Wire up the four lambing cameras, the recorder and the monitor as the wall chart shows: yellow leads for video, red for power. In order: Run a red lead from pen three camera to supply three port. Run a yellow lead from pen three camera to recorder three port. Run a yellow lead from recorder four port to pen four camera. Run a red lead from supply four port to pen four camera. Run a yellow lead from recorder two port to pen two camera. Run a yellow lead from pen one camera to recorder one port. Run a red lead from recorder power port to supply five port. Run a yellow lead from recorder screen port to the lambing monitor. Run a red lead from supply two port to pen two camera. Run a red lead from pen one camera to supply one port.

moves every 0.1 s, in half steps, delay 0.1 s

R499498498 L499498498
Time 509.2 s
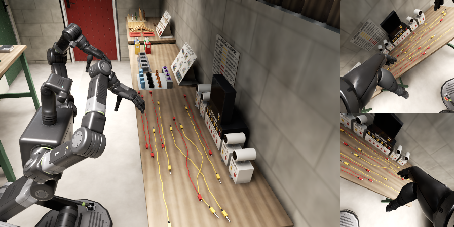C533 R453654492500600500599500510096t515488623i521606624m504606625r487607622l472604602e427645421 L403639563500600500401500490096t515512623i521394624m504394625r487393622l472396602e333638603

Lm500502500
Li498500500m500519499r500511501l500502501
Li496500500m500544485r500542494l502524507
Li495500500m501554462r502563467l506554496
Lm502539457r503548448l507560467
Li498500500m501515471l505536455
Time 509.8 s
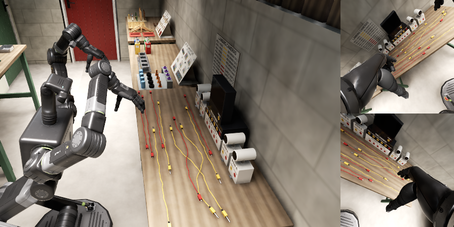C533 R453654492500600500599500510096t515488623i521606624m504606625r487607622l472604602e427645421 L403639563500600500401500490079t515512623i517394624m505441607r488440612l475426609e333638604

Ll501509467
Lm501501494l500499486
Lm501500496r500500498l500499496
Rm500498500 Lr500500496l500499497
Ri498500500m500481499r500489501l500498501 Lm500500499r500499497
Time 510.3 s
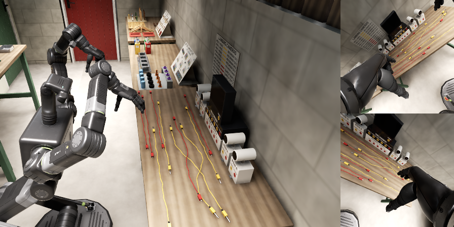C533 R453654492500600500599500510096t515488623i521606624m504606625r487607622l472604602e427645421 L403639563500600500401500490072t515512623i515394624m506457576r490460570l479462562e333638604

Ri496500500m500456485r500458494l502476507 Lr500500498
Ri495500500m502446462r502437467l506446496
Rm502461457r503452448l507440467
Ri498500500m502485471l505464455
Rm501496488l501491467
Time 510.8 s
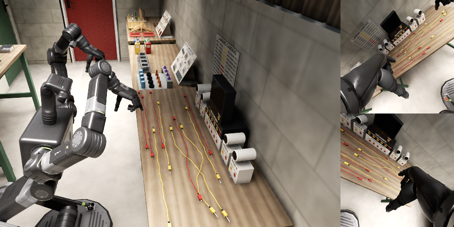C533 R453654492500600500599500510073t515488623i516604624m506547590r489542588l477547595e427645421 L403639563500600500401500490072t515512623i515394624m506456575r490460567l478461560e333638604

Rm500499494l500501486
Rm500500496r500500498l500501496
Rr500501496l500501497 B503503501
B511509503
Rr500500498 B522518506
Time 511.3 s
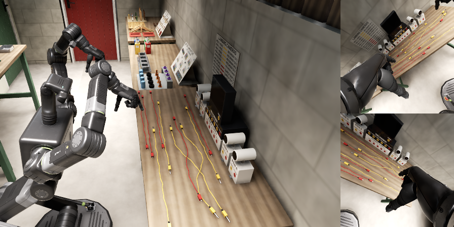C533 R453653492500600500599500510072t515488623i515606624m506544575r490540569l479539561e427645422 L403639563500600500401500490072t515512623i515394624m506456575r490460567l478461560e333638604

B533527508
B542534511
B547538512
B548540513
B546538512
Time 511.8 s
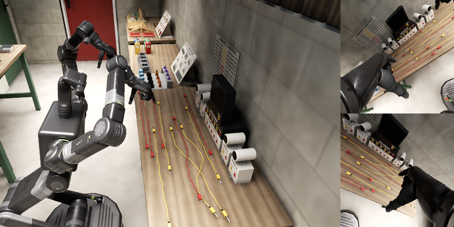C533 R469654512500600500599500513072t515488623i515606624m506544575r490540567l478539560e445645441 L417639581500600500401500486072t515512623i515394624m506456575r490460567l478461560e346638620

B542535511
B536529509
B528522507
R496498493 B516513505
hold
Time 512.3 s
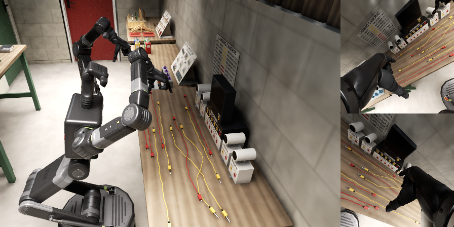C533 R487654537500600499599500517072t515488623i515606624m506544575r490540567l478539560e465645463 L433639604500600499401500483072t515512623i515394624m506456575r490460567l478461560e359638638

hold
hold
hold
hold
hold
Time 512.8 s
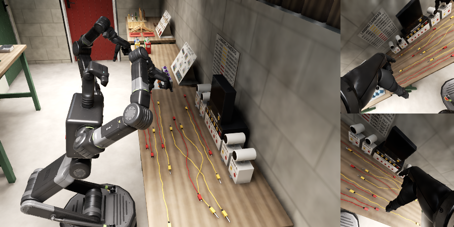C533 R487653537500600500598500517072t515488623i515606624m506544575r490540567l478539560e467645465 L432639604500600500402500483072t515512623i515394624m506456575r490460567l478461560e360638640

hold
hold
hold
hold
hold
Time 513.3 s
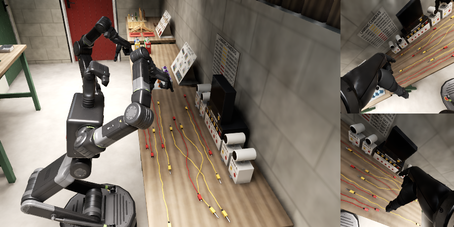C533 R488654538500600500598500517072t515488623i515606624m506544575r490540567l478539560e467645465 L433639605500600500402500483072t515512623i515394624m506456575r490460567l478461560e360638640

hold
L500498500
L501496506499498498500
L502496517496496497500
L502496528495494494500e488514508
L502496537494494492500e483518511
L500494547494492492500e479522512
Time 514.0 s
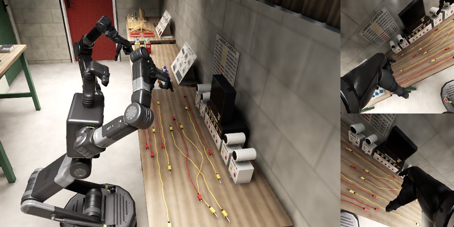C533 R488654537500600500598500517072t515488623i515606624m506544575r490540567l478539560e467645465 L433639608502600498402502480072t515512623i515394624m506456575r490460567l478461560e359640641

L502496555491492491500e481526516
L502500564488490490500e480532519
L504502572488488488500e480536523
L504506581489488487500e481540525
L505512587488488488500e481546525
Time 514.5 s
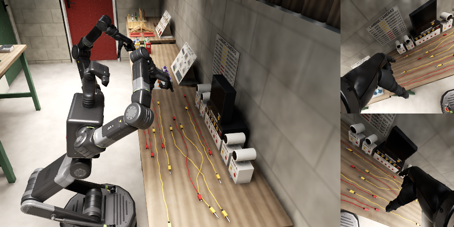C533 R488654538500600500598500517072t515488623i515606624m506544575r490540567l478539560e467645465 L434639622511599489404507472072t515512623i515394624m506456575r490460567l478461560e354647645

L505520593488486488500e484550526
L507528597486486489500e485554529
L509536600486488489500e488558530
L513546599487490491500e495562531
L517556599487490491500e502566530
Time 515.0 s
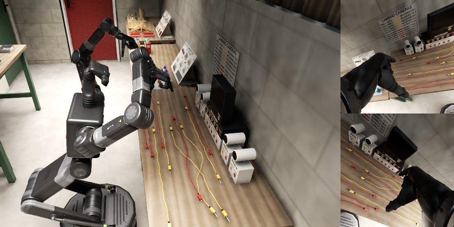C533 R488653538500600500598500518072t515488623i515606624m506544575r490540567l478539560e467645465 L436644643521596480408512462072t515512623i515394624m506456575r490460567l478461560e351659652

L525566597488490493500e506566530
L533576591488492495500e512566530
L540584583492494497500e521564530
L549590572493498499500e530566530
L558592560496500500500e536560527
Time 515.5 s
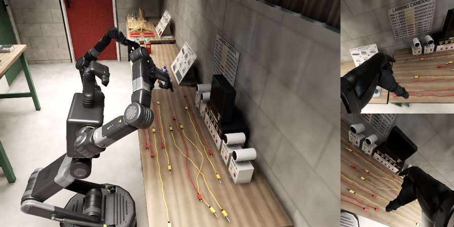C533 R488654538500600500598500517072t515488623i515606624m506544575r490540567l478539560e467645465 L443662669529591470412513453072t515512623i515394624m506456575r490460567l478461560e353676660

L568596547496502502500e544556525
L573598536502504504500e549550523
L580596523504506505500e555546522
L584592512508510507500e560536518
L588586502511512508500e564528513
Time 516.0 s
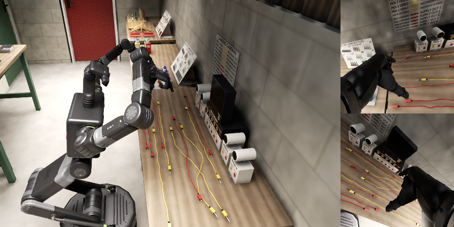C533 R488654538500600500598500517072t515488623i515606624m506544575r490540567l478539560e467645465 L458684681527590467411511455072t515512623i515394624m506456575r490460567l478461560e364690666

L587582491515512508500e565522510
Re499500503 L588574484520514508500e566514508
L585564478524516508500e568506507
L584552477526518507500e571498503
L584550472529518508500e572490501
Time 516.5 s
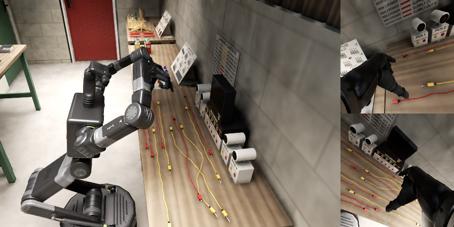C533 R488654538500600500598500517072t515488623i515606624m506544575r490540567l478539560e467645465 L481706680517596477406509467072t515512623i515394624m506456575r490460566l478461560e381694669

L573540476530516507500e561484497
L565530477535516507500e557480494
L557520481535516507500e552476492
L555512484536516505500e551472491
L548504490536516505500e544466490
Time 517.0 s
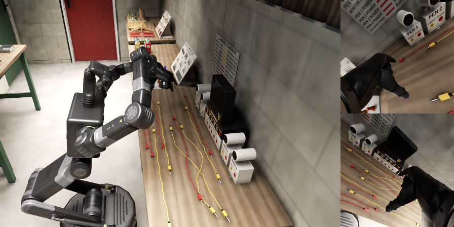C533 R488654538500600500598500517072t515488623i515606624m506544575r490540567l478539560e467645465 L499716676508600501402508484072t515512623i515394624m506456575r490460566l478461560e397690668

L542498495536514505500e541462489
L537492498536512505500e537464489
L531488500533510504500e531468487
Re498496501 L526484503531510505500e527468487
L521482506529508504500e520468486
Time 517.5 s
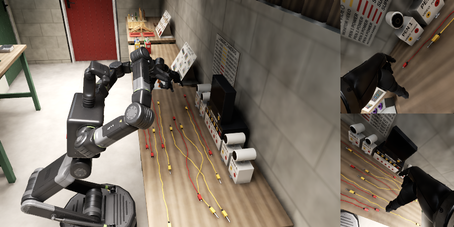C533 R488654538500600500598500517072t515488623i515606624m506544575r490540567l478539560e467645465 L509717676505596527400506497072t515512623i515394624m506456575r490460566l478461560e406682665

L519482506529508504500e518472487
L515480508525506501500e513476489
L510480506521506501500e511476490
L505482506517504503500e509482491
L504484505514504502500e512484492
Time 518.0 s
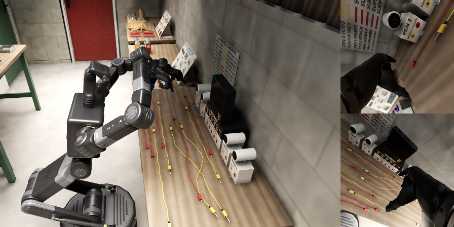C533 R488654538500600500598500517072t515488623i515606624m506544575r490540567l478539560e467645465 L515712679505587550400503505072t515512623i515394624m506456575r490460566l478461560e410675662

L504488503510502502500e504488494
L503490501506502499500
hold
hold
hold
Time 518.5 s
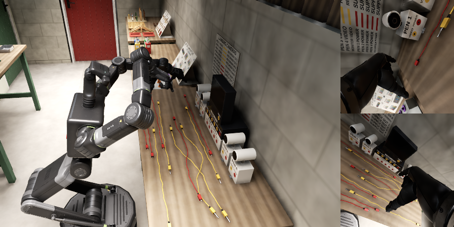C533 R488654538500600500598500517072t515488623i515606624m506544575r490540567l478539560e467645465 L516710681505583556400501508072t515512623i515394624m506456575r490460566l478461560e411672661

hold
hold
L496496495
L496494495
hold
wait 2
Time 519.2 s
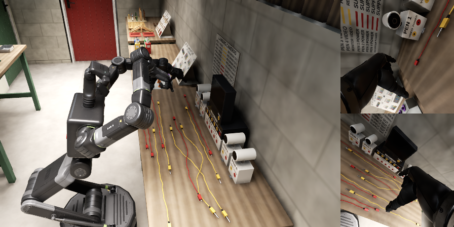C533 R488654538500600500598500517072t515488623i515606624m506544575r490540567l478539560e467645465 L516710680505583556400501508072t515512623i515394624m506456575r490460566l478461560e411672661

hold
R497500499503500501500
R498506505506502504500
R497512512512504507500e502504495
R498518519520508513500e502504490
R496522524528510517500e501506484
R493530530534514524500e505510482 L498496496
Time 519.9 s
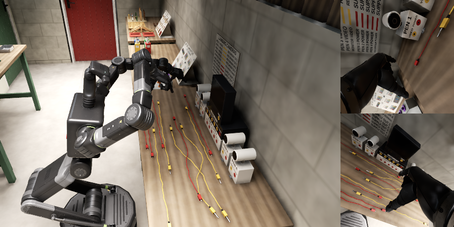C533 R487657541494599510599505514072t515488623i515606624m506544575r490540567l478539560e467646464 L516710680505583556400501508072t515512623i515394624m506456575r490460566l478461560e411672661

R491534536538518528500e504512480
R488534539542522535500e505514478
R487534542546528544500e505516473
R485530543550532553500e503516470
R484528541553540563500e501518466
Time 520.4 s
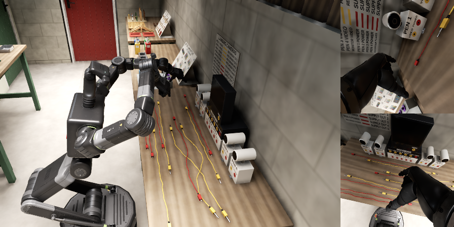C533 R485664552474587541596527503072t515488623i515606624m506544575r490540567l478539560e468649458 L516710680505583556400501508072t515512623i515394624m506456575r490460566l478461560e411672661

R487524537556546573500e502522463
R493518535554554583500e502522463
R502512528553558590500e499522462
R515508522551564600500e499524461
R530506512550568607500e499526461
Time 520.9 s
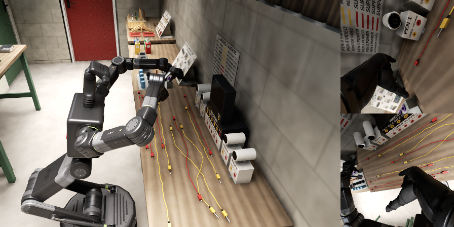C533 R483668564464528589552585495072t515488623i515606624m506544575r490540567l478539560e468653450 L516710680505583556400501508072t515512623i515394624m506456575r490460566l478461560e411672661

R543506501549572614500e497528457
R559512489547574619500e495528458
R573520476546574622500e493528459
R583528464544574623500
R587542451544574623500
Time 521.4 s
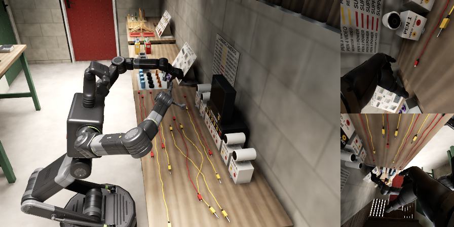C533 R499669563526479594462588530072t515488623i515606624m506544575r490540567l478539560e467659440 L516710680505583556400501508072t515512623i515394624m506456575r490460566l478461560e411672661

R588552439545572618500
R587566431545572614500
R579574424543570606500
R570582419542568600500
R557582416540564592500
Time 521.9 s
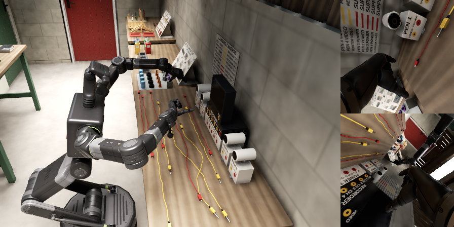C533 R523686546584509553446511583072t515488623i515606624m506544575r490540567l478539560e464666431 L516710680505583556400501508072t515512623i515394624m506456575r490460566l478461560e411672661

R545584418537560580500e489518477
R536578423533556568500e490516480
R526572430531552558500e491514482
R517562438526544549500e493514486
R508554447521536539500e493506490
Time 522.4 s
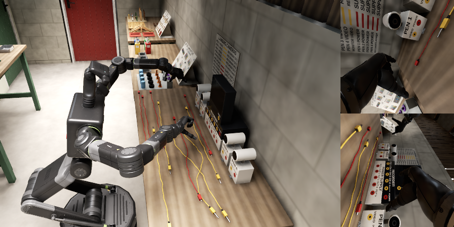C533 R533708526582553521500464593072t515488623i515606624m506544575r490540567l478539560e461671425 L516709680505583556400501508072t515512623i515394624m506456575r490460566l478461560e411672661

R505542460514528529500e495502494
R502526472510520520500
R499514485505512511500
hold
hold
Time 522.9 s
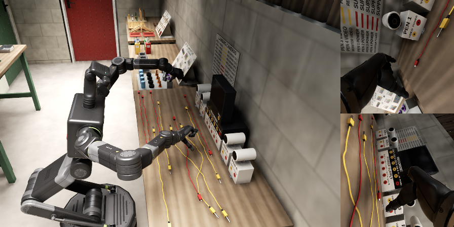C533 R534717518574567512525457587072t515488623i515606624m506544575r490540567l478539560e460672423 L516710680505583556400501508072t515512623i515394624m506456575r490460566l478461560e411673661

hold
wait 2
R499496498
R498494496
hold
hold
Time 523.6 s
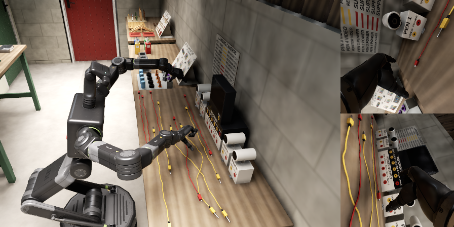C533 R534716518574566512525457587072t515488623i515606624m506544575r490540567l478539560e460672423 L516710680505583556400501508072t515512623i515394624m506456575r490460566l478461560e411673661

hold
R504496505495512503500t500504501i500496501 L502498495504498500500t500496501i500504501
R513494509487526506500t500510502i500491502e525462548 L505500491509498500500t500490502i500509502
R517492512484534508500t500512501i500488501e531454563 L506502490511498499500t500488501i500512501
R517492512484536508500t500512500i500487500e529452568 L505504493509496500500t500488500i500513500
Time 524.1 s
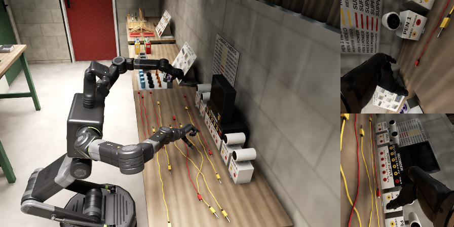C533 R536716519573569501535462586061t515495625i515598625m506544575r490540567l478539560e462668427 L516710679505581559400501507061t515505625i515402625m506456575r490460566l478461560e412672660

R516492510484536508500t500510500i500489500e527456574 L505504491510496502500t500490500i500511500
R519490511484536508500t500511500i500488500e528464575 L506500490512498501500t500489500i500512500
R518492509484536508500t500512500i500488500e530480575 L505500491511498499500t500488500i500512500
R518492509484536508500t500511500i500488500 L506500490511498499500t500489500i500512500
R518494509484536508500t500510500i500488500 L506502490511496499500t500491500i500512500
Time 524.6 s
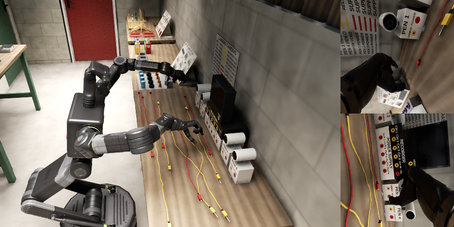C533 R540715520565572473559475577035t515511625i515580625m506544575r490540567l478539560e469659444 L518711678503576565400500505035t515489625i515420625m506456575r490460566l478461560e415671659

R519492511483534506500t500509500i500495500 L506502490511496499500t500491500i500505500
R518492509483534506500t500509500i500494500 L506502490509498500500t500491500i500505500
R520492508484536508500t500503499i500493499m500500499r500500499 L506500490510498502500t500497499i500507499m500500499r500500499
R521494507486536507500t501516495i502479494m500500497r500500497l501500498 L506500490512498501500t501484495i502522494m500500497r500500497l501500498e517506494
R521498507486534507500t500502499i500498499m500499500r500500499l501500500 L506502490511496499500t500499500i500501500m499500500r499500500l501500500e520512495
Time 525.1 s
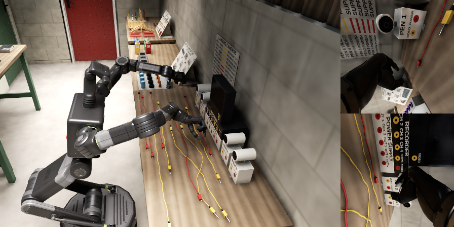C533 R545713522545569443583491555013t515526624i516564625m506544574r490540566l478539559e474655464 L520712677501569572400500502014t515475624i516435625m506457574r490460566l478461559e418671657

R525506506487532506500t501512498i501492498m500500499r500500499l500500499 L511514495509494500500t501489498i501507498m500500499r500500499l500500499
R529516504489532505500t499495502i498510503m500500502r500500501l500500501e525548570 L517522498507490501500t499505502i498490503m500500502r500500501l500500501
R533534499491530504500i499508502r500500501e531570554 L523536506504486500500
R537548493495528503500m500500501e530580552 L528548511504484500500i499492502m500500501
R539558490497526499500t500497501e521572552 L532558516502480499500i500497500
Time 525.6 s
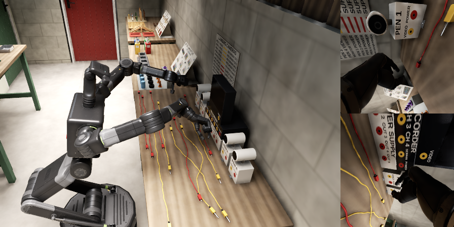C533 R551718523523565428595500530010t515529624i515564625m506543575r490540566l479539559e479663482 L524718677495565576400499494010t515472624i515435626m506456575r490460566l479461559e425673654

R538558491499522498500 L532558516502480499500
R526540494499514498500 L522538514502486499500
R513520496 L510518506
R503504496 L500502500
L496498497
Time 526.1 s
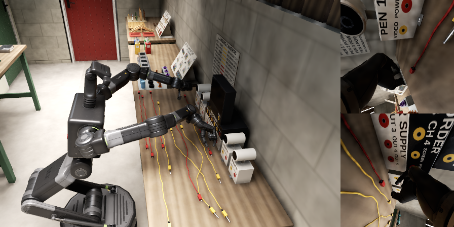C533 R558728522513564424599500517012t515527625i515566625m506543574r490540566l479539559e482676491 L530728681486564576402499482013t515473624i515434625m506456574r490460566l479461559e435679649

hold
hold
hold
hold
R496498497
R496498495
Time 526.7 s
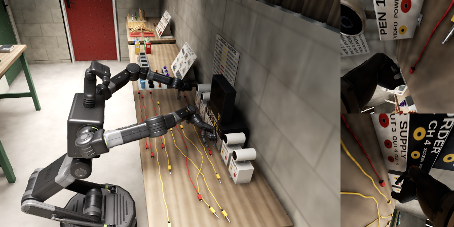C533 R558729521513564425598500518012t515527625i515566625m506543574r490540566l479539559e482677491 L530729681486564576401500483013t515473624i515434625m506456574r490460566l479461559e436679649

hold
hold
hold
R500516500 L502516499
R504534503 L504534500
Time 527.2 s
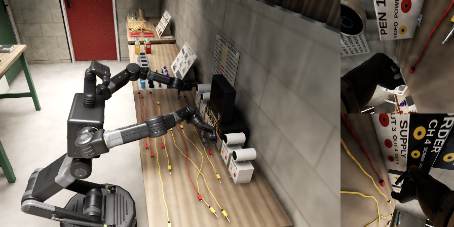C533 R558729521513564425598500518012t515527625i515566625m506543574r490540566l479539559e482676491 L530729681487564576401500483013t515473624i515434625m506456574r490460566l479461559e436679649

R504544503 L504544500
R503536501 L504536500499500498500
R499526498 L500524500
R499518498 L496516497
R498514496 L496514497
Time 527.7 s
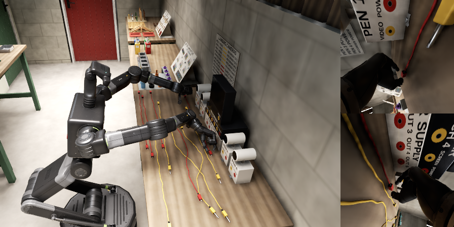C533 R559738522513564425598500517012t515527625i515566625m506543574r490540566l479539559e483682492 L531738681487565575402500482013t515473624i515434625m506456574r490460566l479461559e437683648

R497514499 L498514496
R499508498 L499508498
hold
R498498496
R496498497
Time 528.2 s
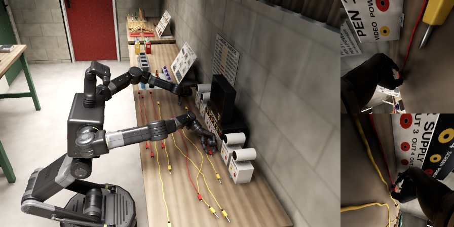C533 R559740522513564425598500518012t515527625i515566625m506543574r490540566l479539559e483684493 L531741681487565575402500483013t515473624i515434625m506456574r490460566l479461559e438685648

hold
Rt500507500i500496500 Lt500494500i500504500
hold
Rt500506500i500496500 Lt500495500i500505500
Rt500505500i500496500 Lt500495500i500505500
Rt500505500i500496500 Lt500496500i500505500
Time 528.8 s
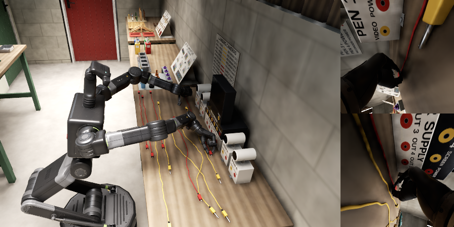C533 R559740522513564425598500518005t515533625i515563625m506543574r490540566l479539559e483684493 L531741681487565575402500483006t515468624i515437625m506457574r490460566l479461559e438685648

Rt500502499i500499499 Lt500499500i500501500
Rt501510496i502491497m500500499r500500499l500500499 Lt501492497i502509497m500500499r500500499l500500499
Rt502518492i503482493m500500497r500500497l500500497 Lt502483493i503518493m500500497r500500497l500500497
Rt503523490i504477490l501500497 Lt503476490i504523490l501500497
Rm500500497r500500497 Lm500500497r500500497
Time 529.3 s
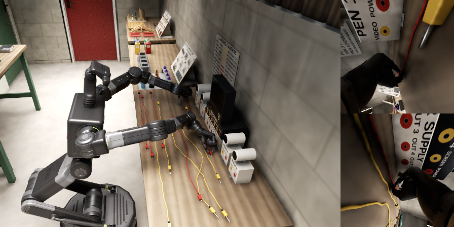C533 R559740522513564425598500518000t515537624i516560625m506543573r490540565l479539558e483684493 L531741681487565575402500483001t515465624i516441625m506456573r490460564l478461558e438685648

Ri504478491m500500497r500500497l501501498 Li504523490m500500497r500500497l501499498
Rt502521491m500500497r500500497l500500498 Lt503479492m500500497l501499498
Rm500500497r500500497l500500498 Lm500500497r500500497l500500498
Rm500500497r500500497l500500498 Lt504478491m500500497l500500498
Lm500500497r500499497l500500498
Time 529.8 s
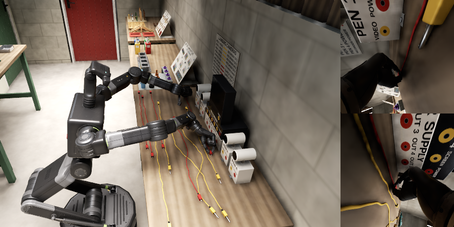C533 R559740522513564425598500518000t515537623i516560625m507544568r491540560l479539554e483684493 L531741681487565575402500483000t514464624i516441625m506456568r490460560l479460554e438685648

R496494497m500500497r500501498l500501498 L498492496
R495478498500498500500 L496478495500502500500m500500497l500499498
R489460496500496500500 L490458494500506500500e487476506
R479444497500488500500t503521492m500501498r499501499l500501499 L480442492500512500500m500499498r499499499
R467438496500480500500 L470436488500520500500
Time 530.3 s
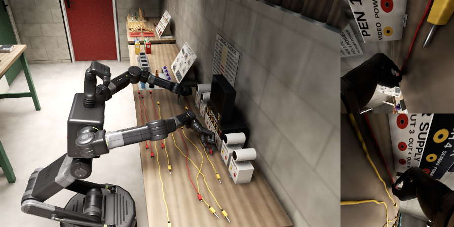C533 R558737522514564425598500519000t515537623i516560625m507544565r491541557l479541552e483681491 L531737681488565575401500484000t515464624i516441625m507456564r490459557l478459551e436683649

R458432496500472500500 L457432485500528500500
R450430498501468502500r500502499 L452428483500534500500r500498499l500499500
R446430500499462503500 L450428480501538502500
R447434501497460504500 L453432476502540504500e420484532
R451438504498460505500e476452441 L456436475503540505500
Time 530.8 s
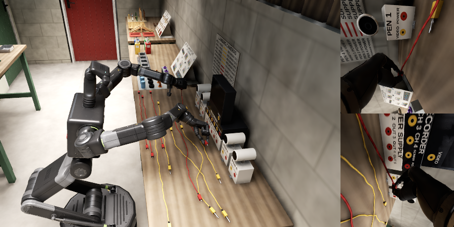C533 R549721522532564430591501542000t515537624i516560625m507545563r490543556l478542551e480667475 L522721677507564576400500509001t515464624i516441625m507455563r490457556l478458551e418676659

R454440507496462506500 L458438474502540508500
R455442509495462507500 L461442475503540510500
R457444508495462507500 L464444471503540510500
R462452503495464507500 L470452461504538507500
R470462497496464506500 L478460451504536507500
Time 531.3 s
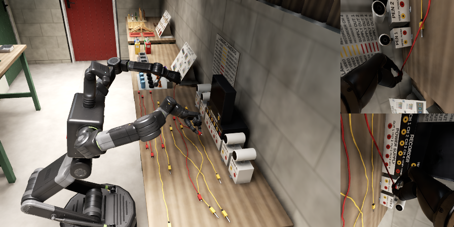C533 R538707525551563442571507570000t515537624i516560625m507545563r490543556l478541551e474657462 L513707671528564572409493542001t515464624i516441625m507455563r490457556l478458551e402675664

R479478488495468504500 L488476435503532505500
R486490480497470504500e484500450 L495490418503528505500e502488495
R491504473496474502500 L504502403502526504500e514484493
R495510467496476502500 L509510391504524503500e524482490
R498518463496478502500 L513516385501524502500e536484487
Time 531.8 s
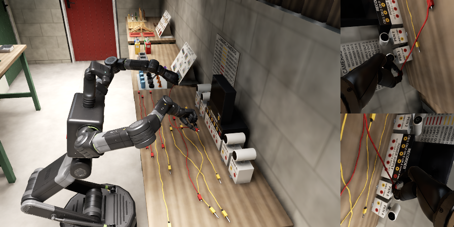C533 R533702523563563455549512586000t515537624i516560625m507545563r490543556l478542551e470656449 L511702654544563564424488564001t515464624i516441625m507455563r490457556l478458551e399674664

R499516462498478501500 L514516384501522502500e540476482
R499518462498478501500 L514516384503524501500
R502518463498476501500 L514518384504524503500
R505520464498478501500 L517520389503522501500
R510522466498478501500 L524524390501522502500e562482467
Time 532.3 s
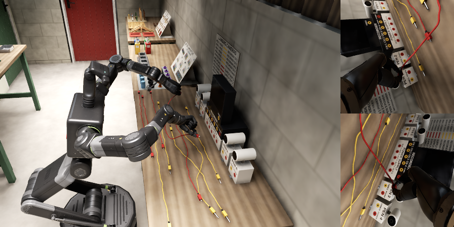C533 R534706515570563467532514594000t515537624i516560625m507545563r490543556l478541551e466662436 L515706625555563555439485578001t515464624i516441625m507455563r490457556l478458551e410669660

R518526469496480502500 L531528394501520502500e567482460
R524530471496480502500 L537532397503520501500e574488455
R531534472498482501500 L543538401503520501500e578498451
R533534473498482501500 L546538402501520502500e578502446
R535536476498482501500 L547540404501518502500e578508442
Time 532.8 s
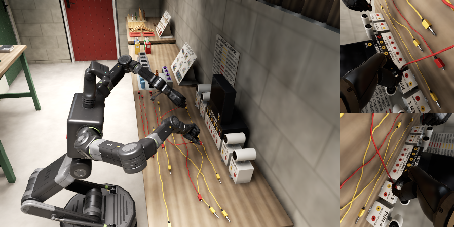C533 R539714508575563478515517597000t515537624i516560625m507545563r490543556l478542551e463669428 L524714599563563546454483587001t515464624i516441625m507455563r490457556l478458551e427666650

R537534475497482499500 L549540405502518499500e577514438
R537536475497482499500 L549540405502518499500e573520435
R537536475498482501500 L549542405502518499500t505478492e571522432
R538534477498482501500 L550540411502518499500e565526428
R540530481499482498500 L551536422500518500500e555522431
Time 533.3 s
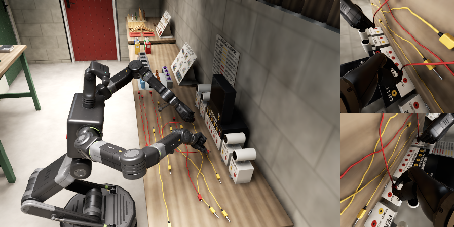C533 R549724502577563488499519598000t515537624i516560625m507545563r490543556l478542551e464675426 L536725575568563537467481593001t515464624i516441625m507455563r490457556l478458551e445669634

R540528487497484499500 L550532438500516500500e547526437
R545528491497486499500 L550528458500514500500e539532448
R550516502497486499500 L552516479502514499500
R546516507498488501500 L546516498502512499500
R530506507 L533508504500508500500
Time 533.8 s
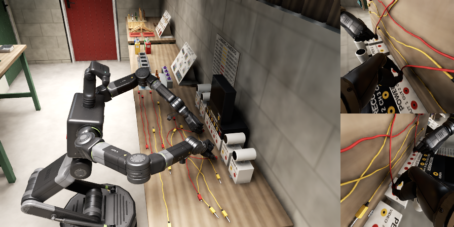C533 R560731499578563498487520597000t515537624i516560625m507545563r490543556l478542551e469683429 L550733560572563529480479596001t516464624i516441625m507455563r490457556l478458551e456675620

R515502504499498498500 L517504503
hold
Lt502478491
hold
hold
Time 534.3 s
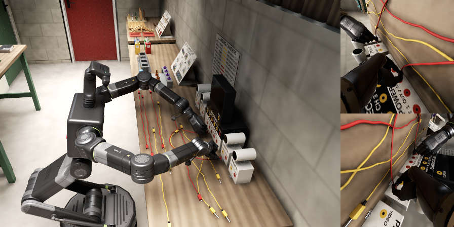C533 R565732500578563500484521596000t515537624i516560625m507545563r490543556l478542551e471686432 L555735560573563526483479596001t517464624i516441625m507455563r490457556l478458551e458679618

hold
hold
R497496504 L497496504
R498496505 L496496506
hold
L497498504
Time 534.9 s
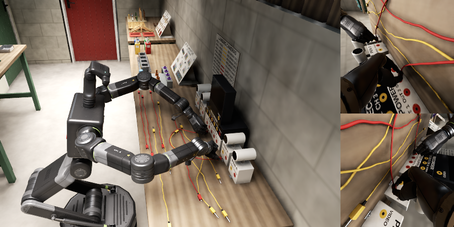C533 R565732500578563500484521596000t515537624i516560625m507545563r490543556l478542551e472686432 L555735561573563526483479596001t516464624i516441625m507455563r490457556l478458551e458679618

hold
hold
R504496500499496503500 L505498502
R513496500499490503500 L513500505500502500500
R517496503 L516500506
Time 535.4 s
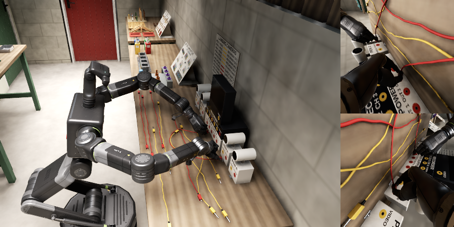C533 R566732500577564501482521596000t515537624i516560625m507545563r490543556l478542551e472686433 L556735561573563526483479596001t516464624i516441625m507455563r490457556l478458551e458679618

R515498504 L514498506
R511496504 L512496505
R512498501500500500500 L512496505
R516498501 L515498508
R521498501 L521500512
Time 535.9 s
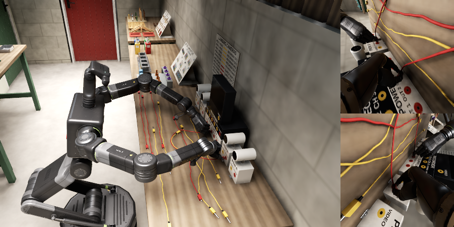C533 R570732501577564503479521596000t515537624i516560625m507545563r490543556l478542551e474689436 L559735562573563525484479597001t517464624i516441625m507455563r490457556l478458551e459683616

R521500501 L520502513t500478491
R520502499 L520502513
hold
L512502510
hold
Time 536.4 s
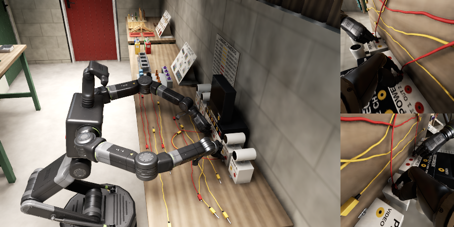C533 R572732501576564504478521595000t516537624i516560625m507545563r490543556l478542551e476690440 L561735562573564525485479597001t517464624i516441625m507455563r490457556l478458551e460685614

hold
R502498499499502498500 L503500505501498497500
R495498503e496486491 L494500501e496480502
R495498503499502498500 L493500499501498497500e495484504
Le498492501
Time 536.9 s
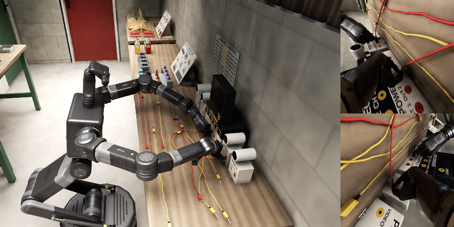C533 R572732501577564503479521596000t516537624i516560625m507545563r490543556l478542551e476689439 L561735562573563526484479596001t516464624i516442625m507455563r490457556l478458551e460684615

hold
hold
Rt501516494i503483493 Lt501483494i503518493
Rt500505498i501494498 Lt500494498i501506498
Rt500499500i500501500 Lt500501500i500499500
Rt500499500 Lt500501500
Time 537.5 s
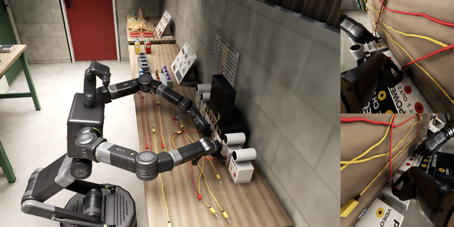C533 R572732501577564503479521596002t516536624i516561625m507545563r490543556l478541551e475688438 L561735562574563526484479596002t515466624i516441625m507455563r490457556l478458551e460682615

Rt500498500i500501500 Lt500501500i500498500
Rt500498500i500502500 Lt501501500i500498500
Rt500494500i500504500m500500502r500499501l500499501 Lt500506500i499494500m500500502r500501501l500501501
Rt499494500i499505500m500499506r500499502l501498503 Li499495500m500500504r500500503l500500503
Ri499502500r500498506l501498505 Lm500501504r500501504l500501504
Rt499497500m500500506r500499504 Lt500501500m500503505r500503504l501503504
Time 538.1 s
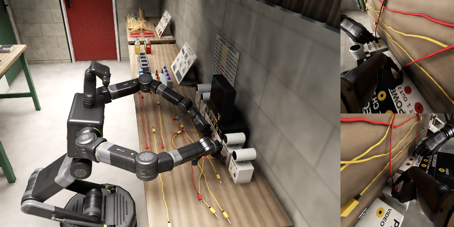C533 R572732501577564502480521596011t515529624i516567625m507544567r490542558l479540553e475688438 L561735562574563526484479596012t515472624i515434625m507455566r490457558l478459553e460682615

Rr500497504 Lm500501505r500502505l501502504
Rr500498503l500500502 Lm500500503r500501505l501501504
R494496501m499500502r500499503 L494496501m500500502r500499503
R475486499500504500500l500500502 L477484498499498498500m500500502r500500502
R454472493500506500500m500500502l500500502 L455470495499494498500
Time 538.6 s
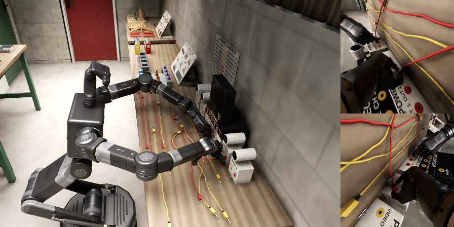C533 R571732501577564502480521596013t515527624i515567625m506544572r490539564l479539557e475688438 L560735562573563526483479596012t515473624i515433625m507457571r490459565l479461559e460682615

R437456484499512498500m500500502r500501501 L434454497500490500500m500500502
R430450479500518500500r500501501 L424446499498484501500m499499502e469426519
R425444474502524499500r500501501e450442453 L420440506498478501500e464428518
R424444472502528499500 L419436511498474501500
R433444473502532499500 L426438521498470501500
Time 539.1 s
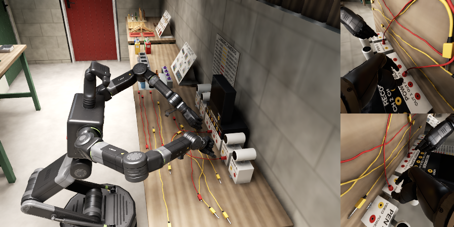C533 R555721496577563492494521598013t515527624i515567625m506544574r490540566l478539559e466678427 L544723562570562535472480594012t515473624i515433625m506457574r490460566l479461559e453667621

R447452474502536499500 L438444533497466499500
R467460478504538500500 L455456549497464499500
R483470484504540500500 L470466561495462498500
R496476487506540499500 L480474572495460498500e476482519
R502478490505540497500 L487478578494458496500e477484518
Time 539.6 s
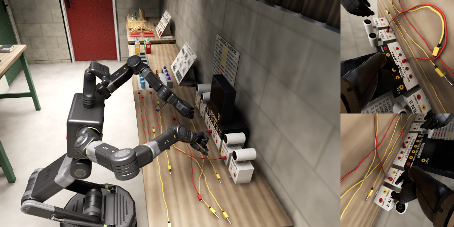C533 R546712489572563470524518595013t515527624i515567625m506544574r490540566l478539559e457669421 L531712573558563552445483582013t515473624i515433625m506457574r490460566l479461559e444657627

R505478491507540496500 L489480579496460495500e479488517
R506478490507542496500 L490482580496460495500e482494518
R508484489507540496500 L493488581496460495500e486498516
R511488490506540495500 L496492582496458495500e491502513
R513498491505540496500 L497498581496458493500e495504509
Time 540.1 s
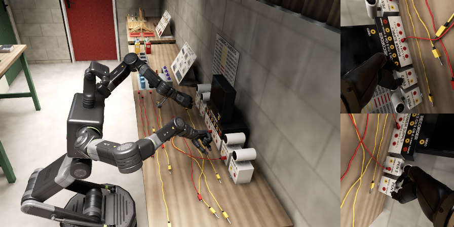C533 R548707485560564451555511583013t515527624i515567625m506544574r490540566l478539559e459665426 L529708593540564566420489559013t515473624i515433625m506457574r490460566l479461559e439654632

R515506490505538496500 L499504580496460493500e499506507
R518510491505538496500 L504510581499460494500e501508506
R520514490504538494500 L506514580499460494500e508514503
R520516490504538494500 L506518580499460494500e512518501
R522516489504536494500 L506516580498460492500
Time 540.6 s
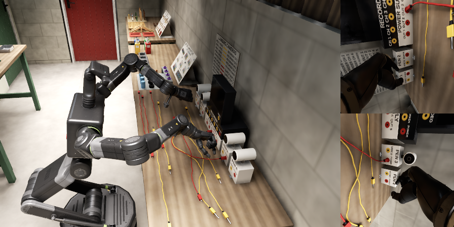C533 R552710482544564437580505560013t515527624i515567625m506544574r490540566l478539559e465664434 L529711614519564575404495528013t515473624i515433625m506457574r490460566l479461559e438656634

R522520489504536494500 L506520575499460494500e516532506
R523530489502536495500 L505530569499462494500e521540506
R527544487501534497500 L507544559498464496500e528544498
R530554488501530497500 L508554547498468496500e532542489
R527564487501528497500 L508564534501470497500e539542479
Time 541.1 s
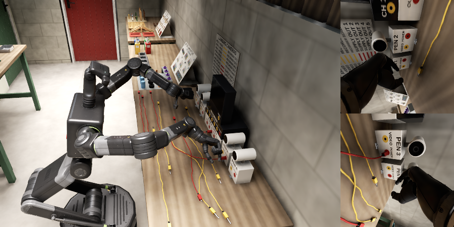C533 R558718479525564428594501533013t515527624i515567625m506544574r490540566l478539559e473666445 L530719631497565576400499496013t515473624i515433625m506457574r490460566l479461559e442664635

R525564488501526497500 L507562523502474499500e536540473
R518546491500518500500 L503544512502484499500
R509524496 L498526505
R501504497 L496506502
L496500502500500500500
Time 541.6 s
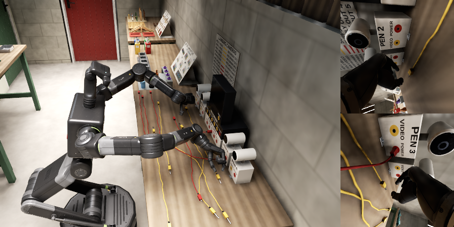C533 R563730476514564425598501518013t515527624i515567625m506544574r490540566l478539559e479674453 L531730635486564575402500481013t515473624i515433625m506457574r490460566l479461559e448671631

R497498499
hold
hold
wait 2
L496496497
hold
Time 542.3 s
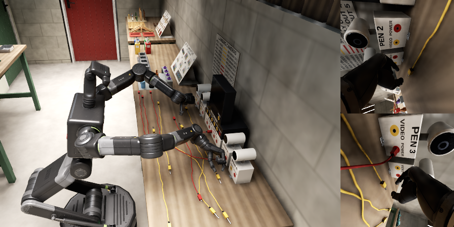C533 R562730476514564425598500519013t515527624i515567625m506544574r490540566l478539559e479674453 L531731636485564575402500481013t515473624i515433625m506457574r490460566l479461559e449672631

hold
R497498499 L499498498
hold
hold
R498520501499500498500 L498518501
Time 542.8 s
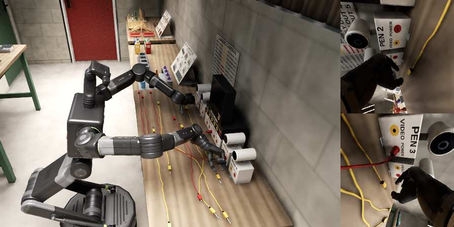C533 R562730476514564425598500519013t515527624i515567625m506544574r490540566l478539559e479674453 L531730635485564575402500481013t515473624i515433625m506457574r490460566l479461559e449672631

R499540503 L499538503500498500500
R499546503e509522513 L501544502e511540504
R501532502 L500530500e510534502
R498522501 L498522501500500500500e507526501
R496520502 L496518500
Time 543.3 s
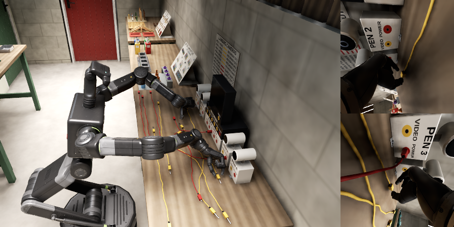C533 R563738477515564425598500519013t515527624i515567625m506544574r490540566l478539559e480677455 L532738635485564575402500480013t515473624i515433625m506457574r490460566l479461559e450677632

hold
R497504499 L497504499
hold
hold
hold
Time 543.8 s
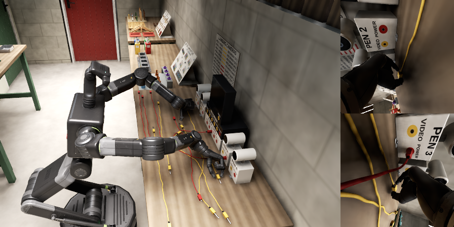C533 R563741477515564425598500519013t515527624i515567625m506544574r490540566l478539559e481679455 L531741635485564575402500480013t515473624i515433625m506457574r490460566l479461559e451679632

Rt500504500i500496500 Lt500495500i500505500
hold
Rt500504500i500495500 Lt500495500i501505500
Rt500503500i500495500 Lt500495500i501506500
Rt500503500i500495500 Lt500496500
Rt500503500i501495500 Lt500499500i500502500
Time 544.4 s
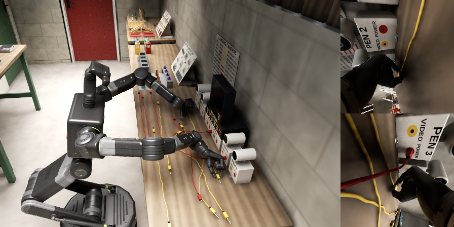C533 R563741477515564425598500519005t515532624i515561626m506544574r490540566l478539559e481679455 L531741635485564575402500480003t515467625i516440626m506456574r490460566l479461559e451679632

Rt500499500i500499500 Lt501491497i501509497m500500499r500500499
Rt501508498i502491497m500500499r500500499 Lt502482493i503518493m500500497r500500497l500500498
Rt502517494i503483493m500500497r500500497l501500497 L498498501t502476490i504523489l501500497
Rt503524491i504478490 Lm500500497r500500497
Rm500500497r500500497 Li503524490m500500497r500500497l501499497
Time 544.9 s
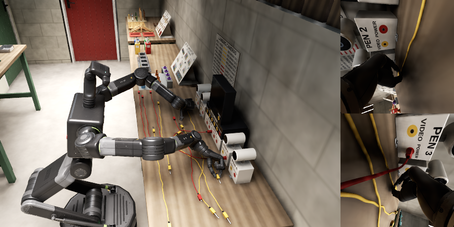C533 R563741477515564425598500519002t515534624i516558625m506544573r490540564l479539558e481679455 L531741635485564575402500480001t515464624i517442626m506456572r490460563l479461557e451679632

Ri504478490m500500497r500500497l501501498 Lt503478491m501500497
Rm500500497l501501498 Lt504478491i502524489m501500497r500500497l500500498
Rm500500497r500500497l500500498 Lt505478492m500500497l500500498
R498498501m500500497l500500498 Lt506478491m500500497r500499497l500500498
Rm500500497r500501497l500500498
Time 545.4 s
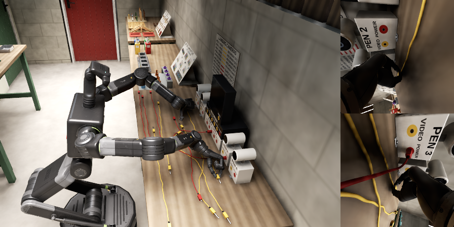C533 R563740477515564425598500519001t515534624i517557625m506544568r491540560l479540554e481679455 L532741635485564575402500480000t514464624i518442626m506456566r490460559l479460553e451679632

Lm500500497l500499499
Rm500500497l500501498
R498500501r499501499 Lm500499498r499499499l500499499
hold
hold
R491482500500498500500t504522491m500501499r500501499l500501500 L493480499500502500500t506477491r500498499l500499499
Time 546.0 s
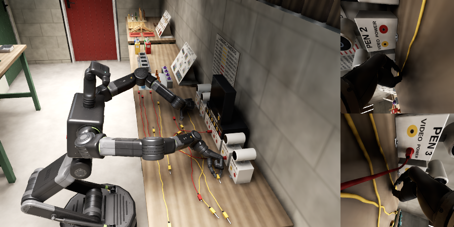C533 R563741477515564425598500519001t515535624i517557625m506544563r490542557l479541551e481679455 L531740635485564575402500480001t514464624i518442626m507455563r490458556l478459551e451679632

R484462499500494500500 L483462497500506500500
R467444496500490500500 L468444493500510500500
R446440495500484500500 L452442488500516500500
R425438492500476500500 L434438483500524500500
R413438491500472500500e444456418 L421438479500528500500e427456556
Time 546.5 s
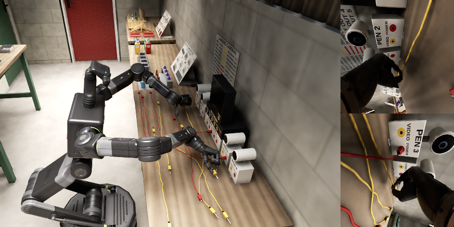C533 R555731476521564426596500527002t516535624i517558625m506545563r490542556l478542551e477673448 L525731634491564576401500489001t516465624i518442626m507455563r490457556l478458551e445674637

R406438490500468500500e435460416 L413436478501532502500e421460557
R403438494499466503500 L413438476501534502500e416466552
R407442496498466505500 L417442476500536504500
R412442498496464506500 L422444473501538506500
R418444500496464506500 L429444473502538508500
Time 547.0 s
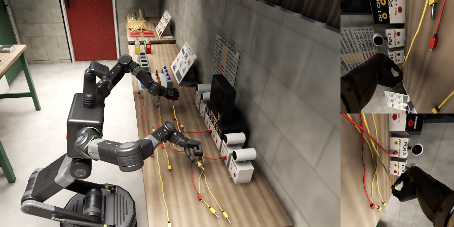C533 R534716475540564435585501553002t516535624i517558625m506545563r490542556l478542551e461665427 L505716628513564576402499518001t516465624i518442626m507455563r490457556l478458551e425665651

R421446503495464507500 L432446471502538508500
R427450506495464507500e449518449 L439450470503540510500e426496527
R436454509495464507500 L447454468504540509500
R455464513495466507500 L466464463504538507500
R480474519494466505500 L492474457503536505500
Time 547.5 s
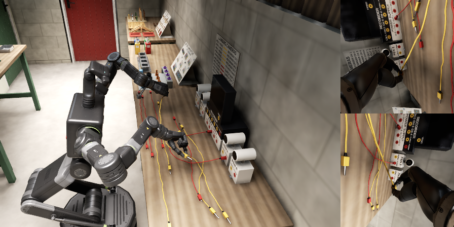C533 R516704477556564447564508577002t516535624i517558625m506545563r490542556l478542551e446668413 L491704620534563570413492549001t516465624i518442626m507455563r490457556l478458551e407664659

R511492528495468504500 L526490449503534505500
R535506534495470503500t505522491r500501499 L552504443503532505500
R555516540496470502500 L574514437502530504500t505477490
R565522542496470502500 L585518436504530503500e569484464
R567524545498468501500 L587520433503530501500e575486457
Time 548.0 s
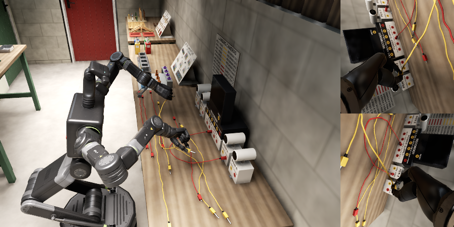C533 R523704486567563461541513590002t517535624i517558625m506545563r490543556l478542551e447669413 L502704606549564560431487571001t517465624i518442626m507455563r490457556l478458551e412662656

R564528544496468500500 L584520430503532501500e574494455
R558534545497468499500 L578518426503532501500e571500454
R551544546496468500500 L575518421503532501500e571502450
R545554547497468499500 L571518417503532501500e569504446
R541560547497468499500 L564518413503532501500e568508442
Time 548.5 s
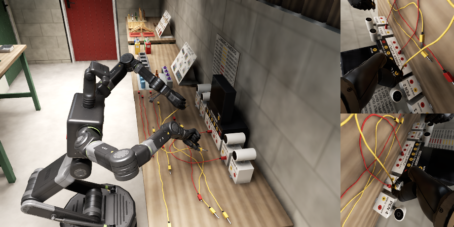C533 R537712496574563476518516597002t517535624i517558625m506545563r490543556l478542551e456669420 L521709589561563548450483585001t518465624i518442626m507455563r490457556l478458551e430660645

R540564545496468502500 L561518415503532501500e565514442
R541560542496470500500 L562516421503532501500e558518445
R543552537497474499500 L560516440503528501500e550522451
R544544532497478499500 L559516458502522499500
R547526524498482501500 L555512480500518500500
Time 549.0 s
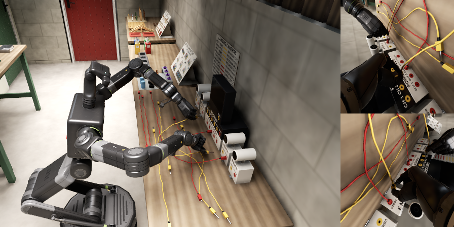C533 R548728508577563493493520598002t518535624i517558625m506545563r490543556l478542551e467674429 L537714569570563533474480594001t518465624i518442626m507455563r490457556l478458551e445663631

R544518517500486500500 L548510494500514500500
R530508507500492500500e519522522 L533508504
R515504504499496498500 L517502503
Rt502522491 L504498503
hold
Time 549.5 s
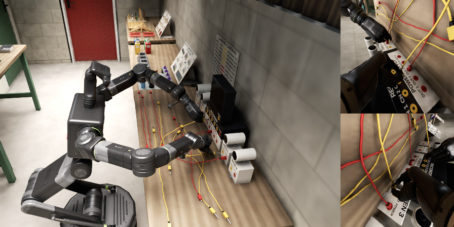C533 R558733511578563500483520596002t518535624i517558625m506545563r490543556l478542551e472680435 L549716566573563526483479596001t518465624i518442626m507455563r490457556l478458551e452670626

hold
hold
hold
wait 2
Lt502477491
hold
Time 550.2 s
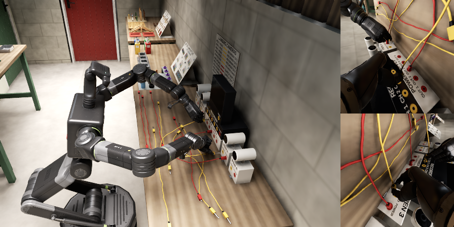C533 R558733511578563500483521596002t517535624i517558625m506545563r490543556l478542551e472680435 L549717566573563526483479596001t518465624i518442626m507455563r490457556l478458551e452670626

hold
hold
R509494505500494500500 L504496505500506500500
R517494507499490498500 L514494506501512497500
R520496508 L517496507
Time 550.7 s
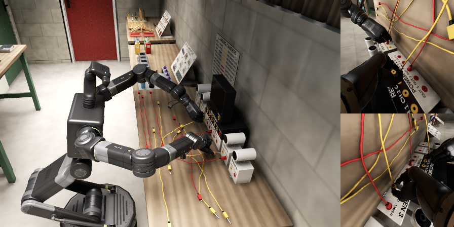C533 R559732512578563502481521596002t517535624i517558625m506545563r490543556l478542551e473681436 L549716566574563525485479597001t517465624i518442626m507455563r490457556l478458551e452670626

R516498506 L513498505500506500500
R512496503 L510498502
R510496502500500500500 L510496502
L505496502
hold
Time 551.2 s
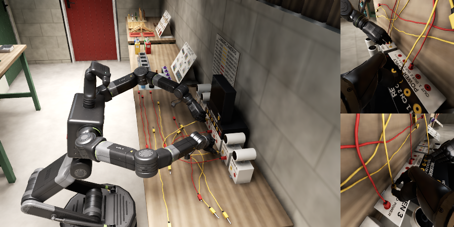C533 R564732513578563503479521596002t517535624i517558625m506545563r490543556l478542551e475684438 L553716567575563522489479597001t517465624i518442625m507455563r490457556l478458551e454674625

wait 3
R498496501 L498498501
hold
hold
R496496502
hold
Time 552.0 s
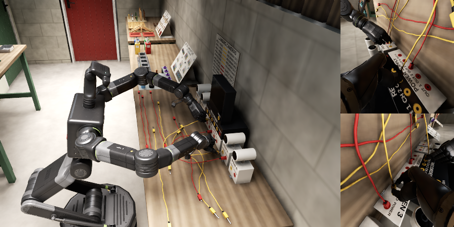C533 R564732513578563503479521595002t517535624i517558625m506545563r490543556l478542551e475684439 L554716567575563522489479597001t517465624i518442625m507455563r490457556l478458551e454675625

hold
hold
R506498504 L505498502
R515498504 L515498504
R521498506 L521498506
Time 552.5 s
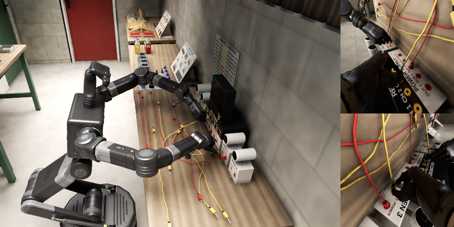C533 R565732513578563503479521596002t517535624i517558625m506545563r490543556l478542551e475684439 L554716567575563522489479597001t517465624i518442625m507455563r490457556l478458551e454675624

R523498502 L521498507
R528498502 L527498509e512508479
R530500501 L529500513e512508479
R529498499 L527498514e510512484
R526500498t500521492 L524502513e508514489
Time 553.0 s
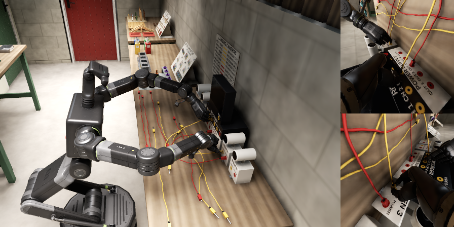C533 R569732513578563504478521595001t519535623i518558625m506545563r490543556l478542551e478687443 L559716568574563521490479597001t520465624i518442625m507455563r490457556l478458551e456677620

R519500497 L517502512
hold
Lt499478491
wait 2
R502498499 L502500504501496497500
R494498501500502496500 L494498501
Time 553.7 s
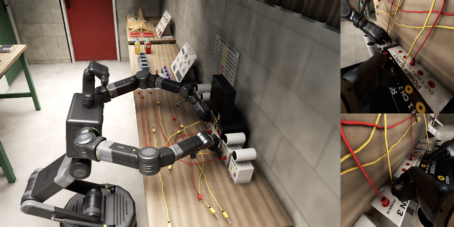C533 R570732514577563504478521595001t519535623i518558625m506545563r490543556l478542551e479688445 L560716568574563521490479597001t519464624i518442625m507455563r490457556l478458551e457678619

R494498501 L493498499
R494496501
R496496502
hold
hold
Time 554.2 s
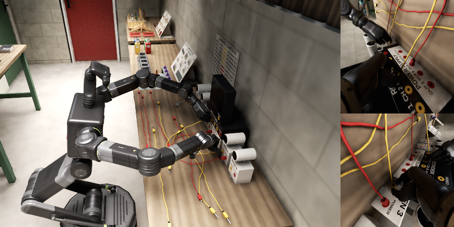C533 R570732514579562503479521596002t517535624i517558625m506545562r490543556l478542551e478687443 L560716568575562523488479597001t518465624i518442625m507455563r490457556l478458551e457677620

hold
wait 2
L494496501
hold
hold
Rt500516494i502483493 L496496500499500498500t500483494i502519492
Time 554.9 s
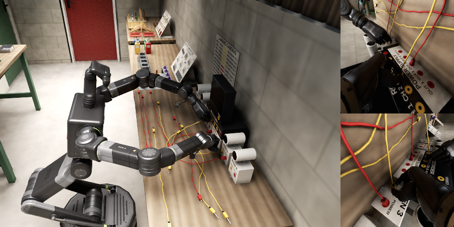C533 R570732514579562503479521596002t517535624i517558625m506545562r490543556l478542551e478687443 L560716568575562523488479597001t517465624i518442625m507455563r490457556l478458551e456676621

Rt500506498i500494498 L496496502t500494498i500507498
R498496501t500499500i500501500 Lt500501500i499500500
R494494501t500499500i500501500 L492496502t500501500i499499500
R477484498500504500500t500498500i500501500e493478490 L475488499500496500500t500502500i500499500
R456472492500506500500t500498500i500502500e481458474 L454478496500494500500t500502500i500498500
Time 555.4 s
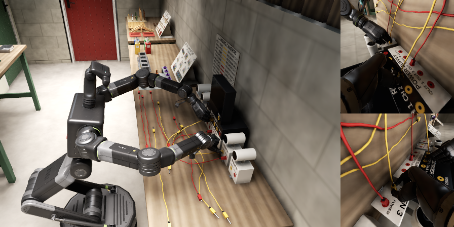C533 R569732514579562503480521596005t517533624i517560626m506545562r490543556l478542551e478687443 L559716568575562523488479597004t517467624i517439626m507455563r490457556l478458551e456676621

R437458484500512500500t500495500i500505500m500500502r500499501l500499501 L436470496500488500500t500505500i500495499m500500502r500501501l500501501
R427452478500518500500t499496500i499505499m500499505r500499502l500500503 L426466498500482500500t499505500i499495499m500501506r500501502l501503503
R424448472501524502500i498504500m500500506r500498506l500499504 L420468501500474500500t498504500i498496500m500502507r500502506l500501504e460430513
R423444466501530502500t498499500m500500506r500499504 L419470504498468501500m500501507r500501504l501501503e459430507
R432444457502534504500m500501504r500497504l501497504 L427474505498466501500i499500500m500500505r500503504l501501505e465438497
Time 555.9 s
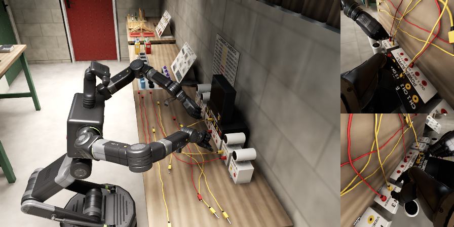C533 R554721508578562492493521598012t517528624i516566625m506545568r490541560l478541555e469672434 L542709568571561534473479594012t516472624i516433626m507457569r490459560l478460554e448663627

R444450449504536503500m500500502r500498503l501498503e457474461 L436480507496464502500r500502504
R465460437503538501500m500500502r500499503l501499503e466504459 L452486506496462500500m500500502l500500504
R481470429504540500500e470510461 L467492505495460498500l500500502
R494476423506540499500m500500502r500500502 L479496503496460495500r500499501
R501478420505540497500r500501501l500500501 L485498505496460495500r500499501
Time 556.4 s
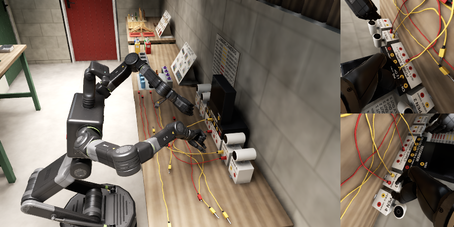C533 R544711492572563471524518596013t515528624i515567626m506545572r490539564l479539559e458667423 L530705570558563552445483582012t515473624i515434625m507457573r490461565l478461559e442652625

R503480419505540497500m500499501r500501501 L485502505494460496500r500499501
R503480419505538497500m500499501r500501501 L487502504493460495500
R504484418505536497500 L487504504495460494500
R503490416505532497500m500500501e475510477 L487506506496460493500
R503496416505528497500e474514475 L488508508497460495500
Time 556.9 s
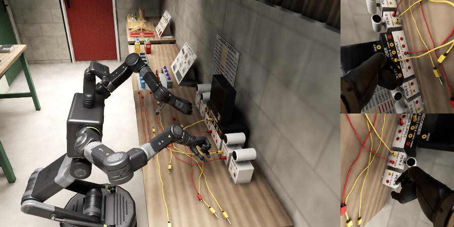C533 R545708471561564452553512584013t515528624i515566626m506544574r490540566l479539560e452669416 L526706571541563566420489559012t515473624i515434625m507457574r490460566l479461559e444649617

R503502414506524495500e471520472 L488510508497460495500e522508463
R503508416505520496500e472534469 L487512506496462493500e525518470
R503514414505516496500e471546468 L487518506496462493500e527524469
R503514416504514494500 L488516508496460493500
R501516415504514494500 L488518508499460494500
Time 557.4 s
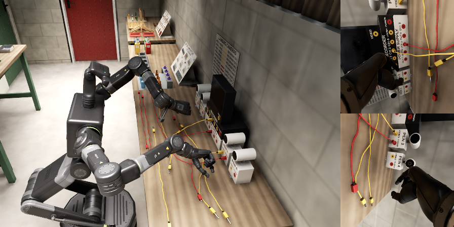C533 R545710449554564445568506573013t515528624i515566626m507544574r490540566l479539560e445676409 L523710573520564574405495530012t515473624i515434625m507457574r490460566l479461559e449651609

R502518421504516494500 L490520507499462494500
R502528428505518496500 L492530511499464494500
R507542441503520496500 L494542514498464496500
R508554454501522497500 L497554517499466498500
R509562469500524500500 L501564520499470498500e527542469
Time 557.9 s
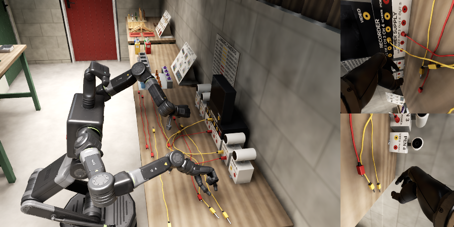C533 R547718431548564440578500562013t515528624i515566626m507544574r490540566l479539560e439684404 L521718575498564576400500498012t515473624i515434625m507457574r490460566l479461559e455657601

R508564480500524500500 L503566519501474497500
R505546491499516498500 L502546513500484500500
R500524496 L499526507500492500500
R497504499
R496498502500500500500 L496500502
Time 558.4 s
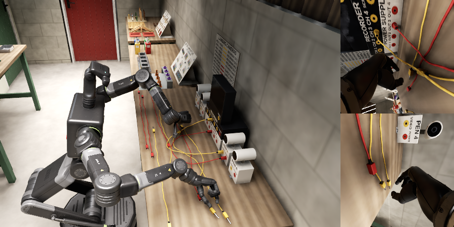C533 R548730426539564434586500551013t515528624i515566626m507544574r490540566l479539560e442686405 L521730578486564575402500482012t515473624i515434625m507457574r490460566l479461559e460665596

hold
hold
hold
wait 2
L499498503
hold
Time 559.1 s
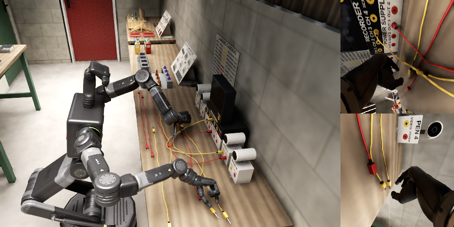C533 R548730426539564434586500551013t515528624i515566626m507544574r490540566l479539560e442686405 L521730578487564575402501482012t515473624i515434625m507457574r490460566l479461559e460666596

hold
hold
R496510502 L500512504500488500500
R497524504 L502524508500474500500
R497534504 L504532507498468501500e521558479
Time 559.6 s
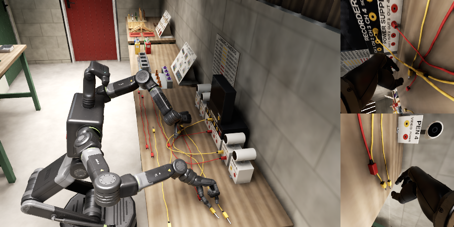C533 R548731426539564434586500551013t515528624i515566626m507544574r490540566l479539560e442686406 L521732579483564575403501477012t515473624i515434625m507457574r490460566l479461559e460667595

R497530504502500499500 L504528507500472500500e520564486
R497524504 L501526506500482500500e516556492
R497518504 L498520505e509534496
R496516502 L497518504500498500500e506528499
R496516502 L497516504e505526502
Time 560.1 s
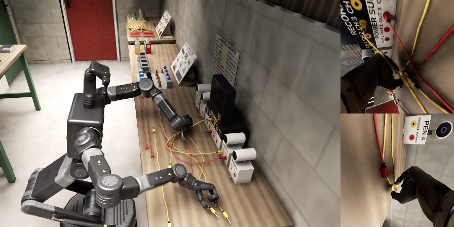C533 R548739427539565435586499551013t515528624i515566626m507544574r490540566l479539560e443688406 L522739580471564571408500461012t515473624i515434625m507457574r490460566l479461559e464679593

R498508501 L498510501
R498502501
L498498501
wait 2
Rt500504501i500494500 Lt500495500i500505500
hold
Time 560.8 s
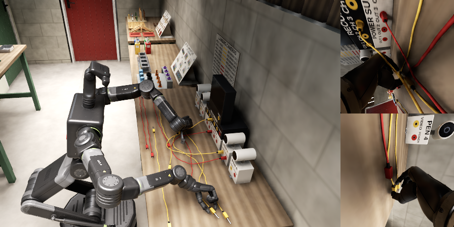C533 R548741427539565435586499551013t515528624i515566626m507544574r490540566l479539560e444688406 L522741580470564571408500461012t515473624i515434625m507457574r490460566l479461559e465682593

Rt500504500i500494500 Li500505500
Rt500506500i501494500 Lt500496500i501505500
Ri501494500 Li501505500
Rt500501499i501497499 Lt500496500i501505500
Rt501509497i502489496m500500499r500500499l500501499 Lt500495498i501506498
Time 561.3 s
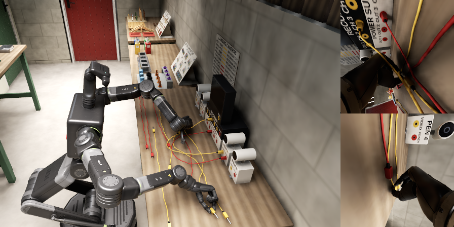C533 R548741427539565435586499551004t515533625i516559626m507544574r490540566l479539560e444688406 L522741580470564571408500461003t516467624i516441626m507457574r490460566l479461559e465682593

Rt502519493i503481492m500500497r500500497l501500497 Lt501486495i502514494m500499498r500500498l500499498
Rt503525490i504477489l501500497 Lt502478491i503521490m500500497r500500497l501500497
Rm500500497r500500497l501500497 Lt503477491i504522490m500500497r500500497l501499497
Ri504477490m500500497r500500497l500500497 Lm500500497r500500497l501499497
Rm500500497 Lm500500497r500500497
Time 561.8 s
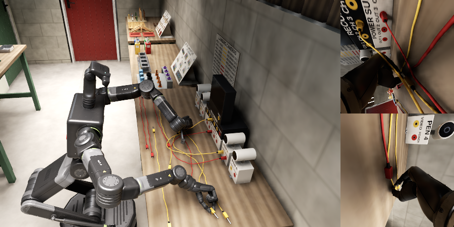C533 R548741427539565435586500551001t515534624i516557625m507544572r490540563l479539557e444688406 L522741580470564571408500461001t515466624i516443625m507457571r490460563l479461557e465682593

Rm500500497r500500497l500501498 Lm500500497r500500497l500500498
Lm500500497r500500497l500500498
Ri503475488m500500497r499501497l500501498
R496496502 L496496502m500500497r500499498l500499498
R494480501500498500500m500500497l500501498 L494480501500502500500e499498507
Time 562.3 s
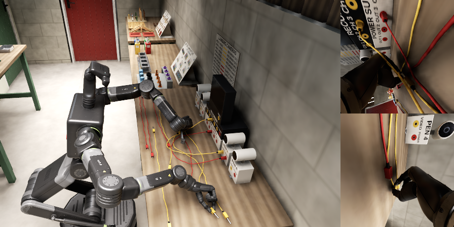C533 R548740427539565435586499551001t515535624i517558626m507544567r490540558l479540553e444688406 L522741580470564571408500461001t516466624i516443625m507456567r490460559l479460553e465682593

R489460501500494500500i505476489m500500497r500501499 L488462499500506500500
R479444499500488500500 L479446497500512500500m500499498r500499499l500499499
R468438498500482500500 L468440493500518500500
R454434493500474500500t504523491m500501499r500501499l500501500 L454434492500526500500
R447432492500470500500 L446434491500532500500r499499499
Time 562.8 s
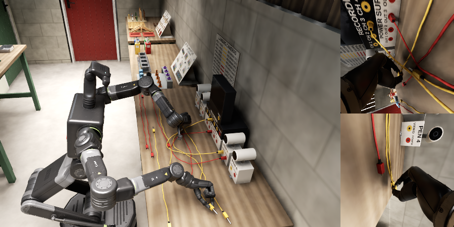C533 R545732426544565438582500557001t515535624i516557626m507544563r490542557l478541551e437689403 L519732579476564573405500468001t516466624i516443625m507455563r490458557l478458551e463676598

R446436493498470501500 L444436490500536500500
R447440497498472501500 L447440488499536503500
R453446500496478502500 L452446488500538504500e468450535
R459452502497484504500 L458452487501538506500
R464456504495490504500 L463458487503538505500
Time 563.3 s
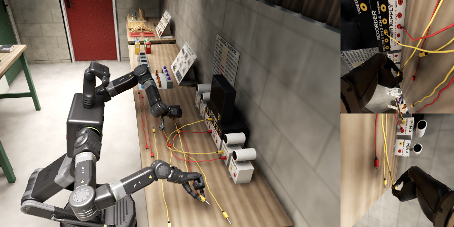C533 R533717425557564449566501575002t516535624i516557626m507545562r490542556l478542551e422696397 L507717576498564577400499498001t516465624i516443625m507455563r490458556l478458551e456663610

R467460505495494504500 L467462487501538506500
R470462508494494505500 L470462488501538506500
R470462508494494505500 L470462488501538506500
R470462508495494503500 L470462488501538506500
R473464509495494503500 L471464487501538506500
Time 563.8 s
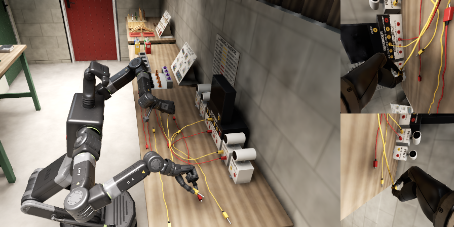C533 R526709426558564450561506579002t516535624i516557626m507545562r490542556l478542551e419697397 L501709573518563575404495528001t516465624i516443625m507455563r490458556l478458551e449657619

R484470517495492504500 L485470487503536505500
R498478528495486504500 L500480487503536505500
R518492542495482503500 L525492488503536505500
R535504554496476502500 L547504486502536504500
R552514566496472502500 L566514485502534504500
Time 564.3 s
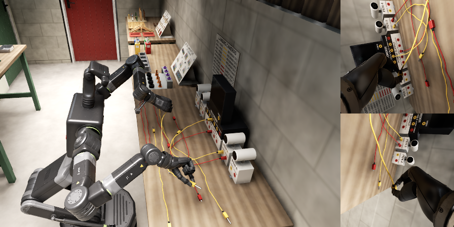C533 R523702432562564454552511585002t516535624i516557626m507545562r490542556l478542551e421695397 L499702568540563566420489559001t516465624i516443625m507455563r490458556l478458551e444656627

R562522572496468500500 L579518484504534503500
R566528577496468500500e560458526 L583522484503534501500
R563532578496466500500e564456531 L582522482503534501500
R557536579496466500500 L575522481503532501500
R548544581496466500500 L569520477503534501500
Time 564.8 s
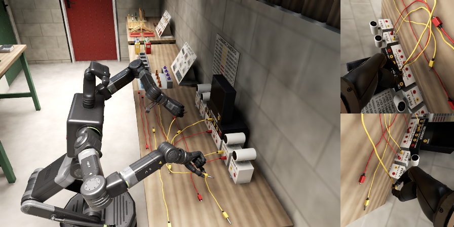C533 R539708450571563468529515595002t516535624i516557626m507545562r490542556l478542551e435685402 L519707563556563554441485579001t516465624i516443625m507455563r490458556l478458551e448665628

R541554580496468500500 L561520475503534501500
R536560578497468499500t502522491r500501500 L557518475503534501500
R532562575497468499500 L552518475504532503500
R533558568497470499500 L549516478504530503500
R538550559496474500500 L550516484501526502500
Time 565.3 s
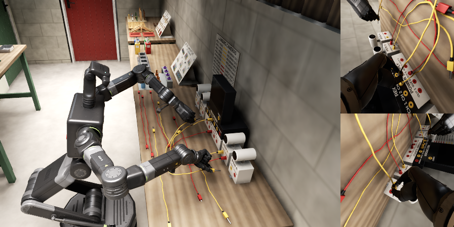C533 R550722470577563487501519598002t516535624i516557626m507545562r490543556l478542551e450682411 L535712556568563539465481592001t516466624i516443625m507455563r490458556l478458551e453672625

R541540547498478501500e555514544 L552514492500522500500e518522478
R543526533498482501500 L549514500500516500500
R542516517500488500500 L545510505502512499500
R530508507499494498500 L529506506500508500500
R516502506 L516500506
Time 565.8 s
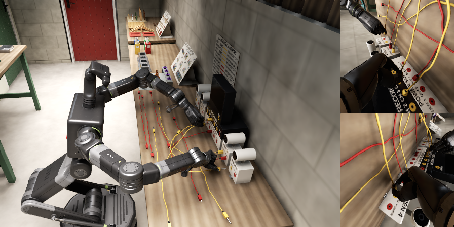C533 R561732480577563499484521597002t516535624i516557626m507545562r490543556l478542551e463686421 L548716554572563528482479596001t516465624i516443625m507455563r490458556l478458551e457677620

hold
hold
L496498502
L498500501
hold
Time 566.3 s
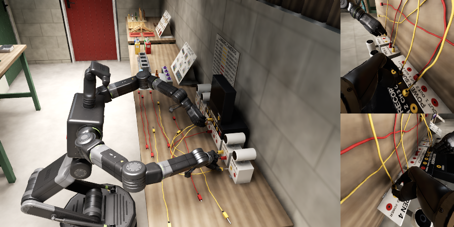C533 R563733481578563500483521596002t516535624i516557626m507545562r490543556l478542551e464687423 L551716554573563526483479596001t516465624i516443625m507455563r490458556l478458551e458678619

R498498501
hold
R498496501500498500500
R503496501499494503500 L503496501
R507496501498490505500 L507498501501502502500
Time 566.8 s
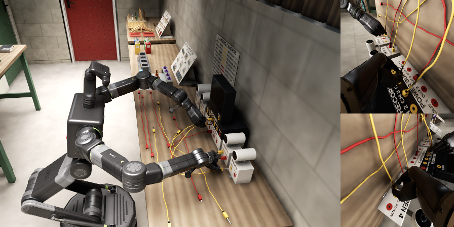C533 R564733481578563500482521596002t516535624i516557626m507545562r490543556l478542551e464687423 L551717554573563526483479596001t516465624i516443625m507455563r490458556l478458551e458679619

R508496503500492504500 L507500501
L504500503
R499496503
L498496501
hold
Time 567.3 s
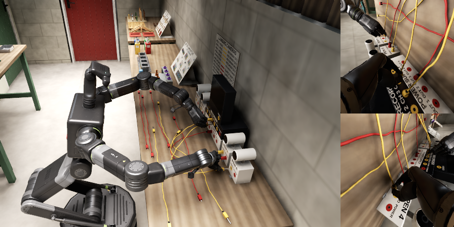C533 R565733481576565504478520595002t516535624i516557626m507545562r490543556l478542551e466688425 L552717554573564526484479596001t516465624i516443625m507455563r490458556l478458551e458679618

hold
hold
R501496502 L499496503
R504496503498498501500 L502494504499498498500
R509496505 L506494504
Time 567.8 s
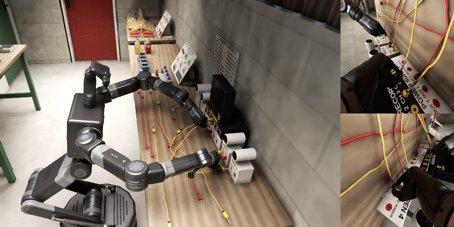C533 R566733481576565504478520595002t516535624i516557626m507545562r490543556l478542551e466688425 L553717554573564526484479596001t516465624i516443625m507455563r490458556l478458551e458679617

R512496505 L511496504
R512496505 L512498505
R509496505 L511498504
R506496504
hold
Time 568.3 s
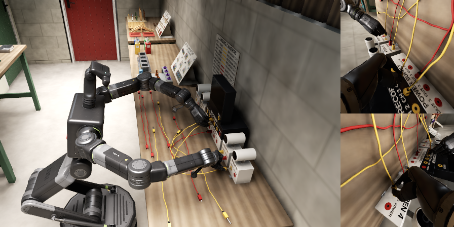C533 R569732482575565504477521595002t516535624i516557626m507545562r490543556l478542551e469689428 L556716555573563526483479596001t516465624i516443625m507455563r490458556l478458551e459680616

hold
hold
R505498502 L506496504
R513498505 L516496506
R521498506t501522492i505475489 L521498506
R522496505 L521498507
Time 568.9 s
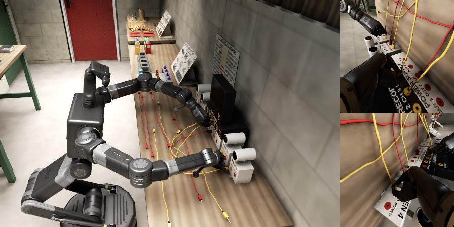C533 R570733482575566504477521595002t516535624i516557626m507545562r490543556l478542551e470689430 L558716555573564526484479596001t516465624i516443625m507455563r490458556l478458551e460681614

R529498504 L526498512
R530500503e518502533 L529500515
R530500501 L529500515
R524500499 L525502515
R517502498 L517502512t498478491r500499500
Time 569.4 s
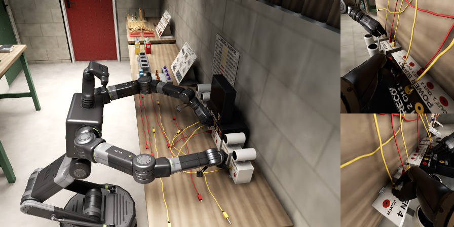C533 R575732483575566504476521595001t517535624i516557626m507545562r490543556l478542551e474690436 L562716556573564526484480597001t519466624i516443625m507455563r490458556l478458551e462683610

R513500498t501523491i505476489
hold
hold
R503500501500504496500 L502500504502496499500
R495500503 L497500499
R493498504500502496500 L497498499
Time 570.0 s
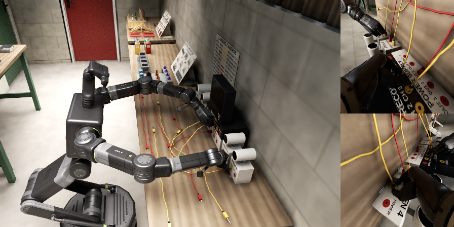C533 R575732483575566504476521595001t517535624i516558626m507545562r490543556l478542551e474690436 L563716556573564526484479597001t518465624i516443625m507455563r490457556l478458551e462683609

R495498503
hold
hold
L496496502
hold
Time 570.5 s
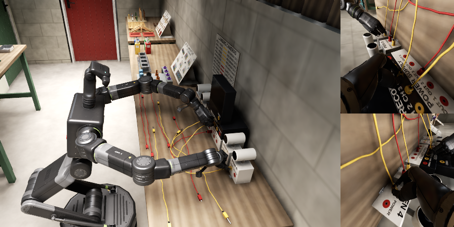C533 R575733483577564503478521595002t516535624i516557626m507545562r490543556l478542551e473690434 L562716556572563527482479596002t517466624i516443625m507455563r490457556l478458551e462682610

Lt499477491
hold
hold
hold
hold
hold
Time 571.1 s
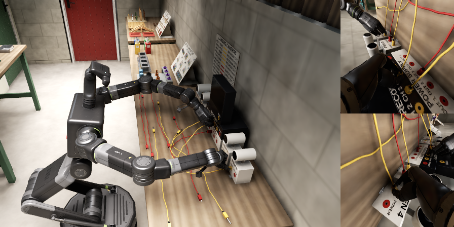C533 R575733483577564503478521595002t516535624i516557626m507545562r490543556l478542551e473690433 L562716556573563527482479596002t517466624i516443625m507455563r490457556l478458551e462682610

Rt502517494i503483493 Lt499484494i503516494
R498498501t501505499i501495499 L498498501t500495499i501505499
Rt500499500i500501500 Lt500501500i500499500
R496496500t500499500i500501500 L494498501t500501500
R477486498500504500500t500498500i500501500 L477488498500498500500t499501499i499498499
R456472492500508500500t500498500i500502500 L455478495500494500500t500502500i499498500
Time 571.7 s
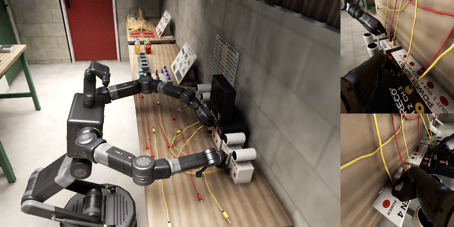C533 R575733483577564503478521595005t516533624i516560626m507545562r490543556l478542551e473690433 L562716556573563527482479596005t517468624i516441625m507455563r490457556l478458551e462682610

R438456486499512498500t500494500i499507499m500500502r500499502l500499501 L434470497500490500500t499505500i499494500m500500502r500501502l500501501
R430448479499518498500t500496500i499507499m500499505r500498503l500498503 L422468500500486500500t499504500m500501505r500502503l500502503
R423444475501524497500i500505500m500497506r500497504l501498506e439454443 L418468505499480498500t499502500m500503506r500503504l501502506e471452536
R423440471502530499500i500501500m500500505r500499506l500499504 L415470508499474498500i500498500m499501506r500501506l500501504
R430444470502534499500m499501504l500500502 L418472515497470499500m499499504l500500503
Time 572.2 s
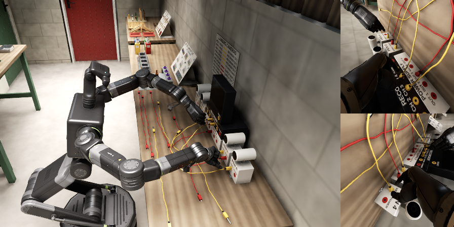C533 R561723478577563494491521597013t516528624i515567625m507544567r490541559l478540555e461682420 L547710555570563534473479594011t516472624i515435625m507457568r490459559l478460555e456674619

R439450470502536499500m499501504r500500504l500500502 L426478523497468499500t499500500m500499504r500500504
R451462473504538500500m500500502 L442486533496464497500m500500502l501500502
R464468473506538499500m500500502r500500502 L454492538495462498500m500500502r500500502
R474474475506540499500m500500502l501500501 L464496544494460496500m500500502
R480478477505540497500 L467500547494460496500l500501501e489484505
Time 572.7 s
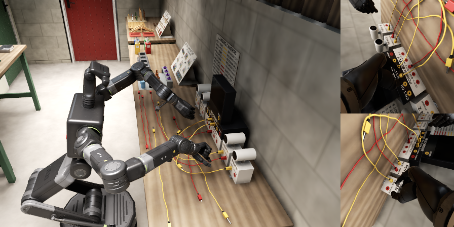C533 R547712470573563473520518596013t516527624i515567625m506544572r490540565l478540558e448676411 L531706562560562551448482583012t515472624i515434625m506457573r490460565l478460558e450666625

R482480477507540496500m500500502 L468502549496460495500
R481482476507540496500l500499501e494486501 L468500549496460495500
R483484475507540496500e496488502 L470502548496462495500
R484488477505540497500 L470504548496462495500
R484498477505540497500 L470510548496460495500
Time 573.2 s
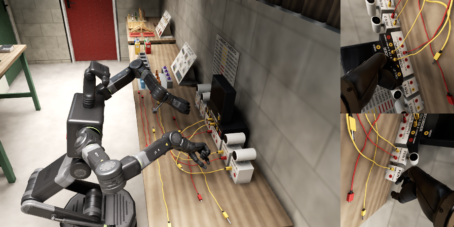C533 R542708462562563453552512585013t516527624i515567625m506544574r490541566l479539560e445674410 L523706574542563565422489562012t515472624i515434625m507457574r490460566l478461559e448663627

R482502477505540496500 L471512550497460495500
R483508475504540494500 L471514550497460495500
R483512475504540494500 L471514550499460494500
R483514475504538494500 L470514548498460492500
R484516477504538494500 L470518548499462494500e500500500
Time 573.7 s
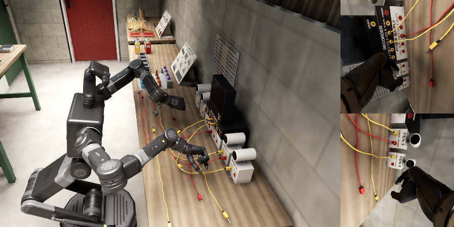C533 R539709456547563439576507565013t516527624i515567625m506544574r490541566l479539560e447674411 L516709585524564573407494536012t515472624i515434625m507457574r490460566l478461559e447664629

R486522476504538494500e516492514 L475524548499462494500
R489528477503538496500 L477528545499464494500
R494540478503536496500 L484542539498464496500
R499554480501534497500e533522517 L491554536499466498500
R505564482499530498500e536528518 L496566529500470500500
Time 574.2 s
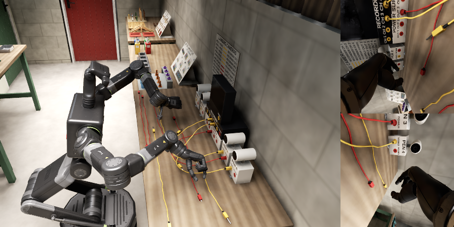C533 R535717449526564428594501535013t516527624i515567625m506544574r490541566l479539560e451673414 L509717598501564577400500501012t515472624i515434625m507457574r490460566l478461559e448666629

R507566483500528500500 L500566522500472500500
R505546491 L501546515500482500500
R500524496500506500500 L499524507
R497504499 L497506504
hold
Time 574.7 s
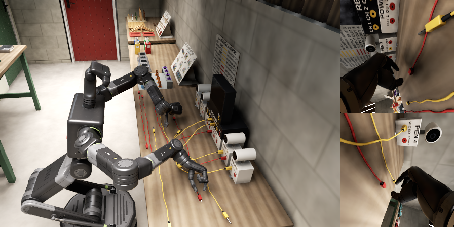C533 R536730445513564425599500517013t516527624i515567625m506544574r490541566l479539560e457678417 L508730602486564575402500482012t515472624i515434625m507457574r490460566l478461559e452674627

hold
L499500503
R499498503
hold
hold
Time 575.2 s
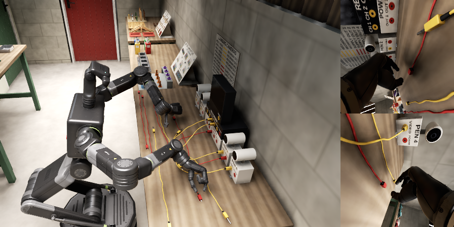C533 R536730445513564425599500517013t516527624i515567625m506544574r490541566l479539560e457679417 L508730602486564575402500482012t515472624i515434625m507457574r490460566l478461559e452674627

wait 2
R498518501499490498500 L500518504499494498500
R496538502499480498500 L503538505501488497500
R496544500500480500500 L503544505
R498532501500488500500 L501532502500494500500
R498522501e501520497 L499524503
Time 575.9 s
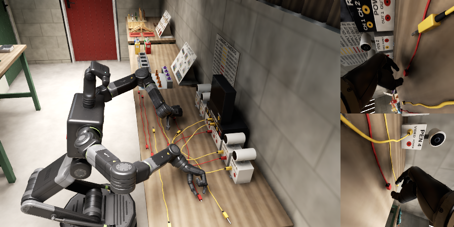C533 R536736445520564426596500526013t516527624i515567625m506544574r490541566l479539560e455682415 L509736603483564575403501477012t515472624i515434625m507457574r490460566l478461559e454678625

R496518502e504522500 L496520502
L496512502
R498502501
hold
hold
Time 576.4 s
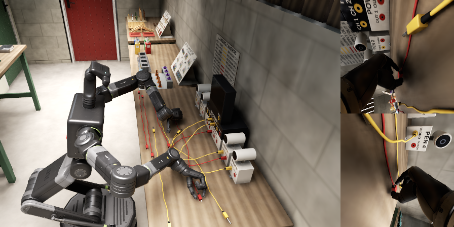C533 R536741445522564426596500528013t516527624i515567625m506544574r490541566l479539560e455685414 L509741603482564574403500476012t515472624i515434625m507457574r490460566l478461559e455681625

Rt499505500i500495500 Lt500496500i500504500
hold
Rt499505500i500495500 Li500504500
Rt500504500i500495500 Lt500497500i500504500
Rt500504500i500495500 Lt500497500i500504500
Rt500505500 Lt500497500i500504500
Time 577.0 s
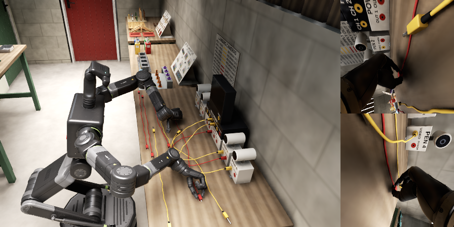C533 R536741445522564426596500528004t515533624i515561626m506544574r490541566l479539560e455685414 L509741603482564574403500476006t515468624i516438625m507457574r490460566l478461559e455681625

Rt501508497i501491497m500500499r500500499l500500499 Lt500497500i500501500
Rt502517494i503483493m500500497r500500497l501500497 Lt500493498i501508497m500500499r500500499l501500499
Rt503523490i505476489 Lt502485495i503516494m500500497r500500497l501499497
Ri504478490m500500497r500500497l501501497 Lt502478491i504523490
Rt503524490i504477490m500500497r500500497 Lm500500497r500500497l501500497
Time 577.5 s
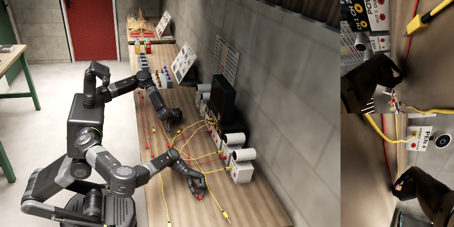C533 R536741445522564426596500528001t515535624i516558625m506544572r490540564l479539557e455685414 L509740603482564574403500476001t515466624i516442625m507457573r490460565l479461558e455681625

Rm500500497r500500497l500500498 Lt502479491m500500497r500500497l500500498
Rm500500497r500500497l500500498 Lt504480492i500523489m500500497l500500498
Lt506481493m500500497r500500497l500499498
Rt505522491i501476489m500500497r500501497l500501498
Lt508479492i504522490m500500497r500499497l500499498
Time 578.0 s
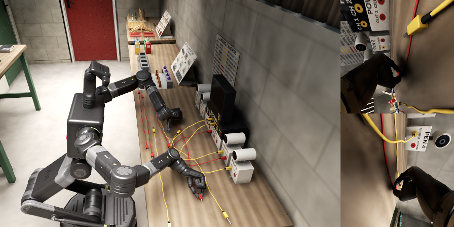C533 R536740445522564426596500528000t513537623i519559626m506544568r491540560l479540554e455685414 L509740603482564574403500476000t512464623i518442625m507457569r490460561l479460555e455681625

R496496502t507522491m500500497l500501498 L498494501
R494478501500498500500m500500497r499501498 L496478500500502500500i504521491m500500497r500499498l500499498e496482500
R491460500500494500500 L491460500500506500500
R483442502500486500500 L483444497500514500500
R471438501500480500500 L472440493500520500500t502478491m500499499r500499499
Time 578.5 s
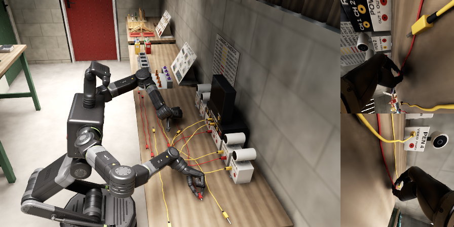C533 R536737445523564427595500530000t514536624i518558626m506544563r490542556l478541551e454684413 L508737603483564575402500478001t517465624i516442625m507456564r490459557l478458551e454678626

R465430501500474500500 L464434491500528500500
R458430501500468500500 L460432486500534500500
R456430501498464501500 L459432484501538502500e455456535
R457434503496464502500 L459436484502538504500e453458536
R461438508497468504500 L463440484501538506500t501478492i504522491m500499499r499499499e452462534
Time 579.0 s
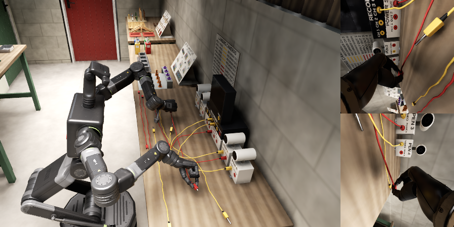C533 R528722445539564434586500551000t516536624i518559626m506544563r490542556l478541551e439686404 L501721600502564577400500503001t518465624i516442625m507455563r490458556l478458551e446668634

R465448510496470506500 L467448483501540506500
R469446513495472504500 L471446481501540506500
R468450511495474507500 L471452481504540507500
R472452511495474507500 L477456480504538507500
R482458513494474505500 L487460478504538507500
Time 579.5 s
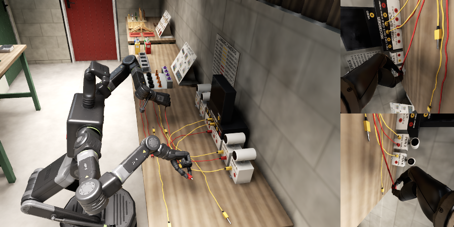C533 R520708448553564444570506572000t516536624i518559626m506544563r490542556l478541551e429689399 L494708595525563573407495536001t517465624i516442625m507455562r490457556l478458551e434661642

R499470516495472504500 L504470471502538508500t500479491
R516482519495472504500 L524482466503536505500e495500504
R540498523495470503500 L550500458503536505500e515504490
R557512526495468503500 L571512450502534504500
R570522526496468502500e535476516 L585522447504534503500
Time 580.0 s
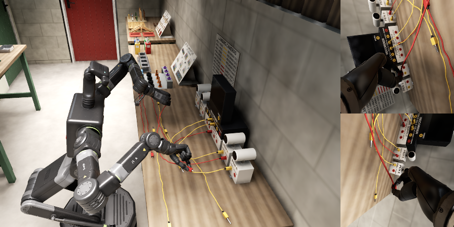C533 R522702452563563455550512586000t516536624i518558626m506544563r490542556l478541551e430688400 L498702586544563564423488563001t516465624i516442625m507455562r490457556l478458551e431661644

R576524528496468502500e541472520 L591526444504532503500
R573526527496468500500t505523491m500501500r500501499l500501500e545478523 L588530444503532501500
R569532527496468500500e545482525 L585536441503532501500
R563540525497468499500 L580546441503532501500
R559544525497468499500 L575552439503532501500
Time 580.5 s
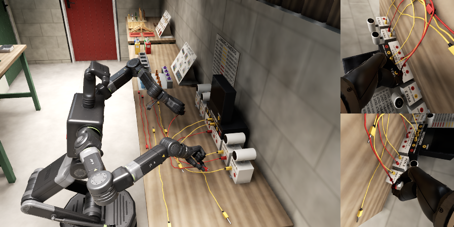C533 R540709459571563471525516595001t517536624i518558626m506545563r490543556l478542551e440682405 L520709572558563552444484581001t515464624i516442625m507455562r490457556l478458551e443666635

R552554524496470500500 L569560440503530501500
R550556525496472500500 L566564439503530501500
R549554523497472499500 L565564442503528501500
R550552520497472499500 L565562446501528502500e538540446
R552544519497476499500 L562552459500524500500t502478491i504524489
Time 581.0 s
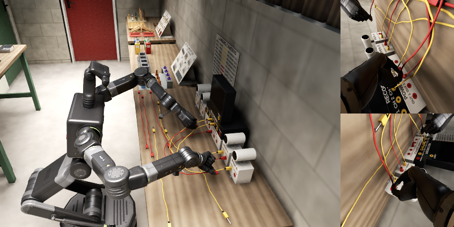C533 R555723465576563488500519598001t517536624i518558626m506545563r490543556l478542551e452684412 L539724556568563538466481592001t515464624i516442625m507455562r490457556l478458551e455676623

R551536517497480499500 L560542473500520500500
R550524516497484499500e552514548 L555532489502516499500
R546516511497488499500 L549520500502512499500
R533506508 L533510504500508500500
R516504506 L517504503
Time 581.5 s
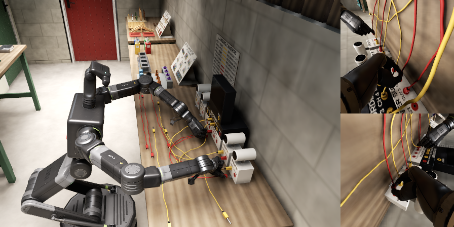C533 R567732469577563499485520597001t518536624i517558626m506545563r490543556l478542551e464688422 L553734549573563528481479596001t513464623i519442625m507455562r490457556l478458551e461684613

hold
L498498501
hold
hold
hold
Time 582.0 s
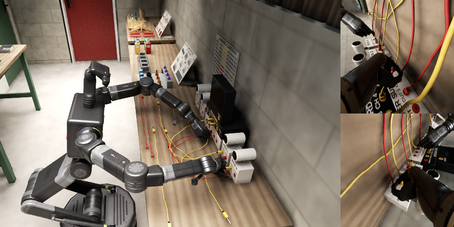C533 R571733470578563500483521596001t518536624i517558626m506545563r490543556l478542551e466689424 L557735549573563526483479596000t512464623i519442625m507455562r490457556l478458551e462686611

R507496501500488500500 L504498500501486493500
R513494500500478500500 L511498499503474488500
R516494501500482500500 L514498497501478488500
R515496504 L514496502
R512496505t502523491 L512496507
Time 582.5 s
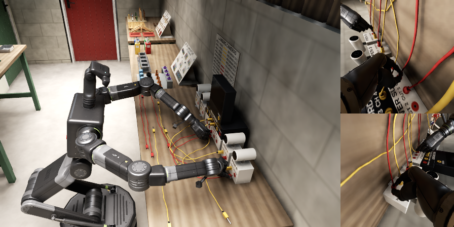C533 R573732470577563507475521595001t518536624i517558626m506545563r490543556l478542551e469692428 L558735549573559535472479594000t512464623i519442625m507455562r490457556l478458551e463685608

R511496504 L511496508
R516496501 L513500509
R522498500 L518500509502500499500
R522500500499500498500 L519500511
R520500499 L517500512
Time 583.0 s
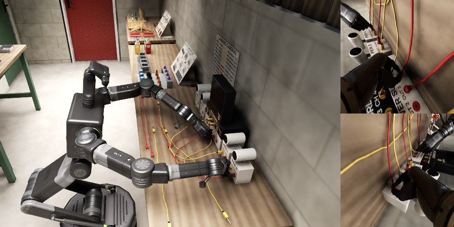C533 R576732470577563508473520594001t518536624i518559626m506545563r490543556l478542551e473692433 L562735550573558536470480593000t512464623i519442625m507455562r490457556l478458551e463686606

R516502501 L514502511
hold
R511500499t501521492
hold
hold
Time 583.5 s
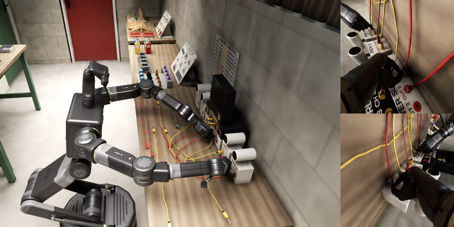C533 R577732470577563508473521594001t518537624i518559626m506545563r490543556l478542551e474693436 L563735550573558536470480593001t512464623i519442625m507455562r490457556l478458551e464687604

hold
R503500501499504498500 L503500505500498500500
R493498504 L498498501500496500500e500490496
R493498504 L498498501
R495498503
hold
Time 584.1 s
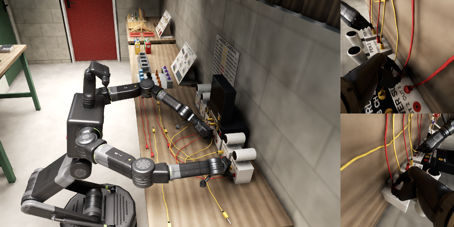C533 R577732471577563507475521594001t518536624i517558626m506545563r490543556l478542551e473692433 L563735550572558537469480593001t512464623i519443625m507455562r490457556l478458551e464686604

hold
L496496502
Rt500522491
hold
hold
Rt500514495i501485494 L498498501t506480492i501522490m500501501r500500501
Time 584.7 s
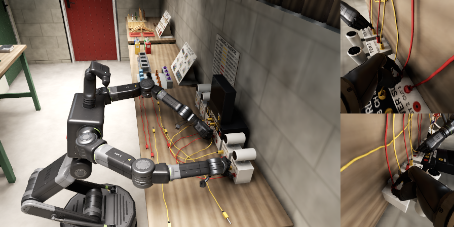C533 R577732471578563507475521594001t517536624i517559626m506545563r490543556l478542551e472692432 L563735550572558537469480593001t512464623i519442625m507455562r490457556l478458551e464685604

Rt500502499i500497499 Lt505489496i500514494m500501504r500501503l501501502
R498498501t500499500i500501500 Lt504502500i499499499m499501508r500501504l500501503
R496494500t501499500i501501500 L495494503t503507501i498492500m499501506r500502507l500501505
R477484498500504500500t501498500i501501500 L477484498t503508501i498491501m500500506r500501504l500501504
R455472491499508498500t500498500i500502500 L456472492501498502500i497492501m500500505
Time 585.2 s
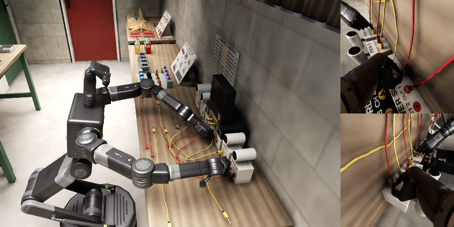C533 R576732471577563507475521594005t517533624i517561626m506545563r490543556l478542551e472692432 L562735550572558537469480593007t515469624i516438625m506456570r490459562l478460556e464685604

R438460483499514498500t499494500i499506500m500499503r500499502l500499502 L437458493499496503500t500502500i499497500r500500502l500500502
R430452479500520500500m500499506r500499503l501498503 L428448498499494503500
R427446478503526501500t499496500i499503500m500500506r500498507l501498506e435464440 L423440506497490504500i500501500r500500502l501500502e478448533
R427442473502532499500t499499500m500501504r500500505l500500504 L419434511498488505500i500501500r500500502
R434444465502536499500t499500500m500501503r500500503l500500503 L420434510498484505500
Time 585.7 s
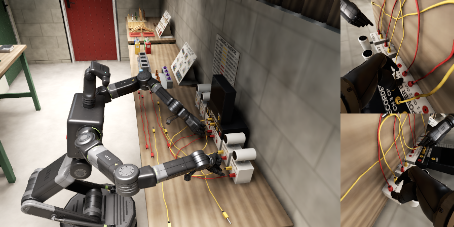C533 R561722465578562494491521597013t516527624i516567626m506544569r490541561l479540556e459686417 L547723549569560540465480591013t515473624i515433626m506456574r490459565l478460559e460676612

R447452459503538501500i499500500r500500502l500500502 L425442506497478504500l500501501
R467460451504538500500m500500502r500500502 L435454499496472502500
R487468446506540499500m500500502r500500502 L444466494496468500500
R501474442506540499500r500500502l501500501 L452474488495464498500e497464466
R510478439506540499500m500499501 L455478486494462496500l501500500
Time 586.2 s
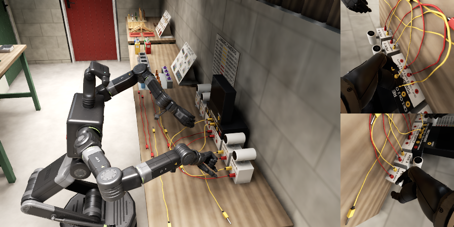C533 R552712454574562473519518596014t516527624i515567626m507545572r490541564l478540558e446682408 L531712550560562550449482584013t515473624i515433625m506456574r490459566l478461560e455665615

R514478438505540497500m500499501r500499501 L457480485496460495500
R514480438507540496500l500499501e498490501 L455480486496460495500
R514480438507540496500m500500501 L457480485496460495500
R514480442505536497500 L461480488496462495500
R508486463504524498500 L472488493496474497500
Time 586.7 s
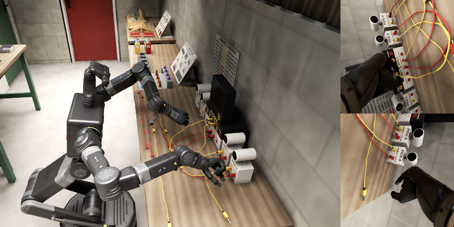C533 R556708435561564452554511583013t516527624i515567626m507544574r490540566l479539560e444680407 L519707546541563566421488561013t515473624i515433625m506456574r490459566l479461560e455658604

hold
hold
hold
R496496502 L498498501
hold
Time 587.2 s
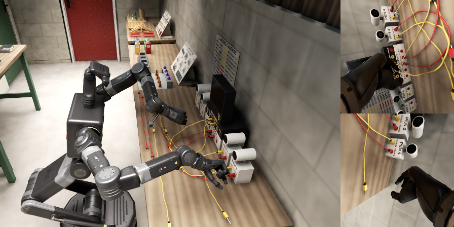C533 R557707432557564449560510579013t516527624i515567626m507544574r490540566l479539560e445680408 L516706546536564568417489554013t515473624i515433625m506456574r490459566l479461560e455657600

hold
L500500500
hold
hold
hold
B501501500
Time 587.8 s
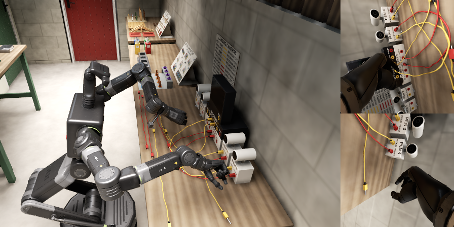C533 R556707432557564449560510579013t516527624i515567626m507544574r490540566l479539560e445680408 L517707545536563568417489554013t515473624i515433625m506456574r490459566l479461560e455657600

B501510500
B501525500
B500539500
R494488516497500499500 B501547501
L495496509 B501545501
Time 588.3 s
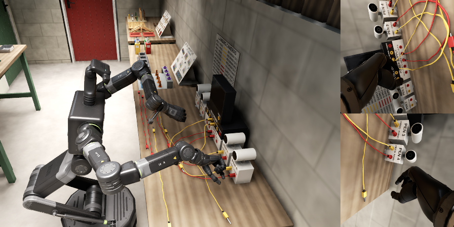C533 R555707443557564449560510580013t516527624i515567626m507544574r490540566l479539560e444680417 L515707556536563568417489554013t515473624i515433625m506456574r490459566l479461560e454657609

B501532500
B500514499
hold
hold
hold
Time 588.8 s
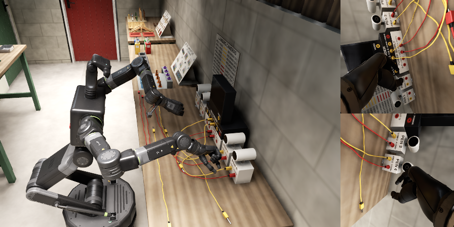C533 R553707454557564448560510579013t516527624i515567626m507544574r490540566l479539560e441680430 L514707567536563568417489555013t515473624i515433625m506456574r490459566l479461560e452657622

hold
hold
hold
hold
hold
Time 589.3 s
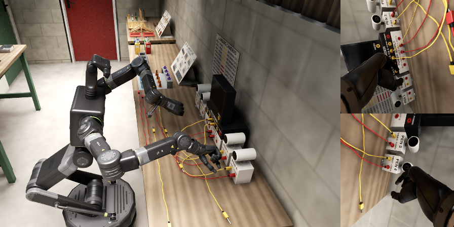C533 R553706455557564448560510579013t516527624i515567626m507544574r490540566l479539560e441680430 L514707568536564568417489554013t515473624i515433625m506456574r490459566l479461560e452657622

R502502481501508497500 L485502496499484498500
R508506463503514496500 L472508493497470495500
R510512448505518496500 L465512488499460494500e514514442
R510512444505520496500 L465514488499460494500e519530448
R511512446505520496500 L465514488499460494500e522540449
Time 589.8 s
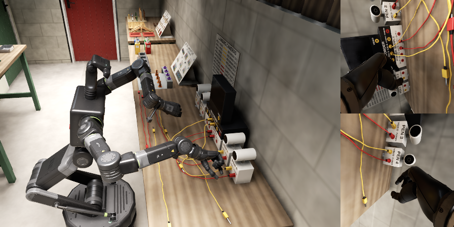C533 R555709446554564445567507574013t516527624i515567626m507544574r490540566l479539560e441681430 L508708566524563574407492537013t515473624i515433625m506456574r490459566l479461560e453658616

R511510446503520496500 L466512490499460494500e521544447
R510510448503520496500 L465512488499460494500
R510512448505520496500 L466514490499460494500
R511518450504520494500 L470518493499460494500e499508447
R510526453502522495500 L473526495500462496500e492496444
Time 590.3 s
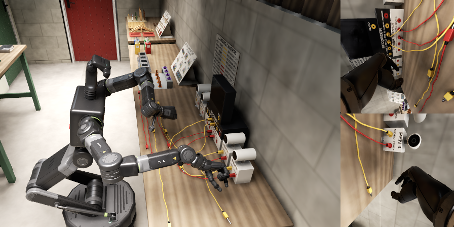C533 R558712432545564439579502561013t516527624i515567626m507544574r490540566l479539560e442682430 L500712563501564577400498504013t515473624i515433625m506456574r490459566l479461560e457666604

R512540461501522497500 L479538503500464496500e492496451
R511548468501524497500e522506514 L487552509499466498500e496508460
R510564475500526500500 L494564516499468498500e506526471
R510562484499526498500 L499564516499472498500e506536475
R505550491500516500500 L500550513500484500500
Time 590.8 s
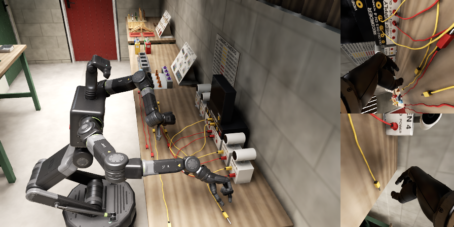C533 R561725423533564431590500544013t515527624i515567626m507544574r490540566l479539560e446684432 L496725564480564574403500474013t515473624i515433625m506456574r490459566l479461560e456667594

R502522495 L500524509
hold
hold
L498498501
hold
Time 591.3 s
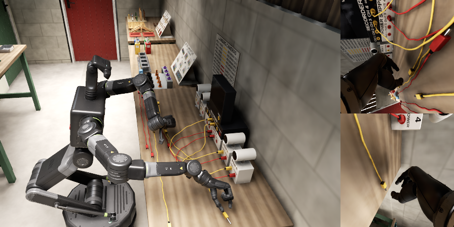C533 R561730421530564430592500539013t515527624i515567626m507544574r490540566l479539560e448686433 L496730566477564573405500470013t515473624i515433625m506456574r490459566l479461560e458672593

hold
R499518503500504500500 L495520504498498501500
R499538503500506500500 L495540507e511536499
R499544503 L497546508e511540504
R499532503497502499500 L498534505e507532501
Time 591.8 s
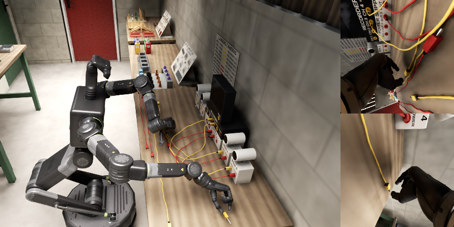C533 R562735422528565429593500537013t515527624i515567626m507544574r490540566l479539560e450687434 L495735566476564573405500469013t515473624i515433625m506456574r490459566l479461560e458675593

R496524502 L497524504e505524497
R496518502 L496520502e503518496
R498510501 Le503516496
hold
hold
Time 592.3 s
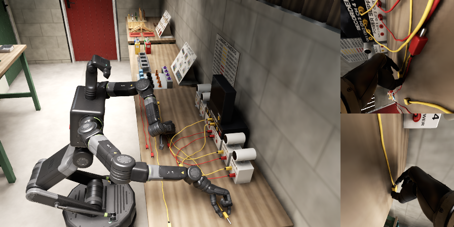C533 R562741422528564428593500536013t515527624i515567626m507544574r490540566l479539560e451689435 L496741566476564573405500469013t515473624i515433625m506456574r490459566l479461560e460680594

R496496502
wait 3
L496498502
hold
hold
L497498504
hold
hold
Rt500505500i501493500 Lt500496500i500505500
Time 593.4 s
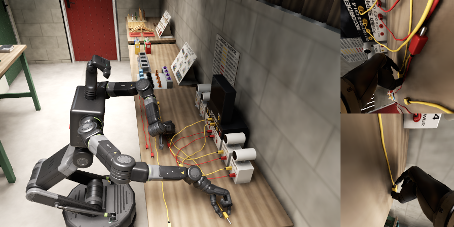C533 R562741422528564428593500537013t515527624i515567626m507544574r490540566l479539560e451689435 L495741567476564573405500469013t515473624i515433625m506456574r490459566l479461560e460681594

hold
Rt500505500i501493499 Lt500496500i500505500
Rt499504500i500493500 Lt500496500i501505500
Rt499504500i500494500 Li501505500
Rt500505499i500495498l500500499 Lt500496500i501506500
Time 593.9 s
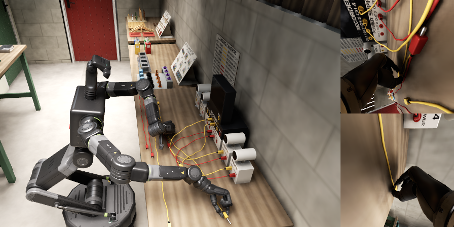C533 R562741422528564428593500537004t515532625i516559627m507544574r490540566l479539560e451689435 L495741567476564573405500469004t515468624i516440626m506456574r490459566l479461560e460681594

Rt502514495i503487494m500500497r500500497l501500498 Lt500497499i500505498
Rt503523491i504479490l501500497 Lt501488496i502513495m500500498r500500498l500500498
Rt503523490i504478489m500500497r500500497 Lt502477492i504523490m500500497r500500497
Rt503523491i504476490m500500497r500500497l501500497 Lt503474490i505525489m500500497r500500497l501500497
Ri503476489m500500497r500500497 Lm500500497r500500497
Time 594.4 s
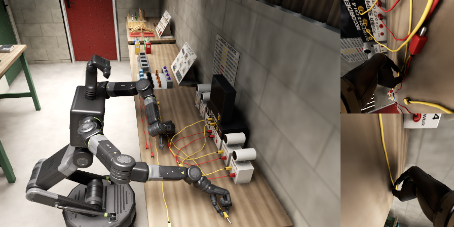C533 R562741422528564428593500536001t515535624i517558625m507544571r490540563l479539557e451689435 L495741566476564573405500469002t515466624i516443625m506456572r490459564l479461558e460681594

Rm500500497r500500497l501501498 Lm500500497r500500497l501499497
Rm500500497r500500497l500500498 Lm500500497r500500497
Lm500500497r500500497l500500498
Rm500500497r500501498l500500498 Lm500500497r500499497l500500498
R496492502 L496494502
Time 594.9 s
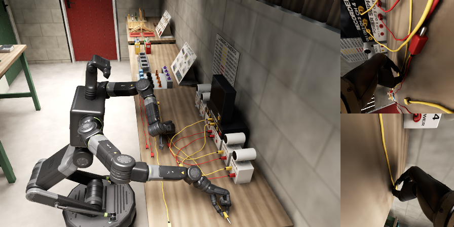C533 R562741422528564428593500537001t515534624i516557625m507544566r490540559l479539554e451689435 L495741567476564573405500469001t515466624i516443625m506456568r490460560l479460554e460681594

R491476500500498500500 L496478502500502500500m500500497r500499498l500499498
R482458500502494499500m500501498r499501499l500501499 L496460502499506498500e494468501
R467442496502488499500 L496444500499512498500
R450436493500480500500 L493438499500520500500m500499498r500499499l500499499
R432430489500474500500t504523491r500501499l500501499 L493432499501528502500e494466529
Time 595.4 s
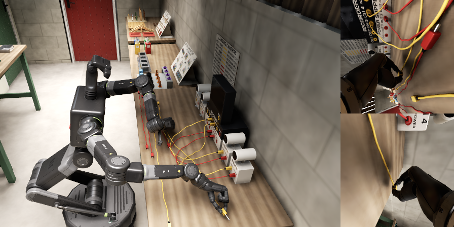C533 R558733421532564430591500542002t515534624i517557625m507545563r490541557l479540552e446688432 L495733566480565574403500474001t515466624i516443625m506456564r490459557l478459552e459675595

R421430488500468500500 L493430499500534500500e498476541
R419432489498466501500 L493434499501538502500e499482543
R422436491497468504500 L494438496501540502500e495474540
R431442496497474504500 L495444494502540504500
R437450499498478505500 L494450492501540506500
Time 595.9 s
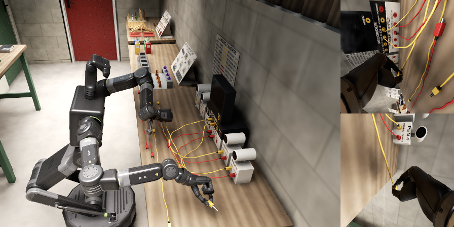C533 R540717419549564440577501564002t516534624i517557625m507545563r490542556l478541551e424692421 L495717565503564577400499505002t515466624i516443625m506455563r490458556l478459551e458668605

R444454503496480506500 L496452491501542506500
R448454503496480506500 L496454493501540506500
R449454505495482504500e478522495 L495456494503540505500e483466533
R450456507495482504500e483520497 L495458494503540505500e479464535
R458462518495482504500 L499462498503538505500
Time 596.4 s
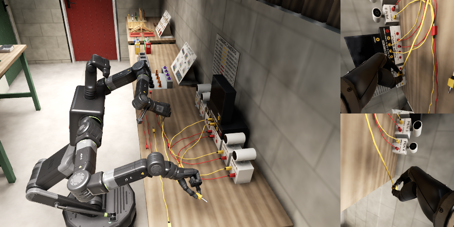C533 R527706419556564447565506576002t516534624i517557625m507545563r490542556l478541551e415697418 L495706563526563573408493539002t515466624i516443625m506455563r490458556l478459551e454660614

R468468535495482504500 L505468506500534504500
R482480560495482504500 L513482518500528504500
R496488578497484504500 L521492530502524504500
R509498596497484504500 L526502539502520504500e499524556
R517504607498484501500 L530510543501518502500
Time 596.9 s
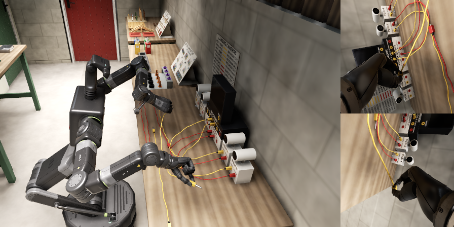C533 R522701430561564453554510584002t516534624i517557625m507545563r490542556l478541551e414698418 L498701565541563566420490560002t515466624i516443625m506455563r490458556l478459551e451657626

R520508615498484501500 L532512547500518500500
R519510617498484501500 L533512549502516499500
R519510617498484501500 L530510548503516501500
R519508617497482499500 L532512547503516501500
R520508615499482498500e549460523 L532512547501516502500
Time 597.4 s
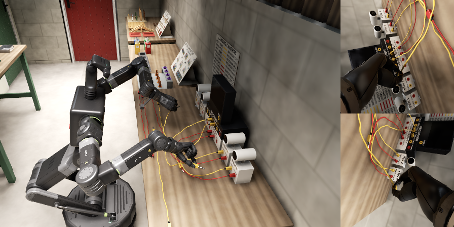C533 R528704460567563461541513590002t516534624i517557625m507545563r490542556l478541551e423691421 L508704577550563559431487572002t515466624i516443625m506455563r490458556l478459551e449664641

R519508617500482500500 L533512549501518502500
R519508616498484501500 L532510547500518500500
R519510616498484501500 L530512548502516499500
R517508616497484499500e562464541 L530514548503516501500
R514506616497484499500e562466545 L525516548503516501500t502476491r499499499
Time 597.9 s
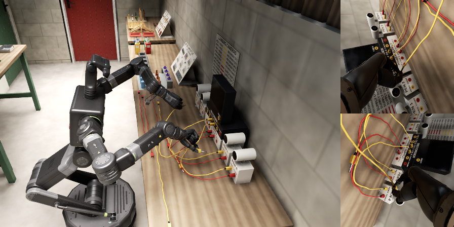C533 R534707489571563470527515595002t516534624i517557625m507545563r490542556l478541551e438682428 L516708588558562553442486580002t515466624i516443625m506455563r490458556l478459551e445670653

R508506616497484499500e559466549 L520520546501516502500
R504506618500484500500e560468555 L516522546500516500500
R500506618500484500500 L514528547500516500500
R498504619500484500500 L511530546503514501500
R498504619497484499500 L511530546503514501500e476516529
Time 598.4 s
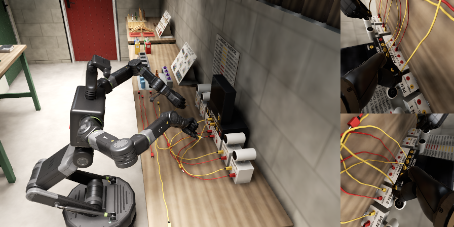C533 R536709519575563479514516598002t516534624i517557625m507545563r490542556l478541551e453673440 L522714599564562545454484587002t514466624i516443625m506455563r490457556l478458551e440676663

R498506619497484499500 L510528544503514501500
R498506619497484499500e553480581 L511528546501516502500
R498506619500484500500e550486585 L511532546501516502500
R499506616500486500500e544486585 L511530546500514500500
R497504617500484500500 L510528544502514499500
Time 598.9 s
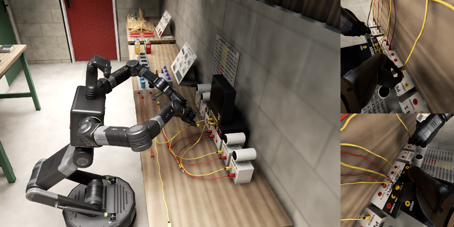C533 R537711548577563488501518598002t516534624i517557625m507545563r490542556l478541551e466668459 L525722610568563538466482592002t514466624i516443625m506455563r490457556l478458551e434681670

R500506609497484499500 L514528542503514501500
R505508602497484499500t505523491i504477490r500501499l500501500 L517528539503516501500
R517508585500486500500 L526524534501514502500
R526510567500488500500 L534522528501512502500
R535510541500488500500 L541516520502512499500t504475490
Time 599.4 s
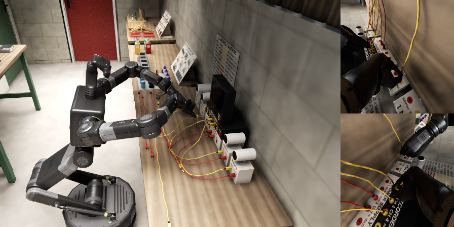C533 R539713574577563496489520597002t517534624i516557625m507545563r490543556l478542551e475669480 L531729619572563530477480595002t514466624i516443625m506455563r490457556l478458551e430685674

R540508523499490498500e512520534 L541514511502512499500
R530506507499494498500t501524491e509516522 L531508505
R515502504e505510515 L516502501
Re502506504 L504496500
R499496498
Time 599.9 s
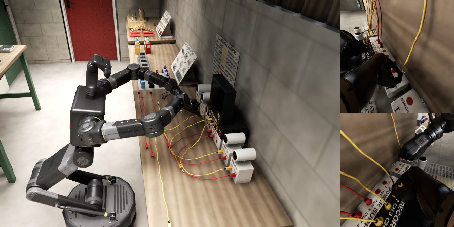C533 R547715579578563500484521596002t517535624i516557626m507545563r490543556l478542551e478672488 L539732622574563526483480596002t514466624i516443625m506455563r490457556l478458551e434688671

hold
hold
hold
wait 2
R497500495 L497498495
Rt501523491i505476489
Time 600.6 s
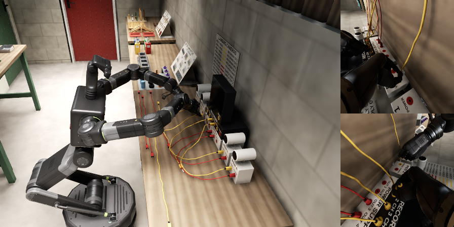C533 R547715579578563500484521596002t517535624i516557626m507545563r490543556l478542551e478673488 L539732622574562526483480596002t514466624i516443625m506455563r490457556l478458551e434689671

Lt505476490
hold
hold
hold
R505502497501490502500 L507498496501494502500
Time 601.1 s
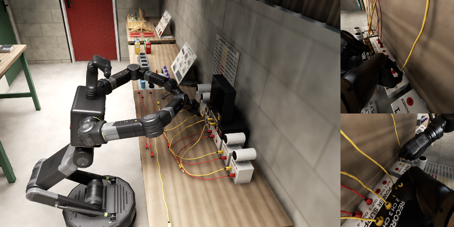C533 R547716579578563500484521596002t517535624i516557626m507545563r490543556l478542551e478673488 L539732622574562526483480596002t514466624i516443625m506455563r490457556l478458551e434689671

R513504498500482504500t500523491 L516498497502488504500e519486480
R517504498500486504500 L521498497
R516500501 L517496498
R512500501 L512500501
R510496502 L510498502
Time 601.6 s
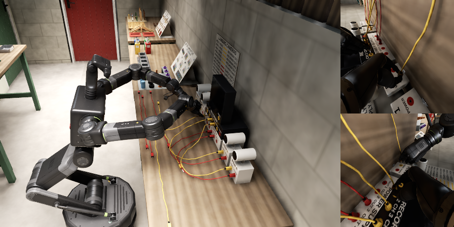C533 R550717579576565506475520595002t516535624i516558626m507545563r490543556l478542551e479677489 L542733621571564531478479595002t514466624i516443625m506455563r490457556l478458551e437687668

R504496500
hold
hold
hold
hold
R507498501 L507496501
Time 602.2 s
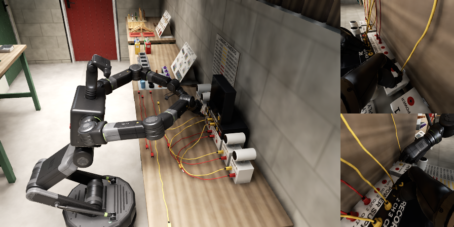C533 R551717579576565506476520595002t516535624i516558626m507545563r490543556l478542551e480678490 L544733622571563530478479595002t514466624i516443625m506455563r490457556l478458551e438687667

R515498504 L516496501
R521498503 L521498503
R522498500 L522498505
R529498499 L524498508
R530500498 L527500509
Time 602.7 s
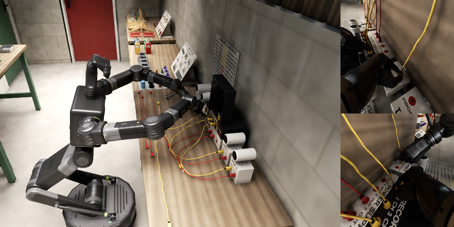C533 R555717580576565506475520595002t516535624i516558626m507545563r490543556l478542551e480679493 L547732622571564530478479595002t515466624i516443625m506455563r490457556l478458551e441689665

R530502497 L525500510
R527502496 L523500511
Rt499522491
hold
L508500507
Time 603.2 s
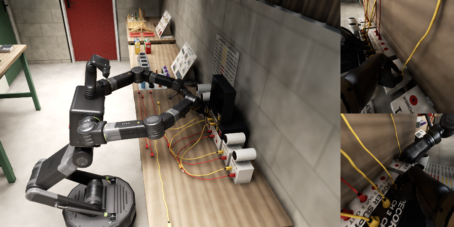C533 R558717581576565506475520595001t518535624i516557625m507545563r490543556l478542551e481682496 L551732623571564530479479595002t516466624i516443625m506455563r490457556l478458551e443690662

Lt502476491
Rt498522491
R509500496 L504500505501498497500
R496498497498502496500e497486495 L497498499500496496500
R493498499e496482493 L496498497
R493498499e497488495 L496498497
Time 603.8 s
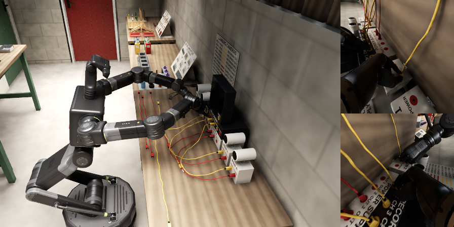C533 R558717581576565506475520595002t517535624i516557625m507545563r490543556l478542551e481681496 L551733623571563530478479595002t515466624i516443625m506455563r490457556l478458551e443690663

Re499498498
hold
hold
hold
hold
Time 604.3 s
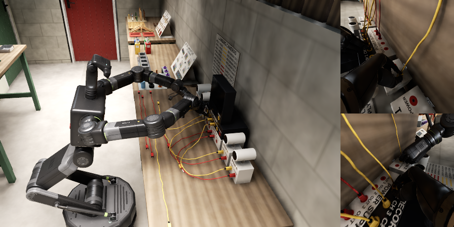C533 R557717581577564505476521595002t516535624i516557625m507545563r490543556l478542551e480679495 L550733623572563531477479595002t515466624i516444625m506455563r490457556l478458551e442689663

Rt499512496i502487495 Lt501487496i502512495
Rt501500500i500499500 Lt501500500i500501500
R497498499t500499500i500501500 Lt500501500i500499500
Rt500499500i500501500 L499498498t500501500i500499500
R499498498t500499500i500502500 L499498498t500502500i500498500
Rt500498500i500502500 Lt500502500
Rt500494500i499507500m500499504r500499504l501498503 Lt500506500i499492500m500502503r500501504l500501503
Rr500499503l500499503 Lt500503500m500501504
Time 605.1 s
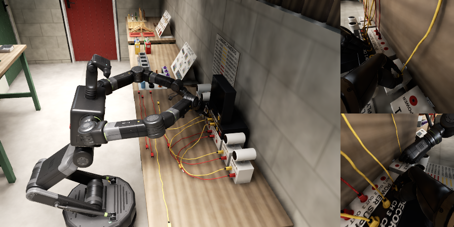C533 R557717581577564505476521595006t516532624i516560626m507545563r490543556l478542551e480679495 L550733623572563531477479595007t514469625i516441626m506455563r490457556l478458551e442689663

Rt500498500m499499507r500498506l501498505 Li499495500m500501507r500502506l501502506
Rr500499504 Lt501500500m500500505r500500504
Rm500501504r500500504l500500502 Lr500499503l500500503
Rm500500502r500500503l500500502 Lm500500502r500500502l500500502
Rm500500502 Lm500500502
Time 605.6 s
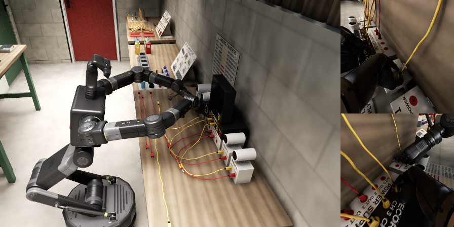C533 R557717581577564505476521595013t516527624i515567626m506544570r490541563l479540556e480679495 L550733623572563531477479595013t515473625i515433626m506456570r490458563l478461558e442689663

Rm500500502r500500502l500500502 Lm500500502r500501501
R487492495500502500500m500500502r500500502 L487492495m500500502r500501501l501500501
R467482492500504500500m500500502 L467480492500498500500m500500502e485478514
R448472485500510500500 L446466491500494500500m500500502r500500501
R434468479502516499500l501499501 L432456493500490500500r500500501
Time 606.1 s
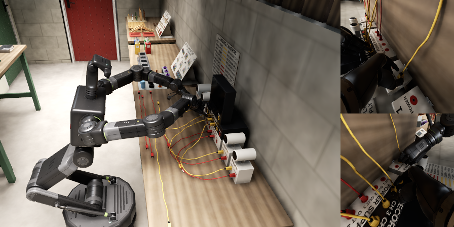C533 R554715580577564504478521595013t516527624i515567626m506544574r490541566l478540559e480677493 L547731622571563532476479595013t515473625i515433626m507457573r490460565l479461559e441688665

R430468474501522497500 L426450498500486500500
R426470472499528498500 L419442504500484500500
R426472472500534500500e472438483 L417442507500480500500
R429474473503536501500 L419446511500476500500
R437480475504538500500 L427454514498472501500e461470521
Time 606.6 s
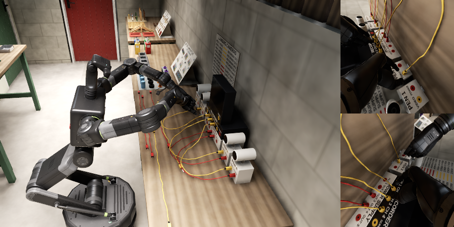C533 R536708573577563487500521598013t516527624i515567626m506544574r490541566l479539560e474663484 L528718623567562541463480591013t515473625i515433626m507457574r490460566l479461560e429679673

R446488480504538500500 L435462518497468499500
R453494485505540497500 L443470519496464497500
R459498489505540497500 L448478521496462495500
R463498492505540497500 L451480522494462496500
R463500492508538498500 L453480523494462496500
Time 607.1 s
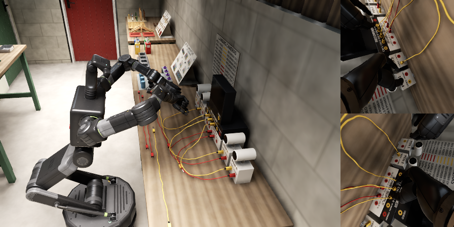C533 R524706568570562465532516593013t516527624i515567626m506544574r490541566l479539560e470655486 L512711629554562556439484577013t515473625i515433626m507457574r490460566l479461560e420674678

R463500492507538496500e492478537 L453482523496460495500
R462502490507538496500 L452486521497460495500
R462504490505540497500 L451490522497462495500
R462510490505540497500 L450498525496462495500
R463510489505538496500 L450504525497462495500
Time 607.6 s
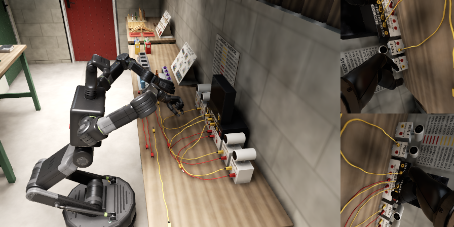C533 R515707566557564448561510579013t516527624i515567626m506544574r490541566l479539560e468650495 L500708636537563568416490554013t515473625i515433626m507457574r490460566l479461560e417673679

R461514488504538494500 L448512525497460495500e497494499
R461516488504538494500 L448514525499460494500
R461516488504538494500 L449514527498462492500
R465520488505538496500e496502546 L452520525499462494500
R470526488505536496500 L459526525499462494500
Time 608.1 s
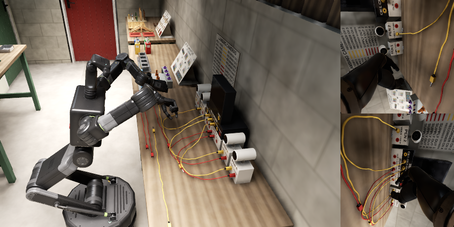C533 R505711563541563434583504555013t516527624i515567626m506544574r490541566l479539560e468650506 L487711643516564575403497524013t515473625i515433626m507457574r490460566l479461560e416673680

R478538486505534496500 L467538523500464496500
R485550483503534496500 L476550523498468496500
R494560483501532497500 L485560520499470498500e525518492
R503566483500530500500 L495566518500470500500
R506558486500522500500 L502556513502478499500
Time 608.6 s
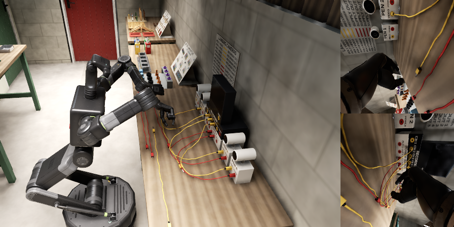C533 R500721560524564427595500532013t516527624i515567626m506544574r490541566l479539560e469655515 L480722649498565576400500497013t515473625i515433626m507457574r490460566l479461560e419677679

R504536489 L501534506500488500500
R499514494 L499512503
L496502500
hold
hold
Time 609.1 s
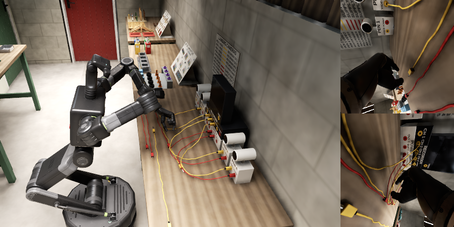C533 R501730558517564425598500522013t516527624i515567626m506544574r490541566l479539560e472661518 L480730651490565576401500487013t515473625i515433626m507457574r490460566l479461560e422680678

hold
hold
hold
R499498498 L500494496
hold
L501496497
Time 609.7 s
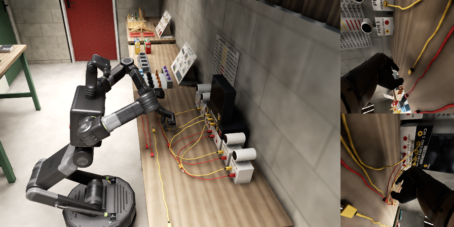C533 R501730558517564425597500522013t516527624i515567626m506544574r490541566l479539560e472661518 L480730651490565576401500487013t515473625i515433626m507457574r490460566l479461560e422680678

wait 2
R499496498
L496510497
L497530499503500501500
L497542499
L497538499
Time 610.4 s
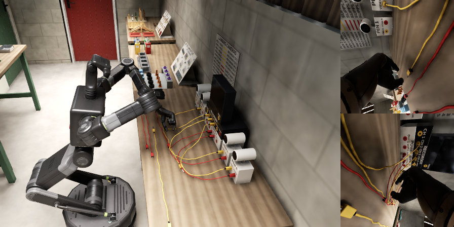C533 R501730558517564425597500522013t516527624i515567626m506544574r490541566l479539560e472661518 L480733651490564576401500487013t515473625i515433626m507457574r490460566l479461560e423681678

L497528499
L496522497
L498516496
hold
hold
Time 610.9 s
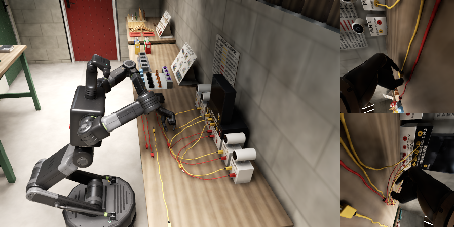C533 R501730558517564425597500522013t516527624i515567626m506544574r490541566l479539560e472661518 L480740651490564576401500487013t515473625i515433626m507457574r490460566l479461560e425685677

hold
Lt500496500i501504500
Lt500494500i501507500
Li501507500
Lt500495500i501507500
Lt500495500i501507500
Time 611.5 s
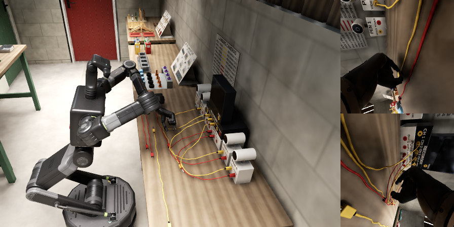C533 R501730558517564425597500522013t516527624i515567626m506544574r490541566l479539560e472661518 L480741651490564576401500487005t515468625i516439626m507457574r490460566l479461560e425685677

Lt500496499i500505498
Lt501487495i502514494m500500498r500500498l500500498
Lt502478491i503521490m500500497r500500497
Lt503475490i505523489m500500497r500500497l501500497
Lm500500497r500500497
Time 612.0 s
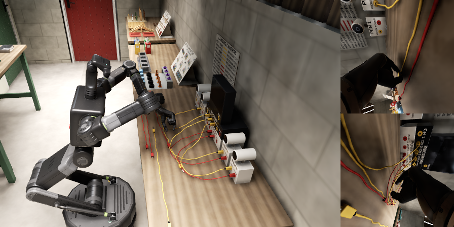C533 R501730558517564425597500522013t516527624i515567626m506544574r490541566l479539560e472661518 L480741651490564576401500487001t515466624i516443625m507456572r490460564l479461558e425685677

Lm500500497r500500497l501499498
Lm500500497r500500497l500500498
hold
Lm500500497r500499497l500500498
L496490502
L495476509m500500497r500499498l500499498
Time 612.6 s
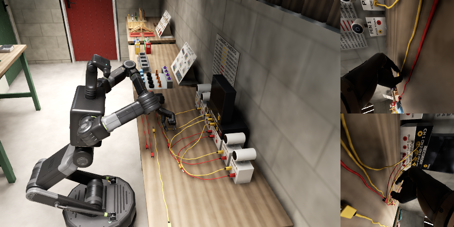C533 R501730558517564425597500522013t516527624i515567626m506544574r490541566l479539560e472661518 L480741651490564576401500487001t515466624i516443625m507456567r490459559l479460554e425685677

L494468521e473482513
L492470533m500499498r500499498l500499498
L487480546
L484488559
L482494569
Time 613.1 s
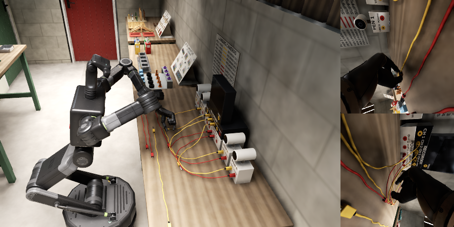C533 R501730558517564425597500522013t516527624i515567626m506544574r490541566l479539560e472661518 L478735658490564576401500487002t515466624i516443625m507455564r490458556l478459551e417683681

L482496573
L482498573
R498498496 L482496573
L481496571
L480496572
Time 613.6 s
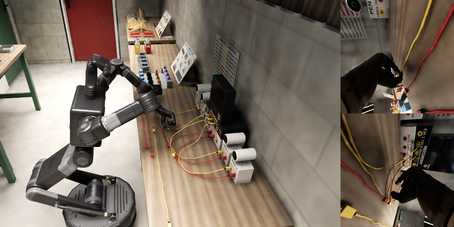C533 R501730558517564425597500522013t516527624i515567626m506544574r490541566l479539560e472661518 L474735676490564576401500487002t515466624i516443625m507455564r490458556l478459551e399687689

L481498574
L482498573
L482498573
L482496573
L482496573
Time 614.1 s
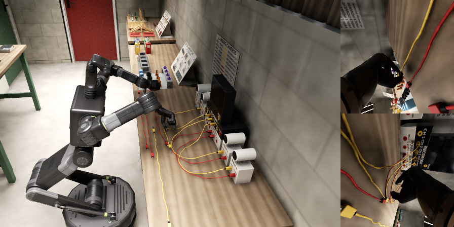C533 R501730558517564425597500522013t516527624i515567626m506544574r490541566l479539560e472661518 L470735694490564576401500487002t515466624i516443625m507455564r490458556l478459551e382693691

L481496574
L481498570
L483496566
L487496551
L491496531
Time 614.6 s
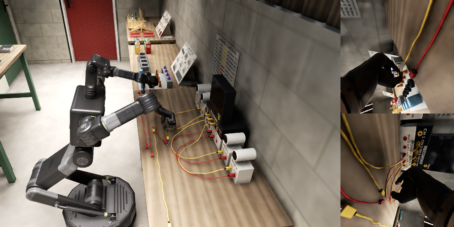C533 R501730558517564425597500522013t516527624i515567626m506544574r490541566l479539560e472661518 L466735713490564576401500487002t515466624i516443625m507455564r490458556l478459551e371696690

L495496512
L499496503
hold
L499498498
hold
hold
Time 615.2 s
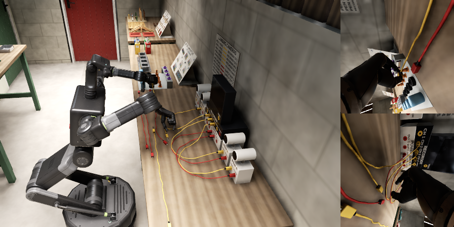C533 R501730558517564425597500522013t516527624i515567626m506544574r490541566l479539560e472661518 L465735717490564576401500487002t515466624i516443625m507455564r490458556l478459551e369697690

hold
R481508503500502500500e506518508
R467518505500504500500e515538508
R468530507e519554511
R481534503e519554506
R493532499e513542505
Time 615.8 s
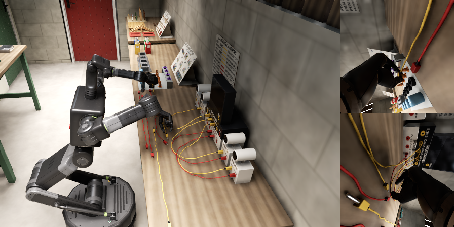C533 R497733559516564425598500521013t516527624i515567626m506544574r490541566l479539560e474667519 L465735717490564576401500487002t515466624i516443625m507455564r490458556l478459551e369697690

R496524497
R498520496
R499518498e506524504
R499510498
R499504498
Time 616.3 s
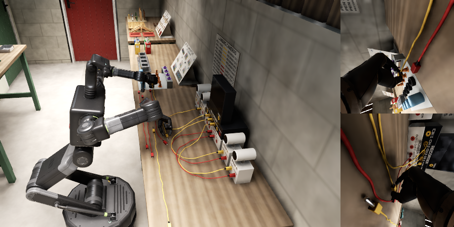C533 R496741559516564425598500521013t516527624i515567626m506544574r490541566l479539560e477674520 L465735717490564576401500487002t515466624i516443625m507455564r490458556l478459551e369697690

hold
hold
hold
Rt500505500i501493499
hold
Ri500494500
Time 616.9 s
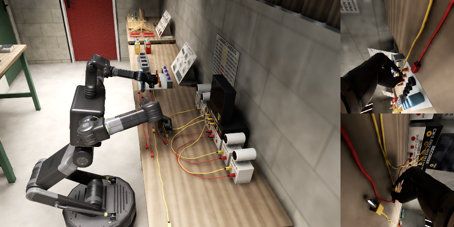C533 R496741559516564425598500521011t516529624i515565626m506544574r490541566l479539560e477675519 L465735717490564576401500487002t515466624i516443625m507455564r490458556l478459551e369697690

Rt499504500i500496500
Rt499504500i500495500
Rt499500500i500499500
Rt501508497i502490497m500500499r500500499l500500499
Rt502518494i503482493m500500497r500500497l500500497
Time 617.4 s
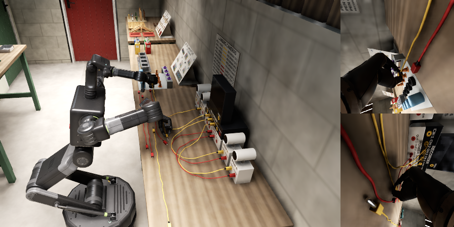C533 R496741559516564425598500521004t515533625i516559626m506544574r490541566l479539560e477675519 L465735717490564576401500487002t515466624i516443625m507455564r490458556l478459551e369697690

Rt503524490i504477489l501500497
Rt503523491i504478490m500500497r500500497
Rt503524491i504477490m500500497r500500497l501501497
Rt503522491m500500497r500500497
Rm500500497r500500497l500500498
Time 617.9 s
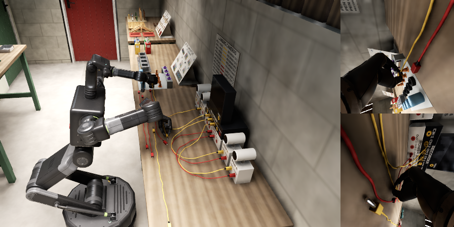C533 R496741559516564425598500521001t515535624i517558625m506544570r490540562l479539556e477675519 L465735717490564576401500487002t515466624i516443625m507455564r490458556l478459551e369697690

Rt503523491m500500497r500500497l500500498
Li504522490m500500499r499499500l500499500
R498494496m500500497r500501497l500501498 L498492496
R498478496500498500500e493474499 L497478495500502500500
R497460495500494500500e486452498 L500460491500506500500
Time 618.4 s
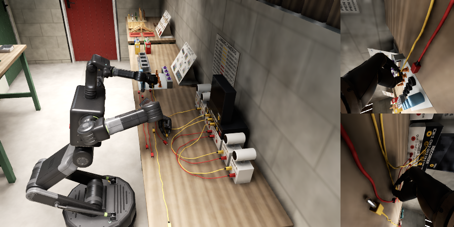C533 R496741559516564425598500521001t515535624i516558625m507544566r490540558l479540553e477675519 L465735717490564576401500487002t515466624i517443625m507455563r490458556l478458551e369697690

R497444490500488500500t504523491m500501498r499501499l500501499e477428489 L500448487500512500500e497500499
R497440486500480500500e475424477 L501444479500520500500
R497432481500472500500e475426459 L504440471500528500500
R497430479501466502500e479436439 L507438465500534500500t505476490
R497428479499462503500 L508438461501538502500
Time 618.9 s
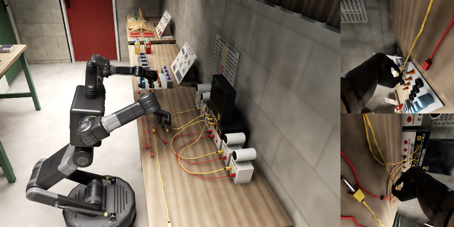C533 R496728557526564427594500533002t516535624i516558625m507545563r490542556l478541551e472659514 L466724714500564577400500500001t514465624i518443625m507455563r489457556l478458551e366697690

R498430483499462503500 L507440459501540502500
R497434488497460504500 L506442457502540504500
R497436490495460504500 L507446459502540508500
R496440493495460507500 L510448457502540508500
R501444497495462507500 L514452455502538508500
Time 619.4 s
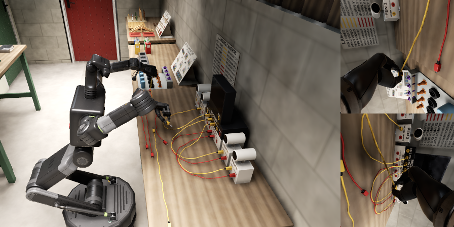C533 R497712554546564439578504563002t516535624i516558625m507545563r490542556l478541551e467649496 L469710704523563574406496533001t515465624i518443626m507455563r489457556l478458551e363698689

R511454504495462507500e493504445 L524460453504538507500t506477491i502523490
R521468512494464505500 L536472451504536507500
R538484524495464504500 L553488450503536505500
R552498533495466503500 L569502446504534505500
R565510542496466502500 L581514443504534503500
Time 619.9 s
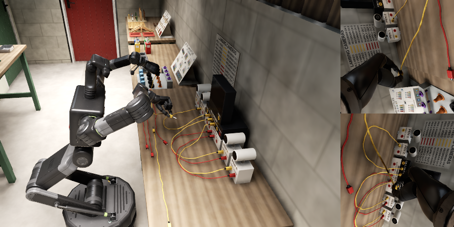C533 R501702557561564453554511584002t516535624i516558625m507545563r490542556l478541551e466649483 L477702692542564565421490561001t518465624i516442626m507455563r489457556l478458551e370694690

R569520546496466502500 L588522439504532503500
R570522548497468499500e524536513 L588528439504532503500t500477491
R568522547497468499500e520530517 L586530438505532502500e573474495
R559520549497468499500e519528520 L579536435504532500500
R552520548496468502500e520532523 L571540432504532500500
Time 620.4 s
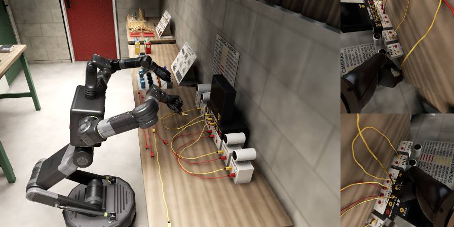C533 R518707570571563469529515595002t516535624i516558625m507545563r490542556l478541551e471658485 L500708677556563553442485580001t518465624i516442626m507455563r489457556l478458551e387688690

R543518548496468502500e519530524 L563552429503532501500
R539518548498466501500e518530527 L560560426503532501500
R537518544497468499500e514526524 L557560430503530501500
R538516541497470499500 L555556435503530501500
R542514535498474501500 L555548449503526501500
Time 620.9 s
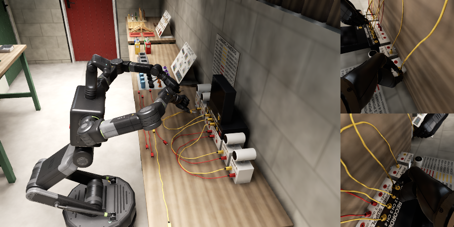C533 R530712582577563487502519598002t516535624i516558625m507545563r490542556l478541551e475664490 L517722660568563538465482592001t518465624i516442626m507455563r489457556l478458551e404686687

R545514529500478500500 L555540462503522501500t500478491i505524489
R547514519500484500500 L553526481503516501500
R544512512499488498500 L548518494503514501500
R531506505499492498500 L533508499
R516502501500496500500 L515502499
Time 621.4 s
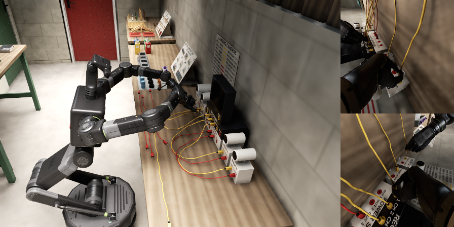C533 R542716590578563499485520597002t516535624i516558625m507545563r490542556l478541551e479672497 L531731652573563527482479596001t517465624i516442626m507455563r489457556l478458551e419690681

L504496498
Lt499478491
hold
hold
hold
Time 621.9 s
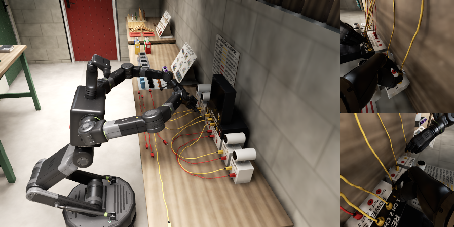C533 R544716590578563500483520596002t516535624i516558625m507545563r490542556l478541551e479674498 L533732652573563526483479596001t516465624i516442626m507455563r489457556l478458551e421691680

hold
hold
hold
hold
R506498499498496501500 L504500500500502500500
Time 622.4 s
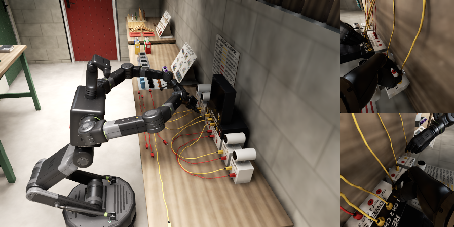C533 R544716590578563500483520596002t516535624i516558625m507545563r490542556l478541551e479674498 L533732652573563526483479596001t514465624i516442626m507455563r489457556l478458551e421691680

R514498502497492504500 L512502503499506498500
R517498503e502510517 L517502503
R514498502 L517500503500502500500
R512498501 L513496500
R509498500 L508496498
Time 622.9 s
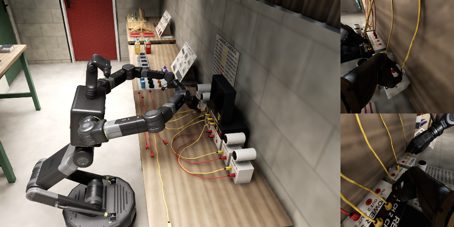C533 R548716591576565502480522596002t516535624i516558625m507545563r490542556l478541551e480675500 L537733653574563524486480597001t514465624i516442626m507455563r489457556l478458551e424693679

L504496500
Lt504478491
L499498498
hold
hold
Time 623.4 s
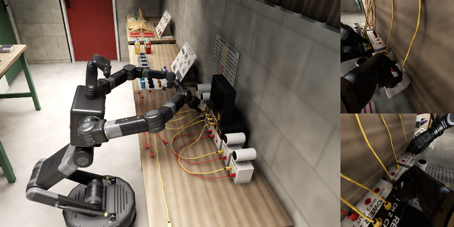C533 R549717592576564502480521596002t516535624i516558625m507545563r490542556l478541551e480676501 L538732653574563524486480597001t514465624i516442626m507455563r489457556l478458551e425693678

hold
R508498498 L508496498
R518498500 L516496501
R522498500 L521498501
R522498500 L521498503
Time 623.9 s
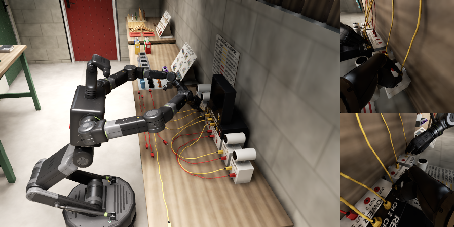C533 R551716592576565502480521596002t516535624i516558625m507545563r490542556l478541551e480677502 L540733654574563524486480597001t515465624i516442626m507455563r489457556l478458551e427693677

R527500500 L528496507
R530500498 L529498508
R531500496 L527498509
R529502495t499523491r500501499 L523500511
hold
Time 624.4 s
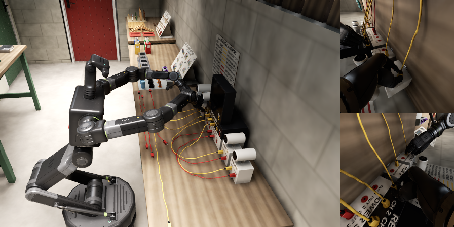C533 R555716592576565502479521595002t519535624i516557625m507545563r490542556l478541551e480680507 L544732654574563524486480597001t517465624i516442625m507455563r489457556l478458551e432695673

hold
hold
R503500496 L501498502504498498500e497490504
R495500498501500497500 L494498496t500478491
R495500498 L494498496
R496498497502500499500
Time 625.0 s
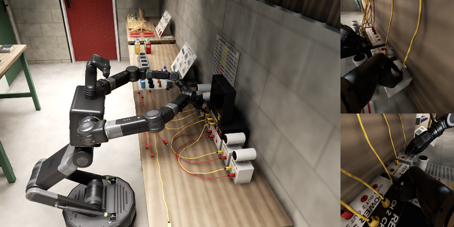C533 R556716593576564502479521596002t518535624i516557625m507545563r490543556l478541551e480680507 L545733654574563525486479597001t516465624i516442625m507455563r489457556l478458551e432693673

Rt499523491i505477489
hold
hold
hold
hold
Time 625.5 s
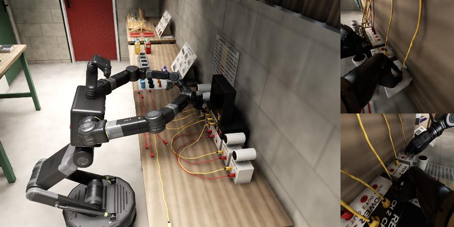C533 R556716593577564503479520596002t517534624i516557625m507545563r490543556l478541551e481680506 L545733654574562525486479597001t515465624i516442625m507455563r489457556l478458551e431693674

R496498497 L495496498
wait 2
Rt499517494i503482493 Lt501483494i503519492
R499498498t499506498i501494498 Lt500494498i501507498
Rt500499500i500501500 L496498500t500501500i500499500
R496496497t500499500i500501500 L493496499500498500500t500501500i500499500
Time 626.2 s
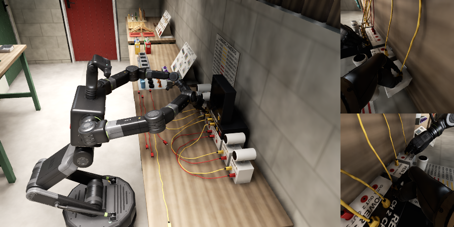C533 R555716593577564503479520596002t517534624i516557625m507545563r490543556l478541551e480680506 L544733654574562525486479597002t515465624i516442626m507455563r489457556l478458551e431693674

R477488494500504500500t500499500i500502500e497482490 L476486496500496500500t500502500i500499500
R456478488500506500500t500498500i500502500e492458475 L455472491500494500500t500502500i500499500
R438468482499512498500t499495500i499506500m500500502r500499501l500499501e488446466 L436456491500490500500t500505500i499495499m500500502r500501501l500501501
R430466474499518498500m500501504r500497503l501497503e482440464 L426448494500484500500i499495499r500501502l500500503
R422468469502524499500t499497500m500500505r500498506l500498505 L420444499500476500500t501504500m500501507r500502506l500501504
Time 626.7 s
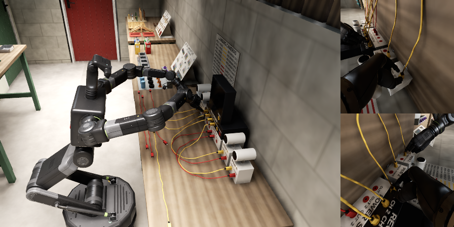C533 R549713591577564499483521596009t517530624i516562626m507545563r490542556l478541551e479673501 L537728654573562528481479596007t514469624i515437626m507455563r489458556l478458551e424689679

R423470464502528499500t499499500m500498507r500499504l500499504 L418442505500472500500i500499500m499501504r500501504l501502506
R426474463502534499500r500500503 L417444512497468499500m499501506
R430478461502536499500t499500500m499500502r500500502l500501503 L418450518497466499500m500500505r501501503l501500502
R436484460504538498500m499500502r500500502e479460493 L424462526495464498500m500500505l501500501
R444492458504538500500m500500502r500500502l501500502e479462497 L429468532495462498500m500500502r500501503l501500501
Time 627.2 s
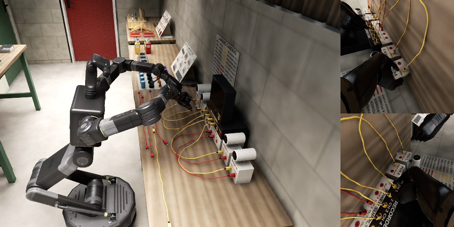C533 R530707582576562481508520598013t515527624i515566626m507544571r490540562l478539556e473659493 L517715657565562544459480589012t515473624i515433625m506457571r490460562l478460558e406682686

R451496459506540499500m500500502r500500502l501500501 L432474538494460496500m500500501
R456498459506540499500m500500502r500500502l501500501 L435476541496460495500r500500502l500501501
R456500459505540497500r500500502l500500501 L436482542494460496500r500499501
R457502457505540497500 L436482542494460496500r500499501
R455504458507536496500 L436486542496460495500
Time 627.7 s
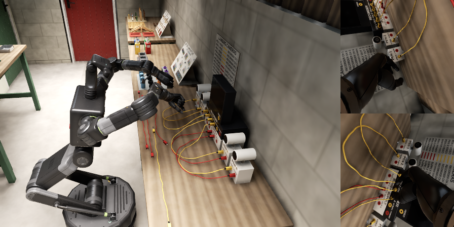C533 R519706573568563462536515592013t515527624i515566626m506543574r490540565l479540559e469652493 L501710666552562559434485574012t515473624i515434625m507457574r490461565l479461559e391685690

R455506458507532496500 L436490542497460495500
R457508457505526497500 L437496544497462495500
R456510455505522497500e488486495 L435502545497460495500
R456512455505516497500 L435508545497460495500
R456514455505514496500 L436512542497460495500
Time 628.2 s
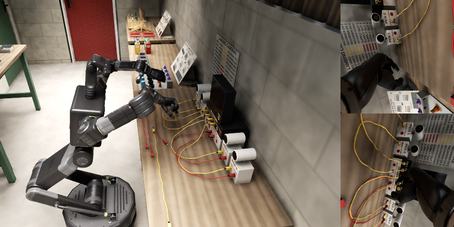C533 R507708561557564448562508578013t515527624i515566626m506543574r490540566l478539559e467648492 L483708679530563571411492545012t515473624i515434625m507457574r490460566l478461559e380690691

R455516453505512496500 L437514544499460494500
R456518455505512496500 L439518543499460494500
R459522458505512496500 L443522543499462494500
R465530459503514496500 L450530540497464495500
R475544463503518496500e510508515 L462542536498466496500
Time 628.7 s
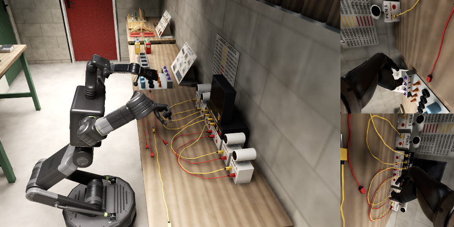C533 R497712551554564446569503572013t515527624i515566626m506543574r490540566l478539559e465647487 L468712690511564576401498516012t515473624i515434625m507457574r490460566l478461559e370695690

R485554469502520499500e516516528 L476554532499466498500
R498564477500524500500e524526540 L488564526502468499500
R505566482500524500500 L498564519502472499500
R507550488500518500500 L503546510500484500500
R503526492 L502524504
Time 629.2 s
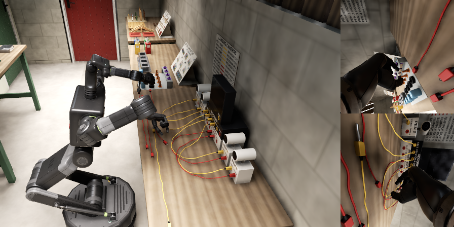C533 R493726543545564437581500558013t515527624i515566626m506543574r490540566l478539559e470653494 L461727699489564576401501485012t515473624i515434625m507457574r490460566l478461559e370696690

hold
L496500497
hold
R499500498
hold
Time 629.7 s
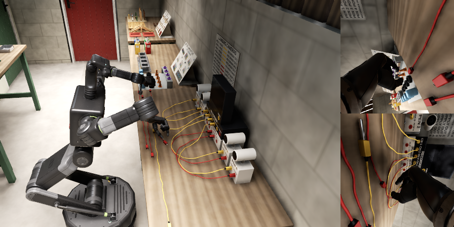C533 R493730542542564436583500555013t515527624i515566626m506543574r490540566l478539559e471655495 L461730699487564575401500483012t515473624i515434625m507457574r490460566l478461559e371696691

hold
hold
L501496497
hold
hold
hold
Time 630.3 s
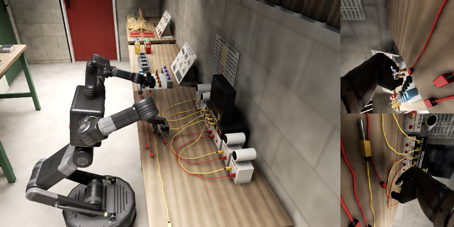C533 R493730542542564436583500555013t515527624i515566626m506543574r490540566l478539559e471655495 L461730699487564575401500483012t515473624i515434625m507457574r490460566l478461559e372696691

R497520499 L500518496
R497540499502498499500 L502536495
R498544501 L503542496
R500532500 L501530497
R499524498 L499522498
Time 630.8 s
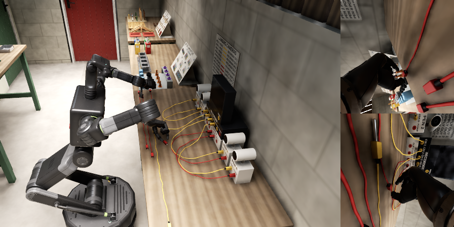C533 R493737543543564437583500556013t515527624i515566626m506543574r490540566l478539559e474659497 L462737699487564575401500483012t515473624i515434625m507457574r490460566l478461559e373696691

R498520496 L498518496
L499510498
R499504498
hold
hold
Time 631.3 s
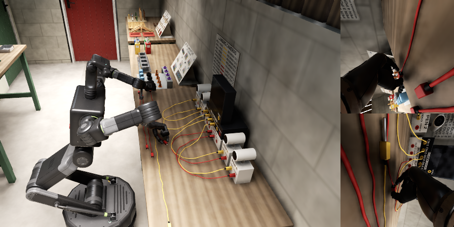C533 R493741542543564437583500556013t515527624i515566626m506543574r490540566l478539559e475662499 L462741699487564575401500483012t515473624i515434625m507457574r490460566l478461560e373696691

hold
Rt500505500i501494500 Lt500497500i501505500
hold
Rt500505500i501493500 Lt500497501i500505500
Rt500505500i501494500 Lt500497501i500505500
Ri501494500 Lt500496500i500505500
Rt500504499i500494498 Lt500495500i501505500
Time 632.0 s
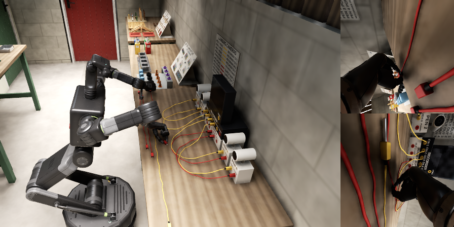C533 R493741543543564437583500556004t515532625i516559626m506543574r490540566l478539559e475662499 L462741699487564575401500483006t515469625i516440626m507457574r490460566l478461559e373696691

Rt501513495i502486494m500500498r500501498l501500498 Lt499498499i500502499
Rt503522491i504478490m500500497r500500497 Lt501490497i502510496m500500499r500500499l500499499
Rt503525490i504477489m500500497r500500497l501500497 Lt502481493i503518492m500500497r500500497l501500497
Rm500500497r500500497 Lt503475491i504523490l501499497
Rm500500497r500500497l500500498 Lm500500497r500500497
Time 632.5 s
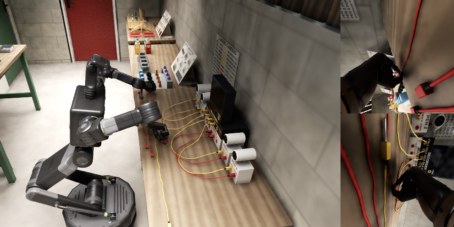C533 R493741543543564437583500556001t515534624i516557625m506544571r490540563l479539557e475662499 L462741699487564575401500483002t515467624i516443625m507457573r490460565l479461558e373696691

Ri503477489m500500497r500500497l500500498 Lm500500497r500500497l501500498
Rm500500497r500500497l500501498 Lm500500497r500500497l500500498
Lm500500497r500500497l500500498
Rm500500497r500501497l500501498
R499494498 L498496496t503477491m500500497r500499497l500499498
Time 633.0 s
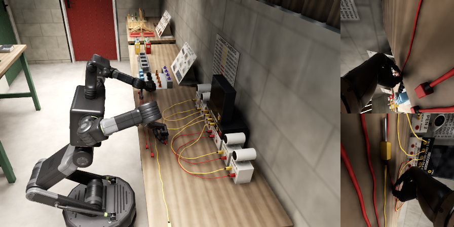C533 R493741542543564437583500556001t514534624i516557625m506544567r490540559l479540554e475662499 L462740699487564575401500483001t515466624i517443625m507456567r490460560l479460554e373696691

R499478498500498500500m500500497l500501498 L499480498500504500500
R499460498500494500500m500501498r499501499 L501460497500506500500m500500497l500499498
R500444500500488500500 L503442496502512499500m500499498r499499499
R500438500500482500500 L506436495500520500500
R502434504500474500500t505524491r500502499e470454448 L511432495500528500500
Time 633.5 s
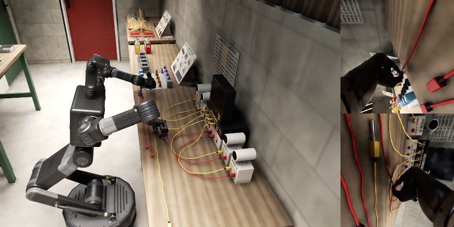C533 R494733543546564439580500561002t514534624i516557625m506545563r490541556l478542551e473658495 L463733699492564576401500489001t515466624i517443625m507456563r490459557l478459552e371696691

R504430505500468500500 L513430494501534502500m500499499r500499499l500499499
R505430506498470501500 L514430493501538502500
R504432509498474501500 L513430491502540504500
R504438513497482504500 L514436487502540504500
R503438516495486504500 L513438485503540505500
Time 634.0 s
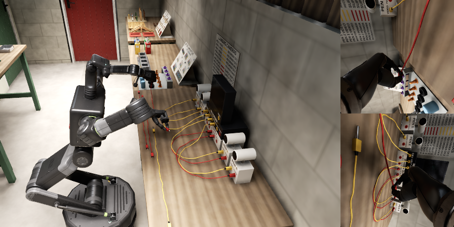C533 R495716546559564451563501578002t515534624i516557625m506545563r490543556l478542551e465649482 L467716697513564576402498519002t515465624i517443625m507455562r490458556l478458551e365697690

R504442518494492505500e476470496 L513442485504540507500t504478491r500499500
R503444519494494505500 L514442484504540509500
R503444519494496505500 L514444482504540509500
R504448518494496505500 L512446483504538507500
R503464510 L507464488503526505500
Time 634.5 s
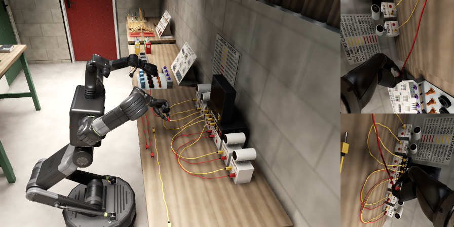C533 R496703551559564451558509581002t515534624i516557625m506545563r490543556l478542551e460643480 L471703693534563569414491551002t516465624i517443625m507455562r490457556l478458551e365696690

hold
L499496498500502500500
L499496498
R499498498
hold
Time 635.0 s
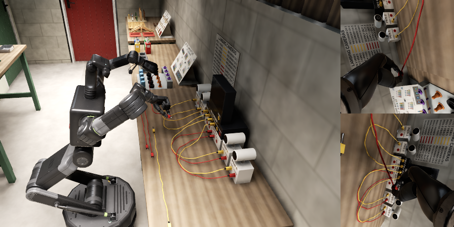C533 R497700552559564451557510581002t515534624i516557625m506545563r490543556l478542551e459642480 L472700693539564567419489557002t516465624i517443625m507455562r490457556l478458551e367695690

B500499500
B500490500
B499474500
B499458501
B498449500
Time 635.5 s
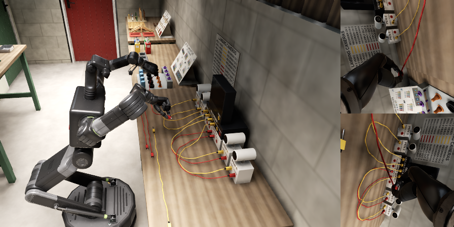C533 R498700547559564450557511581002t515534624i516557625m506545563r490543556l478542551e460642475 L473701688539564566419490557002t516465624i517443625m507455562r490457556l478458551e368695685

B498447500
L496500502 B498452500
B499464500
B500481500
hold
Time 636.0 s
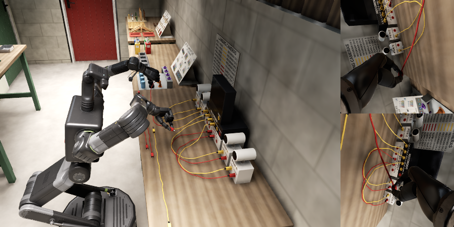C533 R501700520559564451557510581002t515534624i516557625m506545563r490543556l478542551e463642452 L477699661539563567419489557002t516465624i517443625m507455562r490457556l478458551e370695661

hold
hold
Lt504478491
R499498489500500500500
hold
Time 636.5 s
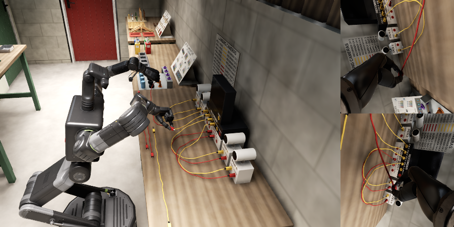C533 R501700522559564451557510581002t515534624i516557625m506545563r490543556l478542551e464642450 L477700663539564567419490557002t517465624i517443625m507455562r490457556l478458551e371695660

hold
hold
L499498498
hold
hold
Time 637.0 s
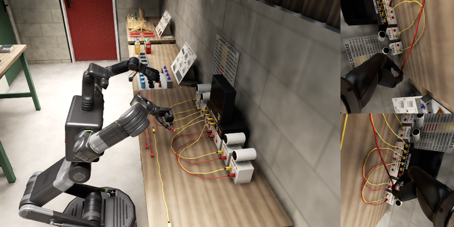C533 R501700522559564450557511581002t515534624i516557625m506545563r490543556l478542551e463642450 L477700662539564567419489557002t517465624i517442625m507455562r490457556l478458551e371695660

R507500492500496500500 L513500476500504500500
R523504489498490501500 L535506440503510501500
R535508485498484501500 L555510413503516501500
R540508482498482501500 L564510402503518501500
R540508482498482501500 L563512405503518501500
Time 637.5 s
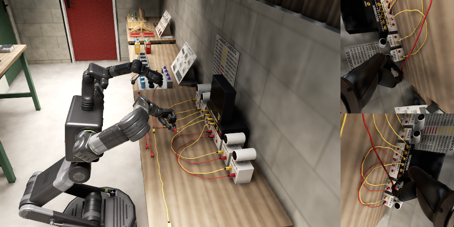C533 R506701520562564454551512585002t515534624i516557625m506545563r490543556l478542551e464644446 L485702651543563564423488563002t517465624i517442625m507455562r490457556l478458551e377693660

R539506483497484499500 L558512405503516501500
R535506485499484498500 L557512408501516502500
R535504485500482500500 L558510405500518500500e581472492
R539506483498482501500 L561510406502518499500
R539506483498482501500e498518474 L560510404503518501500
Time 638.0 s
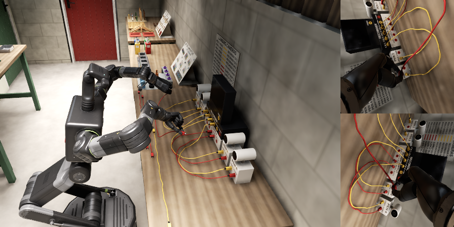C533 R516703517568563463538513592002t515534624i516557625m506545563r490543556l478542551e466651437 L500705627551563558433486573002t517465624i517442625m507455562r490457556l478458551e396687660

R539506483498484501500 L559512407503518501500
R537504484500484500500 L559512407503518501500
R534508483497484499500 L556514406500516500500
R532506484497482499500 L555518402500516500500
R530504483498484501500 L551522404502516499500e579492457
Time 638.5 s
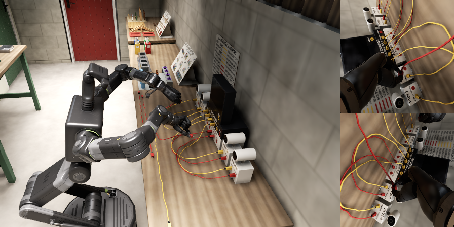C533 R526705514573562471525516596002t515534624i516557625m506545563r490543556l478542551e465656431 L516709604558563551445485582002t517465624i517442625m507455562r490457556l478458551e418682653

R527502482500484500500t502524490i504478490m500500499 L548526403503516501500
R523504482500484500500 L547526404503516501500
R523504482498484501500 L544530403500516500500
R523504482498486501500 L542532404500516500500t502479492i503524489
R521502483498486501500 L542534404502516499500e566510439
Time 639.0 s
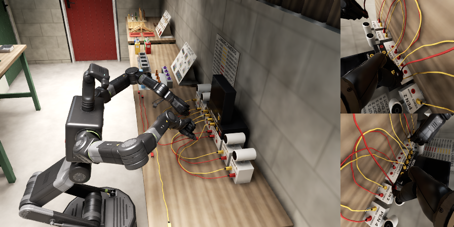C533 R533707510575563480511517598001t514535624i518557626m506545562r490543556l478542551e465660426 L528716580564563544456483588002t517465624i517442625m507455562r490457556l478458551e437682641

R521502483498486501500t505523491i502477489 L542532404503514501500e563508434
R521502483497484499500 L541532402502514499500e560510431
R521504483497484499500 L540534405500516500500
R523502482498486501500t507523491e500514491 L542534404500516500500
R524500486500486500500e502512495 L545530409501514502500
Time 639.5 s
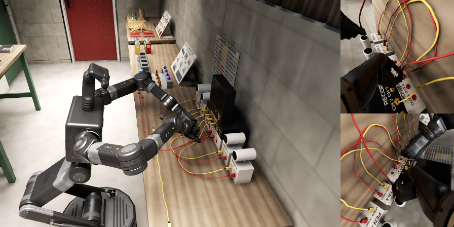C533 R539708506577563489498519598001t513535624i519557626m506545562r490543556l478542551e464664422 L539725556569563537468481593002t517465624i518443625m507455562r490457556l478458551e452685624

R525502488500486500500e505514497 L544530416502514499500
R529504490497486499500 L544528432502514499500
R536506496497488499500 L547526450500514500500
R541508502497488499500 L549520474500512500500
R543510506498490501500 L549514492500512500500
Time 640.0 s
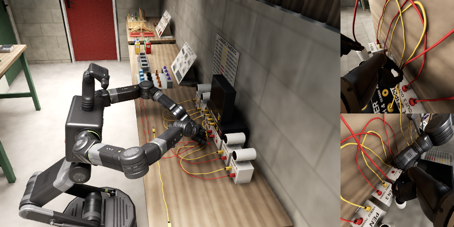C533 R547709503578563497488520597001t515535624i519557626m506545562r490543556l478542551e466667422 L552733538572563530479479595002t517465624i518443625m507455562r490457556l478458551e462689606

R535506507500492500500 L538508501
R521502506t507523490 L521502503
R508498503 L505500502
Lt501476491
R496498502
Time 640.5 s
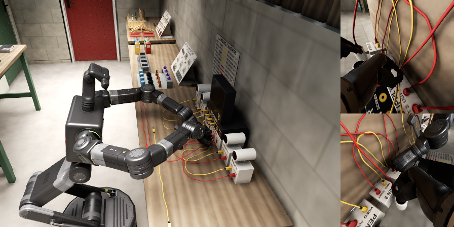C533 R554711504578563500483520596001t516535624i519557626m506545562r490543556l478542551e470672425 L559735537573563527483479596002t517465624i518443625m507455562r490457556l478458551e464693600

hold
hold
hold
hold
R495496503 L497496504
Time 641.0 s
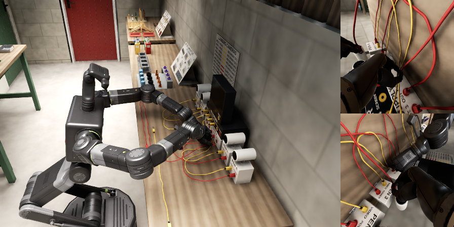C533 R554711504578563500483520596001t517535623i519557626m506545562r490543556l478542551e470672425 L559735537573563527483479596002t515465624i518443625m507455562r490457556l478458551e464693600

R495496504 L498496505
hold
hold
Rt505523491 L496498502
hold
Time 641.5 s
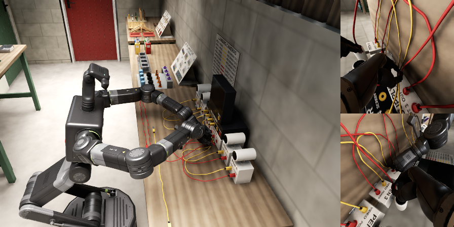C533 R554711505578563500483520596001t517535623i519557626m506545562r490543556l478542551e470671425 L559735538573563527483479596002t515465624i518443625m507455562r490457556l478458551e464693600

hold
hold
L504498500500498496500
L513496498501494493500
L515498499502494495500
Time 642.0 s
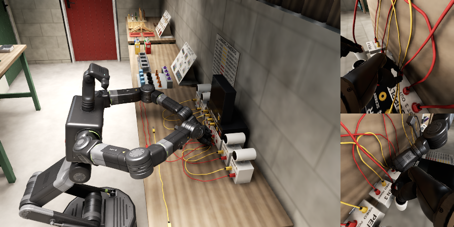C533 R554711505578563500483520596001t519535624i519557626m506545562r490543556l478542551e470671425 L559735538574562527482479596002t515465624i518443625m507455562r490457556l478458551e464693600

L514496502
L511498504
L512498505
L515498508
L519498511
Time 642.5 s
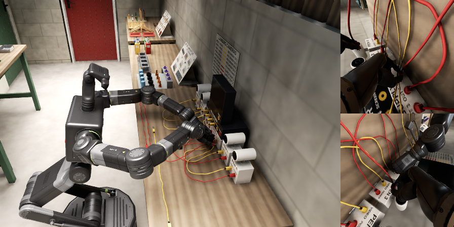C533 R554711505578563500483520596001t519535624i519557626m506545562r490543556l478542551e470671425 L563735538574561529479479596001t515465624i518443625m507455562r490457556l478458551e465693597

L517500512
R499500503498500501500 L517502512
hold
L512502512
hold
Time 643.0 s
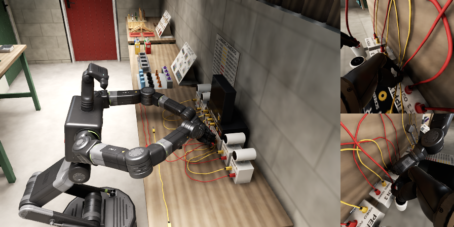C533 R553711505578563500483521596001t519535624i519557626m506545562r490543556l478542551e470671426 L565735538574561529480479596002t517466624i518443625m507455562r490457556l478458551e465694594

hold
Rt502523491i502476489 L512500512501498497500
L513500514
L513500514500498496500
hold
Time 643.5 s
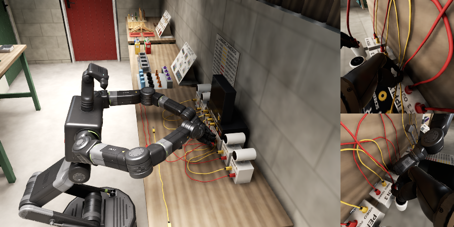C533 R553711505578563500483521596001t519534624i516557625m506545562r490543556l478542551e470672426 L565735538574561529479479596002t518466624i518443625m507455562r490457556l478458551e466695594

R501498502 L513502514501498497500
hold
hold
Rt500523491 L511500513
hold
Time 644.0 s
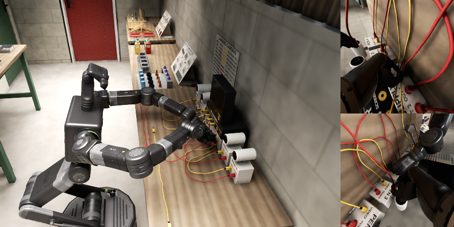C533 R553711505578563500483521596001t519534624i516557625m506545562r490543556l478542551e470671426 L565735538574560530479479596002t518466624i518443625m507455562r490457556l478458551e466695594

hold
hold
L511500514500498500500
hold
hold
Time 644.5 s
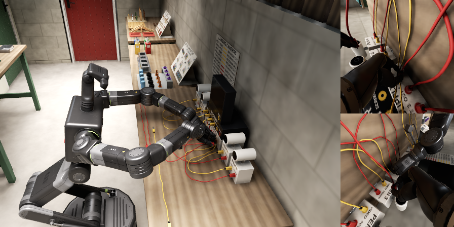C533 R553711505578563500483521596002t518534624i516557625m506545562r490543556l478542551e470672426 L565735538574561530479479596002t518466624i518443625m507455562r490457556l478458551e466695594

L502498508
L495498503e498490505
Rt500523491 L494498501
hold
hold
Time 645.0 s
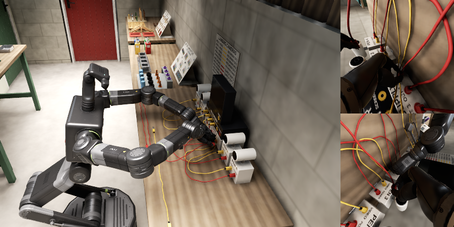C533 R554711505578563500483521596002t518534624i516557625m506545562r490543556l478542551e470671426 L565735538574560530478479595002t516466624i518443625m507455562r490457556l478458551e465693595

hold
hold
Rt500523491
L496498502t501479492i502521491m500501501l500500501
Lt500490496i500509496m500501505r500502504l501502502
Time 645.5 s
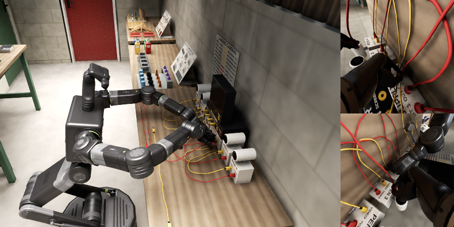C533 R554711505578563500483521596002t517534624i516557625m506545562r490543556l478542551e470671426 L565735538574560530478479595002t516466624i518443625m507455562r490457556l478458551e465693595

Lt500502499i499496499m500501508r500504506l501501505
L498498501t500507500i499491500m500501509r500501505l500502505
L487492500t500507501i498491501r500500503l500501503
R496498506 L465482497500498500500i498492501r500500502l500500502
R496500511 L447470501500496500500t500502500i499496500m499500502r500500502l500500502
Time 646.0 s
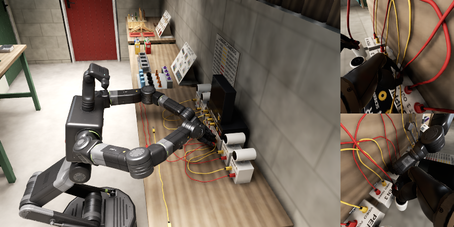C533 R554711505578563500483521596002t516534624i516557625m506545562r490543556l478542551e470671426 L564735538574560530478479595010t515471624i516435625m507457573r490459562l478460556e465693596

R496500520 L438462510500492500500i500500499r500500502
R496502524e510494520 L435458521501490502500i500502500r500500502
R497504530e511492523 L430452530499488503500r500500502l501500501e481460547
R497504535e512494525 L427450538499486503500
R499502538e514494529 L426444540499484503500
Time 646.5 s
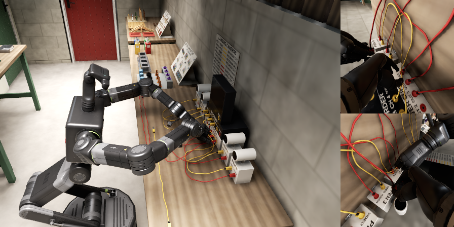C533 R554712510578563500483521596002t516534624i516557625m506545562r490543556l478542551e471670429 L548725542571561536471479593013t515473624i515433625m506457574r490460566l478460559e461686607

R500506540e516496532 L429452541500484504500l500501501
R503506543 L437456544500486504500
R509508551 L444466550499490503500
R515508557 L454476551499492503500
R518508560 L464486553
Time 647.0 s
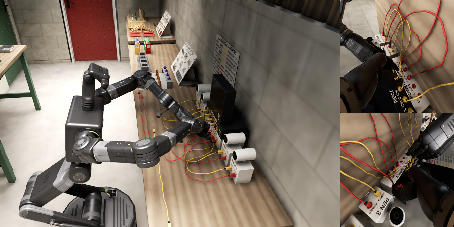C533 R555714521578563500483521596002t516534624i516557625m506545562r490543556l478542551e475669437 L532715553566562542462479590013t515473624i515433626m506457574r490460566l478461560e454677620

R518506560501500497500t501523491i505476489 L474492551
R515506548e517504549 L480496541
R509502531 L487498524t500499500
R503500512 L494498510
hold
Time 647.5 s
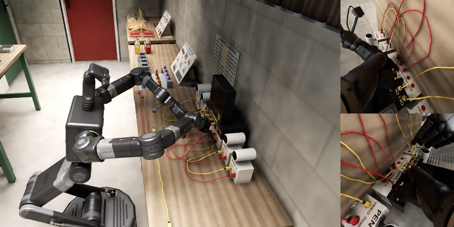C533 R559716532578563500483521596001t514534624i516557625m506545562r490543556l478542551e480670449 L527714563565563543461479589013t515473624i515433626m506457574r490460566l478461560e447677629

hold
hold
L498498501
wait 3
Rt505523492
hold
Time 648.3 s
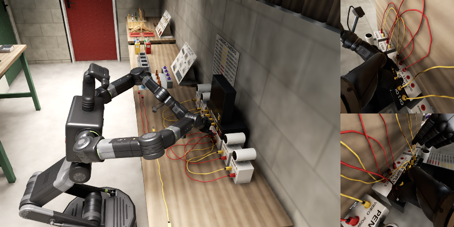C533 R559716532578562500483521596001t513534624i516557625m506545562r490543556l478542551e480670449 L527714563565563543460479589012t515472624i515433626m506457574r490460566l478461560e447677629

hold
hold
R507498501498504505500
R515500504497506508500
R518500505499504507500
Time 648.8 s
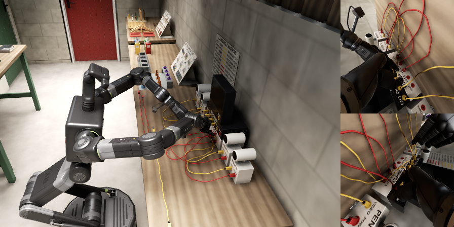C533 R560716532577563499484521596002t514534624i516557625m506545562r490543556l478542551e480670450 L527714563565563543460479589012t515472624i515433626m506457574r490460566l478461560e447677629

R515498504
R512496501
R511498499
R515498499
R521500498
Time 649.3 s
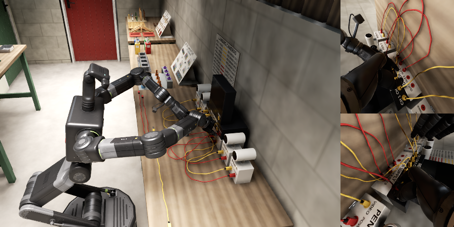C533 R564717533575566498485521597002t514534624i516557625m506545562r490543556l478542551e482673454 L527714563565563543460479589012t515472624i515433626m506457574r490460566l478461560e447677629

R521500498
R520502495
R515502495
hold
R510500493499502498500
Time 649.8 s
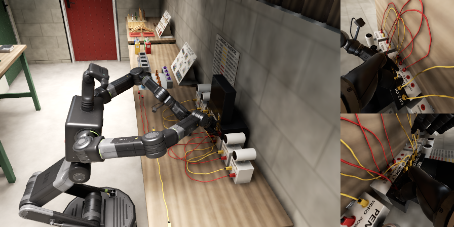C533 R566717534575566498484521597002t516534624i516557625m506545562r490543556l478542551e483675456 L527714563565563543460479589012t515472624i515433626m506457574r490460566l478461560e447677629

hold
hold
R503500496
R495500498500502496500
R493500499
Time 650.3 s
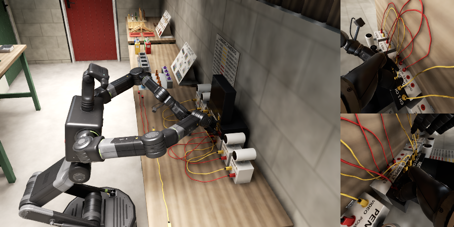C533 R566717534575566498485521597002t516534624i516557625m506545562r490543556l478542551e483675456 L527714563565563543460479589012t515472624i515433626m506457574r490460566l478461560e447677629

R495500498499502498500
hold
hold
hold
Rt501512496i502488496
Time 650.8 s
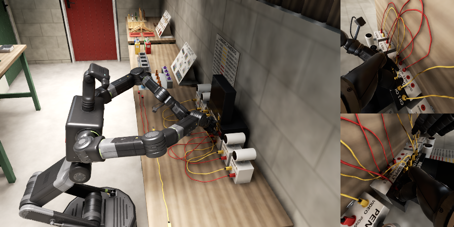C533 R566717534576565496486521597002t515534624i516557625m506545562r490543556l478542551e482673455 L527714563565563543460479589012t515472624i515433626m506457574r490460566l478461560e447677629

R499498498t501500500i500499500
Rt500499500i500501500
Rt500498500i500501500
Rt500498500i500501500
Rt500498500i499502500
Rt500496500i499506499m500499504r500498504l500499501
Rt500497500l501497503
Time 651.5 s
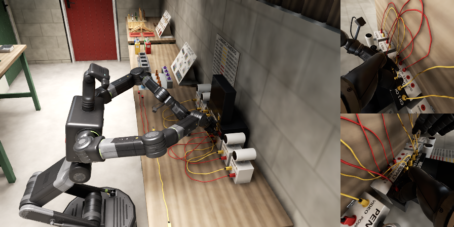C533 R566717533576565496486522597007t515530625i515561626m506545563r490543556l478542551e482673455 L527714563565563543460479589012t515472624i515433626m506457574r490460566l478461560e447677629

Rm500499507r500498507l501498505
Rl500499503
Rr500500504l500500502
Rm500500502r500500502l500500502
R491494500m500500502r500500502e499492503 L493496508
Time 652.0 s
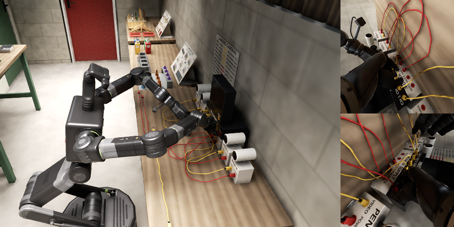C533 R566717533576565496486522597012t515528625i515566625m507543570r490540564l478539556e482673455 L527714563565563543460479589012t515472624i515433626m506457574r490460566l478461560e447677629

R479488499m500500502l501500502e496484495 L483490524
R464480500503500501500m500500502r500500501e489476483 L473486540
R454480502504500500500m500500502l500500502 L469484546
R444480508509498500500l500500501 L469486546
R432480511513496500500m499501502 L472484547e459494535
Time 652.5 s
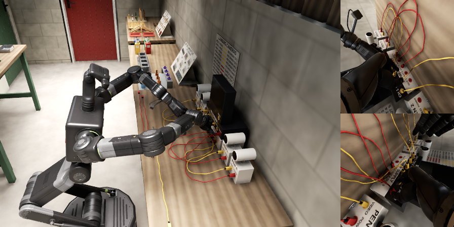C533 R559714534576565498486520597012t515528625i515566625m507543573r490540566l479539559e480669452 L523712571565563543460479589012t515472624i515433626m506457574r490460566l478461560e442677635

R428488513516496501500 L473486544
R438498515518496500500 L475486539
R464520513513496500500 L479492530
R495538513 L487494520
R520550508503500501500e518530518 L494496510
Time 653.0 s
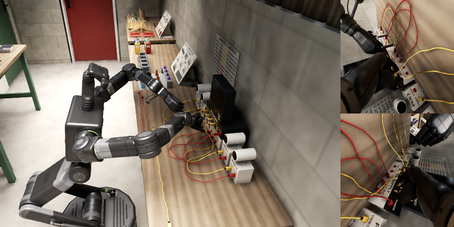C533 R546714538576564508483507598012t515528625i515566625m506543574r490540566l479539559e477665444 L517709580565563543461479589012t515472624i515433626m506457574r490460566l478461560e433677643

R536550505e520536523
R541542502e519540522 L496496502
R542532499e518542518
R538528497e518544518
R533530495e512540512
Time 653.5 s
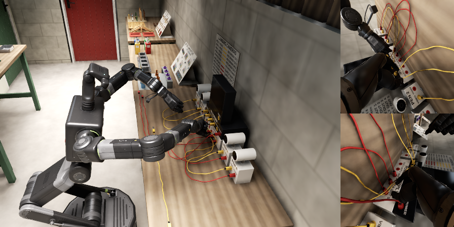C533 R556725539576565509483507598012t515528625i515566625m506543574r490540566l479539559e481673449 L516709581565563543460479589012t515472624i515433626m506457574r490460566l478461560e431677644

R530524497
R521522498
R517520498t501501500
R513520500
R513518500
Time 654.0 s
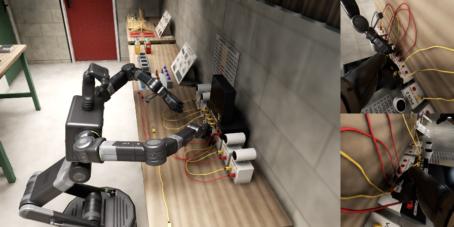C533 R562731539576564509483507598012t515528625i515566625m506543574r490540566l479539559e483681452 L516709581565563543460479589012t515472624i515433626m506457574r490460566l478461560e431677644

R512522501i500498501
R511516499
R505512497i501496500
hold
hold
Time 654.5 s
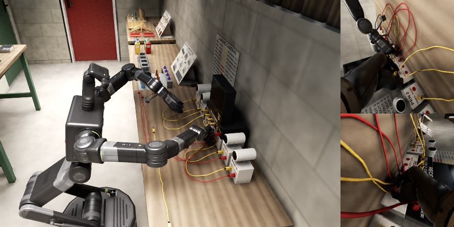C533 R565735539576565509483507598011t515529625i515565626m506544575r490540566l479539559e485686454 L516709581565563543460479589012t515472624i515433626m506457574r490460566l478461560e431677644

Ri500499499
hold
hold
L498498496
Ri499501500 L500498496
hold
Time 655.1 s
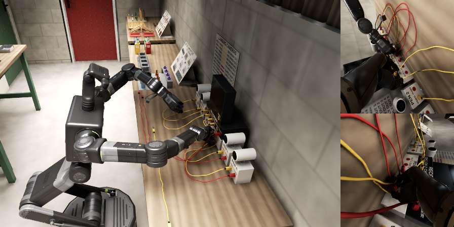C533 R565735539576564509483507598010t515529625i516564625m506544575r490540566l479539559e485686453 L516709581565563543460479589012t515472624i515433626m506457574r490460566l478461560e431677644

hold
hold
L497498499
Ri500501501
hold
hold
hold
hold
Ri499500499
hold
hold
hold
hold
hold
hold
hold
hold
Ri500501501
hold
hold
hold
hold
hold
Ri500500499
Ri499500499
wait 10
Ri500500501
hold
hold
hold
hold
Rt500505500i501493500
Ri501492500
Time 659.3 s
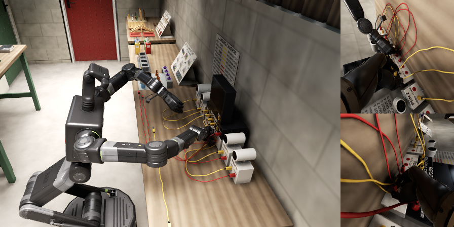C533 R565735539576564509483507598011t515529625i515565626m506544575r490540566l479539559e484686453 L516709581565563543460479589012t515472624i515433626m506457574r490460566l478461560e431677644

Rt500505500i501492499
Rt499500500i501493499
Rt500509497i501489496m500500499
Rt501519494i503480493m501500497r500500497l500500498
Rt503527490i505473488l501500497
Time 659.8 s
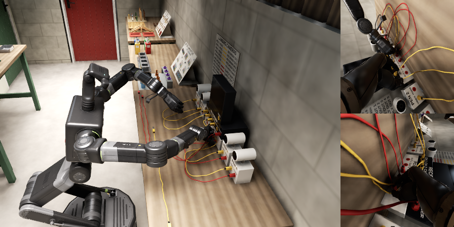C533 R565735539576564509483507598004t515532625i516558626m506544574r490540566l479539559e485686453 L516709581565563543460479589012t515472624i515433626m506457574r490460566l478461560e431677644

Rm500500497r500500497
Rm500500497r500500497l501501497
Rm500500497r500500497
Rm500500497r500500497l500500498
Rm500500497r500500497l500500498
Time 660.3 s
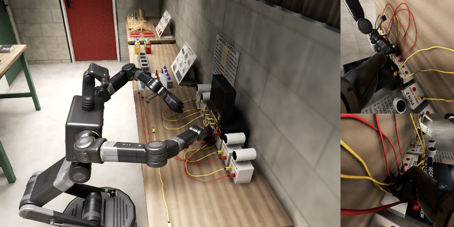C533 R565735539576564509483507598002t515533625i516557626m507544569r490540561l479540555e485686453 L516709581565563543460479589012t515472624i515433626m506457574r490460566l478461560e431677644

hold
Rm500500497r500501498l500501498
R492498497
R482496495m500500497r500501498
R475494494498500505500
R469490495499498512500m500501498r499501499l500501499
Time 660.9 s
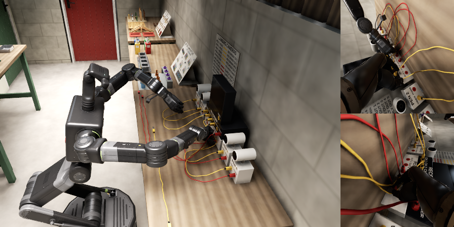C533 R564735539576564509483507598002t513534624i516558626m507544565r490541557l479541552e484685453 L517709581565563543460479589012t515472624i515433626m506457574r490460566l478461560e431677644

R466486494497498517500
R469488495496500524500
R469490495494500529500t504520493i503479491r500501499e499488507
R466488494495500531500t503513496i502486495
R463488493493500532500t504511497
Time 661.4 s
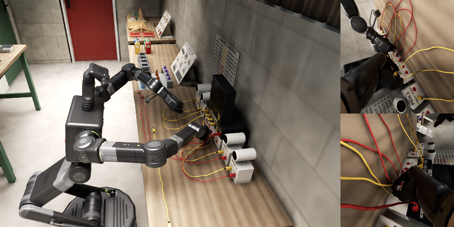C533 R556734537565576507482507598001t512535624i521557626m507545563r490542556l478542551e484683451 L516709581565563543460479589012t515472624i515433626m506457574r490460566l478461560e431677644

R465488493493500532500r500501500
R473490495495500522500
R483494497
R492498497
R496496497
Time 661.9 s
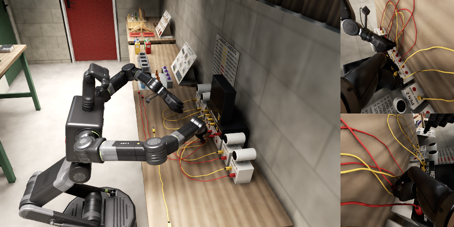C533 R549733536547588504480507598003t512534624i516557626m507545563r490543556l478542551e484681453 L516709581565563543460479589012t515472624i515433626m506457574r490460566l478461560e432677644

hold
hold
hold
R494498496499486503500
R490498494498470505500
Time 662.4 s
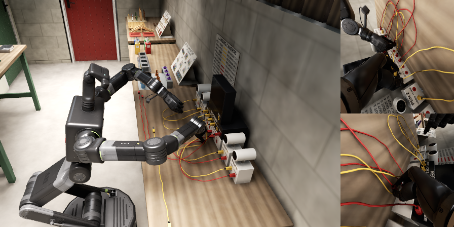C533 R548732536547588504480507598003t512533625i516557626m507545563r490543556l478542551e484681452 L516709581565563543460479589012t515472624i515433626m506457574r490460566l478461560e432677644

R487498491497462508500
R487496491499462507500
R486496494499462507500
R486494494498462505500e507510532
R487494495496460506500
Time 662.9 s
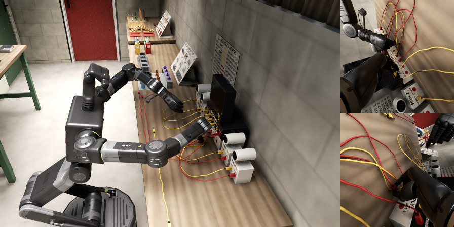C533 R545732535539591516450506586003t512533625i516557626m507545563r490543556l478542551e485687455 L516709581565563543460479589012t515472624i515433626m506457574r490460566l478461560e432677644

R488492495495462504500
R489492496497464504500
R491484495497470504500
R492476497499478503500
R492468497498484501500
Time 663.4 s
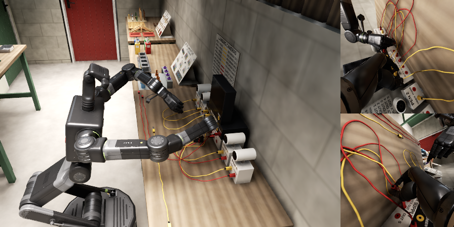C533 R543730534529592524426506567003t512533625i516557626m507545563r490543556l478542551e486688465 L517709581565563543460479589012t515472624i515433626m506457574r490460566l478461560e431677644

R492462497
R495460498498500501500
R495468498
R497480499
hold
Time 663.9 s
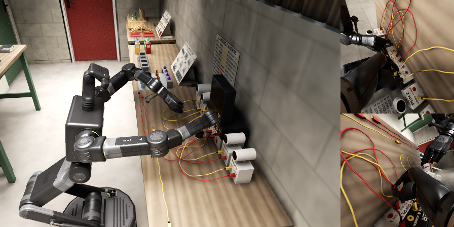C533 R542722534528593525424506564003t512533625i516557626m507545563r490543556l478542551e486684469 L516709581565563543460479589012t515472624i515433626m506457574r490460566l478461560e431677644

hold
R496498497
R496498497
hold
hold
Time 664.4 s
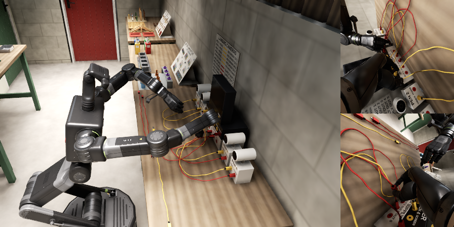C533 R542722534528593525424506564003t513533625i516557626m507545563r490543556l478542551e486684469 L516709581565563543460479589012t515472624i515433626m506457574r490460566l478461560e431677644

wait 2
R503500501501514493500e498494474
R506504504505526487500
R508504503506534484500t503514496i502485495
R510504502507534483500t504517495i503483494
R511504504506534481500t504519494i504480492
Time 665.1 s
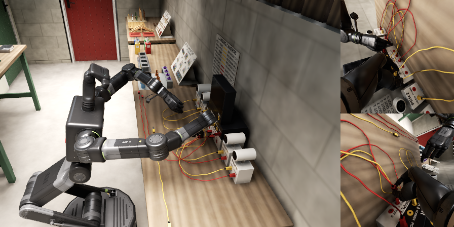C533 R544723535538590522434509575003t512533625i516557626m507545563r490543556l478542551e485683460 L516709581565563543460479589012t515472624i515433626m506457574r490460566l478461560e432677644

R511506504505534482500t504517495i503482493e490488461
R510506506506534484500t504518494i501480492e490482471
R512506505506534484500t506520493i500478490
R514512506506532484500t507518494i501480492
R519516506506530484500t507511497i499486495
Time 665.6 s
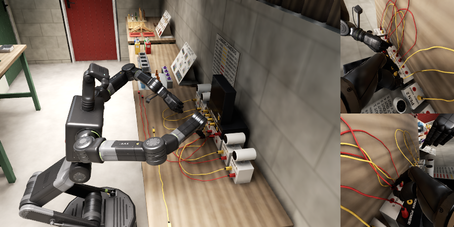C533 R548725536555583512461513591001t511535624i519556626m507545563r490543556l478542551e483680451 L516709581565563543460479589012t515472624i515433626m506457574r490460566l478461560e431677644

R523524506506526486500
R526528507505524487500i503486495
R528528507504520489500t503513496
R525526506503516492500t502514495i502485494
R522524505502510495500t502513496i501486495e507508523
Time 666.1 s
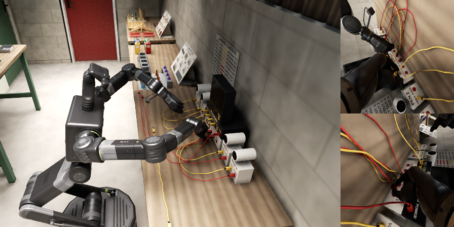C533 R555731538565576501483513598003t514533625i517557626m507545563r490543556l478542551e483678453 L516709581565563543460479589012t515472624i515433626m506457574r490460566l478461560e432677644

R519520502e505508520
R512512501e505508515
R506504499e504510509
hold
hold
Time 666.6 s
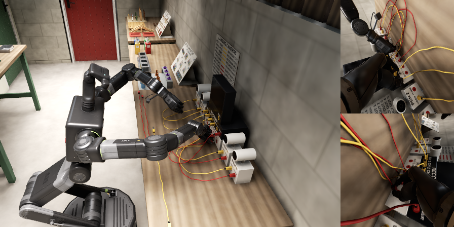C533 R559735538567574499488513599003t513533624i516557626m507545563r490543556l478542551e484679456 L516709581565563543460479589012t515472624i515433626m506457574r490460566l478461560e432677644

hold
R504498500499494498500
R514498502501488497500t503514496i503485495
R516498501502488499500
R513498500i502485494
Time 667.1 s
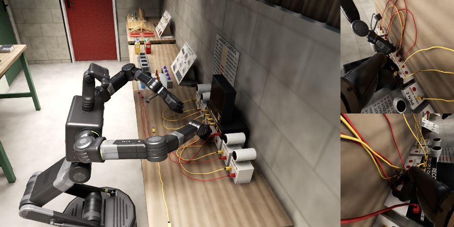C533 R561735539568574501484513598003t513533624i516557626m507545563r490543556l478542551e485682457 L516709581565563543460479589012t515472624i515433626m506457574r490460566l478461560e431677644

R511496499
R509496500
R507496501
R507496501
R506498499t503518495i503483494
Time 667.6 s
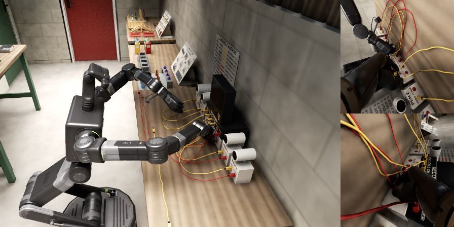C533 R563735539567574503482512598003t514533625i516557626m507545563r490543556l478542551e485685458 L516709581565563543460479589012t515472624i515433626m506457574r490460566l478461560e432677644

Rt503520493i504480492
Rt503523492i504478491
Rt503525490i502475488
Rt503527489i501473487
Rt504528488i505471486
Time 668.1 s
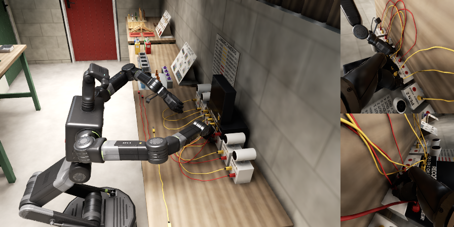C533 R564735539567574504482512598002t514534624i517556626m507545563r490543556l478542551e485686459 L516709581565563543460479589012t515472624i515433626m506457574r490460566l478461560e432677644

R502498499
R504496500
R509494500
R513496498
R516498497
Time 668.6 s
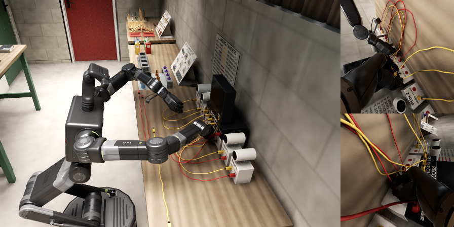C533 R564735540567574504482512598002t515534624i516557626m507545563r490543556l478542551e485686460 L516709581565563543460479589012t515472624i515433626m506457574r490460566l478461560e432677644

R518500496
hold
R511498495
R511498495
hold
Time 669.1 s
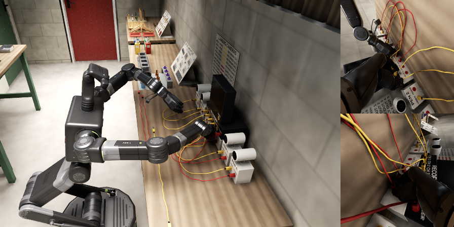C533 R566735540567574504481512597002t515534624i516557626m507545563r490543556l478542551e486687461 L516709581565563543460479589012t515472624i515433626m506457574r490460566l478461560e432677644

hold
R501498497501502497500
R493496499
R493496499
hold
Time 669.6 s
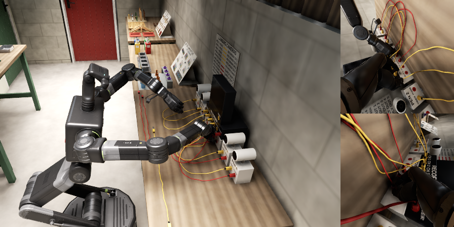C533 R565735540568574503482512598002t515534624i516557626m507545563r490543556l478542551e486686460 L517709581565563543460479589012t515472624i515433626m506457574r490460566l478461560e432677644

Rt502521493i504477491
Rt502514496i503485494
hold
Ri502484494
Rt502516495i502483494
Rt502511497i501489496m500500502r500499502l500499501
R497498499t501502499i499501498m500499505r500499504l501498505
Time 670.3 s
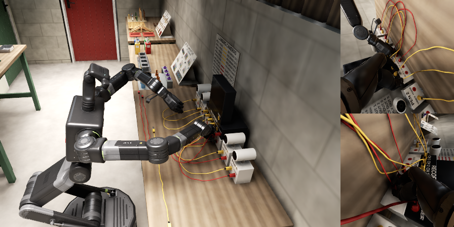C533 R565735540568573503482512598003t514533625i517557626m507545563r490543556l478542551e486686460 L517709581565563543460479589012t515472624i515433626m506457574r490460566l478461560e431677644

Rt501495500i499508499m500497508r500497507
R495496498t501494500i499509500m500499508r500498507l501499507
R478484495499502498500t501494500i499508500r500499505
R460470491500504496500t500497500i499503500m500500502l500500502e487452469
R443456483501508493500t500499500m500500502r500500501l500500501
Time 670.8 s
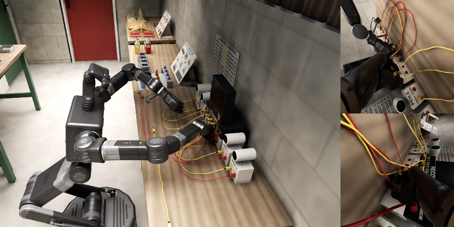C533 R564734540568573503483512598012t515528625i515566626m507543572r490540565l479539559e485685459 L516709581565563543460479589012t515472624i515433626m506457574r490460566l478461560e431677644

R433450477501514493500r500500501
R425444470500518491500t500501500
R422440463501522488500 L497498499
R423442455502526490500 L494498496499496498500
R428450444501528493500 L488496493499490498500
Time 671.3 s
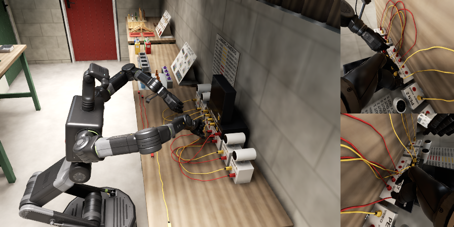C533 R546720532574567494497513599013t515527625i515567625m507543574r490540566l479539560e477663448 L516709581565563543460479589012t515472624i515433626m506457574r490460566l478461560e431677644

R437460431501530493500 L481496489499486498500
R447468419500530496500 L477494485498480496500
R455476408501530497500e459490435 L472494483496476497500
R460480399500532500500e454490433 L465492479496472495500
R461486397500532500500e459510429 L464492480496470495500
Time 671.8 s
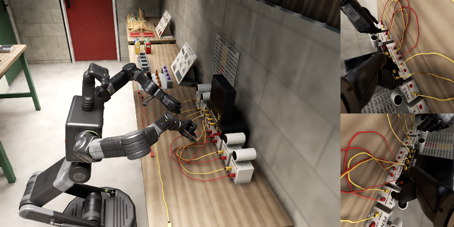C533 R532712513574563476522511597013t515527625i515567625m507543574r490540566l479539560e466655433 L511708578558563552446482582012t515472624i515433626m506457574r490460566l478461560e433676642

R463486396501532502500e461528425 L464494480496470495500
R464486395501532502500 L464494482496470497500
R464486395501532502500e455532431 L464494480496470497500
R464488395498532501500e456542433 L462494481496470497500
R464488395498532501500e453544436 L463496483496470497500
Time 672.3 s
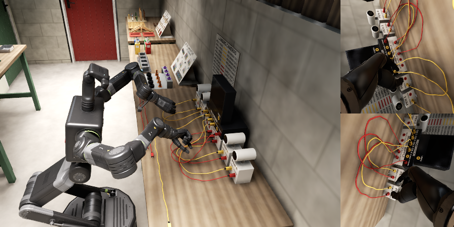C533 R523709487565564459546509588013t515527625i515567625m507543574r490540566l479539560e455660415 L502707574546563563427487567012t515472624i515433626m506457574r490460566l478461560e439671636

R463494393500532500500 L464498482496470497500
R463496396502532499500e447556441 L464500482497470495500e530476456
R463504396502532499500 L464506482497472495500e526478454
R464508395502532499500 L463508484497472495500e522472449
R464510395501534497500 L463510484498472496500e518464447
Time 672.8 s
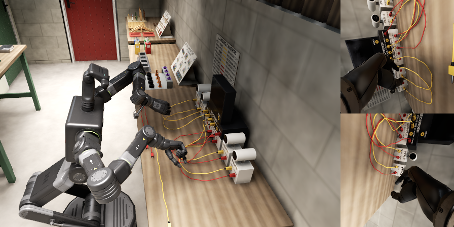C533 R514708461554564445567507574013t515527625i515567625m507543574r490540566l479539560e442674399 L493708570532564570412492547012t515472624i515433626m506457574r490460566l478461560e446666626

R463510398501534497500 L463510484500472496500e515456444
R463512398501532497500 L463512484499472494500e512456438
R463512396503532496500 L463512484497472495500e510460437
R463512396503532496500 L463512484497472495500e508462438
R464510399503532496500 L466512485498472496500e505464437
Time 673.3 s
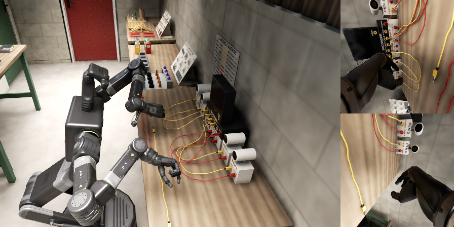C533 R504712434539564434585503553013t515527625i515567625m507543574r490540566l479539560e426691390 L483711566517563575403497524012t515472624i515433626m506457574r490460566l478461560e449657612

R468518407501532497500e440558491 L468518489498472496500e505470437
R474526415501532497500 L472528493498472496500e505476437
R484540430499532498500 L479540499498472496500e508484443
R492552446499530498500 L487554506499472498500e511494446
R500562464499528498500 L497564512500472500500e512498447
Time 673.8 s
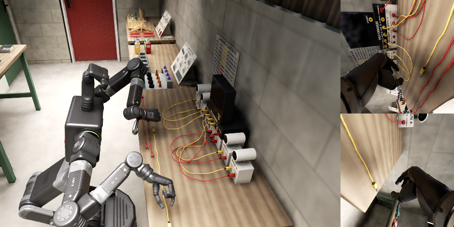C533 R498717414523565427595500531013t515527625i515567625m507543574r490540566l479539560e412705388 L477717563502564577400500503012t515472624i515433626m506457574r490460566l478461560e450649598

R506562479499526498500 L502564517500474500500e509496449
R506546490499516498500 L502546513499484498500e507502465
R503524496 L500524509e506506484
R500506500 L497508504498500501500e503504496
R497500504500500500500
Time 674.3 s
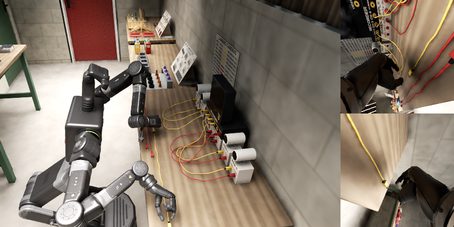C533 R498731408511564424599499514013t515527625i515567625m507543574r490540566l479539560e412705388 L476730566490564576401501486012t515472624i515433626m506457574r490460566l478461560e452650588

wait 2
R498496501
hold
L499498503
hold
L500500504
hold
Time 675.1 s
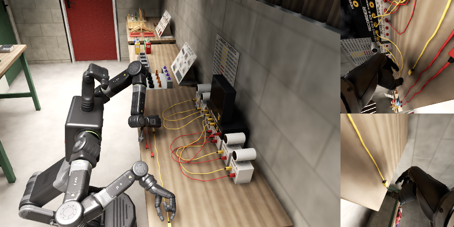C533 R498731408511564424599499514013t515527625i515567625m507543574r490540566l479539560e412705388 L476730566489564576401500486012t515472624i515433626m506457574r490460566l478461560e452650589

hold
L496498502
hold
R504508500 L496508502
R513528498e503486496 L496530502
R514538497501498502500e506482499 L496542502
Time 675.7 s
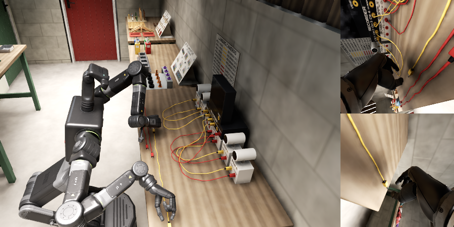C533 R499731408511564424599499514013t515527625i515567625m507543574r490540566l479539560e412704388 L476731566489564576401500486012t515472624i515433626m506457574r490460566l478461560e453650589

R510536497 L499538503
R504524500 L499528503
R498520501 L496522502
R496516502 L496516502
hold
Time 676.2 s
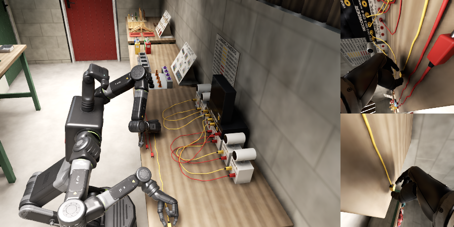C533 R501739407511565425599500515013t515527625i515567625m507543574r490540566l479539560e413702388 L476739567489564576401500486012t515472624i515433626m506457574r490460566l478461560e456656586

hold
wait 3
R499496503
R500496504
hold
hold
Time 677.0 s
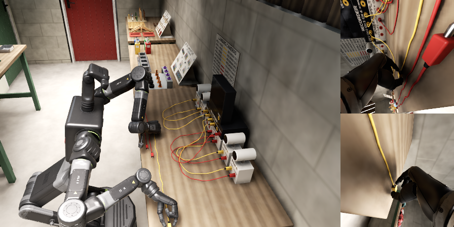C533 R501741407511565425599500515013t515527625i515567625m507543574r490540566l479539560e414702388 L476740567489564576401500486012t515472624i515433626m506457574r490460566l478461560e457656586

hold
Rt500505500i501495500 Lt500496500i501506500
R498496501
Rt499505500i500495500 Lt500496500i501506500
Rt500505500i500495500 Lt500497500i500506500
Rt500505500i500495500 Lt500497500i500506500
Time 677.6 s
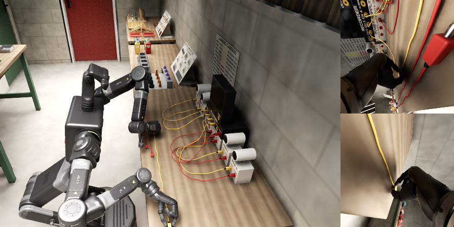C533 R501740407511565425599500515006t515532625i516562626m507543574r490540566l479539560e414702388 L476740567489564576401500486005t515468624i516439626m506457574r490460566l478461560e457656586

Rt500501500 Lt500501500i500502499
Rt501509497i502491497m500500499r500500499l500500499 Lt501491497i502509496m500500499r500500499l501499499
Rt502518493i503482493m500500497r500500497l500500497 Lt502482494i503517493m500500497r500500497l501500497
Rt502525489i504477489l501500497 Lt502475490i504522490l501500497
Rt502524490m500500497r500500497 Lt502477491m500500497r500500497
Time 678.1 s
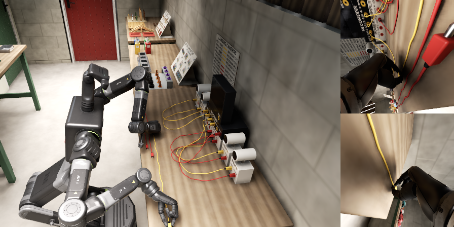C533 R501740407511565425599500515001t515535624i516559626m507543573r490540565l478539558e414702388 L476740567489564576401500486002t515467624i516443625m506456573r490460565l479461558e457656586

Ri504476489m500500497r500500497l501501497 Lm500500497r500500497l501500497
Rt504522491m500500497 Lm500500497r500500497
Rt506522491m500500497r500500497l500500498 Lm500500497r500500497l500500498
Rt507523491m500500497r500501497l500500498 Lm500500497r500500497l500500498
hold
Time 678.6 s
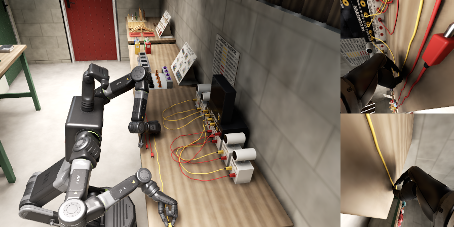C533 R501741407511565425599500515000t513536624i516558625m507544568r490540560l479540554e414702388 L476741567489564576401500486001t515466624i516443625m506456569r490460560l479461554e457656586

Rm500500497r500501498l500501498 Lm500500497r500499498l500499498
hold
R498494501 L498496501m500500497r499499499l500499499
R499478503500498500500t503524490i504477490m500501498r499501499l500501499 L498480501499504498500
R500460504500494500500 L500460500499506498500m500499498r500499499l500499499
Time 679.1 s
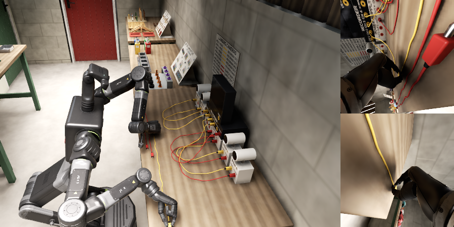C533 R501740407511565425599500515001t516536624i516558625m507544564r490541557l479541552e414702388 L476740567489564576401500486001t515466624i516443625m506456565r490459557l479460552e457656586

R503444505499488498500 L502444499500512500500
R504438509499480498500i501476489r500501499 L504438498500520500500
R510432511498472501500 L507434496500528500500r499499499l500499500e461450530
R511428513498466501500 L509430496500534500500e455450535
R511430514498462501500t506523491 L510432493501536502500e455456540
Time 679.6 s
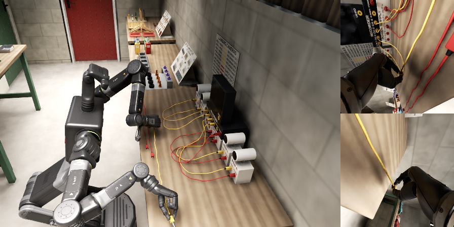C533 R503728409521564426596500527000t514536624i519559626m507545563r490543556l478542551e410703388 L477728566500564576400500500002t515466624i516443625m506455563r490458556l478459551e450648592

R510432515499460503500 L510434493502538504500e456466546
R511436517497460504500 L511438490503538505500e457472548
R509440518495460504500 L510442488503538505500e458478547
R507446519494460505500 L509446487501536506500e462484545
R507446523494460505500t507523491 L511446486502534508500
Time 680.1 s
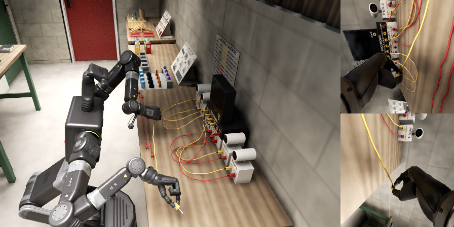C533 R507712413542564436582504557000t515536624i519559626m507545563r490543556l478542551e408705388 L481712563522564574405497531002t515466624i516443625m506455563r489458556l478458551e439639603

R510450529494460505500 L518454487504534507500
R514454538495462504500 L527462487504534507500
R522462554495466504500 L542474486503532505500
R529470568495468504500 L556486488502530504500
R535480585495470503500 L573502489502528504500
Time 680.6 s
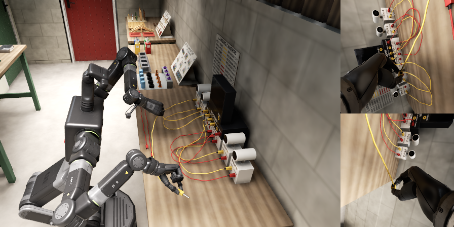C533 R510701421559563449559510580001t518536624i519559626m507545563r490543556l478542551e413701388 L488702559539563567418490557002t515466624i516443625m506455563r489458556l478458551e434639613

R541484598496472502500 L586510489504526503500e526530507
R543488606496474502500 L591516487503526501500e530530498
R544488608498474501500 L593518486503526501500e534534497
R541488607497474499500 L591518487503528501500e533536499
R539486608497474499500e568446534 L589518486503528501500e533536495
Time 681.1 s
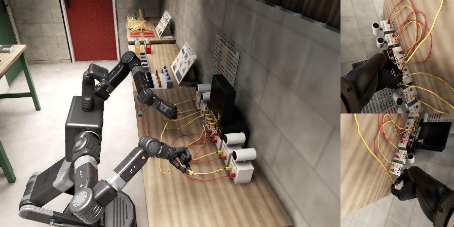C533 R521697445568563462538514592001t518536624i519559626m507545563r490543556l478542551e430689391 L509704555551563558433486573002t515466624i516443625m506455563r489458556l478458551e440646615

R535486608496474500500 L580516486503526501500
R530482608497474499500 L569514482501526502500
R523484611498474501500 L558514478500526500500
R520480613497474499500 L548514475502526499500
R513480614496474500500e559456558 L540514474503526501500t504477491r500499500
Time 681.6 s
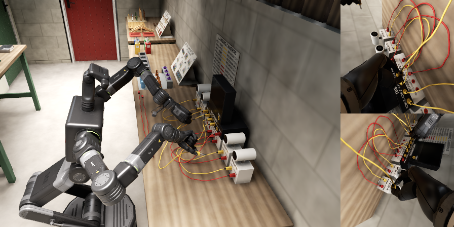C533 R531694472574563477517517597001t518536624i519559626m507545563r490543556l478542551e447676401 L529709550562563547452483586002t515466624i516443625m506455563r489458556l478458551e448655613

R513480614497474499500 L539512474503526501500
R515480608497476499500 L540512476501526502500
R520484599498476501500 L540512478501524502500e520522481
R525490583498478501500 L544512485503522501500
R534496566498480501500 L547512491502518499500
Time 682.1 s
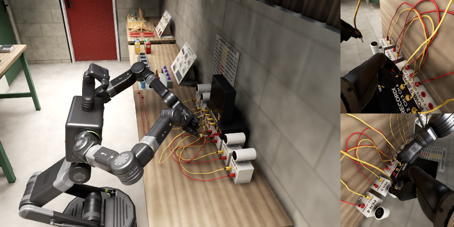C533 R535690500577563491496520598001t518536624i519559626m507545563r490543556l478542551e461668417 L540713543570563534472481594002t516466624i516443625m506455563r490457556l478458551e453661609

R541502542497484499500 L548512499500516500500
R542504526499488498500e526502534 L545512505500512500500
R530504512e518504523 L531506509
R514500506e511504513 L515502504
R503498501500500500500e504504505
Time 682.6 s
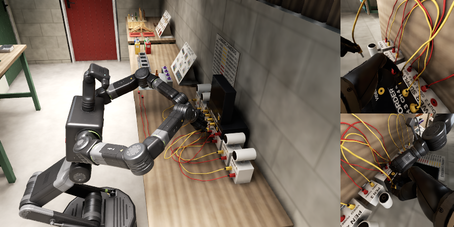C533 R545691510578563499484521596001t518536624i519559626m507545563r490543556l478542551e469668427 L552716542573563526483480596002t516466624i516443625m506455563r490457556l478458551e458668605

hold
hold
R497498504
L499496503500502500500
hold
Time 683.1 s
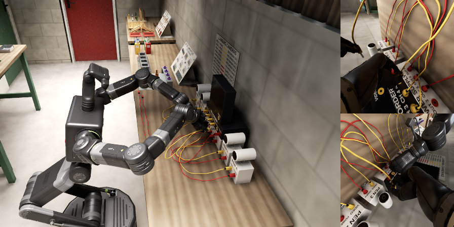C533 R546691510578563500484521596001t518536624i519559626m507545563r490543556l478542551e470668427 L553716542573563526483480596002t516466624i516443625m506455563r490457556l478458551e458669605

L496498502500500500500
hold
hold
L505496502501500502500
L515498504
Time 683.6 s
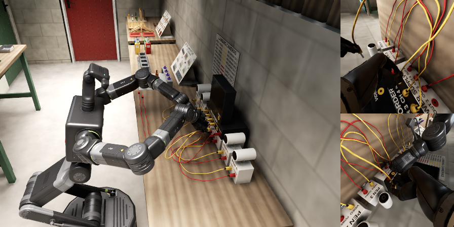C533 R546691510578563499484521596001t518536624i519559626m507545563r490543556l478542551e470668427 L553716542573563526483479596002t516466624i516443625m506455563r490457556l478458551e458669605

L517500503499498503500
L513500505
L511496504
L511496504
hold
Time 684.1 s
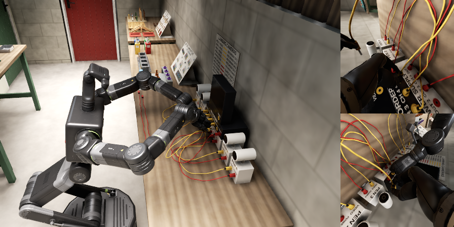C533 R546691510578563499484521596001t518536624i519559626m507545563r490543556l478542551e470668427 L557716543572564527483479596002t516466624i516443625m506455563r490457556l478458551e460672602

hold
hold
L506498504
L514498506
L521498507
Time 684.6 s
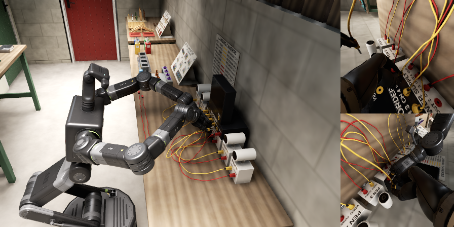C533 R546691510578563499484521596001t518536624i519559626m507545563r490543556l478542551e469668427 L558716543572564527483479596002t516466624i516443625m506455563r490457556l478458551e460673602

L521498507
L525498510
L527500514
L525500515t500477491i504521491
L520502515
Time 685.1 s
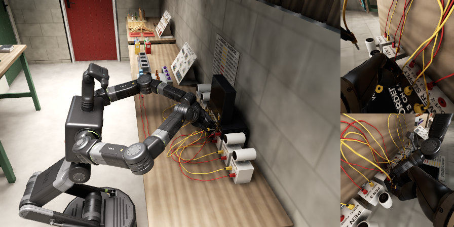C533 R545691510578563499484521596001t518536624i519559626m507545563r490543556l478542551e470668427 L563716544572564526483479596002t518466624i516444625m506455563r490457556l478458551e462676598

hold
L508500512
hold
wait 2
L500498504
L492498502502500499500e498486501
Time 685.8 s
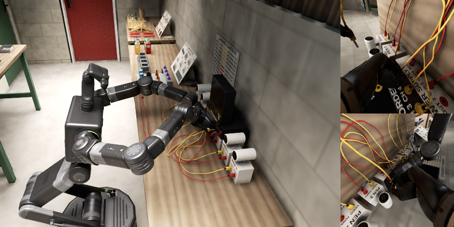C533 R545691510578563499484521596001t518536624i519559626m507545563r490543556l478542551e470668427 L564716544572564526483479596002t517466624i516443625m506455563r490457556l478458551e463678597

L491498500
hold
hold
hold
hold
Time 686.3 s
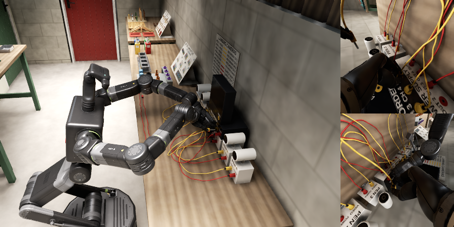C533 R546691511578563499484521596001t518536624i519559626m507545563r490543556l478542551e470668427 L564717544572564527483479596002t515466624i516443625m506455563r490457556l478458551e462675598

hold
Lt501488496i502512496
L496498502t501500500i500501500
Lt500501500i500499500
Lt500501500i500499500
Lt500502500i500498500
Lt500502500
Lt500505500i499494499m500502503r500502503l501502502
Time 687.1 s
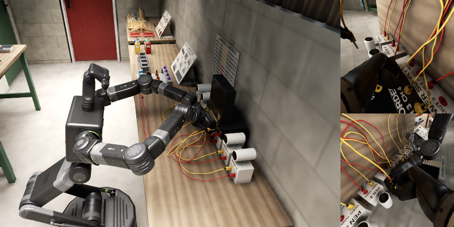C533 R546691510578563499484521596001t518536624i519559626m507545563r490543556l478542551e470668427 L564717544572564527483479596006t515468624i516440626m506455563r490457556l478458551e462676598

Lt500504500m500501503r500501503l500501503
Lm500501507r500502506l501502505
Lm500500505r500500504l500501504
Lr500500504
Lm500500502r500500502l500500502
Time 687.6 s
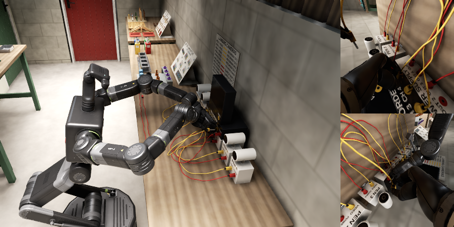C533 R546691510578563499484521596001t518536624i519559626m507545563r490543556l478542551e470668427 L564717544572564527483479596013t515473624i515433625m506457570r490459562l478460556e462676597

L487492500m500500502r500500502
R498498505 L470484499499498498500m500500502r500500502l501500502
R496498511 L453478503499496498500m500500502
R496500520 L444476512500492500500m500500502r500501501
R497502526 L436478524500490500500m500500502
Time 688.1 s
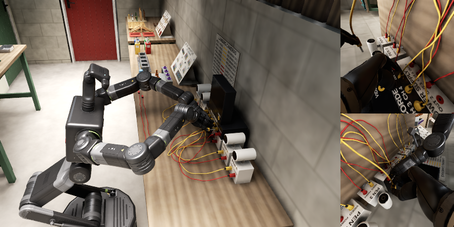C533 R546691512578563499484521596001t518536624i519559626m507545563r490543556l478542551e470668428 L558714544572563528482479596013t515473624i515433625m506457572r490459565l479461559e460672601

R498504532 L432478533500486500500m500499502
R499504538 L427478542500484500500e458448545
R498504541 L426476545500482500500e452448543
R501506542 L427476547499482498500e452456543
R501506544500498500500 L431480545500484500500e456468542
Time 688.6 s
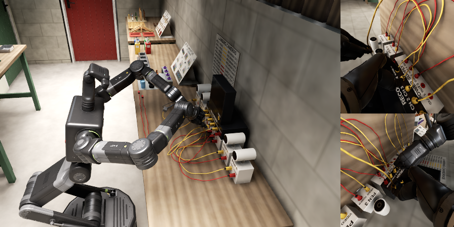C533 R546693520578563499484521596001t518536624i519559626m507545563r490543556l478542551e473667433 L541709553569563537469479593013t515473624i515434625m506456574r490460566l479461559e450659613

R503506547 L439482548500486500500e458476541
R507506550 L447488550500490500500e460486542
R511508555 L456492555500492500500e461494543
R516506559 L465494555
R518508560 L474496555
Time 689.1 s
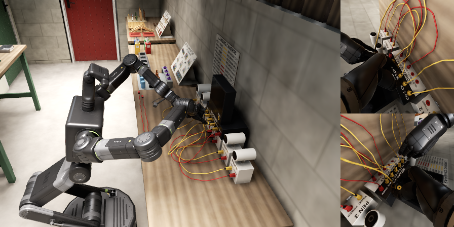C533 R548695531578563500483521596001t518536624i519559626m507545563r490543556l478542551e477666443 L528706565566562542461480590013t515473624i515434625m506456574r490460566l479461559e439653624

R519506557501500497500e516500559 L476498552
R513504545 L483498542
R506502526 L487498524
R502500508 L494498510
R500500500
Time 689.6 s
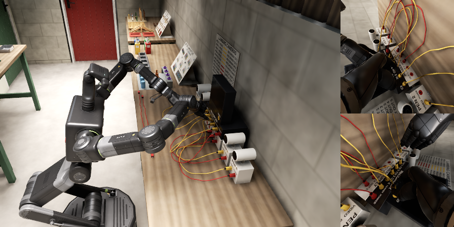C533 R552697544578563500483521596001t518536624i519559626m507545563r490543556l478542551e480666455 L523706576565563543461480590013t515473624i515434625m506456574r490460566l479461559e432655633

R499498498
hold
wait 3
R498498496 L498496496
R497498495
L498496496
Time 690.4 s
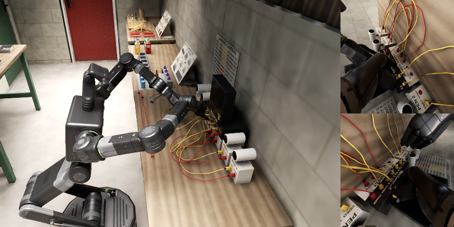C533 R552697544578562500483521596001t518536624i519559626m507545563r490543556l478542551e480667455 L523706576565563543460480590013t515473624i515434625m506456574r490460566l479461559e432655633

hold
hold
hold
R507496501502496499500
R517496503502494499500
R521496503502494499500
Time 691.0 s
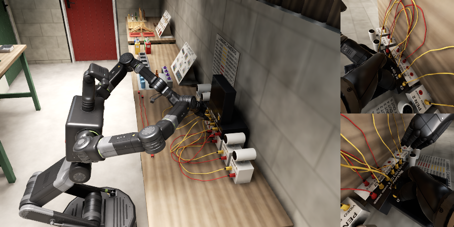C533 R553697543578562501482521596001t518536624i519559626m507545563r490543556l478542551e480667455 L523705576565563543460480590013t515473624i515434625m506456574r490460566l479461559e432655633

R517496503
R512498501t504523491i502475488
R510496502499500498500
hold
Ri504477490
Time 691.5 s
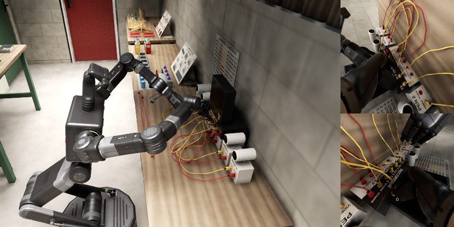C533 R557697544578562503480520596001t519535624i516558625m507545563r490543556l478542551e482670458 L523706576565563543461480590013t515473624i515434625m506456574r490460566l479461559e432655633

hold
hold
hold
R506498499t501523491
R516498501
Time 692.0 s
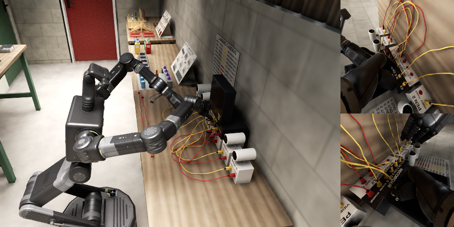C533 R558697544579562503480521596001t520535624i516558625m507545563r490543556l478542551e482670458 L523705576565563543460480590013t515473624i515434625m506456574r490460566l479461559e432655633

R521498503
R523498502
R529500499
R530500498
R530502497t498523491
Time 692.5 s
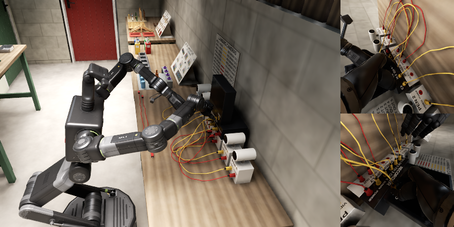C533 R562697545578562503480521596001t521535624i517558625m507545563r490543556l478542551e483672462 L523705576565562543460480590013t515473624i515434625m506456574r490460566l479461559e432655633

R525504497
hold
hold
Rt497523491
hold
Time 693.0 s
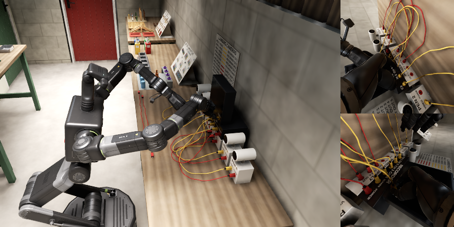C533 R564697545578562504479521596001t521535624i517558625m507545563r490543556l478542551e483673465 L523705576565562543460480590013t515473624i515434625m506456574r490460566l479461559e432655633

hold
R503500496t496523491i504476489
R493500499500502496500e497490488
Re495488489
R496498500
hold
Rt496523491
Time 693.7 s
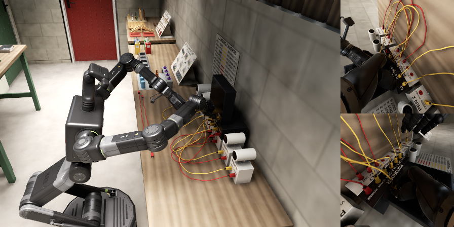C533 R564697545579561503480521596001t519535625i516558625m507545563r490543556l478542551e483671463 L524706576565563543461480590013t515473624i515434625m506456574r490460566l479461559e432655633

hold
Rt498512496i502488496
Rt501500500i500499500
Rt501499500i500501500
Rt500499500i500501500
Rt500499500i500502500
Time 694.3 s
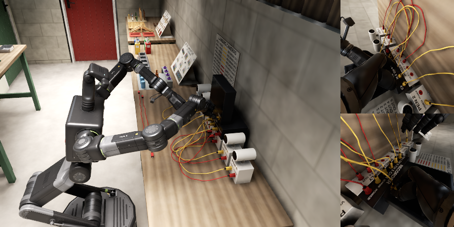C533 R564697545579561503481521596005t519532625i516560625m507545563r490543556l478542551e483671463 L523705576565563543460480590013t515473624i515434625m506456574r490460566l479461559e432655633

Rt500498500i500502500
Rt498494500i499506500m500499504r500500503l501498502
Rt497495500r500499504l501497503
Rm500498505r500498507l500498505
Rm499500506
Rt499500500r500501503l501499503
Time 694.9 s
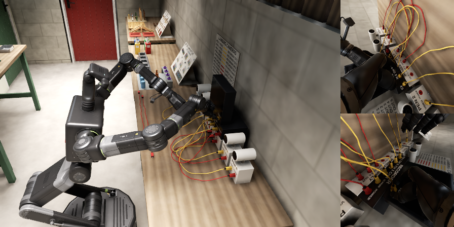C533 R564697545579561503480521596012t516527625i515566625m507543567r490541561l479539555e483671463 L523705576565563543460480590013t515473624i515434625m506456574r490460566l479461559e432655633

Rm500501504r500500502l501500502
Rm500500502r500500502
Rm500500502l500500501
R487492495r500499501l500500501
R467484492501504502500r500499501l500500501
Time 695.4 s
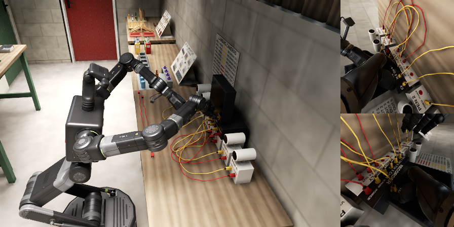C533 R564697545579561503480521596013t516527625i515566626m506543573r490541565l479538558e483671463 L523705576565563543460480590013t515473624i515434625m506456574r490460566l479461559e432655633

R446474486501508502500m500500501
R432470480501514502500
R424466472501522502500 L496498500
R420468463499530503500e463438460 L495498503500498500500
R419472457501534502500e459438462 L490498507500492500500
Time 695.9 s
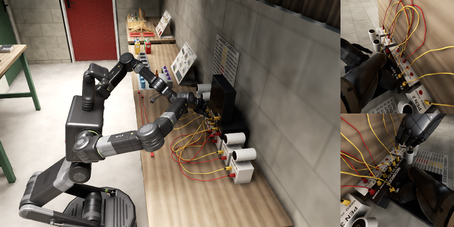C533 R549691540579562494492520598013t516527625i515566626m506543574r490540566l479539559e479663454 L523706576565563543460480590013t515473624i515434625m506456574r490460566l479461559e431655633

R425482452502536504500e462450463 L481498516497488499500
R436496447504536503500e467464465 L473498527496480497500
R447510441504538500500 L463500538496474497500
R454520438506538499500 L458502545496468497500
R461526434506538499500 L452500552496464495500e468496520
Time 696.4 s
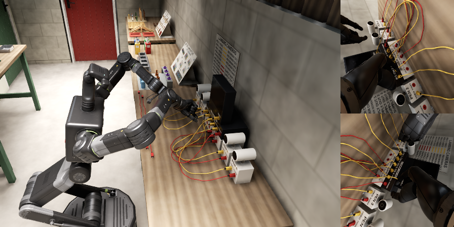C533 R533690527573562472521518596013t516527625i515566626m506543574r490540566l479539559e469652445 L517706583559563551447482583013t515473624i515434625m506456574r490460566l479461559e428655636

R463530433506538499500 L450500553496462495500
R463530433506538499500 L449498554496462495500
R464530435506538499500 L450500553494462496500
R466530434505538497500 L450500553496462495500
R470524448504530498500 L460500542496468497500
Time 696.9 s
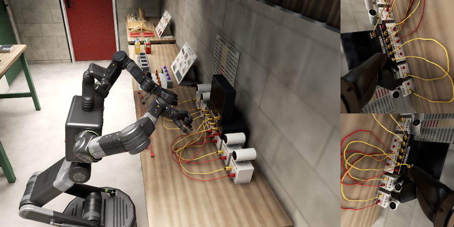C533 R524697510562564454551512585013t516527625i515566626m506543574r490540566l479539559e465651436 L505706597543564564423489563013t515473624i515434625m506456574r490460566l479461559e420655641

R483510470502518499500 L477498522
hold
hold
hold
hold
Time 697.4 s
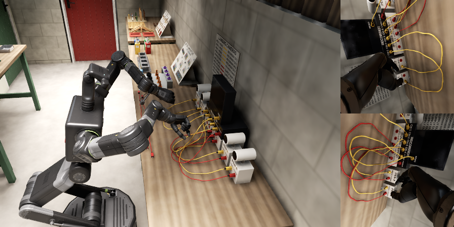C533 R521700504557564448560510579013t516527625i515566626m506543574r490540566l479539559e464651434 L501706601536564568417490554013t515473624i515434625m506456574r490460566l479461559e417656643

hold
B499503500
B495512500
B488525500
B482537500
B478548500
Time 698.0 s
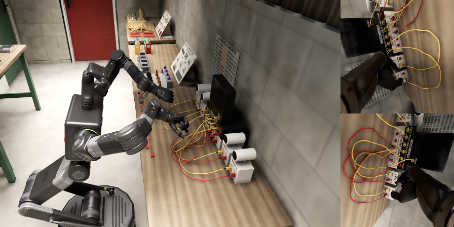C533 R518700509557565449560510579013t516527625i515566626m506543574r490540566l479539559e461651439 L497706606536564568417489554013t515473624i515434625m506456574r490460566l479461559e414656647

B475554500
B474558500
B474557500
B476553500
B479546500
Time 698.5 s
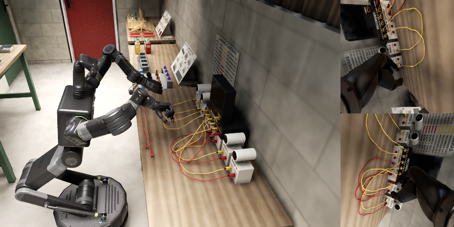C533 R499700537557564448560511579013t516527625i515566626m506543574r490540566l479539559e444651464 L478706633536564568417490554013t515473624i515434625m506456574r490460566l479461559e397656672

B483537500
B489524500
B495511500
hold
hold
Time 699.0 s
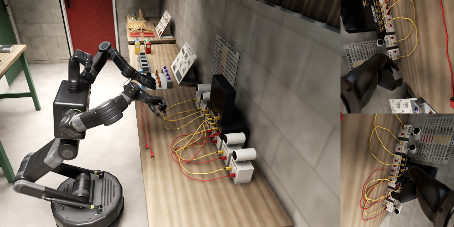C533 R490700549557564448560511579013t516527625i515566626m506543574r490540566l479539559e433651478 L469706646536564567417490554013t515473624i515434625m506456574r490460566l479461559e387656687

hold
hold
hold
hold
hold
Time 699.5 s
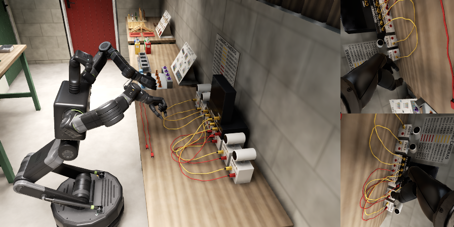C533 R490700549557564448560511579013t516527625i515566626m506543574r490540566l479539559e434651478 L470706645536564568417490554013t515473624i515434625m506456574r490460566l479461559e386656687

hold
R484512472501516497500 L479504521499484498500
R469524446505530496500 L459512544499470494500
R460530428505538493500 L446516558498462492500e482528522
R461532425504540494500 L446516558498460492500e485532523
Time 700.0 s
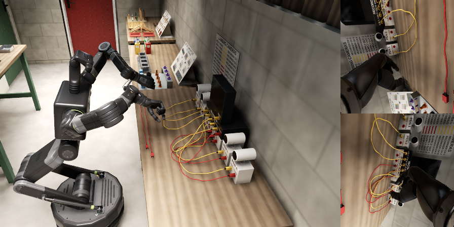C533 R487703542551564443570508571013t516527625i515566626m506543574r490540566l479539559e433652477 L465708651529564571410492544013t515473624i515434625m506456574r490460566l479461559e385657689

R464532426504540494500 L448516559499458494500
R465534428504540494500 L450516558499460494500
R468538431505540496500e499508494 L453522554499462494500
R471544436503540496500e505510497 L458530551499462494500
R481552447501536497500 L468542544500462496500
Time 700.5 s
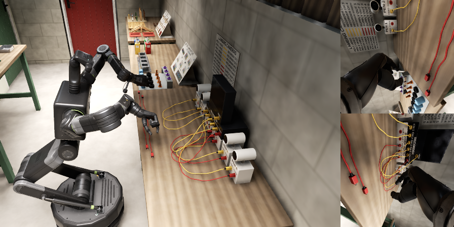C533 R478712524533564431590502544013t516527625i515566626m506543574r490540566l479539559e432654472 L452713665508564576401498511013t515473624i515434625m506456574r490460566l479461559e380664694

R490562456501534497500 L481554538501464497500
R502570468499532498500 L493564530500468500500
R506570477500528500500 L498568523500472500500e541514489
R505550487500518500500 L500548513e531512490
R501524493 L498524505502494499500
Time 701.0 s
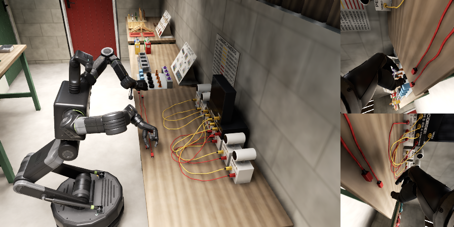C533 R476728515514564425598500519013t516527625i515566626m506543574r490540566l479539559e438661475 L448728674488564576401500484013t515473624i515434625m506456574r490460566l479461559e386669694

R496506497
L497500499
hold
hold
hold
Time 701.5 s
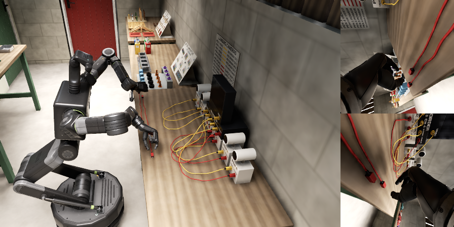C533 R476730515513564425599500517013t516527625i515566626m506543574r490540566l479539559e440663476 L448730674487564576401500483013t515473624i515434625m506456574r490460566l479461559e387670694

hold
R498520501 L497520499
R497540504e517516516 L497540499498500501500
R498546505 L499546498
R500532504 L500532500
R498524501 L499522498
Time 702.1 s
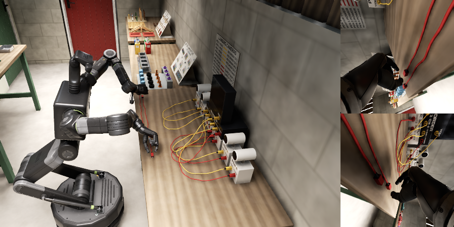C533 R476736515513564425598500517013t516527625i515566626m506543574r490540566l479539559e442666478 L448736674487564575401499483013t515473624i515434625m506456574r490460566l479461559e389672693

R496518497 L496518497
R496510497
L497504499
hold
hold
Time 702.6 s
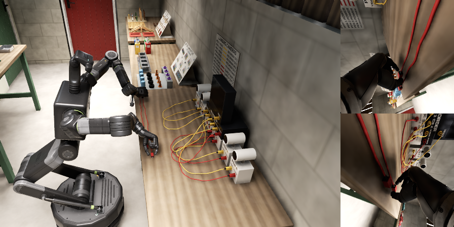C533 R476741515513564425599500517013t516527625i515566626m506543574r490540566l479539559e444668479 L448741674487564575401500483013t515473624i515434625m506456574r490460566l479461559e391674693

hold
Rt499507500i500494500 Lt500497501i500503501
hold
Rt500507500i501494500 Lt500496500i500505500
Rt500507500i501494500 Lt500494500i501507500
Rt500503499i500497499 Li501507500
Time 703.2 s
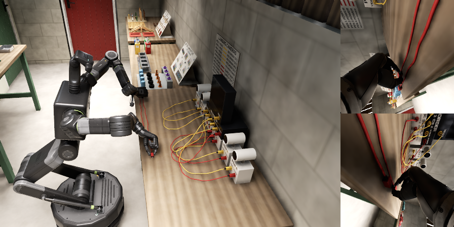C533 R476741515513564425599500517003t515534625i515561626m506543574r490540566l479539559e444668479 L448741674487565575401500483007t515469625i515438626m506456574r490460566l479461559e391674693

Rt501510496i502490496m500500499r500500499 Lt500495500i501506500
Rt502519492i503482492m500500497r500500497l501501498 Lt501495498i501506498
Rt503525490i504477490 Lt502486495i503515494m500500497r500500498l500500498
Rm500500497r500500497l501501497 Lt503478491i504522490r500500497
Rm500500497r500500497 Lt503476490i504524489m500500497r500500497l501500497
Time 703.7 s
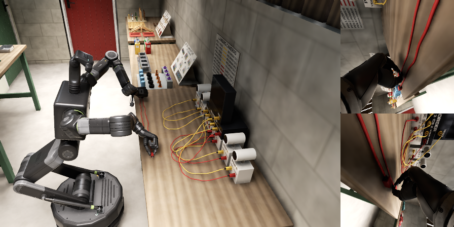C533 R476740515513564425599500517000t515536624i518559625m507543571r490540563l479539557e444668479 L448741674487565575401500483002t515466624i517442626m506456573r490460565l479460558e391674693

Ri501477490m500500497r500500497l500500498 Lm500500497r500500497
Rt505522491m500500497r500500497l500500498 Lm500500497r500500497l501499498
Lm500500497r500500497l500500498
Rt506523491m500500497r500501497l500501498
Lt503477491m500500497r500499497l500500498
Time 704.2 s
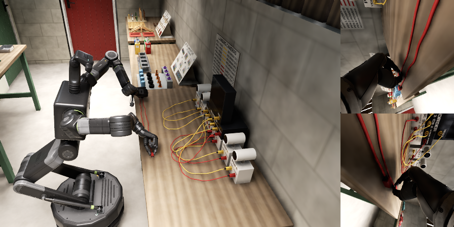C533 R476741515513564425599500517000t514536624i516559625m507543567r490540559l479540554e444668479 L448741674487564575401500483001t515465624i516443626m506456568r490460560l479460554e391674693

R500496500m500500497l500501498 L499494498
R500480500500498500500m500501498r500501498 L500478500500502500500m500500497r500499498l500499498
R501460502500494500500 L502458499500506500500
R502444504500488500500 L503444496500512500500m500499497r500499499l500499499
R504438505500480500500m500501499r499502499l500501499e468464471 L506438495500520500500
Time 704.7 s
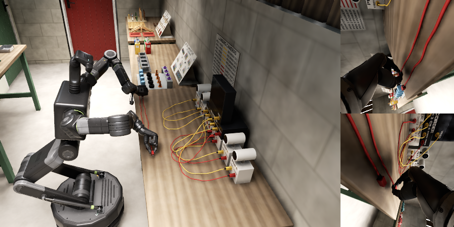C533 R477736516515564425598500520001t515536624i516559625m507544564r490542556l478541551e442667478 L449736674489565576401500486001t515465624i516443626m507456564r490459557l478459552e389673694

R507434505500472500500e460464464 L510434493500528500500e449506523
R511430508500466500500e454470456 L513430494500534500500r500499499l500499499e442514526
R510432511499462503500e451478450 L513432494501538502500
R510432515499460503500 L513430491501540502500
R507436514497460504500 L514434487502540504500
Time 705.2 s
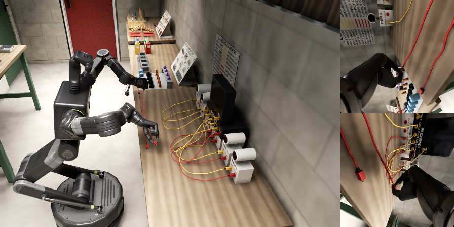C533 R480720518534564431589501545001t515536624i516559625m507545563r490543555l478542551e432659469 L453720673508564576401499512002t515465624i516443626m507455563r490457556l478458551e377673699

R506440517495460504500 L513438485503540505500
R507442519495460507500e468512458 L512442483504540507500
R507444519495460507500e473518462 L512444483504540507500
R506444517495460507500 L512444483504540507500
R505446515495462504500 L512446483504538507500
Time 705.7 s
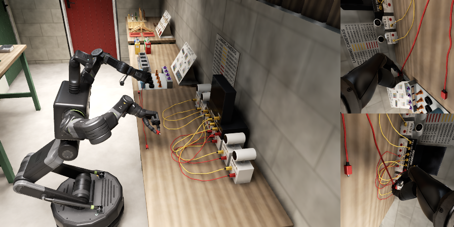C533 R483706524552564443569508572001t515536624i516559625m507545563r490543555l478542551e423659459 L457705669530564571411493545002t515465624i516443626m507455563r490457556l478458551e367674701

R503462510497474504500 L506462490502526504500
hold
R498498501
hold
hold
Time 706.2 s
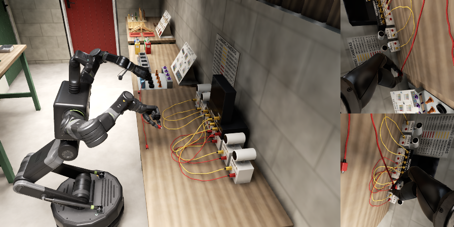C533 R484700526559564450557511581001t515536624i516559625m507545563r490543555l478542551e420660455 L459700667539564566419490557002t515465624i516443626m507455563r490457556l478458551e364674702

hold
hold
L497500499
L497500499501500502500
hold
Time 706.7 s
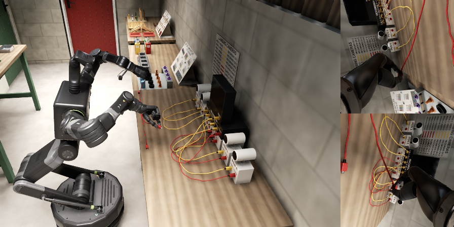C533 R484700526559564450557511581001t515536624i516559625m507545563r490543555l478542551e420660455 L459700667539564566419490557002t515465624i516443626m507455563r490457556l478458551e364674702

hold
hold
hold
B501501500
B510504500
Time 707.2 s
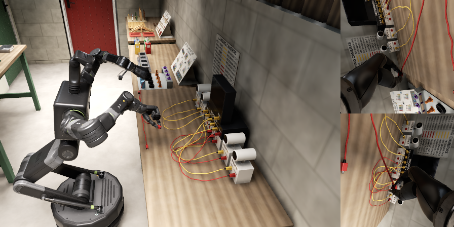C533 R484700526559564450557511581001t515536624i516559625m507545563r490543555l478542551e420660455 L459700667539564567419489557002t515465624i516443626m507455563r490457556l478458551e364674701

B524511500
B537517500
B544520501
B544520501
B535516500
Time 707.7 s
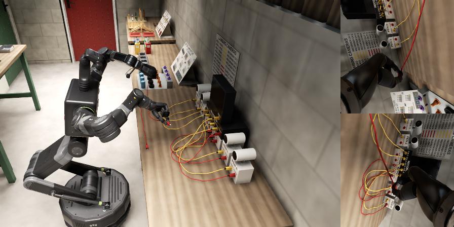C533 R498700536559564450557511581001t515536624i516559625m507545563r490543555l478542551e432660464 L473700677538564567419489557002t515465624i516443626m507455563r490457556l478458551e376674710

B520509500
hold
hold
hold
hold
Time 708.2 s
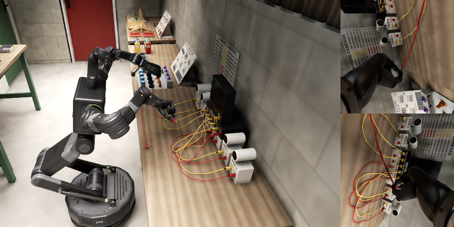C533 R503699540559564451557510581001t516536624i516559625m507545563r490543555l478542551e440660469 L478699681539563567419490557002t515465624i516443626m507455563r490457556l478458551e385674716

hold
hold
hold
Lt504477491
hold
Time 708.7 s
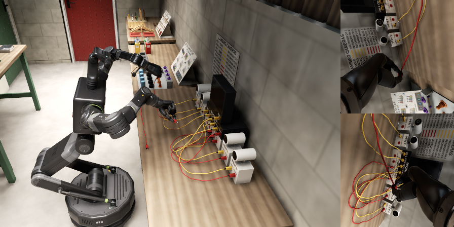C533 R505700541559564450557511581001t516536624i516559625m507545563r490543555l478542551e441660470 L479700682538564567419489557002t515465624i516443626m507455563r490457556l478458551e385674716

hold
hold
R519508515490490503500 L525506470501510502500
R537516531482480504500 L552514441503520501500
R551522540476474505500 L571520423503528501500
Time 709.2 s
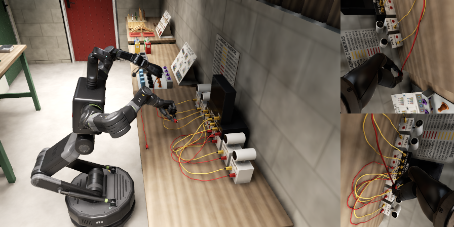C533 R507701542560563450554515583001t516536624i516559625m507545563r490543555l478542551e442660471 L482701678541564565421489560002t515465624i516443626m507455563r490457556l478458551e386673715

R552522539476474505500 L574522424503528501500e573470471
R548522539476474505500 L572520425503528501500e573472467
R545522538478474504500 L568520425503528501500
R545524538478474504500e534496546 L565522424503528501500
R548526539478474504500e532494547 L565524424503528501500
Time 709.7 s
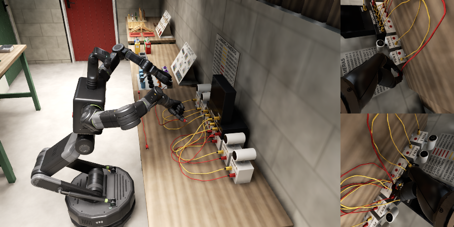C533 R520707552568556452534535588001t516536624i516559625m507545563r490543555l478542551e452658482 L501707659554563556437485576002t515465624i516443626m507455563r490457556l478458551e405666708

R545534538478474504500 L564530422503528501500
R541542538478474504500 L558534423503526501500
R538548537479474503500 L554538420503526501500
R536552538479476503500 L550540420503526501500e566512452
R536556538479476503500 L549544418501526502500e566516448
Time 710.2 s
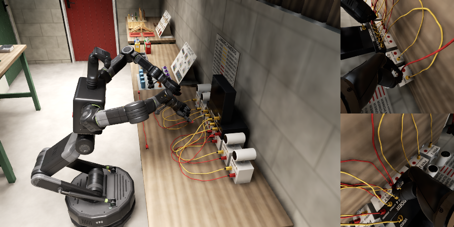C533 R531717562576550458513552584001t516536624i516559625m507545563r490543555l478542551e460659494 L517715640564563545456482588002t515465624i516443626m507455563r490457556l478458551e423666697

R536556538479476503500 L549544418500524500500e562514445
R539554534480478505500 L551544426502524499500e558522450
R540546532482480504500t502524490 L549538436502522499500e551520449
R542544526484482503500 L548536452503520501500e546528453
R545532523486484503500 L551526468503516501500e536524460
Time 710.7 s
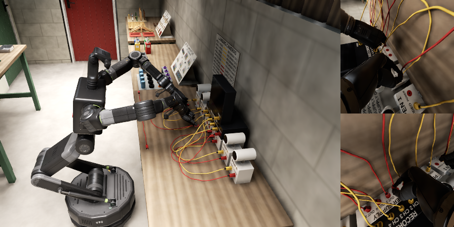C533 R542731571581546464495566575001t515536624i516559625m507545563r490543555l478542551e468665507 L530726621571563532474480595002t515465624i516443626m507455563r490457556l478458551e438670684

R545522516489486501500 L550516484500514500500e529524468
R541518511492488502500 L544516499500510500500
R529506506496494500500 L530504503499506498500
R513502505 L514502502
R504498503
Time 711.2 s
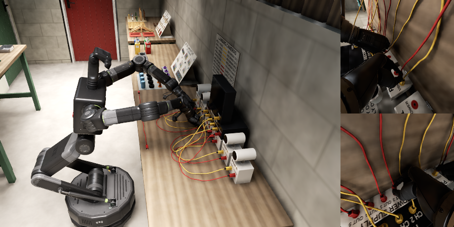C533 R552736574583545468488572569001t515536624i516559625m507545563r490543555l478542551e472671516 L541730618573563526483479596002t515465624i516443626m507455563r490457556l478458551e444675677

hold
hold
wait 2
R506496499
R513496498499502503500
R516496501
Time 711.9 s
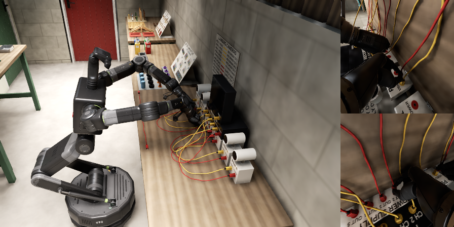C533 R553735575583545468488572569001t515536624i516559625m507545563r490543555l478542551e473672517 L541731618573563526483480596002t515465624i516443626m507455563r490457556l478458551e445676677

R514498502
R514498502
R513496500
R517494498
R521496498
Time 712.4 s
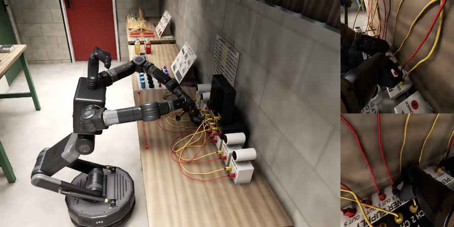C533 R557735575583545467488572568001t515536624i516559625m507545563r490543555l478542551e474674519 L541731618573563526483480596002t515465624i516443626m507455563r490457556l478458551e444676677

R523496498
R521496497
R517496494
hold
hold
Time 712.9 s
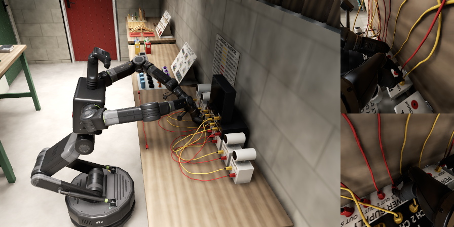C533 R559735576583545468487572568001t516537624i516559625m507545563r490543555l478542551e474676521 L541731618573563526483480596002t515465624i516443626m507455563r490457556l478458551e445676677

R503496496e496494502
R494498496502504499500
R492498497
R495498498
hold
hold
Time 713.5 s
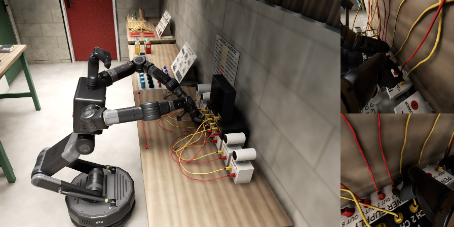C533 R558735575583545467489572568001t514537624i516559625m507545563r490543555l478542551e474674520 L541731618573563526483480596002t515465624i516443626m507455563r490457556l478458551e445676677

hold
R497498499t503521492i504479491m500499501r500500501l500499501
R499498498t502509496i502489496m500499505r500498504l501498503
Rt501496499i499502499m499498510r500498507l501498506
R496498500t500491501i497507500m499499509r500498508l501498507
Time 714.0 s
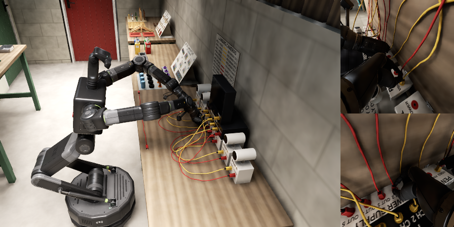C533 R558735575583545467489572568000t515536624i519560626m507544564r490542557l478541552e474674520 L541731618573563526483480596002t515465624i516443626m507455563r490457556l478458551e445675677

R482490500t501491501i498507500m500500507r500499506l500499506
R464480500503502501500i498505500r500499504l501499504 L499498498
R454470496507506501500t500498500i499501500r500500504l501500503 L497498495
R448462490512510501500r500500501 L496498493
R448454481514514502500m500500499l500501500e479462461 L495498489
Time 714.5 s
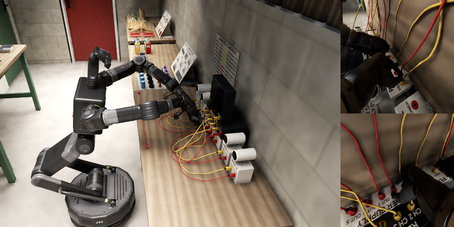C533 R554734575583545467489571569013t515527624i515567625m506543575r490540566l479539560e472670517 L541731618573563526483480596002t515465624i516443626m507455563r490457556l478458551e445676676

R447448473516516501500l500500499 L497500488
R444446467519518502500r500500499 L496500487
R447442468521518501500l500500499 L498498487502500499500
R450448471519518502500 L501500484
R458456474516516501500 L509504482
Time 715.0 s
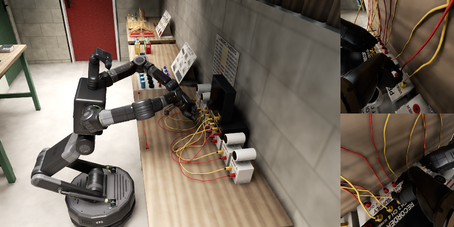C533 R540721569577551463499559580013t515527624i515566625m507543574r490540566l479539560e466661504 L541731615573563526483479596002t515465624i516443626m507455563r490457556l478458551e446676675

R469468482512512501500 L519504480
R481478489509508500500 L523504480e519512466
R488488495 L519500484e514510473
R492492497 L509498491500502500500e509506482
L501498497
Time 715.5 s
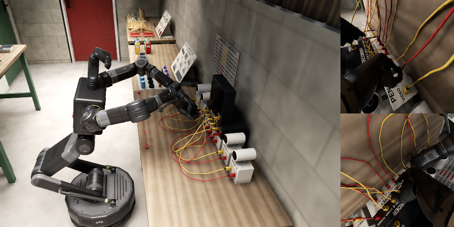C533 R533714565574556462506551586013t515527624i515566625m507543574r490540566l479539560e461658497 L545732611573563527483479596002t515465624i516443626m507455563r490457556l478458551e449677669

L498498501500500500500
hold
R498496501
hold
R498496501
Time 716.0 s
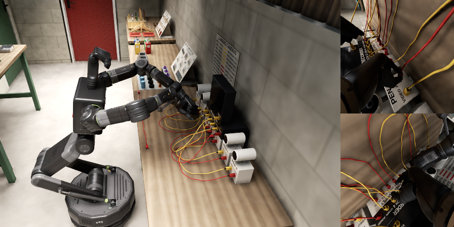C533 R533714564574556462506551586013t515527624i515566625m507543574r490540566l479539560e461658496 L546732610573563527483479596002t515465624i516443626m507455563r490457556l478458551e449678668

hold
R499498503 L499496503
hold
hold
hold
L505500502500496496500
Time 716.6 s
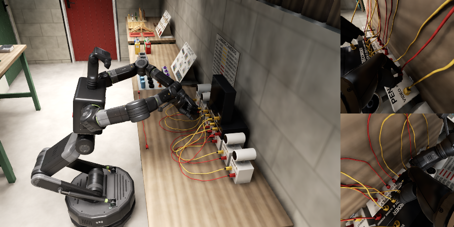C533 R533714565574556462506551586013t515527624i515566625m507543574r490540566l479539560e461658497 L546732610573563527483479596002t515465624i516443626m507455563r490457556l478458551e449678668

L514500502499492494500
L518500500
L514498502
L511500504
L512498507
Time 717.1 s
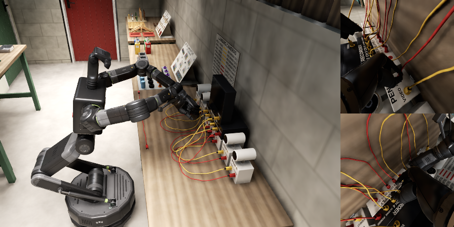C533 R533714564574556462506551586013t515527624i515566625m507543574r490540566l479539560e461658497 L549733611574561529479479596002t515465624i516443626m507455563r490457556l478458551e450679666

R496496502 L515498508
L520498513
R499498503 L520500513
L518500514
hold
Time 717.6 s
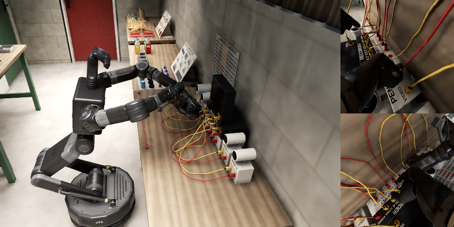C533 R532713564574555462506551586013t515527624i515566625m507543574r490540566l479539560e461658497 L552733611574561528480480596002t516466624i517443625m507455563r490457556l478458551e451682664

hold
hold
L501498506503496496500
L494498501e496480497
L493498499
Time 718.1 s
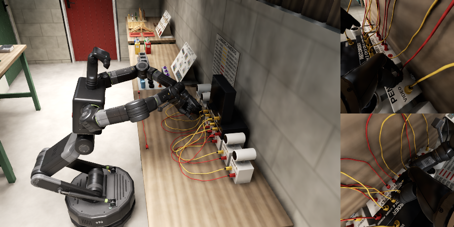C533 R533714565574556462506551586013t515527624i515566625m507543574r490540566l479539560e461658497 L552732611574561529479479596002t516466624i517443625m507455563r490457556l478458551e452681664

hold
hold
hold
hold
Lt502488496i502512495
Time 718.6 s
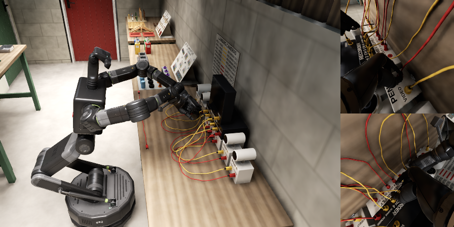C533 R533714565574556462506551586013t515527624i515566625m507543574r490540566l479539560e461658497 L552733611574560530478479595002t515466624i516443625m507455563r490457556l478458551e451679664

L496498502t500499500i500501500
Lt500501500i500499500
Lt500501500i500499500
L498498501t501502500i500499500
Lt501502500i500498500
Lt500505500i499493500m500501504r500500503l501502503
Lr500501504l500501503
Lt499502500m500501508r500502507l501502506
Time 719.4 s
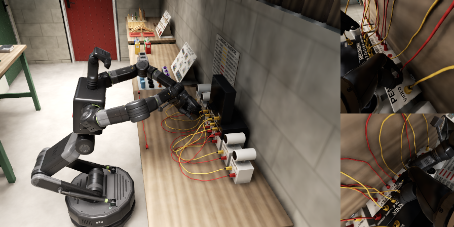C533 R533714565574556462506551586013t515527624i515566625m507543574r490540566l479539560e461658497 L552733611574560530478479595009t516471624i516438626m507455564r490457557l478459551e451679664

Lm500500505l500501503
Lm500499504r499499503
Lm500500502r500500502l500500502
Lm499500502r500500502
hold
L486490498m500500502r500501501l501500501
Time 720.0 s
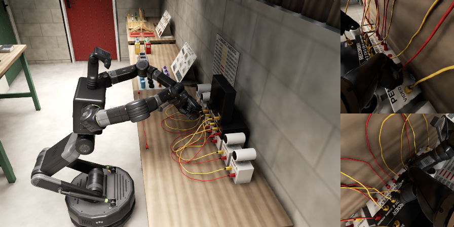C533 R533714565574556462506551586013t515527624i515566625m507543574r490540566l479539560e461658497 L552733611574560530478479595013t515473624i515433626m506456572r490459565l478460558e451679664

L466480494500498500500
L446466495500494500500l500500501
L432458498498490501500
L423448502498484501500e470442526
L419444506499480503500e465440524
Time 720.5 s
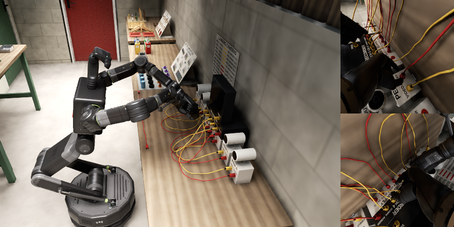C533 R533714565574556462506551586013t515527624i515566625m507543574r490540566l479539560e461658497 L543727610573560533475479595013t515473624i515433626m506456574r490460566l478460559e448672668

R494496496502504499500 L418440514499476503500e463440520
R489496492506508499500 L418450524497474504500
R485488487511514495500 L425454534496472502500
R476488483514520493500 L433464546496470500500
R470486475519526493500 L440472556497468499500
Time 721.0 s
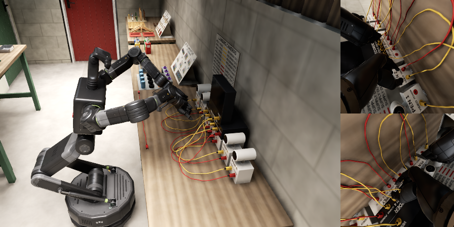C533 R531713563572556460511548587013t515527624i515566625m507543574r490540566l479539560e460658495 L524715615565562545457481588013t515473624i515433626m506456574r490460566l478460559e438659675

R468484471521528492500e478492468 L446480562496468497500
R467484469521530492500 L447484564496468497500
R465484470522532491500 L448486566495468498500e462484532
R465484470522532491500 L448486568495468498500
R466482467522532491500 L450484567496468497500
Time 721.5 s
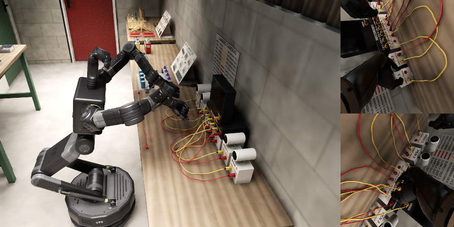C533 R523710556566559453535531588013t515527624i515566625m507543574r490540566l479539560e455657487 L510710630552563558435485575013t515473624i515433626m506456574r490460566l478460559e428654684

R465482470522530491500 L449484565496468497500
R465482470522532491500 L449484565496468497500
R472486476517524494500 L459488553496474497500
R484492486509514496500 L478492528e484494508
L493498508
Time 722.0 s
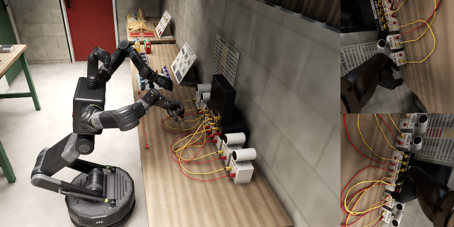C533 R515706548558564449558511580013t515527624i515566625m507543574r490540566l479539560e450658480 L497707646538564567418490556013t515473624i515433626m506456574r490460566l478460559e419653692

hold
R500498500
hold
hold
B496501500
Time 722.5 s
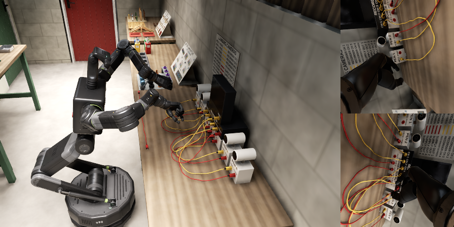C533 R515706548557564449560510579013t515527624i515566625m507543574r490540566l479539560e450658479 L497707647536564568417490554013t515473624i515433626m506456574r490460566l478460559e418652692

B485505500
B470510500
B456515500
B449517500
B449517500
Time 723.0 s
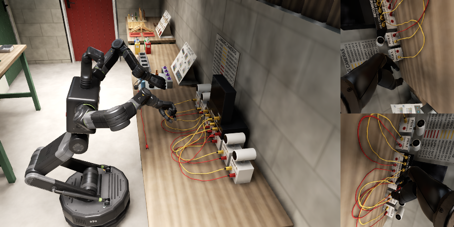C533 R501706550557564449560510579013t515527624i515566625m507543574r490540566l479539560e438658481 L482706649536564568417490554013t515473624i515433626m506456574r490460566l478460559e406652694

B456515500
B469511500
B485505500
hold
hold
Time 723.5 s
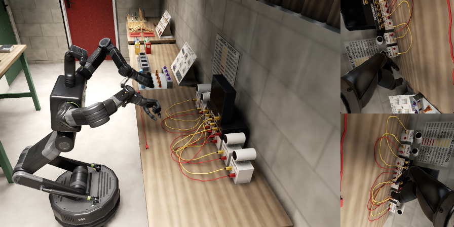C533 R482706553558564449560510579013t515527624i515566625m507543574r490540566l479539560e418658484 L464706652537564568417490555013t515473624i515433626m506456574r490460566l478460559e387653697

hold
hold
hold
hold
hold
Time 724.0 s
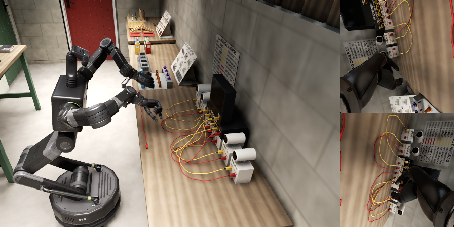C533 R483706552557564449560510579013t515527624i515566625m507543574r490540566l479539560e419658484 L465706652537564568417490554013t515473624i515433626m506456574r490460566l478460559e387652697

hold
R484506486501514497500 L476504532499484498500
R465512470503530496500 L451510564497470495500
R456514464504540494500 L436514583498462492500
R457514463504540494500 L437516584498460492500e462512532
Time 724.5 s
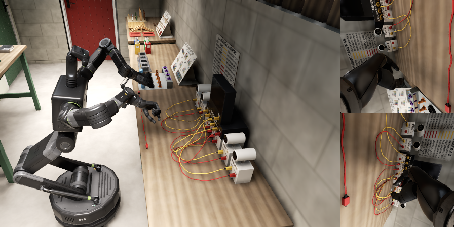C533 R480708548551564443570508571013t515527624i515566625m507543574r490540566l479539560e418658484 L459708660529564571410492544013t515473624i515433626m506456574r490460566l478460559e384653700

R459516462504540494500 L437518584499458494500e461510530
R461518461504540494500 L440518583499458494500e465528537
R464524462502538495500 L445524578497460495500e471546541
R469530464503538496500 L451530573498462496500
R478544468501536497500 L464542562501464497500
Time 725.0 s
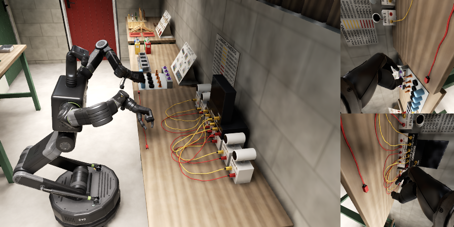C533 R470713538534564431589502545013t515527624i515566625m507543574r490540566l479539560e420658486 L444714680508565576401499511013t515473624i515433626m506456574r490460566l478460559e375660709

R487556473502534499500e529514528 L475554550501466497500
R499566476500532500500e535522532 L489566537501468497500
R506566479500528500500e535528530 L497566526500470500500
R505548487500518500500e524520522 L500548513500482500500
R501526493e512512510 L498524505500492500500
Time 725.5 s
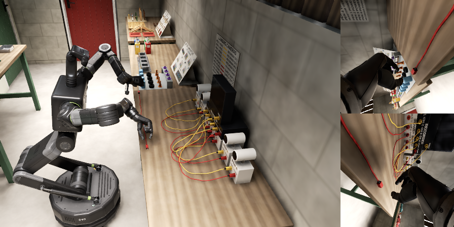C533 R468728532514564425598501519013t515527624i515566625m507543574r490540566l479539560e427663492 L440728691487565575401500484013t515473624i515433626m506456574r490460566l478460559e378667711

L496506500
hold
hold
hold
hold
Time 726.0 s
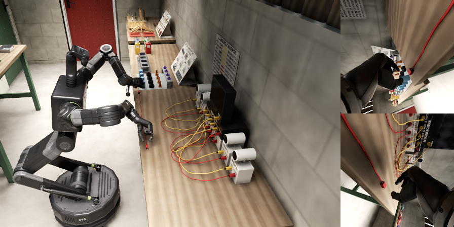C533 R468730532513564425598500518013t515527624i515566625m507543574r490540566l479539560e428664493 L439730691486565575402500482013t515473624i515433626m506456574r490460566l478460559e380669711

hold
hold
R499498498 L499498498
R499500498
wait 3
R496518502499500498500 L497518499502502499500
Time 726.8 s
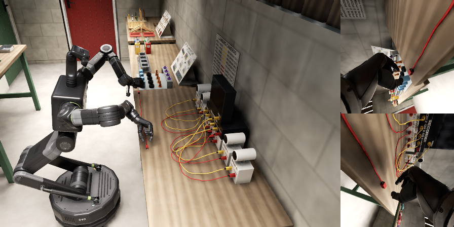C533 R468730532513564425598500518013t515527624i515566625m507543574r490540566l479539560e428664493 L440730691486565575402500482013t515473624i515433626m506456574r490460566l478460559e380669711

R495538503 L497538499
R495542503 L497542499
R496530502 L499530498
R498522501 L497522499
R497520499 L497518499
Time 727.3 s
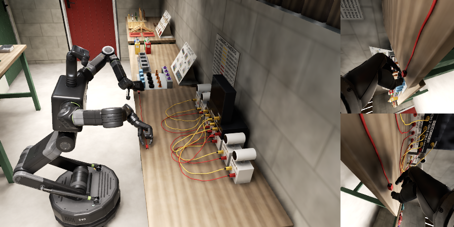C533 R467738532514564424598500518013t515527624i515566625m507543574r490540566l479539560e431668495 L440738691487564576401500483013t515473624i515433626m506456574r490460566l478460559e383672710

L497512499
R497504499
R500498500502502499500
hold
hold
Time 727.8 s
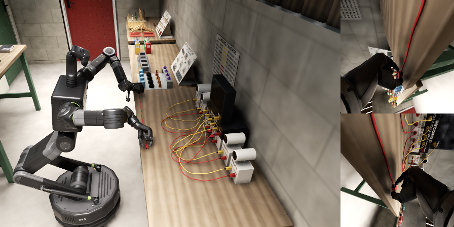C533 R467741532514564424598500517013t515527624i515566625m507543574r490540566l479539560e432670496 L439741691487564576401500483013t515473624i515433626m506456574r490460566l478460559e384674710

R497498499t500505500i500495500 Lt500495500i500507500
hold
Rt500505500i500495500 Lt500495500i500507500
Rt500505500i501495500 Lt500495500i501507500
Rt500504500i501495500 Lt500495500i501507500
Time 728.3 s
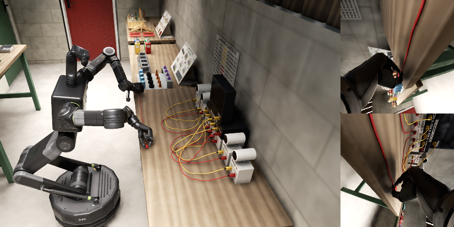C533 R467741532513564425599500517006t515532624i515562626m507543574r490540566l479539560e432670496 L439741691487564576401500483005t515468625i515440626m506456574r490460566l478460559e384674710

Ri500498500 Lt500495498i501507497
Rt501508497i501491497m500500499r500500499l500500499 Lt502486495i503515493m500500498r500499498l501500498
Rt502517494i503483493m500500497r500500497l500500497 Lt503477491i504522489m500500497r500500497
Rt503524490i505476489l501500497 Lt503475490i504523489m500500497r500500497l501500497
Ri504478490m500500497r500500497 Lm500500497r500500497
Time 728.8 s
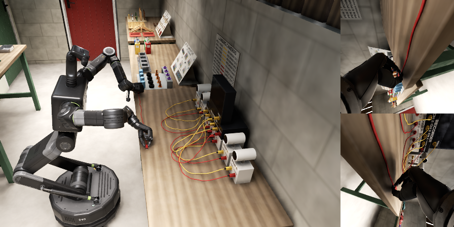C533 R467740532513564425599500517002t515534624i516558625m507544573r490540565l478539559e432670496 L439741691487564576401500483002t515466624i518443625m506456572r490460564l479460558e384674710

Ri504478490m500500497r500500497l501501497 Lt504477491m500500497r500500497l500500498
Rm500500497 Lm500500497r500500497l500500498
Rm500500497r500500497l500500498 Lt505477491m500500497r500500497l500499498
Ri502477489m500500497r500501497l500500498
Lm500500497r500499498l500499498
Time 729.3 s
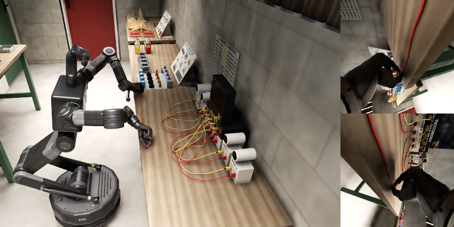C533 R467740532513564425599499517000t515536624i519558626m507544568r490540560l479540554e432670496 L439741691487564576401500483001t514466624i518443625m507456567r490460560l479460554e384674710

R497496499500498500500m500500497r500501498l500501498 L500494500
R500480500500496500500 L500478500500502500500t506477491m500500497r500499498l500499498
R500460500500494500500e484474490 L502460499500506500500e481478503
R502444504500488500500t504523491i503477490m500501498r500501499l500501499e475464481 L503444496500514500500
R504438505500480500500e470466475 L505438496500520500500i503523490m500499499r499499499e455490517
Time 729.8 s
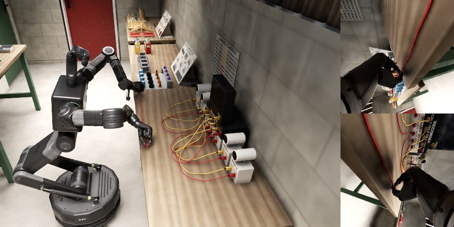C533 R468737533515564425598500519000t515536624i517558625m507544564r490541557l478541552e431668494 L440737691488564576401500485001t515466624i518443625m507456563r491459557l478458551e382672711

R508434507500472500500 L508432494500528500500e448506525
R509432509500466500500r499501499 L513430494500534500500
R511430513498462501500 L514430493501538502500
R509432513497460504500 L513432491502540504500
R508436516497460504500 L512436488503540505500
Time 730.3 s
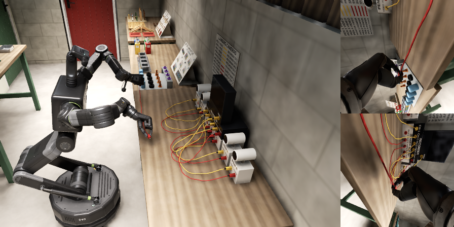C533 R470721535532564430591500542001t515536624i517558625m507545562r490543556l478542551e421661485 L443721690507564577400499509002t517466624i516443626m507455562r490458556l478458551e369671716

R506442517496460506500 L513440485501540506500
R506444517496460506500 L513444485502540508500
R506444517495460507500t505523491e472514465 L513444485502540508500e466494503
R504444518494460505500 L512444483504540507500e472494502
R504448518494462505500 L510446484504536507500e479498503
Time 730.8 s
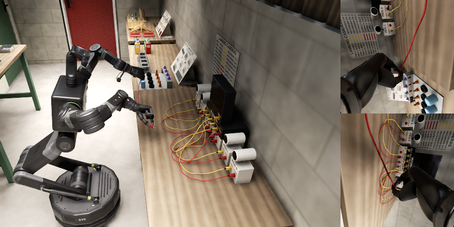C533 R473707540551564442571507570001t515536624i517558625m507545562r489543556l478542551e412661476 L448707686528564572410493542002t517466624i516443626m507455562r490458556l478458551e359671719

R503464512497474504500 L505464488502524504500e490504503
R500484504 Le496504502
L500498500500502500500t502477491r500499500
L498500501
hold
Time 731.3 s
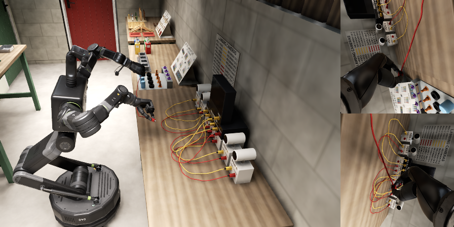C533 R474700543559564451557510582001t516536624i517558625m507545562r489543556l478542551e409662473 L450700684539564567419490557002t517466624i516443626m507455562r490458556l478458551e356671719

hold
hold
hold
hold
B506501500
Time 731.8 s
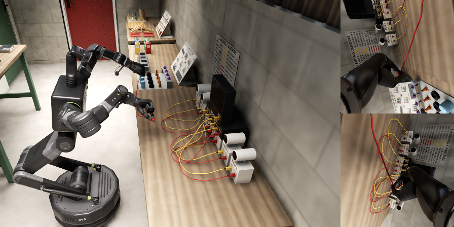C533 R474700543559564451557510582001t516536624i517558625m507545562r489543556l478542551e409662473 L450700684539564567419490557002t517466624i516443626m507455562r490457556l478458551e356671719

B519504500
B534507500
Lt501477491 B543509500
B545510500
B538508500
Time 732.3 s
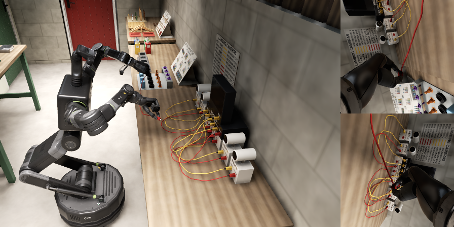C533 R485700547559564451557510582001t516536624i517558625m507545562r489543556l478542551e420662477 L460699688539564567419490557002t516466624i516443626m507455562r490457556l478458551e367671724

Rt505522491 B524505500
hold
hold
hold
hold
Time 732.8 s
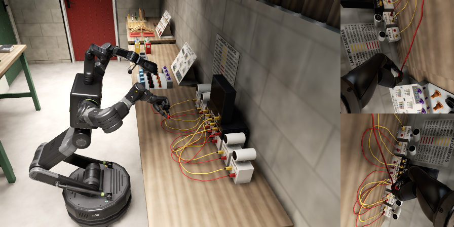C533 R495700552559564451557510581001t518535624i517558625m507545562r489543556l478542551e430662481 L470699693539564567419490557002t516465624i516443626m507455562r490457556l478458551e376671728

hold
hold
hold
hold
hold
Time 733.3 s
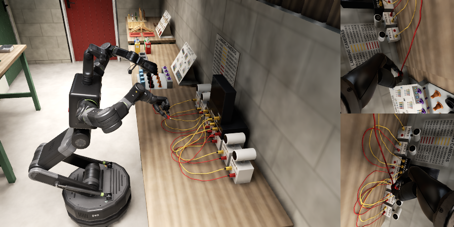C533 R496700552559564451557511581001t518535624i517558625m507545562r489543556l478542551e430662481 L471700693538564567419489557002t516465624i516443626m507455562r490457556l478458551e377671728

hold
hold
hold
hold
R526506516490490503500t501522491 L532506473503512501500
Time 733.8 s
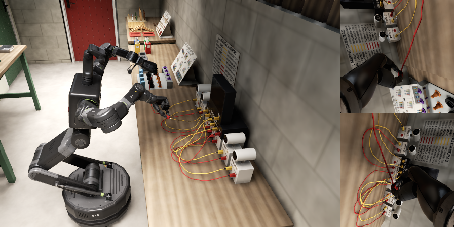C533 R496700552559564451557510581001t518535624i517558625m507545562r489543556l478542551e430662481 L471700693539564567419490557002t516465624i516443626m507455562r490457556l478458551e377671728

R553516536479478503500 L568516449503522501500
R574526546474472506500 L592524433504530503500
R576526545474470506500e548488557 L596524433504530503500
R573524545474472506500e544486559 L592522433503530501500e579480461
R568522544473470504500e543490561 L587522433503530501500e578486460
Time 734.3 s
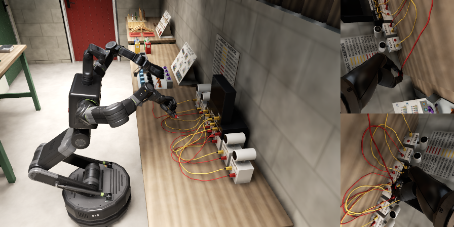C533 R509704560564559451542526587001t517536624i517558625m507545562r489543556l478542551e439660490 L487704681548563561430486570002t516465624i516443626m507455562r490457556l478458551e391666723

R565528546475470503500 L585526432503532501500e577494458
R561536544476472505500 L582532431503532501500e576502456
R556546542476472505500 L576540427503530501500e576510454
R550552543476472505500 L573546426503528501500e575518452
R545556542476472505500 L568548425502528499500e573522449
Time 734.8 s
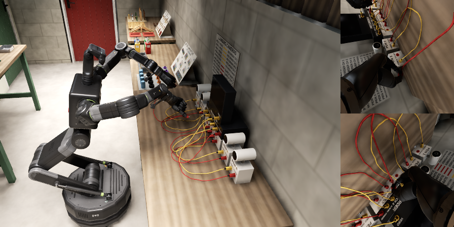C533 R525713571573552455520547586001t517536624i517558625m507545562r489543556l478542551e450659506 L509712664560563549450483585002t516465624i516443626m507455562r490457556l478458551e410665712

R543562542476474505500 L563552425502530499500e571526445
R543564542478474504500 L562554427503528501500
R543558539479476503500 L564550435503526501500
R547550533481478503500 L564544449503524501500
R549540527483480502500 L560536464502520499500
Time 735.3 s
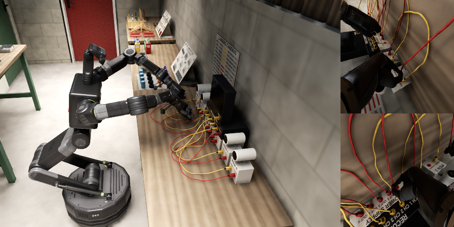C533 R536726581579547462500562578001t517536624i517558625m507545562r489543556l478542551e459666521 L524724647569563536468481593002t516465624i516443626m507455562r490457556l478458551e427671698

R550528520486484503500 L557524484502516499500
R545518514490488503500 L549516496502514499500
R532508507494492501500 L534508501
R515502504 L516504501
R503498501 Lt501477491i505524489
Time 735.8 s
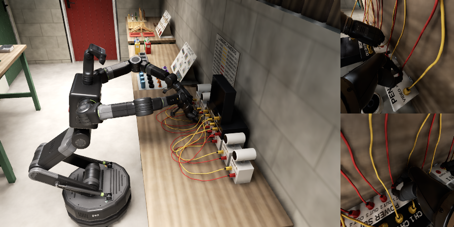C533 R550735586583545467488572569001t517536624i517558625m507545562r489543556l478542551e464675532 L540732641573563527483479596002t516465624i516443626m507455562r490457556l478458551e436682690

L497498499
Ri503476489
hold
hold
hold
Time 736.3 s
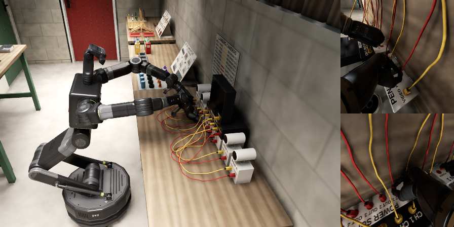C533 R550735587584545468488572568001t517535624i516558625m507545562r489543556l478542551e464675532 L541732641573563527483479596001t514465624i516443626m507455562r490457556l478458551e436683689

R507496501500494504500 L504498500
R514496502500488509500 L513498500499502498500
R517496503499488507500 L516500501
R514498502 L515498504
R511496504t500523491 L511496504
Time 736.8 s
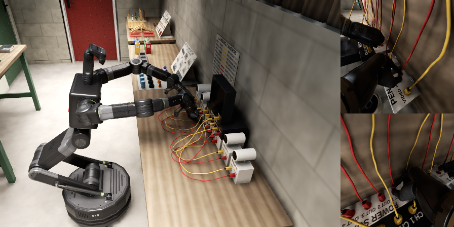C533 R553736587583548472481572567001t517535624i516558625m507545562r489543556l478542551e465678533 L543733641574562526484479597001t514465624i516443626m507455562r490457556l478458551e437685688

R512496501 L511496504
R518496500 L516498506
R523498498 L521500507t504478491
R523498498 L522502509
R522498496 L520504510
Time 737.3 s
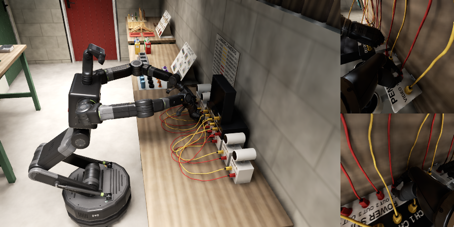C533 R555735588583548473480572567001t517536624i516558625m507545562r489543556l478542551e465680537 L546732642574563525484480597001t515465624i516443626m507455562r490457556l478458551e439688685

hold
hold
hold
hold
R504498498 L502500504501498497500
R496500500499502498500e497486495 L495500498e495482507
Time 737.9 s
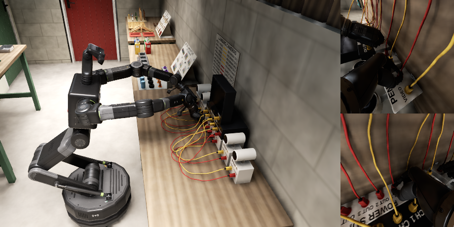C533 R557735588583549473480572567001t518536624i516559625m507545562r489543556l478542551e466682538 L547732642574563525484480597002t516466624i516443625m507455562r490457556l478458551e440689684

R493500499 L495500498
hold
hold
L497498499
hold
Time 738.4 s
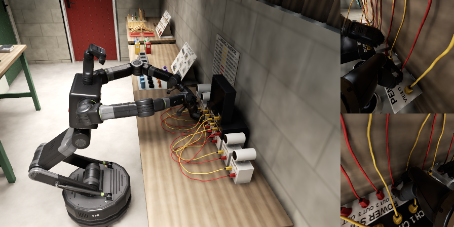C533 R556735588583548472481572567001t517535624i516558625m507545562r489543556l478542551e465679537 L547733642574562526483480596002t515466624i516443625m507455562r490457556l478458551e439686685

hold
hold
R496498500
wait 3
Rt501520492i503480491m500500501r500500501 L497498499t501488497i502512496
Rt500506497i501494497m500500504r500499504l501499503 Lt501500500i500501500
Rt499490500i500510500m500499509r501498508l501498507 L499498498t500501500i500499500
R494496501t499484500i499515500m500499506r500499506l500498505 L497496499t500501500i500499500
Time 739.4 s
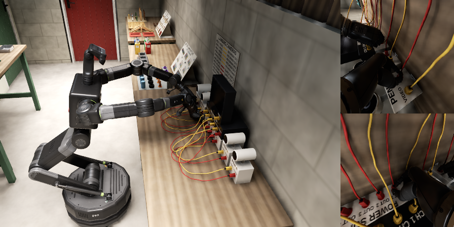C533 R556735588583548472481572567002t516535624i516559625m507545564r490542557l478541552e465679537 L546733642574562526483479596003t515467624i516443626m507455562r490457556l478458551e439686685

R479488499502502499500t499483501i499517501 L480488496500498500500t500501500i500498500
R462478496504504498500t500491500i500508500m499500502r500500504l500500502 L462476494500496500500t500502500i499497500
R449466491506508499500t500498500i500502500m499500504r500500503 L447466492500492500500t500508499i499490499m500501504r500501502l500502502
R444456485511514499500i500499500 L440460496500488500500t500513500i499486500r500502506l501502503
R442450477517520498500r500499501l501500501e477452449 L436456500500484500500t500509500m500501508l501502505
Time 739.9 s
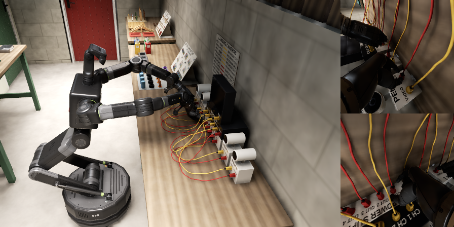C533 R550732587583548471483570569026t515518624i515575625m506543572r490541566l478539558e464674531 L541729641573562528481479596010t515472624i515437625m507455563r490458557l478459552e436680689

R441444471520524499500e472452447 L433452504501482502500i500494500m500500505
R439440465522526500500e467454442 L431448505499478503500m500500506r500500502
R438438464524526499500e466460439 L429448506499476503500r500500502l500500502e463440511
R436438460523526498500 L428446508498478501500m500500503r500500502
R436432460523524498500 L426438512500480500500r500500502l500500502
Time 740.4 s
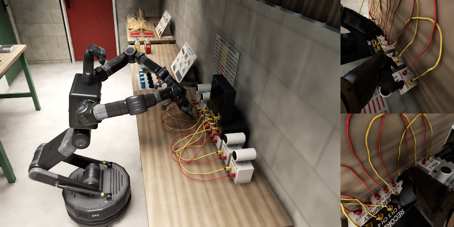C533 R535719580577553464499558582025t515519624i515575625m506543574r490540567l479539559e456663517 L524718642567562539466479592025t515481624i515426625m507456573r490459563l479461557e427664694

R433434455523522498500 L421440516498480501500r500500502l500500502
R432432453523520498500 L422436518498480501500
R432432451524520495500e443482430 L420434519498480501500e445456520
R432432451524520495500 L418432520498480501500e442456517
R431432449522518496500 L418432522497480499500e440460518
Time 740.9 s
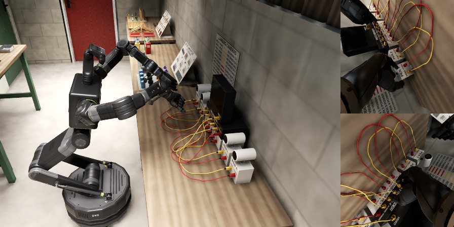C533 R520705570572558462514541590025t515519624i515575625m506543574r490540567l479539559e444657499 L507705646561563548452480586025t515481624i515426625m507456574r490459566l478461559e414653700

R431432449522518496500 L418434522497482499500
R432430451522518496500 L418432522500482500500
R435436454521518497500e456526446 L423438520500482500500e456490519
R456458470514512497500e474524466 L451458513e477502516
R483484488e494514487 L480484505
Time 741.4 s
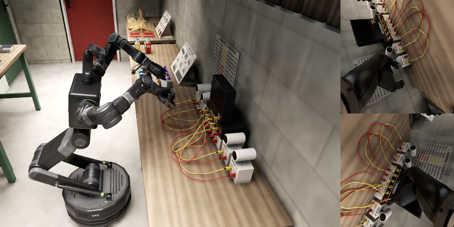C533 R502687556569562463531520593025t515519624i515575625m506543574r490540567l479539559e429658482 L485687652553562557438483577025t515481624i515426625m507456574r490459566l478461560e399645706

L499496503499498503500
hold
L498498501
R496496500
hold
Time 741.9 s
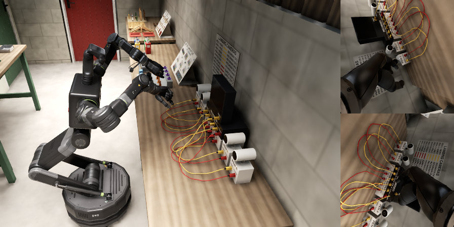C533 R500685555568563463534517593025t515519624i515575625m506543574r490540567l479539559e428660481 L483685653551563558436483575025t515481624i515426625m507456574r490459566l478461560e399646707

L496498500
R498496501
hold
hold
hold
hold
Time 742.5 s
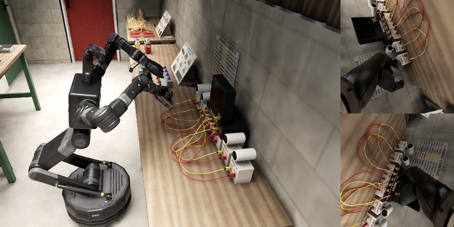C533 R500685555568563463534517593025t515519624i515575625m506543574r490540567l479539559e428660481 L483685653551563558436482575025t515481624i515426625m507456574r490459566l478461560e399646707

hold
hold
hold
hold
hold
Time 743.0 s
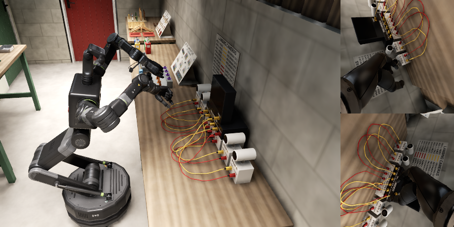C533 R500685555569563463534517593025t515519624i515575625m506543574r490540567l479539559e428660481 L483685653551563558436482575025t515481624i515426625m507456574r490459566l478461560e399646707

done
